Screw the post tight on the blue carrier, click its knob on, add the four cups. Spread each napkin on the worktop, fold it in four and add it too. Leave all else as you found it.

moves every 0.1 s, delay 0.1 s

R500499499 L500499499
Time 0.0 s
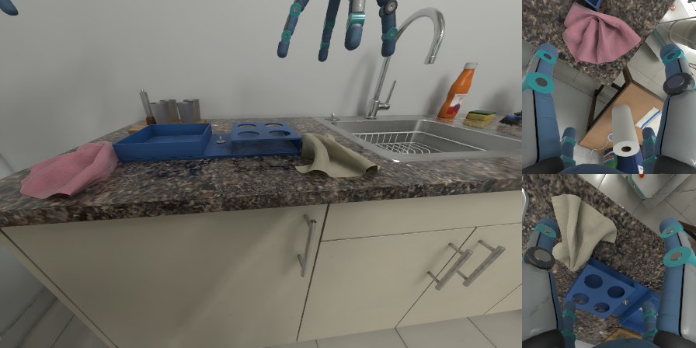C529 R527493327500600500400500510126t500427623i572500623m500572623r428500623e586449287 L408479317499600500599501490126t500573623i573500623m500427623r427500623e367438258 E505529

R500496499e500505502 L500496499e499502502
R500488499e499509505 L500488499e497503505
R500480499e498507505 L499480499e496501508
R500476499e496502505 L499475499e497497509
R500475499e495498504 L500475498e498495509
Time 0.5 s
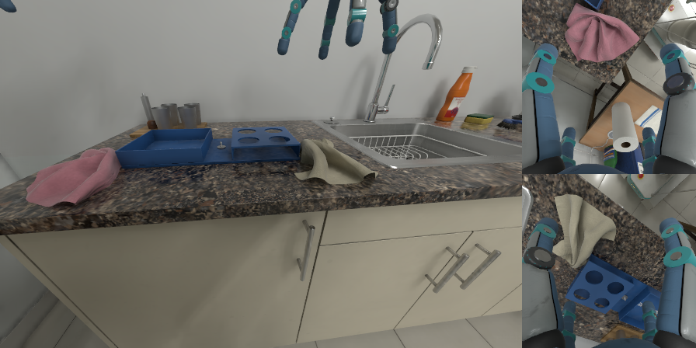C529 R527492327500600500400500510126t500427623i572500623m500572623r428500623e585456288 L407478317500600500599500490126t500573623i573500623m500427623r427500623e366444260 E505529

R500477499e495496503 L500477499500500501500e499494508
R501483499e496499502 L500483499e499496507
Re496506502 L500491499e499504507
Le499507504
hold
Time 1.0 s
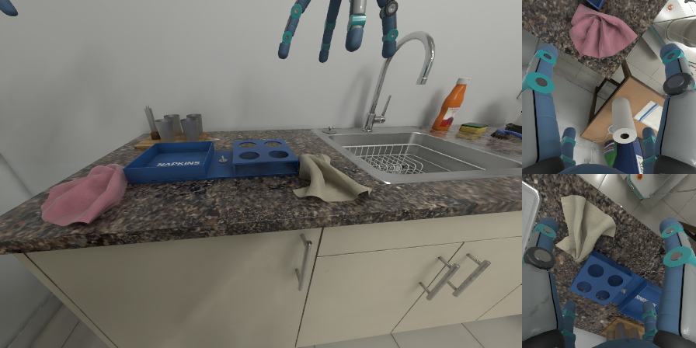C529 R527493327500600500400500510126t500427623i572500623m500572623r428500623e583466290 L408479317499600500599501490126t500573623i573500623m500427623r427500623e365452264 E505529

hold
R500497499
hold
B501500495
B502500486
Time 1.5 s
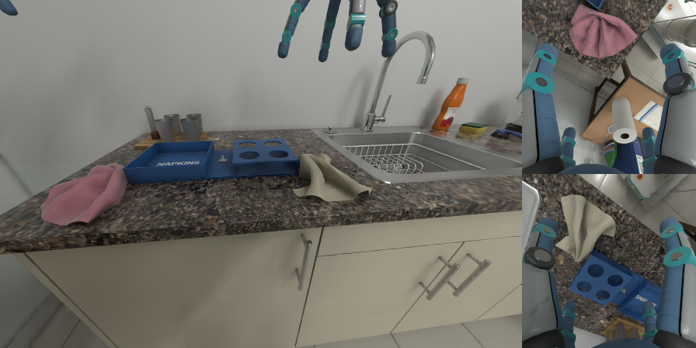C529 R527493327501600500400501510126t500427623i572500623m500572623r428500623e582466290 L408479317499600500599501490126t500573623i573500623m500427623r427500623e365452264 E505529

B504500473
L501498499 B506499461
R502499500 B507498453
R502500501 L501499502 B509496445
L501499501 B510495438
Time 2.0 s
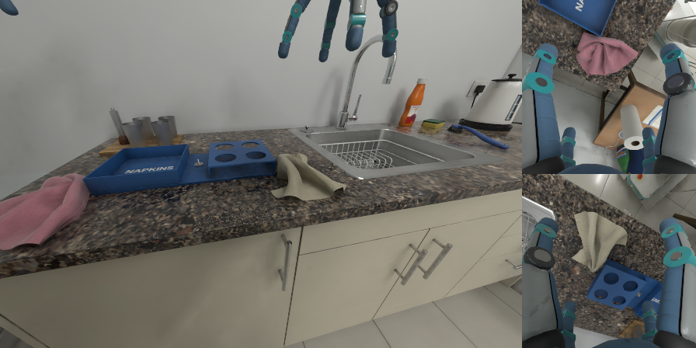C529 R527493327501600500400501510126t500427623i572500623m500572623r428500623e581466292 L408479317499600500599501490126t500573623i573500623m500427623r427500623e364453261 E505529

B511493437
B512491436
L500499500 B513488436
B513485437
R501499500 L501499500 B514483440
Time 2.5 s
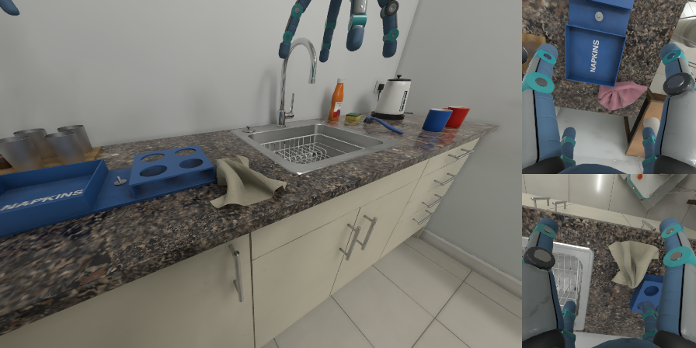C529 R527493327501600500400501510126t500427623i572500623m500572623r428500623e580466292 L408479318499600500599500490126t500573623i573500623m500427623r427500623e364453260 E505529

B514480446
B514478451
B513476456
B512474464
L500499499 B510472473
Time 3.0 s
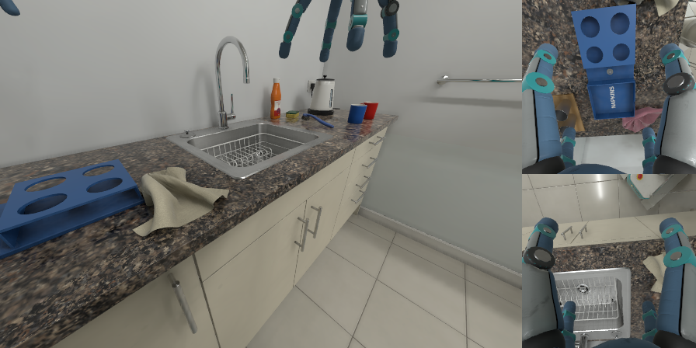C529 R527493327500600500400500510126t500427623i572500623m500572623r428500623e581466291 L408479317499600500599501490126t500573623i573500623m500427623r427500623e364453261 E505529

B507470482
B505468492
B503467499
R499498498 L499498496
hold
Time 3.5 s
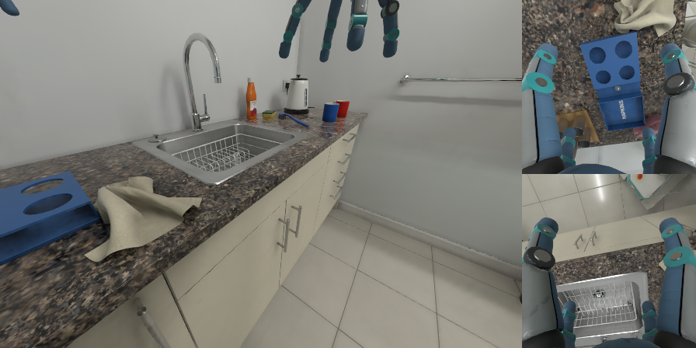C529 R527493327500600500400500510126t500427623i572500623m500572623r428500623e583466289 L408479317499600499599501490126t500573623i573500623m500427623r427500623e365452265 E505529

hold
hold
hold
hold
hold
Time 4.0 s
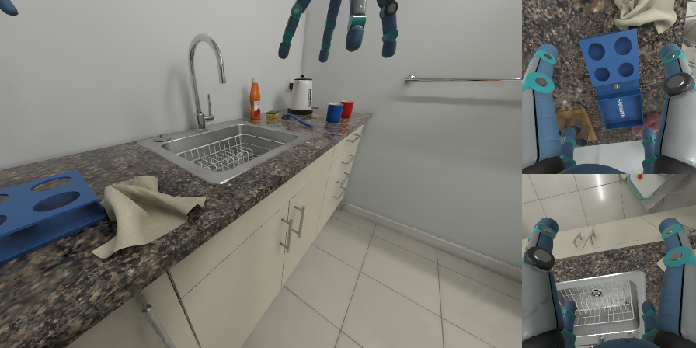C529 R527493327501600500400501510126t500427623i572500623m500572623r428500623e582466290 L408479317499600500599501490126t500573623i573500623m500427623r427500623e365452264 E505529

R500498498 L500498499
hold
hold
B500500500 E502500
E517501
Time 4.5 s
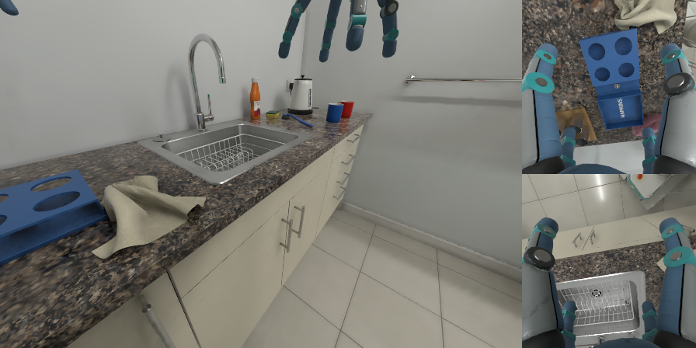C529 R527493327501600500400501510126t500427623i572500623m500572623r428500623e583466290 L408479317499600500599501490126t500573623i573500623m500427623r427500623e365452265 E505529

E545502
L501498499 E579504
R500498497 E610506
E630507
E635507
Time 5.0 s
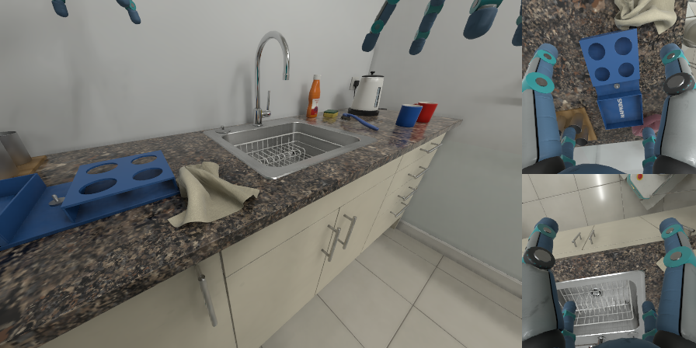C530 R560493312501600500410501544126t500427623i572500623m500572623r428500623e599465258 L444478344499600500590501456126t500573623i573500623m500427623r427500623e386452309 E525530

E625507
E601505
L497499498 E566503
R499499500
L499499500
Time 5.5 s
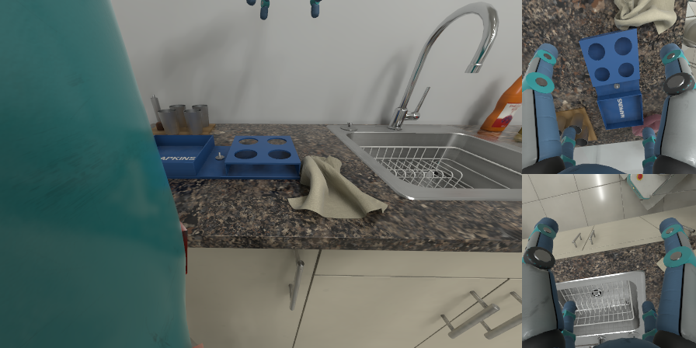C531 R595492266500600500448501585126t500427623i572500623m500572623r428500623e599465200 L515478355499600500552501415126t500573623i573500623m500427623r427500623e448451358 E558531

hold
hold
hold
R499498500
Lt500498500i498500500m500502500r502500500
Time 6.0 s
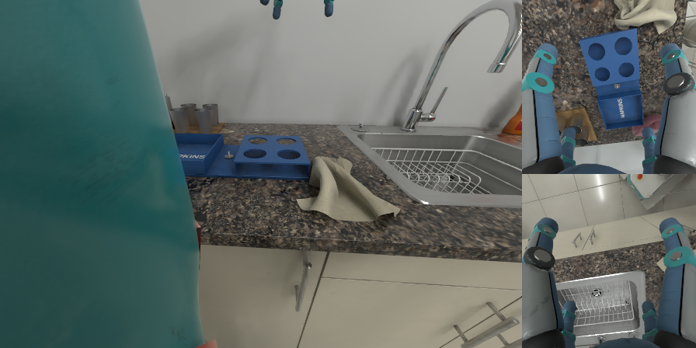C531 R596492264500600500450501587126t500427623i572500623m500572623r428500623e598465197 L518478355499600500550501413126t500573623i573500623m500427623r427500623e451451359 E560531

L494499503t500490500i490500500m500510500r510500500
L488501507500498500500t500488500i488500500m500512500r512500500e485495497
L478504514500492500500t500489500i489500500m500511500r511500500e474492494
L469506521501484500500t500492500i489500500m500511500r511500500
L463507525502473500500t500494500i489500500m500511500r511500500
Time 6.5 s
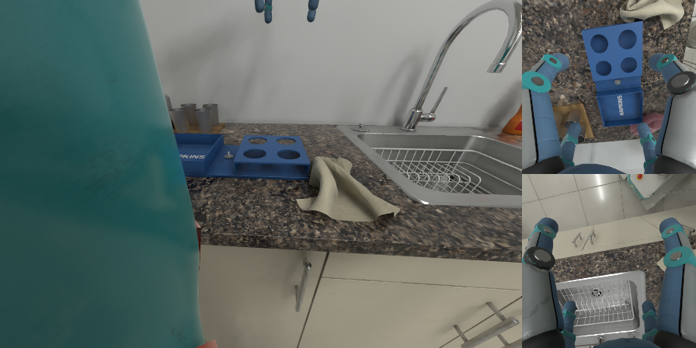C531 R596492264500600500450501587126t500427623i572500623m500572623r428500623e598465197 L512480360499600500557501418106t500560623i560500623m500440623r440500623e445450358 E560531

L462508526502463500500t500495500i489500500m500511500r511500500
L463508526503458499500t500495500i489500500m500511500r511500500
L463508526503456499500t500494500i489500500m500511500r511500500
L463508525503457499500t500492500i489500500m500511500r511500500
L463508525503457499500t500492500i488500500m500512500r512500500
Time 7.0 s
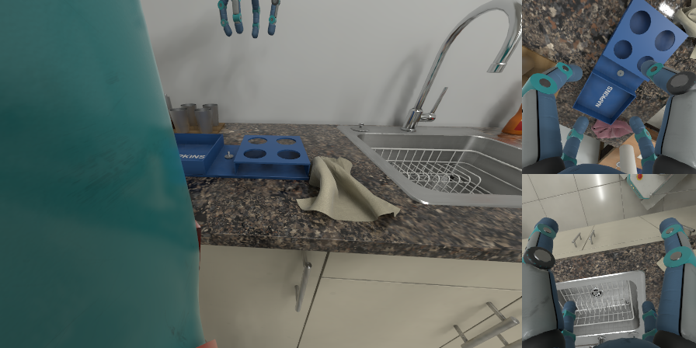C531 R596492264500600500450501587126t500427623i572500623m500572623r428500623e598465197 L492485375498600504597502477081t500551624i544500624m500456624r456500624e426447351 E560531

L464507525504457498500t500491500i488500500m500512500r512500500
L464507525504457498500t500491500i493500500m500507500r507500500
L464507525503457497500t500489500i494500500m500506500r506500500
L464508526503457497500t500488500i496500500m500504500r504500500
L464508526504457497500t500494498i490500497m500510497r510500497
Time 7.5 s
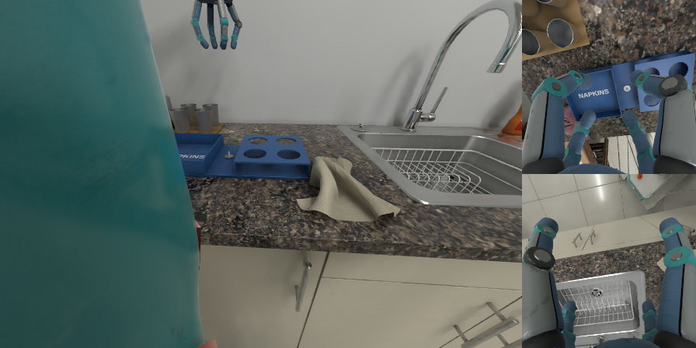C531 R596492264500600500450501587126t500427623i572500623m500572623r428500623e598465197 L472490389498600508583498555055t500536624i531500624m500469624r469500624e415444343 E560531

L464507525504457497500t500499500i498500500m500502500r502500500
L464507525504457496500t500494499i493500498m500507498r507500498
L464508525504457495500t500483495i481500492m500519492r519500492
L464508525504458495500t500497500i502500500m500498500r498500500
L464507526505457495500i507500502m500493502r493500502e498502500
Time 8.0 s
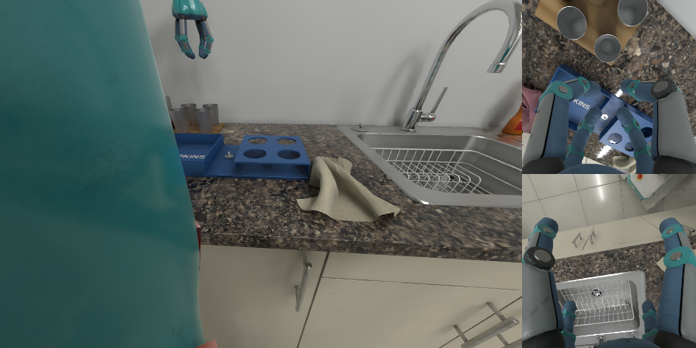C531 R596492264500600500450501587126t500427623i572500623m500572623r428500623e598465197 L453495404497599512516489598026t500522621i517500619m500483619r483500619e411441339 E560531

L464507526505457495500
L464508525504458495500
L461509527504460494500
L458509531504462494500
L456511532503473496500
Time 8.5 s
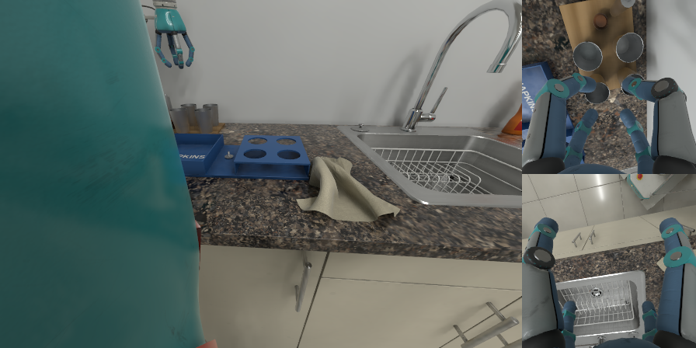C531 R596492264500600500450500587126t500427623i572500623m500572623r428500623e598465197 L432500419495599516441484579043t500528623i528500623m500472623r472500623e411443340 E560531

L456514532502487498500
L460517529501496500500
L467522524
L476523516
L487520509
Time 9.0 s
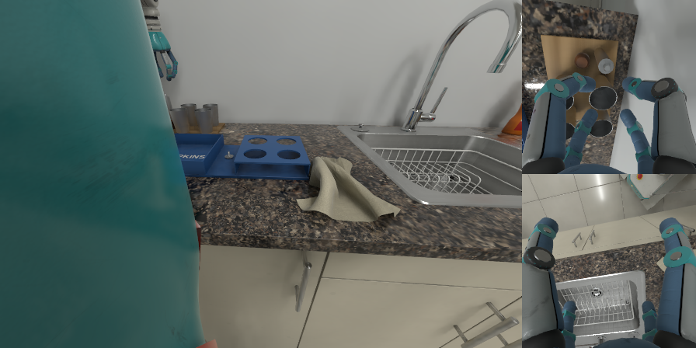C531 R596492264500600500450501587126t500427623i572500623m500572623r428500623e598465197 L412511434495598517427485567043t500529623i528500623m500472623r472500623e422454352 E560531

L495513503
L498505500
hold
hold
hold
hold
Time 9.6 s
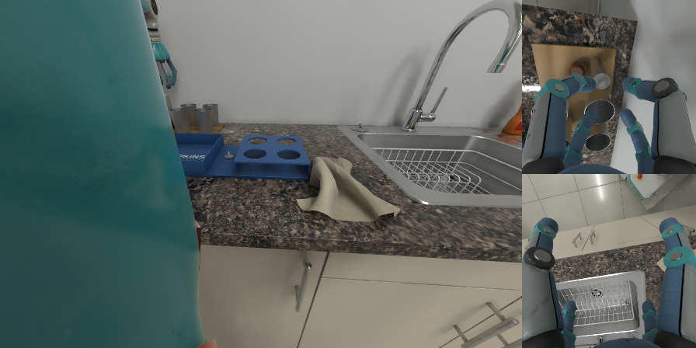C531 R596492264500600500450501587126t500427623i572500623m500572623r428500623e598465197 L410516435495598517427485566043t500529623i528500623m500472623r472500623e426460355 E560531

L499497499
hold
hold
hold
L497506499
L496515498
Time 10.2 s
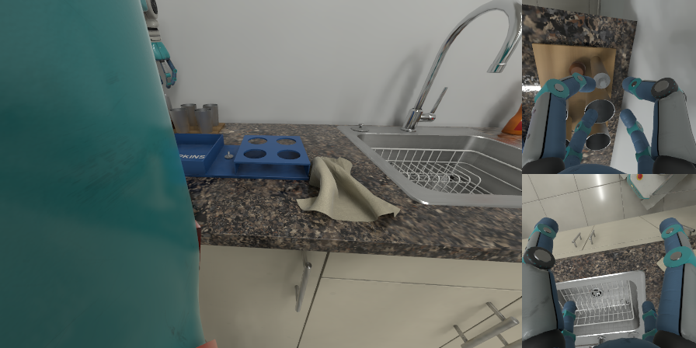C531 R596492264500600500450501587126t500427623i572500623m500572623r428500623e598465197 L410516435495598517427484566043t500529623i528500623m500472623r472500623e425460355 E560531

L496524498
L497527499
L499524500
L500517500t500496500i496500500m500504500r504500500
L500508500t500495500
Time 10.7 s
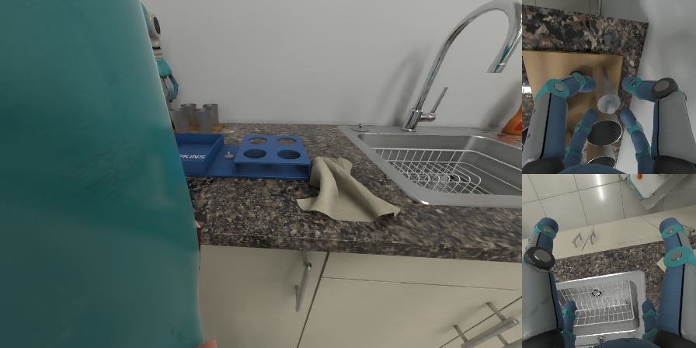C531 R596492264500600500450501587126t500427623i572500623m500572623r428500623e598465197 L409529435495598517427485566043t500528623i528500623m500472623r472500623e425464355 E560531

Li496500500m500504500r504500500
L499499499t500495500i495500500m500505500r505500500
Lt500495500
Lt500495500i495500500m500505500r505500500
Lt500495500i495500500m500505500r505500500
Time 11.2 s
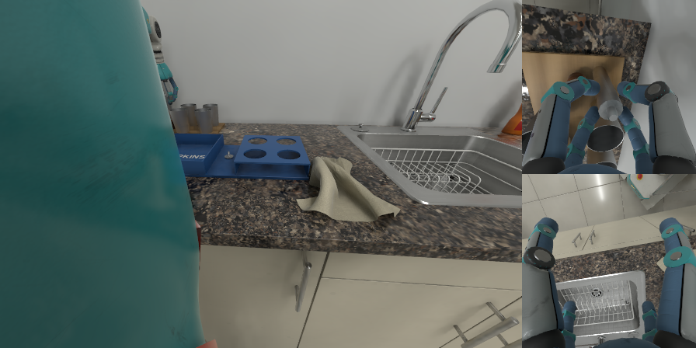C531 R596492264500600500450501587126t500427623i572500623m500572623r428500623e598465197 L409530435495598517427485566029t500521623i522500623m500478623r478500623e425465355 E560531

Lt500495500i495500500m500505500r505500500
Lt500495500i495500500m500505500r505500500
Lt500501500i495500500m500500499r505500500
Lt500493496i490500495m500511495r510500495
Lt500480488i473500483m500528483r527500483
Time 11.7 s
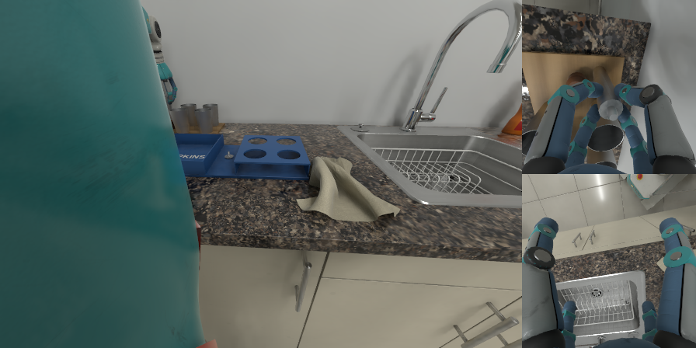C531 R596492264500600500450501587126t500427623i572500623m500572623r428500623e598465197 L409530435495598517427485566023t500518624i518500624m500481623r482500624e425465355 E560531

Lt500470479i462500467m500539468r538500467
Lt500469477i460500463m500540464r540500463
L499497500t500470477i461500464r539500464
L499492500i461500465
L500486500m500539465
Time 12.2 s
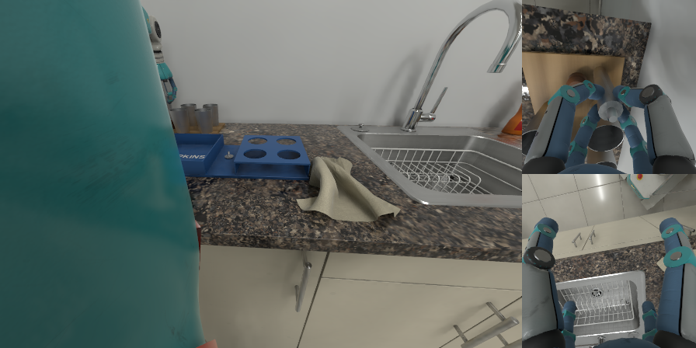C531 R596492264500600500450501587126t500427623i572500623m500572623r428500623e598465197 L409530435495598517427485566018t500515622i516500622m500483622r484500622e425465355 E560531

L499480499
L499476499
L500468498
L502461497
L508462489
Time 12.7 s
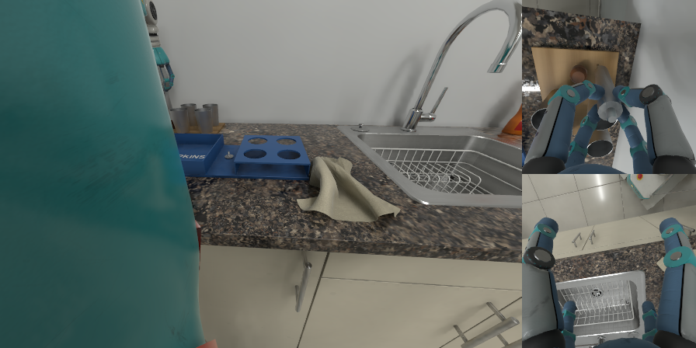C531 R596492264500600499450501587126t500427623i572500623m500572623r428500623e598465197 L409517434495598517427484566018t500515622i516500622m500484622r484500622e424460354 E560531

L515468481
L520474475
L528485469
L535494463
L539499458e481480473
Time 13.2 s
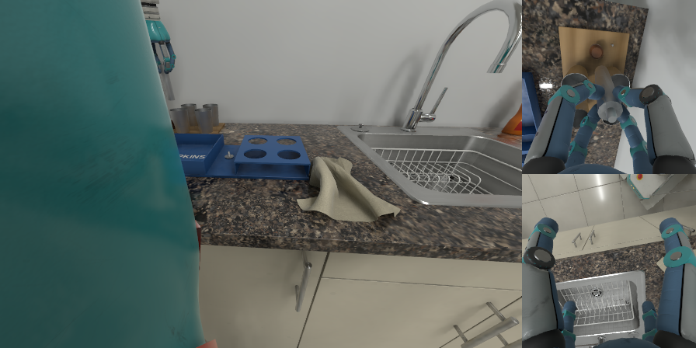C531 R596492264500600499450501587126t500427623i572500623m500572623r428500623e598465197 L420504422494598518427484566018t500515622i516500622m500484622r484500622e414444342 E560531

L541500455e484485475
L542500455
L542500455
L542499455
L542499454
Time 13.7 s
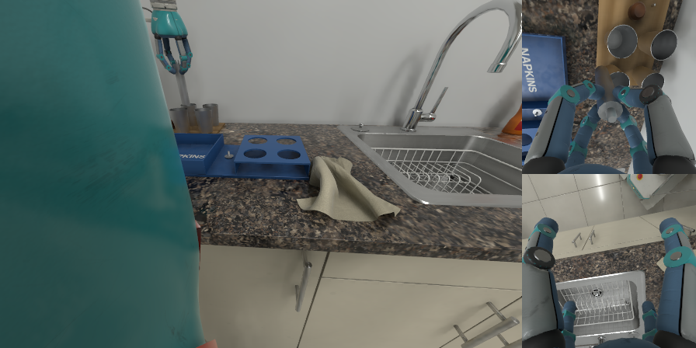C531 R596492264500600499450501587126t500427623i572500623m500572623r428500623e598465197 L443504398495598518427484566018t500515622i516500622m500484622r484500622e406434330 E560531

L541500454m500539466e498496495
L541500455
L542499455
L542501455
L540507457500499500500
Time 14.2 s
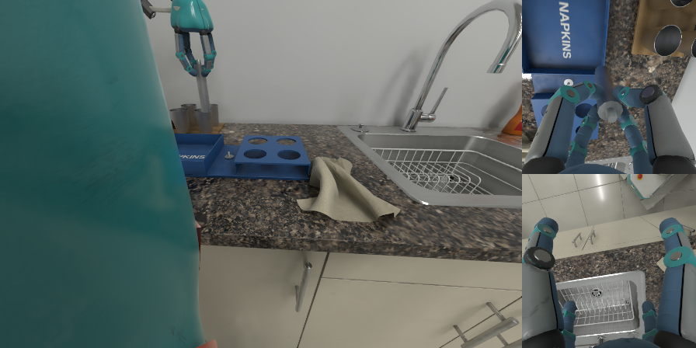C531 R596492264500600499450501587126t500427623i572500623m500572623r428500623e598465197 L465504373495598518427484566018t500515622i516500622m500484622r484500622e407432327 E560531

L536516461
L526527472
L515535484
L506531493
L501521498
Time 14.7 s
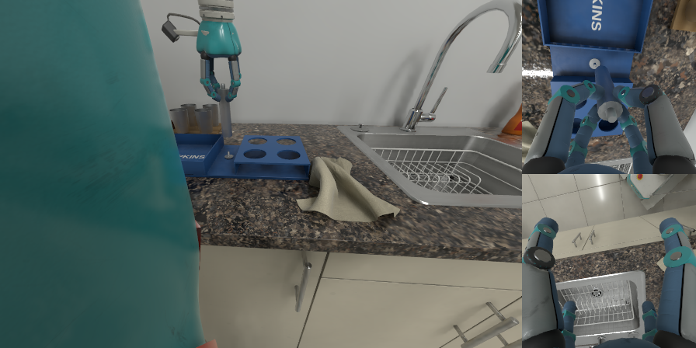C531 R596492264500600500450501587126t500427623i572500623m500572623r428500623e598465197 L480517358495598517426484566018t500515622i516500622m500484622r484500622e414438339 E560531

L499511499
hold
hold
hold
L498503499498500499500
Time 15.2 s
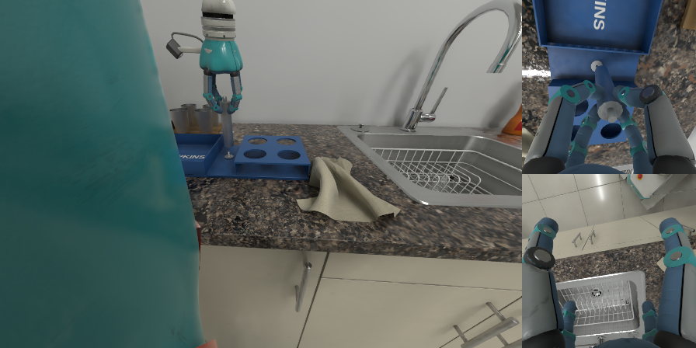C531 R596492264500600500450501587126t500427623i572500623m500572623r428500623e598465197 L480522357495598517426485566018t500515622i516500622m500484622r484500622e416440342 E560531

L497507498497500498500
L497508498497500499500
L498508499
L499508500
L500507500
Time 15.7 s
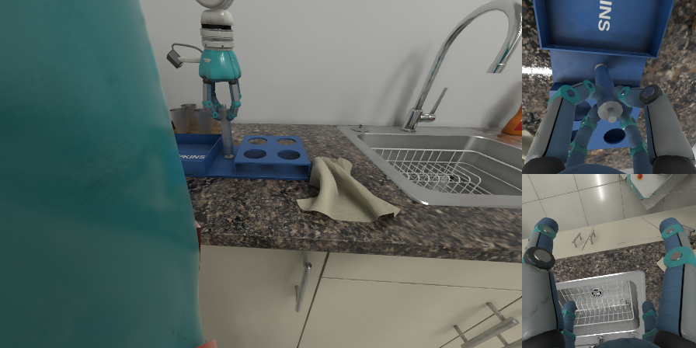C531 R596492264500600500450501587126t500427623i572500623m500572623r428500623e598465197 L479526357496599513426488566018t500515622i516500622m500484622r484500622e416440342 E560531

hold
L499500499
hold
Lm500539467r539500464
Lt500476484i468500476m500532478r532500475
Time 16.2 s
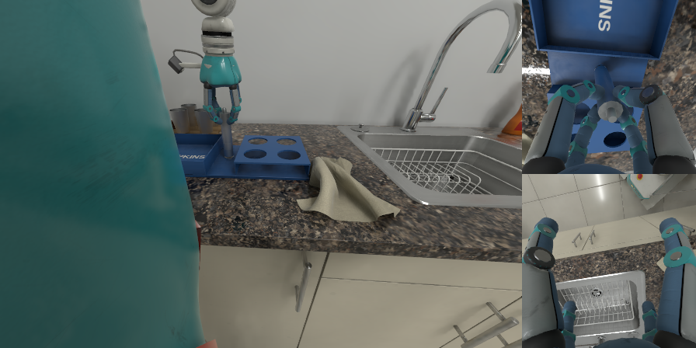C531 R596492264500600500450501587126t500427623i572500623m500572623r428500623e598465197 L479528357496599513426488566018t500515622i516500622m500484622r484500622e416441343 E560531

Lt500491496i487500494m500512495r513500494
Lt500501500i501500500m500499500r499500500
Lt500502500i502500500m500498500r498500500
Lt500503500i503500500m500497500r498500500
Lt500503500i503500500m500497500r497500500
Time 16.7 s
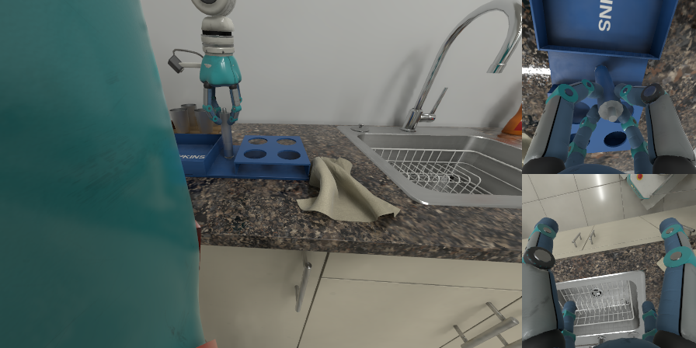C531 R596492264500600500450501587126t500427623i572500623m500572623r428500623e598465197 L479528357496599513426488566023t500518623i518500623m500481622r482500623e416441343 E560531

Lt500505500i505500500m500495500r495500500
Lm500497500
Lt500503500
hold
L499499500500498500500
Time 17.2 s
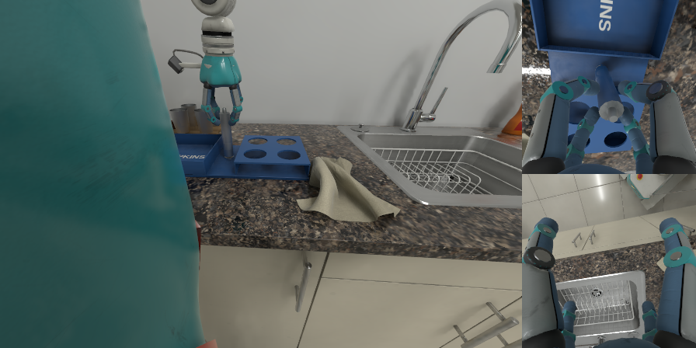C531 R596492264500600500450501587126t500427623i572500623m500572623r428500623e598465197 L479528357496599513426488566032t500523623i523500623m500477622r477500623e416441343 E560531

L499498500497487497500m500499500
L499498501494474495500
L499498501492467495500
L499499501492469496500t500496500i497500500m500503500r503500500
L500499501495481497500t500495500r504500500
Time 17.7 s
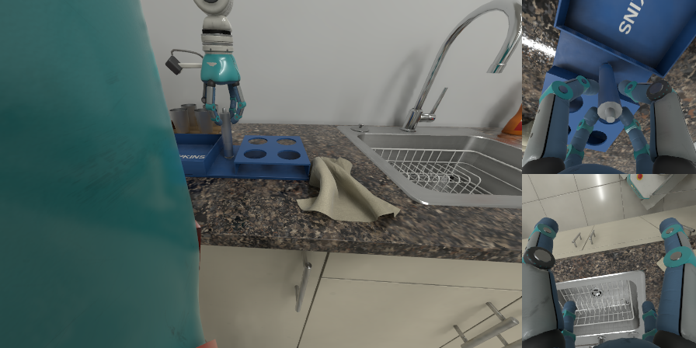C531 R596492264500600500450501587126t500427623i572500623m500572623r428500623e598465197 L479528357499600503406498534033t500523623i523500623m500477623r477500623e416441342 E560531

Lt500495500i496500500r504500500
L499499499500499500500t500495500i496500500m500504500r504500500
Lt500495500i496500500r504500500
Lt500495500i496500500m500504500r504500500
Lt500501499i496500500m500499500r505500500
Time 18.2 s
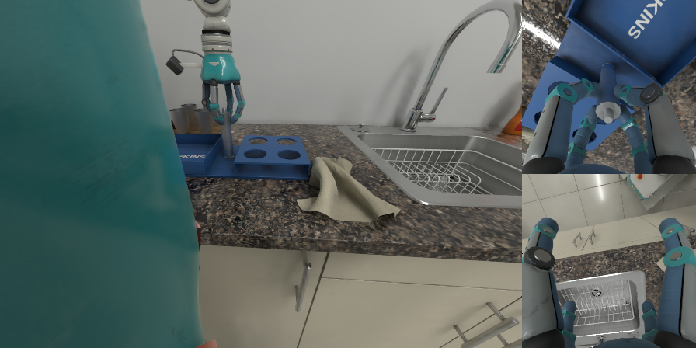C531 R596492264500600500450501587126t500427623i572500623m500572623r428500623e598465197 L479528357500600500403500523023t500517624i519500623m500481623r482500623e416440342 E560531

Lt500493497i492500497m500508497r508500497
Lt500480489i475500485m500526485r525500484
Lt500470479i463500469m500538470r537500468
L500498499500504500500t500469476i460500464m500540465r540500463
L500498499500524500500i461500465r539500465
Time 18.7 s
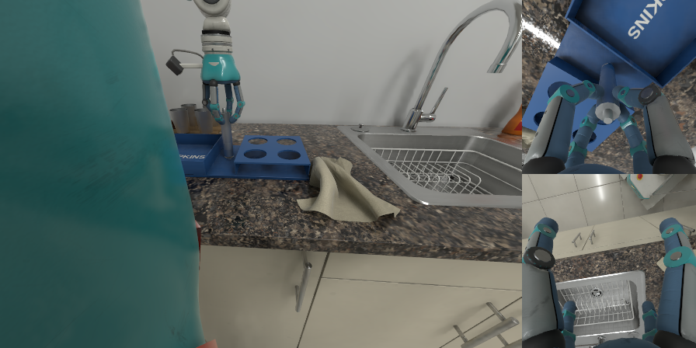C531 R596492264500600499450501587126t500427623i572500623m500572623r428500623e598465197 L479528357500600500403500524018t500514623i516500622m500483622r485500622e416440342 E560531

L501499499500545500500
L501499499500555500500t500471477
L500498499500557500500
L500498498500558501500
L500498498500558501500
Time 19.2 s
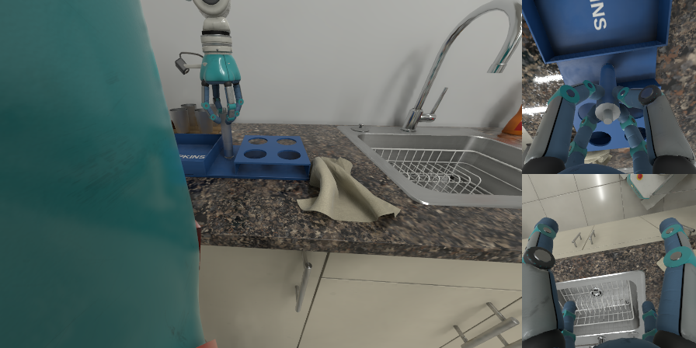C531 R596492264500600499450501587126t500427623i572500623m500572623r428500623e598465197 L479528357500600500455500589018t500514622i516500622m500483622r485500622e416440342 E560531

L500498498499558501500e498504501
L499498498499558501500
L499498498500557501500
L498498498500557500500
L498498498500558500500
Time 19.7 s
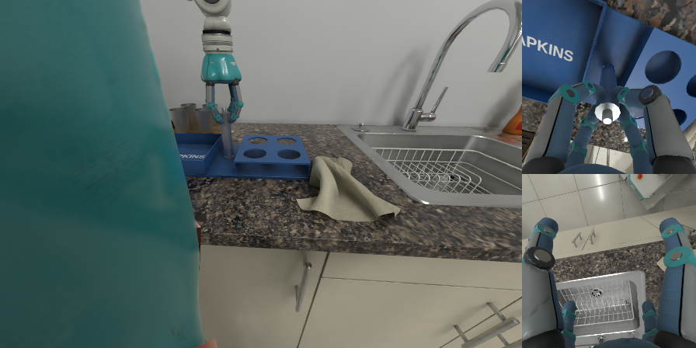C532 R596492264500600499450501587126t500427623i572500623m500572623r428500623e598465197 L479528357500600500556500583018t500514622i516500622m500483622r485500622e415441342 E560531

L498499498500558501500
L498499499500557501500
L497498499500557501500
L497498499500557501500
L497499500500557501500
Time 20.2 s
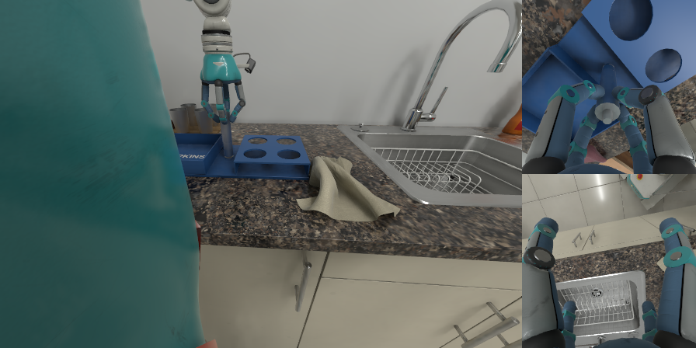C531 R596492264500600500450501587126t500427623i572500623m500572623r428500623e598465197 L479528357501600500599499490018t500514622i516500622m500483622r485500622e415441342 E560531

L497498500500557501500
L498498500500557501500
L498499501500558501500
L498498501500558500500e498503500
L498498501500557500500
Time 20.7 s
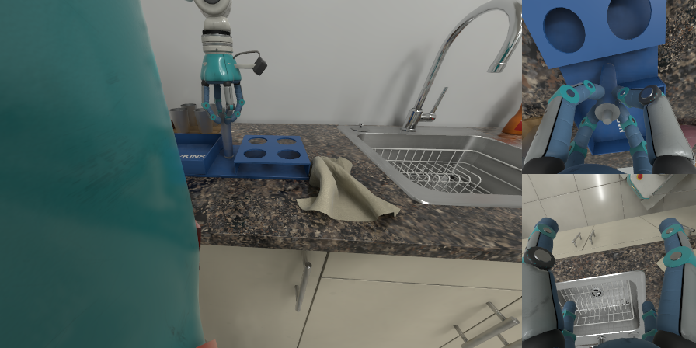C531 R596492264500600500450501587126t500427623i572500623m500572623r428500623e598465198 L479528357500600499539499408018t500514622i516500622m500483622r485500622e415441342 E560531

L499499501501557500500
L499498501501557501500
L499498501500557501500
L500499501500557501500
L500499501500553500500
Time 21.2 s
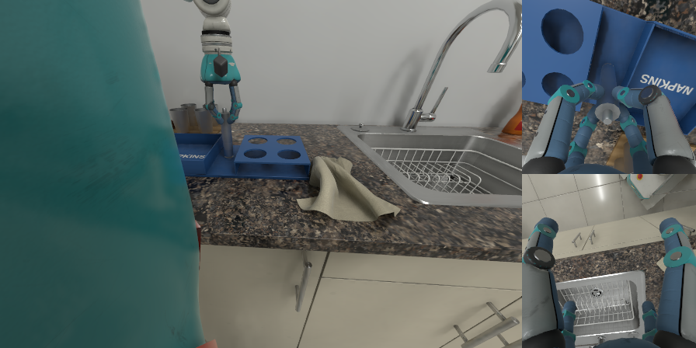C531 R596492264500600500450501587126t500427623i572500623m500572623r428500623e598465197 L479528357500600500438500422018t500514622i516500622m500483622r485500622e415442342 E560531

L500498501500533500500
L500498500500512500500
hold
hold
Lt500477485i468499476m500533476r532499476
Lt500492496i487500494m500513494r513500494
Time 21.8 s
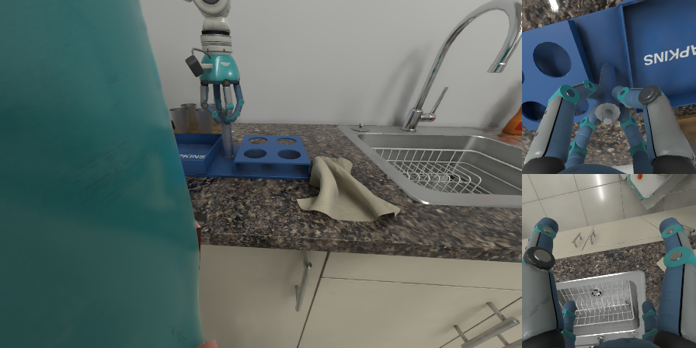C531 R596492264500600500450501587126t500427623i572500623m500572623r428500623e598465197 L479528357500600500412500452018t500514622i516500622m500483622r485500622e415442342 E560531

Lt500501500i501500500m500499500r499500500
L500499500t500502500i502500500m500498500r498500500
Lt500503500i503500500m500497500r497500500
Lt500503500i503500500m500497500r497500500
L500499500t500507500i506500500m500495500r494500500
Li504500500m500497500r495500500
Lt500504500
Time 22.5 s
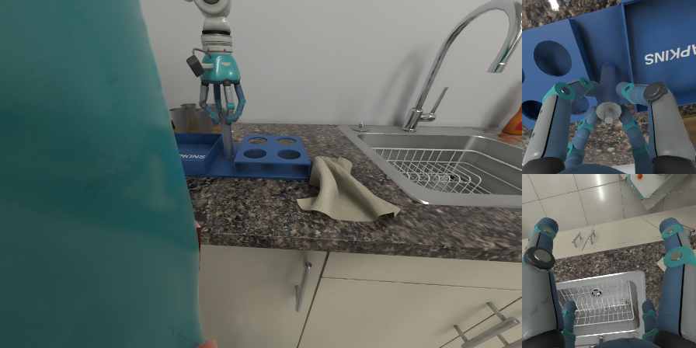C531 R596492264500600500450501587126t500427623i572500623m500572623r428500623e598465197 L479528357500600500412500452031t500521623i522500623m500477622r479500623e415442342 E560531

hold
L499499499500496500500
L499499500500476500500i501500500
L499499500500454499500
L500499499501444499500
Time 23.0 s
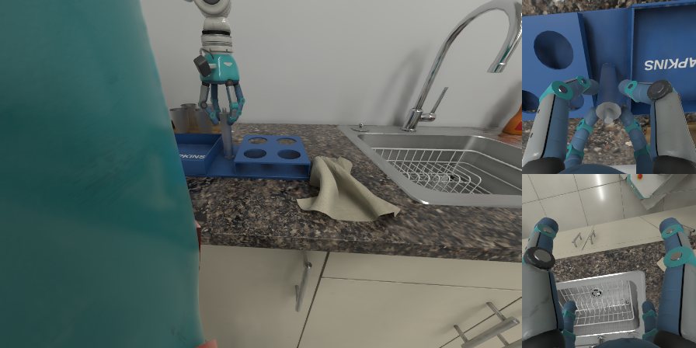C531 R596492264500600500450501587126t500427623i572500623m500572623r428500623e598465197 L479528357500600500427500432034t500524623i524500623m500476622r476500623e415442342 E560531

L500498499501442500500
L499499500500442500500
L499499500500442499500e498502500
L499499500500442499500
L500498499500442499500
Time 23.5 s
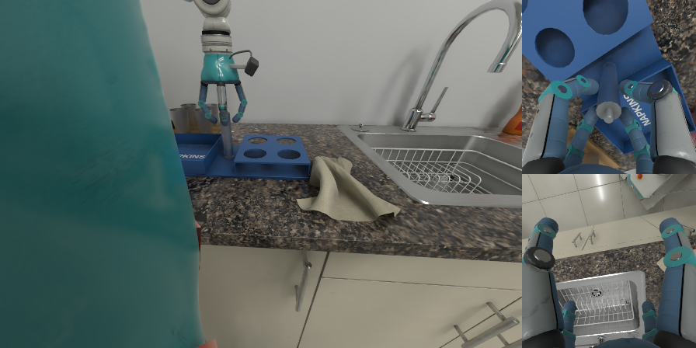C531 R596492264500600500450501587126t500427623i572500623m500572623r428500623e598465197 L479528357500600500526500403034t500524623i524500623m500476622r476500623e415442342 E560531

L499499499500441500500
L499499500501441500500
L500499500501442499500
L500498499501442499500
L499498499500442499500
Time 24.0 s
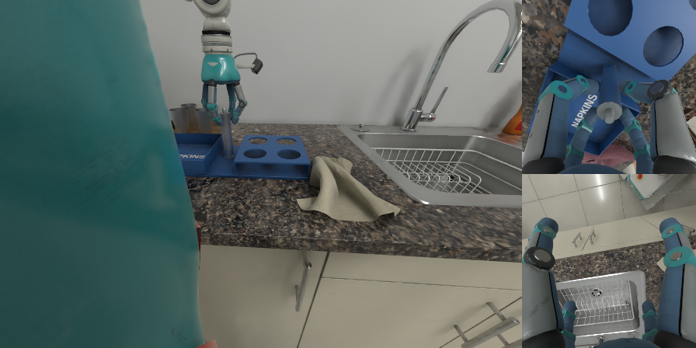C531 R596492264500600500450501587126t500427623i572500623m500572623r428500623e598465197 L479528357500600500598500478034t500524623i524500623m500476622r476500623e415441342 E560531

L499499500500442499500
L500499500500442499500
L500499499500441500500e499504502
L499499499500441500500
L500499500501442499500
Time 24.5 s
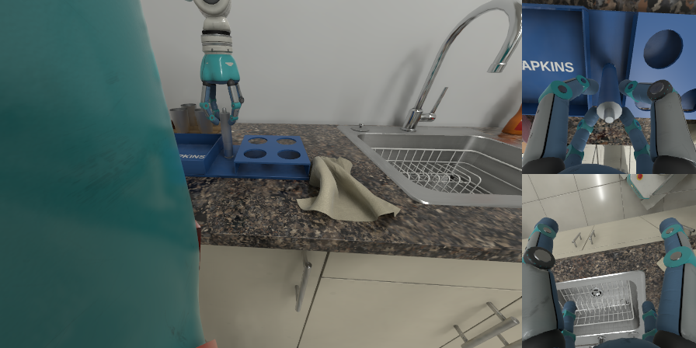C531 R596492264500600500450501587126t500427623i572500623m500572623r428500623e598465197 L479528357500600500564500577034t500524623i524500623m500476622r476500623e415441342 E560531

L499499500501442500500
L499498499500442499500
L499499499500442499500
L500499500500442499500
L500499500500442500500
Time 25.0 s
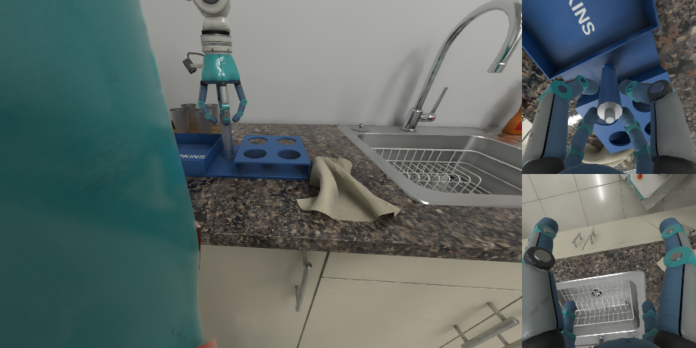C531 R596492264500600500450501587126t500427623i572500623m500572623r428500623e598465197 L479528357500600500462500592034t500524623i524500623m500476622r476500623e415441342 E560531

L499499500500441500500
L499499499500441499500
L500498499501446499500t500496500i497500500m500503500r503500500
L499498499500466500500i496500500r504500500
L499499500t500496500m500503500
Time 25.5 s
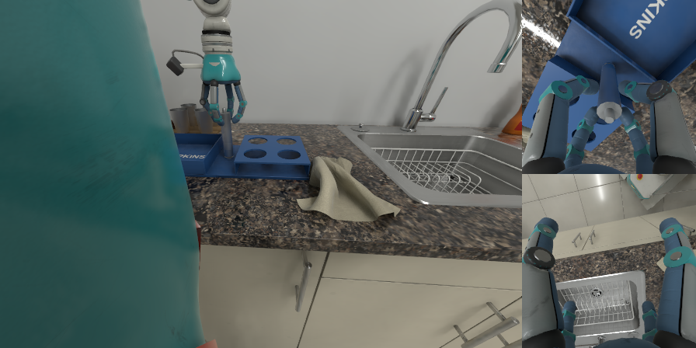C531 R596492264500600500450501587126t500427623i572500623m500572623r428500623e598465197 L479528357500600500401500516031t500522623i523500623m500477623r477500623e416440342 E560531

L500499500500498500500t500495500i496500500m500504500r504500500
Li496500500r504500500
Lt500496500i496500500m500504500r504500500
Lt500501500i496500500m500504500r504500500
L499499500i496500500m500502500r499500500
Lt500487493i484500491m500516492r517500491
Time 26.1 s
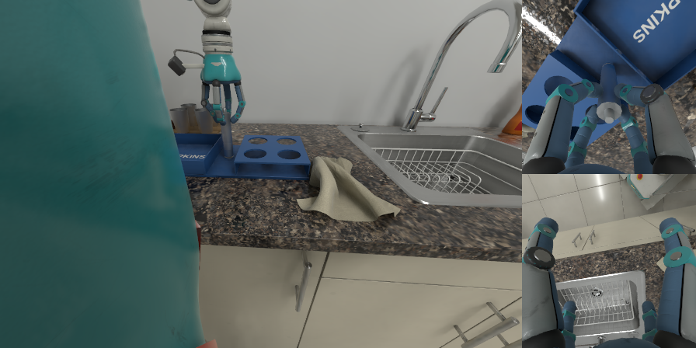C531 R596492264500600500450501587126t500427623i572500623m500572623r428500623e598465197 L479528357500600500401500511023t500518624i518500623m500482623r482500623e416440342 E560531

Lt500475485i468500477m500531478r532500477
L499499500500504500500t500474483i466500473m500533474r535500473
L499498500500524500500t500477486i470500478m500531478r531500478
L500498500500546500500i469500478m500531478r531500478
L500498500500556500500t500477485i469500477m500531477r532500477e498504501
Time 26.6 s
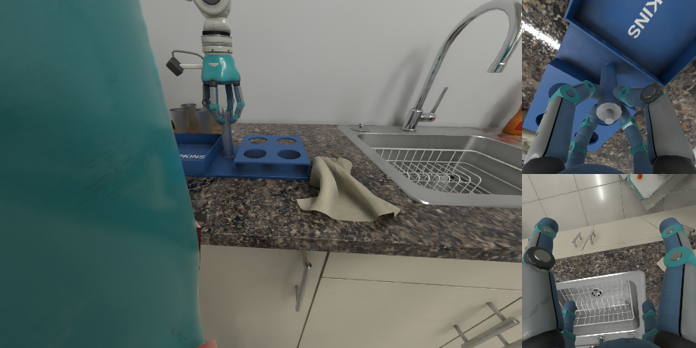C531 R596492264500600500450501587126t500427623i572500623m500572623r428500623e598465197 L479529357500600500406500535018t500515622i516500622m500484622r484500622e416440342 E560531

L499498500500558500500t500476484i468500475m500532476r533500475
L500498499500559501500i467500475m500533475
L500498499500559501500t500475483i467500474m500533474r534500474
L499498499500558500500i466500473m500534474r534500473
L499498499500558500500t500474482i465500472m500534473r535500472
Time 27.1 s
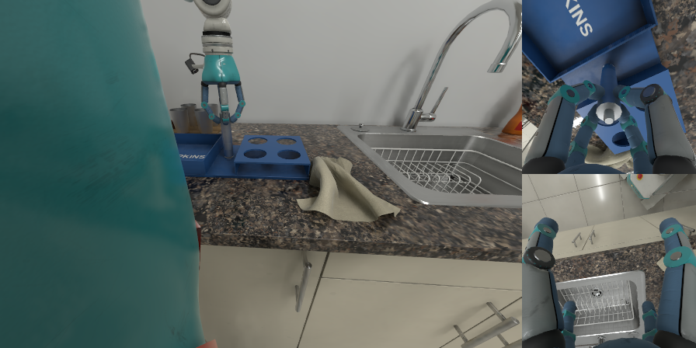C531 R596492264500600499450501587126t500427623i572500623m500572623r428500623e598465197 L479529357500600500487500599018t500515622i516500622m500484622r484500622e416441342 E560531

L499498499500558501500m500535472
L499498499500558501500t500473481i464499471m500535471r536499471
L499498499500558501500t500473480i464499469m500536470r537499469
L499498499500559501500
L499498499499559501500t500472479i463499468m500537468r538499468
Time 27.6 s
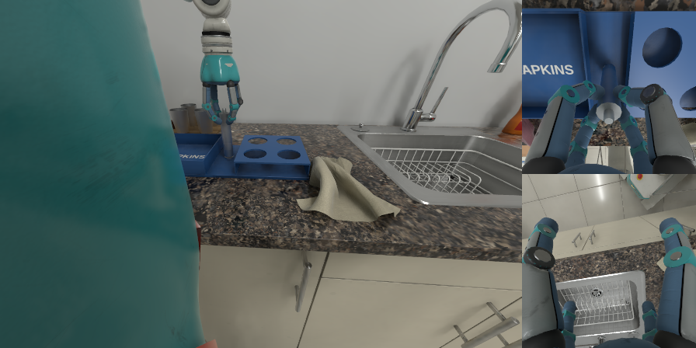C531 R596492264500600499450501587126t500427623i572500623m500572623r428500623e598465197 L479529357500600501582500557018t500515622i516500622m500484622r484500622e415441342 E560531

L499498499499558501500t500471478i462499466m500538466r539499466
L499498499500558500500i462499465r539499466
L499498499500558500500i462499465r539499466
L499498500500559501500e498503501
L499498500500559501500
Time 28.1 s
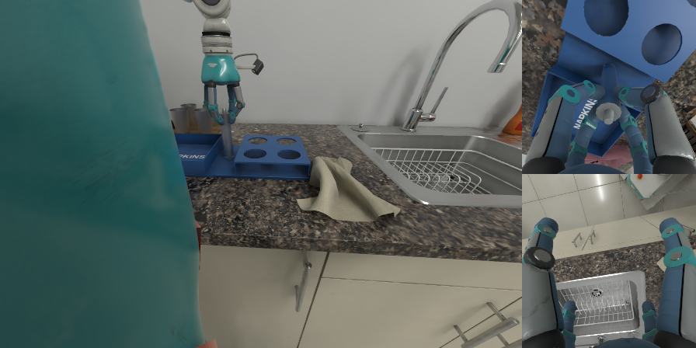C531 R596492264500600500450501587126t500427623i572500623m500572623r428500623e598465197 L479529357500600500589500454018t500515622i516500622m500484622r484500622e416441342 E560531

L499498500500558500500
L499498500500558500500
L499498500500558501500
L499498500500558501500
L499498500500559500500
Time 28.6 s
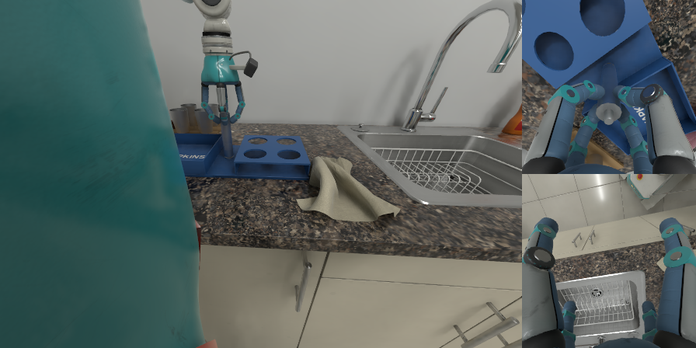C531 R596492264500600500450501587126t500427623i572500623m500572623r428500623e598465197 L479529357500600500500500400018t500515622i515500622m500484622r484500622e415442342 E560531

L499498500500559500500i462499466r539499466
L499498500500558500500i462499466r539499466
L499498500500554500500i462499466r539499466
L499498500500534500500i462499466r539499466
L499498500501513500500i462499466r538499466
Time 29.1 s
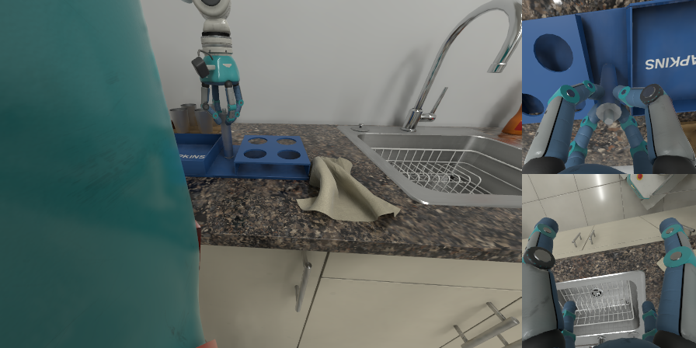C531 R596492264500600500450501587126t500427623i572500623m500572623r428500623e598465197 L479529357500600499415500448018t500515622i516500622m500484622r484500622e415442342 E560531

Li462499466m501538466r538499466
Li462499466m501538466r538499466
Lt500477485i468499477m501532477r532499477
Lt500491496i488499494m500513494r513499494
Lt500501500i501500500m500499500r499500500
Lt500502500i502500500m500498500r498500500
Lt500503500i502500500m500497500r497500500
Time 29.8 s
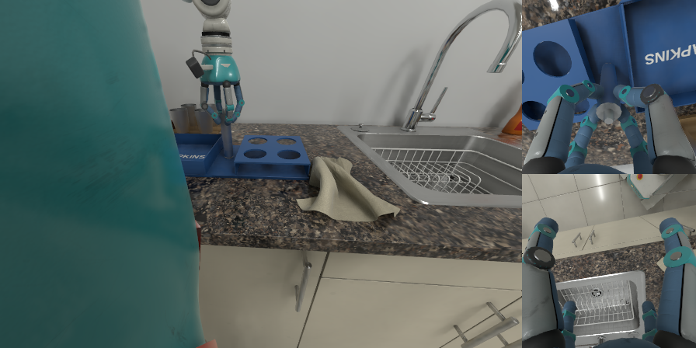C531 R596492264500600500450501587126t500427623i572500623m500572623r428500623e598465197 L479529357500600500412500452020t500516622i517500623m500483622r483500623e415442342 E560531

Lt500503499i503500499m500497499r497500499
Lt500505500i505500500m500495500r495500500
Li505500500
L500499499500496500500t500503501m500497501
L500499499500476500500t500502501r498500501
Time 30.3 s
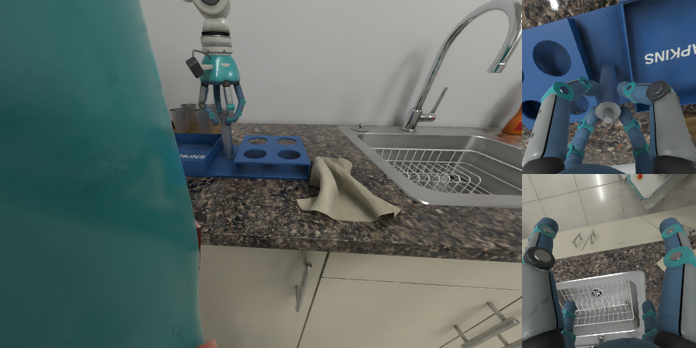C531 R596492264500600500450501587126t500427623i572500623m500572623r428500623e598465197 L479529357500600500412501452031t500522622i522500622m500477622r478500622e415442342 E560531

L500499499500454500500e499503501
L499499500500444499500
L499498500500442499500
L499498499500441499500
L500499499500442500500
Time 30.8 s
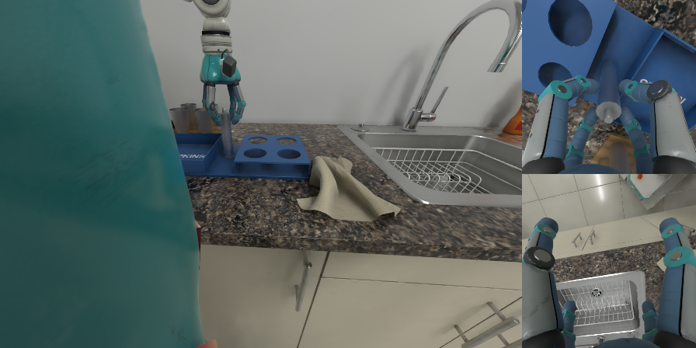C531 R596492264500600500450501587126t500427623i572500623m500572623r428500623e598465197 L479528357500600500472500404035t500524623i524500623m500476623r476500623e415442342 E560531

L499499500500442500500
L499499500500442499500
L499498500501441499500
L500499499501442499500e499502501
L500499499500442499500
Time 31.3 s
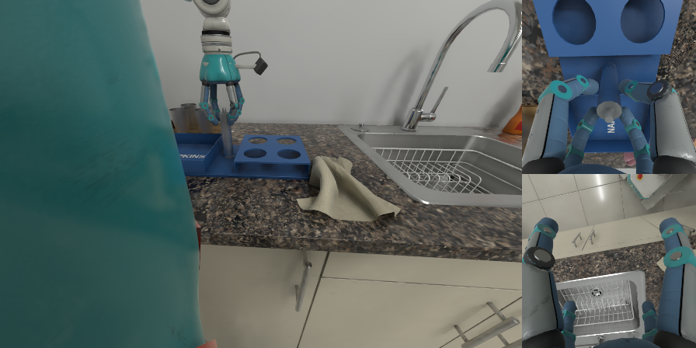C531 R596492264500600500450501587126t500427623i572500623m500572623r428500623e598465197 L479528357500600500572500431035t500524623i524500623m500476623r476500623e415441342 E560531

L500499500500442499500
L499499500500441500500
L499498499500442500500
L499499499500442499500
L500499500501442499500
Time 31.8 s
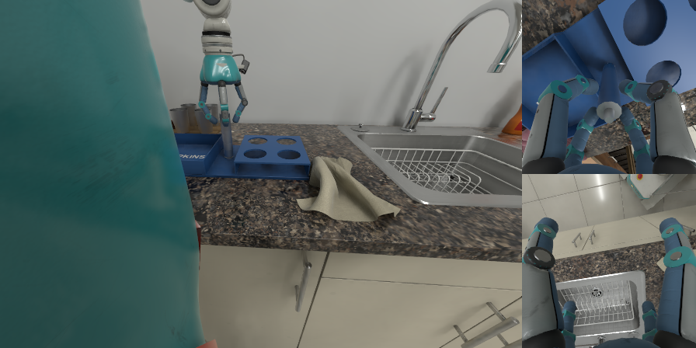C531 R596492264500600500450501587126t500427623i572500623m500572623r428500623e598465197 L479529357500600500595500532035t500524623i524500623m500476623r476500623e415441342 E560531

L500499500500442500500
L499499499500442500500
L499499499500441499500
L499498500500441499500e499502500
L500498500500442500500
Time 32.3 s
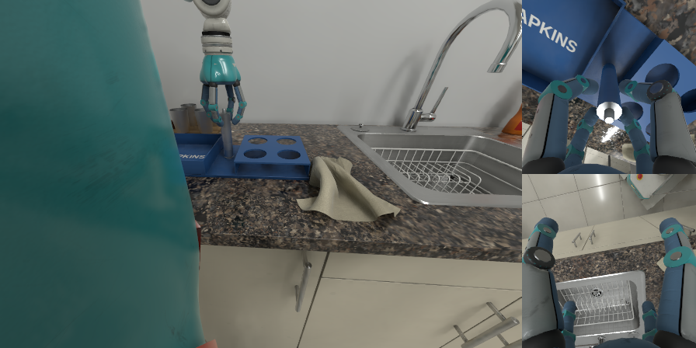C531 R596492264500600500450501587126t500427623i572500623m500572623r428500623e598465197 L479529357500600500515500599035t500524623i524500623m500476623r476500623e416441342 E560531

L500499500500442500500
L499499499501442500500
L499498499501442499500
L499499500500442499500
L499499500500445499500t500496500i497500500m500504500r504500500
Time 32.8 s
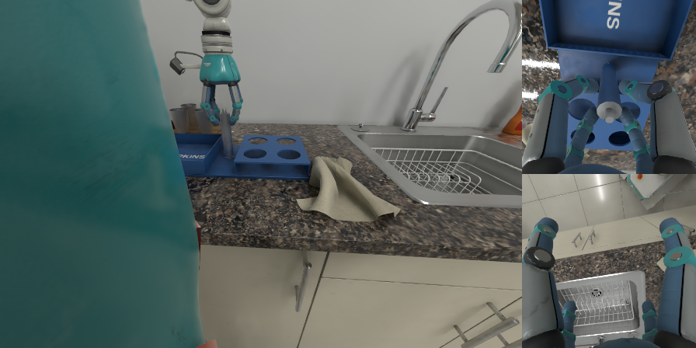C531 R596492264500600500450501587126t500427623i572500623m500572623r428500623e598465197 L479528357500600500420500560035t500524623i524500623m500476623r476500623e416441342 E560531

L500499500500466500500t500495500i496500500r505500500
L500499499500488500500t500495500m500505500r505500500
Lt500495500i496500500m500505500r505500500
Lt500495500i496500500m500505500r505500500
L499499500500500500500m500505500r505500500
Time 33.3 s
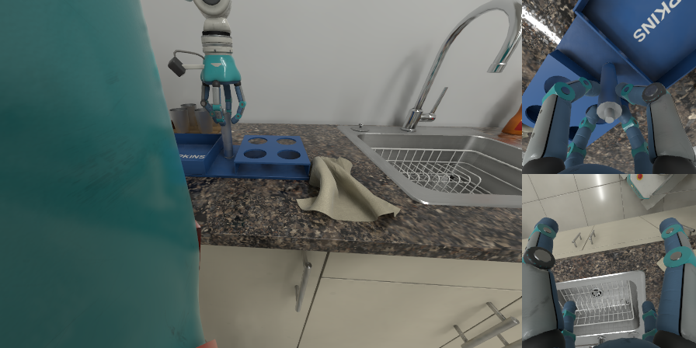C531 R596492264500600500450501587126t500427623i572500623m500572623r428500623e598465197 L479529357500600500401500511025t500519623i521500623m500481623r481500623e416440342 E560531

Lt500500499i496500501m500500499r501500500
Lt500498499i500500501m500502499r502500499
Lt500485493i483500491m500519490r520500489
Lt500474484i468500476m500534476r535500475
L500499499500504500500t500468475i460500462m500542462r542500461
L500498499500524500500t500470478i463500468m500539467r539500466
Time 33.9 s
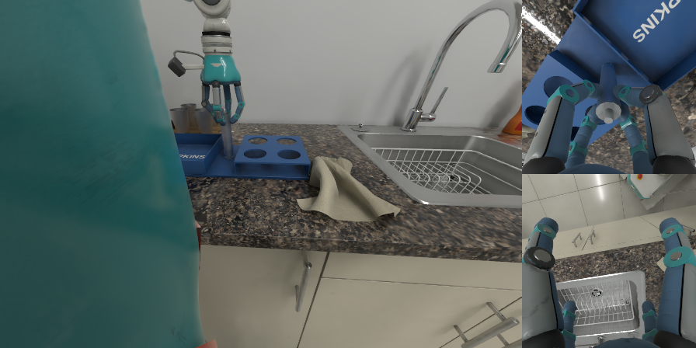C531 R596492264500600500450501587126t500427623i572500623m500572623r428500623e598465197 L479529357500600500401500511019t500516623i517500623m500483623r484500623e416440342 E560531

L500498499500546500500t500476484i469500477m500533476r533500475
L500498499500556501500t500477485i471500479m500532478r532500477
L499498499500558501500
L499498499499558501500t500475484i469500477m500534476r534500475e498504501
L499498499499559501500t500476485i469500478m500533477r533500476
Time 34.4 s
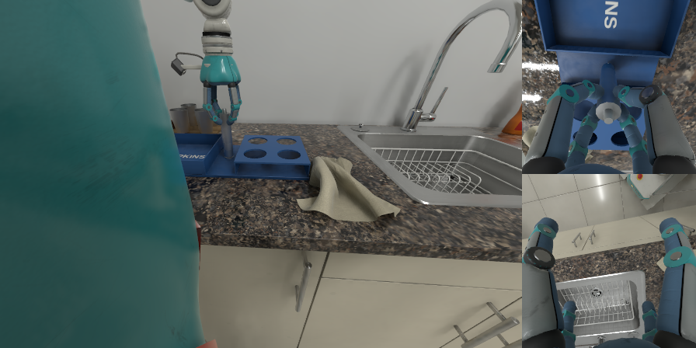C531 R596492264500600499450501587126t500427623i572500623m500572623r428500623e598465197 L479529357500600500438500578018t500515623i516500622m500484623r485500623e416440342 E560531

L499498499500559500500t500475483i469500476m500534475r534500474
L499498499500558500500t500476485i469500478m500533477r533500476
L499498499500558501500t500477485i470500479m500532477r532500477
L499498499500558501500t500475483i469500476m500534475r533500474
L499498499500558501500t500473481i465500472m500537471r536500470
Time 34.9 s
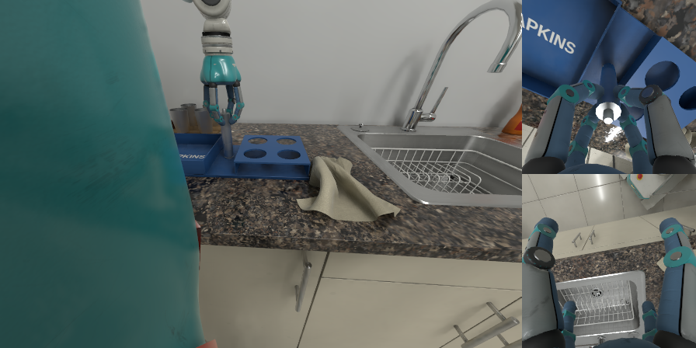C531 R596492264500600500450501587126t500427623i572500623m500572623r428500623e598465197 L479529357500600500540500591018t500515623i516500622m500484623r485500623e415441342 E560531

L498498500500559501500t500477485i470500478m500532477r532500477
L498498500500559501500t500475484i468500476m500533475r533500475
L499498500500558500500t500473481i465500472m500537471r536500470
L499498500500558500500t500470478i463500467m500539466r539500465
L499498500500558500500t500471479i463500469m500539468r538500467
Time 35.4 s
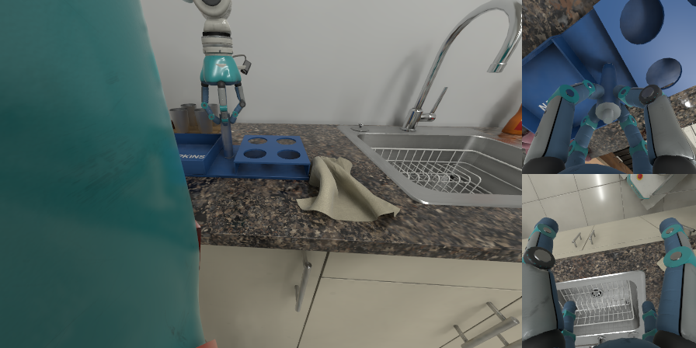C531 R596492264500600500450501587126t500427623i572500623m500572623r428500623e598465197 L479529357500600500600500506018t500515623i516500622m500484623r485500623e416441342 E560531

L499498500501558501500t500476484i468500476m500533475r533500475
L499498500501558501500t500476485i469500478m500532477r532500477
L499498500500559500500t500476484i468500476m500533475r533500475e498503500
L499498500500559500500t500473481i465500472m500537471r536500470
L499498500500558500500i466500473m500536472r536500472
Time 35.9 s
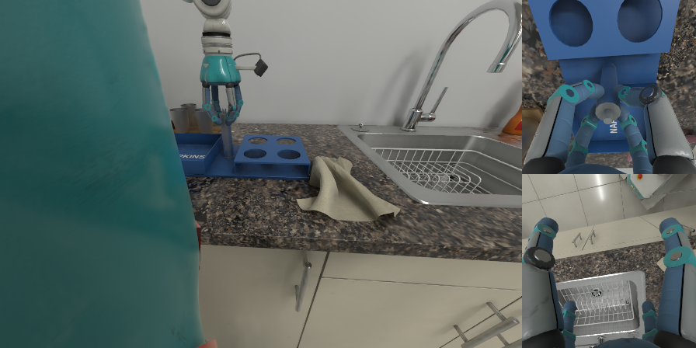C531 R596492264500600500450501587126t500427623i572500623m500572623r428500623e598465197 L479529357500600500552500414018t500515623i516500622m500484623r485500623e415442342 E560531

L499498500500558501500t500475484i468500476m500533475r533500475
L500498500500558501500t500477485i470500478m500532477r531500477
L500498500500559500500
L500498500500558500500
L500498500500554500500t500475484i468500476m500533475r533500475
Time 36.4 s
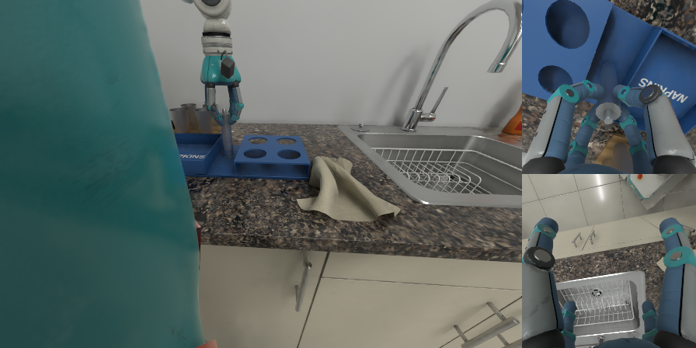C531 R596492264500600500450501587126t500427623i572500623m500572623r428500623e598465197 L479529357500600500448500415018t500515623i516500622m500484623r485500623e415442342 E560531

L500498500500534500500t500477485i470500478m500532477r532500477
L500498499500513500500t500475484i468500476m500533475r533500475
Lt500473481i465500471m500537471r536500470
Lt500477485i470500478m500532477r532500477
Lt500482490i476500485m500525485r525500485
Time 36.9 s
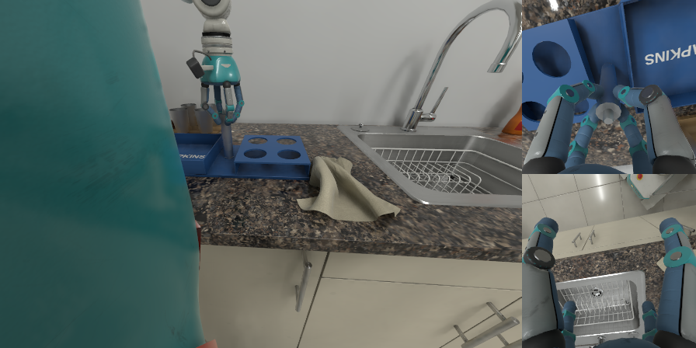C531 R596492264500600500450501587126t500427623i572500623m500572623r428500623e598465197 L479529357500600500412500452019t500516623i517500622m500483623r484500623e415442342 E560531

Lt500494497i491500496m500509496r509500496
Lt500501500i501500500m500499500r499500500
Lt500502500i502500500m500498500r498500500
Lt500503500i503500500m500497500r498500500
Lt500503499i504500499m500497499r497500499
L499499500t500506500i506500500m500495500r494500499
Li504500500
Li502500501r496500500
Lt500501500i501500501
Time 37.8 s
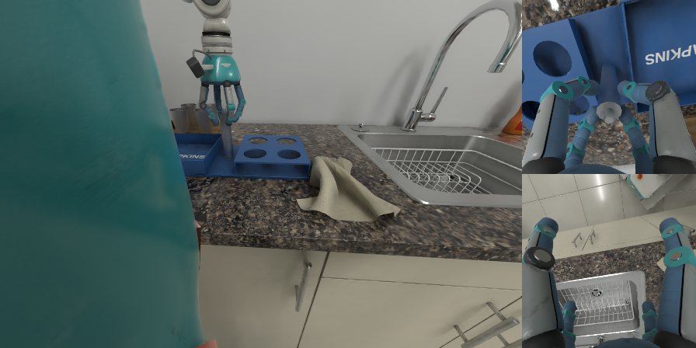C531 R596492264500600500450501587126t500427623i572500623m500572623r428500623e598465197 L479529357500600500412500452032t500523623i523500622m500478623r478500623e415442342 E560531

L499499499500496500500
L499499499500476500500
L500498500500454500500
L500498500500444499500
L499499500501442499500
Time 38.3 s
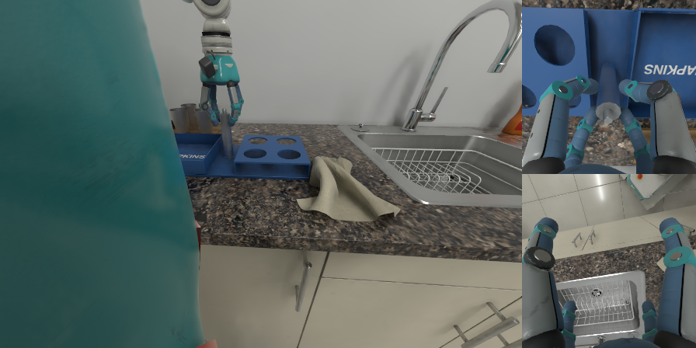C531 R596492264500600500450501587126t500427623i572500623m500572623r428500623e598465197 L479529357500600500434500425034t500524623i524500623m500476623r476500623e415442342 E560531

L499499499501442500500e499502501
L500499499500442500500
L500499500500442499500
L499499500500442499500
L499498499500442499500
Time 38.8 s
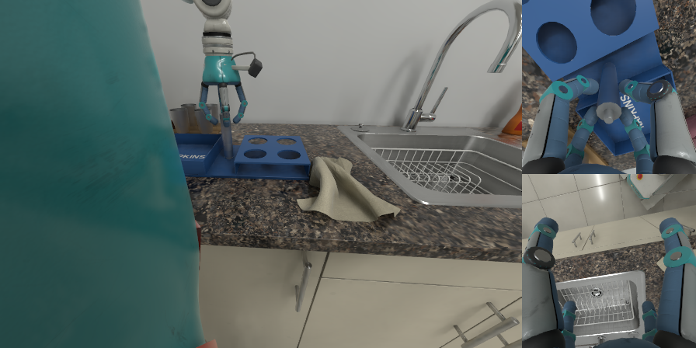C531 R596492264500600500450501587126t500427623i572500623m500572623r428500623e598465197 L479529357500600500536500407034t500524623i524500623m500476623r476500623e415442343 E560531

L499498499501441499500
L499499500501441500500
L500499500500442500500
L500499500500442499500
L499499500500442499500e499502500
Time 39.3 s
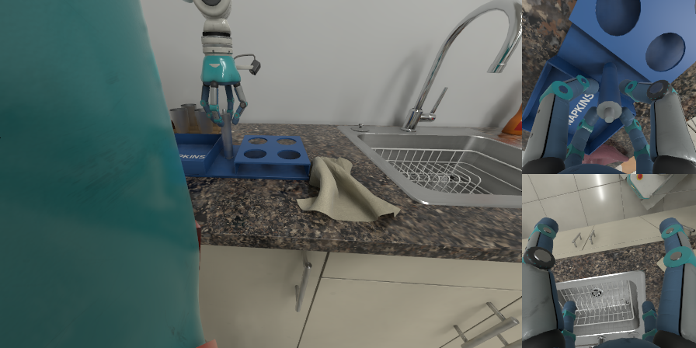C531 R596492264500600500450501587126t500427623i572500623m500572623r428500623e598465197 L479529357500600500599500489034t500524623i524500623m500476623r476500623e416441342 E560531

L499499499501442499500
L500499499501442500500
L499499499500442500500
L500498500500442499500
L499498500501442499500
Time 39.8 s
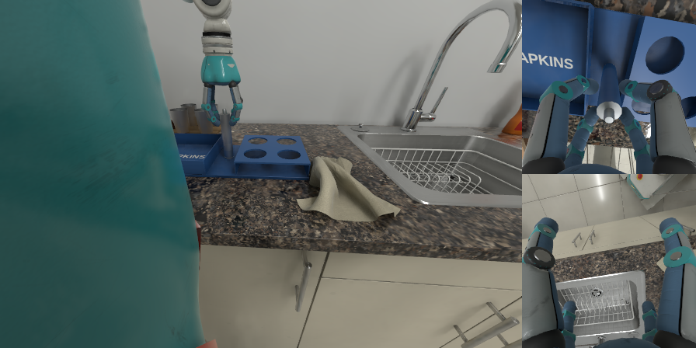C531 R596492264500600500450501587126t500427623i572500623m500572623r428500623e598465197 L479529357500600500556500583034t500524623i524500623m500476623r476500623e416442342 E560531

L499499500500442499500
L500499499500442499500
L500499500500441500500
L499499500500442500500e499502501
L499499499500442499500
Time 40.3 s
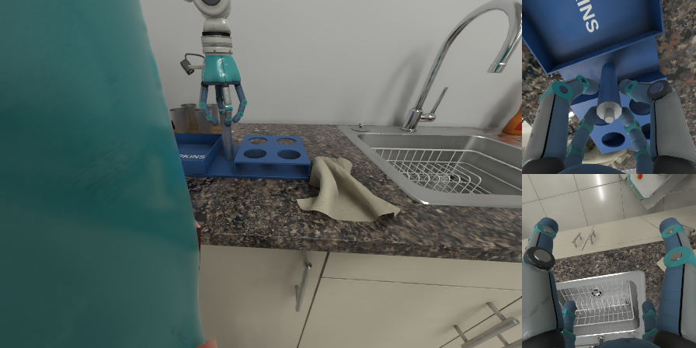C531 R596492264500600500450501587126t500427623i572500623m500572623r428500623e598465197 L479529357500600500452500588034t500524623i524500623m500476623r476500623e416441342 E560531

L500499499501442499500
L499498500500446500500t500496500i495500500m500504500r503500500
L499499500500466500500t500495500m500505500r504500500
L499499500500487500500t500495500i494500500
Lt500495500i494500500m500505500r504500500
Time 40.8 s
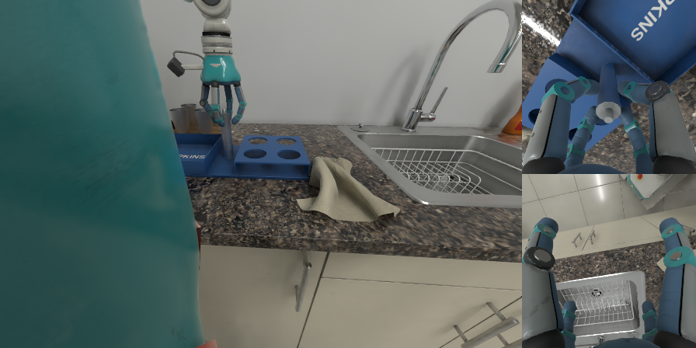C531 R596492264500600500450501587126t500427623i572500623m500572623r428500623e598465197 L479529357500600500401500513029t500521623i521500623m500479623r478500623e416441342 E560531

Lt500495500i494500500m500505500r504500500
Lt500495500i496500500m500503500r504500501
Lt500500499i500500499m500500499r504500500
Lt500498498i496500498m500504498r501500499
Lt500485492i478500488m500522489r518500490
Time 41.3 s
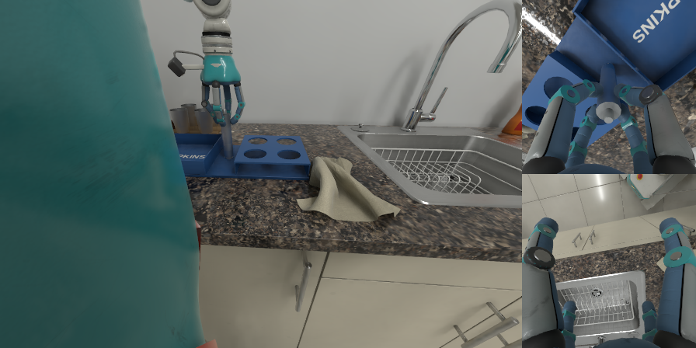C531 R596492264500600500450501587126t500427623i572500623m500572623r428500623e598465197 L479529357500600500401500512023t500517624i518500624m500481624r482500624e416441342 E560531

Lt500476486i466500477m500533478r530500479
L500498499500504500500t500476485i465500475m500534476r531500478
L500498500500524500500
L500498500500546500500i467500476m500533477
L500498500500556500500
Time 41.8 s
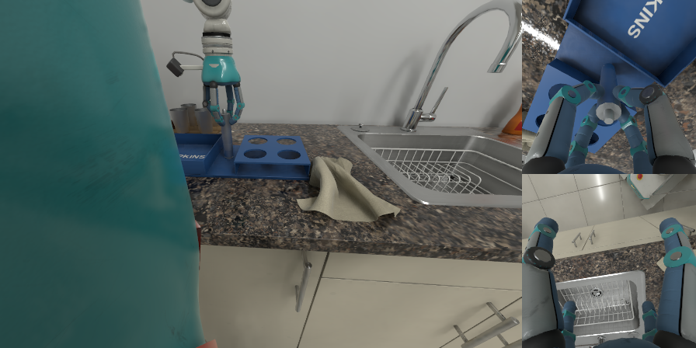C531 R596492264500600500450501587126t500427623i572500623m500572623r428500623e598465197 L479529357500600500406500535018t500515623i516500623m500484623r484500622e416441342 E560531

L500498499500558500500
L500498499500559500500
L500498499500559501500
L499498499500558501500
L499498499500558500500e498503500
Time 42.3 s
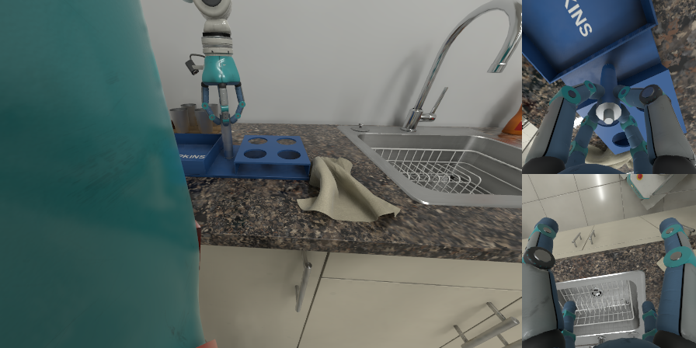C531 R596492264500600499450501587126t500427623i572500623m500572623r428500623e598465197 L479529357500600500488500599018t500515623i516500623m500484623r484500622e416441342 E560531

L499498499500558500500
L499498499500558501500
L499498499500558501500
L499498499500559501500t500476484i465500474m500534475r532500477
L499498499500559500500t500476485i466500475m500533476r531500478
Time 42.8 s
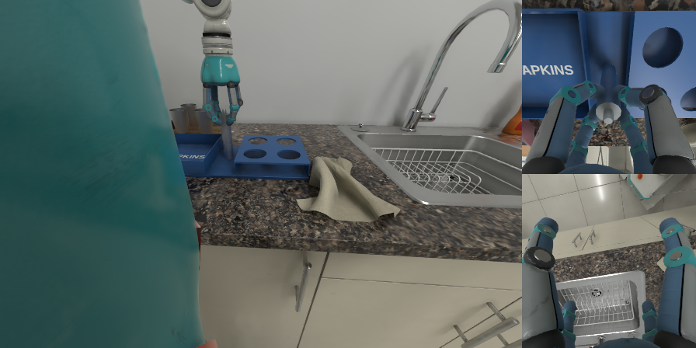C531 R596492264500600499450501587126t500427623i572500623m500572623r428500623e598465197 L479529357500600500582500557018t500515623i516500623m500484623r484500622e415442342 E560531

L499498499499558500500t500477486i467500476m500532477r530500479
L499498499500558501500
L499498500500558501500
L498498500500558501500
L498498500500558500500
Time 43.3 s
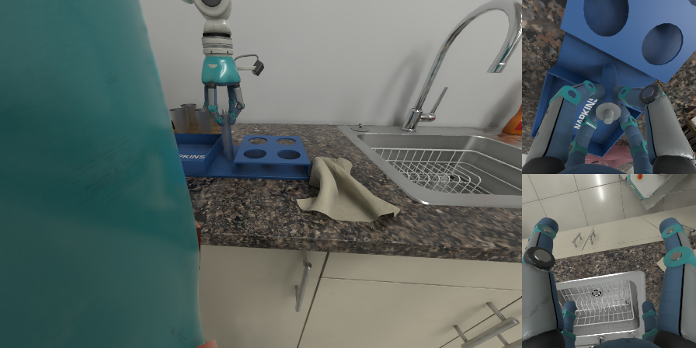C531 R596492264500600500450501587126t500427623i572500623m500572623r428500623e598465197 L479529357500600500589500454018t500515623i516500623m500484623r484500622e416442343 E560531

L499498500500559500500t500474482i464500471m501536472r533500474
L499498500500559501500t500472480i461500467m501539468r536500470
L499498500500558501500t500470477i458500462m500541463r539500465
L499498500500558501500t500472480i461500467m501538468r536500470e498503500
L499498500500558500500t500473481i462500468m501538469r535500471
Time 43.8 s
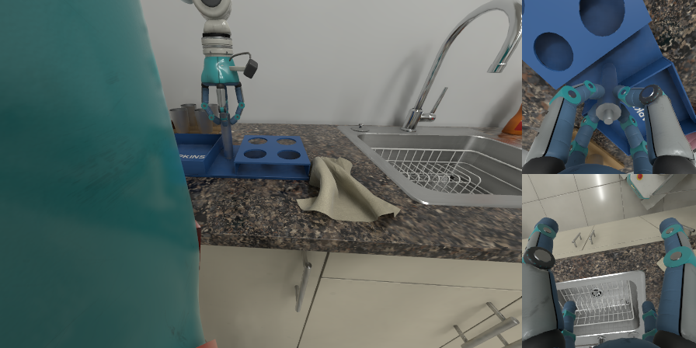C531 R596492264500600500450501587126t500427623i572500623m500572623r428500623e598465197 L479529357500600500500500400018t500515622i516500623m500484623r484500622e416442342 E560531

L499498500500558500500t500476485i465500474m501534475r531500477
L499498500500559501500t500477486i467500476m501532477r530500479
L499498500500555501500t500475483i464500471m501536472r533500474
L499498500500534500500t500477486i467500476m501532477r530500479
L499498500500512500500m501532477
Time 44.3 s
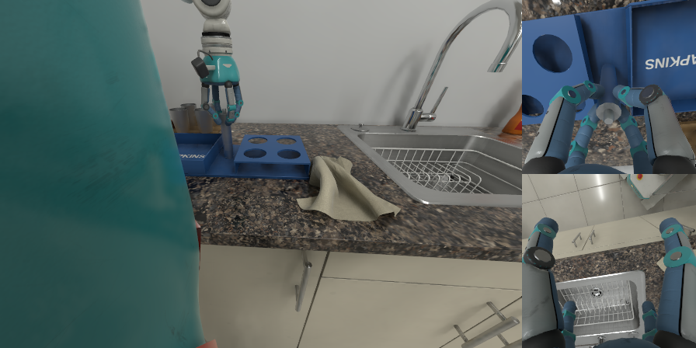C531 R596492264500600500450501587126t500427623i572500623m500572623r428500623e598465197 L479529357500600500414500448018t500515623i516500623m500484623r484500622e415442342 E560531

Lt500476484i465500474m501534475r532500476
Lm501534474
Lt500482490i473500483m501526484r524500485
Lt500494497i490500496m500510496r509500496
Lt500501500i501500500m500499500r499500500
Lt500502500i502500500m500498500r498500500
Lt500503500i503500500m500497500r497500500
Lt500504499i503500499m500497499r496500499
Lt500506500i506500499m500495500r494500500
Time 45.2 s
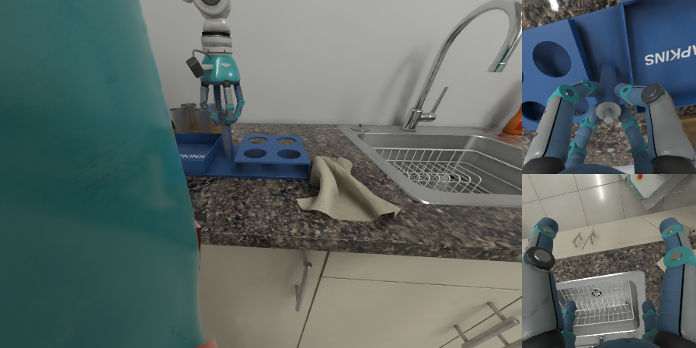C531 R596492264500600500450501587126t500427623i572500623m500572623r428500623e598465197 L479529357500600500412500452024t500518623i519500624m500481623r481500623e415442342 E560531

Lm500496500r496500500
Li504500500r497500501
hold
L500499499500496500500
L500499499500476500500
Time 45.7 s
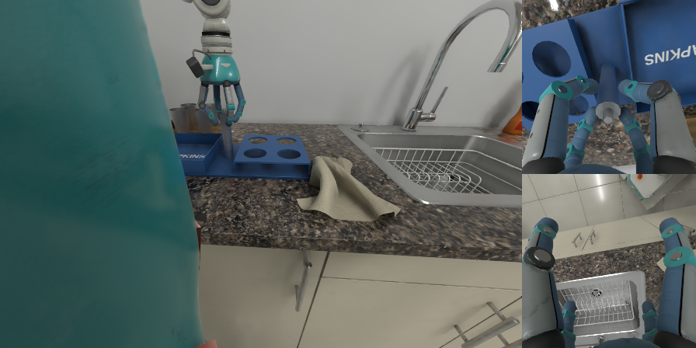C531 R596492264500600500450501587126t500427623i572500623m500572623r428500623e598465197 L479529357500600500412500452034t500524623i524500623m500476623r476500623e415442342 E560531

L500499500500454499500
L499499500501444499500
L499499500501441500500
L499499499500441500500
L500499499500441499500e499502501
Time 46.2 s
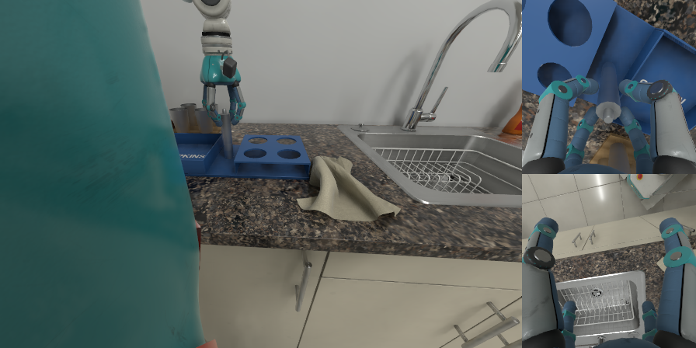C531 R596492264500600500450501587126t500427623i572500623m500572623r428500623e598465197 L479529357500600500472500404034t500524623i524500623m500476623r476500623e415442342 E560531

L500498500501441499500
L500498500500442499500
L499499499500442499500
L499499500500441499500
L499499500500441500500
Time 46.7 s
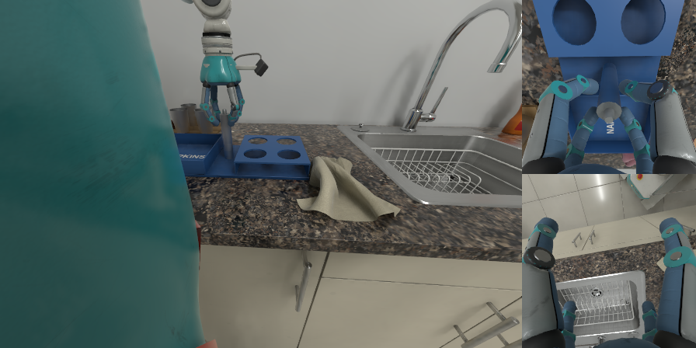C531 R596492264500600500450501587126t500427623i572500623m500572623r428500623e598465197 L479529357500600500573500432034t500524623i524500623m500476623r476500623e415442342 E560531

L499499500500441500500
L500499499501441499500
L500498499501441499500
L499498499500442500500e499502501
L499499500500442500500
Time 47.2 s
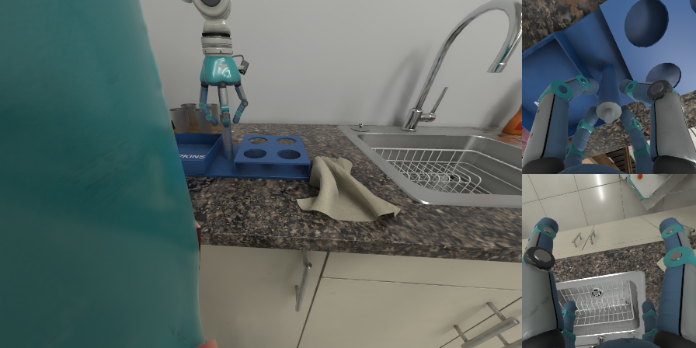C531 R596492264500600500450501587126t500427623i572500623m500572623r428500623e598465197 L479529357500600500594500535034t500524623i524500623m500476623r476500623e416441342 E560531

L500499500501441499500
L499499500501441499500
L499498499500442499500
L499499499500442499500
L500499500500441500500
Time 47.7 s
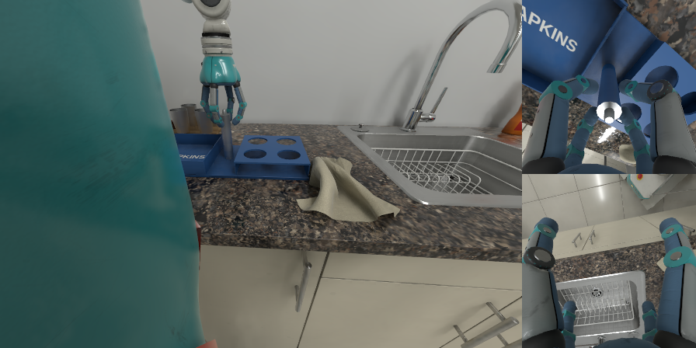C531 R596492264500600500450501587126t500427623i572500623m500572623r428500623e598465197 L479529357500600500513500599034t500524623i524500623m500476623r476500623e416441342 E560531

L500499500500445500500t500496500i496500500m500504500r504500500
L499499499500465500500t500495500i495500500m500505500r505500500
Lt500495500m500505500r505500500
Lt500495500i495500500m500505500r505500500
L500499500t500495500i495500500m500505500r505500500
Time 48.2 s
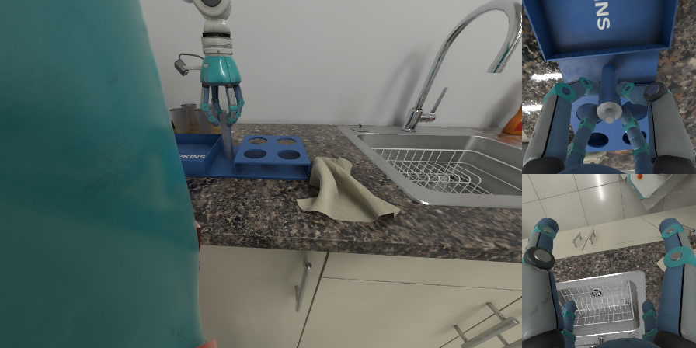C531 R596492264500600500450501587126t500427623i572500623m500572623r428500623e598465197 L479529357500600500442500581026t500520623i521500623m500480623r480500623e416441342 E560531

Lt500495500i495500500m500506500r501500500
Lt500501500i495500500m500501500
Lt500487493i483500491m500519490r518500490
Lt500475484i468500476m500534475r534500476
Lt500473482i466500473m500536472r536500473
L499498500500503500500t500477485i470500477m500532476r532500478
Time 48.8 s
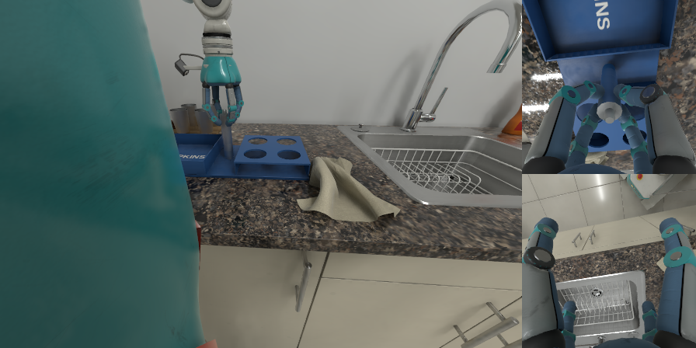C531 R596492264500600500450501587126t500427623i572500623m500572623r428500623e598465197 L479529357500600500442500581019t500516623i516500623m500484623r483500622e416441342 E560531

L499498500500521500500
L500498500500540500500
L500498500500549500500i470500478e498503500
L500498500500551500500
L499498499500551500500
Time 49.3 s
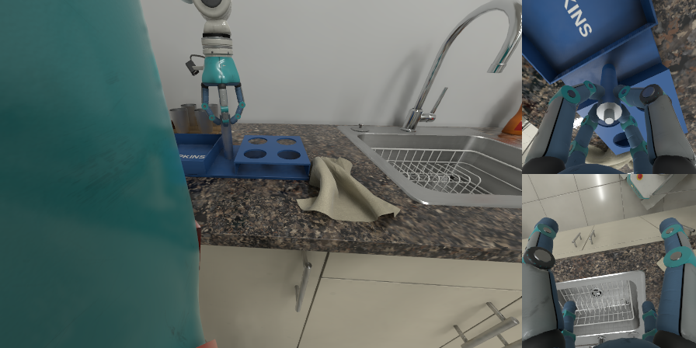C531 R596492264500600500450501587126t500427623i572500623m500572623r428500623e598465197 L479529357500600500488500599018t500516623i515500623m500484623r484500622e416441342 E560531

L499498499500551501500
L500498499500552501500
L499498499500551501500
L499498499500551500500
L499498499499552500500
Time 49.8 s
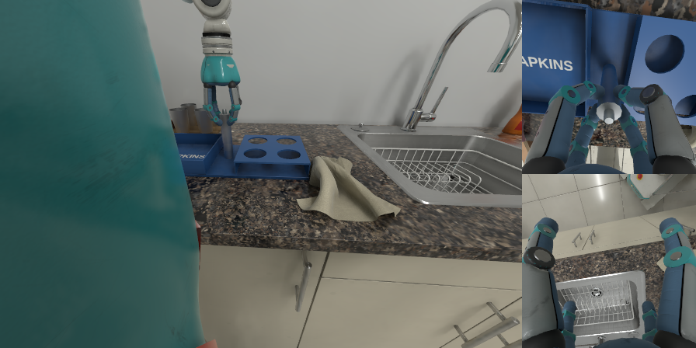C531 R596492264500600500450501587126t500427623i572500623m500572623r428500623e598465197 L479529357500600500574500567018t500516623i515500623m500484623r484500622e416441342 E560531

L499498499499551501500
L499498499500551501500
L499498499500551500500t500476484i468500475m500534474r533500476
L499498499500550500500t500477485i469500477m500533476r532500478
L499498499500540501500t500475483i466500473m500535472r534500474
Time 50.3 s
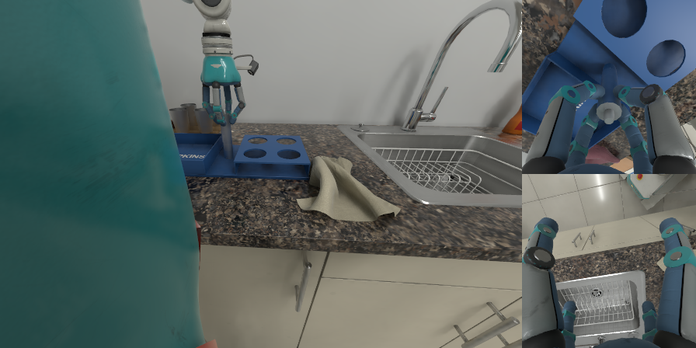C531 R596492264500600499450501587126t500427623i572500623m500572623r428500623e598465197 L479529357500600500598500478018t500516623i515500623m500484623r484500622e416441342 E560531

L499498499500530501500t500472479i464500468m500538467r537500469
L499498499500526500500t500470477i461500464m500540463r540500465
L498498499500524500500m500541461
L498498500500515500500
L498498500500507500500m499541462
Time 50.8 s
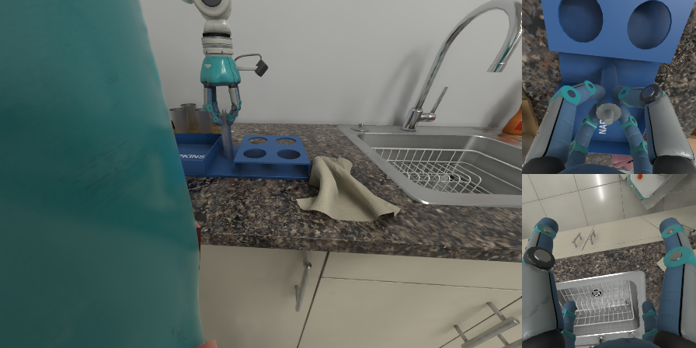C531 R596492264500600500450501587126t500427623i572500623m500572623r428500623e598465197 L479529357500600500571500429018t500515622i515500622m500484623r484500622e416442342 E560531

hold
hold
L498494500501500500500
L499490500501499500500e497500498
L500485502501500499500
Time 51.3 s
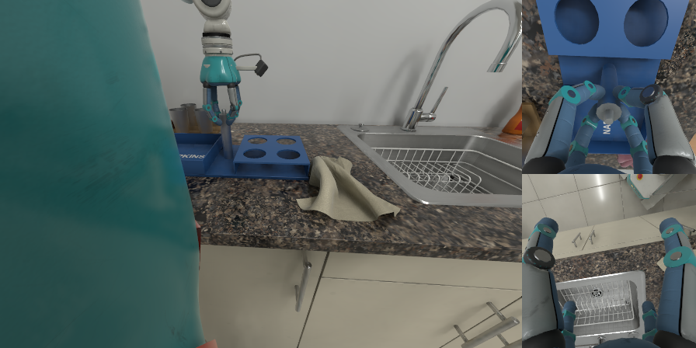C531 R596492264500600499450501587126t500427623i572500623m500572623r428500623e598465197 L479529357500600500569500428018t500515622i515500622m500484623r484500622e415441342 E560531

L501483503500500499500
L500482505
L500485506
L500490504
L500494501
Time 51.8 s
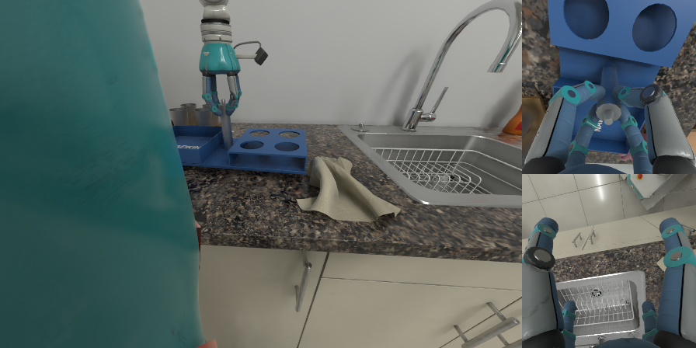C532 R596492264500600499450501587126t500427623i572500623m500572623r428500623e598465197 L479524359500600500570499428018t500515622i515500622m500484623r484500623e414441341 E560531

hold
hold
hold
hold
Lt500471478m499541461r540500464
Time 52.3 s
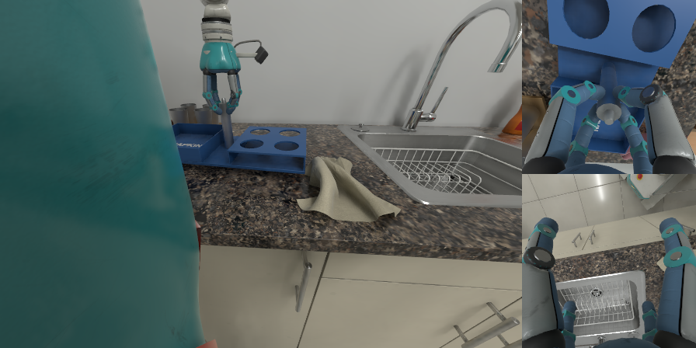C532 R596492264500600499450501587126t500427623i572500623m500572623r428500623e598465197 L479524360500600500569500428018t500515622i515500622m500484623r484500623e414441341 E560531

hold
hold
hold
hold
hold
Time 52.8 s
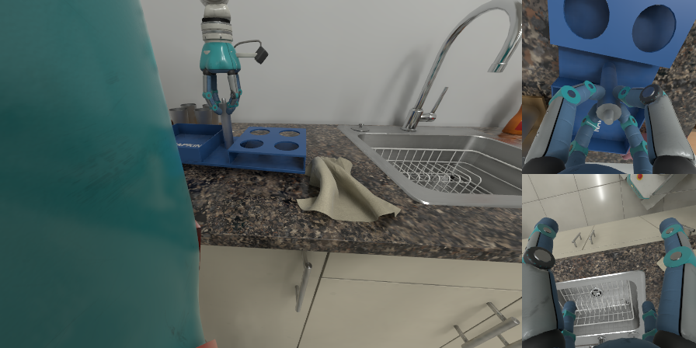C532 R596492264500600499450501587126t500427623i572500623m500572623r428500623e598465197 L479524360500600500569500428018t500515622i515500622m500484623r484500623e414441341 E560531

L499495501500499500500
L498495504500498500500m499541461
L497495508501497500500m499541461
L497495512501495500500m499541461
L497495517500493500500m499541461
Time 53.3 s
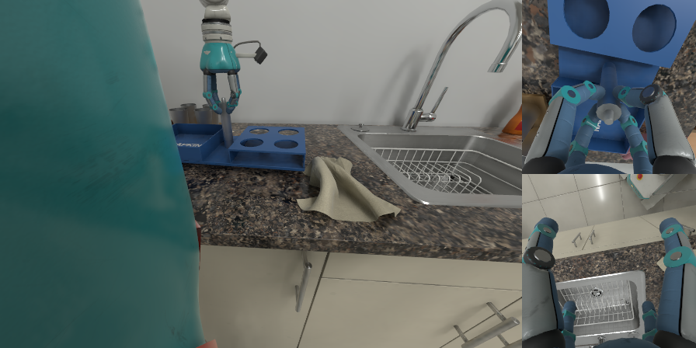C532 R596492264500600499450501587126t500427623i572500623m500572623r428500623e598465197 L479524362500600500571500430018t500515622i515500622m500484623r484500623e414441341 E560531

L499495521500492500500m499541461
L506495524500490500500m499541461
L513494524501489500500i462499465m498541461
L522494519501491500500i462499465m498541461r540499464
L529494512500492500500i462499465m498541461r540499464
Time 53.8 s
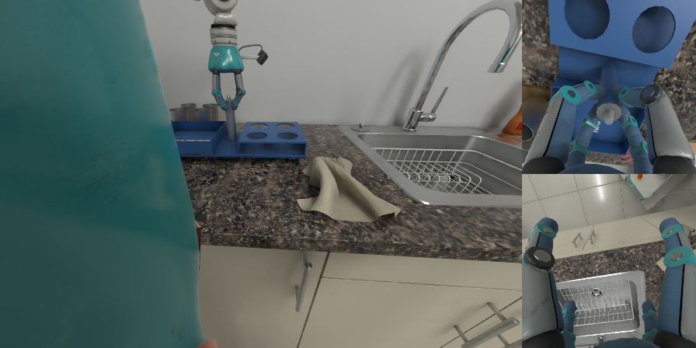C532 R596492264500600499450501587126t500427623i572500623m500572623r428500623e598465197 L481524374500600500582500443018t500515622i515500622m500484623r484500623e418445346 E560531

L532494505500493500500t499471479m498541461r540499464
L533494500501495500500m498541461r540499464
L533494497501496499500i462499465m498541460
L533495496i462499465m498541460
L533495498t499471478i462499465m498541460e528514512
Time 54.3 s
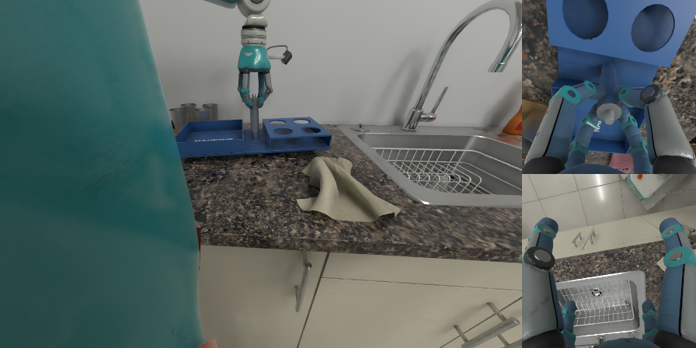C532 R596492264500600499450501587126t500427623i572500623m500572623r428500623e598465197 L498524377500600500588500453018t500515622i515500622m500484623r484500623e429457355 E560531

L532495502500501500500t499471478i462499465m498541460
L530494509500503500500i462499465m498541460
L526495516501505500500i462499465m498541460
L520494522501506500500i462499465m498541460r540499463
L513494527500506500500i462499465m498541460
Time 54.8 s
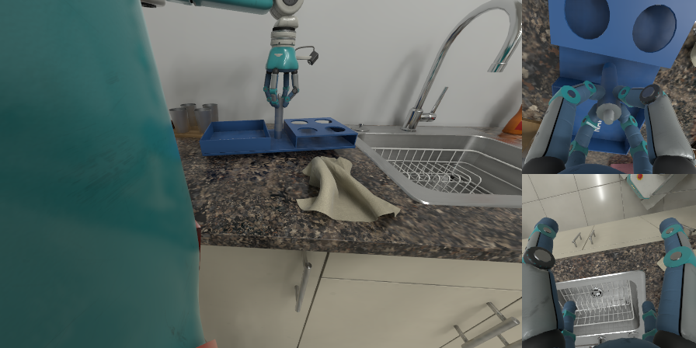C532 R596492264500600499450501587126t500427623i572500623m500572623r428500623e598465197 L516524381500600500586500450018t500515622i515500622m500484623r484500623e445465361 E560531

L507494530500506499500i462499465m498541460r540499463
L502494530501506499500i462499465m498541460r540499463
L499494527501504500500i462499465m498541460r540499463
L497495524500503500500i462499465m498541460r540499463
L497497519i462499465m498541460r540499463
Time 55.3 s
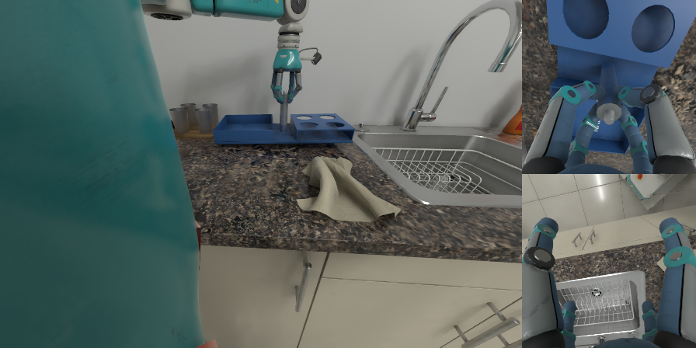C532 R596492264500600499450501587126t500427623i572500623m500572623r428500623e598465197 L520524397500600500581500441018t500515622i515500622m500484623r484500623e455469362 E560531

L497498514501501500500i462499465m498541460r540499463
L497498509i462499465m498541460r540499463
L498498504t499471479i462499466m498541460r540499463
L499499500t499471479i462499466m498541460r540499463
L499500499t499471479i462499466m498541460r540499463
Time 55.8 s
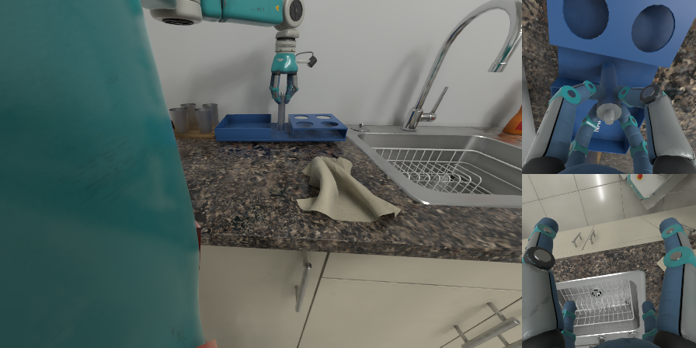C532 R596492264500600499450501587126t500427623i572500623m500572623r428500623e598465197 L519526405500600500580500439018t500515622i515500622m500484623r484500623e459471362 E560531

L499500499t499471479i462499466m498541460r540499463
L499500499t499471479i462499466m498541460r540499463
L499500498t499471479i462499466m498541460r540499463
L499499498t499471479i462499466m498541460r540499463
L499497498t499471479i462499466m498541460r540499463
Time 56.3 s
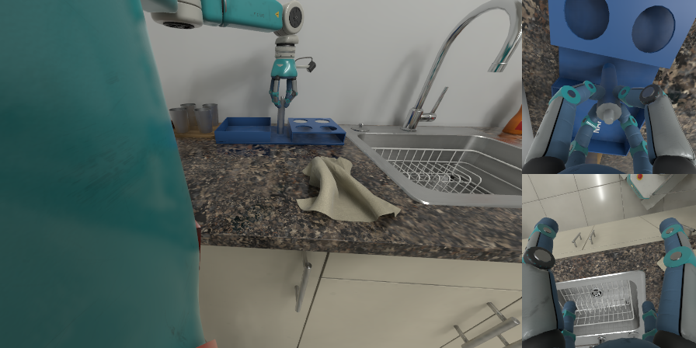C532 R596492264500600499450501587126t500427623i572500623m500572623r428500623e598465197 L519529405500600500580500440018t500515622i515500622m500484623r484500622e459472362 E560531

Lt499471479i462499466m498541460r540499463
Lt499471479i462499466m498541460r540499463
Lt499472479i462499466m498541460r540499463
L499499498t499477485i469499476m498535472r534499474
Lt500492496i488500494m499514493r513500494
Lt500501500i501500500m500499500r499500500
Lt500502500i501500500m500498500r498500500
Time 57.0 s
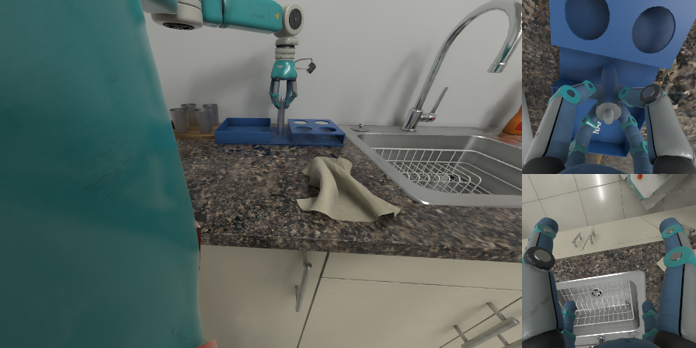C531 R596492264500600499450501587126t500427623i572500623m500572623r428500623e598465197 L519529405500600500580500440019t500516622i516500623m500483623r483500623e460473362 E560531

Lt500503500i502500500m500497500r497500500
L499500499t500504500i503500500m500497500r497500500
Lt500510500i511500500m500490499r490500500
Li511500500
Lt500507500i508500500m500493500
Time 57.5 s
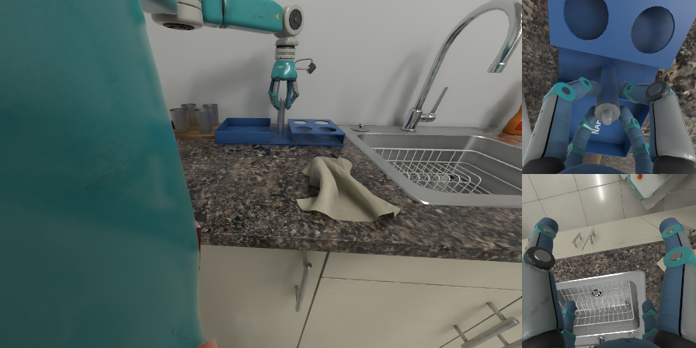C531 R596492264500600500450501587126t500427623i572500623m500572623r428500623e598465197 L519530405500600500580500440034t500524623i523500623m500476623r477500623e460473362 E560531

hold
L499497500
L499490499
L499482499
L498470499
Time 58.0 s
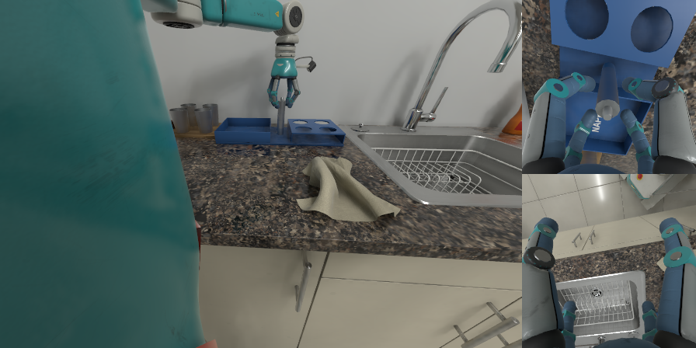C531 R596492264500600499450501587126t500427623i572500623m500572623r428500623e598465197 L519527405500600500580500440044t500528623i529500623m500471623r471500623e460472362 E560531

L494461500
L478464503
L459474506500498500500
L446486509500495500500
L441494510499492500500
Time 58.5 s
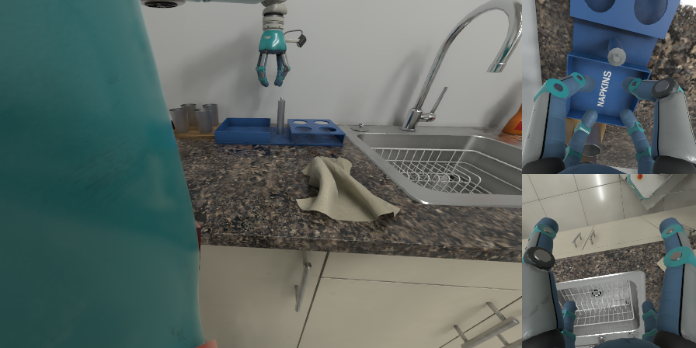C531 R596492264500600499450501587126t500427623i572500623m500572623r428500623e598465197 L507512408500600501581500441044t500528623i529500623m500471623r471500623e452465362 E560531

L441498510500490500500
L441498509500489500500
L440498509500489500500
L440498510500489500500
L440498510500488500500
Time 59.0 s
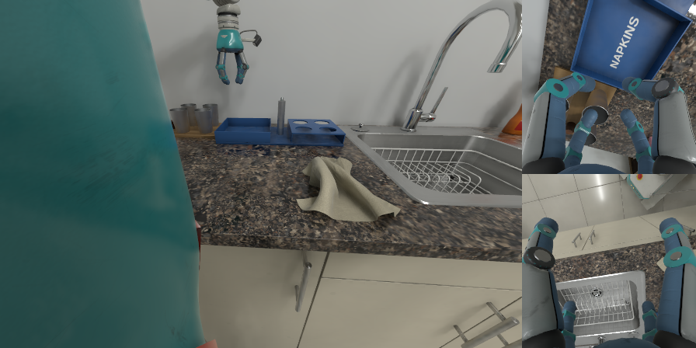C531 R596492264500600500450501587126t500427623i572500623m500572623r428500623e598465197 L475511413500600500591500458044t500528623i529500623m500471623r471500623e431457356 E560531

L441498510500488500500
L441499510500489500500
L441499510500489500500
L440498510500488500500
L440499510500489500500
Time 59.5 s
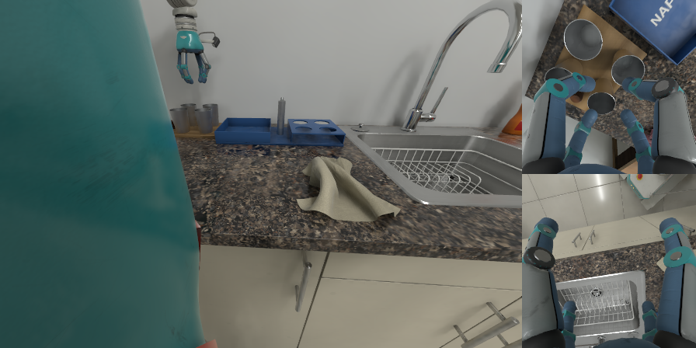C531 R596492264500600500450501587126t500427623i572500623m500572623r428500623e598465197 L442512419500600500598500479044t500528623i529500623m500471623r471500623e421451350 E560531

L442502510500490500500
L445508510500491500500
L458519507500494500500
L473528505
L486526503501499501500
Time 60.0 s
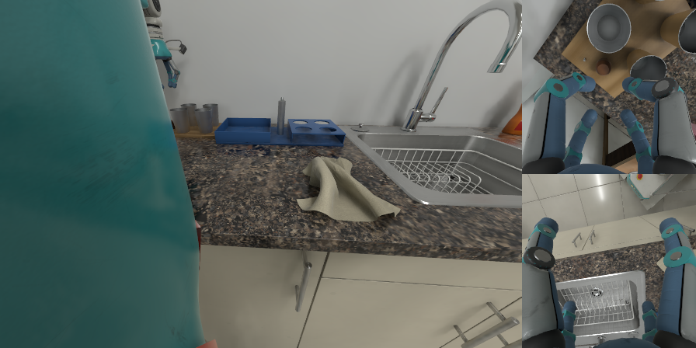C531 R596492264500600500450501587126t500427623i572500623m500572623r428500623e598465197 L415518424501600499600499495044t500528623i529500623m500471623r471500623e422456352 E560531

L495519501
L499509499
hold
L500499500
hold
L500500500
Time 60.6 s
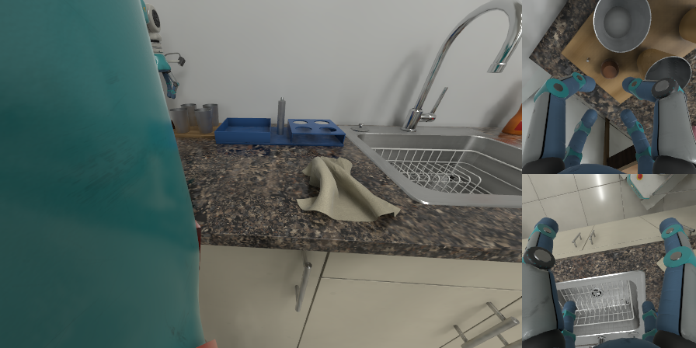C531 R596492264500600500450501587126t500427623i572500623m500572623r428500623e598465197 L413525425500600500600500495044t500528623i529500623m500471623r471500623e422460353 E560531

L499505500
L499512499
L499517499
L498520500
L499521500
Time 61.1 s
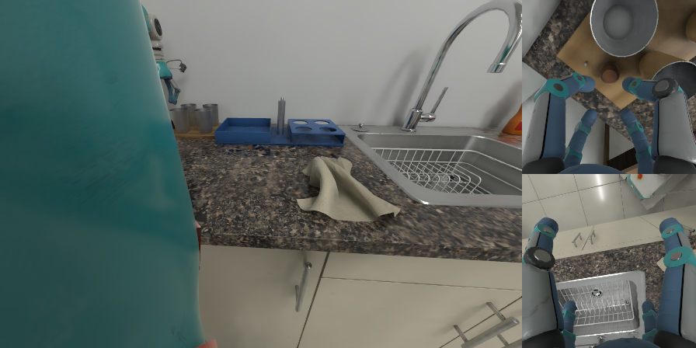C531 R596492264500600500450501587126t500427623i572500623m500572623r428500623e598465197 L412531425500600500600500495044t500528623i529500623m500471623r471500623e422463354 E560531

L499522500
L499521500
L500521500
L500520500
L499518500
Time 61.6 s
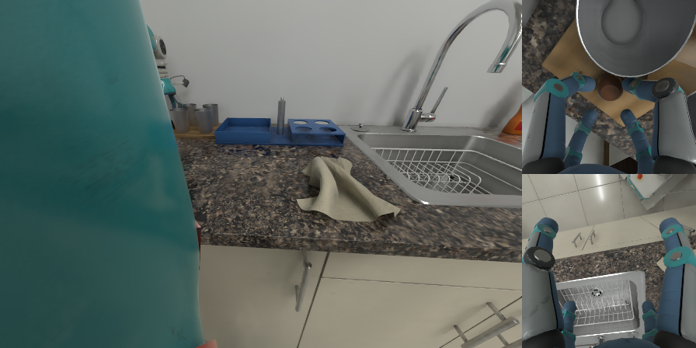C531 R596492264500600500450501587126t500427623i572500623m500572623r428500623e598465197 L412544425500600500600500495044t500528623i529500623m500471623r471500623e423470355 E560531

L499515500
L499511499t500497500i496500500m500504500r504500500
L500506499t500496500m500505500
Li495500500m500505500r504500500
Lt500496500i495500500m500505500r504500500
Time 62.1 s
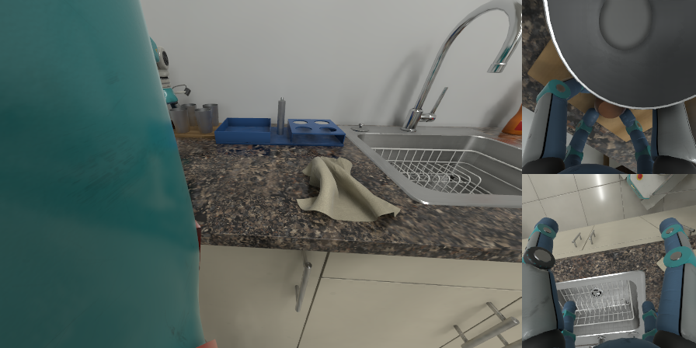C531 R596492264500600500450501587126t500427623i572500623m500572623r428500623e598465197 L412551424500600500600500495038t500525623i526500623m500474623r474500623e424475356 E560531

Lt500496500i495500500m500505500r504500500
Li495500500m500505500r504500500
Lt500500501i495500500m500501500r505500500
Lt500494497i491500496m500510495r509500496
Lt500481490i474500485m500528484r527500485
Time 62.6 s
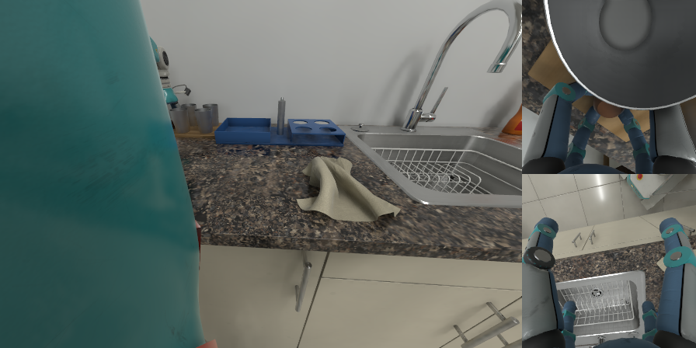C531 R596492264500600500450501587126t500427623i572500623m500572623r428500623e598465197 L412550425500600500600500495032t500523623i522500624m500478624r477500624e424475356 E560531

Lt500471481i461500469m500540469r539500470
Lt500470479i460500465m500541465r541500466
Li460500467m500540466r540500467
L499498500t500471480
L499493500
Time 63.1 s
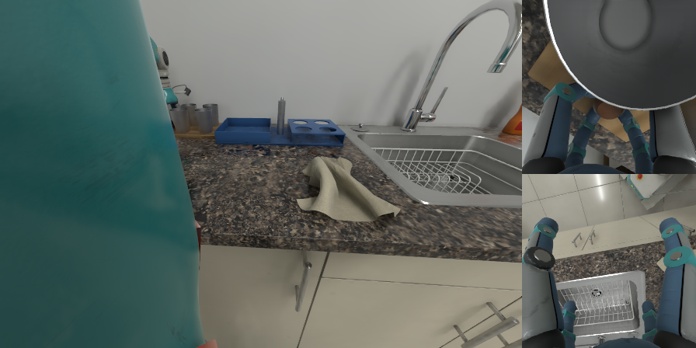C531 R596492264500600500450501587126t500427623i572500623m500572623r428500623e598465197 L412550425500600500600500495027t500520622i519500622m500480622r479500622e424475356 E560531

L500487499
L500480499
L499473499
L499463499
L500453499
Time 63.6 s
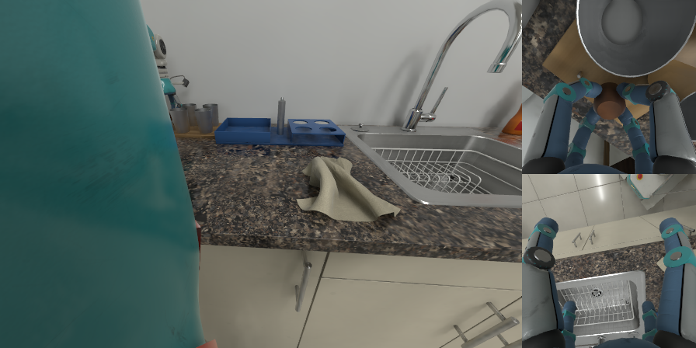C531 R596492264500600499450501587126t500427623i572500623m500572623r428500623e598465197 L412541424500600500600500495027t500520622i519500622m500480622r479500622e423470355 E560531

L501445498
L504442498499500500500
L514445496
L526452494
L540466492
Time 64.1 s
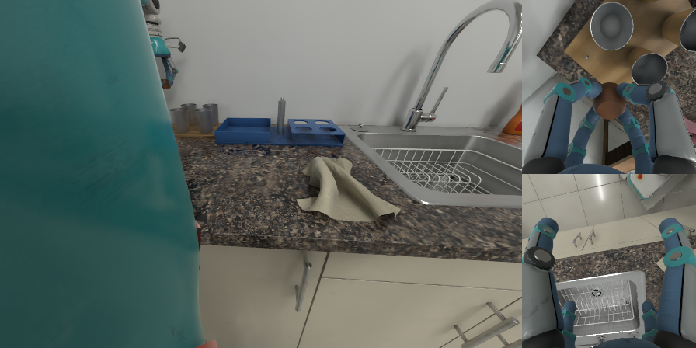C531 R596492264500600499450501587126t500427623i572500623m500572623r428500623e598465197 L417512424500600500600500495027t500520622i519500622m500480622r479500622e422456352 E560531

L551480490
L556492490
L558498490
L558500490
L558499490
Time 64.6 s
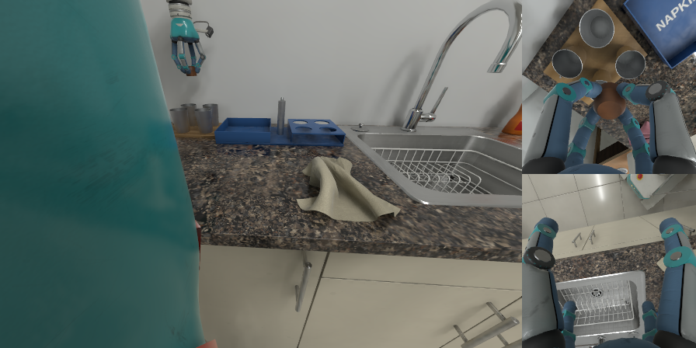C531 R596492264500600499450501587126t500427623i572500623m500572623r428500623e598465197 L446505419499600500600501495027t500520622i519500622m500480622r479500622e421450349 E560531

L558499490
L558500490e520510512
L558500490
L558498490500500499500
L557499490
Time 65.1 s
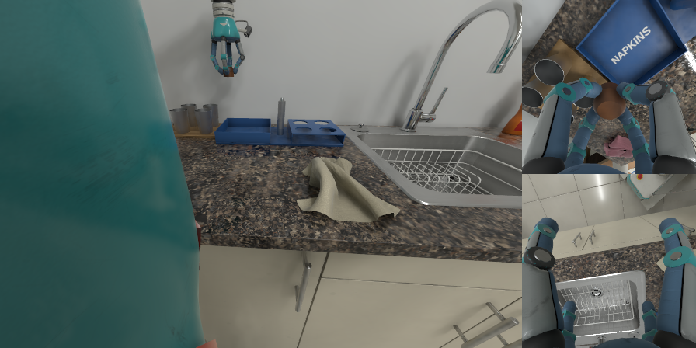C531 R596492264500600500450501587126t500427623i572500623m500572623r428500623e598465197 L478505413500600500600500495027t500520622i519500622m500480622r479500622e431456356 E560531

L557499490
L557500490
L556500490
L549504491
L539509492
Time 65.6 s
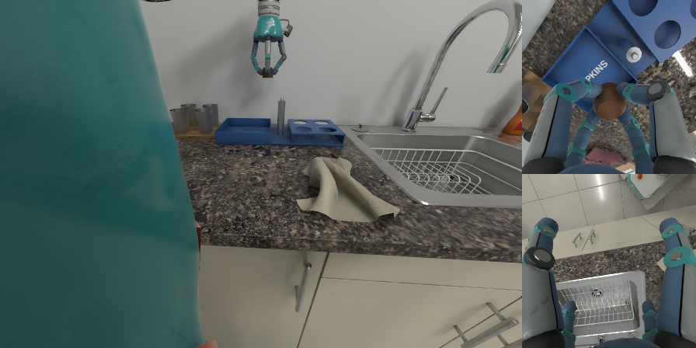C531 R596492264500600500450501587126t500427623i572500623m500572623r428500623e598465197 L510505408500600500600500495027t500520622i519500622m500480622r479500622e451462361 E560531

L523512495
L510513498
L502508499
hold
hold
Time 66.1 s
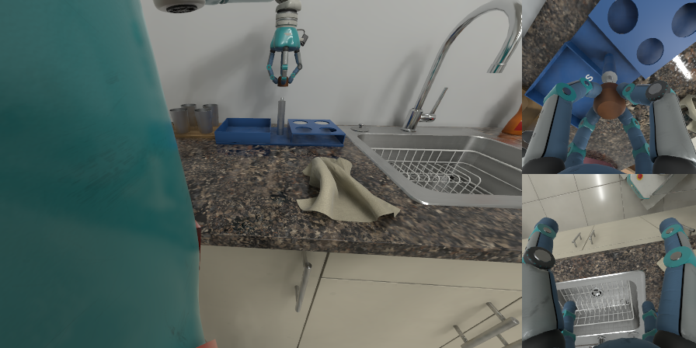C531 R596492264500600500450501587126t500427623i572500623m500572623r428500623e598465197 L519511406500600500600500495027t500520622i519500622m500480622r479500622e461466362 E560531

hold
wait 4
L498506500
L498514500
L499517499
L500517499
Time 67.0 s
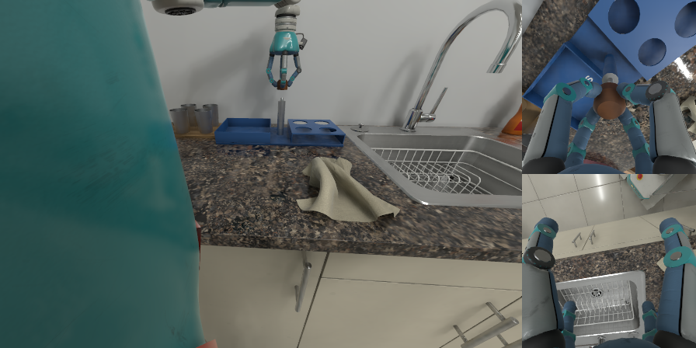C531 R596492264500600500450501587126t500427623i572500623m500572623r428500623e598465197 L518514406500600500600500495027t500520622i519500622m500480622r479500622e460467362 E560531

L499513499
L499509500
L499506500
L499506500
L498506499
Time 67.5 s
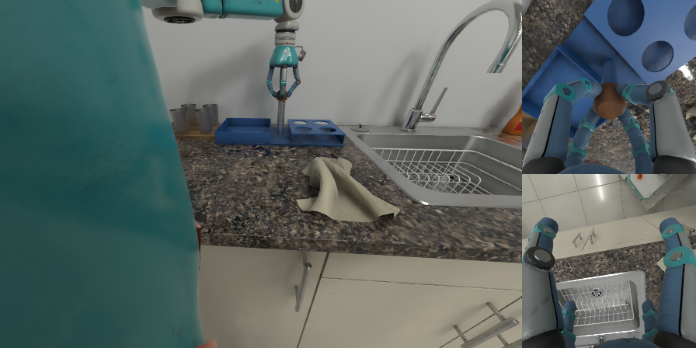C531 R596492264500600500450501587126t500427623i572500623m500572623r428500623e598465197 L519521406500600500600500495027t500520622i519500622m500480622r479500622e460470362 E560531

L498508499m499540468r540500467
L499511500
L499513500
L498514500m500540466r540500468
L498513500
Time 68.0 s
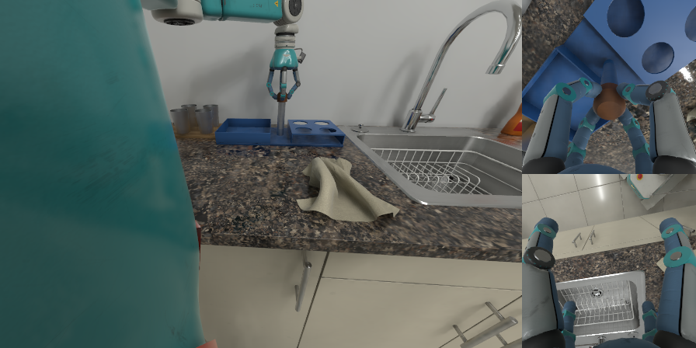C531 R596492264500600500450500587126t500427623i572500623m500572623r428500623e599465198 L519522406501600501600499495027t500520621i520500622m500480622r480500622e460471363 E560531

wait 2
L498509500
L498505500
L498502500
L498499500
L498498499
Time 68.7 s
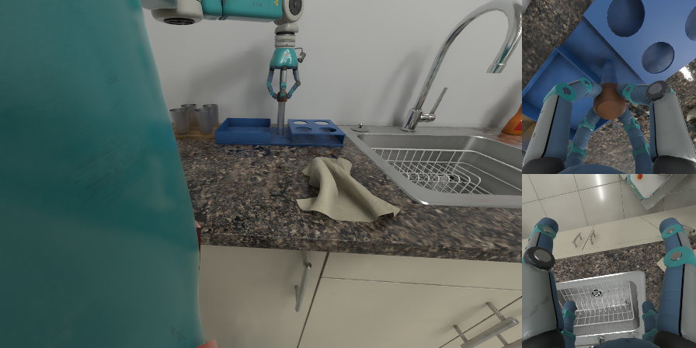C531 R596492264500600500450501587126t500427623i572500623m500572623r428500623e598465197 L519522406501600500600499495026t500520621i520500622m500480622r480500622e459471362 E560531

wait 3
L498498500
L498497500
hold
hold
Lt500484492i476500487m500524487r524500487
Lt500500501i499500500m500501500r501500500
Lt500501500i501500500m500499500r499500500
Lt500502500i502500500m500498500r498500500
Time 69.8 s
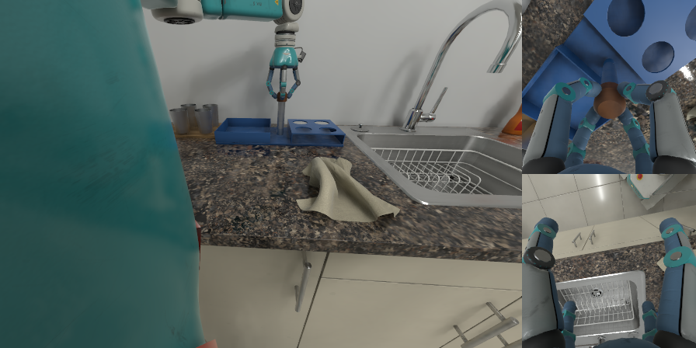C531 R596492264500600500450501587126t500427623i572500623m500572623r428500623e598465197 L519522406500600500600500495030t500522623i521500623m500479623r478500623e459471362 E560531

Lt500503499i503500499m500497499r498500499
Lt500508500i509500500m500491500r492500500
Lt500519500i518500500m500482500r482500500
Li518500501m500483501r483500501
Lt500511500
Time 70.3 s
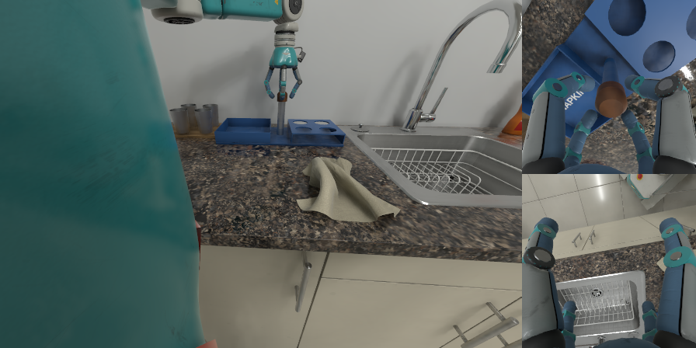C531 R596492264500600500450501587126t500427623i572500623m500572623r428500623e598465197 L518522406500600500600500495055t500536623i533500623m500467623r466500623e459470362 E560531

Lm500493500
Lt500500501
Lm500498500
L500496499
L499491499
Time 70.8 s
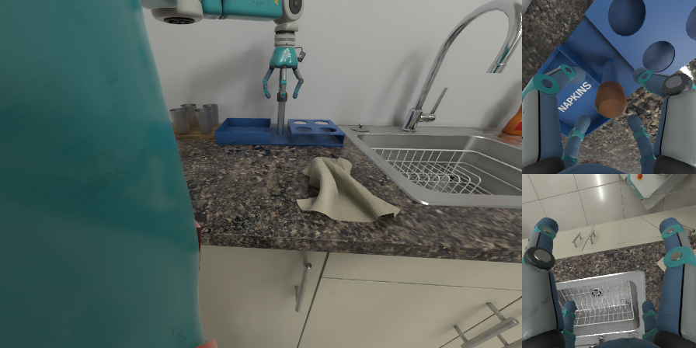C531 R596492264500600500450501587126t500427623i572500623m500572623r428500623e598465197 L518522406500600500600500495071t500542623i542500623m500458623r458500623e459470362 E560531

L498483499
L496474500
L485473505t500503500i503500500m500497500r497500500
L467480512
L451489518501502500500m500498500
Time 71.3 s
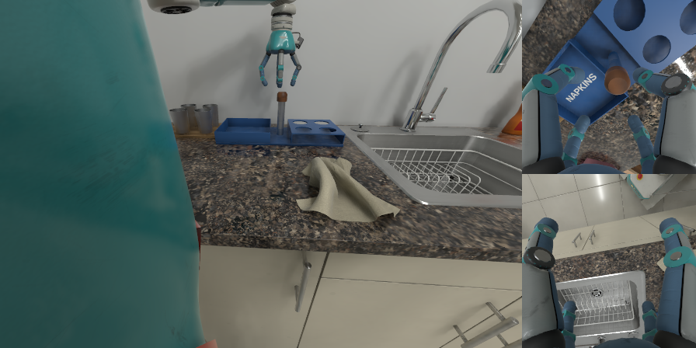C531 R596492264500600500450500587126t500427623i572500623m500572623r428500623e598465197 L514511408500600500600500495073t500543623i543500623m500457623r457500623e458467362 E560531

L444496521502507499500
L443499521504513497500
L443500521506517497500
L442500521507518497500
L442500522508519497500
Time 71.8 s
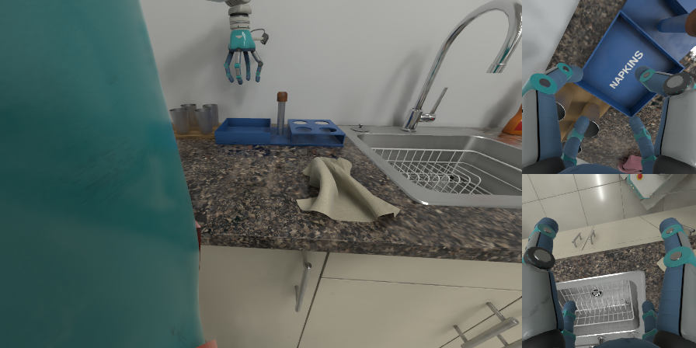C531 R596492264500600500450501587126t500427623i572500623m500572623r428500623e598465197 L484511420505600507597497474076t500545623i545500623m500456623r456500623e439462359 E560531

L442501522508519498500
L443504521508519499500
L450510519508517499500
L460519515506512499500
L474523510503507500500
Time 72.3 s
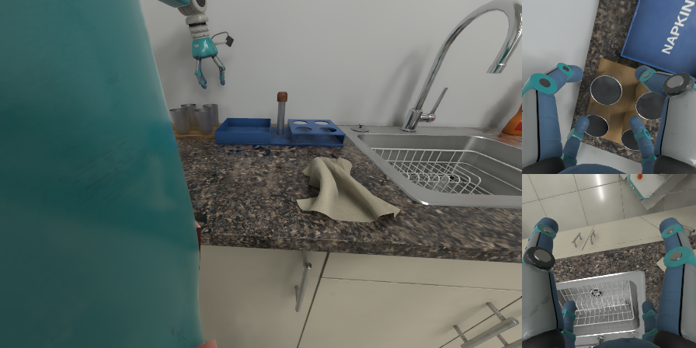C531 R596492264500600500450501587126t500427623i572500623m500572623r428500623e598465197 L455515431513598518583499445076t500545623i545500623m500456623r456500623e425456353 E560531

L488521505
L497515501
hold
hold
hold
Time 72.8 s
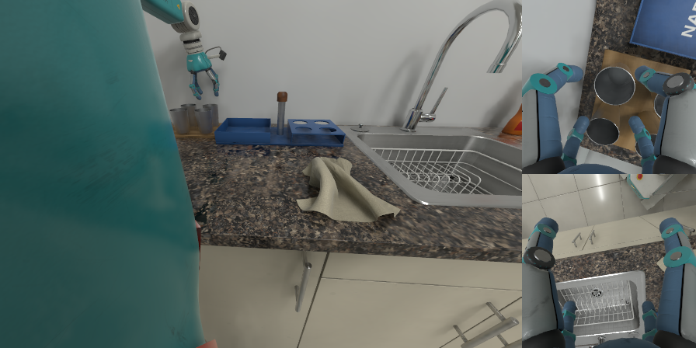C531 R596492264500600500450501587126t500427623i572500623m500572623r428500623e598465197 L450523433513597519581500441076t500545623i545500623m500456623r456500623e424459354 E560531

hold
hold
L500499500
L501499500
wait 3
L498504500501500499500
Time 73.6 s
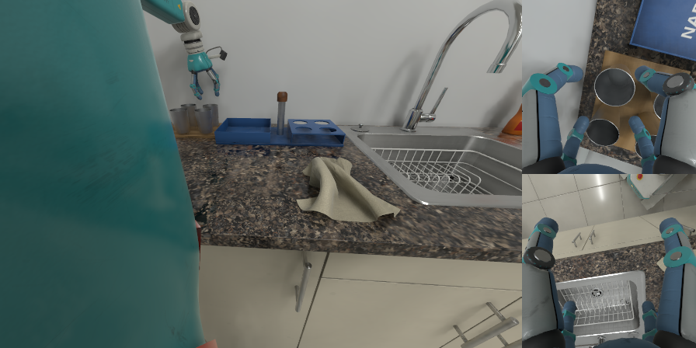C531 R596492264500600500450501587126t500427623i572500623m500572623r428500623e598465197 L451523434513597519581500441076t500545623i545500623m500456623r456500623e424459354 E560531

L498511500502500499500
L498518500502500499500
L499522500502500499500
L499522500
L499518500t500496500i496500500m500504500r504500500
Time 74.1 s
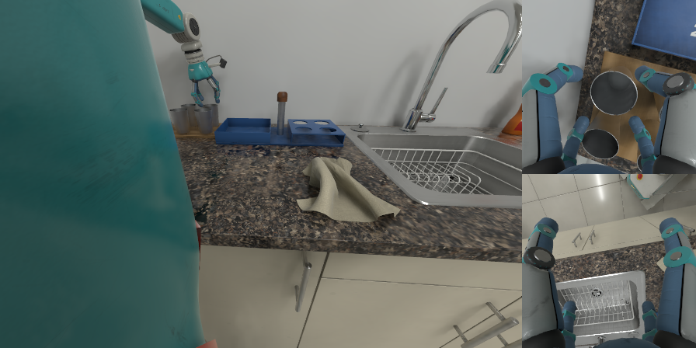C531 R596492264500600500450501587126t500427623i572500623m500572623r428500623e598465197 L450531434515596522581501442076t500545623i545500623m500456623r456500623e424461354 E560531

L500514500t500495500i495500500m500505500r505500500
L500510500t500495500i495500500m500505500r505500500
L499505499t500495500i495500500m500505500r505500500
Lt500495500i495500500m500505500r505500500
Lt500495500i495500500m500505500r505500500
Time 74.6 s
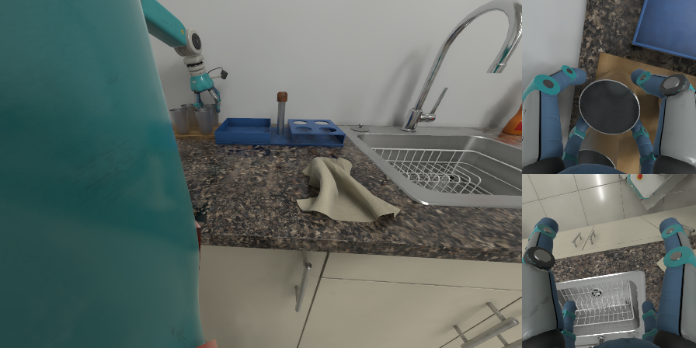C531 R596492264500600500450501587126t500427623i572500623m500572623r428500623e598465197 L450538434515596522581501442065t500539623i540500623m500461623r460500623e424464355 E560531

L500497500t500495500i495500500m500505500r505500500
L500492500t500494500i495500500m500505500r505500500
L500485500t500494500i495500500m500505500r501500500
L500474499t500498499i498500499m500502499r503500499
L501464499t500495498i493500498m500508498r508500498
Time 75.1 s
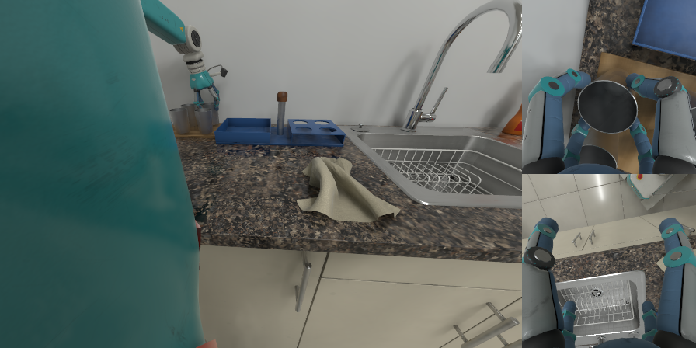C531 R596492264500600499450501587126t500427623i572500623m500572623r428500623e598465197 L450536434515596522581501442054t500533624i535500623m500466623r465500624e424463354 E560531

L508455497t500491497i488500496m500513496r514500496
L519452496t500490497i486500496m500514496r515500496
L536462494
L550476492
L558489491
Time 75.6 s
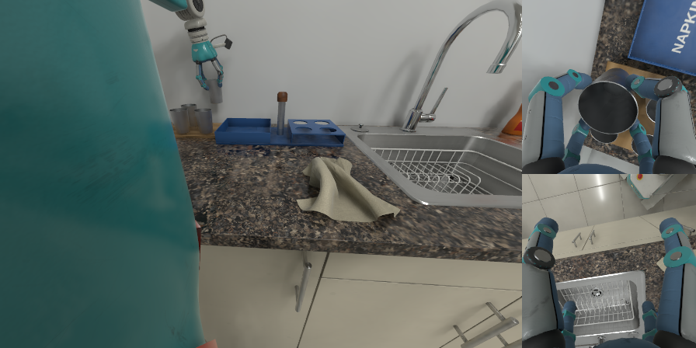C531 R596492264500600500450501587126t500427623i572500623m500572623r428500623e598465197 L460514433515596522581501442052t500532623i533500623m500467623r466500623e425456353 E560531

L560497491e523512511
L560500491e529511512
L560499491
L560499490
L560500490
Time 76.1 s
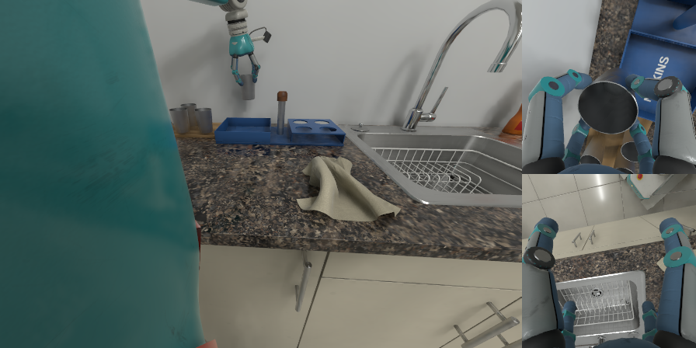C531 R596492264500600500450501587126t500427623i572500623m500572623r428500623e598465197 L492511428515596522581501441052t500532623i533500623m500467623r466500623e438462359 E560531

L560501490
L560502489
L560503488500500499500
L559503487
L559505486
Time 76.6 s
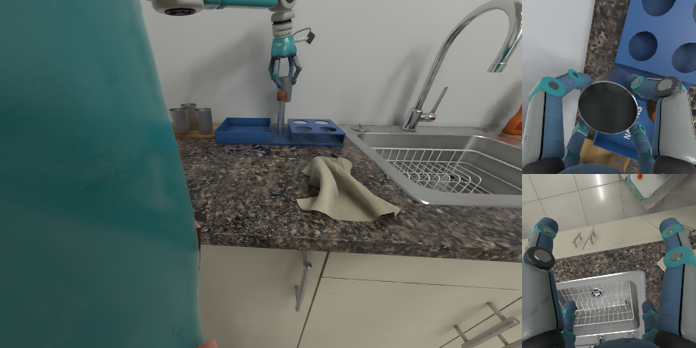C531 R596492264500600500450501587126t500427623i572500623m500572623r428500623e598465197 L526513422515596522581501441052t500532623i533500623m500467623r466500623e463468362 E560531

L558506486
L551509487
L541512490
L525514493
L511513496
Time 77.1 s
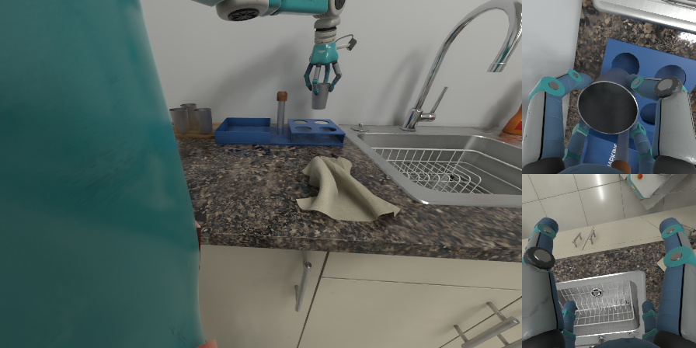C531 R596492264500600500450501587126t500427623i572500623m500572623r428500623e598465197 L555518415515596522581501441052t500532623i533500623m500467623r466500623e493470353 E560531

L502508499
hold
hold
hold
hold
L498498500
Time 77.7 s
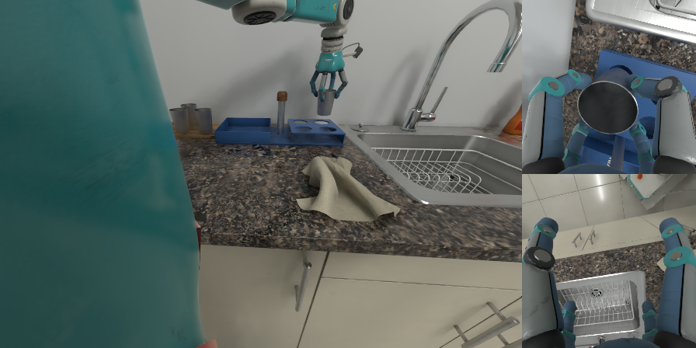C531 R596492264500600500450501587126t500427623i572500623m500572623r428500623e598465197 L558522414515596522581501441052t500532623i533500623m500467623r466500623e498472351 E560531

L498498500
hold
L498498499
hold
hold
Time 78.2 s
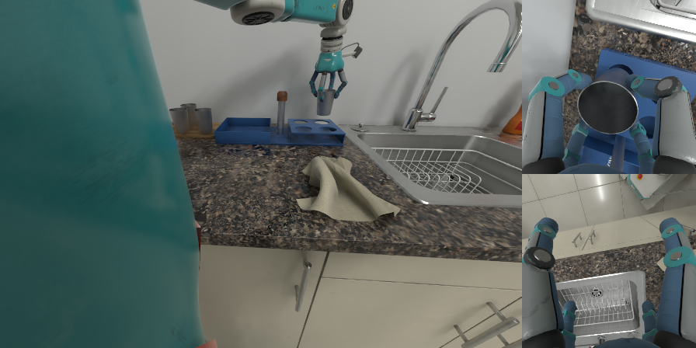C531 R596492264500600500450501587126t500427623i572500623m500572623r428500623e598465197 L558522414515596522581501441052t500532623i533500623m500467623r466500623e497472351 E560531

L499506499
L499514498
L499519498
L499519500
L500519500
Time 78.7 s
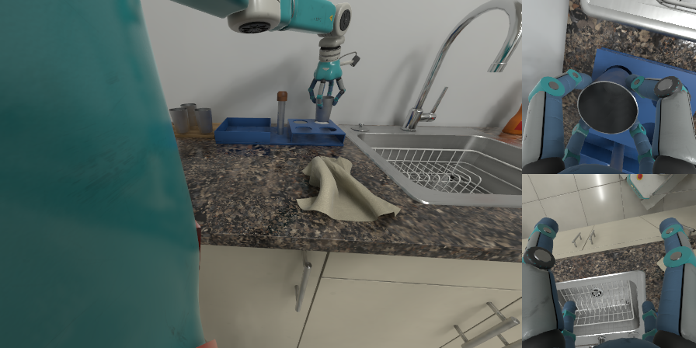C532 R596492264500600499450501587126t500427623i572500623m500572623r428500623e598465197 L558529413515596522581501441052t500532623i533500623m500467623r466500623e496475352 E560531

L500518500
L500514499
L499509499
L499504499
hold
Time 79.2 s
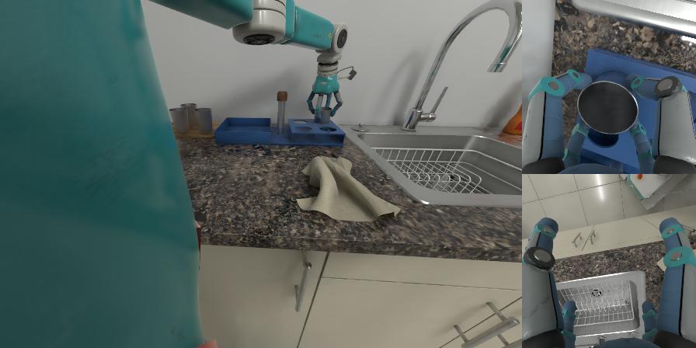C531 R596492264500600500450501587126t500427623i572500623m500572623r428500623e598465197 L558537414515596522581501441052t500532623i533500622m500467623r466500623e498479350 E560531

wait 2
Lt500495499i494500499m500507499r507500499
Lt500499500i499500500m500500501r501500500
Lt500502500i501500500m500499500r499500500
Lt500503500i502500500m500497500r497500500
Lt500504500i503500500m500496500r496500500
Lt500508500i508500500m500492500r492500500
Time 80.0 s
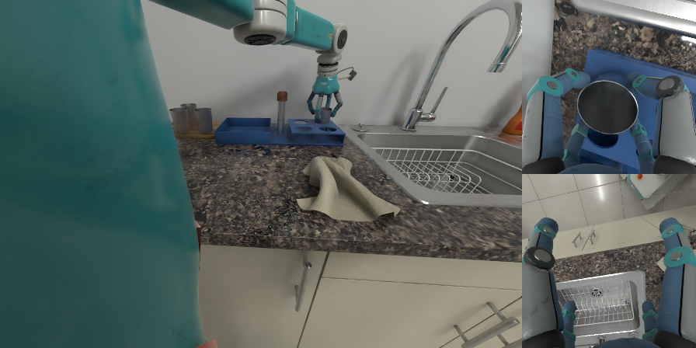C531 R596492264500600500450501587126t500427623i572500623m500572623r428500623e598465197 L558537414515596522581501441057t500535623i536500623m500465623r464500623e499480350 E560531

Li508500500
Lt500506500
Li502500500
Lt500501500
L499496500m500499500
L499491500
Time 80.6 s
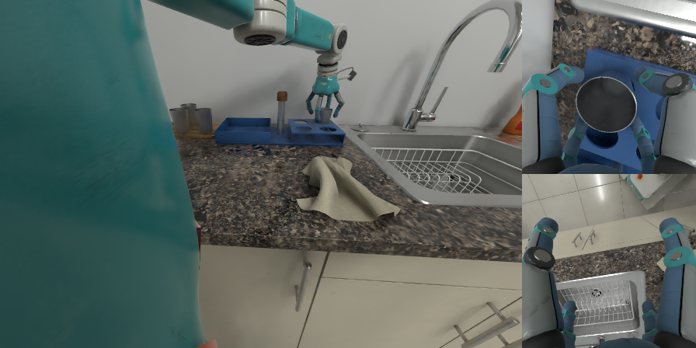C531 R596492264500600500450501587126t500427623i572500623m500572623r428500623e598465197 L558537414515596522581501441072t500543623i543500623m500458623r457500623e499480350 E560531

L500482499
L499472499
L495462499
L488453499
L476456499t500502500i502500500m500498500r498500500
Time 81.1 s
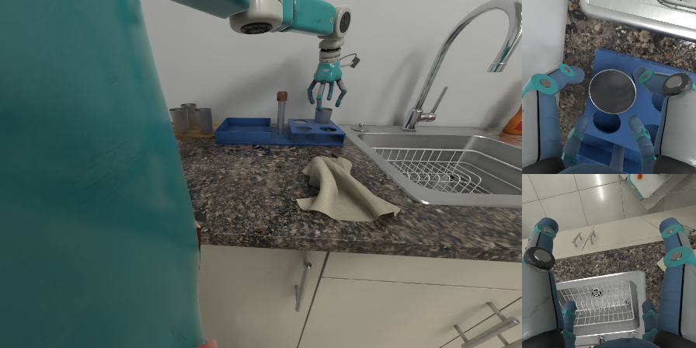C531 R596492264500600500450501587126t500427623i572500623m500572623r428500623e598465197 L557526414515596522581501441073t500543623i543500623m500457623r457500623e496474352 E560531

L463468498
L452480498
L443485498498500501500
L439488497496500502500
L437493496495500503500
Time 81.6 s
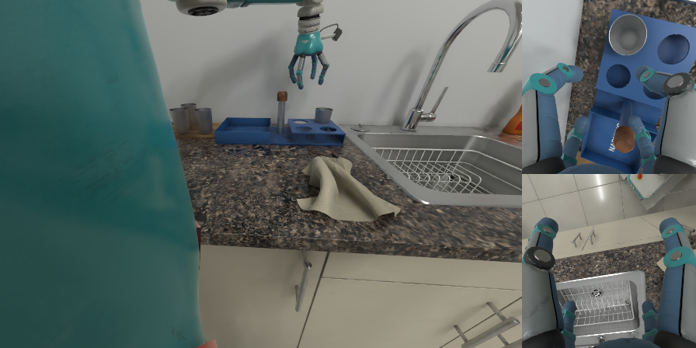C531 R596492264500600499450501587126t500427623i572500623m500572623r428500623e598465197 L536511413515596522581501441076t500545623i545500623m500456623r455500623e468467361 E560531

L436497497495501504500
L435499498495501504500
L436499498494500503500
L436500497494500503500
L436500498495500504500
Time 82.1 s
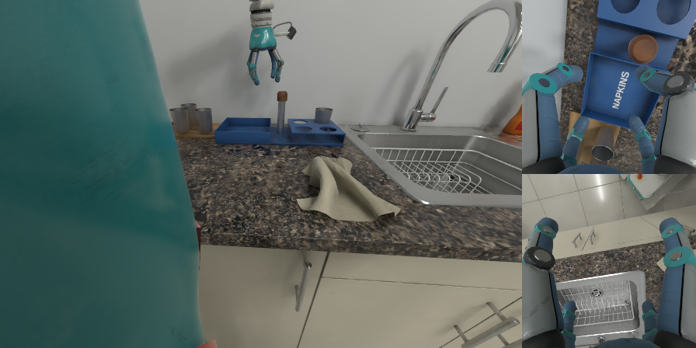C531 R596492264500600499450501587126t500427623i572500623m500572623r428500623e598465197 L501510412509599513581500441076t500545623i545500623m500456623r455500623e440461359 E560531

L436500498495500504500
L436501498494500504500
L436503498495500504500
L439506498496500503500
L450514499497500502500
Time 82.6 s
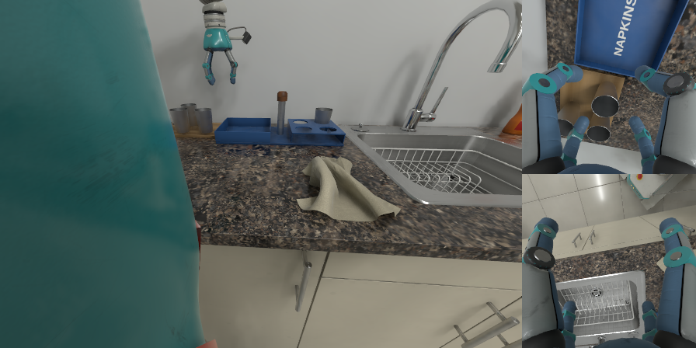C531 R596492264500600499450501587126t500427623i572500623m500572623r428500623e598465197 L466511412502600503581500441076t500545623i545500623m500456623r455500623e423451351 E560531

L463521499
L480523500
L492519500
L498510500
L499502499
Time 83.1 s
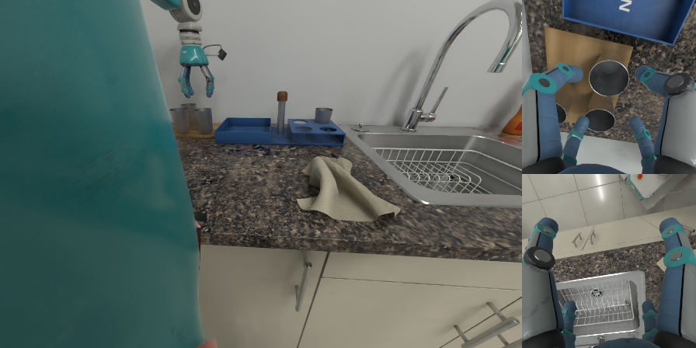C531 R596492264500600500450501587126t500427623i572500623m500572623r428500623e598465197 L449522411500600500581500441076t500545623i545500623m500456623r455500623e419448347 E560531

hold
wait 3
L500499500
L501499500
hold
hold
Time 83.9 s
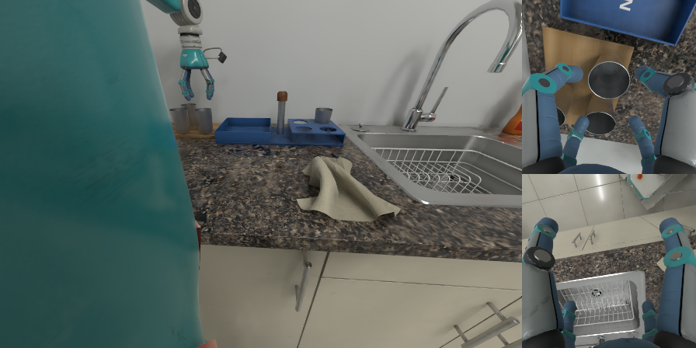C531 R596492264500600500450501587126t500427623i572500623m500572623r428500623e598465197 L449523411500600500581500441076t500545623i545500623m500456623r455500623e419448348 E560531

hold
L499505500
L499511500
L499519500
L499523500
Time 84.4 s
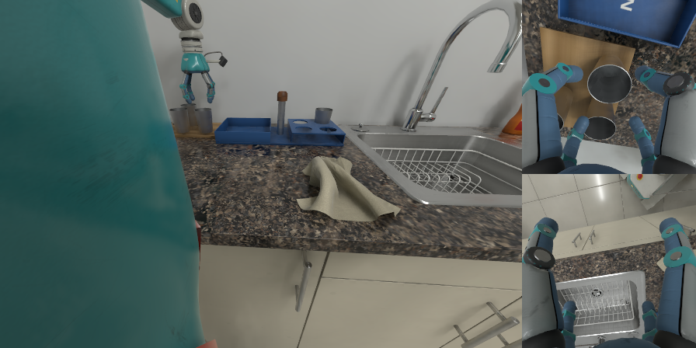C531 R596492264500600500450501587126t500427623i572500623m500572623r428500623e598465197 L449526411500600500581500441076t500545623i545500623m500456623r455500623e419449348 E560531

L499521500
L499517500t500496500i496500500m500504500r504500500
L499513500500500500500t500495500i495500500m500505500r505500500
L500510500t500495500m500505500r505500500
L500505500t500495500i495500500m500505500r505500500
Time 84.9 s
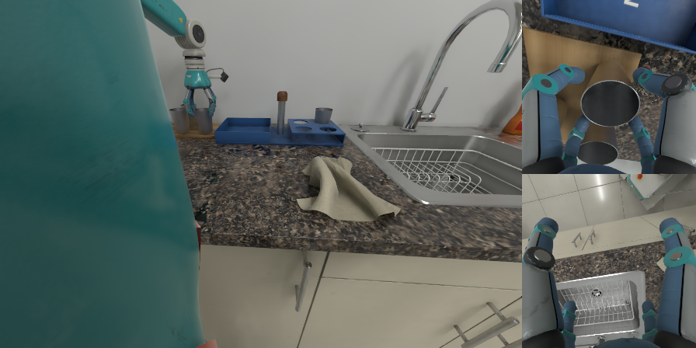C531 R596492264500600500450501587126t500427623i572500623m500572623r428500623e598465197 L449537411500600500581500441069t500541623i541500623m500459623r458500623e421453350 E560531

L499501500t500495500i495500500m500505500r505500500
Lt500495500i495500500m500505500r505500500
L499498499t500495500i495500500m500505500r505500500
L499492499t500494500i495500500m500505500r505500500
L500484499t500494500i495500500m500505500r505500500
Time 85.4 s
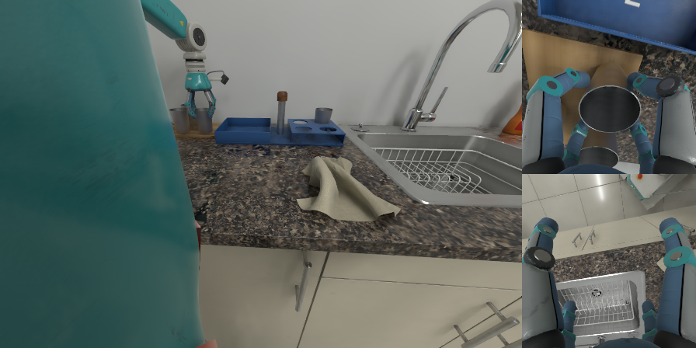C531 R596492264500600500450501587126t500427623i572500623m500572623r428500623e598465197 L449538411500600500581500441056t500534623i535500623m500465623r465500623e421454351 E560531

L500474499t500499500i495500500m500501500r502500500
L502465499t500496499i496500499m500505499r505500499
L509455496t500492497i491500497m500511497r510500497
L520451492t500489496i486500495m500516495r515500495
L536461487i487500496
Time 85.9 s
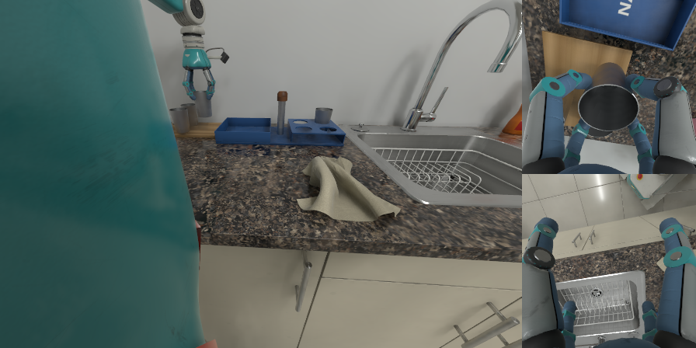C531 R596492264500600499450501587126t500427623i572500623m500572623r428500623e598465197 L452520410500600500581500441052t500532623i533500623m500466623r467500623e419449348 E560531

L549477483m500514496r514500496
L556490482499500500500
L558497481
L558500480
L558499480e529517517
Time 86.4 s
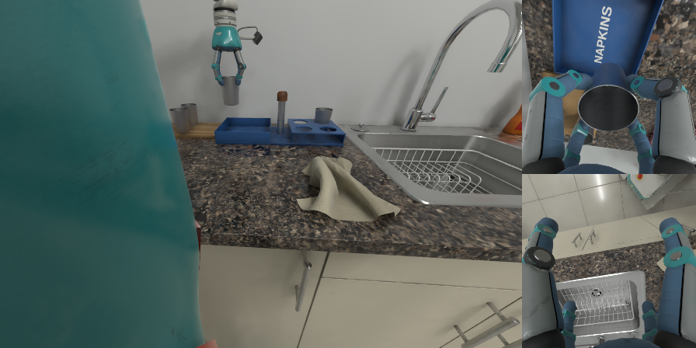C531 R596492264500600499450501587126t500427623i572500623m500572623r428500623e598465197 L480511401500600500581500441052t500532623i533500623m500467623r467500623e424452352 E560531

L559499481
L559499482
L559501485
L560502489
L560503493
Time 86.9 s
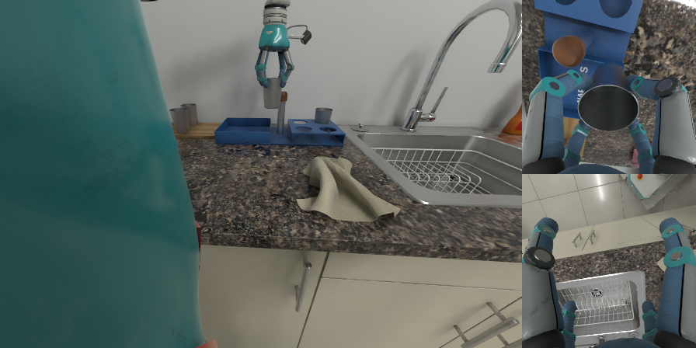C531 R596492264500600500450501587126t500427623i572500623m500572623r428500623e598465197 L513512392500600500581500441052t500532623i533500623m500467623r467500623e444463360 E560531

L560504496500500499500
L561505500
L559506504
L552509505
L543512505
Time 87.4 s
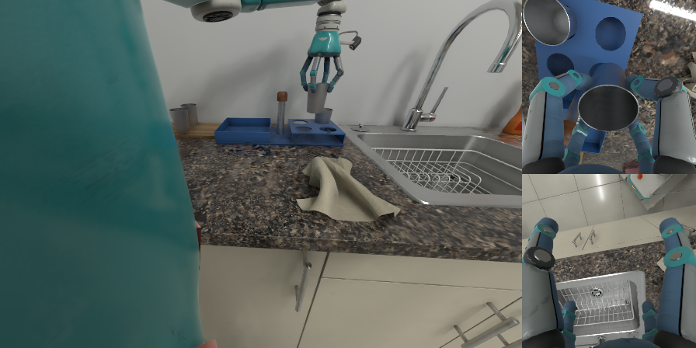C531 R596492264500600500450501587126t500427623i572500623m500572623r428500623e598465197 L546515391500600499581500441052t500532623i533500623m500467623r467500623e478470359 E560531

L527514503
L512514501
L502509501
L499502501
hold
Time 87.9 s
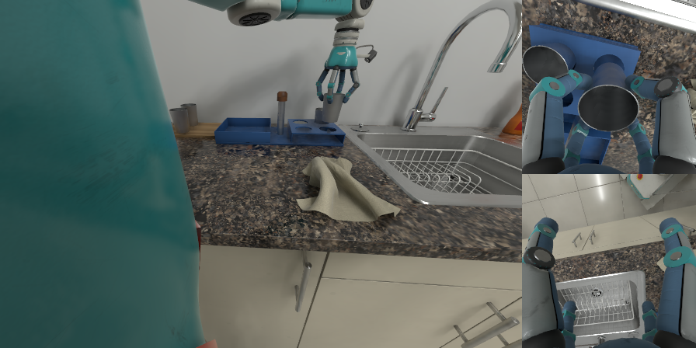C531 R596492264500600499450501587126t500427623i572500623m500572623r428500623e598465197 L557522392500600500581500441052t500532623i533500623m500467623r467500623e496472352 E560531

hold
L501506499
L501513500
L501518500
L500519500
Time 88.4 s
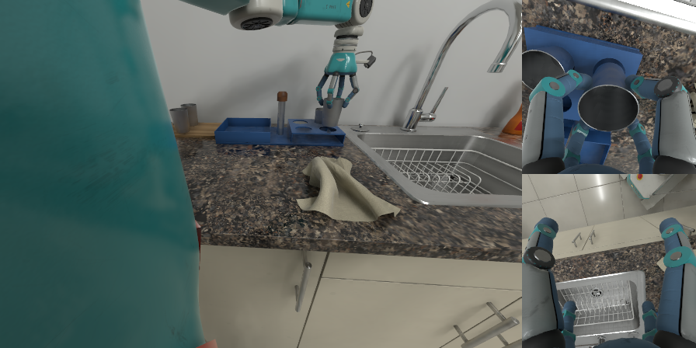C531 R596492264500600500450501587126t500427623i572500623m500572623r428500623e598465197 L557526393500600500581500441052t500532623i533500623m500467623r467500623e497474352 E560531

L499520499
L499519499
L499514499
L499509500
L499503500
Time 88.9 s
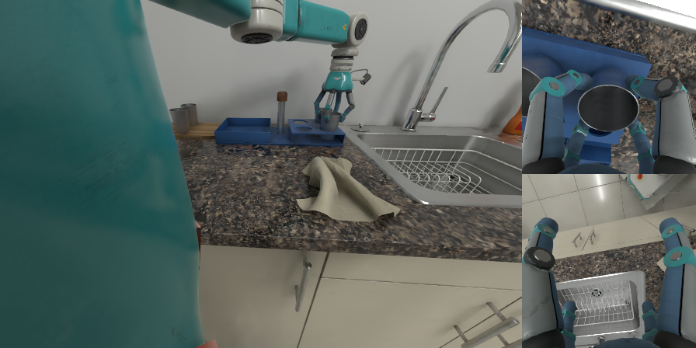C531 R596492264500600500450501587126t500427623i572500623m500572623r428500623e598465197 L557537392500600500581500441052t500532623i533500623m500467623r467500623e497479351 E560531

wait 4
Lt500495499i494499499m500507499r507499499
Lt500499500i499500500m500501500r501500500
Lt500502500i501500500m500499500r499500500
L499500500t500503500i503500500m500497500r497500500
Lt500504500i504500500m500496500r496500500
L499499499t500508500i508500500m500492500r492500500
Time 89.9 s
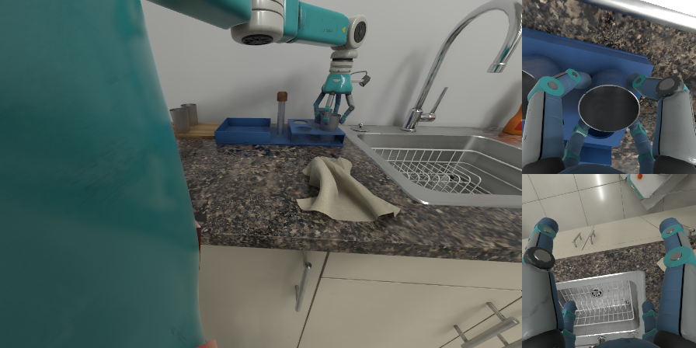C531 R596492264500600500450501587126t500427623i572500623m500572623r428500623e598465197 L557538393500600500581500441057t500535623i535500623m500465623r465500623e498480351 E560531

Lt500508500
Li506500500
hold
hold
L499496500r499500500
L499491500
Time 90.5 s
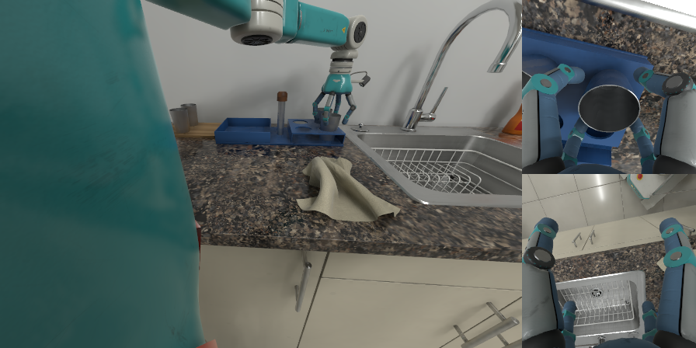C531 R596492264500600500450501587126t500427623i572500623m500572623r428500623e598465197 L557538392500600500581500441072t500543623i543500623m500458623r458500623e497480351 E560531

L499483499
L500475499
L494466501
L485458503
L470461509t500502500i502500500m500498500r498500500
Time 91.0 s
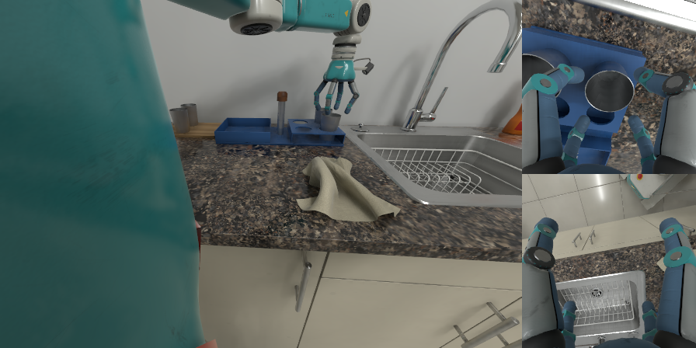C531 R596492264500600500450501587126t500427623i572500623m500572623r428500623e598465197 L557527393500600500581500441072t500543623i543500623m500457623r457500623e496475352 E560531

L454472514
L443483517t500501500
L440488518
L441491517501500500500
L441493517502500500500
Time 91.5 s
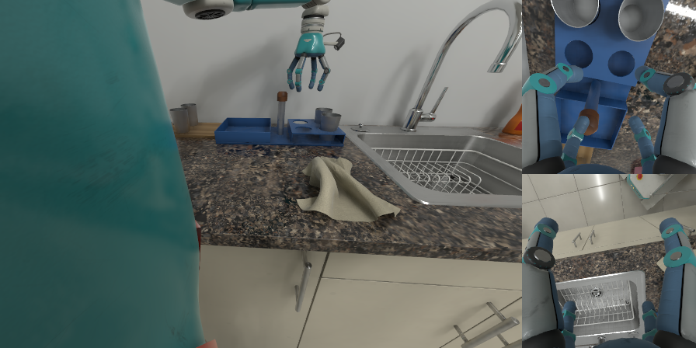C532 R596492264500600499450501587126t500427623i572500623m500572623r428500623e598465197 L533514401500600500581500441075t500545623i544500623m500456623r456500623e471468361 E560531

L440496518503500500500
L440498519503500500500
L440499518504500500500
L441499518504500499500
L441499518504500499500
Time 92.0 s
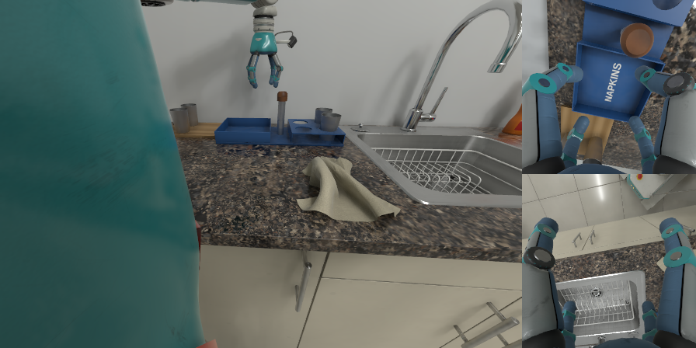C531 R596492264500600499450501587126t500427623i572500623m500572623r428500623e598465197 L500513411501600506581503441076t500545623i545500623m500456623r456500623e444464361 E560531

L440500518504500500500
L440500518503500500500
L441500518503500500500
L441500518504500499500
L441499518504500499500
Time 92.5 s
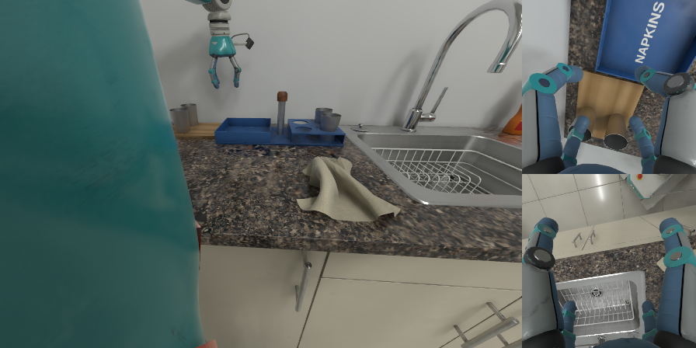C531 R596492264500600500450501587126t500427623i572500623m500572623r428500623e598465197 L468514422502599512581506441076t500545623i545500623m500456623r456500623e427456354 E560531

L441500518504500500500
L441501519503500500500
L447505517502500500500
L456512514
L470516509501501500500
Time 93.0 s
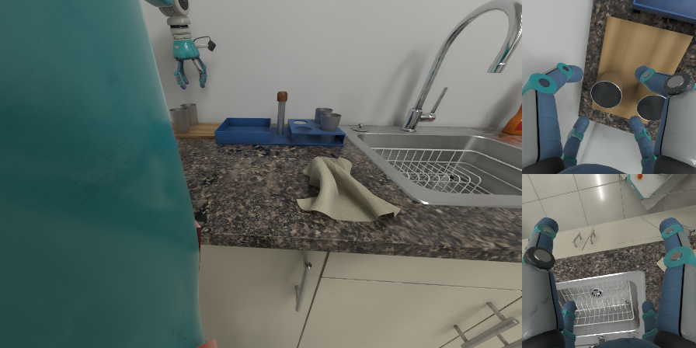C531 R596492264500600500450501587126t500427623i572500623m500572623r428500623e598465197 L437516432503598518581508442076t500545623i545500623m500456623r456500623e422454351 E560531

L485517505
L494512501
L498505500
hold
hold
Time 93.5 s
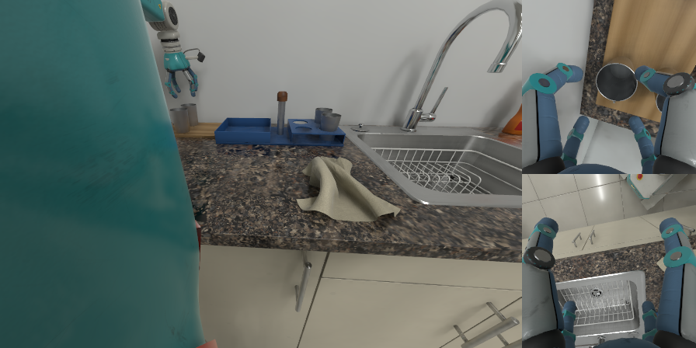C531 R596492264500600500450501587126t500427623i572500623m500572623r428500623e598465197 L428523435503598519581509441076t500545623i545500623m500456623r456500623e423459353 E560531

L500505499
L501511499
L500519499499500500500
L500523500
L500522500
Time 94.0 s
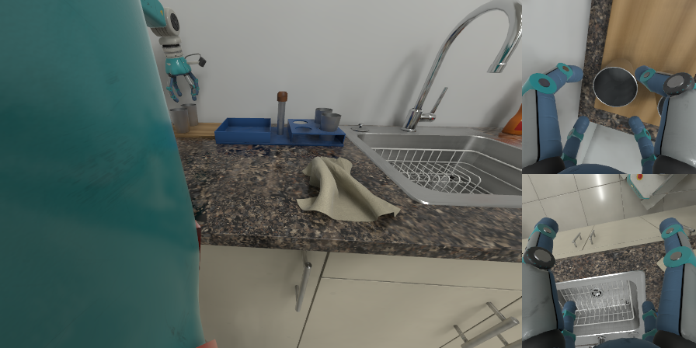C531 R596492264500600500450501587126t500427623i572500623m500572623r428500623e598465197 L428528435503598518581508441076t500545623i545500623m500456623r456500623e423461354 E560531

L500518499t500496500i496500500m500504500r504500500
L499514499t500495500i495500500m500505500r505500500
L499510500t500495500m500505500r505500500
L499505500t500495500i495500500m500505500r505500500
Lt500495500i495500500m500505500r505500500
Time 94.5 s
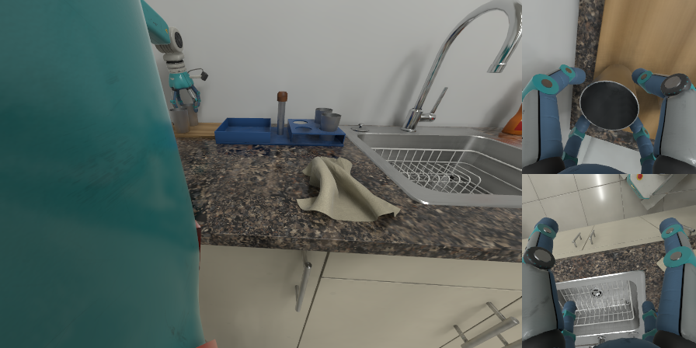C531 R596492264500600500450501587126t500427623i572500623m500572623r428500623e598465197 L428538435503598518581508441068t500540623i541500623m500460623r459500623e424466355 E560531

Lt500495500i495500500m500505500r505500500
L500497499t500495500i495500500m500505500r505500500
L500492500t500495500i495500500m500505500r505500500
L500484500t500495500i495500500m500505500r505500500
L500473499t500499500i499500500m500501500r501500500
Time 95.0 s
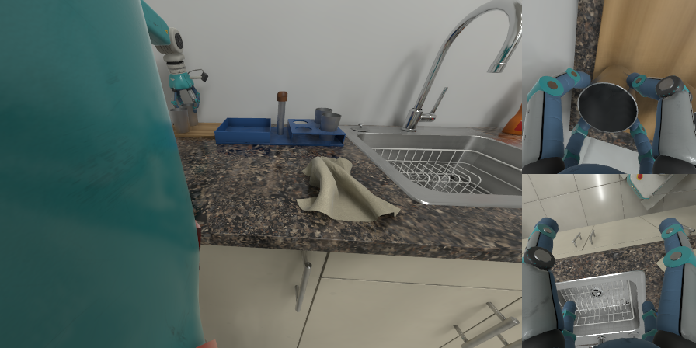C531 R596492264500600500450501587126t500427623i572500623m500572623r428500623e598465197 L428537435503598518581508441055t500534623i535500623m500465623r465500623e424465355 E560531

L501464498t500495498i494500498m500507498r507500498
L509455498t500492497i489500497m500512496r512500496
L522451497t500489496i486500496m500515495r515500495
L538462494t500490497m500514496r514500496
L552477492
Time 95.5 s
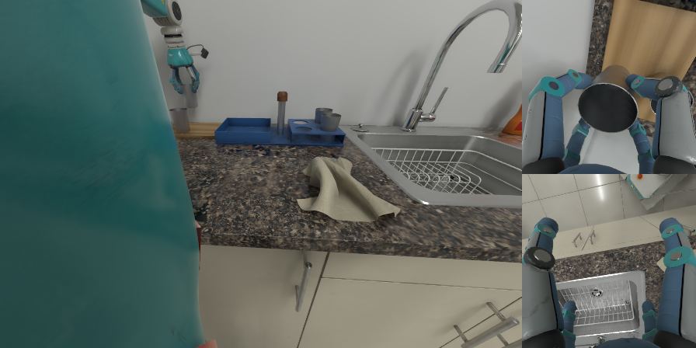C531 R596492264500600500450501587126t500427623i572500623m500572623r428500623e598465197 L434518434503598518580508441052t500532623i533500623m500467623r467500623e423456353 E560531

L560490492
L561497493
L562500493
L562500492e526512513
L562499492e531510512
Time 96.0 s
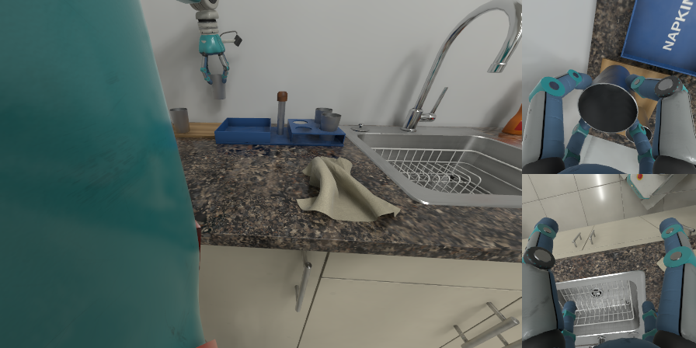C531 R596492264500600500450501587126t500427623i572500623m500572623r428500623e598465197 L465512430503598518580509441052t500532623i533500623m500467623r467500623e429458356 E560531

L562499492
L561500492
L561500492
L561500491
L561501490
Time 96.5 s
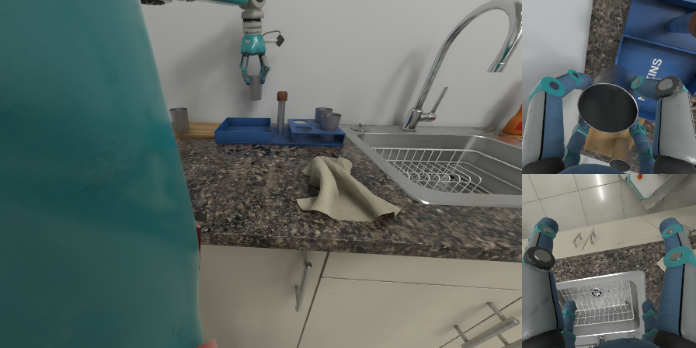C531 R596492264500600500450501587126t500427623i572500623m500572623r428500623e598465197 L499512426503598519580509441052t500532623i533500623m500467623r467500623e450464361 E560531

L560504487
L559507484
L550511483
L539515484500500499500
L523517489
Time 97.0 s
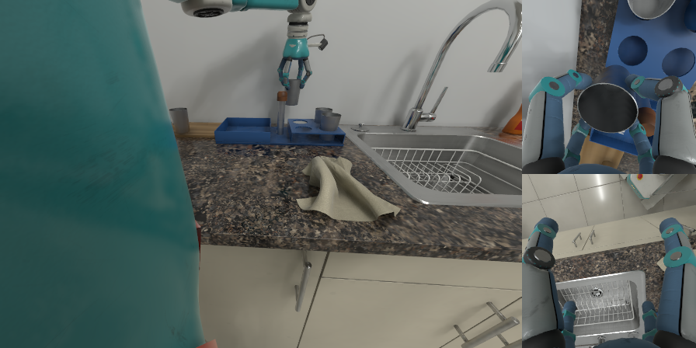C531 R596492264500600500450501587126t500427623i572500623m500572623r428500623e598465197 L531515418503598519580509441052t500532623i533500623m500467623r467500623e475468360 E560531

L510516495
L502509498
L500502499500500500500
hold
hold
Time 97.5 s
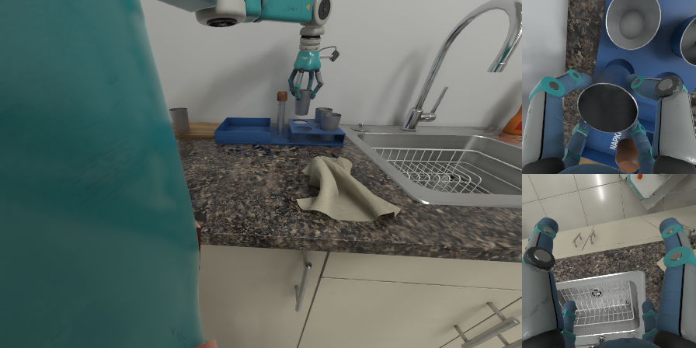C531 R596492264500600500450501587126t500427623i572500623m500572623r428500623e598465197 L538522415503598518580508441052t500532623i533500623m500467623r467500623e481472359 E560531

hold
hold
L499497499
L498497499
hold
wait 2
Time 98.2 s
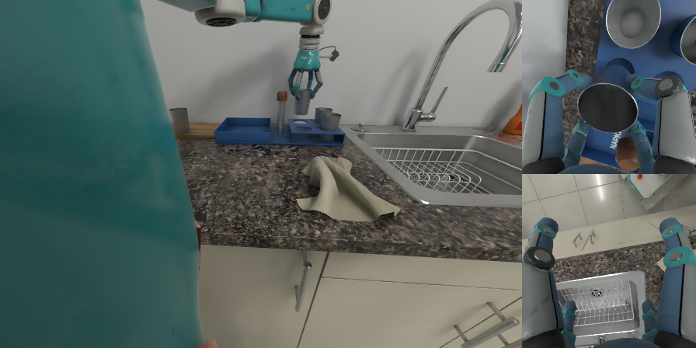C531 R596492264500600500450501587126t500427623i572500623m500572623r428500623e598465197 L538522415503598518580508441052t500532623i533500623m500467623r467500623e480472359 E560531

L500504499
L501510498
L501514498
L500516498
L500516499
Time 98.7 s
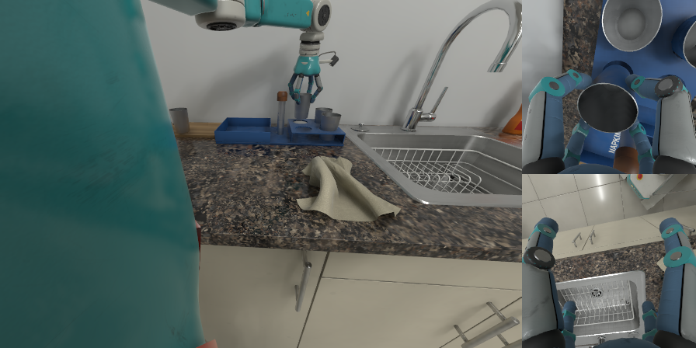C531 R596492264500600500450501587126t500427623i572500623m500572623r428500623e598465197 L539526415503598518580508441052t500532623i533500623m500467623r467500623e480474359 E560531

L500516499
L500515499
L499513500
L498510500
L499506499
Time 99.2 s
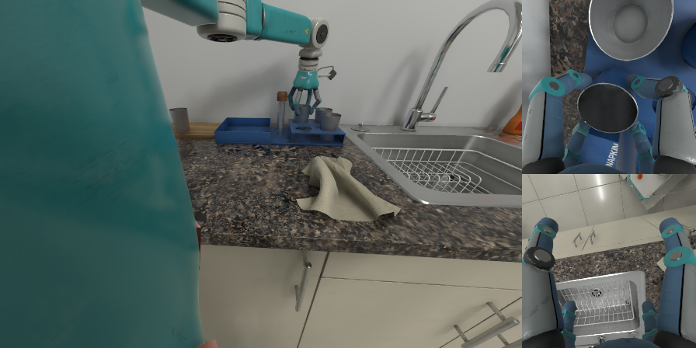C531 R596492264500600500450501587126t500427623i572500623m500572623r428500623e598465197 L539536415503598518580508441052t500532623i533500623m500467623r467500623e481478358 E560531

L500502499
hold
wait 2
Lt500495499i493500499m500507499r507500499
L499499499t500501500i499500500m500501500r501500500
Lt500502500i501500500m500499500r499500500
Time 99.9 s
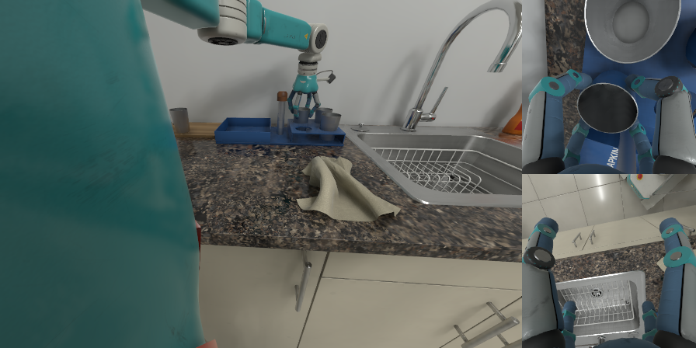C531 R596492264500600500450501587126t500427623i572500623m500572623r428500623e598465197 L539538415503598518580508441053t500533623i533500623m500467623r467500623e481479358 E560531

Lt500503500i503500500m500497500r497500500
Lt500503500i504500500m500496500r496500500
Lt500508500i508500500m500492500r492500500
hold
hold
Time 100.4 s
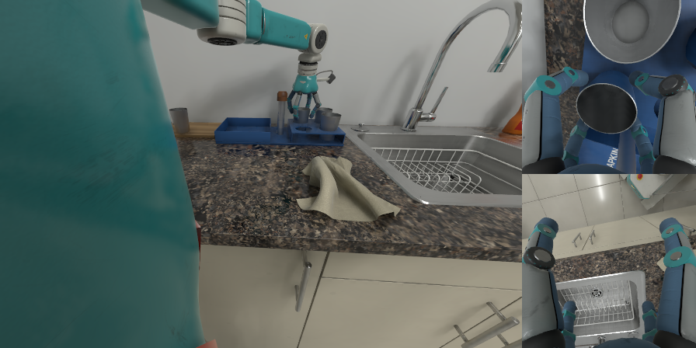C531 R596492264500600500450501587126t500427623i572500623m500572623r428500623e598465197 L539538415503598518580508441065t500539623i539500623m500461623r461500623e481479358 E560531

Lr497500500
Lt500501500
L499496500
L499491500
L499482499
L500471499
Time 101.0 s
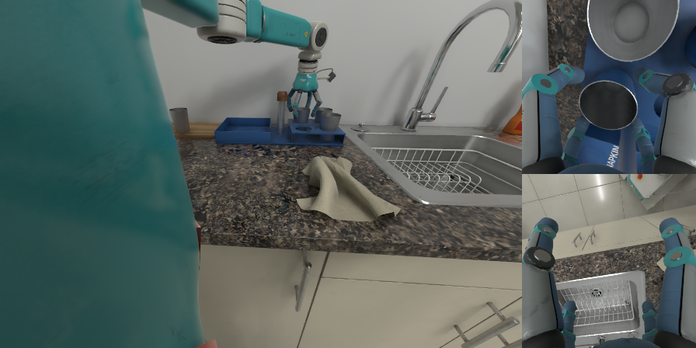C531 R596492264500600499450501587126t500427623i572500623m500572623r428500623e598465197 L539536415503598518580508441072t500543623i543500623m500457623r457500623e481479358 E560531

L495460499
L487451499
L472454499t500502500i502500500m500498500r498500500
L453466498
L439479498499500500500
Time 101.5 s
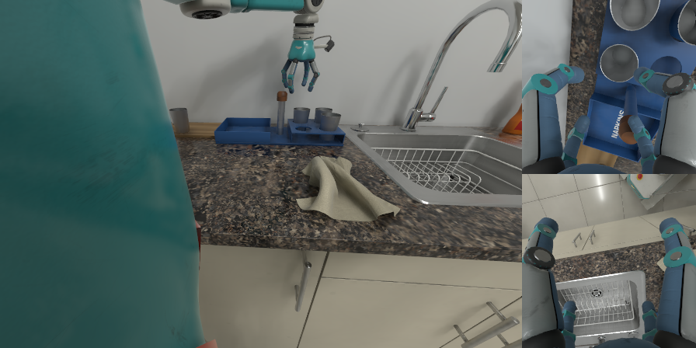C531 R596492264500600500450500587126t500427623i572500623m500572623r428500623e598465197 L531514415503598519580509441074t500544623i543500623m500457623r457500623e473469361 E560531

L434486498498500501500
L435491497497500501500
L435495497496500501500
L434498498495500501500
L434499498495500500500
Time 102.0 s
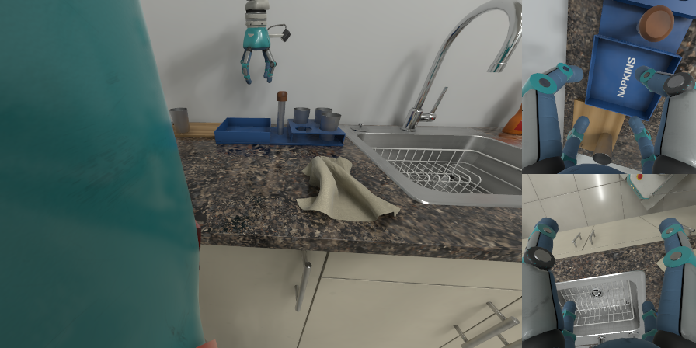C531 R596492264500600499450501587126t500427623i572500623m500572623r428500623e598465197 L495509414502599514580507441075t500544623i544500623m500456623r456500623e441461360 E560531

L435500498495500500500
L435500498496500501500
L435500498496500501500
L434500498496500501500
L434501499496500501500
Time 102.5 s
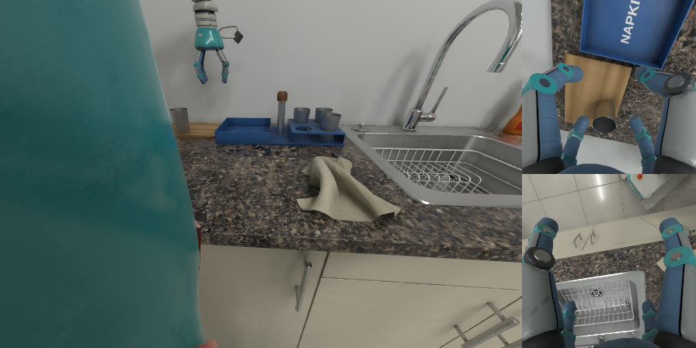C531 R596492264500600499450501587126t500427623i572500623m500572623r428500623e598465197 L460510413501600506580502440075t500545623i544500623m500456623r456500623e421449349 E560531

L435503499496500501500
L443510498496500500500
L454519499
L469524500
L485522500500500501500
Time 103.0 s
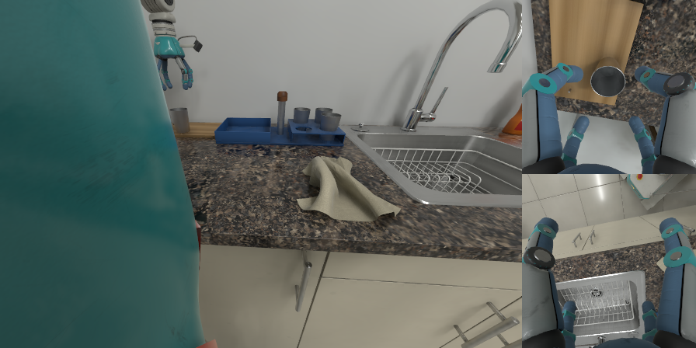C531 R596492264500600500450501587126t500427623i572500623m500572623r428500623e598465197 L429517413501600500580499441075t500545623i544500623m500456623r455500623e416444343 E560531

L496515499
L500506499
hold
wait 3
L500499500
hold
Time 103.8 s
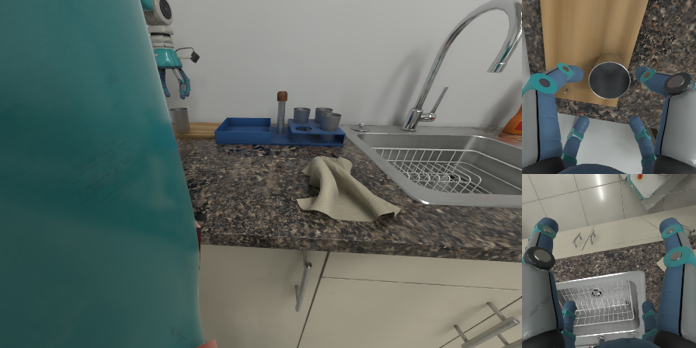C531 R596492264500600500450501587126t500427623i572500623m500572623r428500623e598465197 L427523413500600500580500441075t500545623i544500623m500456623r455500623e416445344 E560531

L500499500
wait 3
L499505499
L499512499
L499519499
L499523500
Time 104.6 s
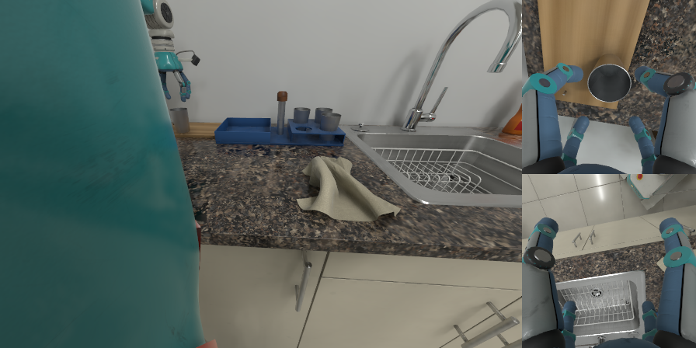C531 R596492264500600500450501587126t500427623i572500623m500572623r428500623e598465197 L427525412500600500580500441075t500545623i544500623m500456623r455500623e416446345 E560531

L499522500
L499517500t500496500i496500500m500504500r504500500
L499514499t500495500i495500500m500505500r505500500
L499510500t500495500i495500500m500505500r505500500
L500505500t500495500i495500500m500505500r505500500
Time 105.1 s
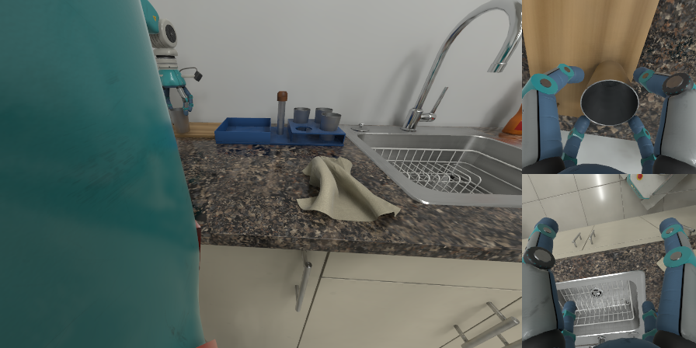C531 R596492264500600500450501587126t500427623i572500623m500572623r428500623e598465197 L427537412500600500580500441070t500542623i542500623m500458623r458500623e417450348 E560531

Lt500495500i495500500m500505500r505500500
Lt500495500i495500500m500505500r505500500
L499497499t500495500i495500500m500505500r505500500
L499492500t500495500i495500500m500505500r505500500
L500485500t500495500i495500500m500505500r505500500
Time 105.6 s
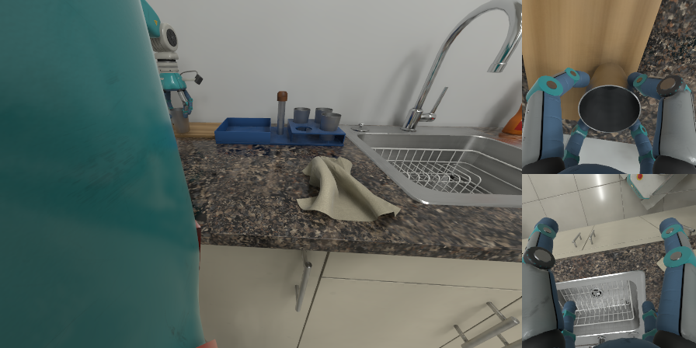C531 R596492264500600500450501587126t500427623i572500623m500572623r428500623e598465197 L427538412500600500580500441057t500535623i535500623m500465623r464500623e418451348 E560531

L500473499t500499500i499500500m500501500r501500500
L502463498t500496499i495500499m500506499r506500499
L510454496t500492498i489500497m500512497r511500497
L521451493t500490497i486500496m500515496r515500496
L538462489r514500496e496492493
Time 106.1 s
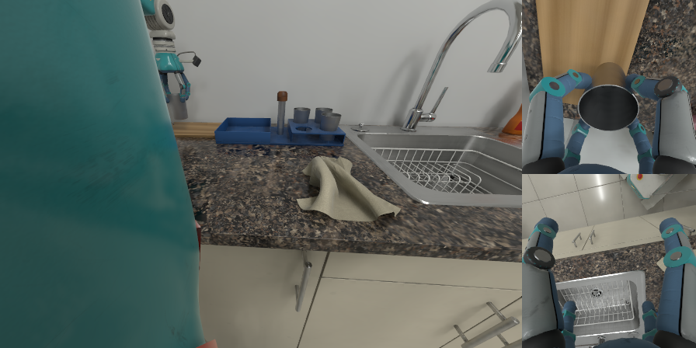C531 R596492264500600499450501587126t500427623i572500623m500572623r428500623e598465197 L429523412500600500580500441053t500533623i533500623m500466623r467500623e416444344 E560531

L552478486500501500500m500514496r513500496
L559491485500502500500
L560498484500504500500
L561499484500505499500
L560499484499505499500
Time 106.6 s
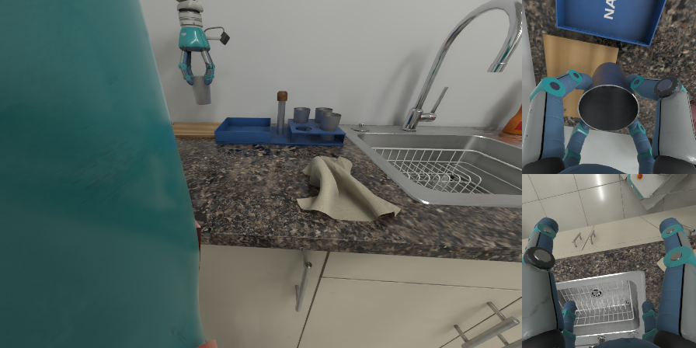C531 R596492264500600499450501587126t500427623i572500623m500572623r428500623e598465197 L457511405499600500578501438052t500532623i533500623m500467623r467500623e417444344 E560531

L560499484499505500500
L561499484500505500500
L561499484500505499500
L560500484500505499500e536521519
L560500486500505500500e543519517
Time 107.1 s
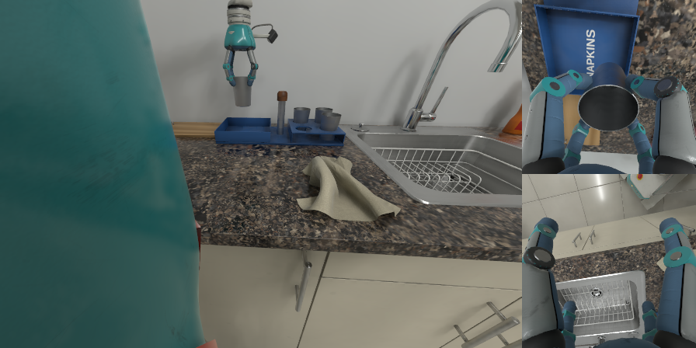C531 R596492264500600500450501587126t500427623i572500623m500572623r428500623e598465197 L490511396500600500572500431052t500532623i533500623m500467623r467500623e429456355 E560531

L561501488500505500500
L562504493
L560507499
L551512505500501499500
L541515508
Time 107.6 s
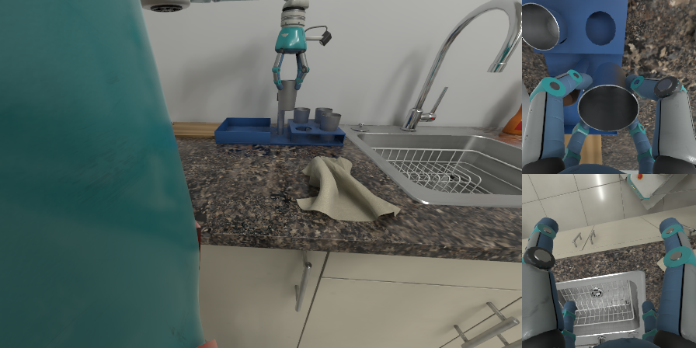C531 R596492264500600500450501587126t500427623i572500623m500572623r428500623e598465197 L524514391500600499567500426052t500532623i533500623m500467623r467500623e457467362 E560531

L525517507
L511516503
L502509501
hold
L499498499501500500500
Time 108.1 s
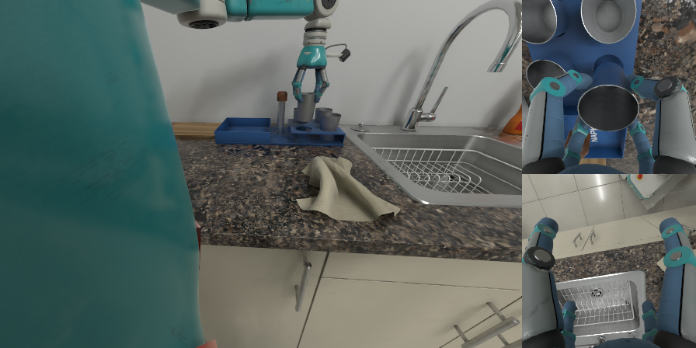C531 R596492264500600500450501587126t500427623i572500623m500572623r428500623e598465197 L537522394500600499567499426052t500532623i533500623m500467623r467500623e471472361 E560531

hold
hold
hold
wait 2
L498498499
hold
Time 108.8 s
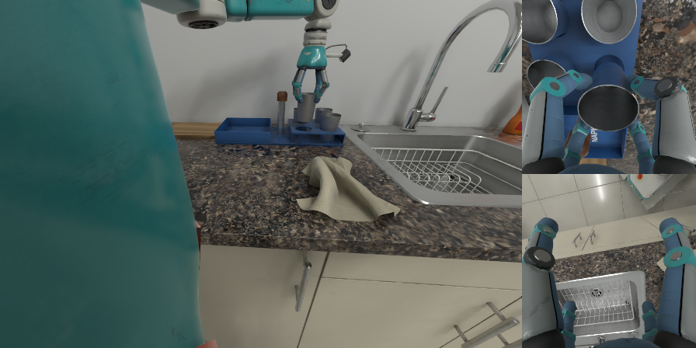C531 R596492264500600500450501587126t500427623i572500623m500572623r428500623e598465197 L537522394500600500567500425052t500532623i533500623m500467623r467500623e471472361 E560531

hold
hold
L501506500
L502514500
L501519500
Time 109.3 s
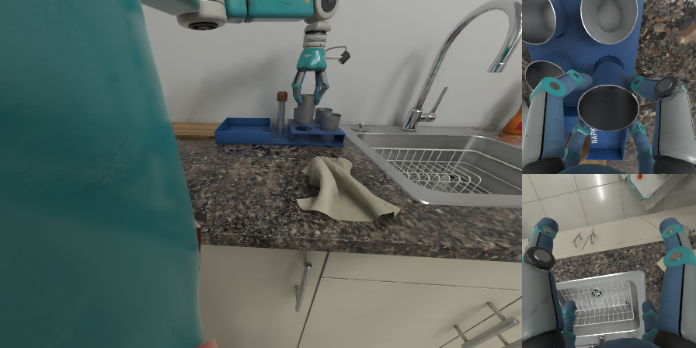C531 R596492264500600500450501587126t500427623i572500623m500572623r428500623e598465197 L537524394500600500567500426052t500532623i533500623m500467623r467500623e471473361 E560531

L500520500
L499519500
L499518499500500500500
L499515499
L500510500
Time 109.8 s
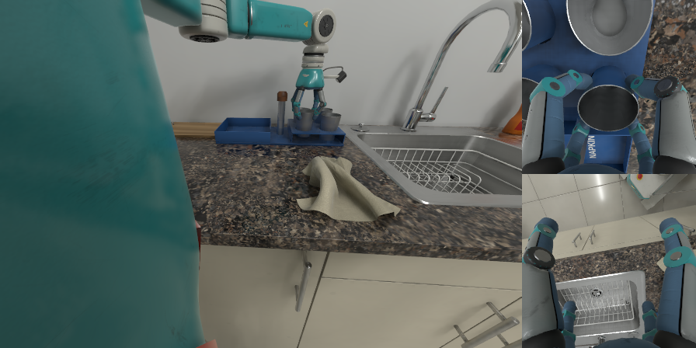C531 R596492264500600500450501587126t500427623i572500623m500572623r428500623e598465197 L537536393500600500567500425052t500532623i533500623m500467623r467500623e472478361 E560531

L499504500
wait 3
Lt500495498i493500498m500507498r507500498
Lt500499500i499500500m500500501r501500500
Lt500501500i502500500m500499500r499500500
Lt500503500i503500500m500497500r497500500
Lt500504500i504500500m500497500r496500500
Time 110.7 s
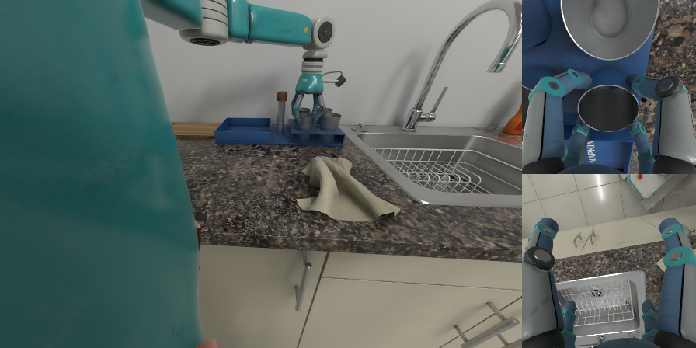C531 R596492264500600500450501587126t500427623i572500623m500572623r428500623e598465197 L537537394500600500567500426055t500534623i534500623m500465624r466500623e472479361 E560531

Lt500508500i507500500m500492500r492500500
Lt500508500i507500500r492500500
Li506500500r494500500
hold
hold
L499496499
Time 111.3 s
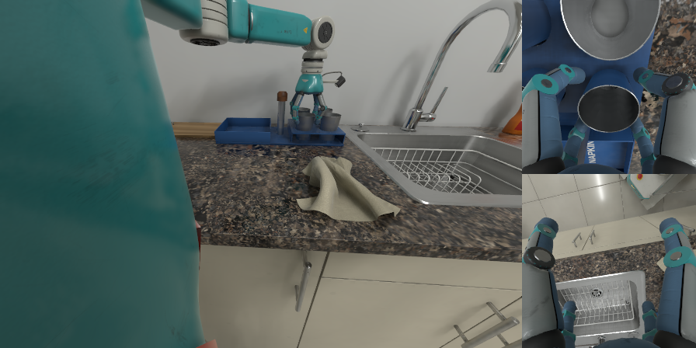C531 R596492264500600500450501587126t500427623i572500623m500572623r428500623e598465197 L537538394500600500567500426072t500543623i542500623m500458624r457500623e472479361 E560531

L499492499
L500485499
L499479500
L499470500
L499461499
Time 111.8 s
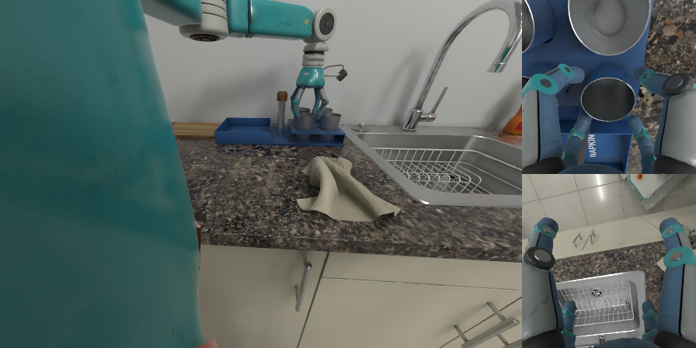C531 R596492264500600500450501587126t500427623i572500623m500572623r428500623e598465197 L537532394500600500567500426072t500543623i543500623m500457623r457500623e472477361 E560531

L499458499
L499460499
L499467499
L499476499
L499485500
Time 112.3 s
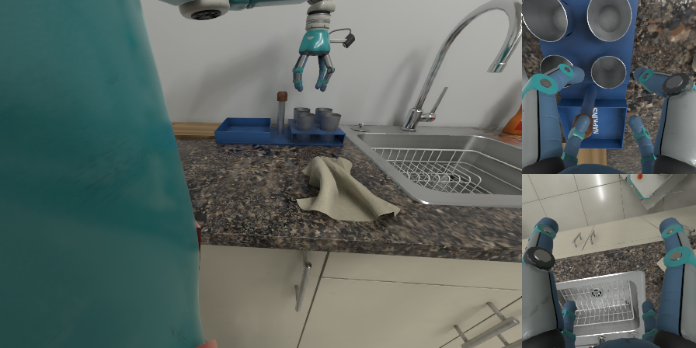C531 R596492264500600500450501587126t500427623i572500623m500572623r428500623e598465197 L537513394500600500567500426072t500543623i543500623m500457623r457500623e472468361 E560531

L499493500
hold
L500499499
hold
hold
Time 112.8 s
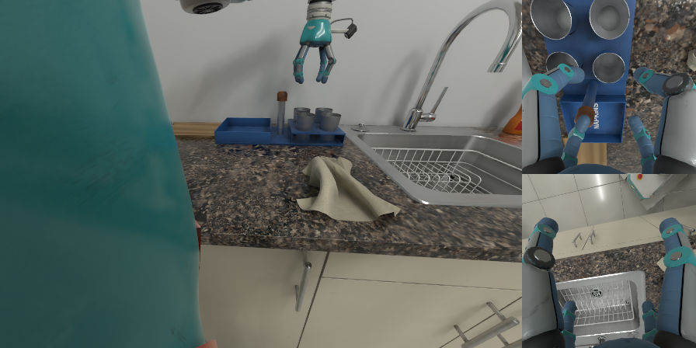C531 R596492264500600500450501587126t500427623i572500623m500572623r428500623e598465197 L537509394500600500567500425072t500543623i543500623m500457623r457500623e473467360 E560531

hold
B500500501
B500500503
B501500506
B501500509
B501500511
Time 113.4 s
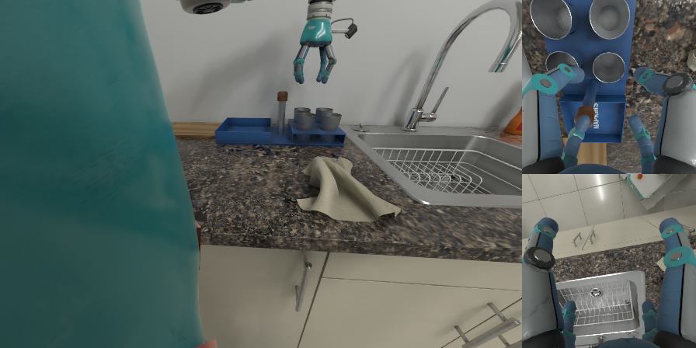C531 R596492264500600500450501587126t500427623i572500623m500572623r428500623e598465197 L537509394500600500567500425072t500543623i543500623m500457623r457500623e473467360 E560531

B502501513
B502501514
B502502515
B502502515
B503503515
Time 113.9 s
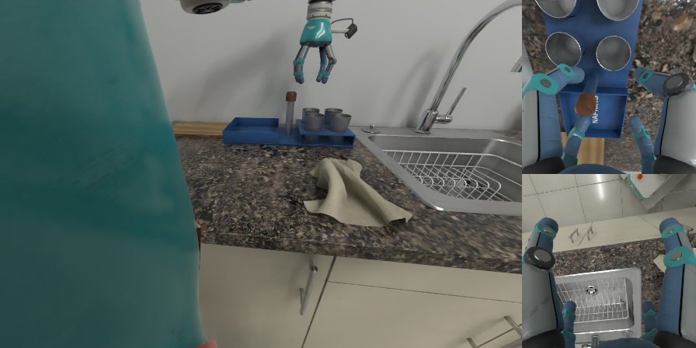C532 R596492264500600500450501587126t500427623i572500623m500572623r428500623e598465197 L537509394500600500567500425072t500543623i543500623m500457623r457500623e473467360 E560531

B503504516
B502505516
B502505516
B503506517
B503507516
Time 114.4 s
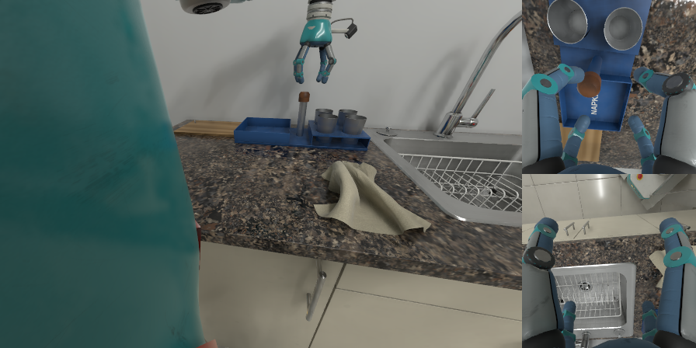C531 R596492264500600500450501587126t500427623i572500623m500572623r428500623e598465197 L537509394500600500567500425072t500543623i543500623m500457623r457500623e473467360 E560531

B502508514
B502509513
B503509514
B503510512
B502511509
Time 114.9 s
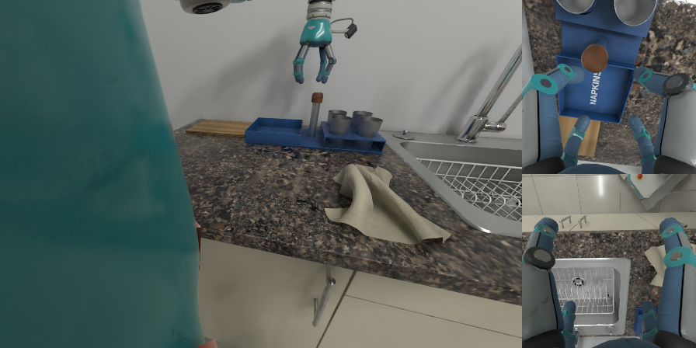C531 R596492264500600500450501587126t500427623i572500623m500572623r428500623e598465197 L537509394500600500567500426072t500543623i543500623m500457623r457500623e473467361 E560531

B502511508
B501511508
B501512505
hold
hold
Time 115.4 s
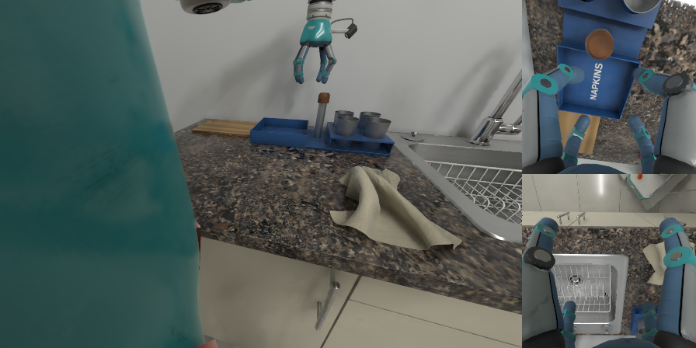C531 R596492264500600500450501587126t500427623i572500623m500572623r428500623e598465197 L537509394500600500567500425072t500543623i543500623m500457623r457500623e473467360 E560531

B500512501
hold
B500512502
B500512503
B500512504
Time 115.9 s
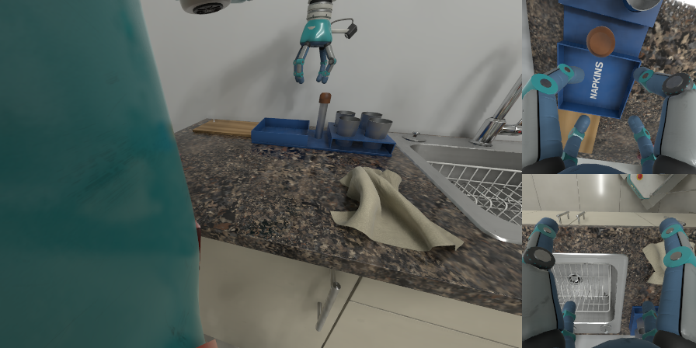C531 R596492264500600500450501587126t500427623i572500623m500572623r428500623e598465197 L537509394500600500567500425072t500543623i543500623m500457623r457500623e473467360 E560531

B500512505
B501513505
B501513505
B501513504
B501513505
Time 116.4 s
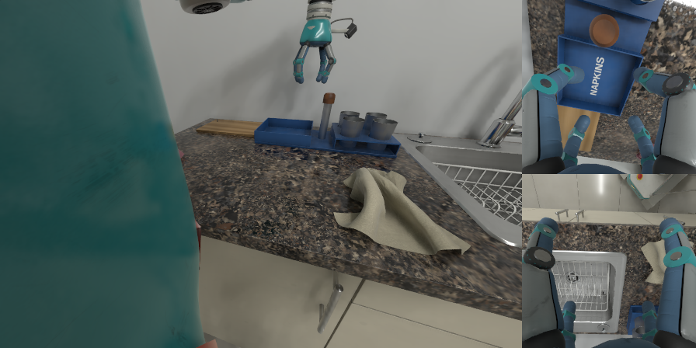C532 R596492264500600500450501587126t500427623i572500623m500572623r428500623e598465197 L537509394500600500567500426072t500543623i543500623m500457623r457500623e473467360 E560531

B501514505
B501514505
B501514506
B500515507
B500515508
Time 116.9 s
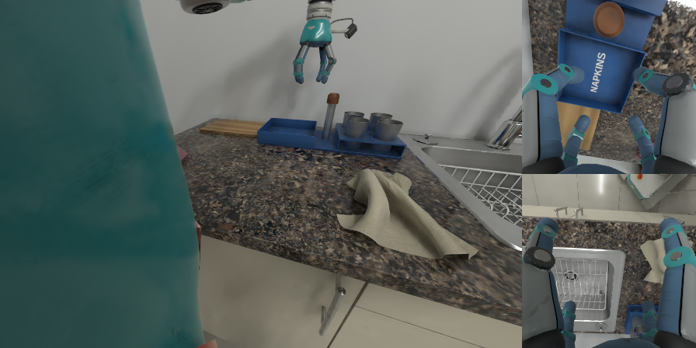C531 R596492264500600500450501587126t500427623i572500623m500572623r428500623e598465197 L537509394500600500567500426072t500543623i543500623m500457623r457500623e473467360 E560531

B501515510
B501515509
B501516506
B501516508
B501517507
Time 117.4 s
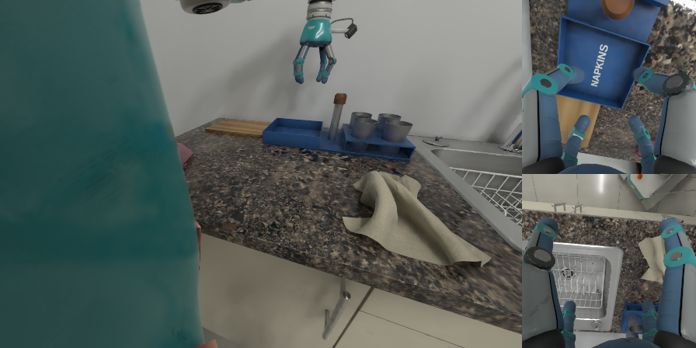C532 R596492264500600499450501587126t500427623i572500623m500572623r428500623e598465197 L537509394500600500567500425072t500543623i543500623m500457623r457500623e473467360 E560531

L498499500 B501517507
B501517509
B501518509
B501518508
B500519508
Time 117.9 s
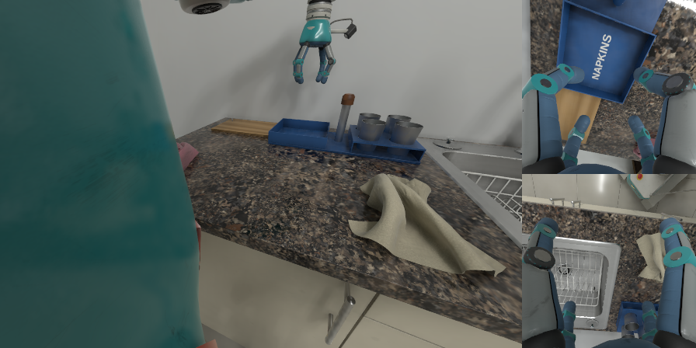C531 R596492264500600500450501587126t500427623i572500623m500572623r428500623e598465197 L537509394500600500567500425072t500543623i543500623m500457623r457500623e472467360 E560531

B500519508
B501519511
B501520509
B500521505
B500521506
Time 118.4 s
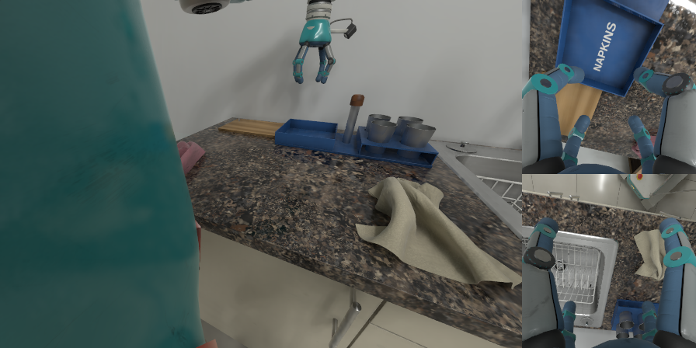C532 R596492264500600499450501587126t500427623i572500623m500572623r428500623e598465197 L537509394500600500567500426072t500543623i543500623m500457623r457500623e473467360 E560531

B500521509
B500521508
B500522508
B500522507
B500523506
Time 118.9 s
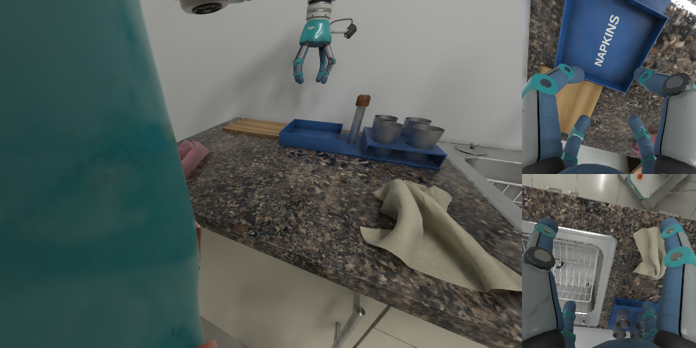C532 R596492264500600500450501587126t500427623i572500623m500572623r428500623e598465197 L537509394500600500567500426072t500543623i543500623m500457623r457500623e472467360 E560531

B500523506
L499498500 B499523505
B499524504
B499524505
R499499500 B499524504
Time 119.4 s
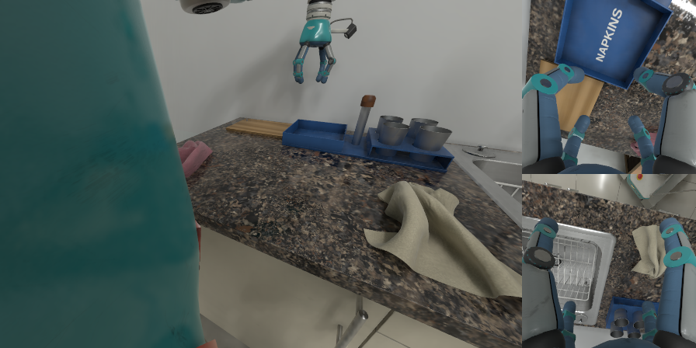C531 R596492264500600500450501587126t500427623i572500623m500572623r428500623e598465197 L537509394500600500567500425072t500543623i543500623m500457623r457500623e473467360 E560531

B499524504
hold
B499524502
hold
B498525501
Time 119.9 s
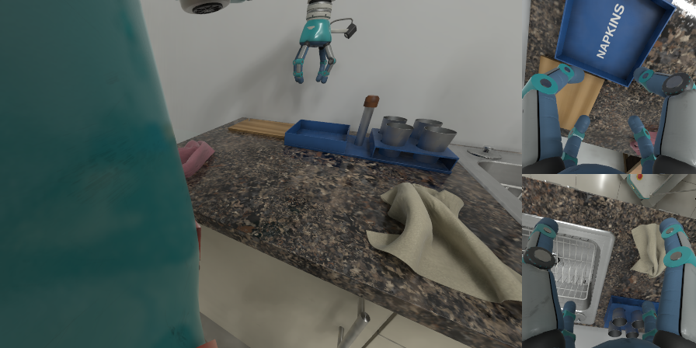C531 R596492264500600500450501587126t500427623i572500623m500572623r428500623e598465197 L537509394500600500567500425072t500543623i543500623m500457623r457500623e473467360 E560531

B499525504
B501525516
L498499500 B503525529
R499499502 B505527536
L499499501 B506528534
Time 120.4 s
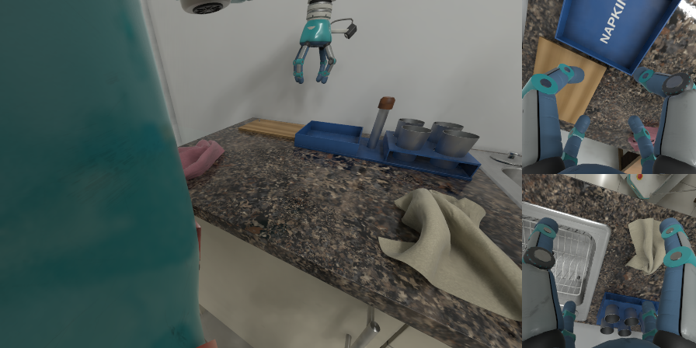C531 R596492264500600500450500587126t500427623i572500623m500572623r428500623e598465198 L537509394500600500567500426072t500543623i543500623m500457623r457500623e473467361 E560531

B505530522
B503532505
R499498497 L501498498
hold
L500498498500500500500
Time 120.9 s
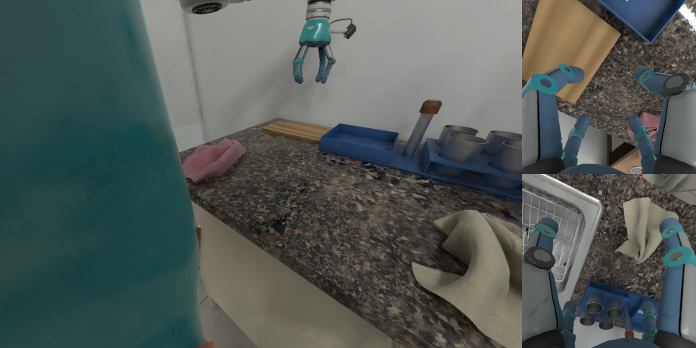C532 R596492264500600499450501587126t500427623i572500623m500572623r428500623e598465197 L537509394500600500567500426072t500543623i543500623m500457623r457500623e473467360 E560531

hold
L497499500
hold
hold
hold
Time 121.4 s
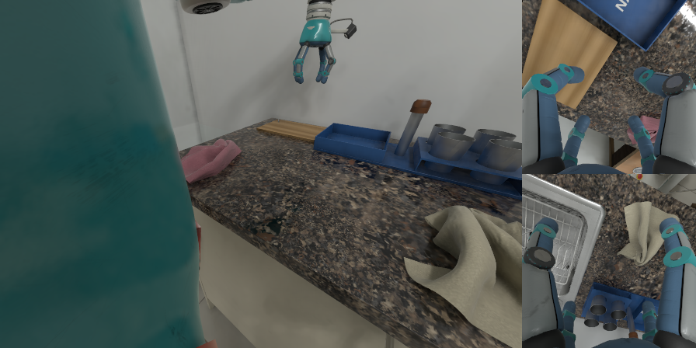C531 R596492264500600500450501587126t500427623i572500623m500572623r428500623e598465197 L537509394500600500567500426072t500543623i543500623m500457623r457500623e473467360 E560531

hold
hold
B500500500 E493500
E471500
E438500
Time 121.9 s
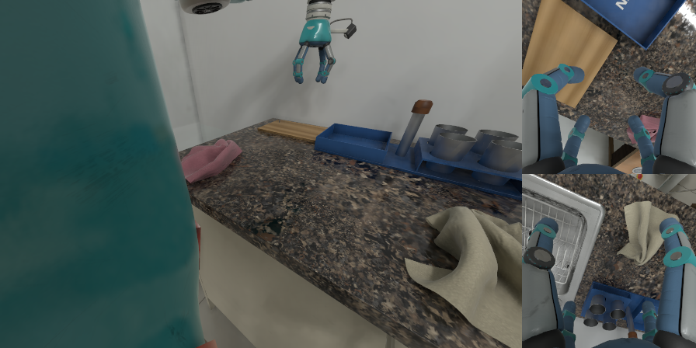C531 R596492265500600500449501586126t500427623i572500623m500572623r428500623e599465198 L536509394500600500567500426072t500543623i543500623m500457623r457500623e472467360 E559531

R498498500 L496498499 E407500
L496497498 E389500
R499499498 L501498499 E391500
E412500
R501499500 E446500
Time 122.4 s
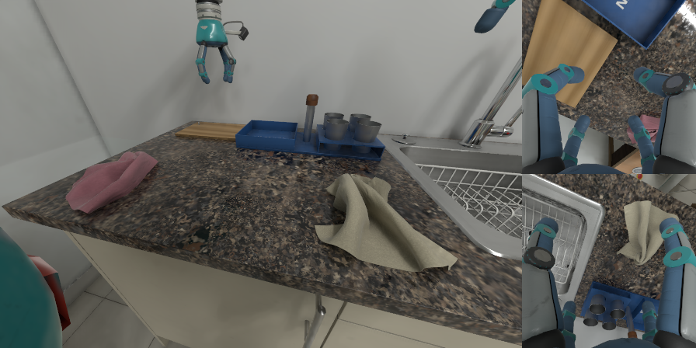C531 R570492303501600500417501555126t500427623i572500623m500572623r428500623e602465245 L460509393500600500593500463072t500543623i543500623m500457623r457500623e417467335 E533531

hold
hold
hold
hold
hold
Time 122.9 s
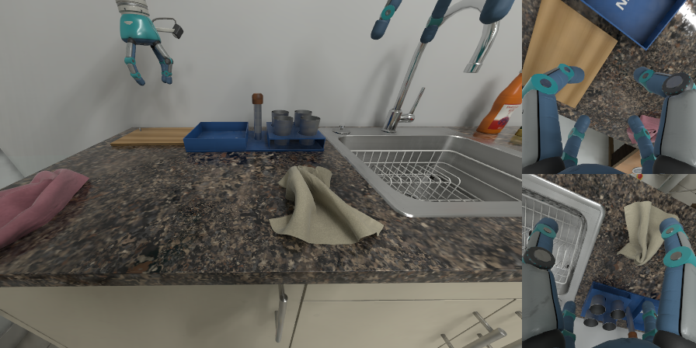C531 R555492315500600500408501539126t500427623i572500623m500572623r428500623e597465263 L430509383500600500598500481072t500543623i543500623m500457623r457500623e399467317 E522531

hold
Li501500500m500499500r499500500
Lt500505501i508500501m500494501r490500501
Lt500515503i526500500m500485502r473500499
Lt500523501i541500493m500476500r460500493
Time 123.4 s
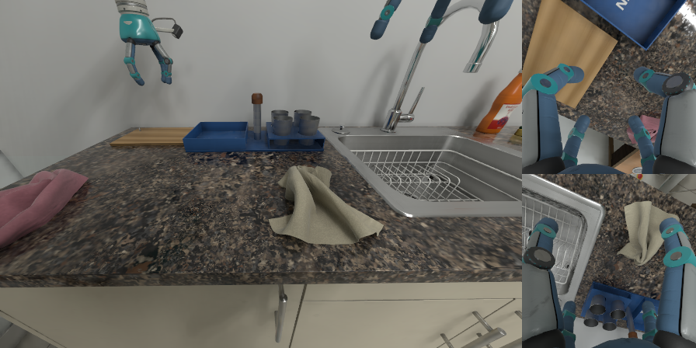C532 R555492315500600500408501539126t500427623i572500623m500572623r428500623e597465263 L430509383500600500598500481075t500544623i545500623m500456624r455500623e399467317 E522531

Lt500521499i543500486m500476498r459500486
Lt500515498i526500489m500483498r476500490
Lt500509498i514500490r487500492
Lt500504499i507500494r494500495
Lr494500495
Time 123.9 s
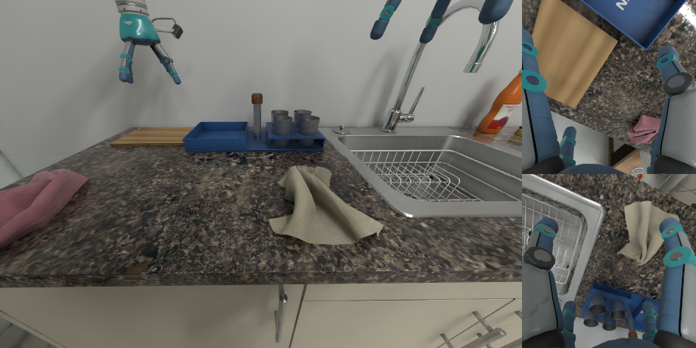C532 R555492315500600500408501539126t500427623i572500623m500572623r428500623e597465263 L430509383500600500598500481126t500571624i591500613m500428623r410500613e399467317 E522531

Lr496500497
Ri505500498r495500498 Lr497500498
Ri512500494r488500494
Ri517500491r483500491
Ri512500493r488500493
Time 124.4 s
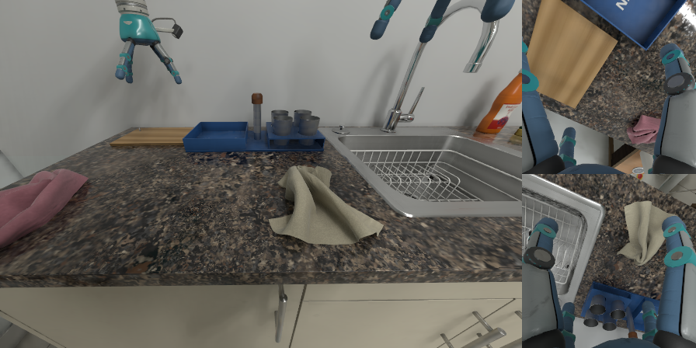C532 R555492315500600500408501539126t500427623i577500622m500572623r423500622e597465263 L430509383500600500598500481126t500573623i596500609m500427623r404500608e399467317 E522531

Ri511500492r489500492
Ri507500494r493500494
Ri508500494r492500494
hold
R499499498t500505500m500495500 L501499498t500495500m500505500
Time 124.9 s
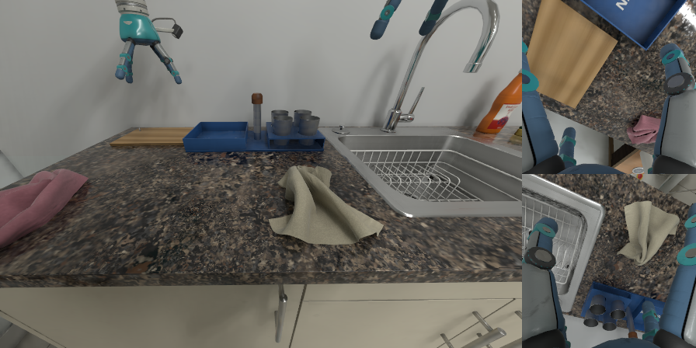C532 R555492315500600500408501539126t500427623i593500611m500572623r407500611e597465263 L430509383500600500598500481126t500573623i596500609m500427623r404500608e399467317 E522531

R499501498t500512500m500488500 L505500493t500488500m500512500
R499504497t500512500e505498497 L511502487t500488500
R498506495t500510499m500490499e505498497 L519504479500498500500t500490499m500510499
R498508494t500507500m500490500e506500496 L525506471500496500500t500493499m500510499
R497512494t500505500m500489500e506499496 L531509464500494500500t500495500m500511500
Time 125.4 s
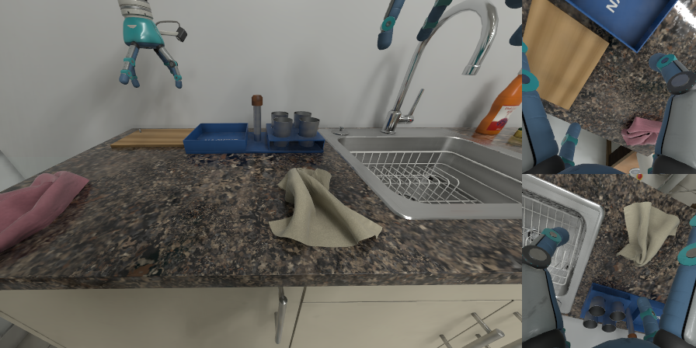C531 R554495314501600500408501539106t500440623i596500608m500560623r404500608e598465262 L435511378500600500598500482107t500560623i596500608m500439624r404500608e396468316 E522531

R497512494501499500500t500505500m500488500e507496496 L535508461500492500500t500495500m500512500
R496516492t500506500m500489500e508497495 L537510458500491500500t500495500m500512500
R496520490t500507500m500489500e508499495 L538510458500491500500t500493500m500512500
R496521490500499500500t500508500m500488500 L538511459500491500500t500492500m500512500
R496522490t500508500m500488500 L538510459500490499500t500492500m500512500
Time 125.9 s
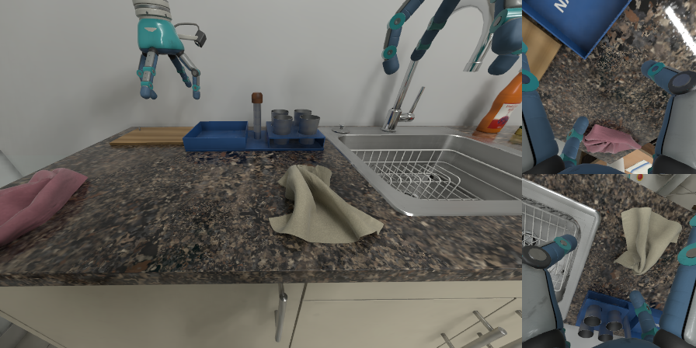C531 R553502310501600500407500538081t500449623i596500608m500544623r404500608e602463260 L453516357499600501600501496082t500551623i596500608m500456623r404500608e394470315 E522531

R495524489500499500500t500508500m500488500 L537510459499490499500t500492500m500512500
R495524489t500509500m500495500 L537510459499491500500t500491500m500505500
R495524489500499500500t500512500m500494500 L538510459500491500500t500489500m500505500
R495523489500498501500t500512500 L538510459500490500500t500488500m500504500
R495522490t500502499m500495499 L537510458500490499500t500499500m500503499
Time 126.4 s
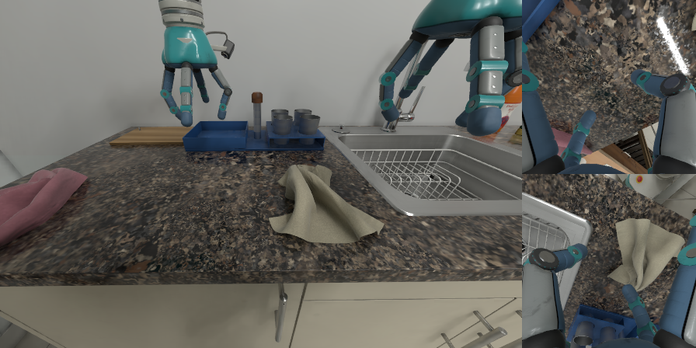C532 R550516305501600500407500536055t500463623i596500608m500531623r404500608e605470259 L474522334500600500599500513056t500538623i596500608m500469623r404500608e403475319 E522531

R496520491500499500500t500505498i498500502m500489497r502500502 L537510459500490499500t500497499i498500502m500510498r502500502
R496517492t500502499i499500500m500497499r501500500 L537510459500490500500t500496500i501500500m500501500r500500499
R497514493t500508499i498500501m500493498r502500501 L536510460500491500500t500496499i499500500m500503499r501500500
R498511494t500501501i500500499m500505501r500500499 L533508464500494500500t500492498i498500502m500508497r502500502
R498509495t500501500i502500498m500499500r498500498 L527507470500496500500t500500501i500500499m500499500r498500498
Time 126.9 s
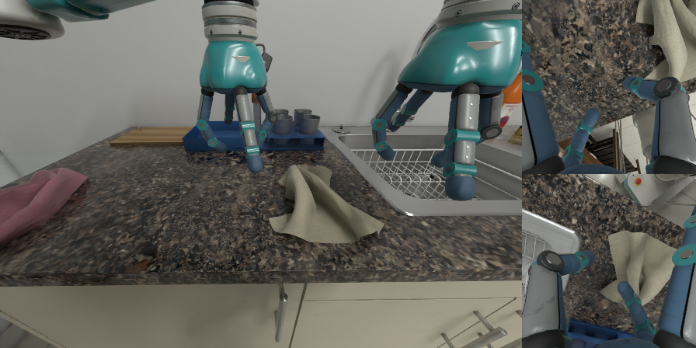C532 R548527301500600500406500534038t500471622i594500611m500523622r406500611e606477258 L494528312500600500595500531042t500530623i596500609m500475623r405500610e422481324 E522531

R498507496t500499501i502500498m500505501r498500498 L520505478t500497500i501500499m500504499r498500498
R498504497m500503501 L513503485t500501501i503500497m500494502r497500497
R499501498 Lr497500497
Ri502500498r498500498 L501499498r498500498
R500499499 Lm500497501
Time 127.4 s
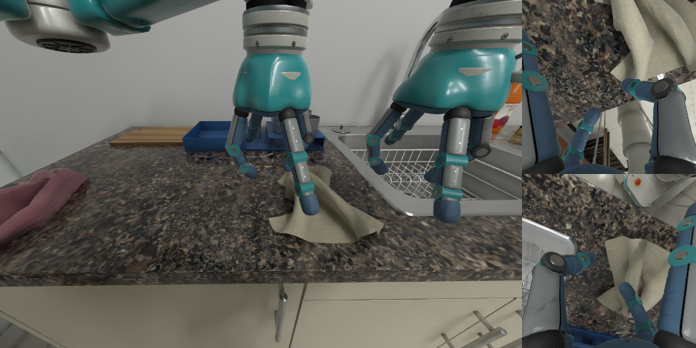C531 R547531299500600500406500534041t500472623i591500613m500527623r409500613e606479257 L504531301500600500594500534039t500527623i593500611m500475622r407500611e435484324 E522531

hold
Lr498500498
Lr496500496
R499498499
R499497498
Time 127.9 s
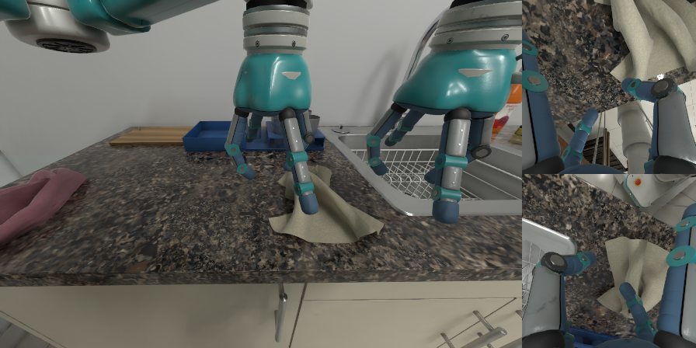C532 R548531299500600500406500534041t500472623i590500614m500527623r410500614e606479257 L504531301500600500594500534041t500527623i593500611m500473623r408500613e435484324 E522531

hold
R500498499
hold
hold
R502502499500498500500 L498502497
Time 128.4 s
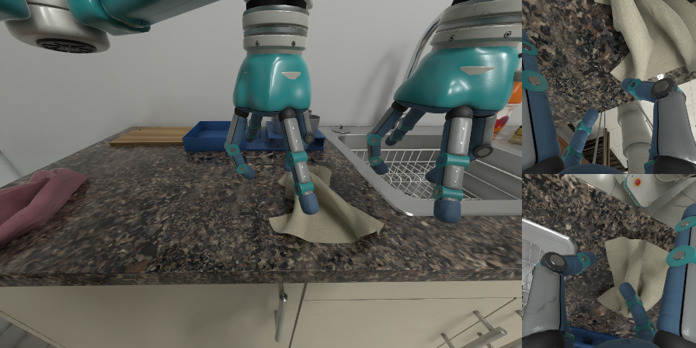C531 R547530299500600500406500534041t500472623i590500614m500527623r410500614e606479257 L504531301500600500594500534041t500527623i593500611m500473623r408500612e435484324 E522531

R505508499500496500500 L496507495500502500500
R508517499500493500500 L494516493500506500500
R510525499500488500500 L492525491500511500500
R509531499500487500500 L493530492500511500500
R506534499500490500500 L495533495500508500500
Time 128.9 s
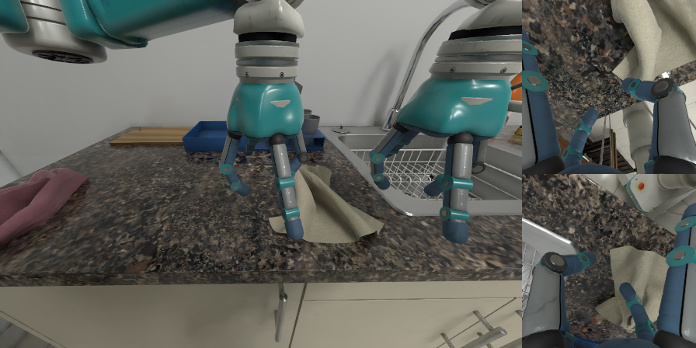C531 R551538299500600500403500523041t500472623i590500614m500527623r410500614e608483255 L502538299500600500597500526042t500527623i593500611m500473623r408500612e433488324 E522531

R503531499500494500500 L498530497
R501524499 L499523499500502500500
R500516500e498506499 L499516499
R500511499 L499511499
R500507499 L496507497t500501501
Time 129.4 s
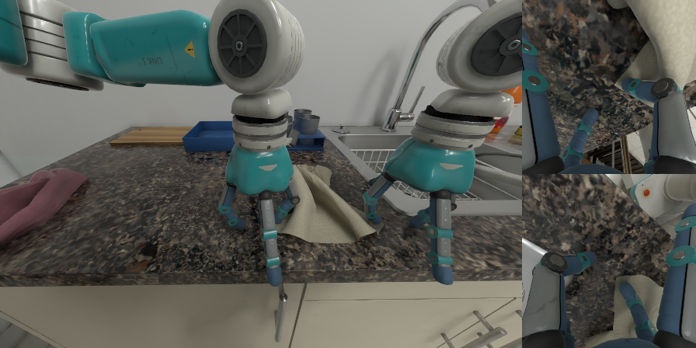C532 R553553299500600500401500513041t500472623i590500614m500527623r410500614e608490254 L500553298500600500598500518041t500527622i593500611m500472623r408500612e431496322 E522531

R501507498m500502501 L491507494
R501506496 L485507492
R502506494t500500501 L480507490
R502506493m500502502 L478506488t500501502m500495502
R502506492 L477506488m500494502
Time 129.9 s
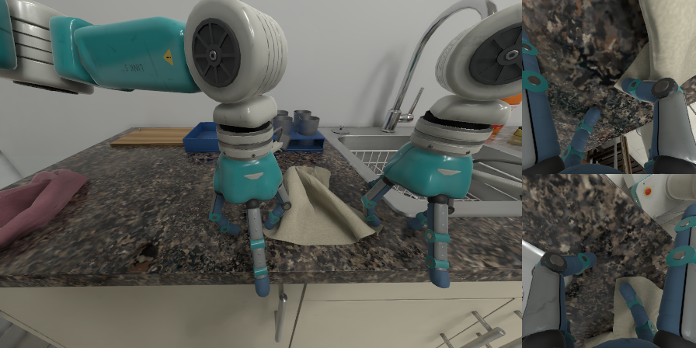C531 R553554298500600501401500513040t500473622i590500614m500527622r410500614e609491253 L496553295502600501598498517038t500527622i593500611m500476622r408500612e427497321 E522531

R502506493 L479507489t500501502m500493503
R502506493t500497502m500503502 L482507491m500493502
R501502494t500496502 L486503493m500493502
R501496495t500495502 L491497496m500492502
R499485498499505499500t500495502m500504503 L498486499499495502500
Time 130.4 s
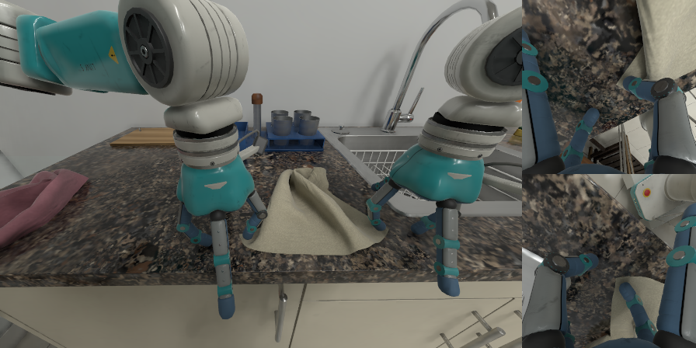C531 R553554296500600501401500513038t500475623i590500614m500526622r410500614e610491252 L488553291502600501598498518043t500529624i593500611m500473623r408500612e420497321 E522531

R495472502500512500500m500503502 L505473502500488501500t500498500m500499500
R489467504500519500500t500501499m500499499 L510468504500480501500t500499499m500503499
R484470505500525500500 L515470507500473500500m500504499
R483477506500523500500 L516476508500476500500
R486483506500516500500 L513483507500484500500
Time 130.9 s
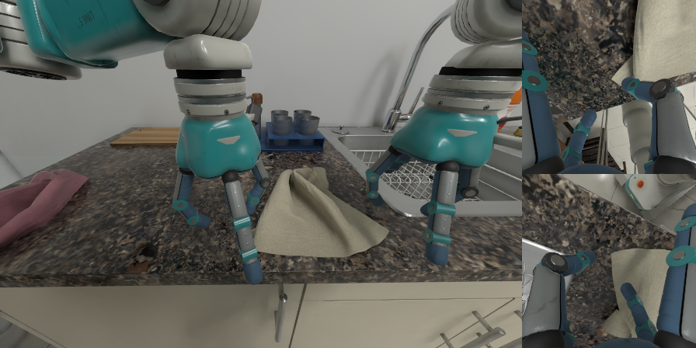C531 R549542298500600500408500539043t500472624i590500614m500528624r410500614e608486255 L491541293501600500590500544044t500528624i593500611m500470624r408500612e424492322 E522531

R491490503500508500500 L508490503500492500500
hold
R499498499
R500499499500500500500
hold
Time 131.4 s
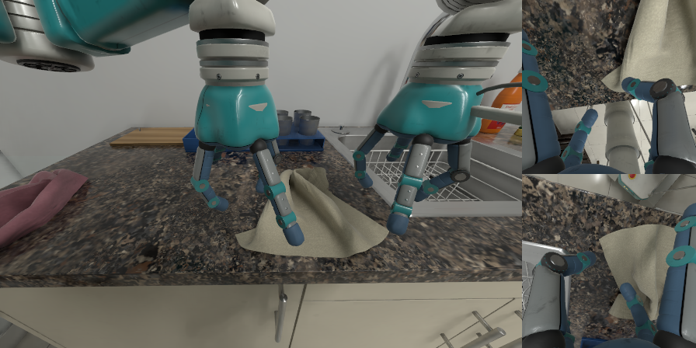C531 R545537299500600500415500552042t500472623i590500614m500528623r410500614e604484258 L495536295500600500582500558043t500528623i593500611m500472623r408500612e428490323 E522531

hold
hold
L499500500
hold
hold
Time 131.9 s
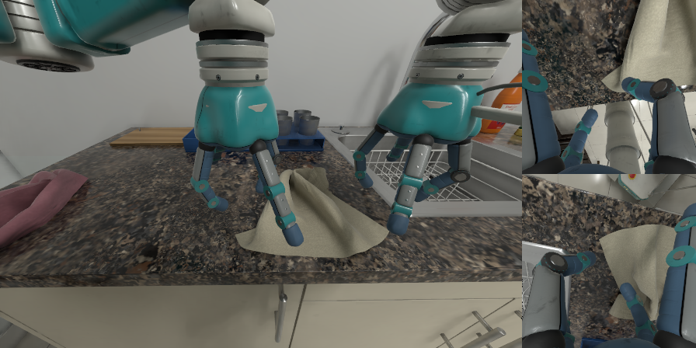C531 R545537299500600500415500553042t500472623i590500614m500528623r410500614e604484258 L495537295500600500582500557043t500528623i593500611m500472623r408500612e428490323 E522531

R499499499500499500500 L501499499500501500500
R495501498500496500500 L505501497500508500500
R491505498500491500500 L510505495500516500500
R489513497500483500500 L512510495500525500500
R490520497500477500500 L510515496500531500500
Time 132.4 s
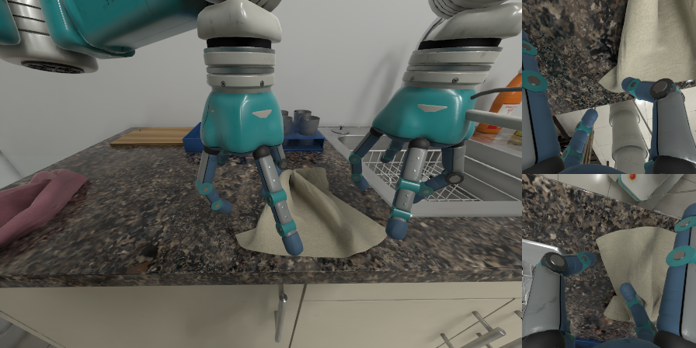C531 R543538299500600500412500547042t500472623i590500614m500528623r410500614e603485259 L497538294500600500588500547043t500528623i593500611m500472623r408500612e430491323 E522531

R494524498501479500500 L507520497500531500500
R497525499501485500500 L503523498500526500500
R499522499500492500500 L501522499500516500500
R499516499 L500520499
R499511499 L499516499
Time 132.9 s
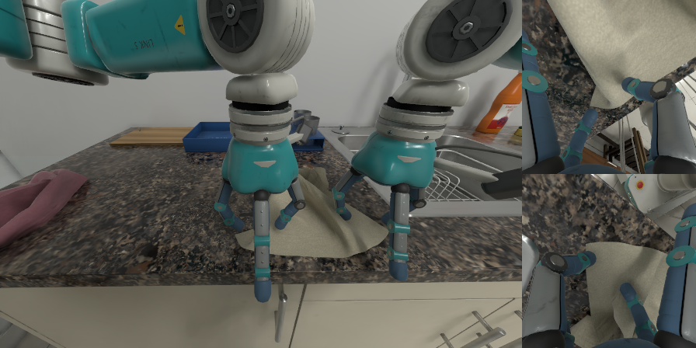C531 R541551298500600500401500517042t500472623i590500614m500528623r410500614e600491259 L500549293500600500600500501043t500528623i593500611m500472623r408500612e433495322 E522531

R500507499t500504500i506500494m500496500r494500494 L499510499t500495500m500505500
R500505499m500495500 L499506499
Rt500504500 Lt500496500
Rt500504501m500496501 Lt500496501m500504501
R501505499t500503501m500497501 Lt500496501m500503501
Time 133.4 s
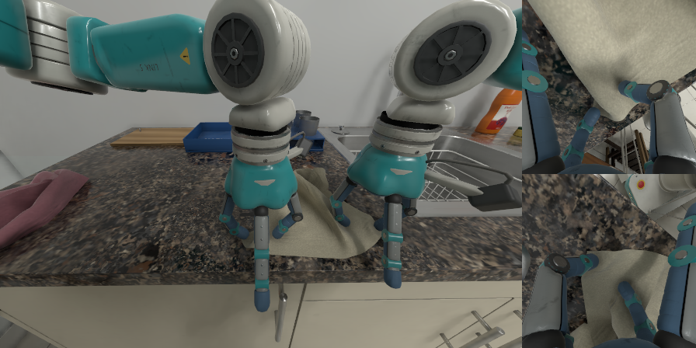C531 R540554299500600501401500517034t500476622i592500612m500523622r408500612e600492259 L501553293501600500600499500032t500522623i593500611m500477622r408500612e433497322 E522531

Rt500503501m500497501 Lm500503501
Rt500503501m500497501 Lt500496501m500503501
Rt500503501m500497501 Lt500497501m500503501
Rt500503501m500497501 Lt500497501m500503501
Rt500503501m500497501 Lt500497501m500503501
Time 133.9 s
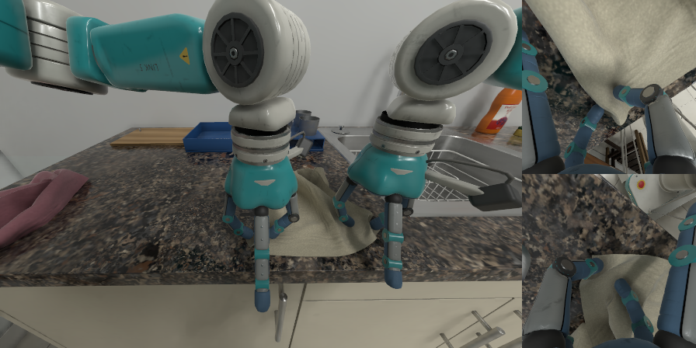C531 R540554299500600501401500517021t500483622i592500612m500518622r408500612e600492259 L501553293501600500600499500018t500514622i594500611m500483622r408500612e433497322 E522531

Rt500503501m500497501 Lt500497501m500502501
Rt500503501m500497501 Lt500498501m500502501
Rt500503501m500497501 Lt500498501m500502501
Rt500503501m500497501 Lt500498502m500502502
Rt500502501m500497501 Lt500504502
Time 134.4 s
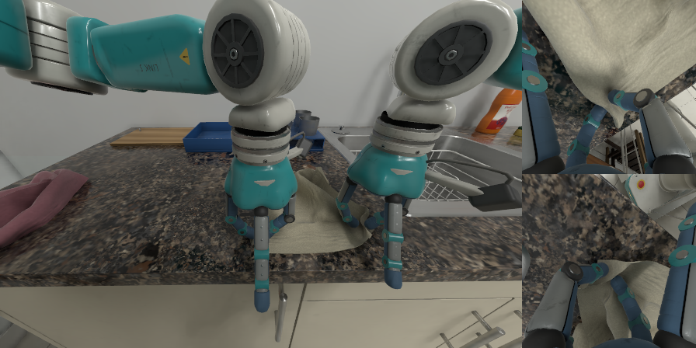C531 R540554299500600501401500516007t500491622i592500612m500511622r408500612e600492259 L501553293501600500600499500005t500508622i594500611m500489621r408500612e433497322 E522531

Rt500502501m500497501 Lm500502502
Rt500502501m500497501 Lt500505501m500503501
Rt500503501m500502501
Rt500501499m500497498 Lm500502502
Rt500506497i502500498m500490495r498500498 Lt500499500i502500498m500502499
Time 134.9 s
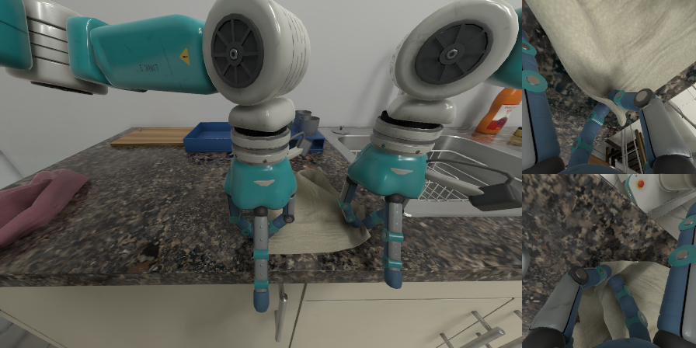C531 R540554299500600501401500517000t500495623i592500612m500508623r408500612e600492259 L501553293500600500600500500000t500508622i594500611m500495622r408500612e433497322 E522531

Rt500509494i499500501m500483491r501500501 Lt500494497i499500500m500508495r499500499
Rt500510494i496500503m500483491r504500503 Lt500489495i496500503m500513491r502500502
Ri496500503r504500503 Li495500504r504500503
Ri496500503r504500503 Li496500503r504500503
Ri495500503r505500503 Li498500502r504500503
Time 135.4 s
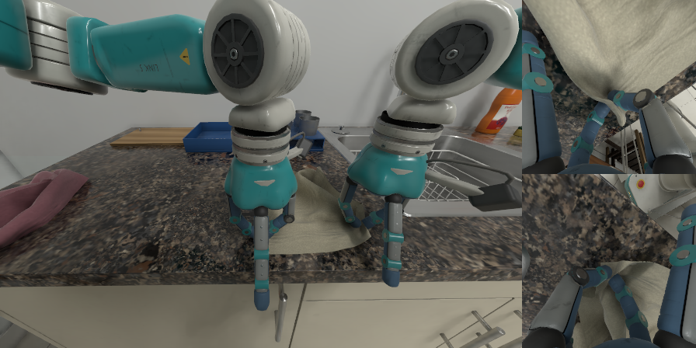C531 R540554299500600501401500516000t500495622i588500615m500508622r412500615e600492259 L501553293501600500600499500000t500508622i587500616m500495622r411500615e433497322 E522531

Li498500501r505500503
Lr504500502
Ri496500502r504500502 Li499500501
Ri495500503r505500503 Li497500502r504500502
Ri495500503r505500503 Li496500502r506500503
Ri496500502r504500502 Li499500501
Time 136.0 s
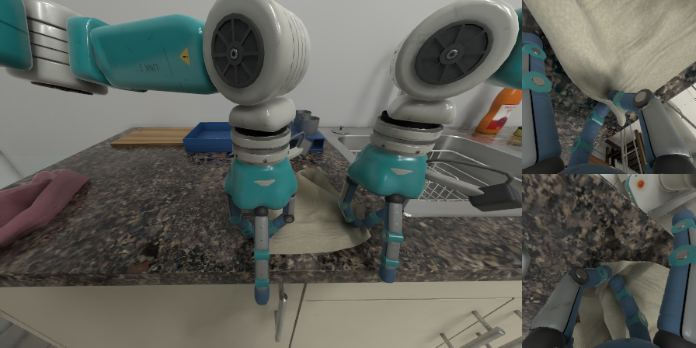C531 R540554299500600501401500516000t500495622i581500619m500508622r419500619e600492259 L501553293501600500600499500000t500507622i584500618m500494622r417500618e433497322 E522531

Ri498500501r502500501 Li499500500r505500502
Li498500501r504500502
Ri499500500r501500500 Li501500499
hold
Ri499500500r501500500
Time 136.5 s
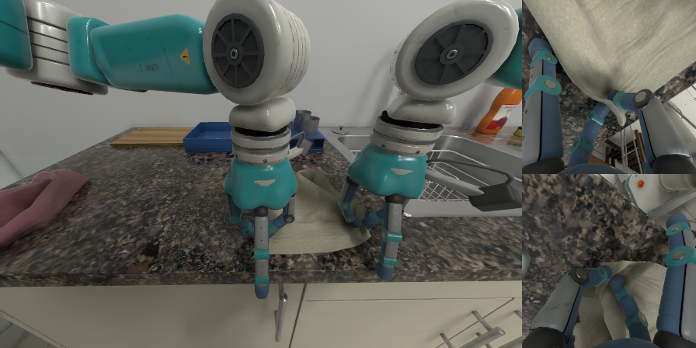C531 R540554299500600501401500516000t500495622i578500621m500508622r422500621e600492259 L501553293501600500600499500000t500507622i579500621m500494622r424500622e433497322 E522531

Ri498500501r502500501
hold
R501504499 L498504500
R501497499 L498497500
R501489499 L498489500
R501482500 L500482500
R500481499 L500481499
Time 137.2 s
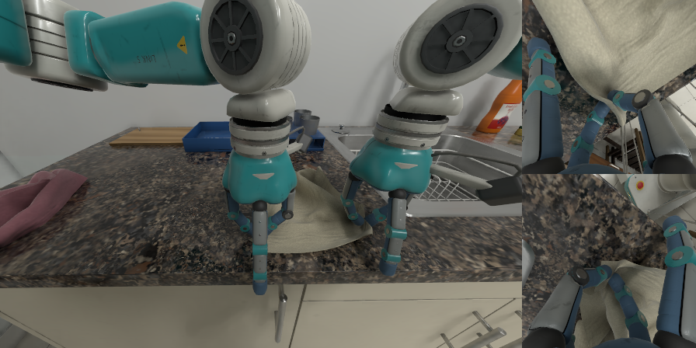C532 R541551298500600500401500517000t500495623i575500622m500508623r425500622e600491259 L500550293500600500600500501000t500507622i580500621m500494622r425500622e433496321 E522531

R500488498e502491501 L500488499
R500495499m500484490 L500495499
hold
hold
R499492502 L499492502
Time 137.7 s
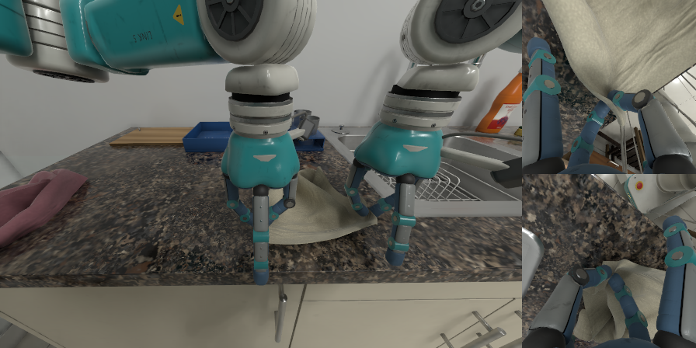C532 R541547298500600500401500517000t500495623i575500622m500508623r425500622e601488259 L500546293500600500600500501000t500507622i580500620m500494622r425500622e433493322 E522531

R498484506 L499484506
R498473511 L498473512
R498464515500502500500 L498464515500498500500
R498458517500506500500 L497458519500493500500
R498455519500509500500 L497455521500489500500
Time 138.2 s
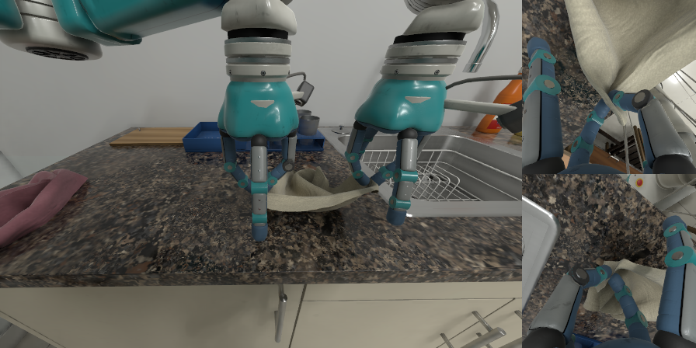C532 R540534304500600500402500519000t500495623i575500622m500508623r425500622e599482262 L500534299500600500600500503000t500507622i580500620m500494622r425500622e432486324 E522531

R498455521500512500500 L497454524500486500500
R497456523500513500500 L497455527501485500500
R497459527500513500500 L496458530501485500500
R497461531500513500500e487487504 L495461534500485499500e489462498
R496465535500514500500e466474510 L495465538500484499500
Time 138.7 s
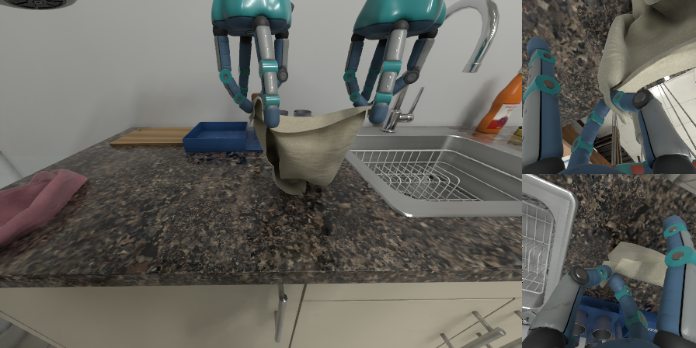C531 R539511318500600500409500541000t500495623i575500622m500508623r425500622e590469267 L498511314500600500596500529000t500507622i580500620m500494622r425500622e428472325 E522531

R495470538500514500500 L495468541500484500500
R495474541504514501500 L495474544500485500500e498479497
R495479543508513502500 L495478546500485500500e500477497
R497484541515511504500 L495484544501487500500e503485498
R497489537520509504500 L495489540501490500500e508495500
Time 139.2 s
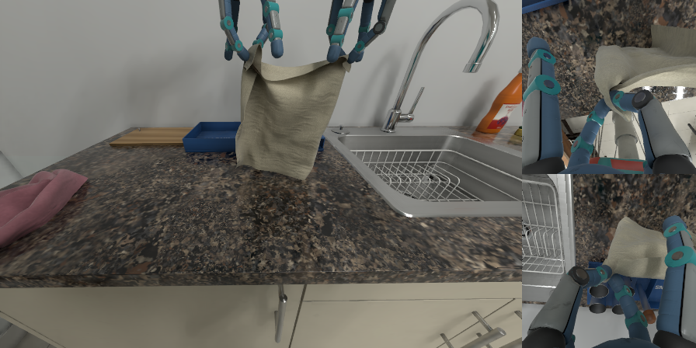C532 R537497340498600508422493562000t500495623i575500622m500508623r425500622e569458271 L496497338500600499583500556000t500507622i580500620m500494622r425500622e425458323 E522531

R499493528518506504500 L497493530501494500500
R499495519513503502500 L499494520
R499497509507501501500 L499497509
hold
R500499499501500500500 L499499499
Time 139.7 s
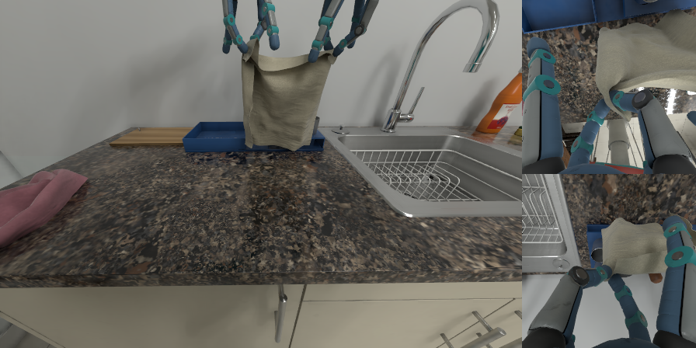C532 R536495352494595531427475564000t500495623i575500622m500507623r425500622e568457271 L495494351500600500579500562000t500507622i580500620m500494622r425500622e428456323 E522531

hold
hold
hold
hold
hold
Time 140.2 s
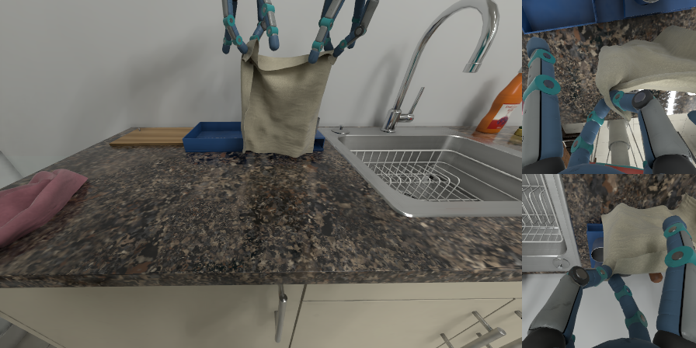C532 R536495352494595532427474564000t500495623i575500622m500507623r425500622e569457271 L495494351500600501579499562000t500507622i581500620m500494622r425500622e428456323 E522531

hold
hold
hold
hold
hold
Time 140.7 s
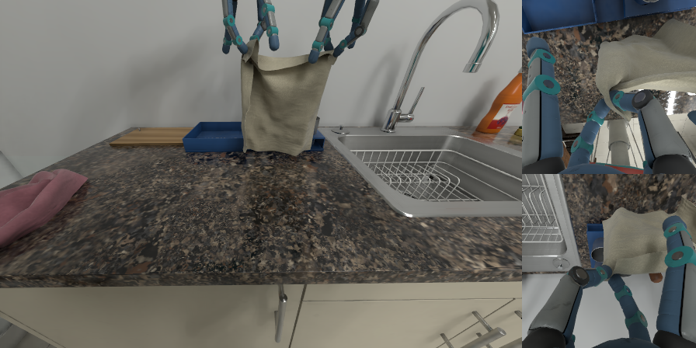C532 R536495352494595532427474564000t500495623i575500622m500507623r425500622e569457271 L495494351500600501579499562000t500507622i581500620m500494622r425500622e428456323 E522531

hold
hold
hold
hold
hold
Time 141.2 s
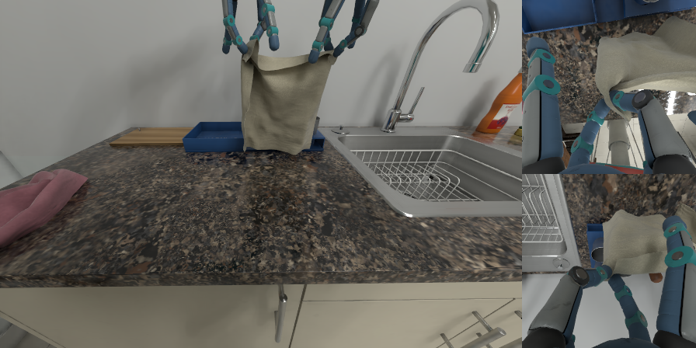C532 R536495352494595532427474564000t500495623i575500622m500507623r425500622e569457271 L495494351500600501579499562000t500507622i581500620m500494622r425500622e428456323 E522531

hold
hold
hold
hold
hold
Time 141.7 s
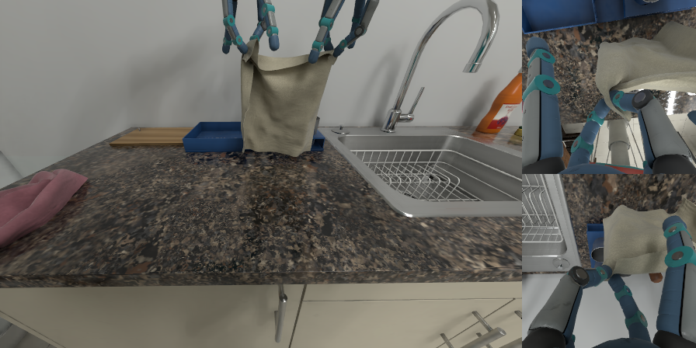C532 R536495352494595532427474564000t500495623i575500622m500507623r425500622e569457271 L495494351500600501579499562000t500507622i581500620m500494622r425500622e428456323 E522531

hold
hold
hold
hold
hold
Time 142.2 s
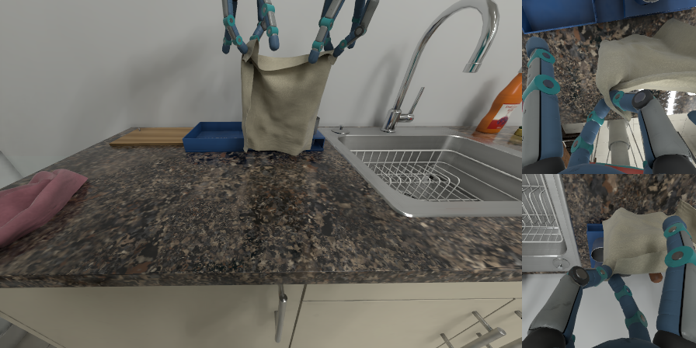C532 R536495352494595532427474564000t500495623i575500622m500507623r425500622e569457271 L495494351500600501579499562000t500507622i581500620m500494622r425500622e428456323 E522531

hold
hold
R498501498499500500500 L498501498499507500500
R496503497 L495503497499516500500
R495504497499500500500 L494504497500521500500
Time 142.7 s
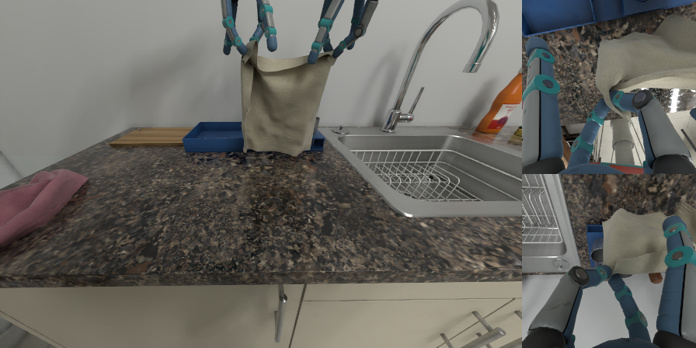C531 R535495352494595531427475564000t500495623i575500622m500507623r425500622e569457271 L494495350500600500583500556000t500507622i581500620m500494622r425500622e428456323 E522531

R495503497499500500500 L495503497501523500500
R496503497 L496503496500524500500
R496503497499500501500 L495503497500524500500
R495503497 L495503497500524500500
R495503497499500500500 L495503497500524500500
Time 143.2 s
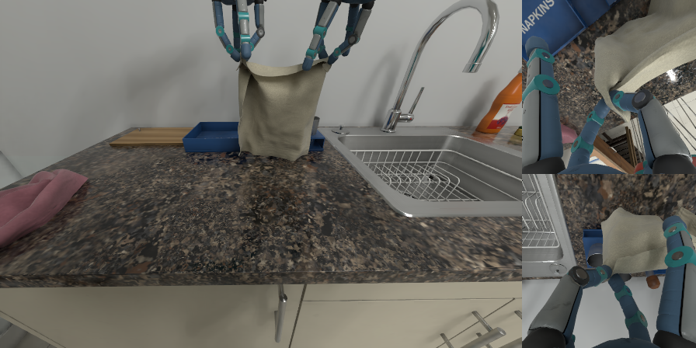C532 R533498351494595529427475564000t500495623i575500622m500507623r425500622e568459271 L492497349500600500599500515000t500507622i581500620m500494622r425500622e425458324 E522531

R495504496499500500500 L495504496500522500500
R495504496499500500500 L495504496500518500500
L497501498500511500500
L499499499
hold
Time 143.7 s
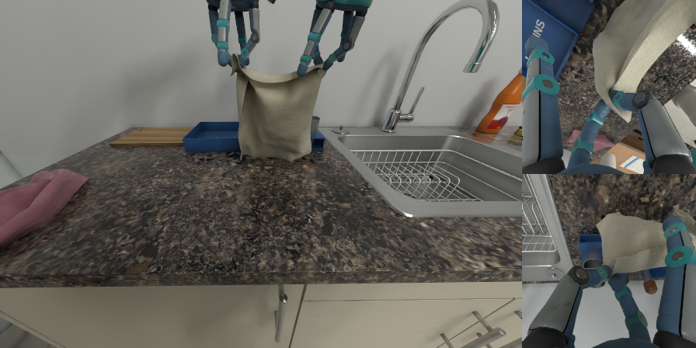C532 R531500350494596528427476565000t500495623i575500622m500507623r425500622e567460271 L490499348500600500599500483000t500507622i581500620m500494622r425500622e422460324 E522531

hold
hold
hold
hold
hold
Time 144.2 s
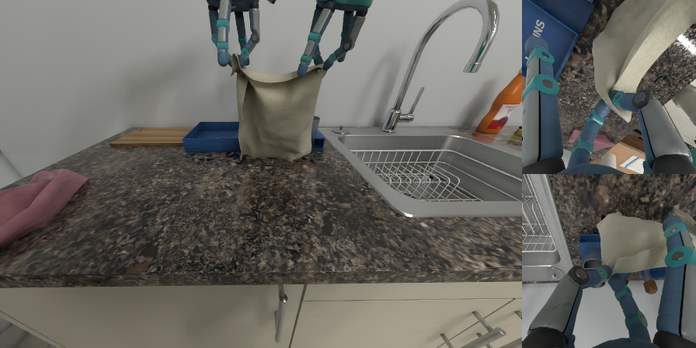C532 R531500350494596528427476565000t500495623i575500622m500507623r425500622e567460271 L490499348500600500599500483000t500507622i581500620m500494622r425500622e422460324 E522531

hold
hold
hold
hold
hold
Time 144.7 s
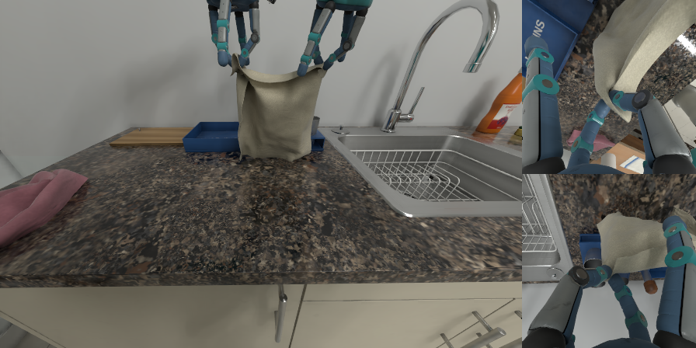C532 R531500350494596528427476565000t500495623i575500622m500507623r425500622e567460271 L490499348500600500599500483000t500507622i582500620m500494622r425500622e422460324 E522531

R504503496496500499500 L505503495
R510508491492500498500 L511508490
R516513484487500497500 L517513483
R521516478484500496500 L521516477
R519516472485500497500 L520517471
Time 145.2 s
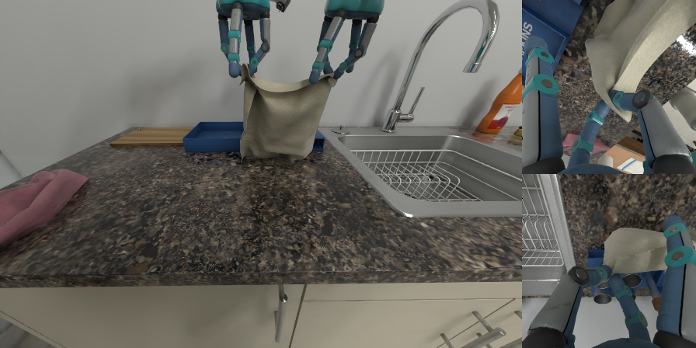C532 R537505345497599513427489567000t500495623i575500622m500507623r425500622e567461272 L495504343500600500599500483000t500507622i582500620m500494622r425500622e425462324 E522531

R516516467489500497500 L516516466
R513516463 L513516463
R510516461 L509517461
R506517461e541513488 L505519462500499500500
R503519462 L503520463500497500500
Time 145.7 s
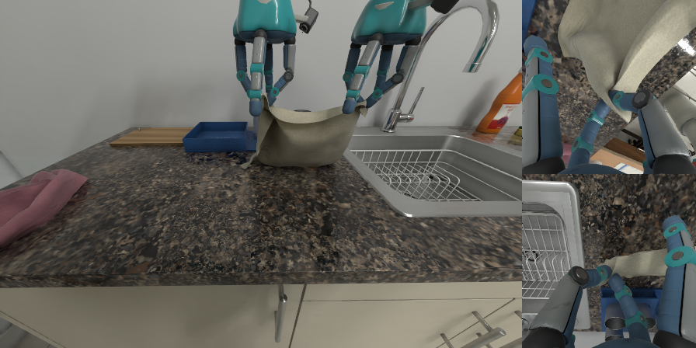C531 R544515326500600501427500568000t500495623i575500622m500507623r425500622e584468269 L502514324500600500599500484000t500507622i582500619m500494622r425500622e429466325 E522531

R501521463 L501521464500494500500
R501522465 L501523465500492500500
R501525467 L500525466500491500500
R501527468 L500528468500491500500
R500530471 L500530471500491500500
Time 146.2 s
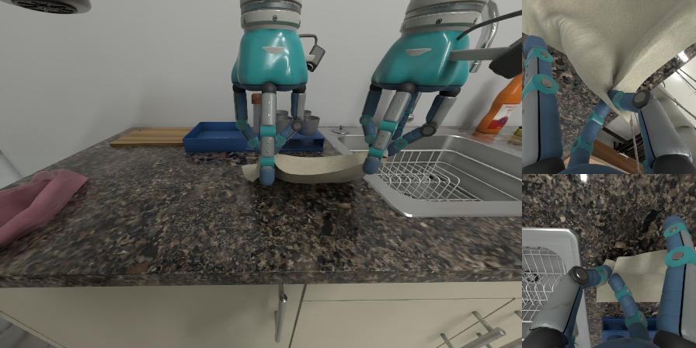C531 R545528307500600500427500568000t500495623i575500622m500507623r425500622e600477262 L503528305500600500600500497000t500507622i582500619m500494622r425500622e432473325 E522531

R500532475 L500532475500492500500
R500534482 L499534482500493500500
R500533489 L499534489500495500500
R499528497 L499529496
R499521503 L500521503500499500500
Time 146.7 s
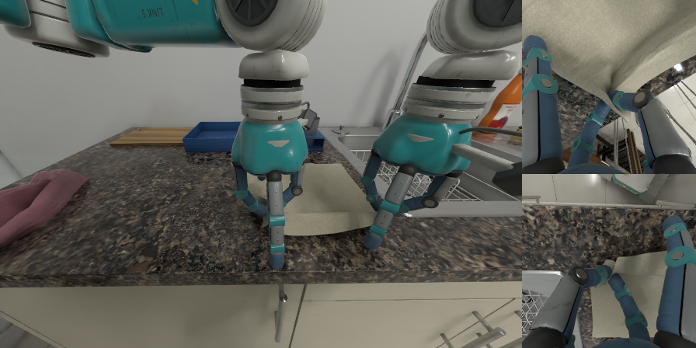C531 R545546297500600500427500568000t500495623i575500622m500507623r425500622e605488257 L503546295500600500600500509000t500507622i582500619m500494622r425500622e436485324 E522531

R499516505 L500515505
R500512504 L499512505
R500506502 L499507503
hold
hold
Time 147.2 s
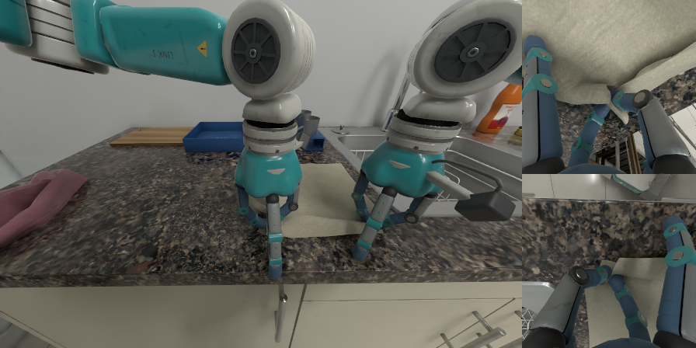C531 R545553299500600500427500568000t500495622i575500622m500507623r425500622e603492257 L503553298500600500600500509000t500507622i583500619m500494622r425500622e435490323 E522531

hold
R500503499t500509494i501500499m500486491r499500499 L500502499t500493495i503500498m500512492r499500499
R500505499t500497498i508500496m500498496r492500496 L500505499500499500500t500505499i507500495m500499498r492500496
R501505498t500482501i514500492m500514500r486500492 L498505498500492500500t500522502i512500491m500479502r485500491
R502505497t500475501i515500491m500522501r485500491 L497504497500485500500t500528502i510500492m500469502r481500488
R503503497t500473503i511500493m500525502r489500493e503499499 L497503497500482500500t500531503m500466503r487500491e499503499
R504503496t500475503i510500493m500524503r490500493 L497504496500481501500t500527502i504500496m500469501r491500493
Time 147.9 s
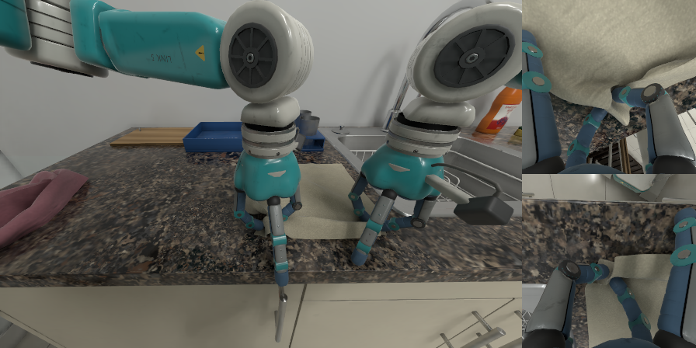C531 R546554299500600500426500568013t500487620i586500616m500513620r414500616e604493256 L503553297501600500598499520019t500518620i591500613m500485621r412500615e434491323 E522531

R504504497t500480503m500520502 L497505497500481501500t500521501i504500496m500474500
R504504497t500485503m500515502 L497505497500481500500t500516501m500479500r498500498
R504504496t500499502m500499501 L496504497499481500500t500509502m500490502
R504505496t500508500i499500500m500487498r501500501 L496504497499481501500t500496501i500500501m500506502r502500501
R504505496t500512498i496500503m500480495r504500503 L496504497500481501500t500488500i498500502m500516500r505500504
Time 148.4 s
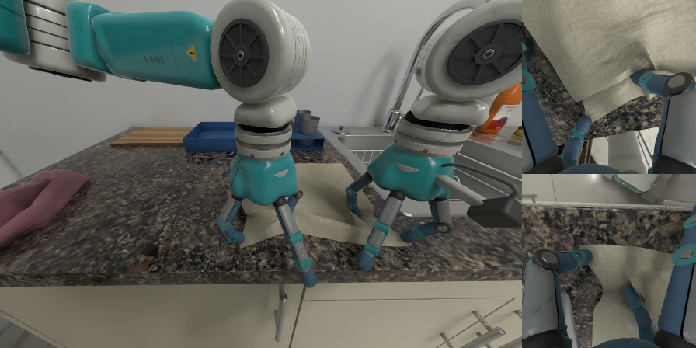C531 R547554298500600501427500568051t500468622i595500610m500533622r405500610e605492256 L502553296501600500585499552067t500541621i596500608m500461620r404500609e433493323 E522531

R504505496i494500505r506500505 L496505497500482501500t500486499i495500504m500518498r505500504
R503504497i495500504m500491497r506500505 L496505497499489501500t500489498i495500504m500514497r505500504
R502502497t500489505i507500494m500513505r495500496 L496504497499496501500t500493499i495500504m500508499r505500504
R502502497t500485506i508500494r495500496 L496504496t500497501i495500504m500502501r506500504
R503502497t500482506r496500496 L495503496t500500502i495500504m500498502r506500504
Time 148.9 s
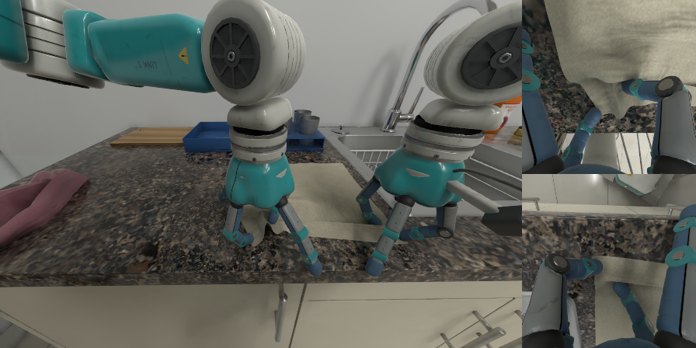C531 R549554296500600500427500568022t500481619i588500615m500517619r410500614e607492254 L500553294501600501571499571034t500527620i591500612m500479619r410500613e432495322 E522531

Rt500482505i505500496m500511503r496500497 L495503495i494500504m500496502r506500504
Rt500483505m500511503 L495504496m500496502r503500502
Rt500482504m500511502 L495504496t500500501i499500501m500496502r499500500
R503504498t500481504m500511503 L495503496i503500498r496500497
R503499498t500480504m500511503 L495496497t500499501i504500497m500496502r495500496
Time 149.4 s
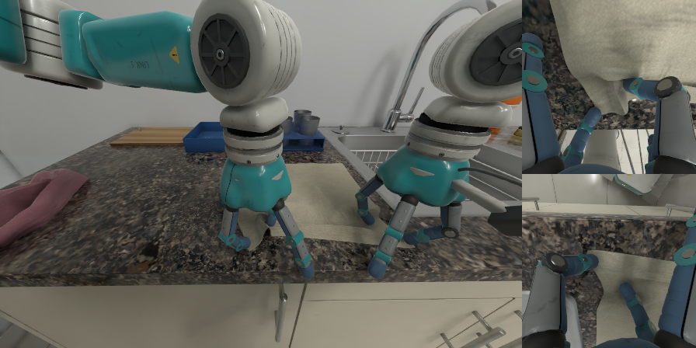C531 R549554296500600501427499568038t500475621i596500609m500526622r404500609e608492254 L499553293502600501571498571038t500530622i585500617m500478621r416500618e432495322 E522531

R502493498t500480504 L497487500i505500497r495500496
R500484499m500508501 L502472506i505500497r495500497
R498473499500499500500t500503500m500495500 L505462514500503501500t500498500i504500497m500501500r496500497
R492466498500493500500t500503498m500492499 L510462528500515500500t500494499m500507498r499500499
R484463499500487500500t500505498 L515468542500526500500t500500501i504500496m500500501r495500496
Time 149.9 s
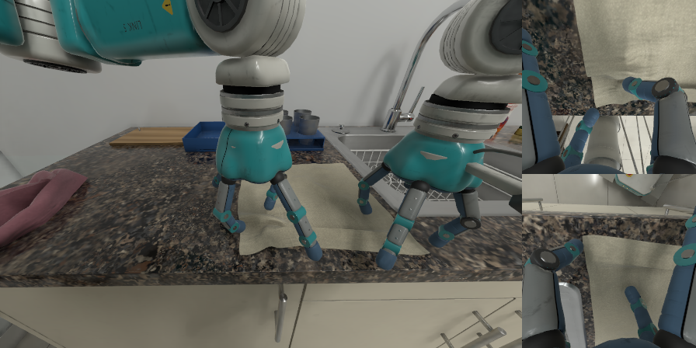C531 R549547295500600500426500567067t500456626i595500609m500537625r404500609e608488254 L499543295500600500572500570041t500528623i592500613m500474622r409500613e431489323 E522531

R473466499500482500500t500511498m500492499 L518475550500533500500t500496499i505500496m500506499r496500497
R465471499500479500500t500514499 L521479552500537500500t500499501i506500495m500498502r496500497
R462476499500479500500t500513499 L524481550500538500500t500496499i504500496m500504499r500500499
R463478499500481500500t500503499m500492498r501500501 L526481548500537500500t500500501i503500497m500497501r499500499
R468482499500485500500t500503500m500499500r500500499 L525483543500532500500
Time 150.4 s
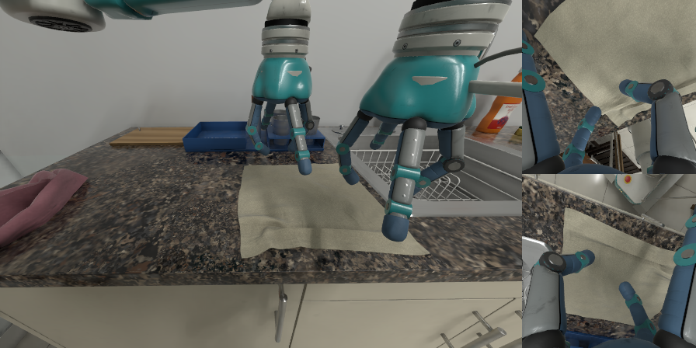C532 R534531295500600500408500540040t500472623i595500609m500526624r404500609e598479262 L510530321500600500599500517033t500524623i595500610m500478623r405500609e437477325 E522531

R473485500500489500500t500503499m500495498r501500500 L522485537500526500500
R480489500t500508498i498500501m500491496r504500503 L517488528501517500500
R486492499500498500500t500501500i501500499m500502500r499500500 L511491518501508499500
R493495499t500499501i502500498r498500499 L505495508
Ri502500498 L501498502
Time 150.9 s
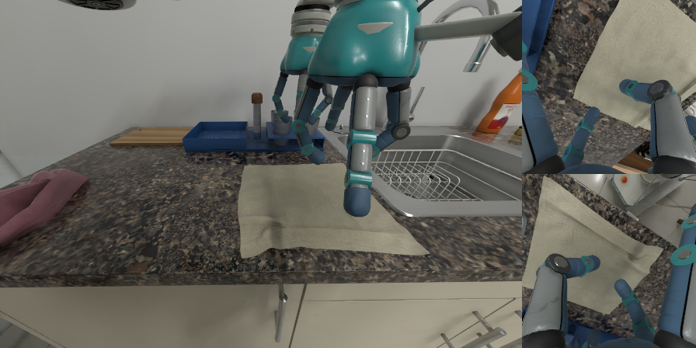C532 R521524295500600500403500524026t500478622i593500611m500518621r406500610e587475268 L521523339500600500597500477035t500524623i596500608m500476623r404500608e449473323 E522531

Ri503500497
Ri503500497
R500500499 L500500499
R501507497 L500507500
R503516495 L500516500
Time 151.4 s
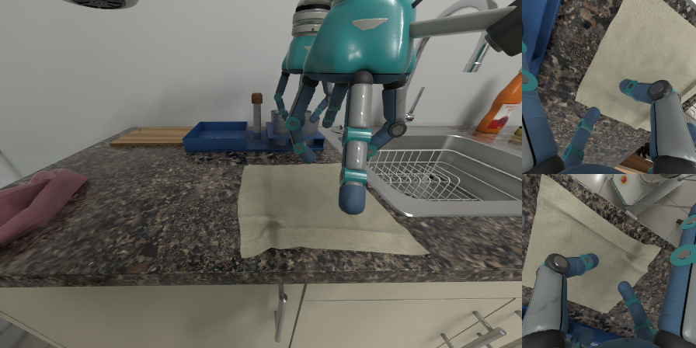C532 R521524295500600500403500523035t500476623i593500611m500524623r403500608e587475268 L521524340500600500597500477035t500524623i596500608m500476623r404500608e450473323 E522531

R505528494501499500500 L501527501500499500500
R505536493501498500500e507518495 L502536502500498500500
R504541494500498500500 L502541502
R502542496 L501541501500499500500
R501537497 L500536500
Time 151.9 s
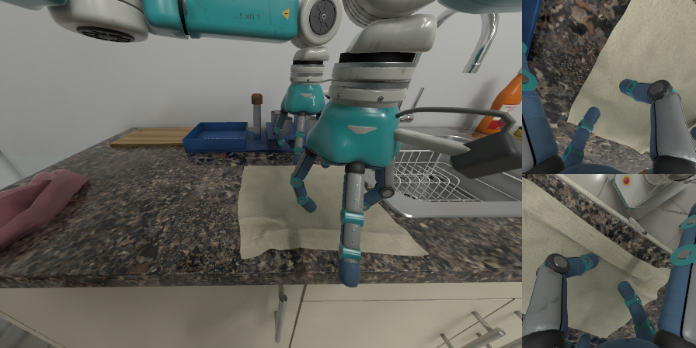C531 R523543293500600500402500521035t500476623i593500611m500524623r403500608e590484266 L522542341500600500598500479035t500524623i596500608m500476623r404500608e451481322 E522531

R500529498 L499528499
R500520499 L499519499501500500500
R500512499 L499511500
R500507496 L499505501
R500507494m500501501 L499505503t500501500m500499500
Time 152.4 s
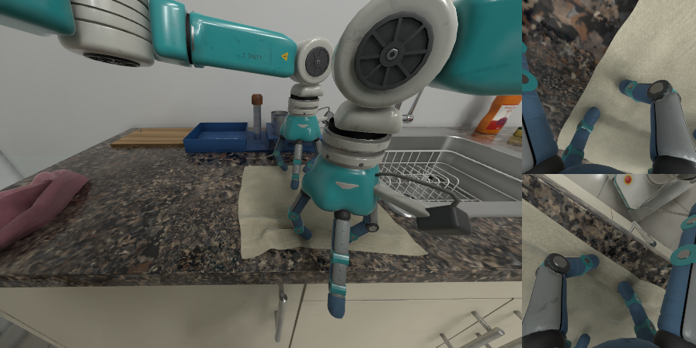C531 R524554293500600501402500521033t500477622i593500611m500524622r403500608e589492265 L522553342500600501598500479035t500524623i596500608m500476623r404500608e453488321 E522531

R500507492t500497502 L499505504
R500506491m500503502 L499503504m500498501
R501500493t500495503 L499498503t500503501
R501492496t500494503m500504503 L499490501m500497502
R501479499t500494502m500504502 L499477500
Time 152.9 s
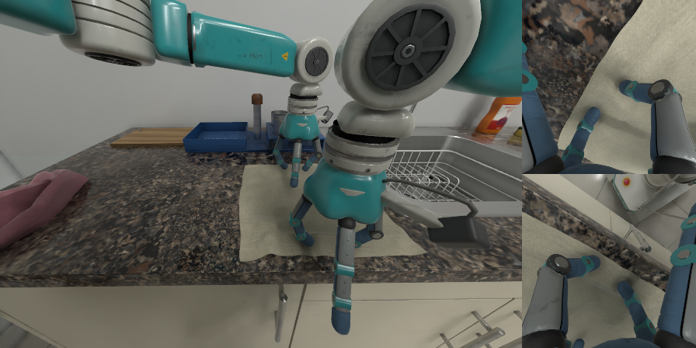C531 R524554289500600500402500521034t500477623i594500611m500524623r403500608e590492264 L522553343500600500598500479035t500525623i596500608m500476623r404500608e453488321 E522531

R500466500t500498500m500501500 L500466498m500499500
R499458503t500501499m500499499 L500458496t500499500m500501499
R499454507t500502499 L500455494
R500457510 L500457494
R499464510t500501500 L500464493
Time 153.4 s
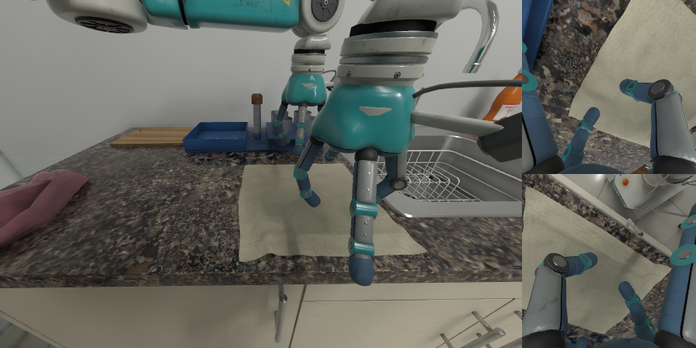C532 R524534292500600500402500521037t500474623i594500611m500525623r403500608e591483265 L522534342500600500598500479036t500525623i596500608m500475623r404500608e451479323 E522531

R499474507 L500473494
R499482505 L500482495
R500490502 L500490497
hold
hold
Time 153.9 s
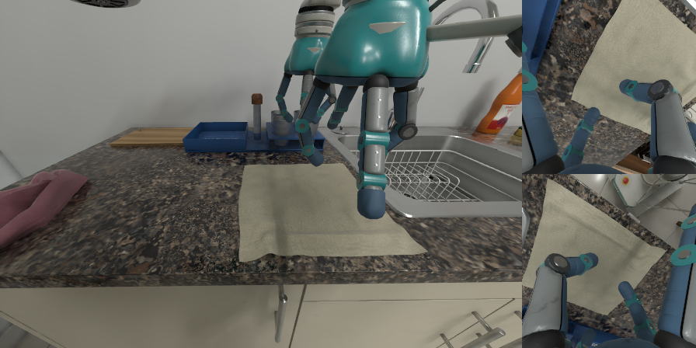C532 R524524295500600500402500521037t500475623i594500611m500525623r403500608e589476267 L522524340500600500598500479035t500524623i596500608m500476623r404500608e451472323 E522531

hold
R499507501 L499507498
R499517503 L499517498
R498528504 L499529497
R498537504e498517499 L499537497
R498542503 L499541496
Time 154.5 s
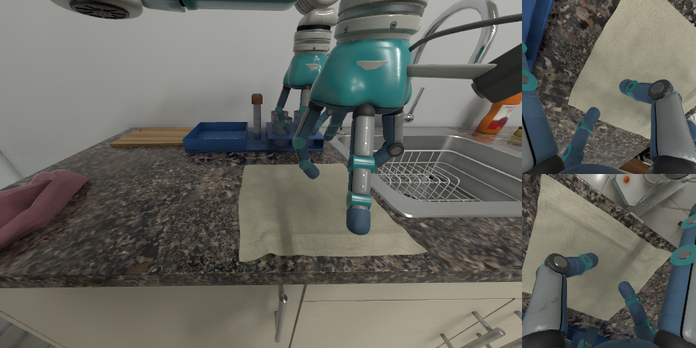C532 R523531297500600500402500521037t500475623i594500611m500525623r403500608e589480267 L522531339500600500598500479035t500524623i596500608m500476623r404500608e451476323 E522531

R499541503 L499541498
R499536501 L500536498
R500529499 L500528499
R500520499 L499520499
R499512499 L499512499
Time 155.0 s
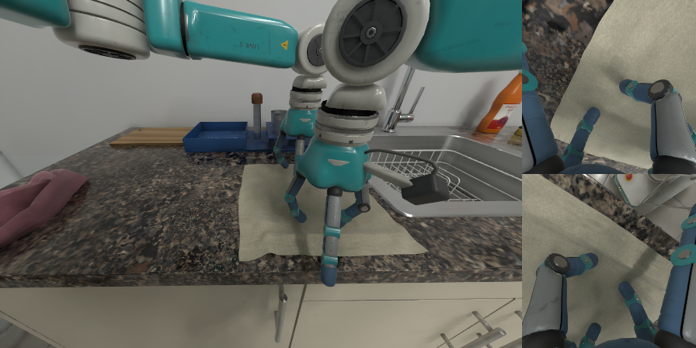C532 R523552298500600500402500521037t500475623i594500611m500525623r403500608e587490266 L522551338500600500598500479035t500524623i596500608m500476623r404500608e451487321 E522531

L499506499
R500507499i503500498m500497501 Lt500497501m500502501
Rt500498501m500497501 Lm500503501
Rm500497501 L498506500t500497501
Rm500497501 Lt500497501m500503501
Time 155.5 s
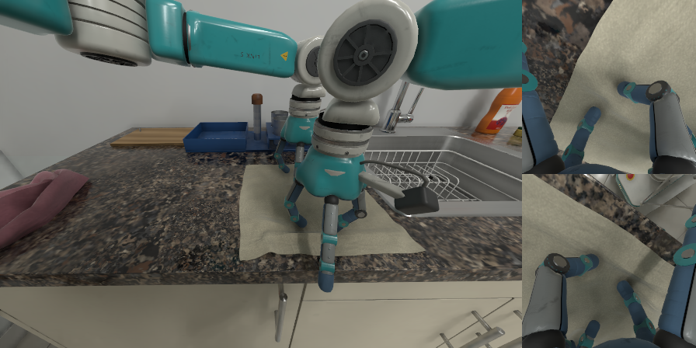C531 R523554298500600501402500521032t500476622i595500610m500522622r403500608e586491266 L523553339501600501598499479029t500521622i596500608m500478622r404500608e452488322 E522531

Rm500497501 Lt500497501m500503501
Rm500497501 Lt500497501m500503501
Rm500497501 Lt500497501m500503501
Rm500497501 Lt500497501m500503501
Rm500498501 Lt500497501m500503501
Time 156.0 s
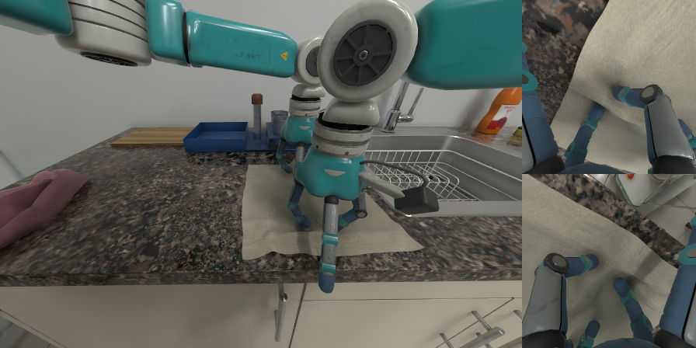C531 R523554298501600501402500521026t500476622i596500608m500515622r403500608e586491266 L523553339501600501598499479016t500514622i596500608m500484622r404500608e452488322 E522531

Rm500498501 Lt500498501m500502501
Rm500498501 Lt500498501m500502501
Rm500498501 Lt500498501m500502501
Rm500498501 Lt500498502m500502502
Rm500498501 Lt500498502m500502502
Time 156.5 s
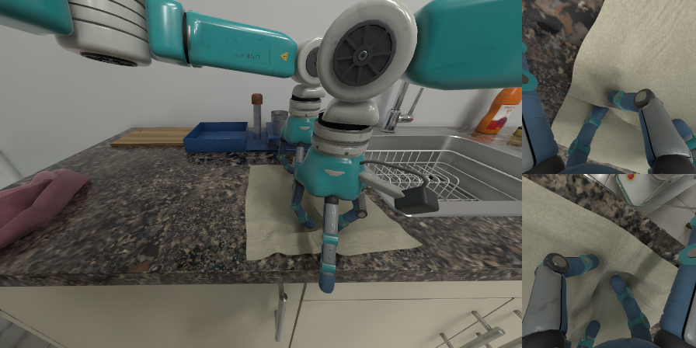C531 R523554298501600501402501521020t500476622i596500608m500510622r403500608e586491266 L523553339501600501598499479003t500507621i596500608m500490622r404500608e452488322 E522531

Rm500498501 Lt500502502m500502502
Rm500498501 Lt500502501m500500501
Rm500498501 Lt500496498i499500501m500506497r501500501
Rm500498501 Lt500491495i496500504m500511493r505500504
Rm500498501 Lt500488493i495500504m500515490
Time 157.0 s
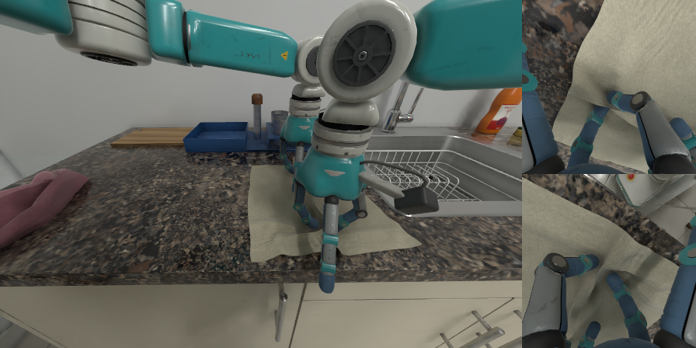C531 R523554298501600501402501521015t500476622i596500608m500505622r403500608e586491266 L522553339501600501598499479000t500506623i596500608m500493623r404500608e452488322 E522531

Rm500497503 Lt500489494i495500504r505500504
Rm500497504 Li495500504r505500504
Rm500497503 Li495500504r505500504
Rt500503500i499500501m500499498r501500501 Li494500504m500516491r506500504
Rt500508497i495500504m500494494r503500503 Li494500504r506500504
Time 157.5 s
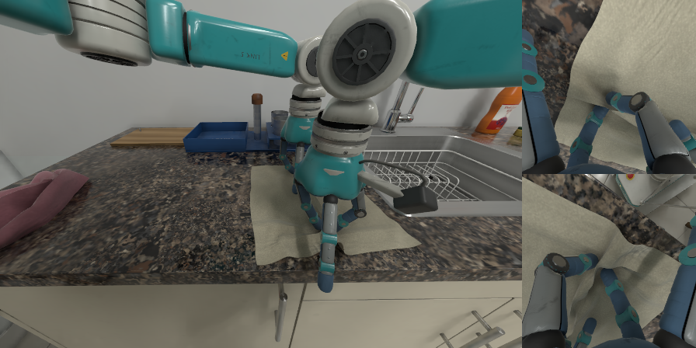C531 R523554299500600501402500521007t500475623i596500608m500495623r403500608e586491266 L523553339501600501598499479000t500505622i590500614m500492622r411500614e452488322 E522531

Rt500511496m500490491r506500505 Li494500504r506500504
Ri495500504r507500505 Li494500503r506500503
Ri495500504m500491494r506500505 Li495500503r506500503
Ri495500504r505500504
Ri494500504r506500504 Li496500502r505500502
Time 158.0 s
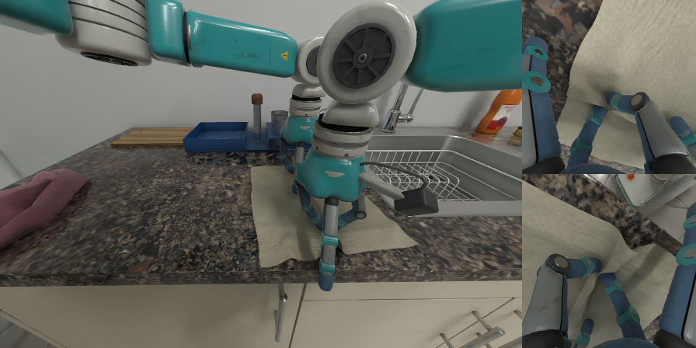C531 R523554298501600500402501521000t500480620i591500613m500494620r410500614e586491266 L523553339501600501598499479000t500505622i581500620m500492622r420500620e452488322 E522531

Ri494500504r505500503 Li498500501
Ri494500504
Ri494500503r504500502 Li498500500
Ri495500503r505500503
Ri496500502r505500503 Li498500501
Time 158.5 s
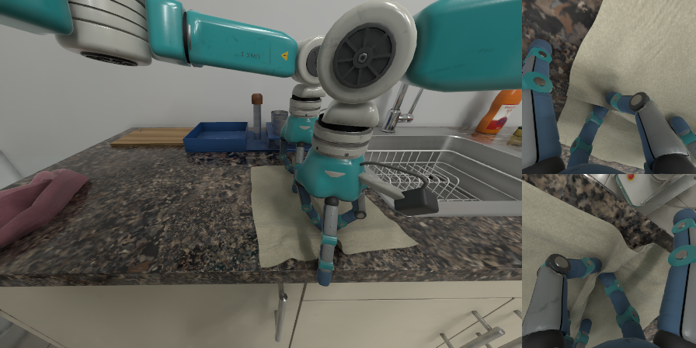C531 R523554298501600500402501521000t500480620i582500619m500493620r417500618e586491266 L523553339501600501598499479000t500505622i577500621m500492622r424500621e452488322 E522531

Ri496500502r505500502
Rr503500501
Rr502500501
Ri498500501r502500501
R500504499 L498505501
R500498499 L498499501
R499490499 L498491500
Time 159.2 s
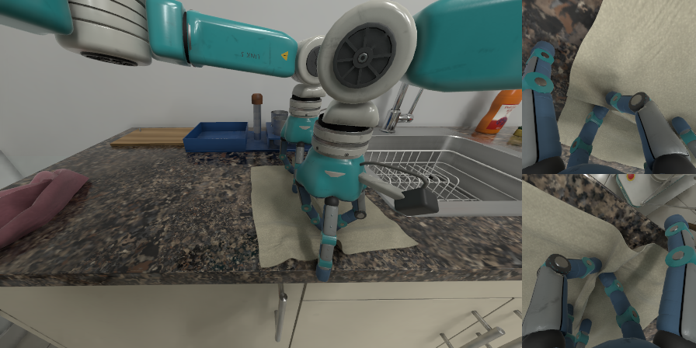C531 R523554298501600501402501521000t500480620i576500622m500494620r424500622e586491266 L523553339501600500598500479000t500505622i576500622m500492622r425500621e452488322 E522531

R499479500m500490494 L498480500
R500472499m500489494 L499471499
R500474498 L500473498
R500481499 L500481499
R500490499t500508497m500489493 L500490500
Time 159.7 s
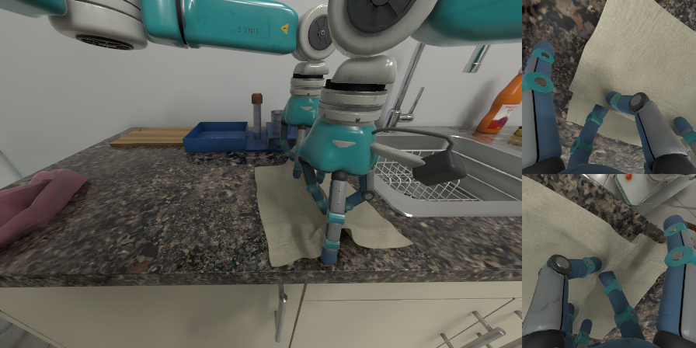C531 R523544298500600500402500521000t500480621i576500622m500493621r424500622e587486266 L522544338500600500598500479000t500505623i576500622m500492623r425500621e451483322 E522531

hold
R499498499
Rm500489493
hold
hold
R500492499t500509496m500489493 L500491499
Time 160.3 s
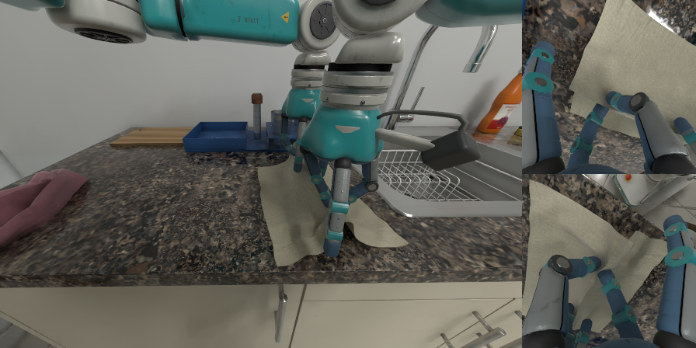C532 R523542298500600500402500521000t500479622i576500622m500492621r424500622e587485266 L522542338500600500598500479000t500505623i576500622m500492623r425500621e451482322 E522531

R500482499 L500481499
R500471499 L500470499
R501463498t500511496m500488492 L501462498
R505457498 L505457499
R511457498 L512456499499501500500
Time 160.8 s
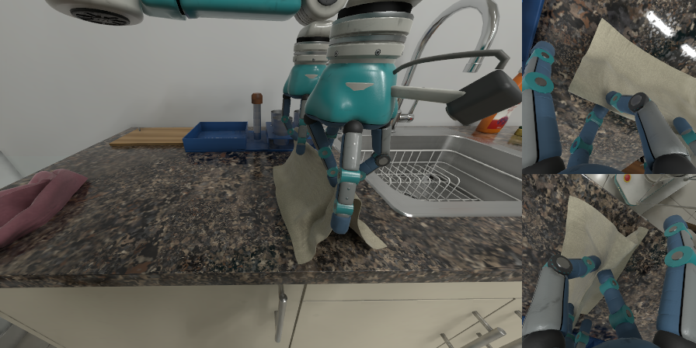C532 R523531298500600500402500521000t500479622i576500622m500492621r424500622e588479267 L522530338500600500598500479000t500505623i576500622m500492623r425500621e451476323 E522531

R523465497500501500500t500511495 L525464498
R534476497e528486487 L535475497500502500500
R539490497500501500500e531493484 L540490496e545497482
R537502497500501500500 L539501497501501500500e545503478
R528507497 L530507497
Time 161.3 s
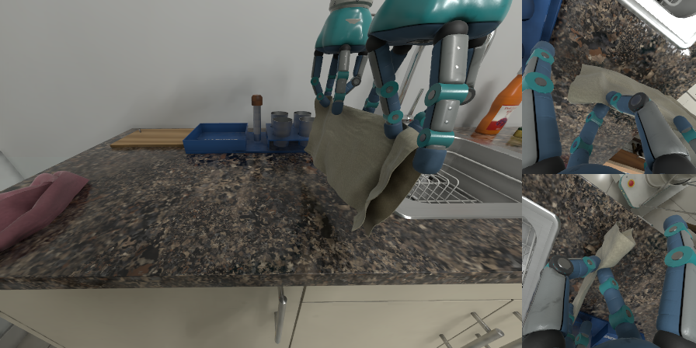C531 R537516297500600501403500523000t500479623i576500622m500492621r424500622e599471262 L537516338500600500597500477000t500505623i576500622m500492623r425500621e467468317 E522531

R518506498500501500500 L519505498
R505509499 L505509499
R493513499 L494513500
R483519500 L483520500
R476523500 L475523500
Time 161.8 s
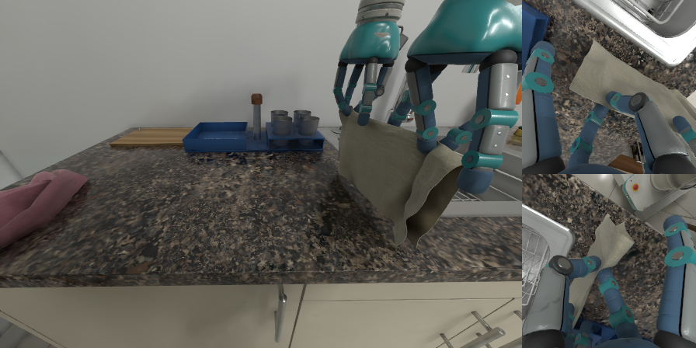C531 R544522296500600500403500524000t500479623i576500622m500492621r424500622e605474258 L545521337500600500597500476000t500505623i576500622m500492623r425500621e476470312 E522531

R469522499 L469522499
R464520498 L465520498
R464520498 L464521498
R466522499 L465523499
R469525499 L468525499
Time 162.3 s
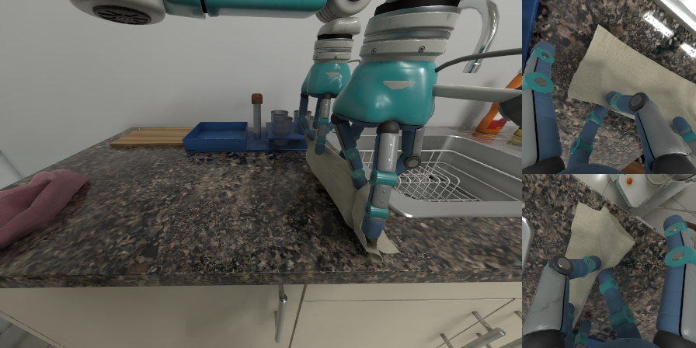C532 R528534296500600500403500524000t500479623i576500622m500492621r424500622e593481265 L528533337500600500597500476000t500505623i576500622m500492623r425500621e457478321 E522531

R471527499 L471527499
R476527499 L477527499
R482525499 L482525499
R489519499 L489519499
R494514499 L493513499t500490494
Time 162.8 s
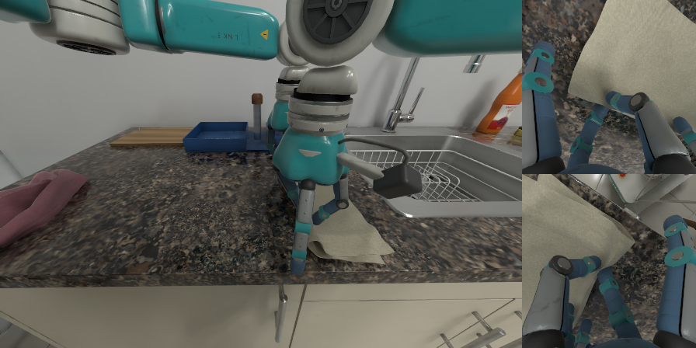C532 R514549296500600500403500524000t500479623i576500622m500492621r424500622e580490268 L514548337500600500597500476000t500505623i576500622m500492623r425500621e443485323 E522531

R496506499t500507497i505500497m500498498r495500497 L497506499t500498497i505500497m500508495r495500498
Rt500499499i514500492m500519503r488500494 Lt500512500i514500492m500492499r489500494
R500499499t500494500i515500491m500534502r484500490 Lt500522501i514500492m500481501r485500491
Rt500492501m500536501r486500490 Lt500522501i511500493m500478501
Ri509500493m500527499r490500492 Lt500514501i509500493m500484502r490500493
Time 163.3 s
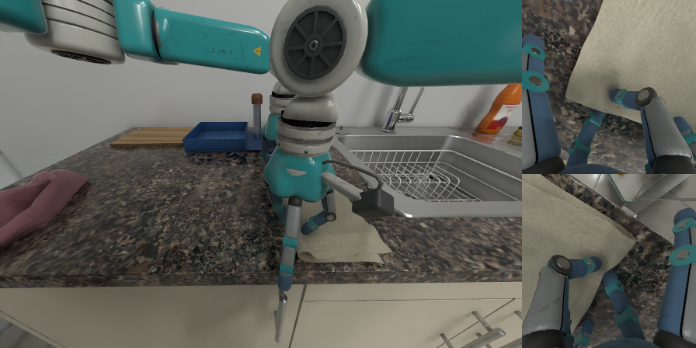C531 R512553296500600500403500524010t500478622i586500616m500502623r413500616e578492268 L513552337500600500597500477014t500514622i586500616m500488622r416500617e441487323 E522531

Ri507500494m500514500 Lt500505500m500493500
Rm500505500r493500494 Li506500495r495500496
Rr497500497 Li503500497r496500497
hold
R500497499 L499498499
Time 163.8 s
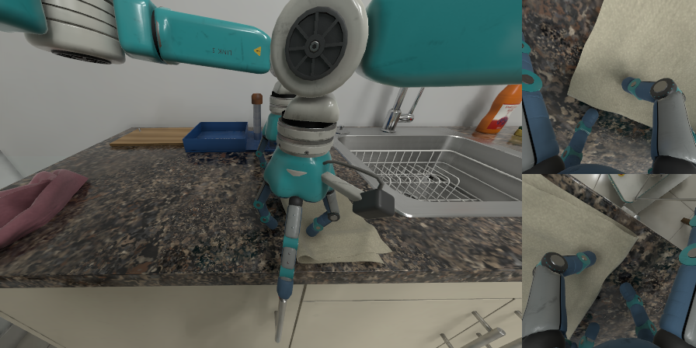C532 R512553296500600500403500524042t500472623i596500609m500527623r404500609e578492268 L513552337500600500597500477042t500528623i596500609m500473623r405500609e441487323 E522531

R500491499 L499494499
R501482499 L500488499
R506471499 L500480499
R514464500 L500476498500503500500
R530468500 L502474497500514500500
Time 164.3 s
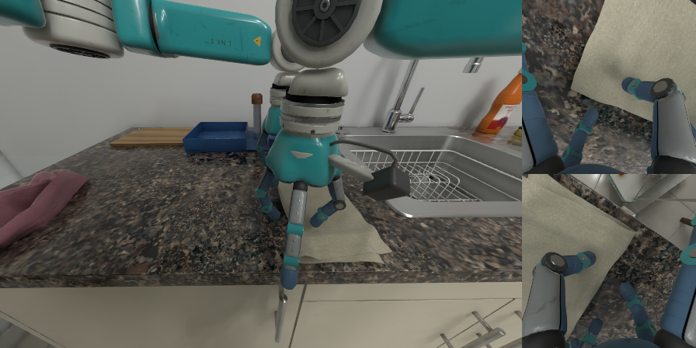C532 R513546296500600500403500524042t500472623i596500608m500527623r404500608e580488268 L513547337500600500597500476042t500528623i596500608m500473623r403500608e441485324 E522531

R545475500e539483489 L503476495500525500500
R553482501 L505480492500532500500
R556487501 L506485489500535500500
R556490501 L507490487500535500500
R557490501 L508493485500535500500
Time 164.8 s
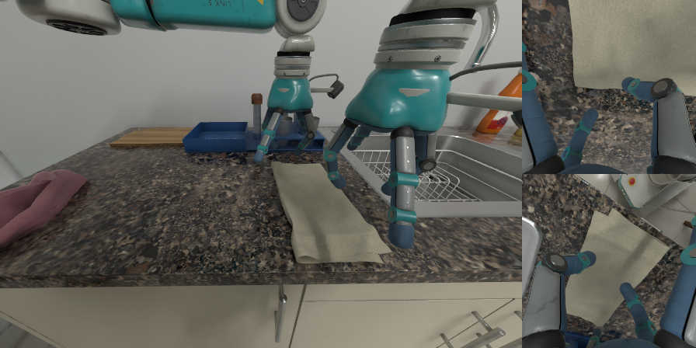C532 R537534297499600500403499524042t500472623i596500608m500527623r404500608e600481261 L514537334500600500576500436042t500528623i596500608m500473623r403500608e442479324 E522531

R557489501 L508494484500536500500
R556489502 L508494484500536500500
R556489502 L509494483500535500500
R555490501 L510494481500533500500
R550491501 L511493480500521500500
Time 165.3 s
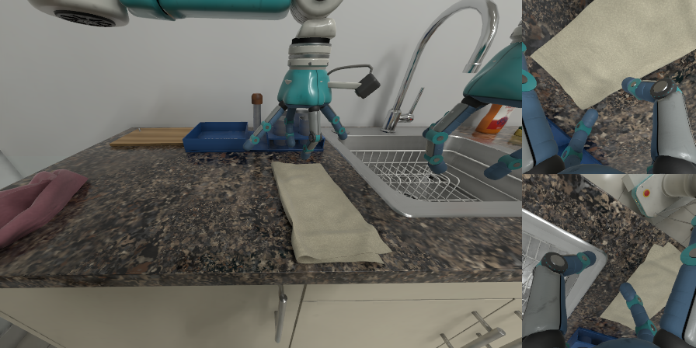C532 R568529298499600500403500524042t500472623i596500608m500527623r404500608e619477246 L519534325500600500520500402042t500528623i596500608m500473623r403500608e446477324 E522531

R542491501 L511492479500508500500
R531493501 L508493482500502500500
R521495501 L505495488
R510497500 L503497494
hold
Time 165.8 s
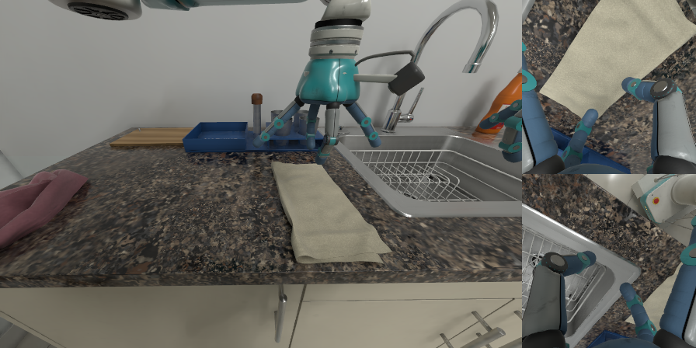C531 R589525299499600500403500524042t500472623i596500608m500527623r404500608e626474237 L524531316500600500500500400042t500528623i596500608m500473623r403500608e451475323 E522531

hold
hold
hold
L500505498500499500500t500504500m500496500
L501512497
L502522497500497500500
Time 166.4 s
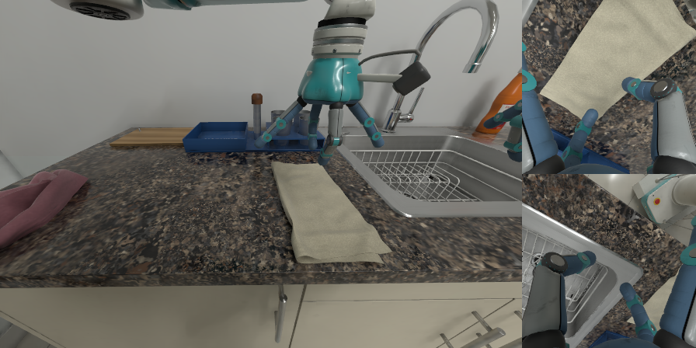C531 R590525299500600500403500524042t500472623i596500608m500527623r404500608e626474237 L524532316500600500501500400043t500528623i596500608m500472623r403500608e451476323 E522531

L502529498500496500500
L501533498500496500500
L500532498
L500527499500499500500
L500520500
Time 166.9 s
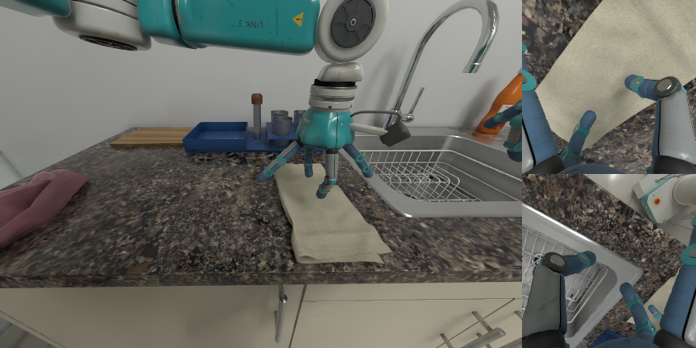C532 R590525299500600500403500524042t500472623i596500608m500527623r404500608e626474237 L525548315500600500506500400050t500532623i596500608m500469623r403500608e453485321 E522531

L500513499
L500508499
L499507499m500499501
Lt500496501m500503501
Lt500497501
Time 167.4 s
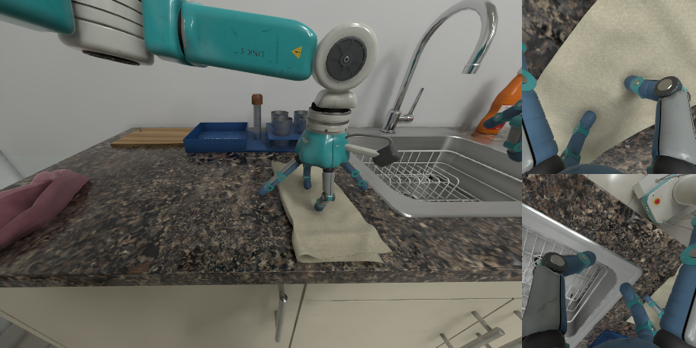C531 R590525299500600500403500524042t500472623i596500608m500527623r404500608e626474237 L526553315501600500506500400049t500531622i596500608m500469622r403500608e453488321 E522531

Lt500497501
Lt500496501m500504501
hold
Lt500501501m500504501
Lt500503500m500504500
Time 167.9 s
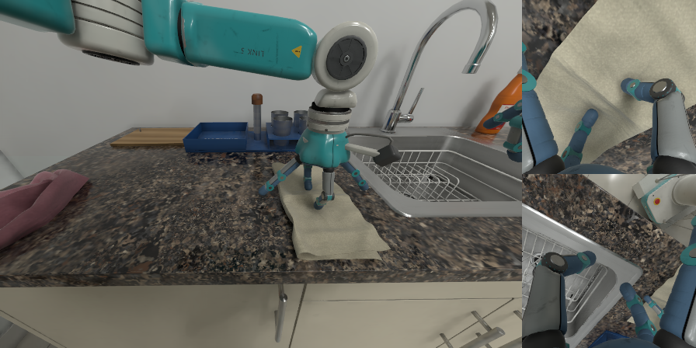C531 R590525299500600500403500524042t500472623i596500608m500527623r404500608e626474237 L526553315501600499506499400039t500526623i596500608m500473623r403500608e453488321 E522531

hold
Lm500503501
Lm500502501
Lt500503501m500502501
Lm500502501
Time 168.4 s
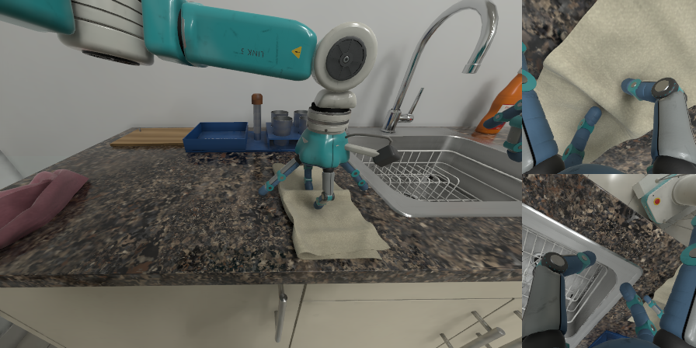C531 R590525299500600500403500524042t500472623i596500608m500527623r404500608e626474237 L526553315501600500506500400035t500527622i596500608m500479622r403500608e453488321 E522531

Lm500502501
hold
Lm500502502
hold
Lm500502502
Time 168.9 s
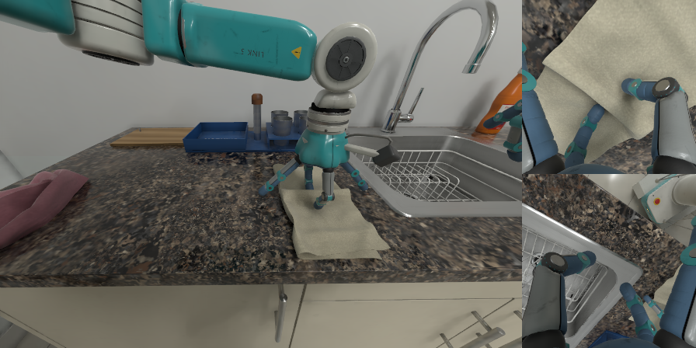C531 R590525299500600500403500524042t500472623i596500608m500527623r404500608e626474237 L526554315501600499506499400030t500527622i596500608m500484622r403500608e453488321 E522531

Lm500502502
Lm500502502
Lm500502502
Lm500502502
Lm500502502
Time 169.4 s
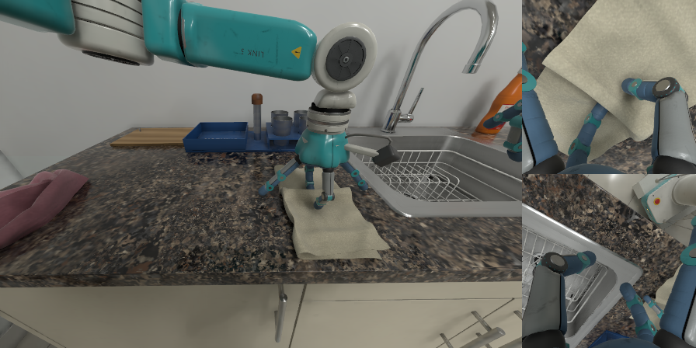C531 R590525299500600500403500524042t500472623i596500608m500527623r404500608e626474237 L526553315501600500506500400023t500527622i596500608m500491622r403500608e453488321 E522531

Lm500502502
Lm500502502
Lm500502502
Lm500503503
Lm500503504
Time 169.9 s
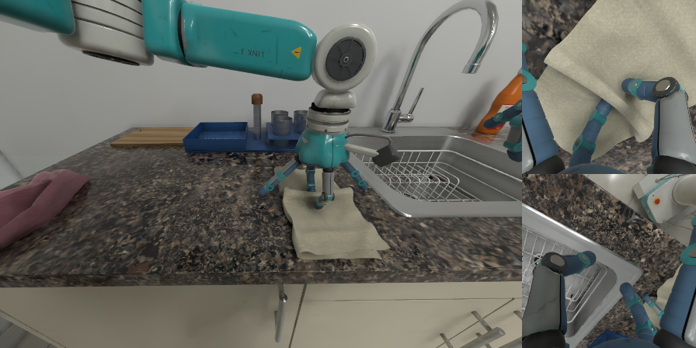C531 R590525299500600500403500524042t500472623i596500608m500527623r404500608e626474237 L526554315501600499506499400016t500527622i596500608m500498621r403500608e453488321 E522531

Lm500502503
Lt500496500i499500501m500503496r501500501
Lt500488497i497500503m500511490r504500503
Lt500484494i495500504m500517484r507500505
Li495500504m500514489
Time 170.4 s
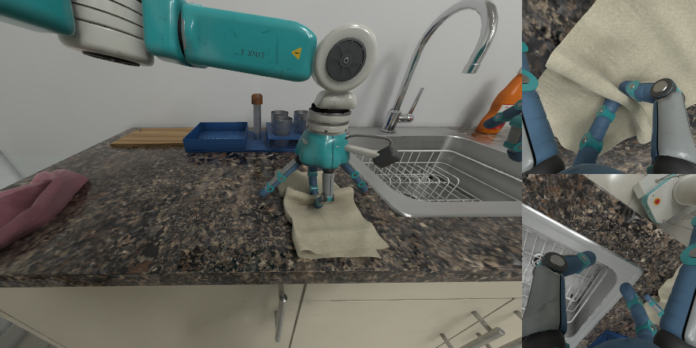C531 R590525299500600500403500524042t500472623i596500608m500527623r404500608e626474237 L526554315501600499506499400000t500523620i595500610m500509618r406500610e453488321 E522531

Li495500504m500515490r505500504
Li495500504r506500504
Li494500504
Li494500504m500514489r506500504
Li494500504r506500503
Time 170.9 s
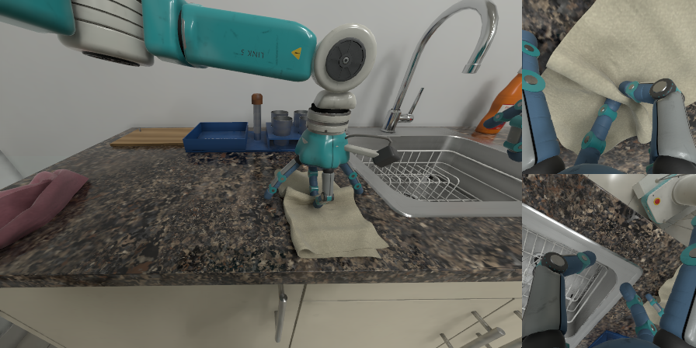C531 R590525299500600500403500524042t500472623i596500608m500527623r404500608e626474237 L526554315501600499506499400000t500523621i587500616m500511619r415500616e453488321 E522531

Li494500503r506500503
Li494500503r506500503
Li494500503
Li495500503r503500502
Lr503500502
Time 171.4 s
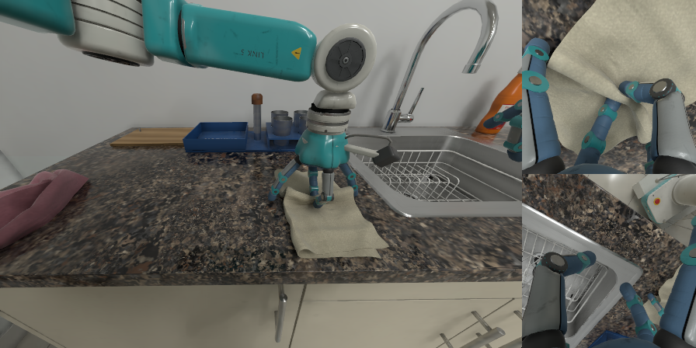C531 R590525299500600500403500524042t500472623i596500608m500527623r404500608e626474237 L526554315501600499506499400000t500524621i579500620m500511619r422500620e453488321 E522531

hold
hold
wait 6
L498501499
L499495499
L499485499
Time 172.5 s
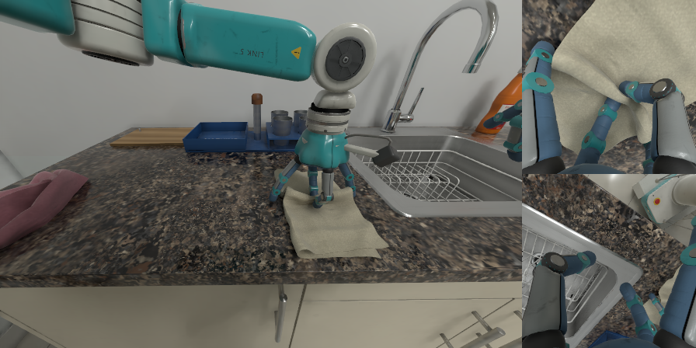C531 R590525299500600500403500524042t500472623i596500608m500527623r404500608e626474237 L525554315500600499506499400000t500524621i576500622m500511619r424500622e453488321 E522531

L500472499t500487495m500514489
L500465499
L500464499m500515489
L500464499t500487494m500516488
L499464499
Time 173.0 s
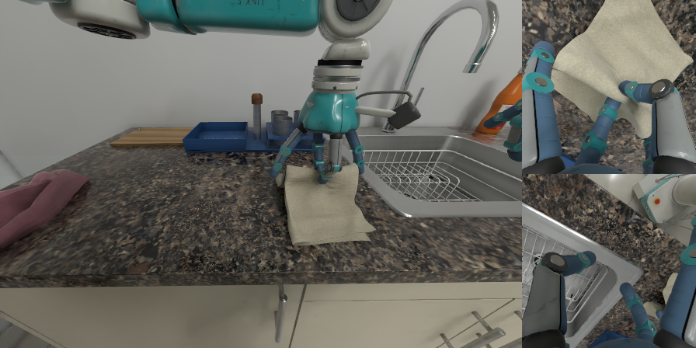C532 R590525299500600500403500524042t500472623i596500608m500527623r404500608e626474237 L526538315500600500506500400000t500524622i576500622m500511620r425500622e453480322 E522531

L499464499t500486494
L500465499
L500470499
L500478499t500485493m500516487
L499486499
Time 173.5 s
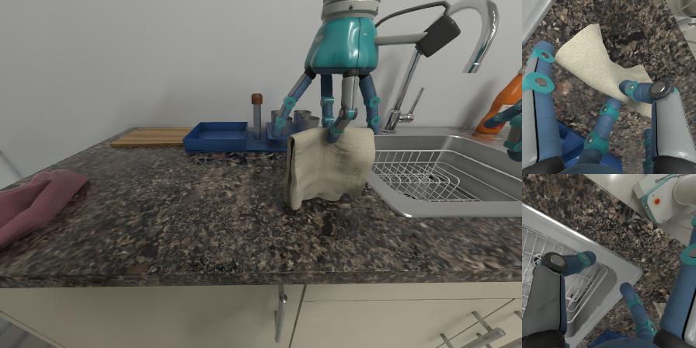C531 R590525299500600500403500524042t500472623i596500608m500527623r404500608e626474237 L525521315500600500506500400000t500524622i576500622m500511620r425500622e452470323 E522531

L499493500
hold
L500499499
hold
hold
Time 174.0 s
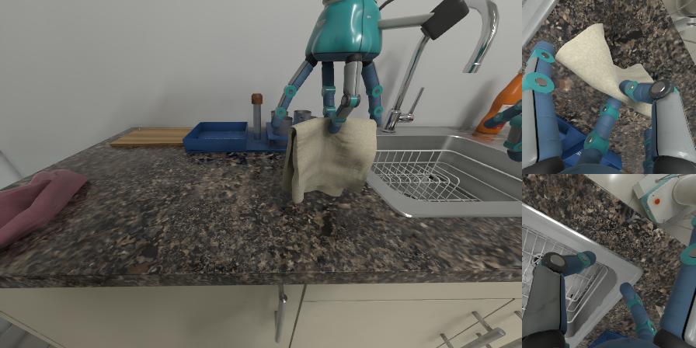C532 R590525299500600500403500524042t500472623i596500608m500527623r404500608e626474237 L525519315500600500506500400000t500524622i576500622m500511620r425500622e452469323 E522531

hold
hold
hold
hold
hold
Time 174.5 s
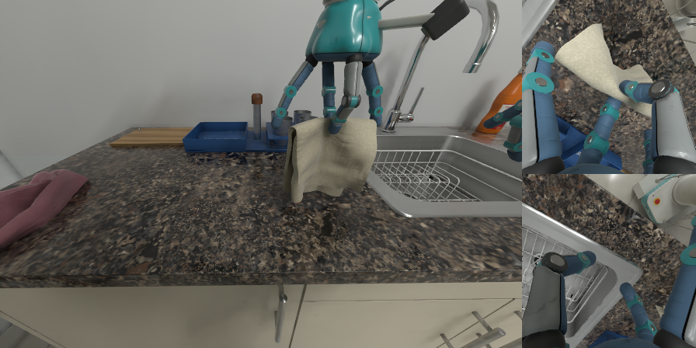C532 R590525299500600500403500524042t500472623i596500608m500527623r404500608e626474237 L525519315500600500506500400000t500524622i576500622m500511620r425500622e453469323 E522531

hold
hold
hold
hold
hold
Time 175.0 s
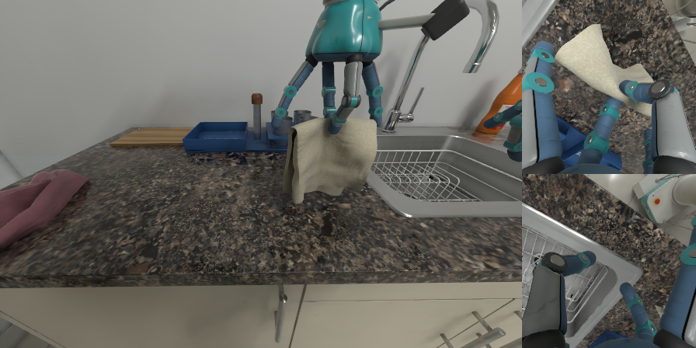C532 R590525299500600500403500524042t500472623i596500608m500527623r404500608e626474237 L525519315500600500506500400000t500524622i576500622m500511620r425500622e453469323 E522531

hold
hold
hold
hold
hold
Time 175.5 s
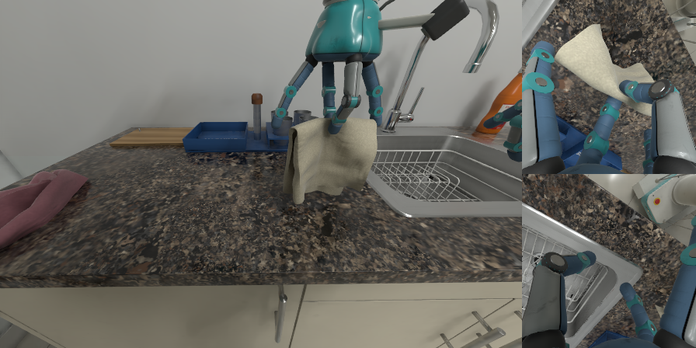C532 R590525299500600500403500524042t500472623i596500608m500527623r404500608e626474237 L525519315500600500506500400000t500524622i576500622m500511620r425500622e453469323 E522531

hold
hold
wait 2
L498491500
L494484503
L484482510
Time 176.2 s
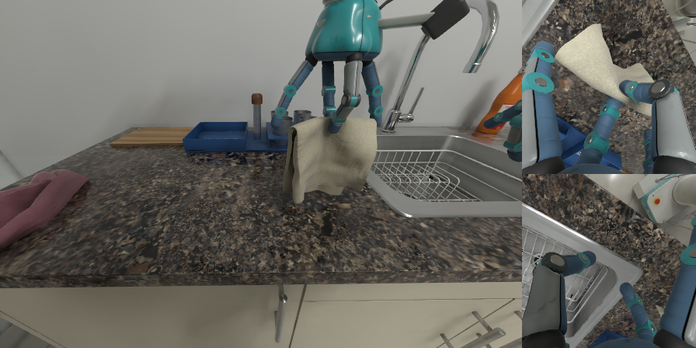C532 R590525299500600500403500524042t500472623i596500608m500527623r404500608e626474237 L525518315500600500506500400000t500524622i576500622m500511620r425500622e452468323 E522531

L472483517
L461486524
L454489529500501500500
L452492531
L452494532500501500500
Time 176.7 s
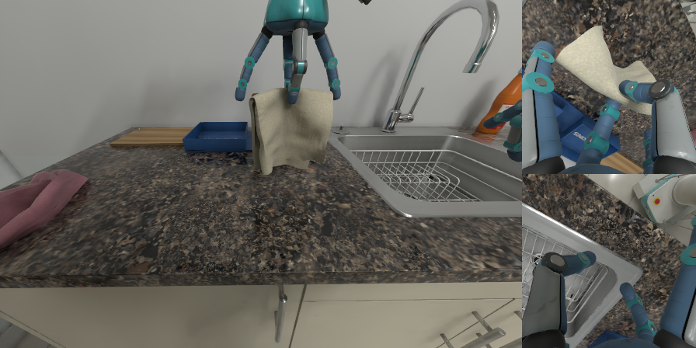C532 R590525299500600500403500524042t500472623i596500608m500527623r404500608e626474237 L509511326500600500506500400000t500524622i576500622m500511620r425500622e436464325 E522531

L451495532500502500500
L451494532
L453494534500501501500
L456495537500502501500
L462495542
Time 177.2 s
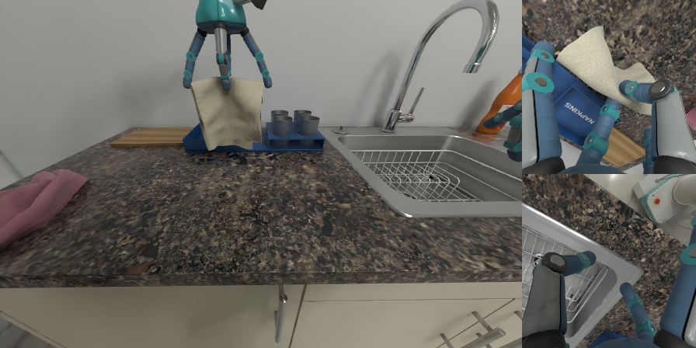C531 R590525299500600500403500524042t500472623i596500608m500527623r404500608e626474237 L483508345500600499503499400000t500524622i576500622m500511620r425500622e414464323 E522531

L468496548501501500500
L477497552501501500500
L485497553500501500500
L493497547
L498498539
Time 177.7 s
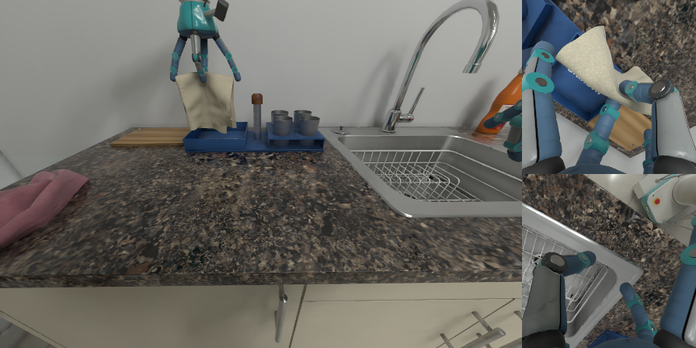C531 R590525299500600500403500524042t500472623i596500608m500527623r404500608e626474237 L468507372500600499501499400000t500524622i576500622m500511620r425500622e415464323 E522531

L500499535
L500499540509500498500
L499500549519500496500
L497509550524500496500
L498521544524500496500
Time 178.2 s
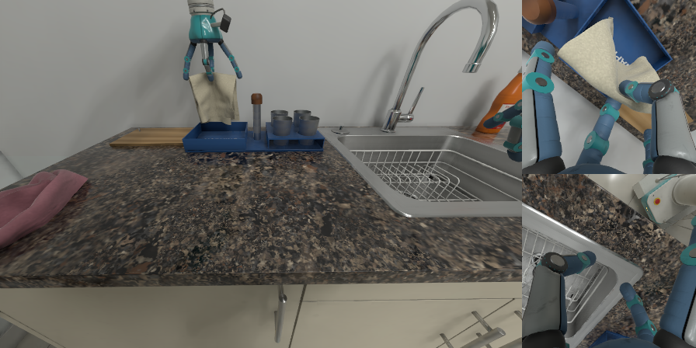C532 R590525299500600500403500524042t500472623i596500608m500527623r404500608e626474237 L467507396503599512501512401000t500524622i576500622m500511620r425500622e433463325 E522531

L500529530517500497500
L500530515508500498500
L500527502504500500500
L500524493503499502500
L500518484501499503500
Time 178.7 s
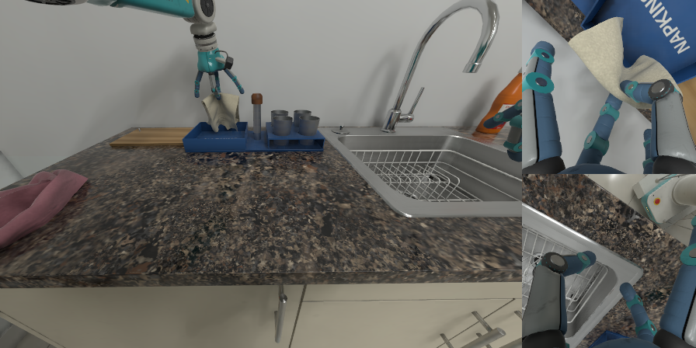C532 R590525299500600500403500524042t500472623i596500608m500527623r404500608e626474237 L467522410507593536502536407000t500524622i576500622m500511620r425500622e431472325 E522531

L501512476498500503500
L500509472499500503500
L500509471501499503500
L500512473504499502500
L500515475507500501500
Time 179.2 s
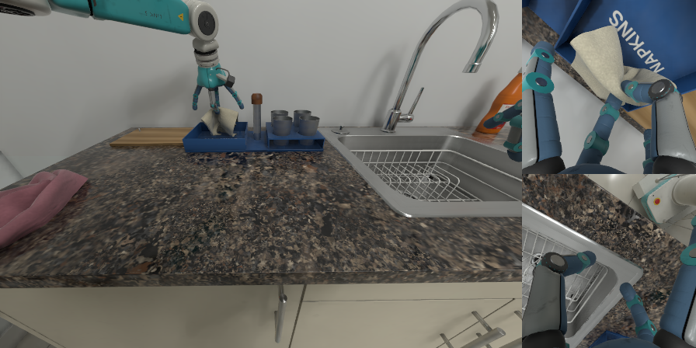C532 R590525299500600500403500524042t500472623i596500608m500527623r404500608e626474237 L467530398501593536501536407000t500524622i576500622m500511620r425500622e418474324 E522531

L500517477510500501500
L500517480512500501500
L500515485513500501500
L500511489514500500500
L500506493510500500500
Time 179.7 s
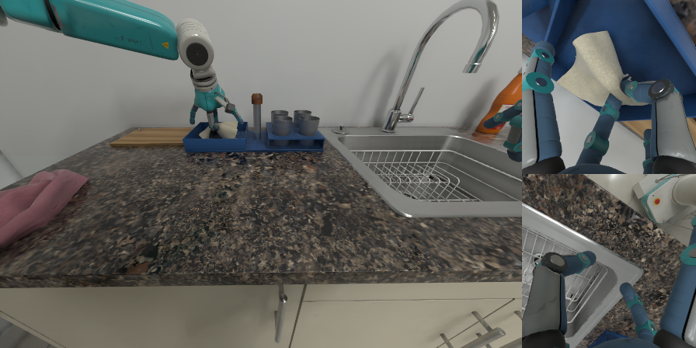C531 R590525299500600500403500524042t500472623i596500608m500527623r404500608e626474237 L467539387499584554500554416000t500524622i576500622m500511620r425500622e407477321 E522531

L500501497504500500500
hold
hold
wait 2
L500497499
hold
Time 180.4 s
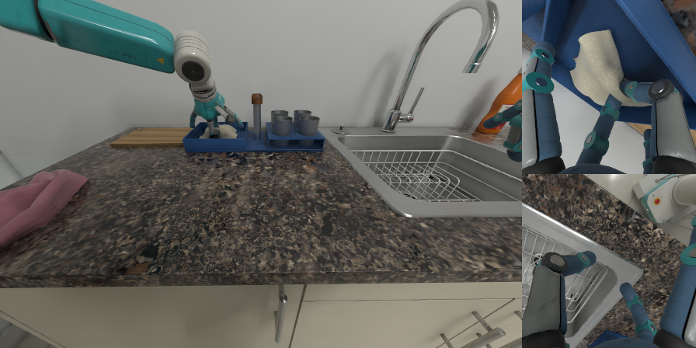C531 R590525299500600500403500524042t500472623i596500608m500527623r404500608e626474237 L467541386499579561500561421000t500524622i576500622m500511620r425500622e405479320 E522531

hold
hold
L500499499501500500500t500485494i501500499m500515488r499500500
Lt500489496i507500496m500502497r493500496
L500499499t500495500i512500493m500477506r488500493
Lt500498501i515500491m500470504r483500489
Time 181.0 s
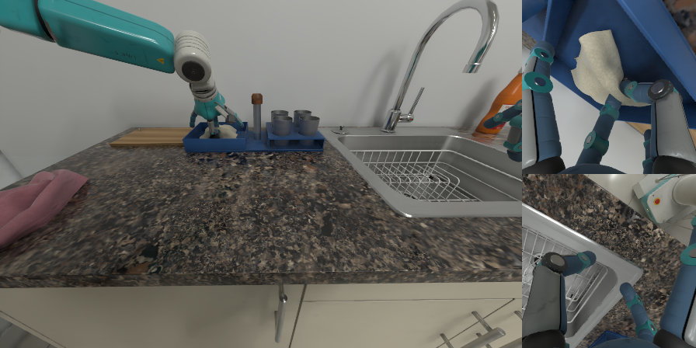C532 R590525299500600500403500524042t500472623i596500608m500527623r404500608e626474237 L467541386499579562500562421000t500523622i577500621m500510620r423500621e405479320 E522531

Li514500491m500465503
Lt500502501i510500492m500479500r490500492
Li506500495m500490499
L500498498
L500495495i503500497
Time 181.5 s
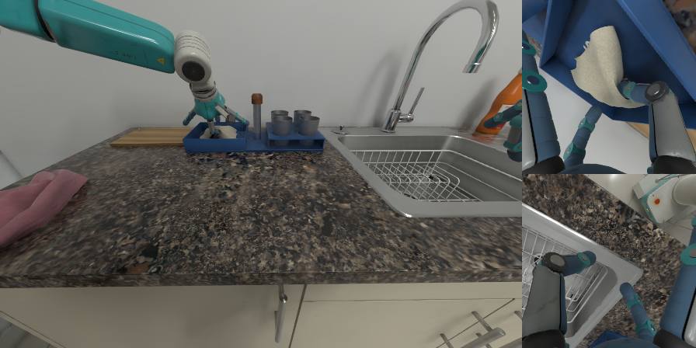C532 R590525299500600500403500524042t500472623i596500608m500527623r404500608e626474237 L468541386499579561500561421030t500521623i594500611m500478623r405500610e405479320 E522531

L499492490499500500500m500501500
L499488484493500499500
L500484479486500499500t500505500i503500497m500495500
L501476476483500500500t500506500
L501470476482500500500
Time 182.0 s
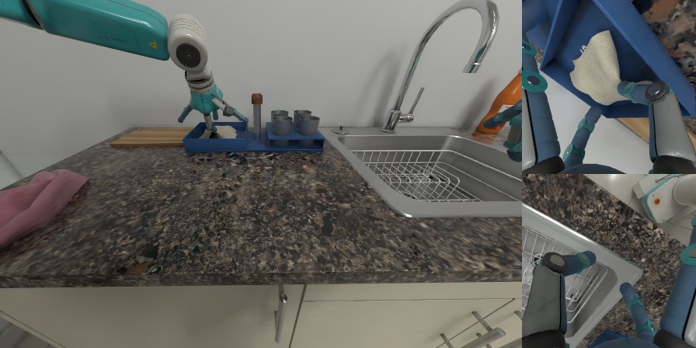C531 R590525299500600500403500524042t500472623i596500608m500527623r404500608e626474237 L467536380500585553501553415031t500522623i594500611m500478623r404500608e403475319 E522531

L498464481482500500500
L496462485482500500500
L494467487483500499500
L493475487483500499500
L493482490482500500500
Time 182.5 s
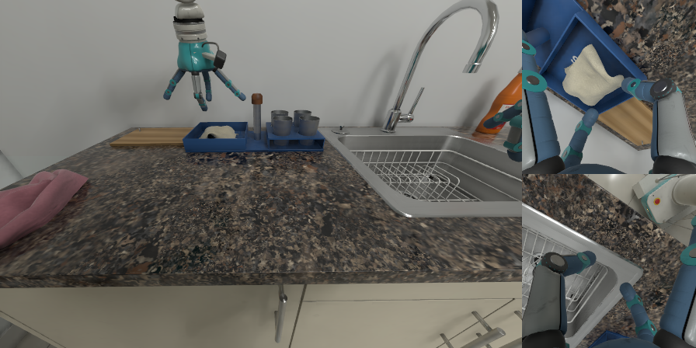C531 R590525299500600500403500524042t500472623i596500608m500527623r404500608e626474237 L466519369500597523500523403041t500527623i594500610m500473623r404500608e403465319 E522531

L495488493483500500500
L497493495490500500500
hold
hold
hold
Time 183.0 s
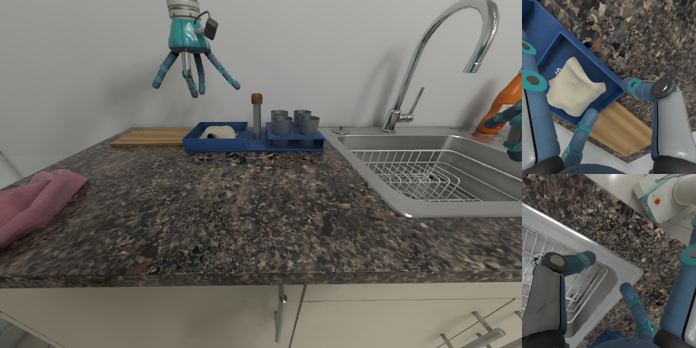C532 R590525299500600500403500524042t500472623i596500608m500527623r404500608e626474237 L464514365500600500500500400041t500527623i594500610m500473623r404500608e406464320 E522531

L492499496500498500500t500497500i502500498m500502500
L483500491500496500500t500496499m500504499r501500501
L471500485500489500500t500498500m500502500r499500500
L461500480500479500500t500497499i502500498m500505499r501500501
L456500476500469500500t500500501m500500501r499500500
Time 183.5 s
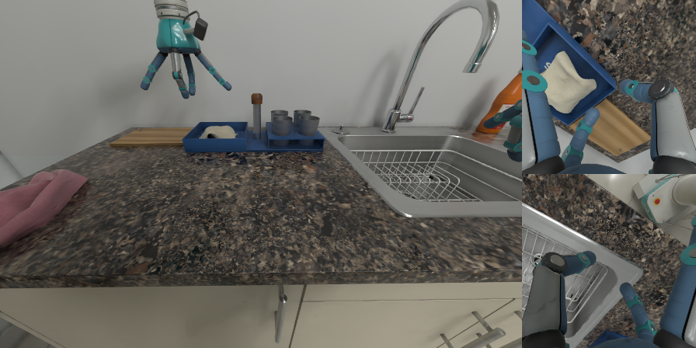C532 R590525299500600500403500524042t500472623i596500608m500527623r404500608e626474237 L457515362500600500509500400036t500524623i594500611m500475622r404500609e399463317 E522531

L454500475500462500500t500497499i502500498m500504499r501500501
L453500475500459499500t500501501i503500497m500498501r500500499
L452500475500458500500
L452500475500458500500r498500498
L453500476500458500500t500501500r498500498
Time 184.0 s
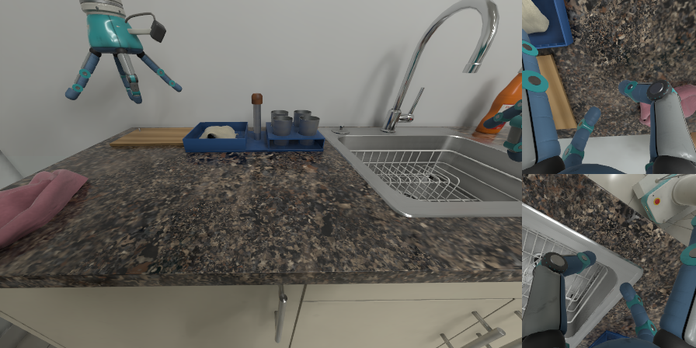C531 R590525299500600500403500524042t500472623i596500608m500527623r404500608e626474237 L432515350500600500570500429034t500524623i593500611m500476623r406500611e377458300 E522531

L453501475500458500500r498500498
L453501475500458500500r498500498
L453502475500458500500r498500498
L454504475500458500500r498500498
L456508474500458499500
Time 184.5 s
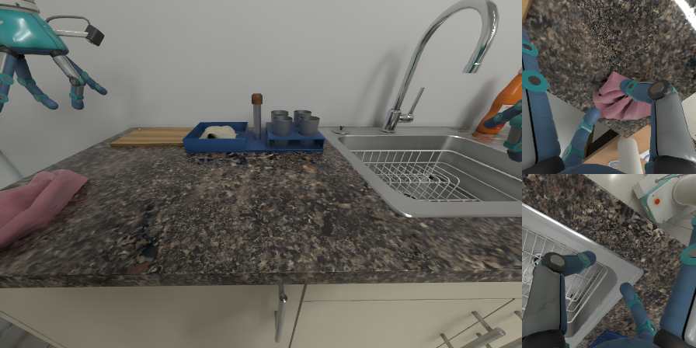C531 R590525299500600500403500524042t500472623i596500608m500527623r404500608e626474237 L406517337500600501600500501036t500525623i593500611m500475623r407500612e364449278 E522531

L458513474500460500500r498500498e494487465
L462518475500466500500r496500496
L467521477500474500500
L476519482500485500500
L486514488500494500500
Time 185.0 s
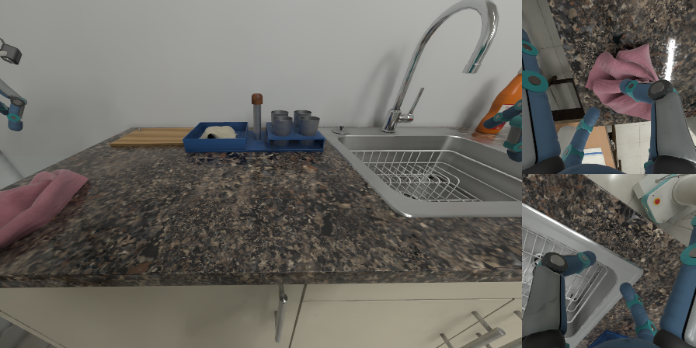C531 R590525299500600500403500524042t500472623i596500608m500527623r404500608e626474237 L384525324500600500577500563036t500525623i593500611m500475623r408500612e362442260 E522531

L494507494
L498501498
hold
hold
L500502496500489500500t500505500m500495500
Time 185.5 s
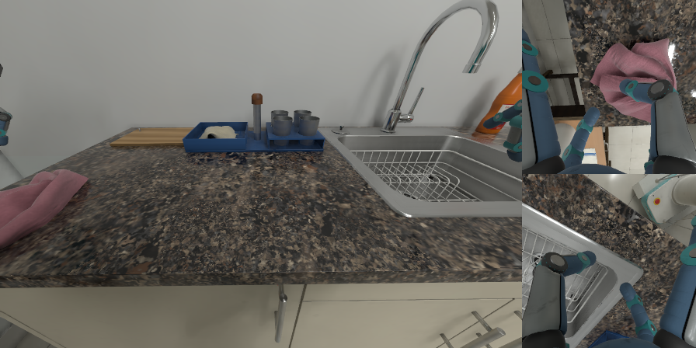C531 R590525299500600500403500524042t500472623i596500608m500527623r404500608e626474237 L380529320500600500574500567036t500525623i593500611m500475623r408500612e362441258 E522531

L500505494500477500500
L500506493500469500500
L500505494500465500500
L500505493500464500500
L501505494501463500500
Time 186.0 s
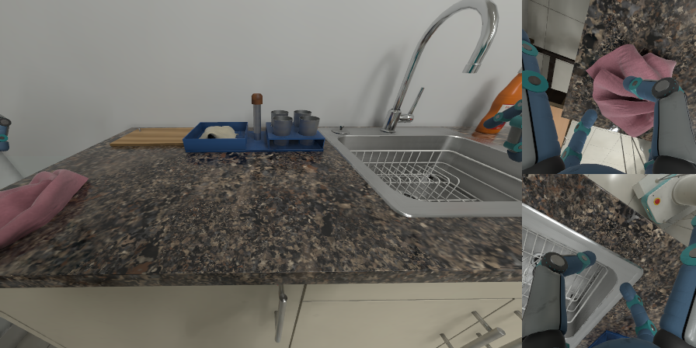C531 R590525299500600500403500524042t500472623i596500608m500527623r404500608e626474237 L380533317500600500533500594046t500530623i593500611m500471623r408500612e362440258 E522531

L501505494500463500500e500501499
Re500497500 L500505493500464500500
L500506493500468500500
L500506493500473500500
L500503495500484500500
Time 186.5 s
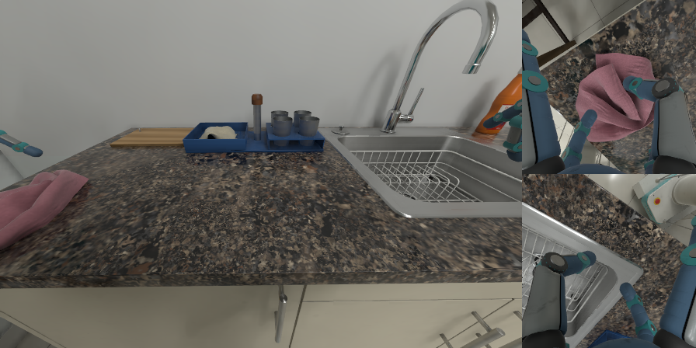C531 R590525299500600500403500524042t500472623i596500608m500527623r404500608e626474237 L381536314500600500469500595046t500530623i593500611m500470623r408500612e363439258 E522531

L500500498
L500499500
L500499500500500500500
hold
L500499499501500499500t500504500m500496500
L499502498501502496500
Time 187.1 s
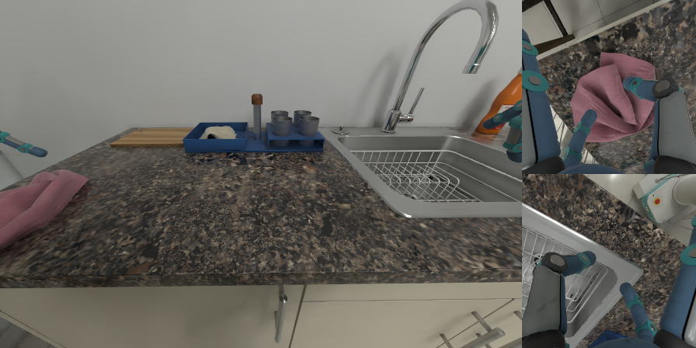C531 R590525299500600500403500524042t500472623i596500608m500527623r404500608e626474237 L381537313500600500460500592046t500530623i593500611m500470623r408500612e363438258 E522531

L498507497502505493500
L498514497503509491500
L499518498503512490500
L500520499503511490500
L499519500504507492500
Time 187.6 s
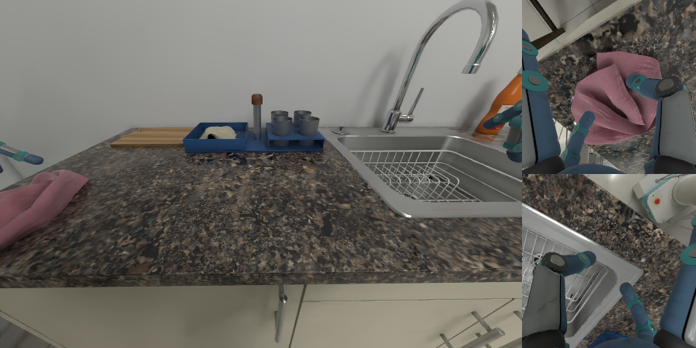C531 R590525299500600500403500524042t500472623i596500608m500527623r404500608e626474237 L381543312513599503472501596054t500533623i593500611m500467623r408500612e362440258 E522531

L499515500503503495500
L499511499
L499508499
L500506499t500496500i503500497m500504500
L500503498t500495500m500505500
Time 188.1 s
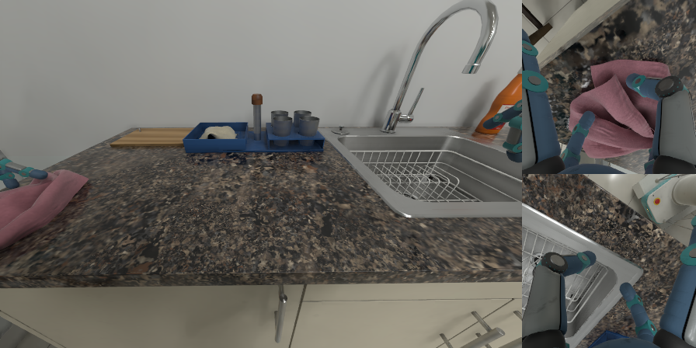C531 R590525299500600500403500524042t500472623i596500608m500527623r404500608e626474237 L380551313522597505478500598054t500534623i593500611m500466623r408500612e361444262 E522531

Lt500495500m500505500
L500499497t500495500m500505500
L501499497t500495500m500505500
L501499497t500495500m500505500
L500498498t500495500m500505500
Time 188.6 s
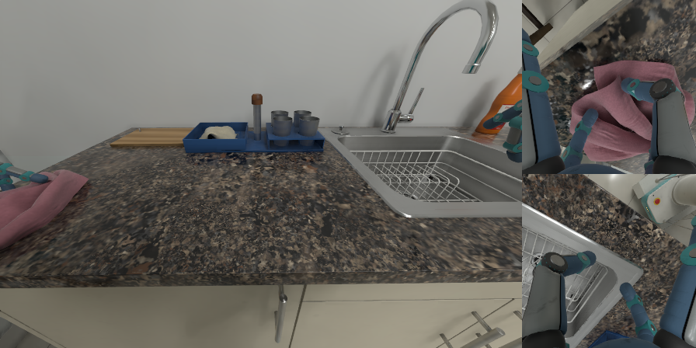C531 R590525299500600500403500524042t500472623i596500608m500527623r404500608e626474237 L381552312521598505478500598040t500526623i593500612m500473623r408500612e361444262 E522531

L500498498t500495500m500505500
L500499497t500495500m500505500
L500499497t500495500m500505500
Lt500495500m500505500
L501499498t500495500m500506500
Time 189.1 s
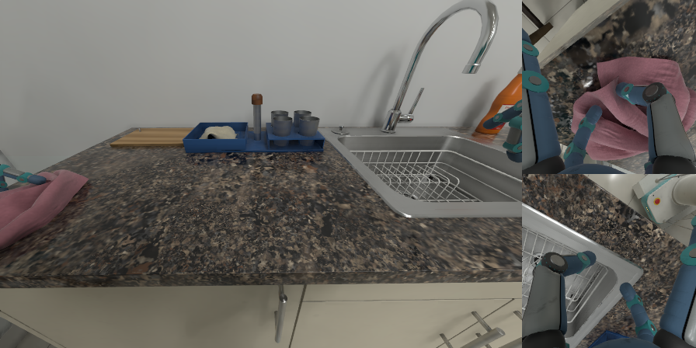C531 R590525299500600500403500524042t500472623i596500608m500527623r404500608e626474237 L381552310522598505478500598025t500519623i593500612m500480623r408500612e361443262 E522531

L501499497t500495500m500506500
L500499497t500495500m500506500
L500499497t500495500m500506500
L500499497t500495500m500506500
L500499497t500495500m500506500
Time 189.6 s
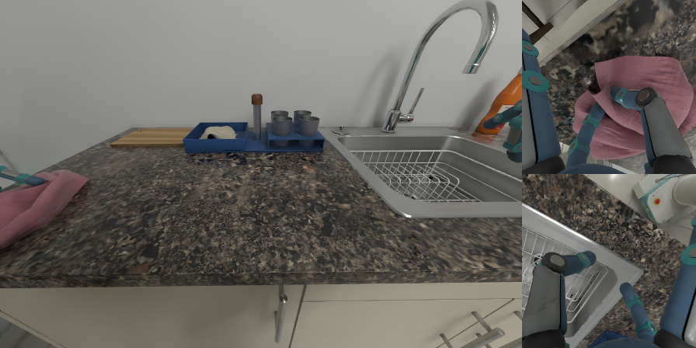C531 R590525299500600500403500524042t500472623i596500608m500527623r404500608e626474237 L381552309522598505478500598010t500511623i593500612m500487624r408500612e361443261 E522531

Lt500495500m500506499
L501498498t500495500m500507499
Lt500494500m500508502
L500499499t500493499m500508501
Lt500495498m500510498
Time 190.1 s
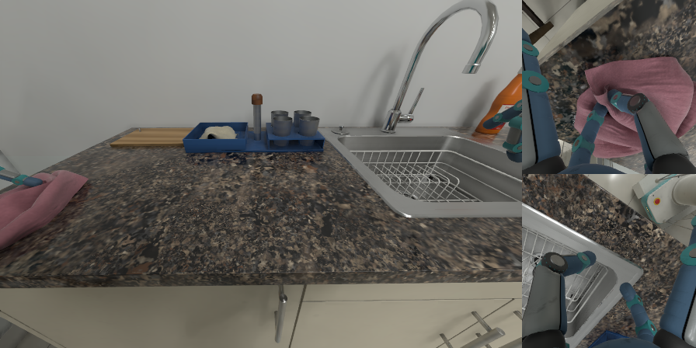C531 R590525299500600500403500524042t500472623i596500608m500527623r404500608e626474237 L382552308522598505478500598001t500506625i593500612m500492626r408500612e361442261 E522531

L499498499t500491495i503500498m500518492r497500497
L500492499t500486491i499500500m500525487r500500499e500500493
L501485499500501501500t500483490i497500503m500528485r503500502
L505476498499500504500i495500504r504500503
L508470497498500508500i495500504r503500502
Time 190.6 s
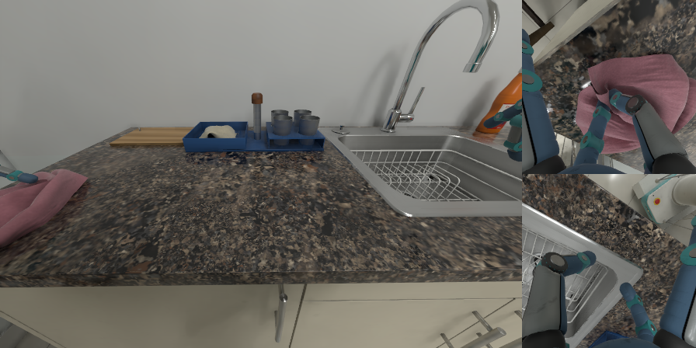C531 R590525299500600500403500524042t500472623i596500608m500527623r404500608e626473237 L382548308521598505479500598000t500506625i592500612m500494628r410500614e362441258 E522531

L509474497498500509500i495500504r502500501
L508482497498500508500i494500504
L504490498498500505500r499500499
L501496499499500502500i498500502
Li497500501r497500498
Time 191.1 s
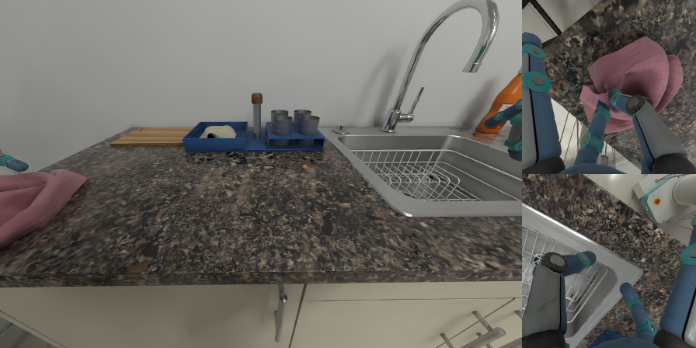C531 R590525299500600500403500524042t500472623i596500608m500527623r404500608e626473237 L385538307508600502479500598000t500506625i584500618m500494628r418500620e364435254 E522531

Li498500501
Li500500499
hold
L500500500
hold
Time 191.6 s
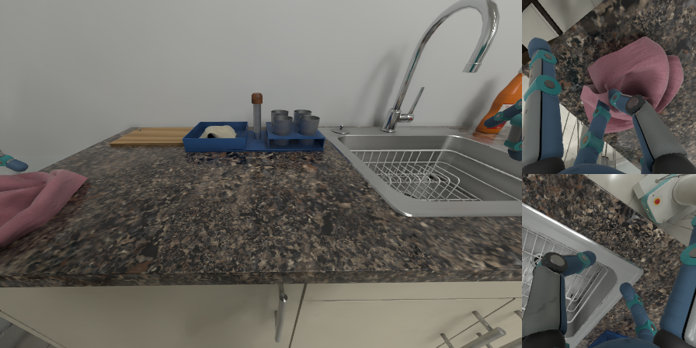C531 R590525299500600500403500524042t500472623i596500608m500527623r404500608e626473237 L385538307507600501479500598000t500506625i580500621m500494628r418500620e364435254 E522531

L500499500
hold
hold
L500493500500500504500
L501486500499500508500
L501478499e501497491
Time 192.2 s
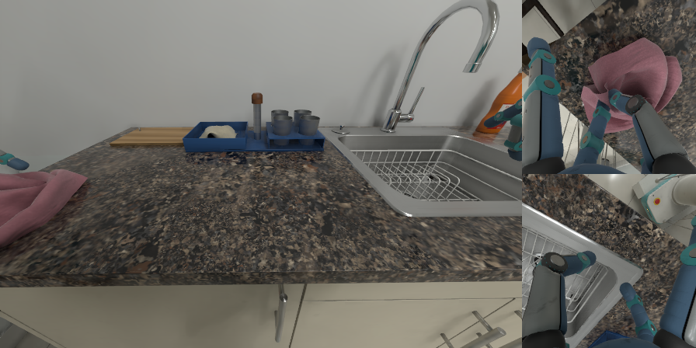C531 R590525299500600500403500524042t500472623i596500608m500527623r404500608e626473237 L385536307503600501479500598000t500506625i580500621m500494628r418500620e364435254 E522531

L500471499
L500464498
L501457499
L504449500
R501499499 L506443502e503497482
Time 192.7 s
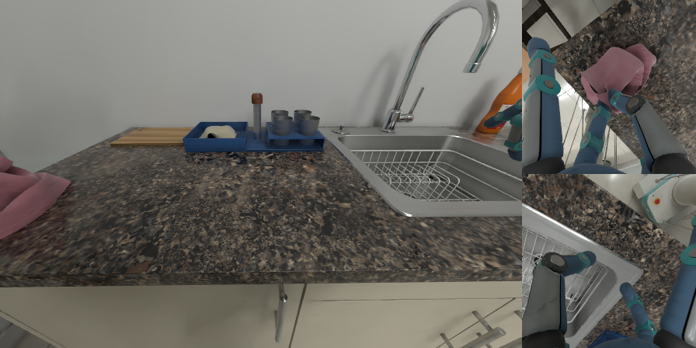C531 R590525299500600500403500524042t500472623i596500608m500527623r404500608e626473237 L385517307500600501479499598000t500506625i580500620m500494628r418500619e366432245 E522531

R505499495 L510440504499500500500e500500489
R510498489 L514441506500500500500e500501498
R516498483 L522444509504500502500e498503506
R520498480 L530447512508501504500e493509515
R518499482 L539455512510506505500e493509525
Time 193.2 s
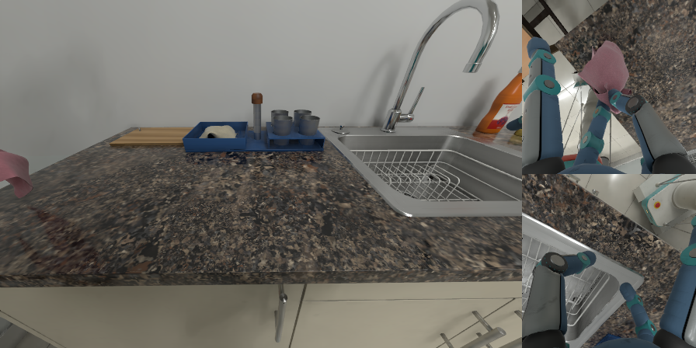C531 R595525293500600500403500524042t500472623i596500608m500527623r404500608e629473232 L394486311498600505479495598000t500506625i580500620m500494628r418500619e366431241 E522531

R513499487 L546465510510512505500
R507499493 L548476508508521504500
L547484505505528503500
L544490503502530503500
L542494501501530503500
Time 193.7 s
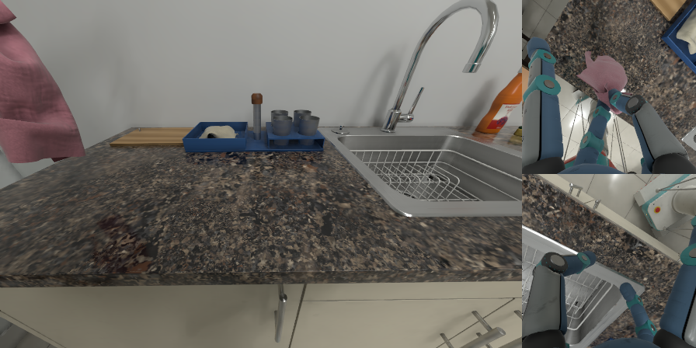C531 R600525289500600500403500524042t500472623i596500608m500527623r404500608e633472225 L419471316495598521515480597000t500506625i580500620m500494628r418500619e364437260 E522531

L542496501501530502500e516531568
L543498500500530502500e524523561
L543499499500531503500e529510549
L543499498500531503500e529500537
L543499498500530502500e529493528
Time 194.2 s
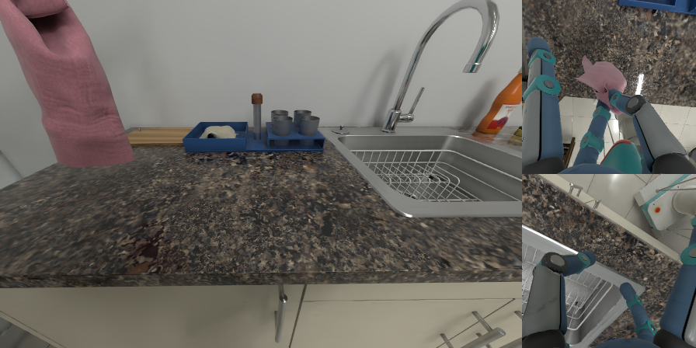C532 R600525289500600500403500524042t500472623i596500608m500527623r404500608e633472225 L442471316502597523566481572000t500506625i580500620m500494628r417500619e374450294 E522531

L543499499500530502500e529489523
L543499499501530502500e530490522
L542499498501530503500e532489520
L542499498501530503500e534494521
L543499498501530503500e537497521
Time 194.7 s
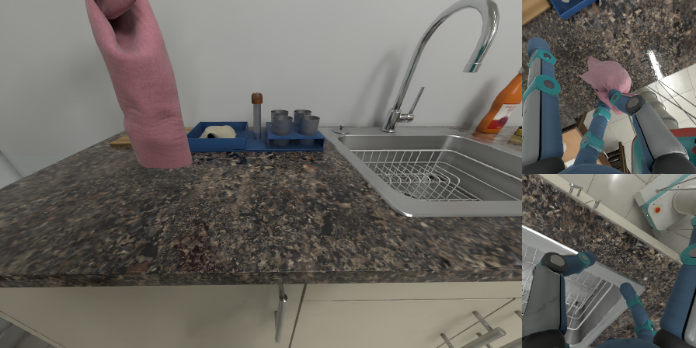C531 R600525289500600500403500524042t500472623i596500608m500527623r404500608e633472225 L466470315509598520596486524000t500506625i580500620m500494628r417500619e391444307 E522531

L543500498502530503500e536493516
L542500498502530503500e536495514
L542500497502531503500e539500514
L542500497502531503500
L542501497502530503500
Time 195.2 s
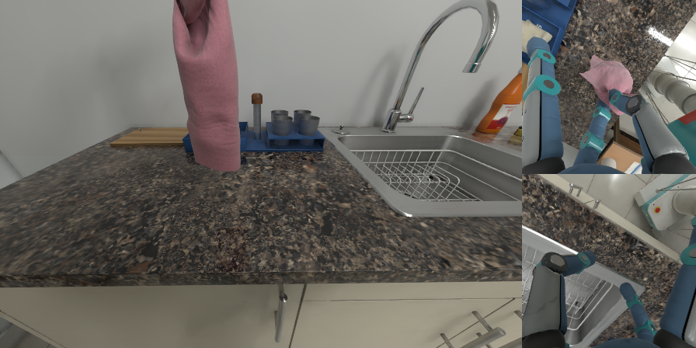C531 R600525289500600500403500524042t500472623i596500608m500527623r404500608e633472225 L490471314513598516594493467000t500506625i580500620m500494628r417500619e412442317 E522531

L543501496503529503500
L546501495503529503500e543497503
L549501495502527503500e543492498
L547502496501519502500e542494496
L544502496500511501500
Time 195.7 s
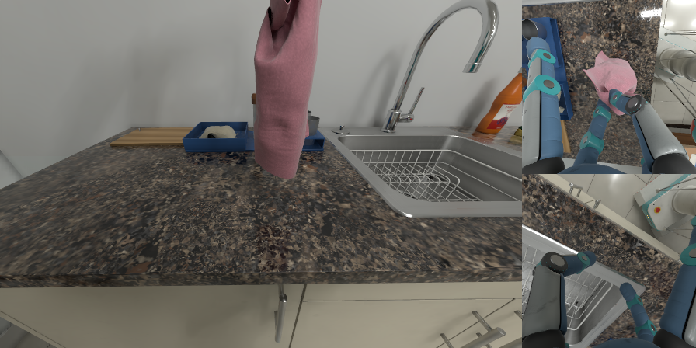C531 R600525289500600500403500524042t500472623i596500608m500527623r404500608e633472225 L515473312515598512566500425000t500506625i581500620m500494628r417500619e436441319 E522531

L537501496499505500500
L530501496
L522500497499500499500
L515500498
L507499498
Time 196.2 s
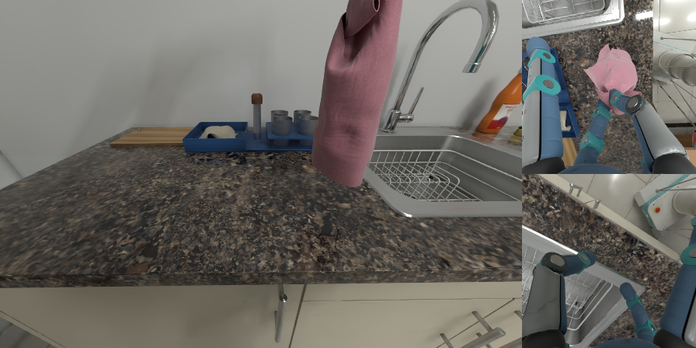C531 R600525289500600500403500524042t500472623i596500608m500527623r404500608e633472225 L532474310515598510560499420000t500506625i581500620m500494628r417500619e454441317 E522531

hold
hold
hold
hold
hold
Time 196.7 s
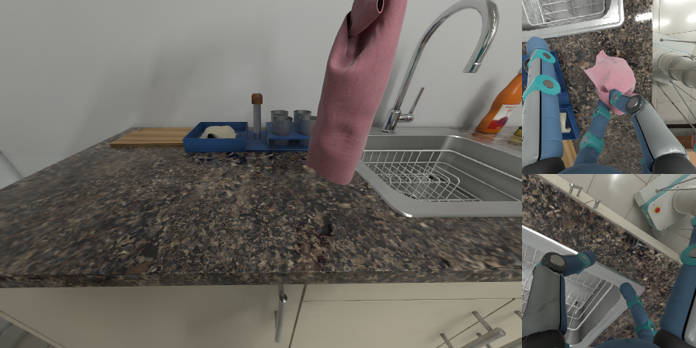C531 R600525289500600500403500524042t500472623i596500608m500527623r404500608e633472225 L533474310515598510560498420000t500506625i581500620m500494628r417500619e455441316 E522531

hold
hold
hold
hold
hold
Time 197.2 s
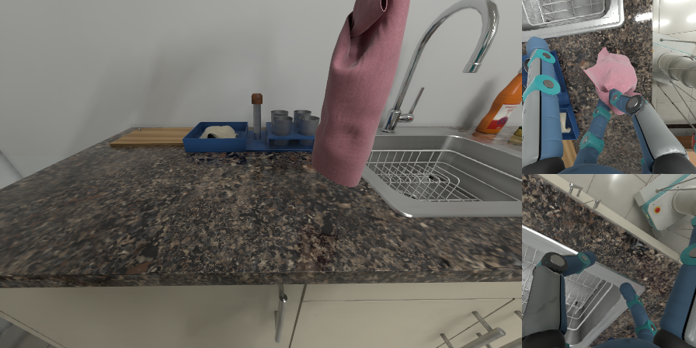C531 R600525289500600500403500524042t500472623i596500608m500527623r404500608e633472225 L533474310515598510560498420000t500506625i581500620m500494628r417500619e455441316 E522531

hold
hold
hold
hold
hold
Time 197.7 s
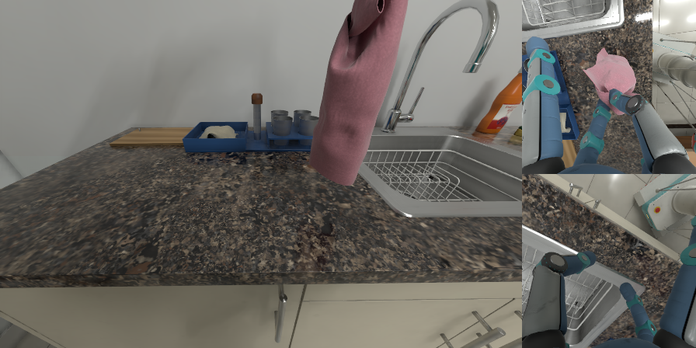C531 R600525289500600500403500524042t500472623i596500608m500527623r404500608e633472225 L533474310515598510560498420000t500506625i581500620m500494628r417500619e455441316 E522531

hold
hold
hold
hold
hold
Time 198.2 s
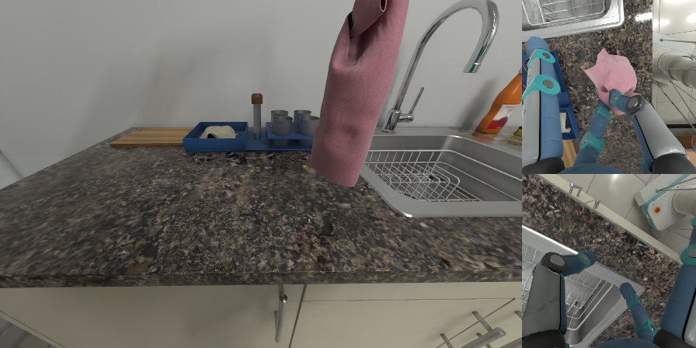C531 R600525289500600500403500524042t500472623i596500608m500527623r404500608e633472225 L533474310515598510560498420000t500506625i581500620m500494628r417500619e455441316 E522531

hold
hold
hold
hold
hold
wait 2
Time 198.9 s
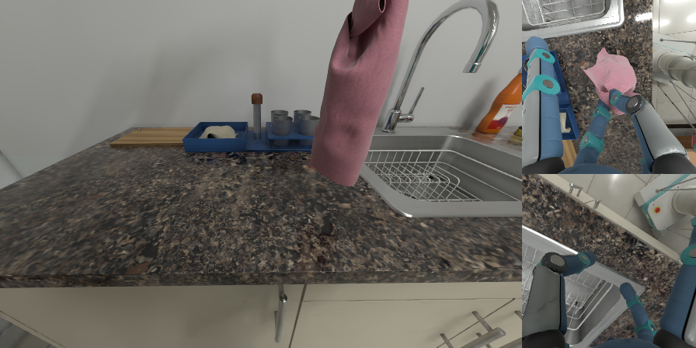C531 R600525289500600500403500524042t500472623i596500608m500527623r404500608e633472225 L533474310515598510560498420000t500506625i581500620m500494628r417500619e455441316 E522531

hold
E500499
E500485
E500464
E500451
E500458
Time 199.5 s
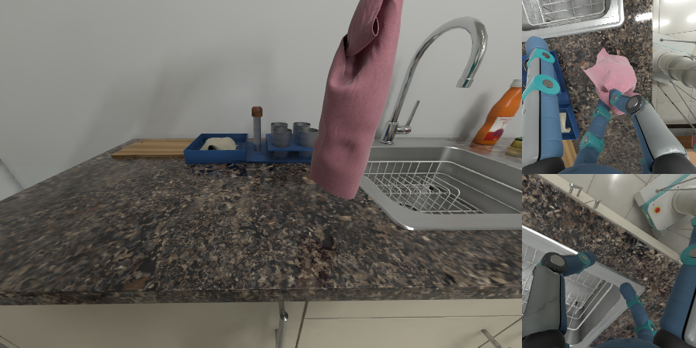C527 R600527289500600500403500524042t500472623i596500608m500527623r404500608e633474225 L533476310515598510560498420000t500506625i581500620m500494628r417500619e455443316 E522527

hold
hold
hold
hold
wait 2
L501500504501508502500
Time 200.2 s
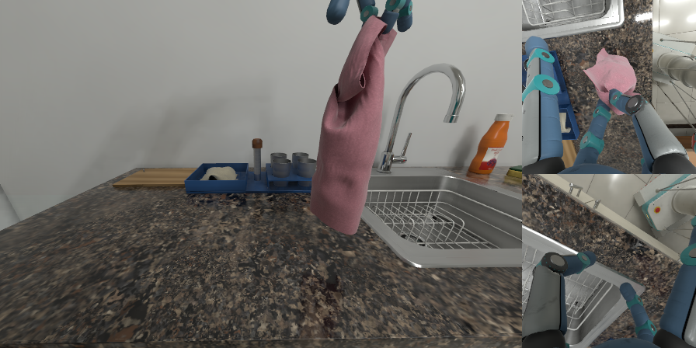C520 R600529288500600500403500524042t500472623i596500608m500527623r404500608e633477224 L533479310515598510560498420000t500506625i581500620m500494628r417500619e455446315 E522520

L502502508502516504500
L502503509502522504500
L502502508503526503500
L501502507503528503500
L501502507503528504500
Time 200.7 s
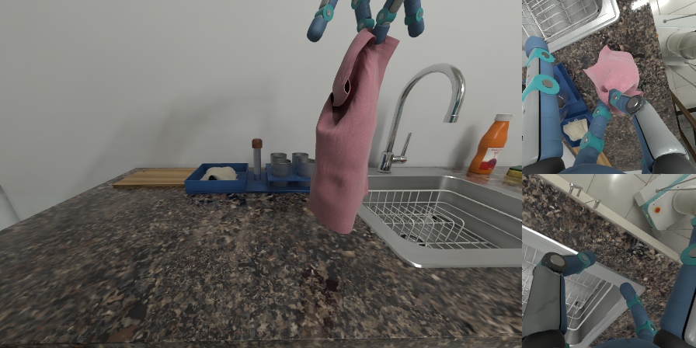C520 R600529288500600500403500524042t500472623i596500608m500527623r404500608e633477224 L534480313513599509533504406000t500506625i582500620m500494628r417500619e457448315 E522520

L502502507503528504500
L502502507503528503500
L501502507503529503500
L501502507503529503500
L502502507503529503500
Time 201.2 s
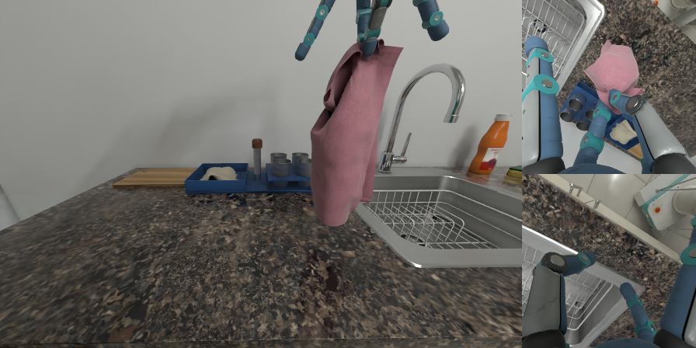C520 R600529288500600500403500524042t500472623i596500608m500527623r404500608e633477224 L535482318511599508480510402000t500506625i582500620m500494628r417500619e459450316 E522520

L502502507503528503500
L501502507502528503500
L501502507502528503500
L502502507502529503500
L502502507502528503500
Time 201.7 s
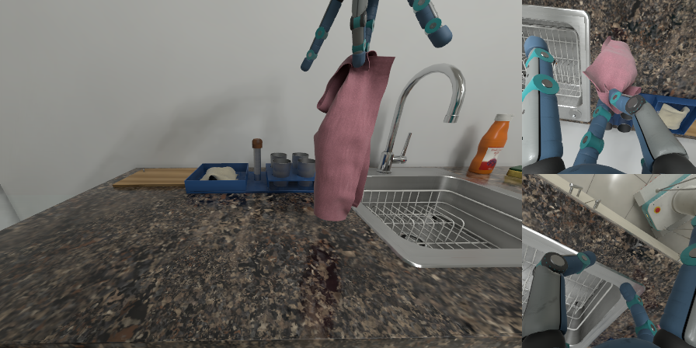C520 R600529288500600500403500524042t500472623i596500608m500527623r404500608e633477224 L536484322509599506433511427000t500506626i582500620m500494628r417500619e461452315 E522520

L502502508502524503500
L502502509501519502500
L501501505501511501500
hold
L500499499500501500500
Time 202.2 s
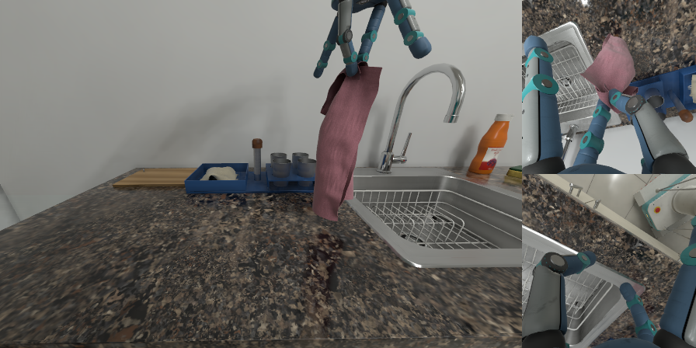C520 R600529288500600500403500524042t500472623i596500608m500527623r404500608e633477224 L537486327507600506409509458000t500507626i582500619m500494628r417500619e464453315 E522520

hold
hold
L499498499
hold
hold
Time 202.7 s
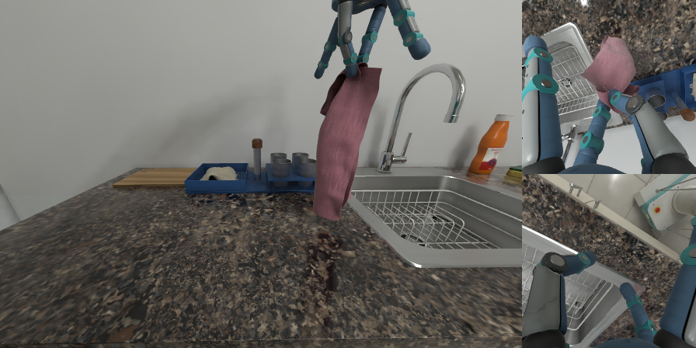C520 R600529288500600500403500524042t500472623i596500608m500527623r404500608e633477224 L537486327507600505409509459000t500507626i582500619m500494628r417500619e464453315 E522520

hold
hold
hold
hold
hold
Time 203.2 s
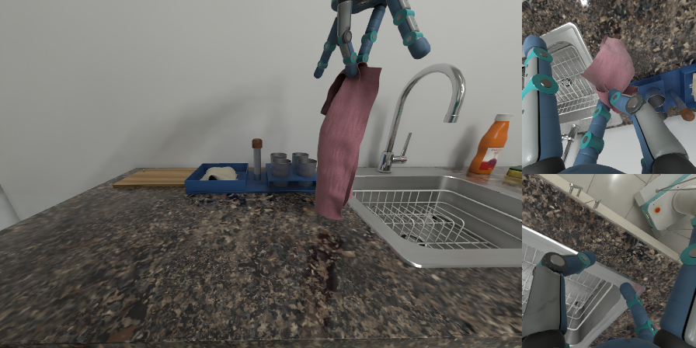C520 R600529288500600500403500524042t500472623i596500608m500527623r404500608e633477224 L537486327507600505409509459000t500507626i582500619m500494628r417500619e464453315 E522520

hold
hold
hold
hold
hold
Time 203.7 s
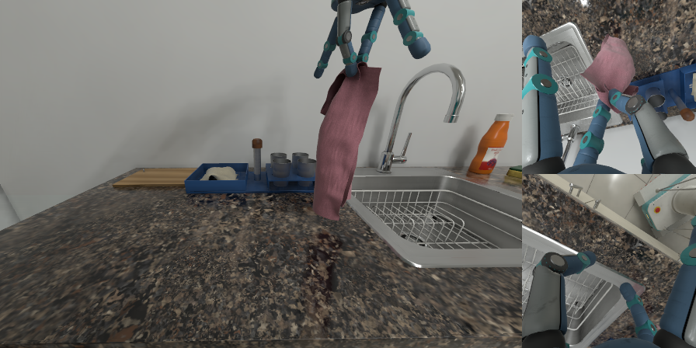C520 R600529288500600500403500524042t500472623i596500608m500527623r404500608e633477224 L537486327507600505409509459000t500507626i583500619m500494628r417500619e464453315 E522520

hold
hold
hold
hold
hold
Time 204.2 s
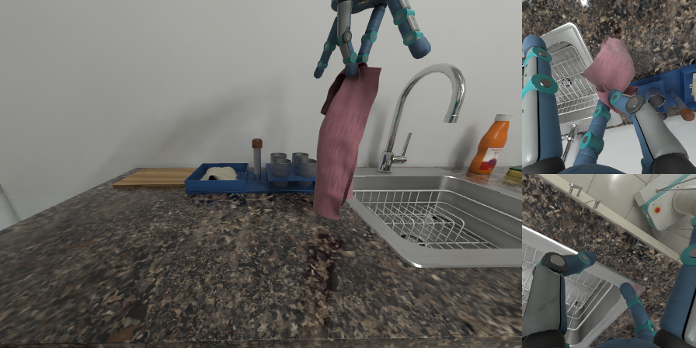C520 R600529288500600500403500524042t500472623i596500608m500527623r404500608e633477224 L537486327507600505409509459000t500507626i583500619m500494628r417500619e464453315 E522520

hold
hold
hold
R500498499501500500500 L495503495499500502500
L489508491498500503500
L481514488497500504500
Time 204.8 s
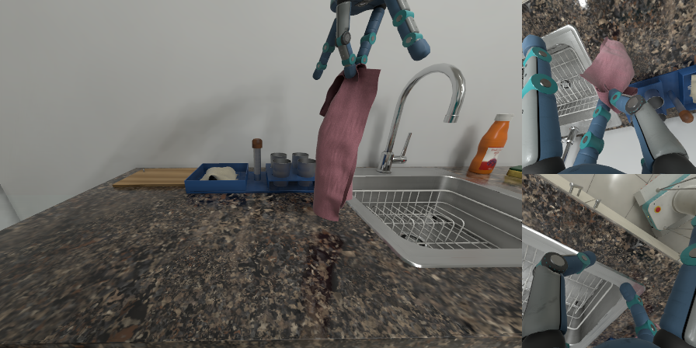C520 R600529288500600500403500524042t500472623i596500608m500527623r404500608e633476224 L536487326505600504409506459000t500507626i583500619m500494628r417500619e464454315 E522520

L475518485496500505500e479503509
L471520483e472502510
R499499499 L468520482e468506511
L467521483
L466521486
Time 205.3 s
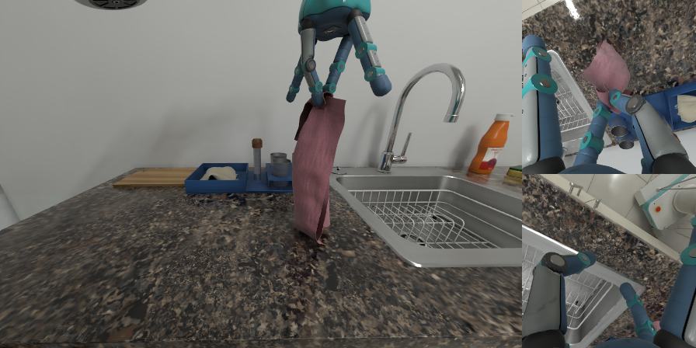C520 R600529288500600500403499524042t500472623i596500608m500527623r404500608e633476224 L521498318500600501409500459000t500507626i583500619m500494628r417500619e451457320 E522520

L467522488
R499499500 L468523489500500501500
R493499502 L468524491
R486499505 L468525492
R476500509500502499500 L469527493
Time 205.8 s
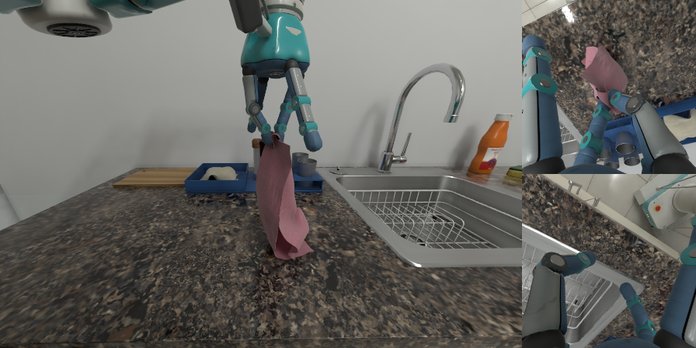C520 R598529289500600501403499524042t500472623i596500608m500527623r404500608e632477225 L504511312500600501409500459000t500507626i583500619m500494628r417500619e433464324 E522520

R467502513500504499500 L470528493
R458503518500505500500 L471529494
R452503521500506500500 L473530495
R449503521500507500500e470503539 L474531496
R448503521500507500500e467503537 L475533496
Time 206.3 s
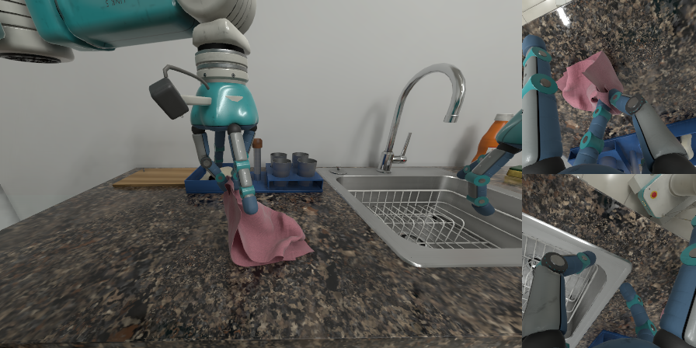C520 R577531299501600500405500532042t500472623i596500608m500527623r404500608e623480240 L488528309500600500409500459000t500507626i583500619m500494628r417500619e417472323 E522520

R448502522500507501500e464504535 L478534496
R450503521500507501500e463502532 L481534497
R456502518501506500500e465503526 L486529498
R464501515501504500500e470502520 L490523497
R474500511e478501513 L493517498
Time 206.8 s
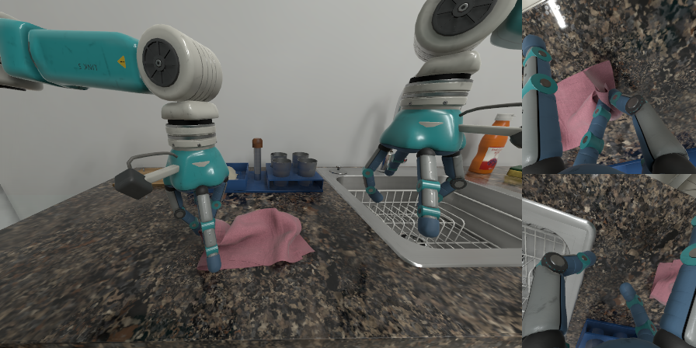C520 R551534310500600500410500543042t500472623i596500608m500527623r404500608e604482258 L478546308500600500409500459000t500507626i583500619m500494628r417500619e407482320 E522520

R482501506500501500500 L494514498
R491499503 L497506500
hold
hold
hold
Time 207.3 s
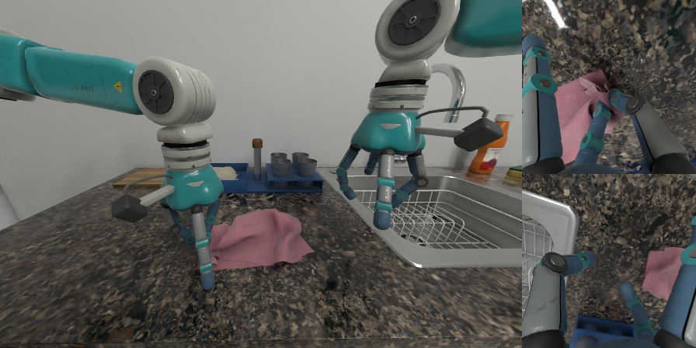C520 R545534313500600500411500545042t500472623i596500608m500527623r404500608e596482263 L476551308500600500409500459000t500507626i583500619m500494628r417500619e405485319 E522520

hold
R493502498 Lt500483490m500525486
R486506497 Lt500485491m500523488
R477510496 Lt500486492m500521489
R471514495 Lt500487493m500521490
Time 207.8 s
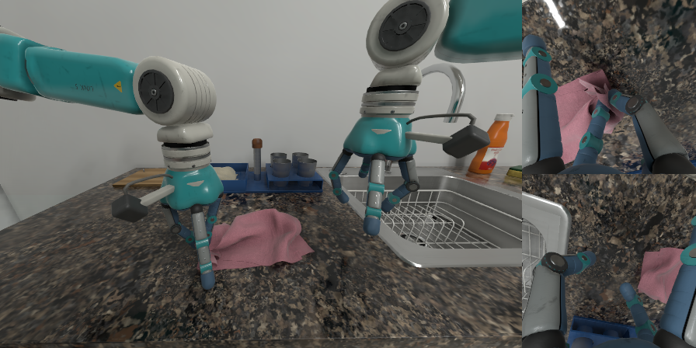C520 R541536313500600501411500545042t500472623i596500608m500527623r404500608e595482264 L476551308500600500409500459000t500506625i583500619m500493628r417500619e405485319 E522520

R469519494 Lm500520490
R471524495 Lm500519491
R479529497 Lt500488494
R488532498
R494529498 L500499499i502500498r497500498
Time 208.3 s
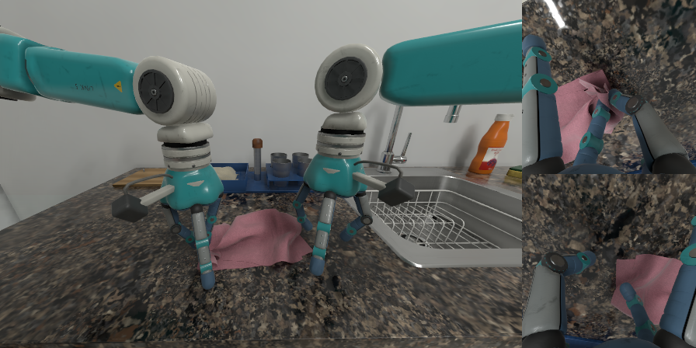C520 R527550311500600500411500545042t500472623i596500608m500527623r404500608e584490267 L476551308500600500409500459000t500506625i583500619m500493628r417500619e405484319 E522520

R498523499 Li503500498m500518492
R500515500
R501510499 Lt500488494
R506507496
R512507494t500501500
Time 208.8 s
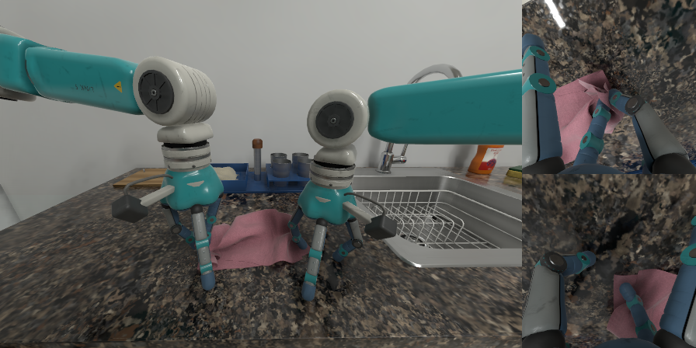C520 R526558311500600501410500545041t500472623i596500608m500527622r404500608e582496267 L476551308500600500409500459000t500506626i584500618m500493628r416500618e405485320 E522520

R518507491499501500500m500501501
R523506489t500496502e521501492 L500499500500500501500
R525506488t500494502m500501502e522500491
R525506489
R522506490t500492503m500501502 L497498500
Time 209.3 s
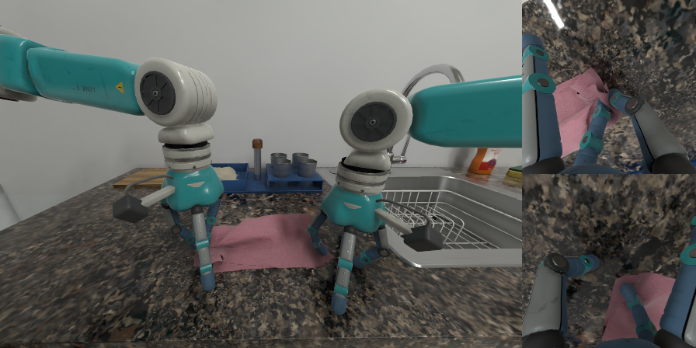C520 R535558307499600501411499545038t500477622i596500608m500528622r404500608e591495263 L476551308499600500409500459000t500506626i585500618m500493628r415500618e405485320 E522520

R518506491t500492503 L493498500
R512506494t500492503m500500502 L491499500
Rt500491503m500500502 L490499500
L490499500
Rt500491503m500499502 L491499501r498500498
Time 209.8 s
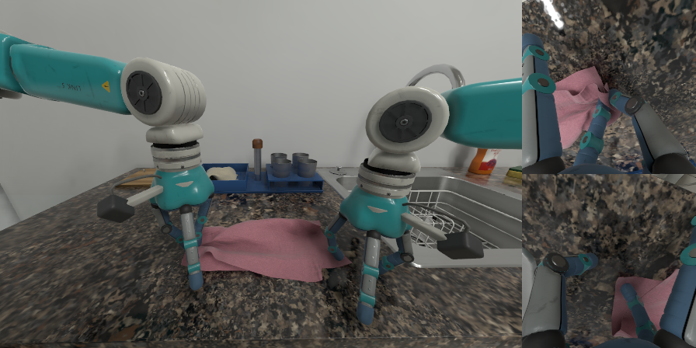C520 R540558305499600501411498545041t500475623i596500608m500529623r404500608e598495260 L472551308500600500409500459000t500506626i585500618m500493628r415500618e402484318 E522520

L491499501
Rt500491502m500498501 L490497502
Rt500491502 L489491506
L489485510
Rm500496500 L490478515t500489494
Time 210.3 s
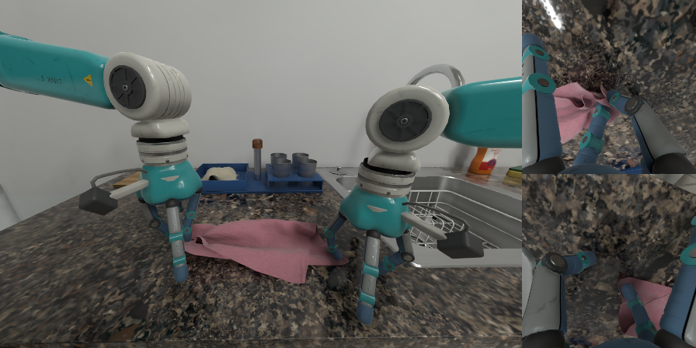C520 R540558304499600501411498545046t500472623i596500608m500531624r404500608e597495261 L467549310500600500409500459000t500505625i585500618m500492628r417500619e396481316 E522520

Rm500493500 L491475519
Rm500490499 L492479524
Rt500495501m500487498 L492486530
Rt500496501m500485497 L492497532
Rm500490498 L496508530500500500500
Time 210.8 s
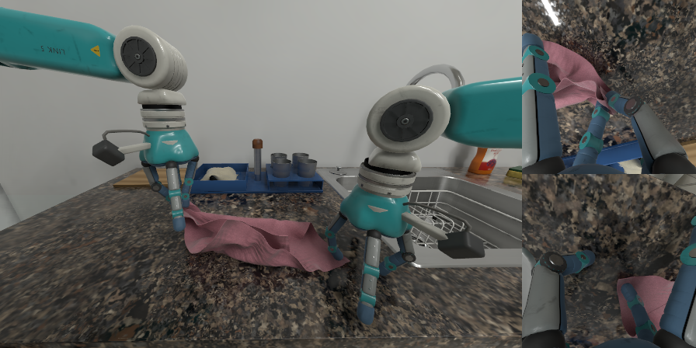C520 R540558304499600501411498545043t500471623i596500608m500528624r404500608e598495261 L463540323500600500409500459000t500504625i585500618m500492628r417500619e392475314 E522520

Rt500495502m500495499 L497519524
L496524518
Rm500501500 L497522511
Rm500502500 L498517505
Rm500503500 L499509501
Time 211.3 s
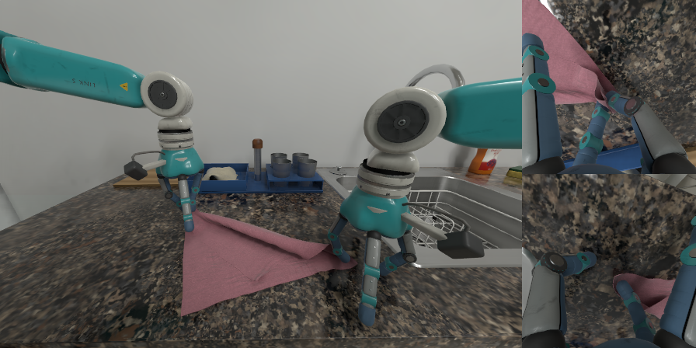C520 R541558304500600500411500545036t500473623i596500608m500522622r404500608e597495261 L462550332500600500409500459000t500504625i585500618m500492628r417500619e393479314 E522520

Rm500504501 L500503500
Rm500504501
Rt500493503m500504502
Rt500492503m500505502
Rm500506502
Rm500506502 L500499501
Rm500506502 L501499501
Rm500506502 L501499501
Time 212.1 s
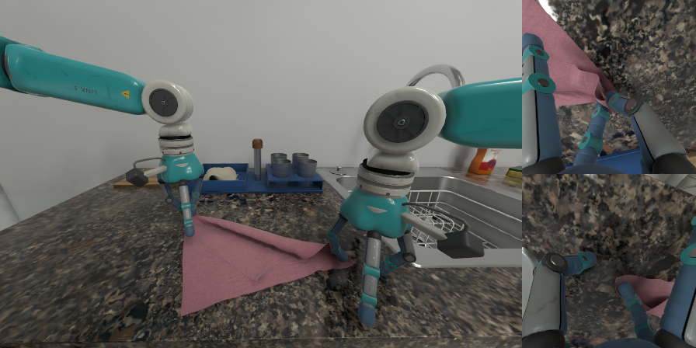C520 R541558304501600500411500545039t500473623i596500608m500525622r404500608e597495261 L461552333500600500409500459000t500504625i585500618m500492628r417500619e393481314 E522520

Rm500506502
Rt500492502m500506502
Rm500507502
Lt500494496i503500498m500516493r495500497
Lt500506499i507500495m500502497r494500496
Lt500519499i506500496m500486497r489500492
Rm500507502 Lt500522499i509500493m500477497r492500494
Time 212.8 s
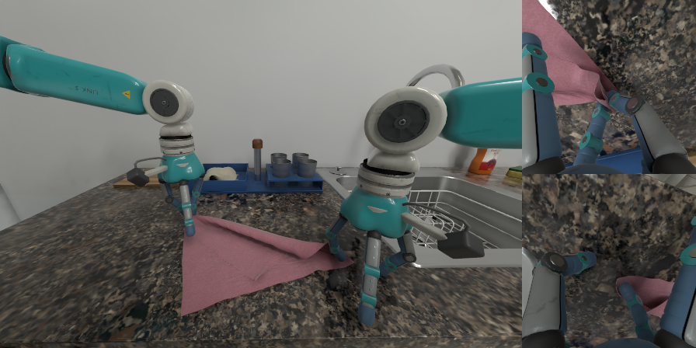C520 R540558304500600500411500545041t500472623i596500608m500527623r404500608e597495261 L461552333500600500409500459000t500505624i587500616m500493628r415500618e393481314 E522520

Lt500519499m500477495r495500496
Lt500509499m500486497r497500497
Rt500493502 Lt500503500i503500497m500495498r496500496
hold
R503505499 L500495500e499493500
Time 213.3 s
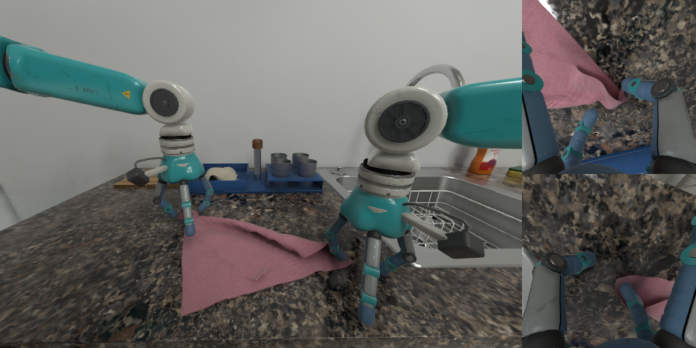C520 R540558304500600501411500545042t500472623i596500608m500528623r404500608e597495261 L461552333500600500409500459042t500528623i595500610m500473623r407500611e393481314 E522520

R503503499m500506503 L501487500e499490500
R502498499 L503478494500498500500
R501492499t500494502 L507470484500495500500
R498486499500497500500t500499501 L513473470500488500500
R494481500500493500500t500505499m500498499 L519484456500478500500
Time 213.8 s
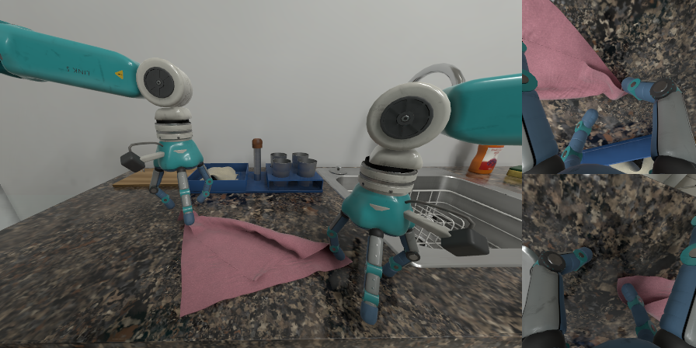C520 R541557304500600500411500545052t500466625i596500608m500532625r404500608e598494260 L463544330500600500410500456042t500528623i596500608m500473623r404500608e392476314 E522520

R489481501500490500500t500506498m500495498 L522494448500472500500
R485484503500489500500 L523498446500471499500
R484488504500490500500 L522500448500473499500
R485491503501492500500 L519500453500476500500
R489492502501494500500 L515499463500482500500
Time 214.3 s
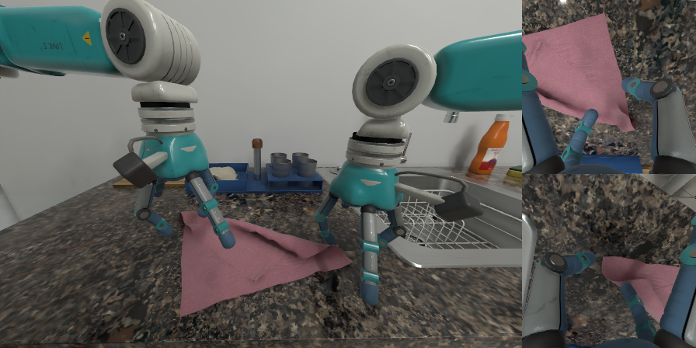C520 R535549305500600500405500530043t500472623i596500608m500529624r404500608e593490264 L474540303500600500440500420042t500528623i596500608m500473623r404500608e403478319 E522520

R492494501500496500500 L511499473500490500500
R495496500 L507499484499495500500
L503499493
R499498499
hold
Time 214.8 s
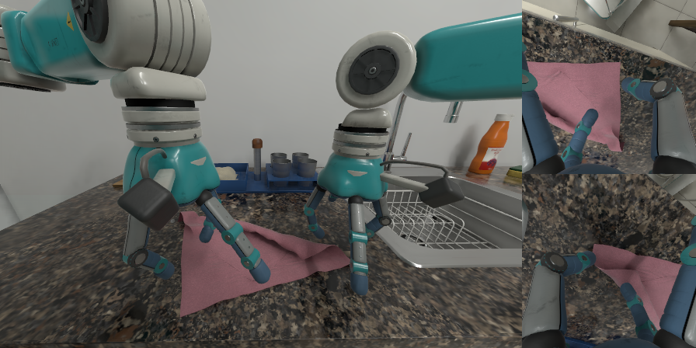C520 R531547306500600500403500524043t500472623i596500608m500528624r404500608e590489265 L479540291500600500455500411042t500528623i596500608m500473623r404500608e413482322 E522520

hold
hold
hold
L499499499
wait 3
R498502499500498500500t500502500m500496499 L501504500501501500500t500498500m500501500
R496506498500494500500t500506498i498500502m500491497r502500502 L503510502501503500500t500494498i498500502m500507498r501500501
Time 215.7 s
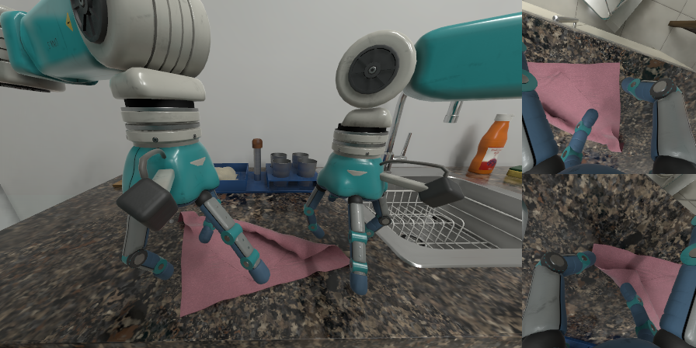C520 R531547306500600500403500523043t500472623i596500608m500528624r404500608e590489265 L479540291500600500455500411042t500528623i596500608m500473623r404500608e413482322 E522520

R496511498500489500500t500502500i500500501m500497499r500500501 L504517503500506500500t500499500i500500501m500501500r499500500e504509500
R497515499500486500500t500505498i498500502m500492497r502500502 L503522503500508500500t500495498i498500502m500507498r501500501e501511500
R498517500500488500500t500500501i500500499m500500501r500500499 L502525501500507499500t500501501i500500499m500499501r499500500
R499517499500493500500t500505498i499500501m500494498r501500501 L501526499500505500500t500497499i499500500m500504499r501500501
R500513499501497500500t500498501i503500497m500504502r497500497 L500521499t500502501i502500498m500497501r499500500
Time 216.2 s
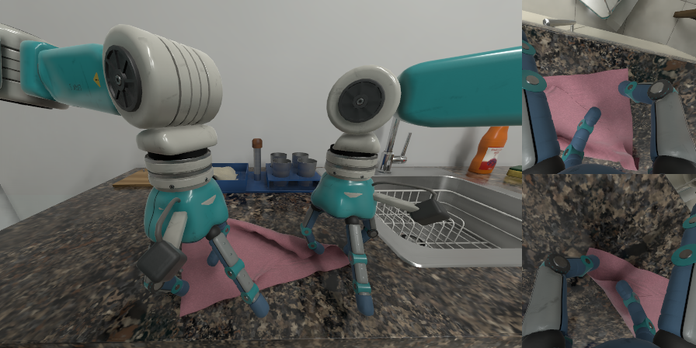C520 R530555306500600500400500504031t500477622i594500611m500521622r406500611e588492265 L481552292500600500446500416033t500523622i594500611m500477622r403500608e414487322 E522520

R500509499i503500497r497500497 L500515500i502500498m500498501
R500507499 L500510500i502500498r499500499
R499505499i503500497r497500497 L499507499
R500505499499500500500t500499501m500503501 L499505499i502500498
Rt500503501i502500498m500497501r498500498 Lt500497501i505500496m500503501
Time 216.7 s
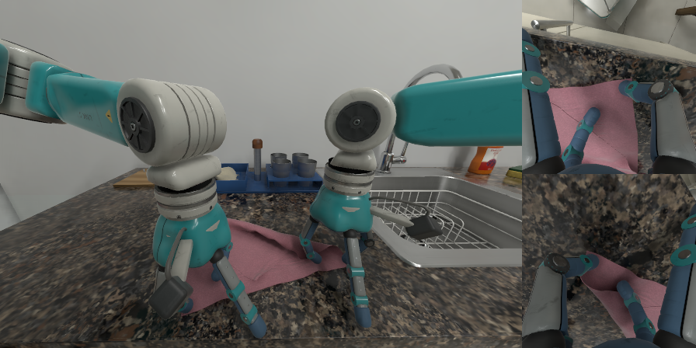C520 R530558306500600501400500502033t500476622i594500611m500522622r406500611e588495265 L481558292500600500444500417034t500523622i592500613m500476622r403500608e415492322 E522520

Ri502500498 L499505500
Rt500503501 L499505500500500500500
Rt500503501m500497501 Lt500497501m500503501
Rt500503501m500497501
Rt500503501m500497501 Lt500498501m500502501
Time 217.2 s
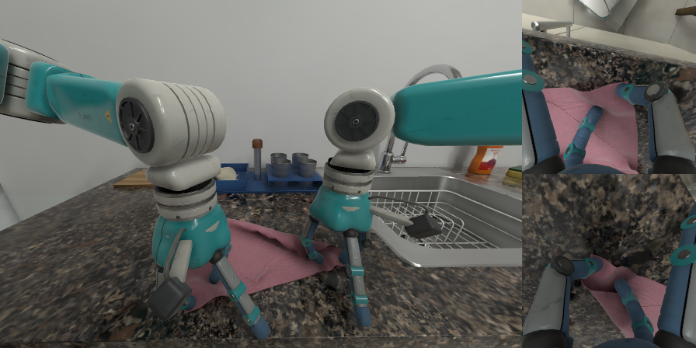C520 R529558306500600501400500502022t500482622i593500611m500518622r407500611e588495265 L481558292500600500444500417024t500518622i596500609m500481622r403500608e415492322 E522520

Rt500503501m500497501 Lt500498501m500502501
Rt500503501m500496501 Lt500498501m500502501
Rt500503501m500498501 Lt500498501m500502501
Rt500503501m500502501 Lt500498501m500497501
Rt500503501
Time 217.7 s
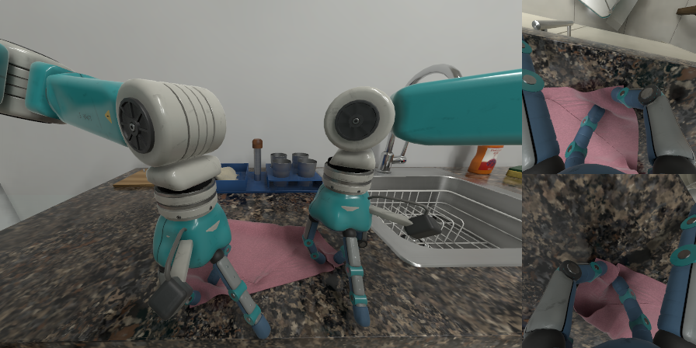C520 R529558306499600501400499502012t500489622i593500611m500514623r407500611e588495265 L481558292500600501444501417015t500512621i596500609m500484622r403500608e415492321 E522520

Rt500503501 Lt500499502
Rt500503501 Lt500499502
Rt500503501 Lt500499502m500497502
Rt500503501 Lt500499502m500497502
Rt500503501 Lt500499502
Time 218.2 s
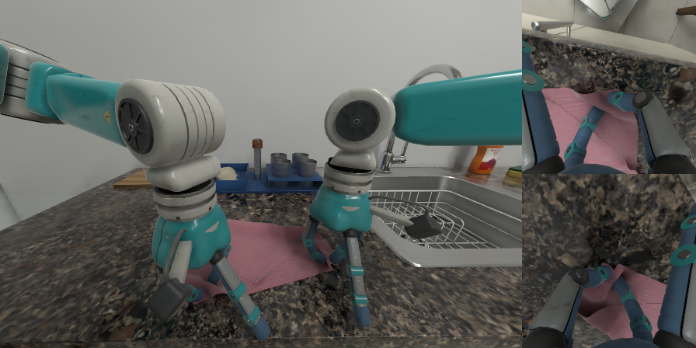C520 R529558306499600501400499502006t500496622i593500611m500515622r407500611e588495265 L481558292500600501444501417010t500506621i596500609m500483621r403500608e415492321 E522520

Rt500503501 Lt500499502
Rt500503501 Lt500499502
Rt500502498m500494498 Lt500499502
Rt500506495i499500500m500487494r500500499 Lt500499502
Rt500508493i497500503m500482491r503500502 Lt500499502
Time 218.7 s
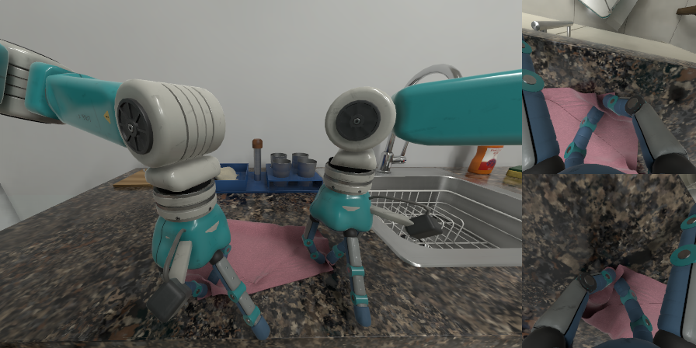C520 R529558306499600501400499502001t500501622i593500611m500516622r407500611e588495265 L481558292500600501444501417003t500499621i596500609m500483621r403500608e415492321 E522520

Ri495500504r505500504 Lt500501500m500503500r501500501
Ri496500503m500484493r504500503 Lt500497497i498500502m500509497r504500503
Ri496500503r503500502 Lt500494495i495500504m500515494r505500504
Li493500506r505500504
Ri497500502 Lr505500504
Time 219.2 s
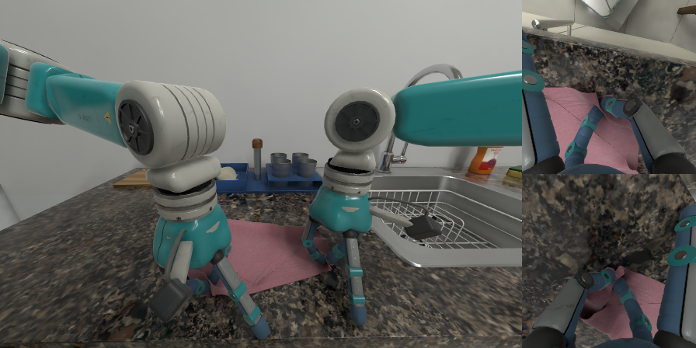C520 R529558306499600500400499502000t500501621i587500616m500514622r415500618e588495265 L481558292501600501444501417000t500497620i593500612m500484621r407500611e415493321 E522520

Rr499500499 Li495500504r505500504
Li495500503r505500504
Ri499500501 Li496500503r506500504
Ri498500501r497500498 Lr506500504
Ri499500501 Li496500502r505500503
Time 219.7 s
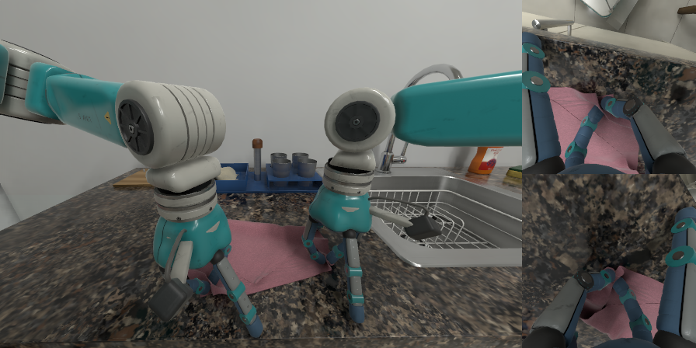C520 R529558306499600500400499502000t500501621i585500618m500514622r419500620e588495265 L481558292501600501444501417000t500497620i586500617m500484621r414500617e415493321 E522520

Ri499500500 Li499500501r505500503
Ri502500498 Li499500500
Li498500501r503500502
Li498500501
Li496500502
Lr500500499
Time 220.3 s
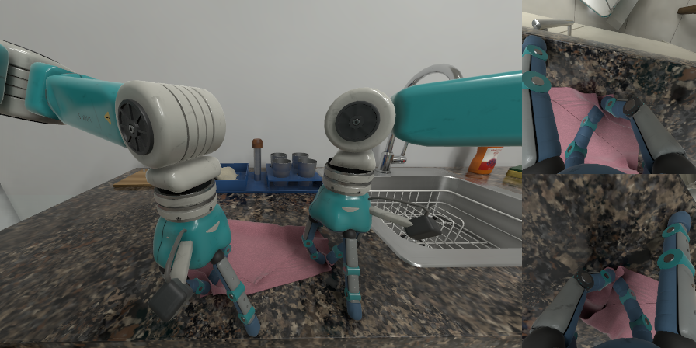C520 R529558306499600500400499502000t500501621i580500620m500514622r418500620e588495265 L481558292501600501444501417000t500497620i581500620m500484621r421500621e415493321 E522520

Lr499500499
R502501500 L498500499i497500501r500500499
R502496500 L498495499i497500501r503500501
R501487500500500499500 L499486499i497500501
R500477499e503484502 L500477499i498500501r503500502
R500476498 L499476498t500492495r502500501
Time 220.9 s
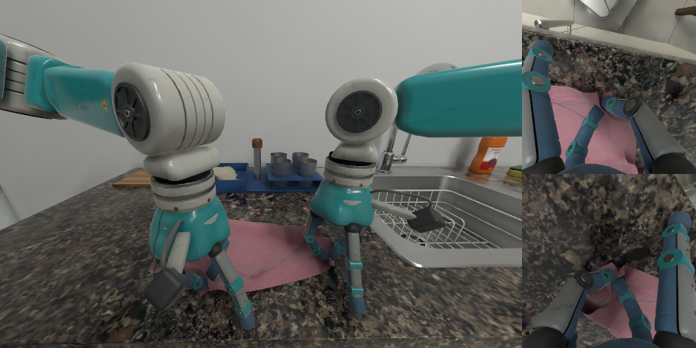C520 R529555306500600500400500502000t500500622i580500620m500513622r418500619e588493265 L481554292500600500444500417000t500498621i576500621m500485621r423500621e415491321 E522520

R500480499 L499480499
R500487500 L500487500
L500494499
R500498499
L499499499
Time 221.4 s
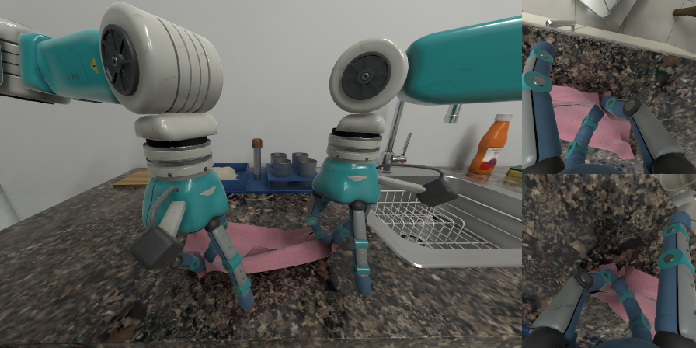C520 R529548306500600500400500502000t500500622i580500620m500513622r418500619e589488266 L481547292500600500444500417000t500498621i576500622m500485622r425500622e415486322 E522520

hold
R500498499 L500498500
R501493502 L500493502
R501485505 L501485505
R502474509 L502474509
R503465512500501500500 L503465514500501500500
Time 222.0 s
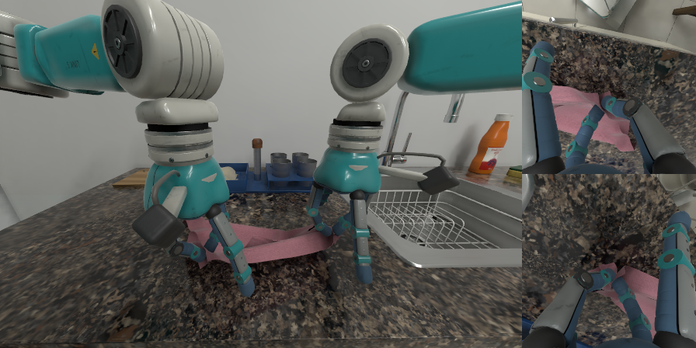C520 R530544308500600500400500502000t500500622i580500620m500513622r418500619e589487266 L481543294500600500444500417000t500498621i576500622m500485622r425500622e414484322 E522520

R503459514500503500500 L504458519500504499500
R502454514500506500500 L505454522499506499500
R502453514500507500500 L506453526500508500500
R502454515500508500500 L507454528500509500500
R503457519500509500500 L508457531500509500500
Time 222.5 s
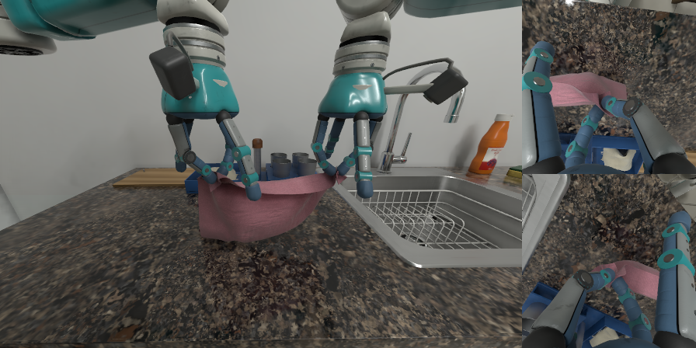C520 R532521316500600500401500511000t500500622i580500620m500513622r417500619e586475268 L484520306500600500436500423000t500498621i576500622m500485622r425500622e412470322 E522520

R503460523500509500500 L508460535500509500500
R505463527500508500500 L508463539500509500500e508482499
R508467530501508500500 L508467542500509500500e511485500
R509472534504508501500 L508471545501509500500
R509477536509508502500 L508477548501509500500
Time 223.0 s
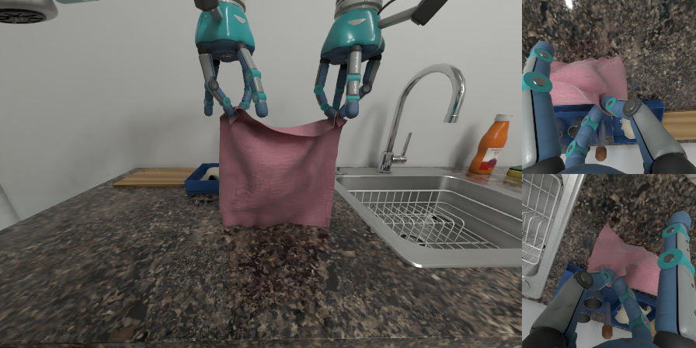C520 R535501331499600501404499527000t500500622i580500620m500513622r417500619e574463270 L489500328500600499424500435000t500498621i576500622m500485622r425500622e416461321 E522520

R509483536514507503500 L508482547501508500500
R509487534518506503500 L508487542501506500500
R508491527516504502500 L507491532501504500500
R505495518512502501500 L504495521
R501497509507501501500 L501497511
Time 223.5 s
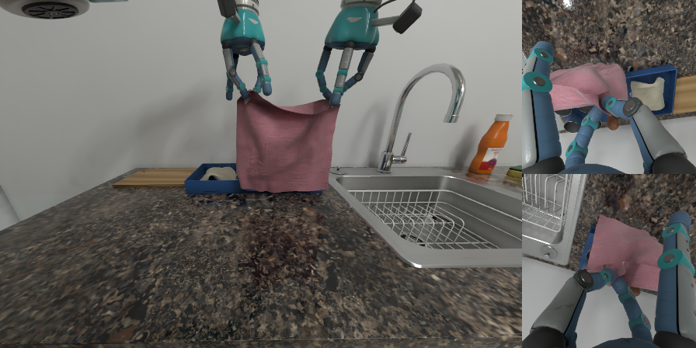C520 R539494349496596526407487535000t500500622i580500620m500513622r417500619e568459270 L493493350500600500417500444000t500498621i576500622m500485622r425500622e427458322 E522520

hold
R500498499
hold
hold
hold
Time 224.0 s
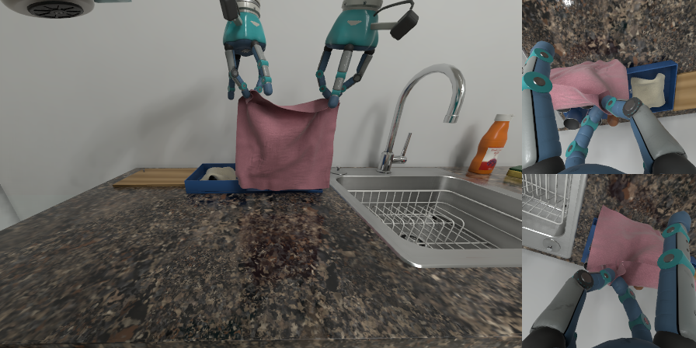C520 R540494351496595530408485535000t500500622i580500620m500513622r417500619e570459270 L494493352500600500417500444000t500498621i576500622m500485622r425500622e429458323 E522520

hold
hold
hold
hold
hold
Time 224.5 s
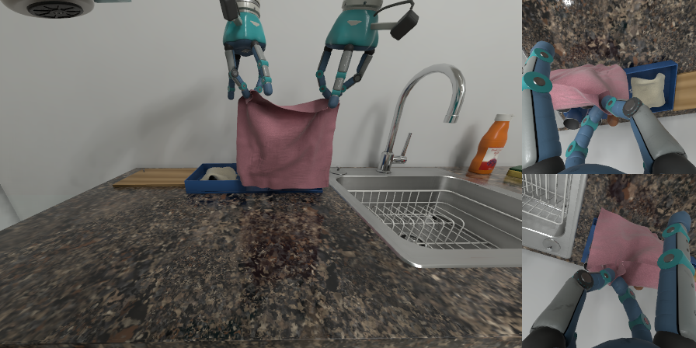C520 R540494351496595530408485535000t500500622i580500620m500513622r417500619e570459270 L494493352500600500417500444000t500498621i576500622m500485622r425500622e429458322 E522520

hold
hold
hold
hold
hold
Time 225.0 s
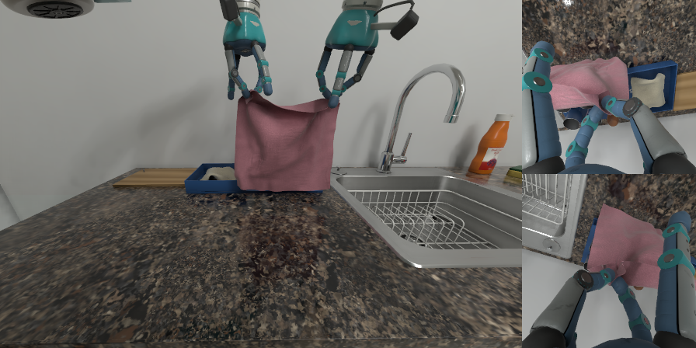C520 R540494351496595530408485535000t500500622i580500620m500513622r417500619e570459270 L494493352500600500417500444000t500498621i576500622m500485622r425500622e429458322 E522520

hold
hold
hold
hold
hold
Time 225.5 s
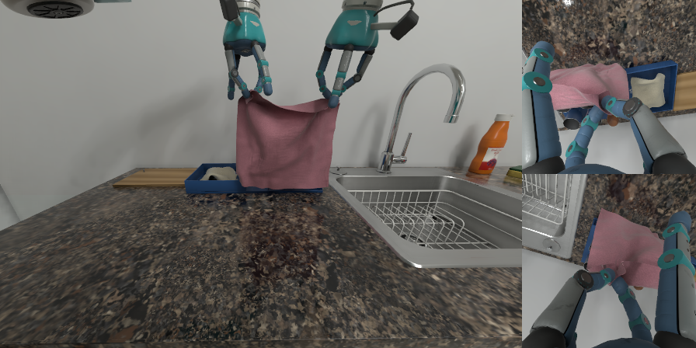C520 R540494351496595530408485535000t500500622i581500620m500513622r417500619e570459270 L494493352500600500417500444000t500498621i576500622m500485622r425500622e429458322 E522520

hold
hold
hold
hold
hold
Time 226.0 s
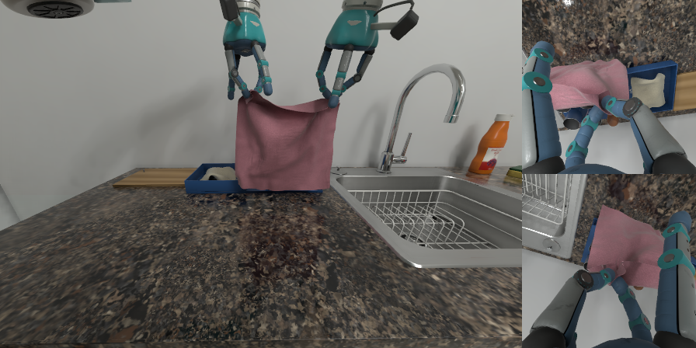C520 R540494351496595530408485535000t500500622i581500620m500513622r417500619e570459270 L494493352500600500417500444000t500498621i576500622m500485622r425500622e429458322 E522520

hold
hold
hold
hold
hold
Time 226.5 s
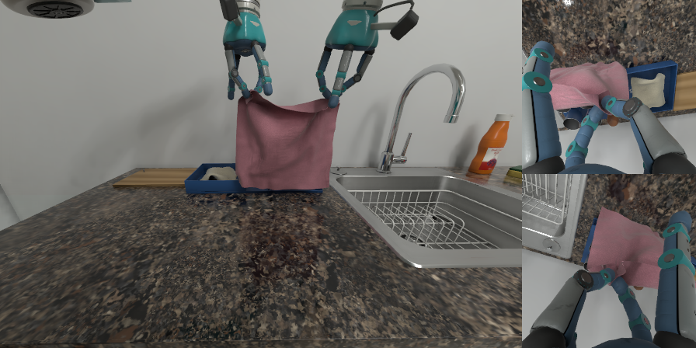C520 R540494351496595530408485535000t500500622i581500620m500513622r417500619e570459270 L494493352500600500417500444000t500498621i576500622m500485622r425500622e429458322 E522520

hold
hold
hold
hold
R500505494496500499500 L500505493
R500512488491500499500 L501512486
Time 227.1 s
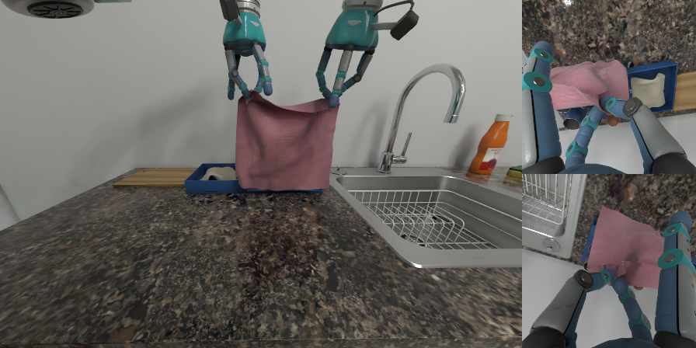C520 R540494351496595530408485535000t500500622i581500620m500513622r417500619e570459270 L494493352500600500417500444000t500498621i576500622m500485622r425500622e429458322 E522520

R501519479485500498500 L500519478
R503523470481500497500e499507500 L500524470
R504524463484500497500 L501524462
R505521458489500498500 L502522457
R505520456 L502521456
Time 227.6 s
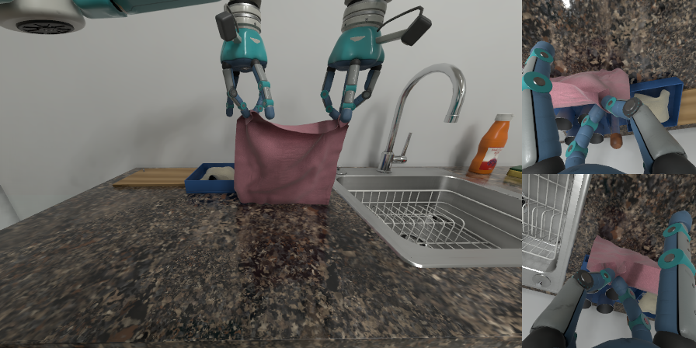C520 R541505337499600505407498537000t500500622i581500620m500513622r417500619e572463270 L494504338500600500417501444000t500498621i576500622m500485622r425500622e423463323 E522520

R504521456 L502521456
R502523457 L502523457
R502524458 L502525459
R502526459e527515486 L502527460e508511501
R502528461 L503529461
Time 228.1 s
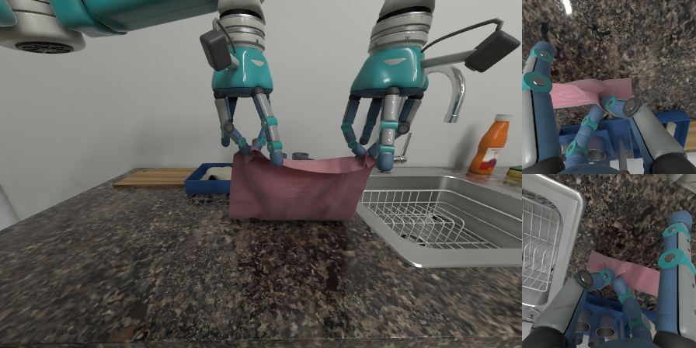C520 R543518314500600501407500538000t500500622i581500620m500513622r417500619e594472264 L495517315501600500417501444000t500498621i576500622m500485622r425500622e422469324 E522520

R502530463 L502531463500500500500
R502533465 L502533465
R501535468 L502535468
R501537471 L502537471
R501538478 L501539478
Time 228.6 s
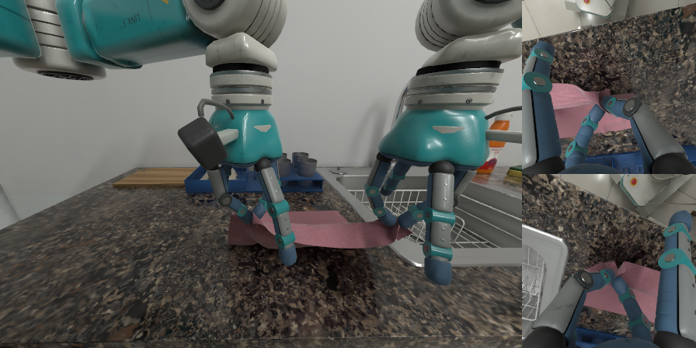C520 R544535295500600500407500537000t500500622i581500620m500513622r417500619e606482257 L496535296500600500417500444000t500498621i576500622m500485622r425500622e429479325 E522520

R501538486 L500539486
R500532496 L500531496500500500500
R500523504 L500522504
R500516507 L499517507
R500512506 L499513506
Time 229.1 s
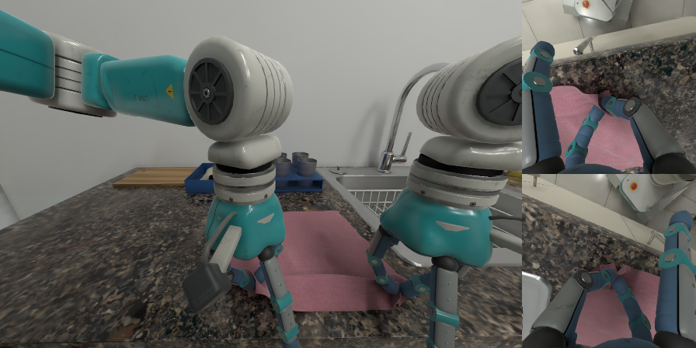C520 R545554289500600500407500537000t500500622i581500620m500513622r417500619e607493254 L497553290500600500417500444000t500498621i576500622m500485622r425500622e432491323 E522520

R499506503 L499506504
hold
R500500499
L500499499
R500499500500500499500
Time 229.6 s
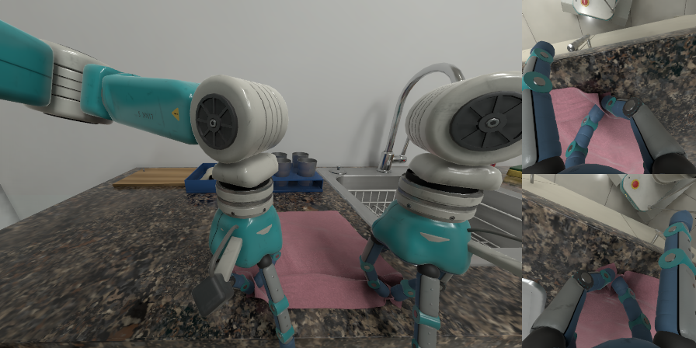C520 R544558291500600500407500537000t500500622i581500620m500513622r417500619e606495255 L497557292501600500417501444000t500498621i576500622m500485622r425500622e431493323 E522520

hold
R500500499t500508495m500487493r497500498 L500501500t500494496i501500500m500512494r499500499
R500503499t500495500i506500496m500497497r496500497 L500504500t500506500i508500496m500503498r492500496
R501505499t500478502i512500491m500510500r491500493 L499505499t500524502i512500493m500491501r488500494
R502505499t500473502i510500492m500517502 L497505498500500501500t500531502i517500489m500484502r484500490
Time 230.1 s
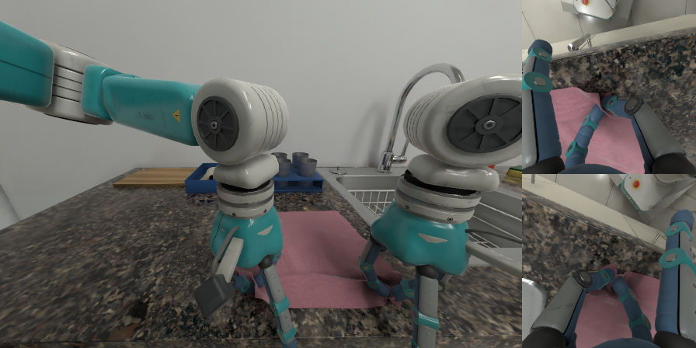C520 R544558291500600500407500537000t500499621i583500619m500513621r416500618e606495255 L497558293501600500417501444000t500500620i579500620m500486620r421500620e431493323 E522520

R504503498t500471503m500520503r492500494 L496504497t500531503i514500490m500481504
R504503497t500473502m500520503 L496504497t500527502i510500492m500480504r490500492
R504504497t500478501m500517502 L496504497t500522502m500482504
R505504498t500481501m500517502 L495505497t500517502i503500497m500483504
R505503498t500485502i508500493m500513503r494500494 L495505498t500514502m500487504
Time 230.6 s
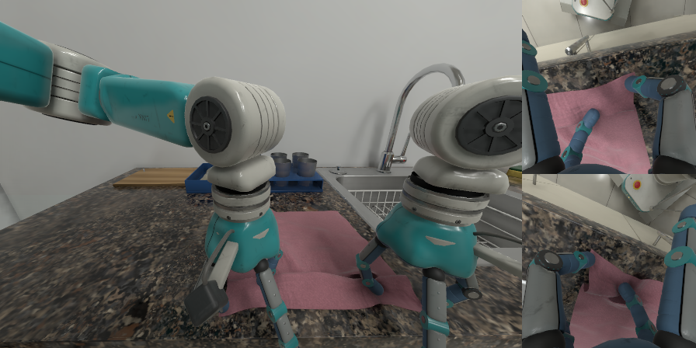C520 R546558291500600500407500537046t500467621i588500615m500527621r410500614e607495254 L496558291501600501417501444044t500533621i594500611m500475621r405500609e430493323 E522520

R504504498t500504501i507500494m500497501r495500495 L495505497t500500501i502500498m500501501r500500501
R503504498t500514499i504500497m500486498r498500498 L495505497t500494500i499500500m500509498r504500503
R504504497t500518498i499500500m500481496r502500501 L495505497t500490499i496500503m500513496r505500504
R503504498t500515497i497500502m500485496r504500503 L495504497i495500504m500511497r507500506
R503503498t500500502i502500498m500509503r496500497 L496504498t500495500i496500503m500507499r505500504
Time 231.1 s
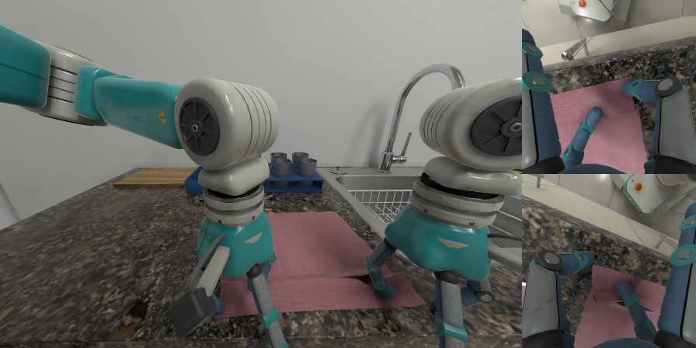C520 R549558290501600500407501537032t500473621i590500614m500518619r412500615e609495253 L493558290500600500417500444029t500525619i589500615m500483618r410500614e429493323 E522520

R502502498t500494503i507500494 L496503498t500500502m500501502r503500502
R503502498t500491504 L496502498t500503503i499500501m500497503
R504502498t500490504m500512503 L497499499i501500499m500496503
R503499498t500490504m500512503r497500497 L498491499t500505503i503500498m500496503
R501494499t500490503m500511503r497500497 L500480502500498500500t500504503i504500497r499500499
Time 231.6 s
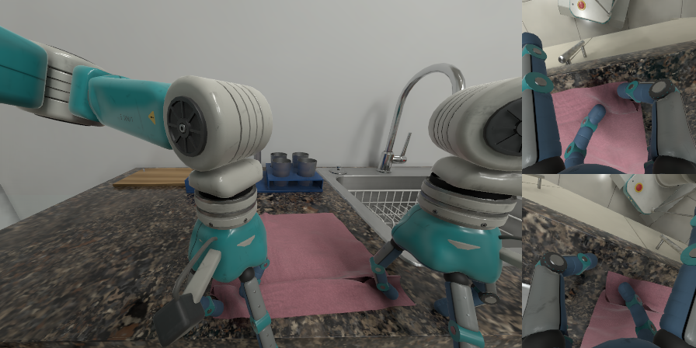C520 R550558289500600500407500537039t500473622i596500609m500526621r407500611e610495252 L492557289500600500417500444024t500522620i586500617m500485620r414500617e428494323 E522520

R500487499t500491502m500509502r497500497 L504467509500492499500t500502502i510500492m500490503r490500492
R498479499t500506500m500497501 L506462516500482499500t500500501m500492502
R496474499t500508499m500494500e501483503 L509468524500467500500i507500494
R493471499500499500500t500509498m500493499 L511477530500455500500i503500497
R487469500500497500500t500505499m500493499 L513484533500451500500i502500498r498500498
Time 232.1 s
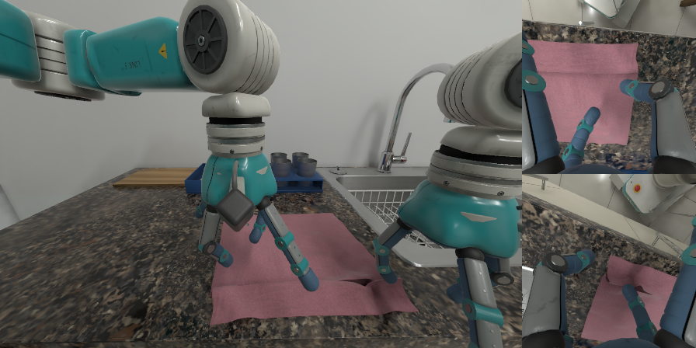C520 R549549289500600500407500537046t500472624i596500608m500531624r407500611e611490252 L495542298500600500443500418036t500525623i594500610m500476623r405500610e427485324 E522520

R480470500500496500500t500506498i499500501m500493498r497500497 L514487533501450500500i503500498
R474473501500496500500t500501500i501500500m500498500 L516488532501450500500i502500498
R471477502500496500500t500503499i500500501m500496499 L518488531500450499500i502500498
R469480503500496500500t500499501m500500501 L519488531500450499500
R468483504500496500500i499500500 L519487531501450499500
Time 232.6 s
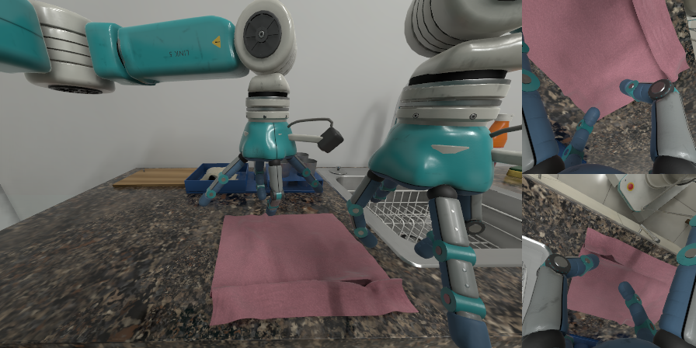C520 R536535290500600500405500530034t500477623i596500608m500525623r407500612e603483259 L504536316500600500534500406036t500525623i596500609m500475623r404500608e430482324 E522520

R470487503500496500500 L519487529501451500500
R474489503500496500500t500499500i501500499 L520488529500452500500
R478491503 L522487530500456499500
R482493502500499500500 L521488528501465499500
R487495501500499500500 L516490521501481500500
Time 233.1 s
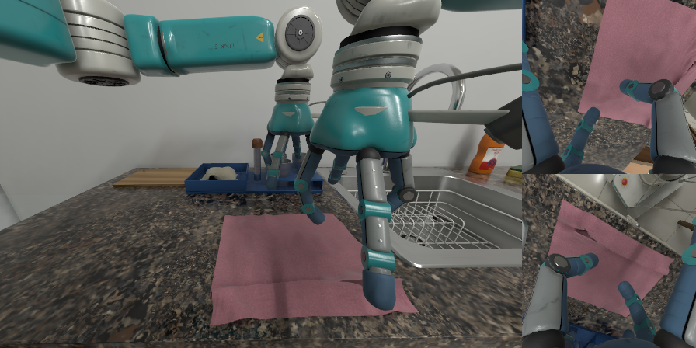C520 R522529292501600500403501524036t500475623i597500608m500525624r408500612e590479266 L516530332500600499594499466036t500525623i596500609m500475623r404500608e441480324 E522520

R492496501 L510493513501493500500
L505496506
L501498501
hold
hold
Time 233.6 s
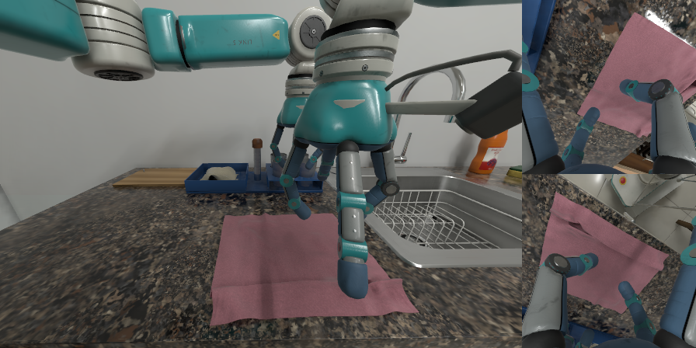C520 R519528293501600500403501524036t500475623i596500608m500525624r408500612e586478268 L520528338500600500597500477036t500525623i596500609m500475623r404500608e448478323 E522520

R499499499
L499499499
R498505497500498501500 L497503498
R496514494500496501500 L495509496
R494525492500492500500 L491518494500498500500
R492534490501487500500 L488525493500496500500
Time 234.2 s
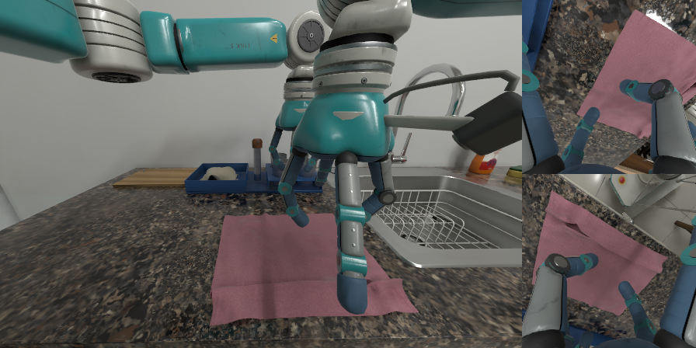C520 R518532292500600500402500521036t500475623i596500608m500525624r408500612e586480268 L519530337500600501597500476036t500525623i596500609m500475623r404500608e446479323 E522520

R492540490501488500500 L488531493500496500500
R495542493500491500500 L489534493500496500500
R498538496500495500500 L492535495
R499531498 L495534497
R499522499 L498529498
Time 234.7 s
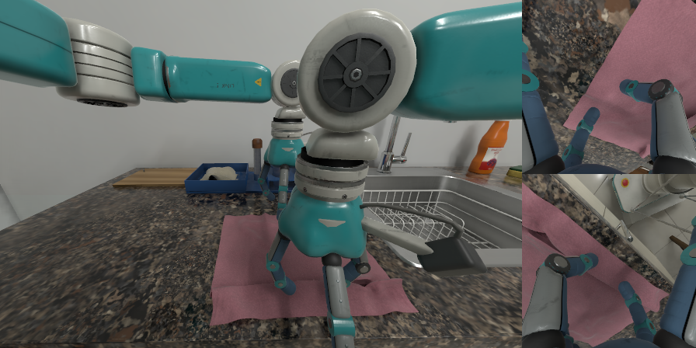C520 R516553288500600500400500503036t500475623i596500608m500525624r408500612e584492267 L513547334500600500599500483036t500525623i596500609m500475623r404500608e440488323 E522520

R500514499 L499522498
R500508499 L500515499
L500510500
L500506504
Rm500502501 L498506509t500502501
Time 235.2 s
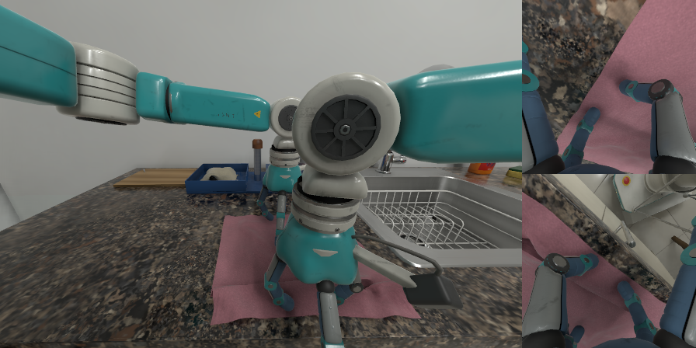C520 R515558289500600501400500503034t500476622i596500608m500523622r408500612e583496267 L513558334501600501599499483034t500524622i596500609m500476622r404500608e441494323 E522520

R502507498 L497505513t500498499i499500501m500504499r501500501
R502507497t500499501 L497505515t500494498i495500504m500510497r504500503
R501507496t500501500m500498500 L497505515t500491497m500513495r505500504
Rt500505499i497500503m500492498r498500498 L498503513i495500504m500509497r505500504
R501501497t500508497i495500504m500486495r501500501 L498497508t500499501i495500504m500502500r505500504
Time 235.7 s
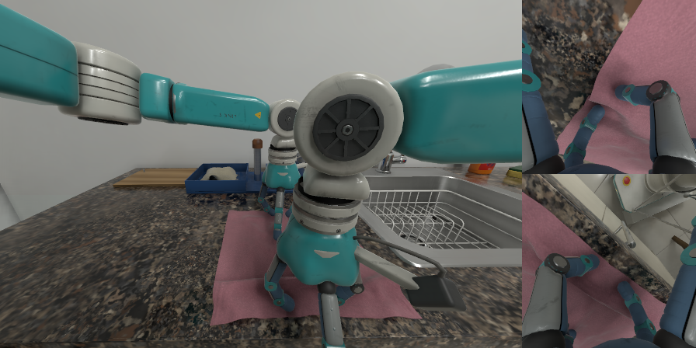C520 R515558288500600501400500503033t500477622i596500608m500523622r408500612e584495266 L513559340501600500598499483017t500516619i593500611m500486619r407500610e442494322 E522520

R501493497t500507497i495500504m500487495r504500503 L499489503t500503503i495500504m500497502r505500504
R500480499t500503499i495500504m500494498r505500503e501486503 L500478500t500503503i494500504m500495503r506500504
R499468500500501500500t500492504i504500497m500512505r498500499 L500467498t500508504i503500497m500489505r496500497
R499459503500504500500r493500494 L500459497t500508502i509500493m500488504r492500494
R500454507500507500500t500492503r492500493 L500454495r491500493
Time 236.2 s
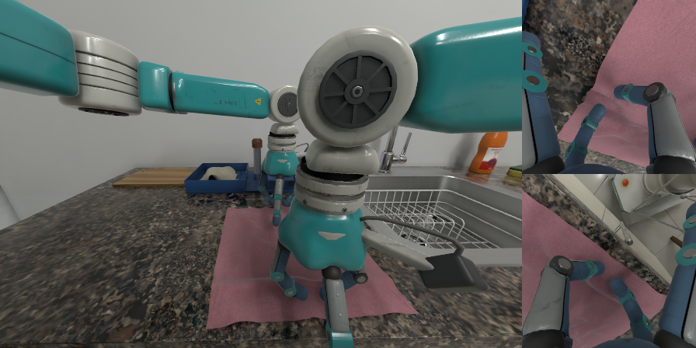C520 R516551288500600500400500504016t500483620i592500612m500513619r412500615e584490267 L512551342501600500599500483020t500518622i586500616m500484621r413500615e441489323 E522520

R500457510500508500500 L500456494t500504500m500495501
R498463510500507500500 L500462492
R498472508500505500500 L500471493
R499480506r500500501 L500480495
R500489503500501500500r500500501 L500489497
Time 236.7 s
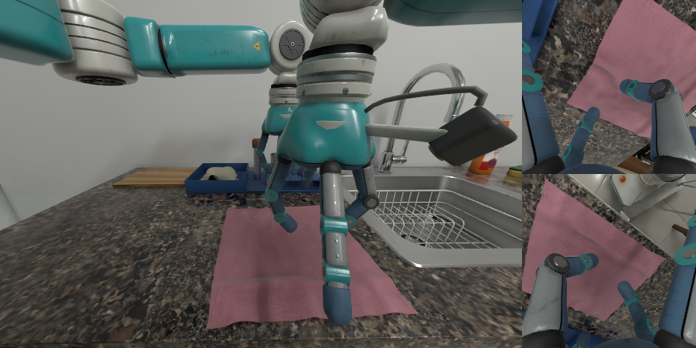C520 R515531293500600500401500516035t500475623i596500609m500524623r404500608e583480269 L512530339500600501599500483036t500525623i596500609m500476623r404500608e440479324 E522520

Rr499500500
hold
R499499499
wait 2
R500507501 L500507498
R499517502 L500517497
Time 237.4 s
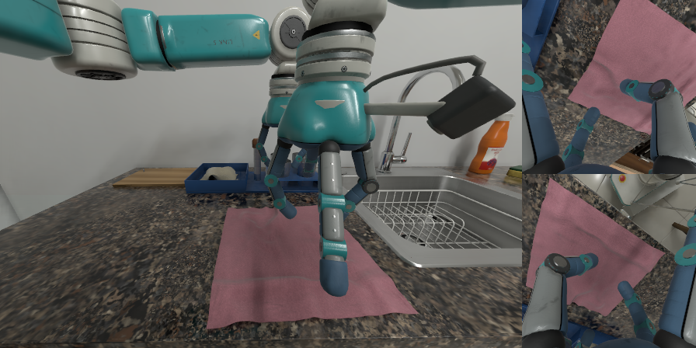C520 R515528294500600500401500517035t500475623i596500609m500524623r404500609e583478269 L512528338500600500599500483036t500525623i596500609m500476623r404500608e440477324 E522520

R499528503 L500528497
R499536505500501500500 L500537496
R500541504 L500542497
R499541502 L500542498500501500500
R499536501 L500536498
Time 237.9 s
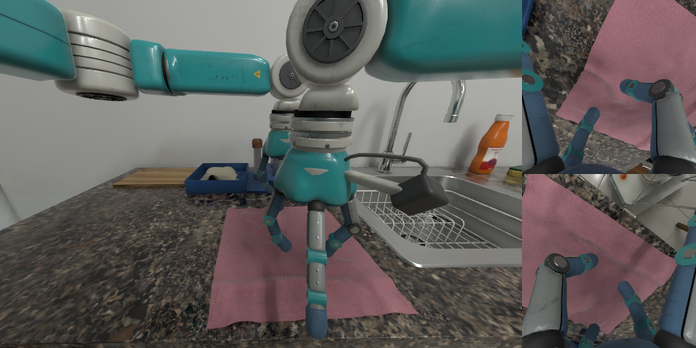C520 R515545296500600500402500518035t500475623i596500609m500524623r404500609e581488268 L513544337500600500599500483036t500525623i596500609m500476623r404500608e440486324 E522520

R500529500 L500528498500500500500
R500520499 L500519499
R500512499 L499512499
R500507499 L499506500
Rt500502501m500497501 Lt500497501m500503501
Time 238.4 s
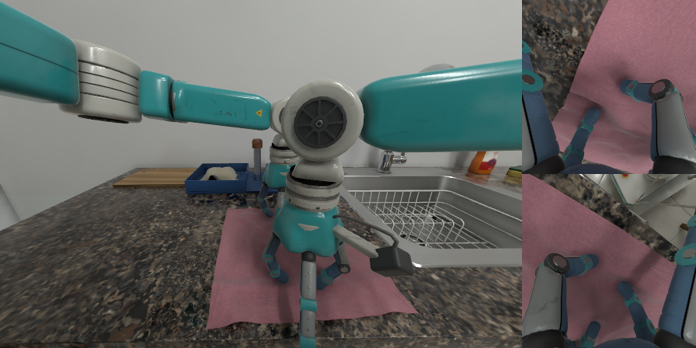C520 R515558297500600500402500518034t500476622i596500609m500524623r404500609e580495268 L513558337501600500598500482035t500525622i596500609m500476622r404500608e442493323 E522520

Rt500502501m500497501
Rt500497501m500497501 Lt500497501m500503501
Rm500497501 Lt500496501m500503501
Rm500497501 Lt500496501m500503501
Lt500496501m500503501
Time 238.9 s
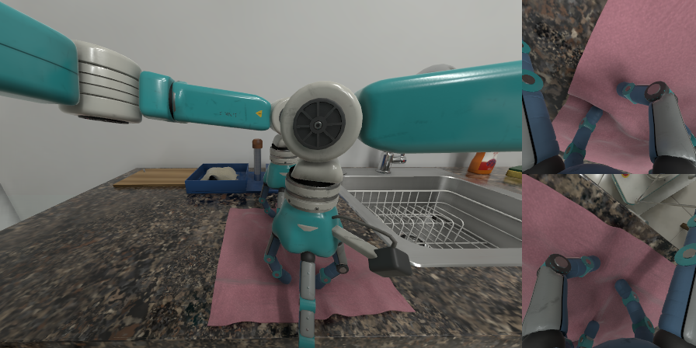C520 R515558297500600501402500517027t500478622i596500609m500519622r404500609e580495268 L513558337501600500598499482025t500520623i596500609m500481622r404500608e442493323 E522520

Rm500498502 Lt500496501m500503501
Rm500498502 Lt500496501m500503501
Rm500498502 Lt500497501m500503501
Rm500498502 Lt500497501m500503501
Rm500498502 Lt500497501m500503501
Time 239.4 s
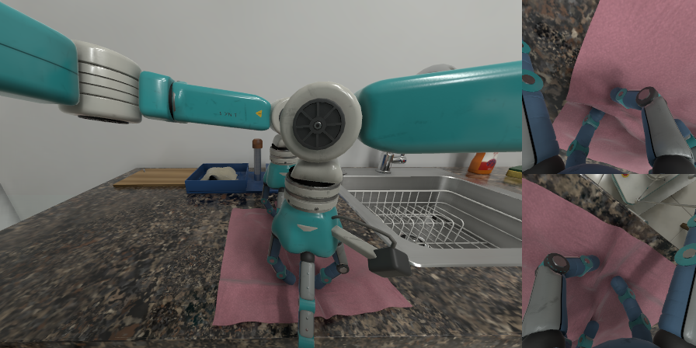C520 R515558297500600501402500517021t500477621i596500609m500512622r404500609e580495268 L513558337501600500598499482010t500511622i596500609m500487622r404500608e442493323 E522520

Rm500498502 Lt500497501m500503501
Rm500498502 Lt500497501m500503501
Rm500498502 Lt500497501m500503501
Rm500498502 Lt500501500m500501500
Rm500498502 Lt500495497i499500501m500508496r502500502
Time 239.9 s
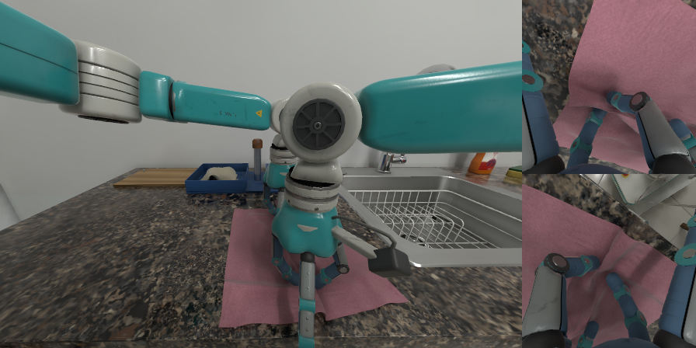C520 R515558297500600501402500517013t500477621i596500609m500504621r404500609e580495268 L513558337501600501598499482000t500505623i596500609m500492623r404500608e442493323 E522520

Rm500497504 Lt500490494i496500504m500515491r505500504
Rm500498504 L498506499t500488494i493500505m500516491
Rt500499501m500499501 Li494500505r505500504
Rt500505499i499500501m500498496r501500501 Li495500504r505500504
Rt500509497i496500504m500492492r504500503 Li494500504r505500504
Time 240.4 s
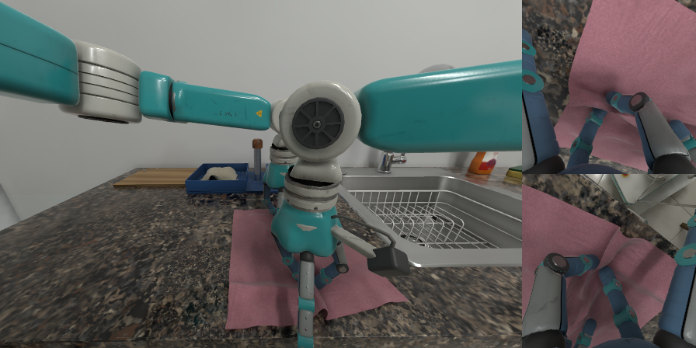C520 R515558297500600501402500517004t500476622i596500609m500494622r404500609e580495268 L513558337501600501598499482000t500505623i590500613m500492623r408500612e442493323 E522520

Rt500508498i493500505m500491493r507500505 Lm500517490r506500504
Ri494500505 Li495500503r506500504
Ri495500504m500491494r505500504 Li494500503r506500504
Ri494500504r506500504 Li494500503r506500503
Li494500503r506500503
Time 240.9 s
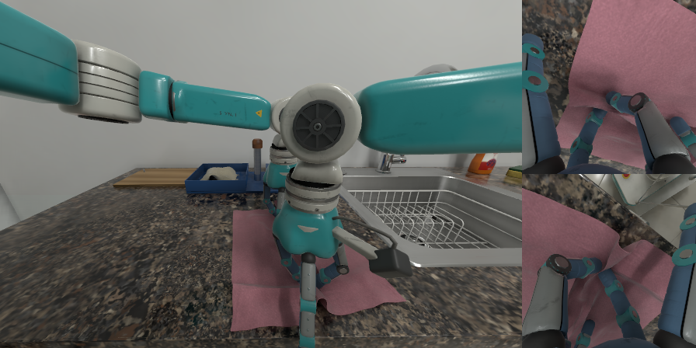C520 R515559297500600500402500518000t500481620i590500614m500494620r411500614e580495268 L513558337501600501598499482000t500505623i583500618m500492623r416500618e442493323 E522520

Rr506500504 Li495500503
Ri495500503r506500503 Li496500502r505500502
Ri494500503r506500503
Rr505500503
Ri496500502r505500502
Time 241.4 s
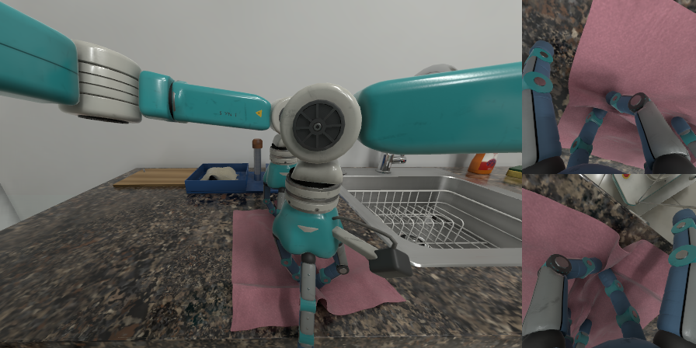C520 R515559297500600500402500518000t500481620i582500619m500494620r420500619e580495268 L513558337501600501598499482000t500505623i576500622m500492623r424500621e442493323 E522520

Ri496500502r504500502
hold
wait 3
R500504499 L498505499
R500498499 L498499499
R500490499 L498491499
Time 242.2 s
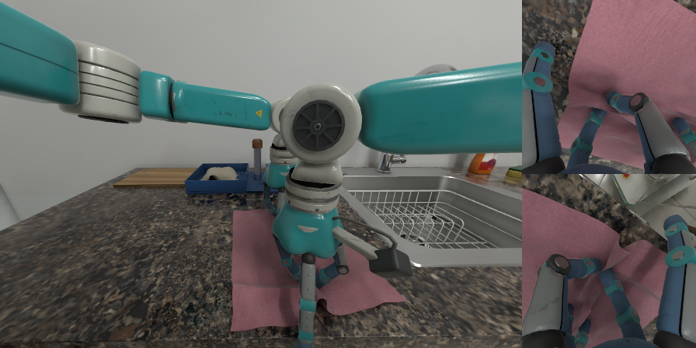C520 R515559297500600500402500518000t500481620i576500622m500494620r424500621e580495268 L513558337501600501598499482000t500505623i575500622m500492623r425500621e442493323 E522520

R500479500t500506498m500489494e503487502 L498480500
R500472499e502483503 L499472499
R499474498m500488494e503484502 L500474499
R499481498t500507497e500490502 L500480499
R500489500m500488493 L500489499
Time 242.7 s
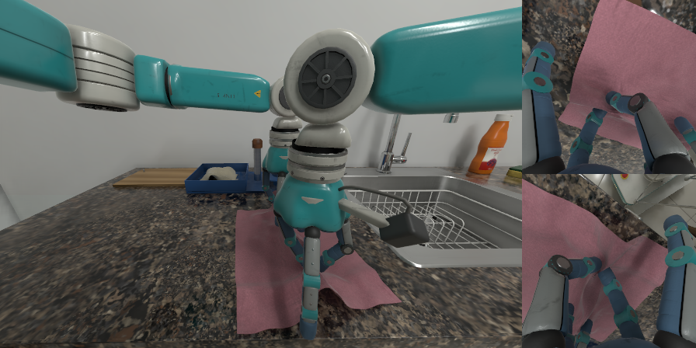C520 R515549296500600500402500518000t500480622i576500622m500493621r424500622e581489268 L513548337500600500598500482000t500505623i575500622m500492623r425500621e441488323 E522520

Rt500509496
hold
Rt500511495m500489492
hold
hold
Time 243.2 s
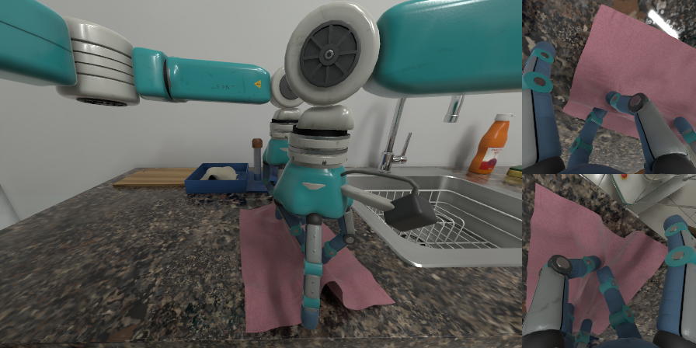C520 R515546296500600500402500518000t500479622i576500622m500492621r424500622e581488268 L513546337500600500598500482000t500505623i575500622m500492623r425500621e441487324 E522520

R500491499 L500491499
R500482499t500510496 L500481499
R500471498 L500469499
R501462498 L501462499
R505457499500501499500 L507457499500501500500
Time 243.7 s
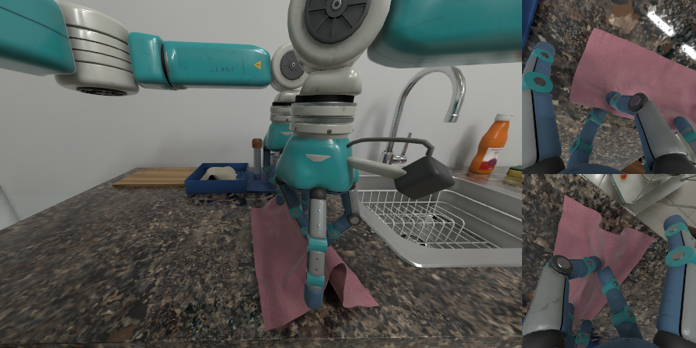C520 R515537296500600500402500518000t500480622i576500622m500492622r424500622e582484269 L513536337500600500598500482000t500505623i575500622m500492623r425500621e440483324 E522520

R511457499500502499500 L514456500500502500500
R523465498500502500500 L527465499500502500500
R534477498500503500500 L538477499500503500500
R539491499500503500500 L543491499500503501500
R537502499500502500500 L541502499500503500500
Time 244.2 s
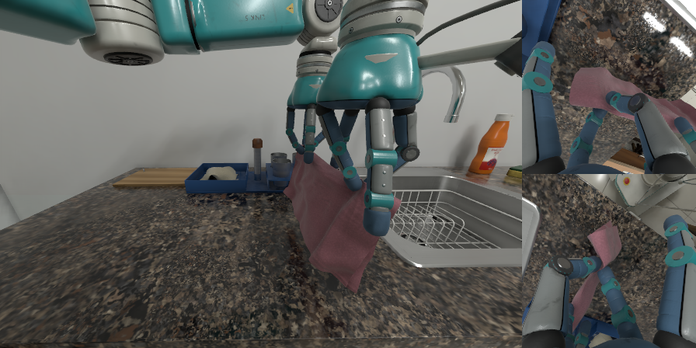C520 R527520296500600500402500522000t500480622i576500622m500492622r424500622e590474266 L526519337500600500598500478000t500505623i575500622m500492623r425500621e452473322 E522520

R528506499500502500500 L531506499
R518507499 L519506499
R505509499 L505509499
R494513499 L494513499
R483518500 L483519500
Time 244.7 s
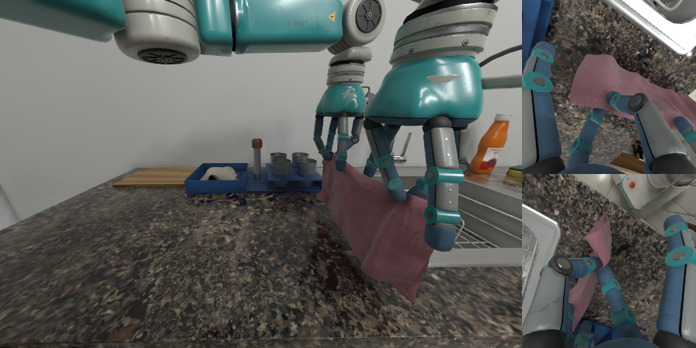C520 R537525296500600500403500524000t500480622i576500622m500492622r424500622e600477261 L538524336500600500597500476000t500505623i575500622m500492623r425500621e468474316 E522520

R475523499 L475523500
R469523499 L469522499
R465520499 L465520498
R465520499e472509510 L464520498
R466523499 L466523499500500501500
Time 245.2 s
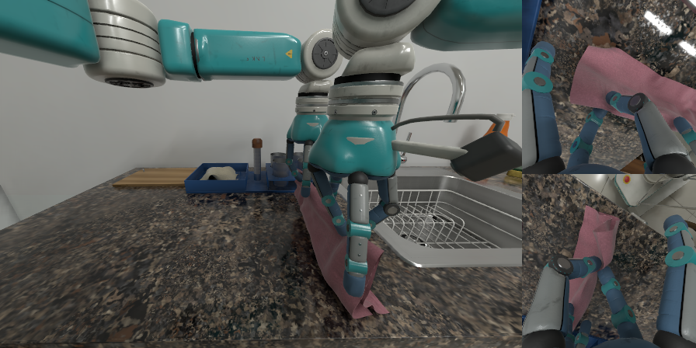C520 R522537296500600500403500524000t500480622i576500622m500492622r424500622e590483266 L523536336500600500597500476000t500505623i575500622m500492623r425500621e452480322 E522520

R468525499 L469525499
R471527498 L471527499
R477527499 L476527499
R482525499 L481525499
R488519499 L488519499
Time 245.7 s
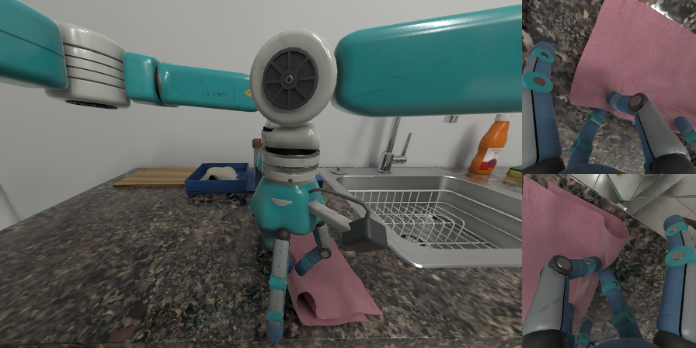C520 R507552296501600500403501524000t500480622i576500622m500492622r424500622e575491269 L508551336500600500597500476000t500505623i575500622m500492623r425500621e437488324 E522520

R493513499m500488492 L493513499t500490493m500517490
R497506499t500506497i505500497m500498498r495500497 L497506499t500498496i506500497m500509494r495500498
Rt500498499i512500493m500519503r487500493 Lt500512500i513500493m500493499r487500493
R500499499t500493501i515500491m500533502r485500491 Lt500521501i516500490m500481501r483500490
Rt500491501i515500490m500535502 Lt500522502i514500490m500478502r486500491
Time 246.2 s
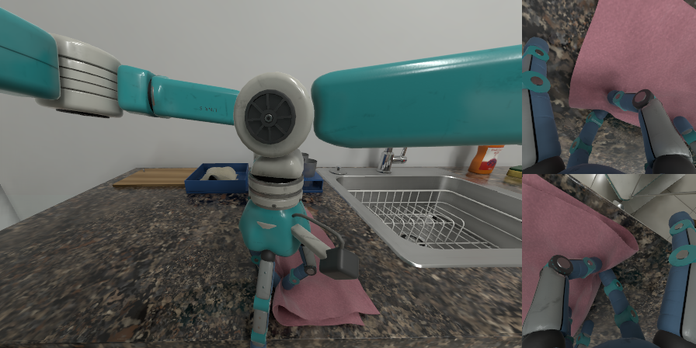C520 R505557296500600500403500524004t500480621i583500618m500498622r417500618e571495269 L505556336500600500597500476005t500510622i583500618m500491621r417500618e434491323 E522520

Ri511500492m500525500r490500492 Lt500514501i510500492m500484502r489500492
Rt500498501 Lt500505500i507500495
Rm500505500r495500496
Lm500499500
hold
R500497499
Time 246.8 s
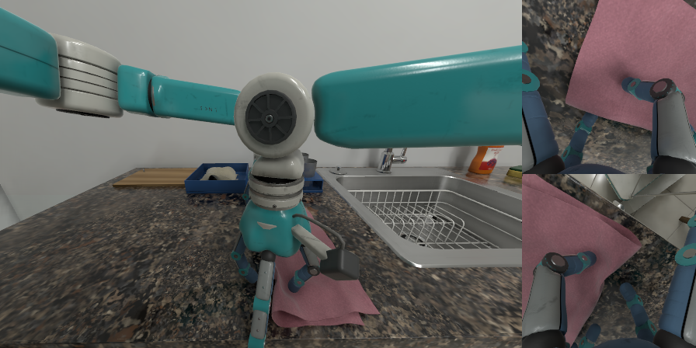C520 R505557296500600500403500524042t500472624i596500609m500528623r404500609e571495269 L505556336500600500597500476042t500528623i596500608m500472623r404500608e434491323 E522520

R500490499 L500495499
R501481499 L500490499
R508470499 L500484499
R518463500 L500479498500501500500
R536467501 L502475496500508500500
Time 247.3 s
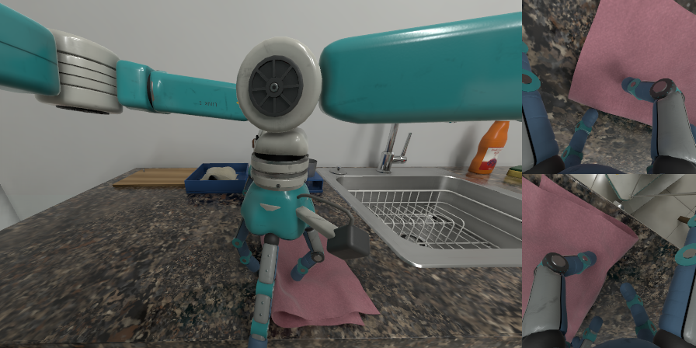C520 R506550296500600500403500524042t500473624i596500609m500528623r404500609e573491269 L505553336500600500597500476042t500528623i596500608m500472623r404500608e434489324 E522520

R551476501 L503473494500516500500
R559484501e550489484 L505476491500523500500
R560488501e549490480 L506482488500529500500
R560490501e546491477 L508488485500532500500
R560490501 L509491483500532500500
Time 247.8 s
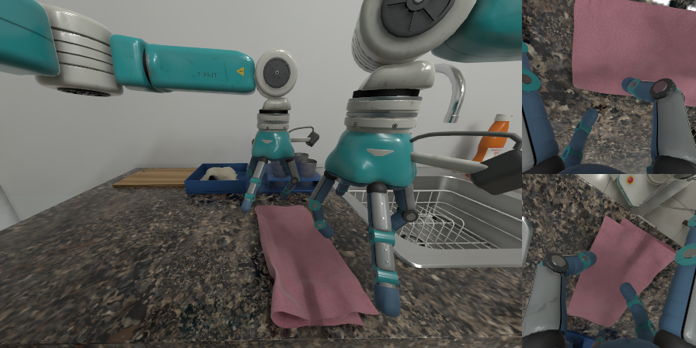C520 R533538297500600500403500524042t500473624i596500609m500528623r404500609e596484263 L507541333500600500584500446042t500528623i596500608m500472623r404500608e434483324 E522520

R560489501 L510493482500532500500
R560490501 L510493481500532500500
R560490502 L510494481499531500500
R559489502 L510494482499531500500
R555490501 L509494482500529500500
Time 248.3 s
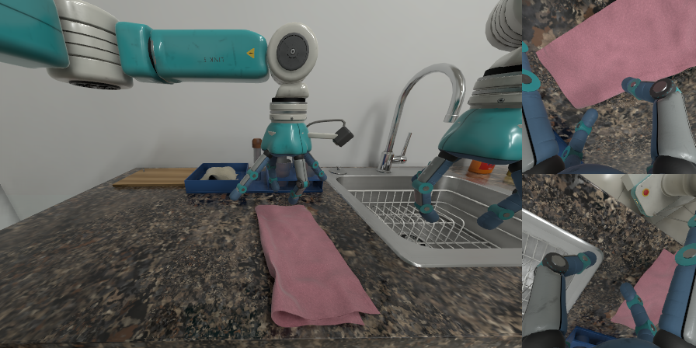C520 R566533298500600500403500524042t500473624i596500609m500528623r404500609e618480247 L512537324500600500538500408042t500528623i596500608m500472623r404500608e439481324 E522520

R547491500 L509494483500525500500
R535494500 L507495486500516500500
R523495500 L505496490500508500500
R511496500 L502497495
R503498500
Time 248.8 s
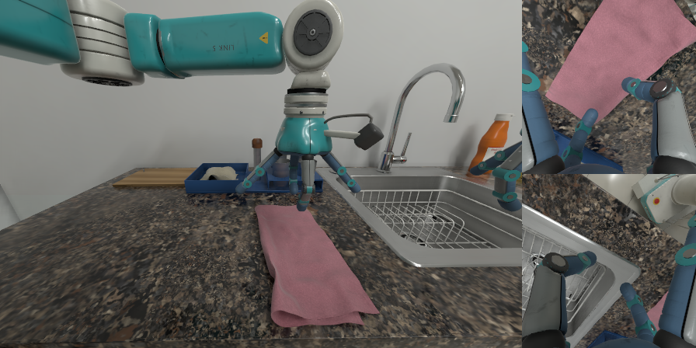C520 R589529298500600500403500524042t500473624i596500609m500528623r404500609e626477237 L517535316500600500501500400042t500528623i596500608m500472623r404500608e444480324 E522520

hold
hold
hold
hold
L499505499500499500500t500504500m500496500
L499513499500498500500
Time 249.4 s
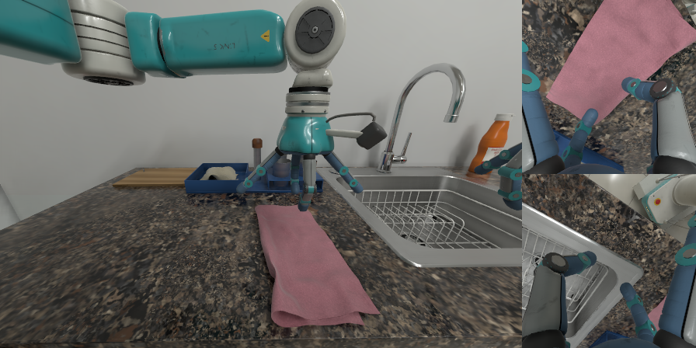C520 R590529298500600500403500524042t500473624i596500609m500528623r404500609e626477236 L517535316500600500501500400042t500528623i596500608m500472623r404500608e444480324 E522520

L499522500501495500500
L498528500501493500500
L498532499500494500500
L499533499500496500500
L500527499
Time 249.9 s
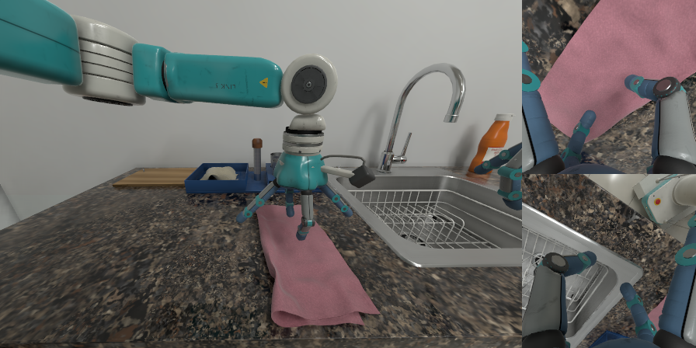C520 R590529298500600500403500524042t500473624i596500609m500528623r404500609e626477236 L516550316500600500510500400050t500532623i596500608m500468623r404500608e444487323 E522520

L500520499500499500500
L499514499
L499508499
L499507500
R500499500 L499507500500500500500t500496500m500505500
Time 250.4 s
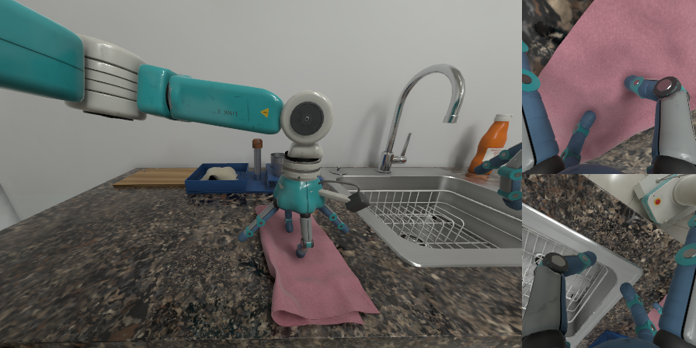C520 R590529298500600500403500524042t500473624i596500609m500528623r404500609e626477237 L517557316500600500511500401050t500531623i596500608m500468623r404500608e445492323 E522520

Lm500504500
hold
Lt500496501m500504501
hold
Lt500497501m500503501
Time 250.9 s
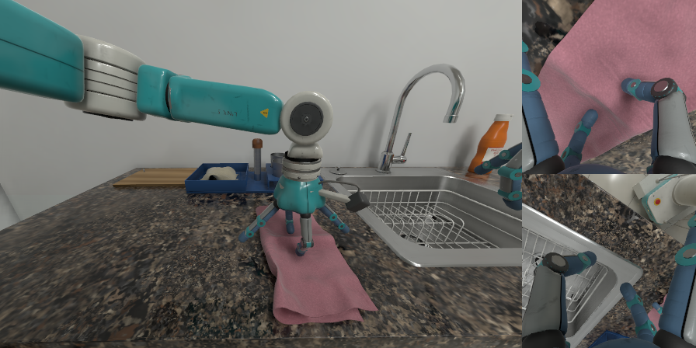C520 R590529298500600500403500524042t500473624i596500609m500528623r404500609e626477237 L517557316501600500511500401040t500526622i596500608m500473622r404500608e444492323 E522520

Lt500501501m500503501
Lm500504501
hold
Lm500503501
Lm500503501
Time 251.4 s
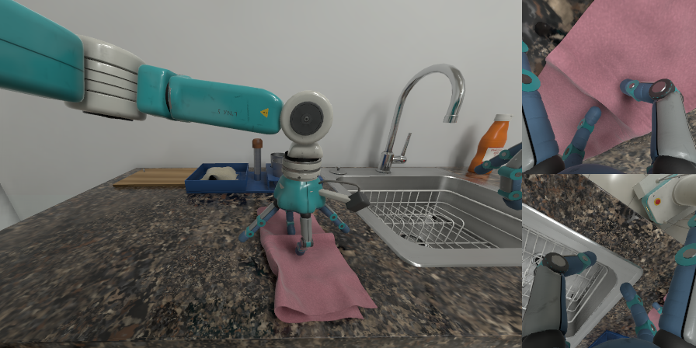C520 R590529298500600500403500524042t500473624i596500609m500528623r404500609e626477237 L517557316501600500511500401034t500525623i596500608m500478622r404500608e444492322 E522520

Lm500503501
Lm500503501
Lm500503501
Lm500503501
Lm500503501
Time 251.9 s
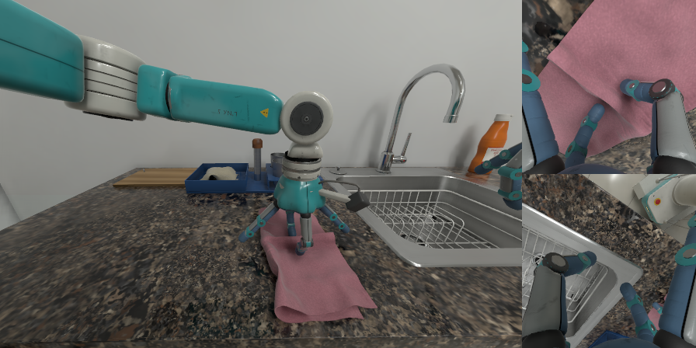C520 R590529298500600500403500524042t500473624i596500609m500528623r404500609e626477237 L517557316501600500511500401028t500525623i596500608m500484622r404500608e444492322 E522520

Lm500503501
Lm500503501
Lm500503501
Lm500503501
Lm500503501
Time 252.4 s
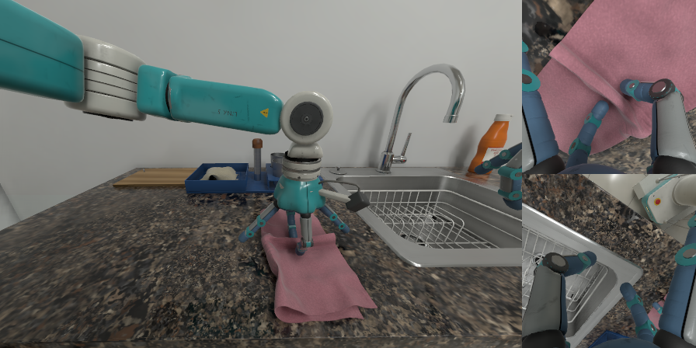C520 R590529298500600500403500524042t500473624i596500609m500528623r404500609e626477237 L517557316501600500511499401021t500525622i596500608m500491622r404500608e444492322 E522520

Lm500503501
Lm500503501
Lm500503501
Lm500504503
Lm500504503
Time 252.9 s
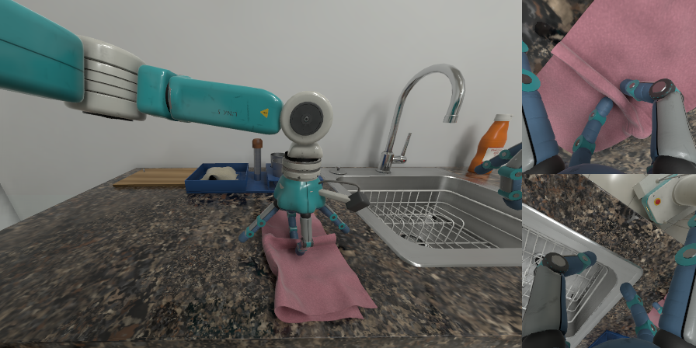C520 R590529298500600500403500524042t500473624i596500609m500528623r404500609e626477237 L517557316501600499511499401014t500525622i596500608m500498622r404500608e444492322 E522520

Lt500500501m500503502
Lt500493498i498500502m500505495r501500501
Lt500486495i495500504m500513488r504500503
Lt500483493m500517484r507500505
Li495500504m500515487
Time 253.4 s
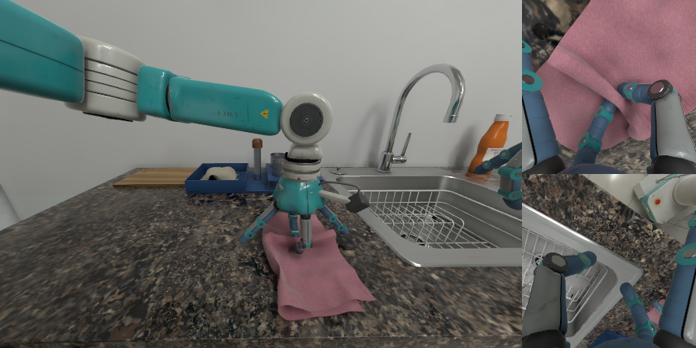C520 R590529298500600500403500524042t500473624i596500609m500528623r404500609e626477237 L517558315501600499511499401000t500520621i594500611m500507620r406500611e444492322 E522520

Li495500504r505500504
Li495500504r506500504
Li494500504
Li494500504r506500504
Li494500504r506500503
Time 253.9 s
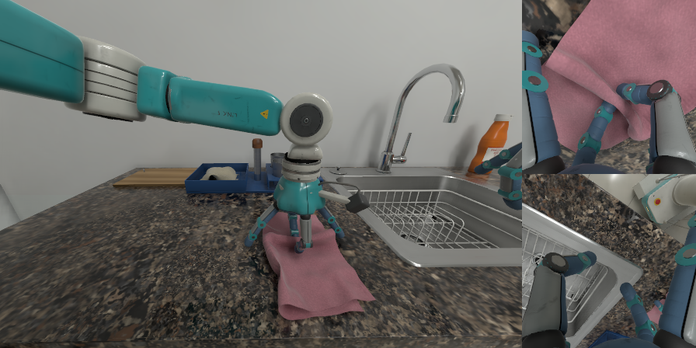C520 R590529298500600500403500524042t500473624i596500609m500528623r404500609e626477237 L517558315501600499511499401000t500520620i586500616m500506620r415500617e444492322 E522520

Li494500503r506500503
Li496500502r506500503
Lr504500502
Li497500501r504500502
hold
Li497500501
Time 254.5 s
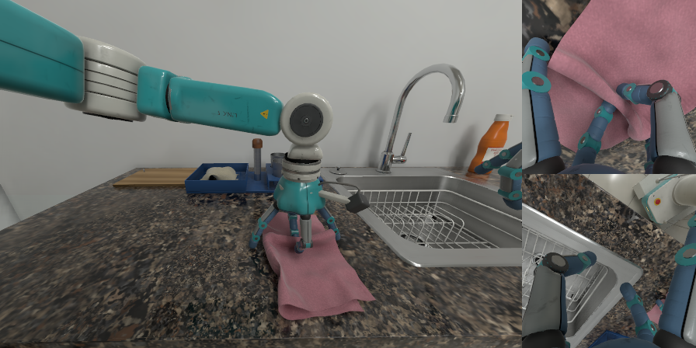C520 R590529298500600500403500524042t500473624i596500609m500528623r404500609e626477237 L517558315501600499511499401000t500520620i578500621m500506620r423500621e444492322 E522520

Li498500501
Li498500501
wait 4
L498501501
L498495501
L498484501
L499472499m500517488
L500466498
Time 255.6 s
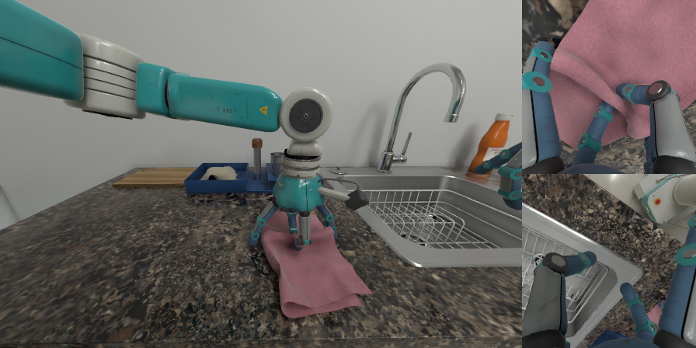C520 R590529298500600500403500524042t500473624i596500609m500528623r404500609e626477236 L516555316500600500511500401000t500519621i575500622m500506620r424500621e444491322 E522520

L500464499
L500464500t500487494m500518487
L500464499
L500465498
L500465499m500518487
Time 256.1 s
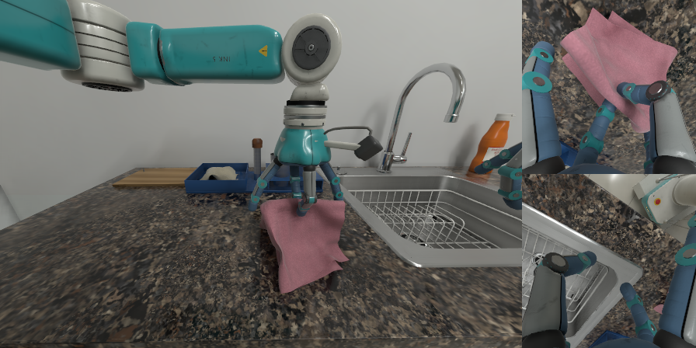C520 R590529298500600500403500524042t500473624i596500609m500528623r404500609e626477236 L516537316500600500511500401000t500521622i575500622m500508621r424500621e443480324 E522520

L499470499
L500477499
L500486499m500518486
L500493499t500485492
hold
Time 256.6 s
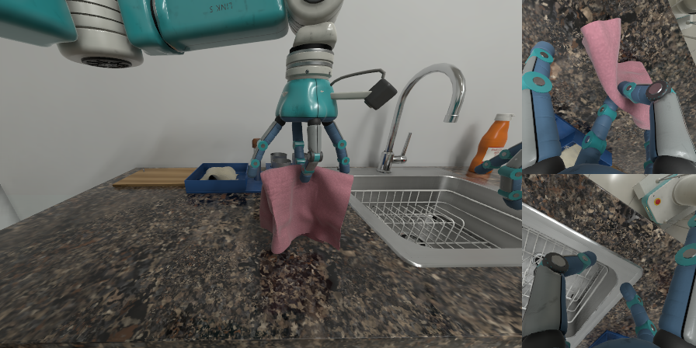C520 R590529298500600500403500524042t500473624i596500609m500528623r404500609e626477236 L516524316500600500511500401000t500522622i575500622m500509621r424500621e444473324 E522520

hold
hold
hold
hold
hold
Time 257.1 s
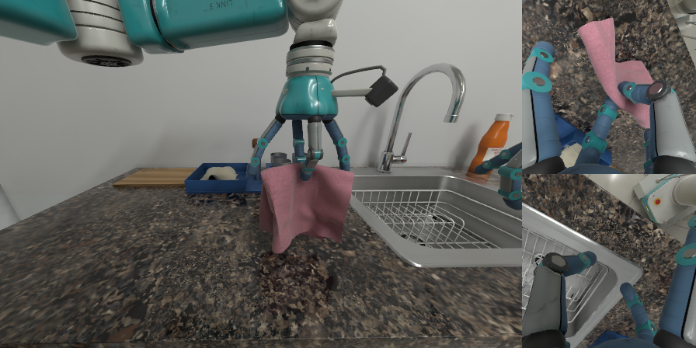C520 R590529298500600500403500524042t500473624i596500609m500528623r404500609e626477236 L516523316500600500511500401000t500522622i575500622m500509621r424500621e444473324 E522520

hold
hold
hold
hold
L499498500
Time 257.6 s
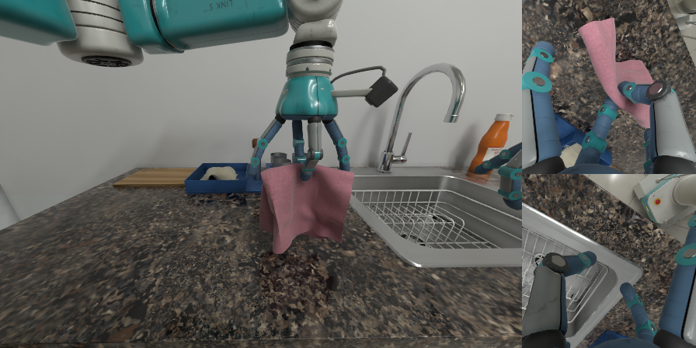C520 R590529298500600500403500524042t500473624i596500609m500528623r404500609e626477236 L516523316500600500511500401000t500522622i575500622m500509621r424500621e444473324 E522520

L496495502
L492491506
L488487510500497500500
L484484514500491500500
L479483518500480500500
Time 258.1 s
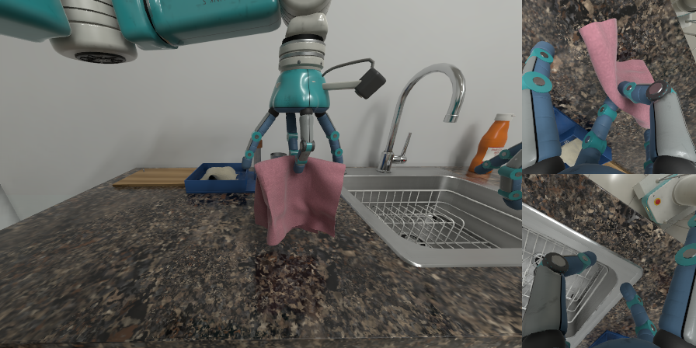C520 R590529298500600500403500524042t500473624i596500609m500528623r404500609e626477236 L513520318500600500513500401000t500522622i575500622m500509621r424500621e440471324 E522520

L476484520500470500500
L475487520500463500500
L476491519500460500500
L477494518500460500500
L476494518501460500500
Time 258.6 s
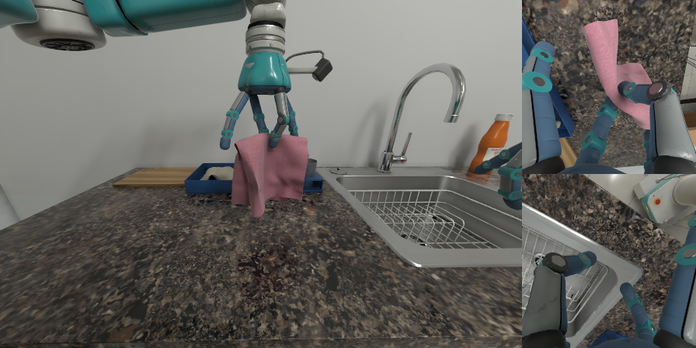C520 R590529298500600500403500524042t500473624i596500609m500528623r404500609e626477236 L501514329500600500564500423000t500522622i575500622m500509621r424500621e429467324 E522520

L476494519501460500500
L476495519500460500500
L477496519500460500500
L478495519500460500500
L479495520500459500500
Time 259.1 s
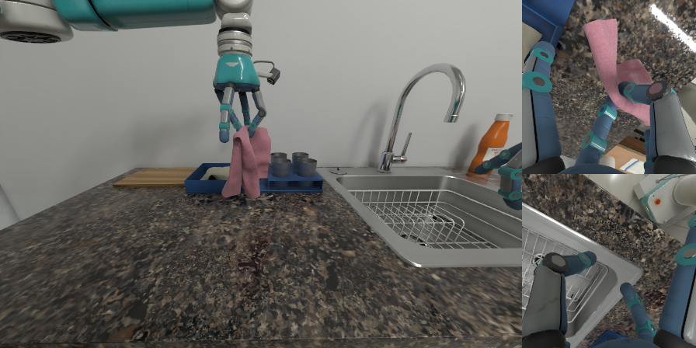C520 R590529298500600500403500524042t500473624i596500609m500528623r404500609e626477236 L489512340500600500599500489000t500522622i575500622m500509621r424500621e418466323 E522520

L480496522500459500500
L481496524501460500500
L482496525501460500500
L484496525500460500500
L486497526500460500500
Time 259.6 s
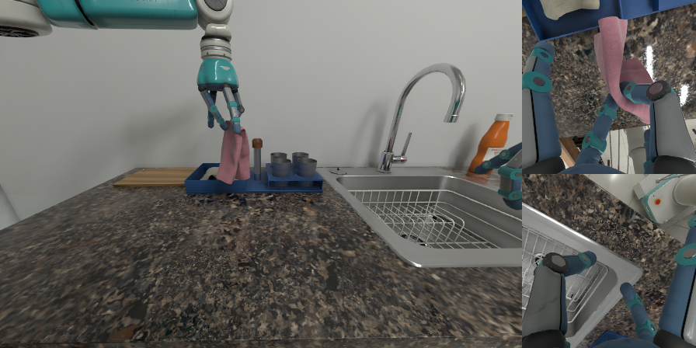C520 R590529298500600500403500524042t500473624i596500609m500528623r404500609e626477236 L478510353500600500579500561000t500522622i575500622m500509621r424500621e413464321 E522520

L488497527501460500500
L489497527501460500500
L491497528500460500500
L492498529500461500500
L493499534500465500500
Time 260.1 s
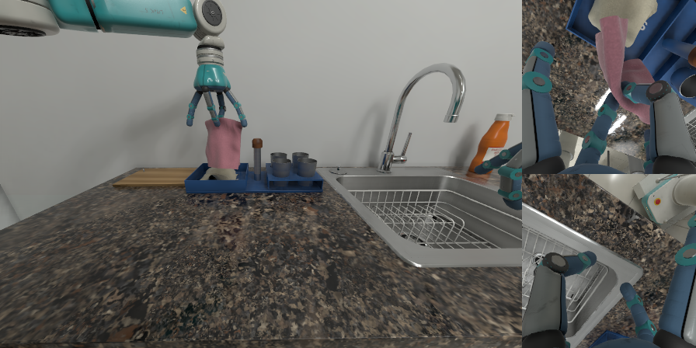C520 R590529298500600500403500524042t500473624i596500609m500528623r404500609e626477236 L472509369500600500515500599000t500522622i575500622m500509621r424500621e416464322 E522520

L494499540501470500500
L494499544506481499500
L494500547512493497500
L493504544516499496500
L494509539519501497500
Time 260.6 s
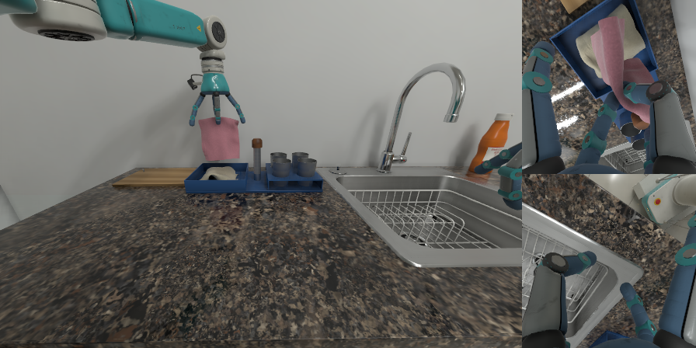C520 R590529298500600500403500524042t500473624i596500609m500528623r404500609e626477236 L469510392502600508471493595000t500522622i575500622m500509621r424500621e433465324 E522520

L495516528515501498500
L497520515509500499500
L499522503505500500500
L500520494503500501500
L500515485501500502500
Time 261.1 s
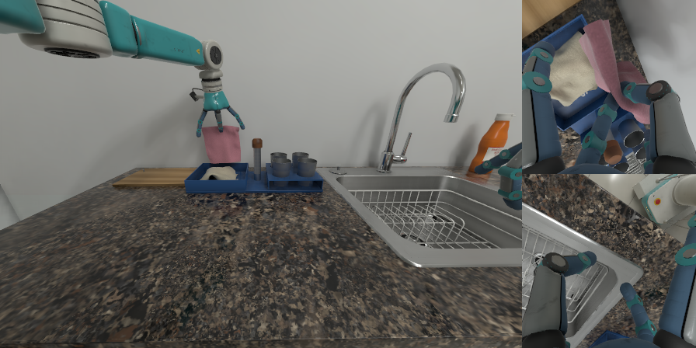C520 R590529298500600500403500524042t500473624i596500609m500528623r404500609e626477236 L467519405505596529471474592000t500522622i575500622m500509621r424500621e431471324 E522520

L500511477499500503500
L500509474499499503500
L500510473500499503500
L500512475504500502500
L500515476508500501500
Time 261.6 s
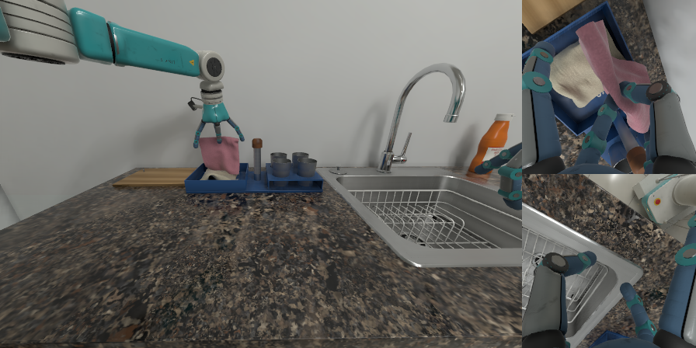C520 R590529298500600500403500524042t500473624i596500609m500528623r404500609e626477236 L467527394500596529471472592000t500522622i575500622m500509621r424500621e418472323 E522520

L500517477511500501500
L500518479512500500500
L500519482512500500500
L500520485512500500500
L500517489512500500500e492506497
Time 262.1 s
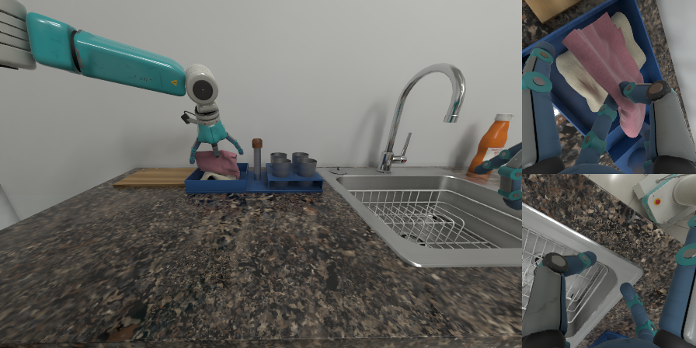C520 R590529298500600500403500524042t500473624i596500609m500528623r404500609e626477236 L467537383499588547471454584000t500522622i575500622m500509621r424500621e406475320 E522520

L500512492512500500500
L500506495508500500500
hold
hold
hold
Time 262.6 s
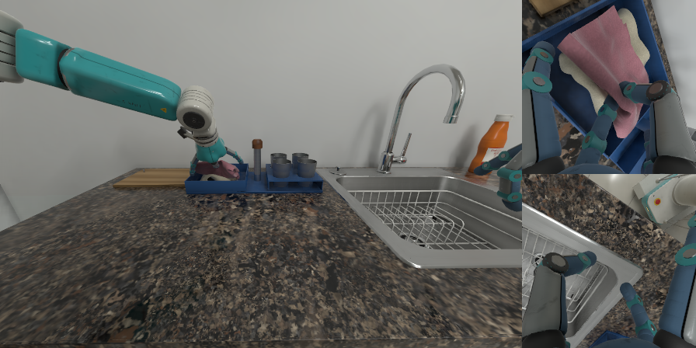C520 R590530298500600500403500524042t500473624i596500609m500528623r404500609e626477236 L468543379500579561471442576000t500522622i575500622m500509621r424500621e404478319 E522520

hold
L499497499
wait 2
L500498499
L500498499501500500500
hold
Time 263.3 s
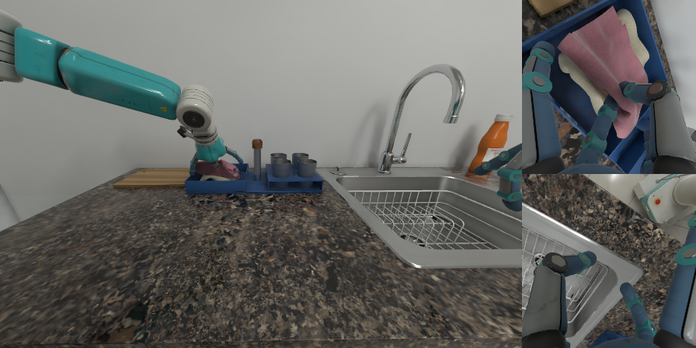C520 R590529298500600500403500524042t500473624i596500609m500528623r404500609e626477236 L467543380500579561471442576000t500522622i575500622m500509621r424500621e403478319 E522520

L499499498
L499499494
L500500491
L500500490
L499499491t500485493i501500500m500515488r499500500
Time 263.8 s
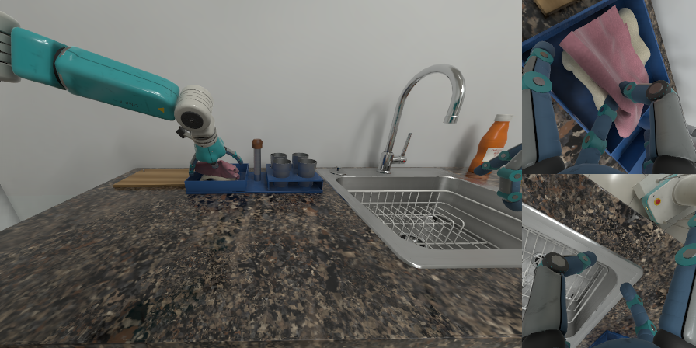C520 R590529298500600500403500524042t500473624i596500609m500528623r404500609e626477236 L468543378500579562471441576000t500522622i575500622m500509621r424500621e403478319 E522520

Lt500490496i508500496m500501497r492500496
L500499498t500497499i514500492m500479502r485500491
Lt500502501i516500490m500469503r487500492
Li513500491m500468501r489500492
Li509500493m500479501r492500494
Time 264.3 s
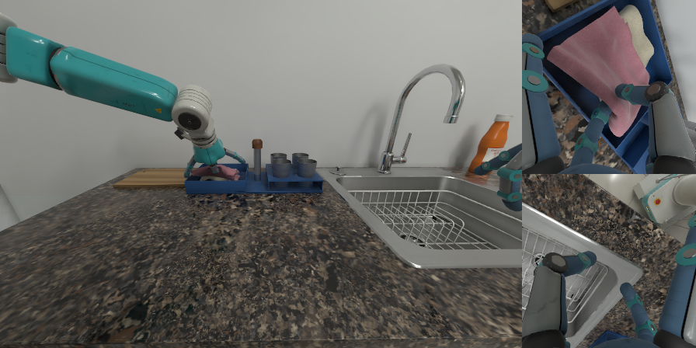C520 R590529298500600500403500524042t500473624i596500609m500528623r404500609e626477236 L467543375500579561471441576010t500519622i587500616m500496622r413500615e402478318 E522520

Lm500491500
Lm500498501
Lr498500498
hold
hold
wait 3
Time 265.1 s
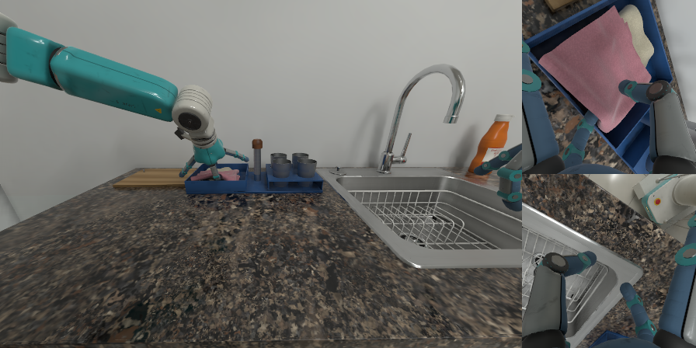C520 R590529298500600500403500524042t500473624i596500609m500528623r404500609e626477236 L467543376500579561471441576034t500523623i596500609m500477623r404500608e402478318 E522520

L500497497
L500493491
L500487484498500500500
L500479477492500500500
L500470476487500500500t500504500m500496500
L500462482486500500500
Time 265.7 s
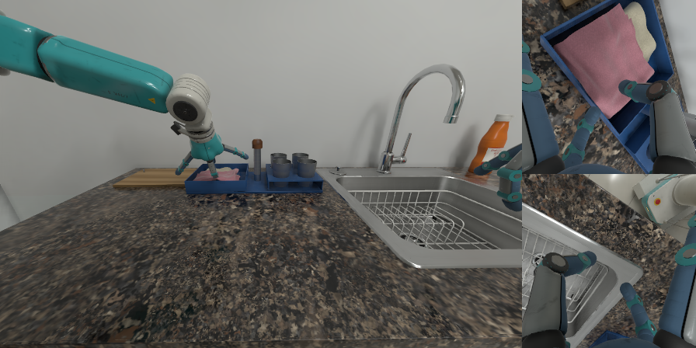C520 R590529298500600500403500524042t500473624i596500609m500528623r404500609e626477236 L468539369500582557471445579033t500523623i596500609m500477623r404500608e400475318 E522520

L499459495486500500500
L497461513485500500500
L495465528485500499500
L495470536485500499500
L494475537486500500500
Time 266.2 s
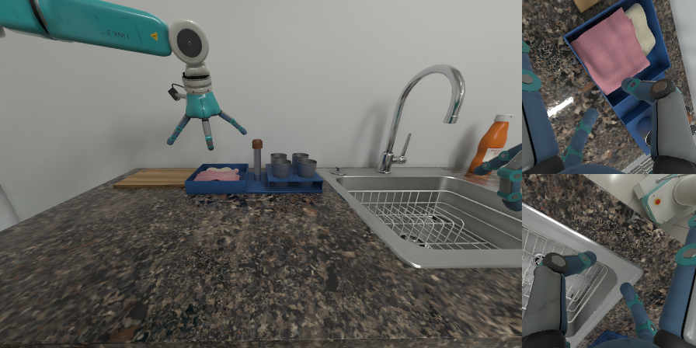C520 R590529298500600500403500524042t500473624i596500609m500528623r404500609e626477237 L466519371500594533471468590041t500527623i596500609m500473623r404500608e402465318 E522520

L495479533487500500500
L495482529488500500500
L495486522489500500500
L496489516490500500500
L497492510492500500500
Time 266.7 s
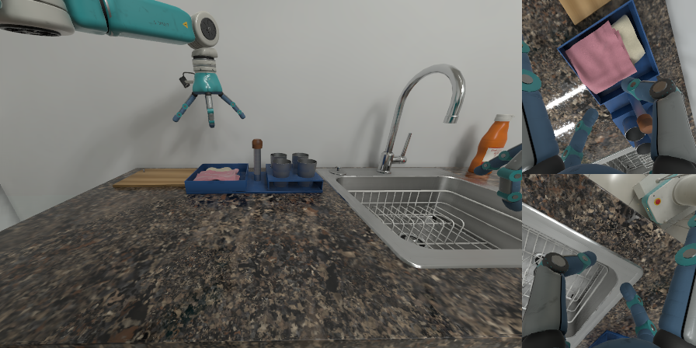C520 R590529298500600500403500524042t500473624i596500609m500528623r404500609e626477236 L464509387500600508472492596041t500527623i596500609m500473623r404500608e423464323 E522520

L498495504496499500500
L498498501499499500500
hold
hold
hold
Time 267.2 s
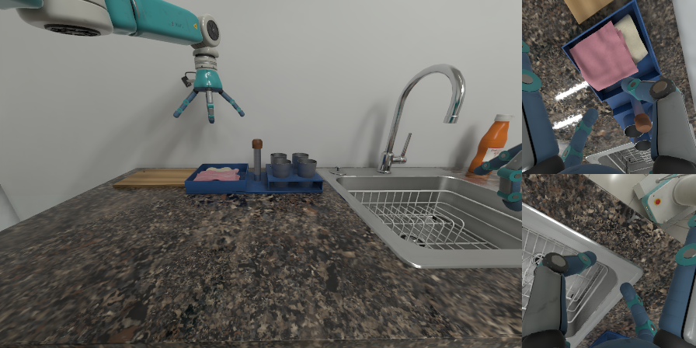C520 R590529298500600500403500524042t500473624i596500609m500528623r404500609e626477236 L464507390500600500471500596041t500527623i596500609m500473623r404500608e434463324 E522520

hold
hold
hold
hold
hold
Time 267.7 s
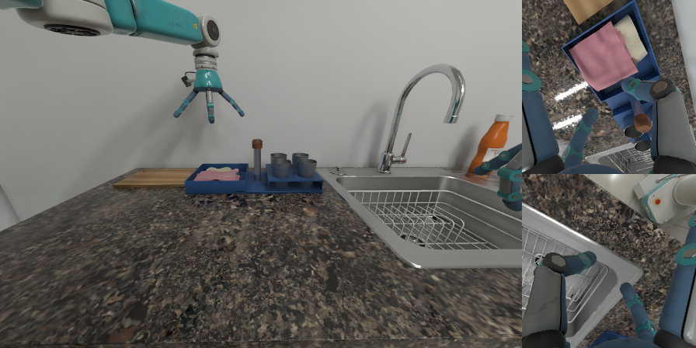C520 R590529298500600500403500524042t500473624i596500609m500528623r404500609e626477236 L464507390500600501471499596041t500527623i596500609m500473623r404500608e434463324 E522520

hold
hold
hold
hold
hold
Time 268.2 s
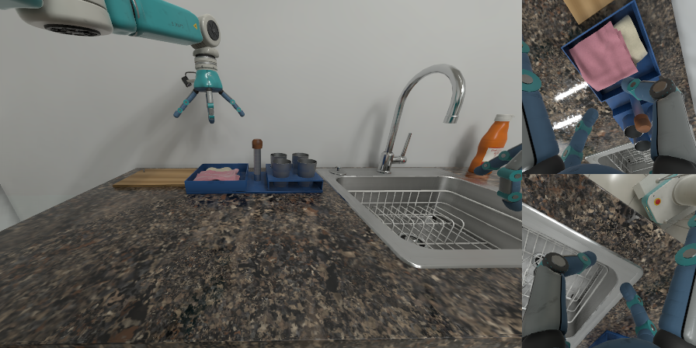C520 R590529298500600500403500524042t500473624i596500609m500528623r404500609e626477236 L464507390500600501471499596041t500527623i596500609m500473623r404500608e434463324 E522520

done
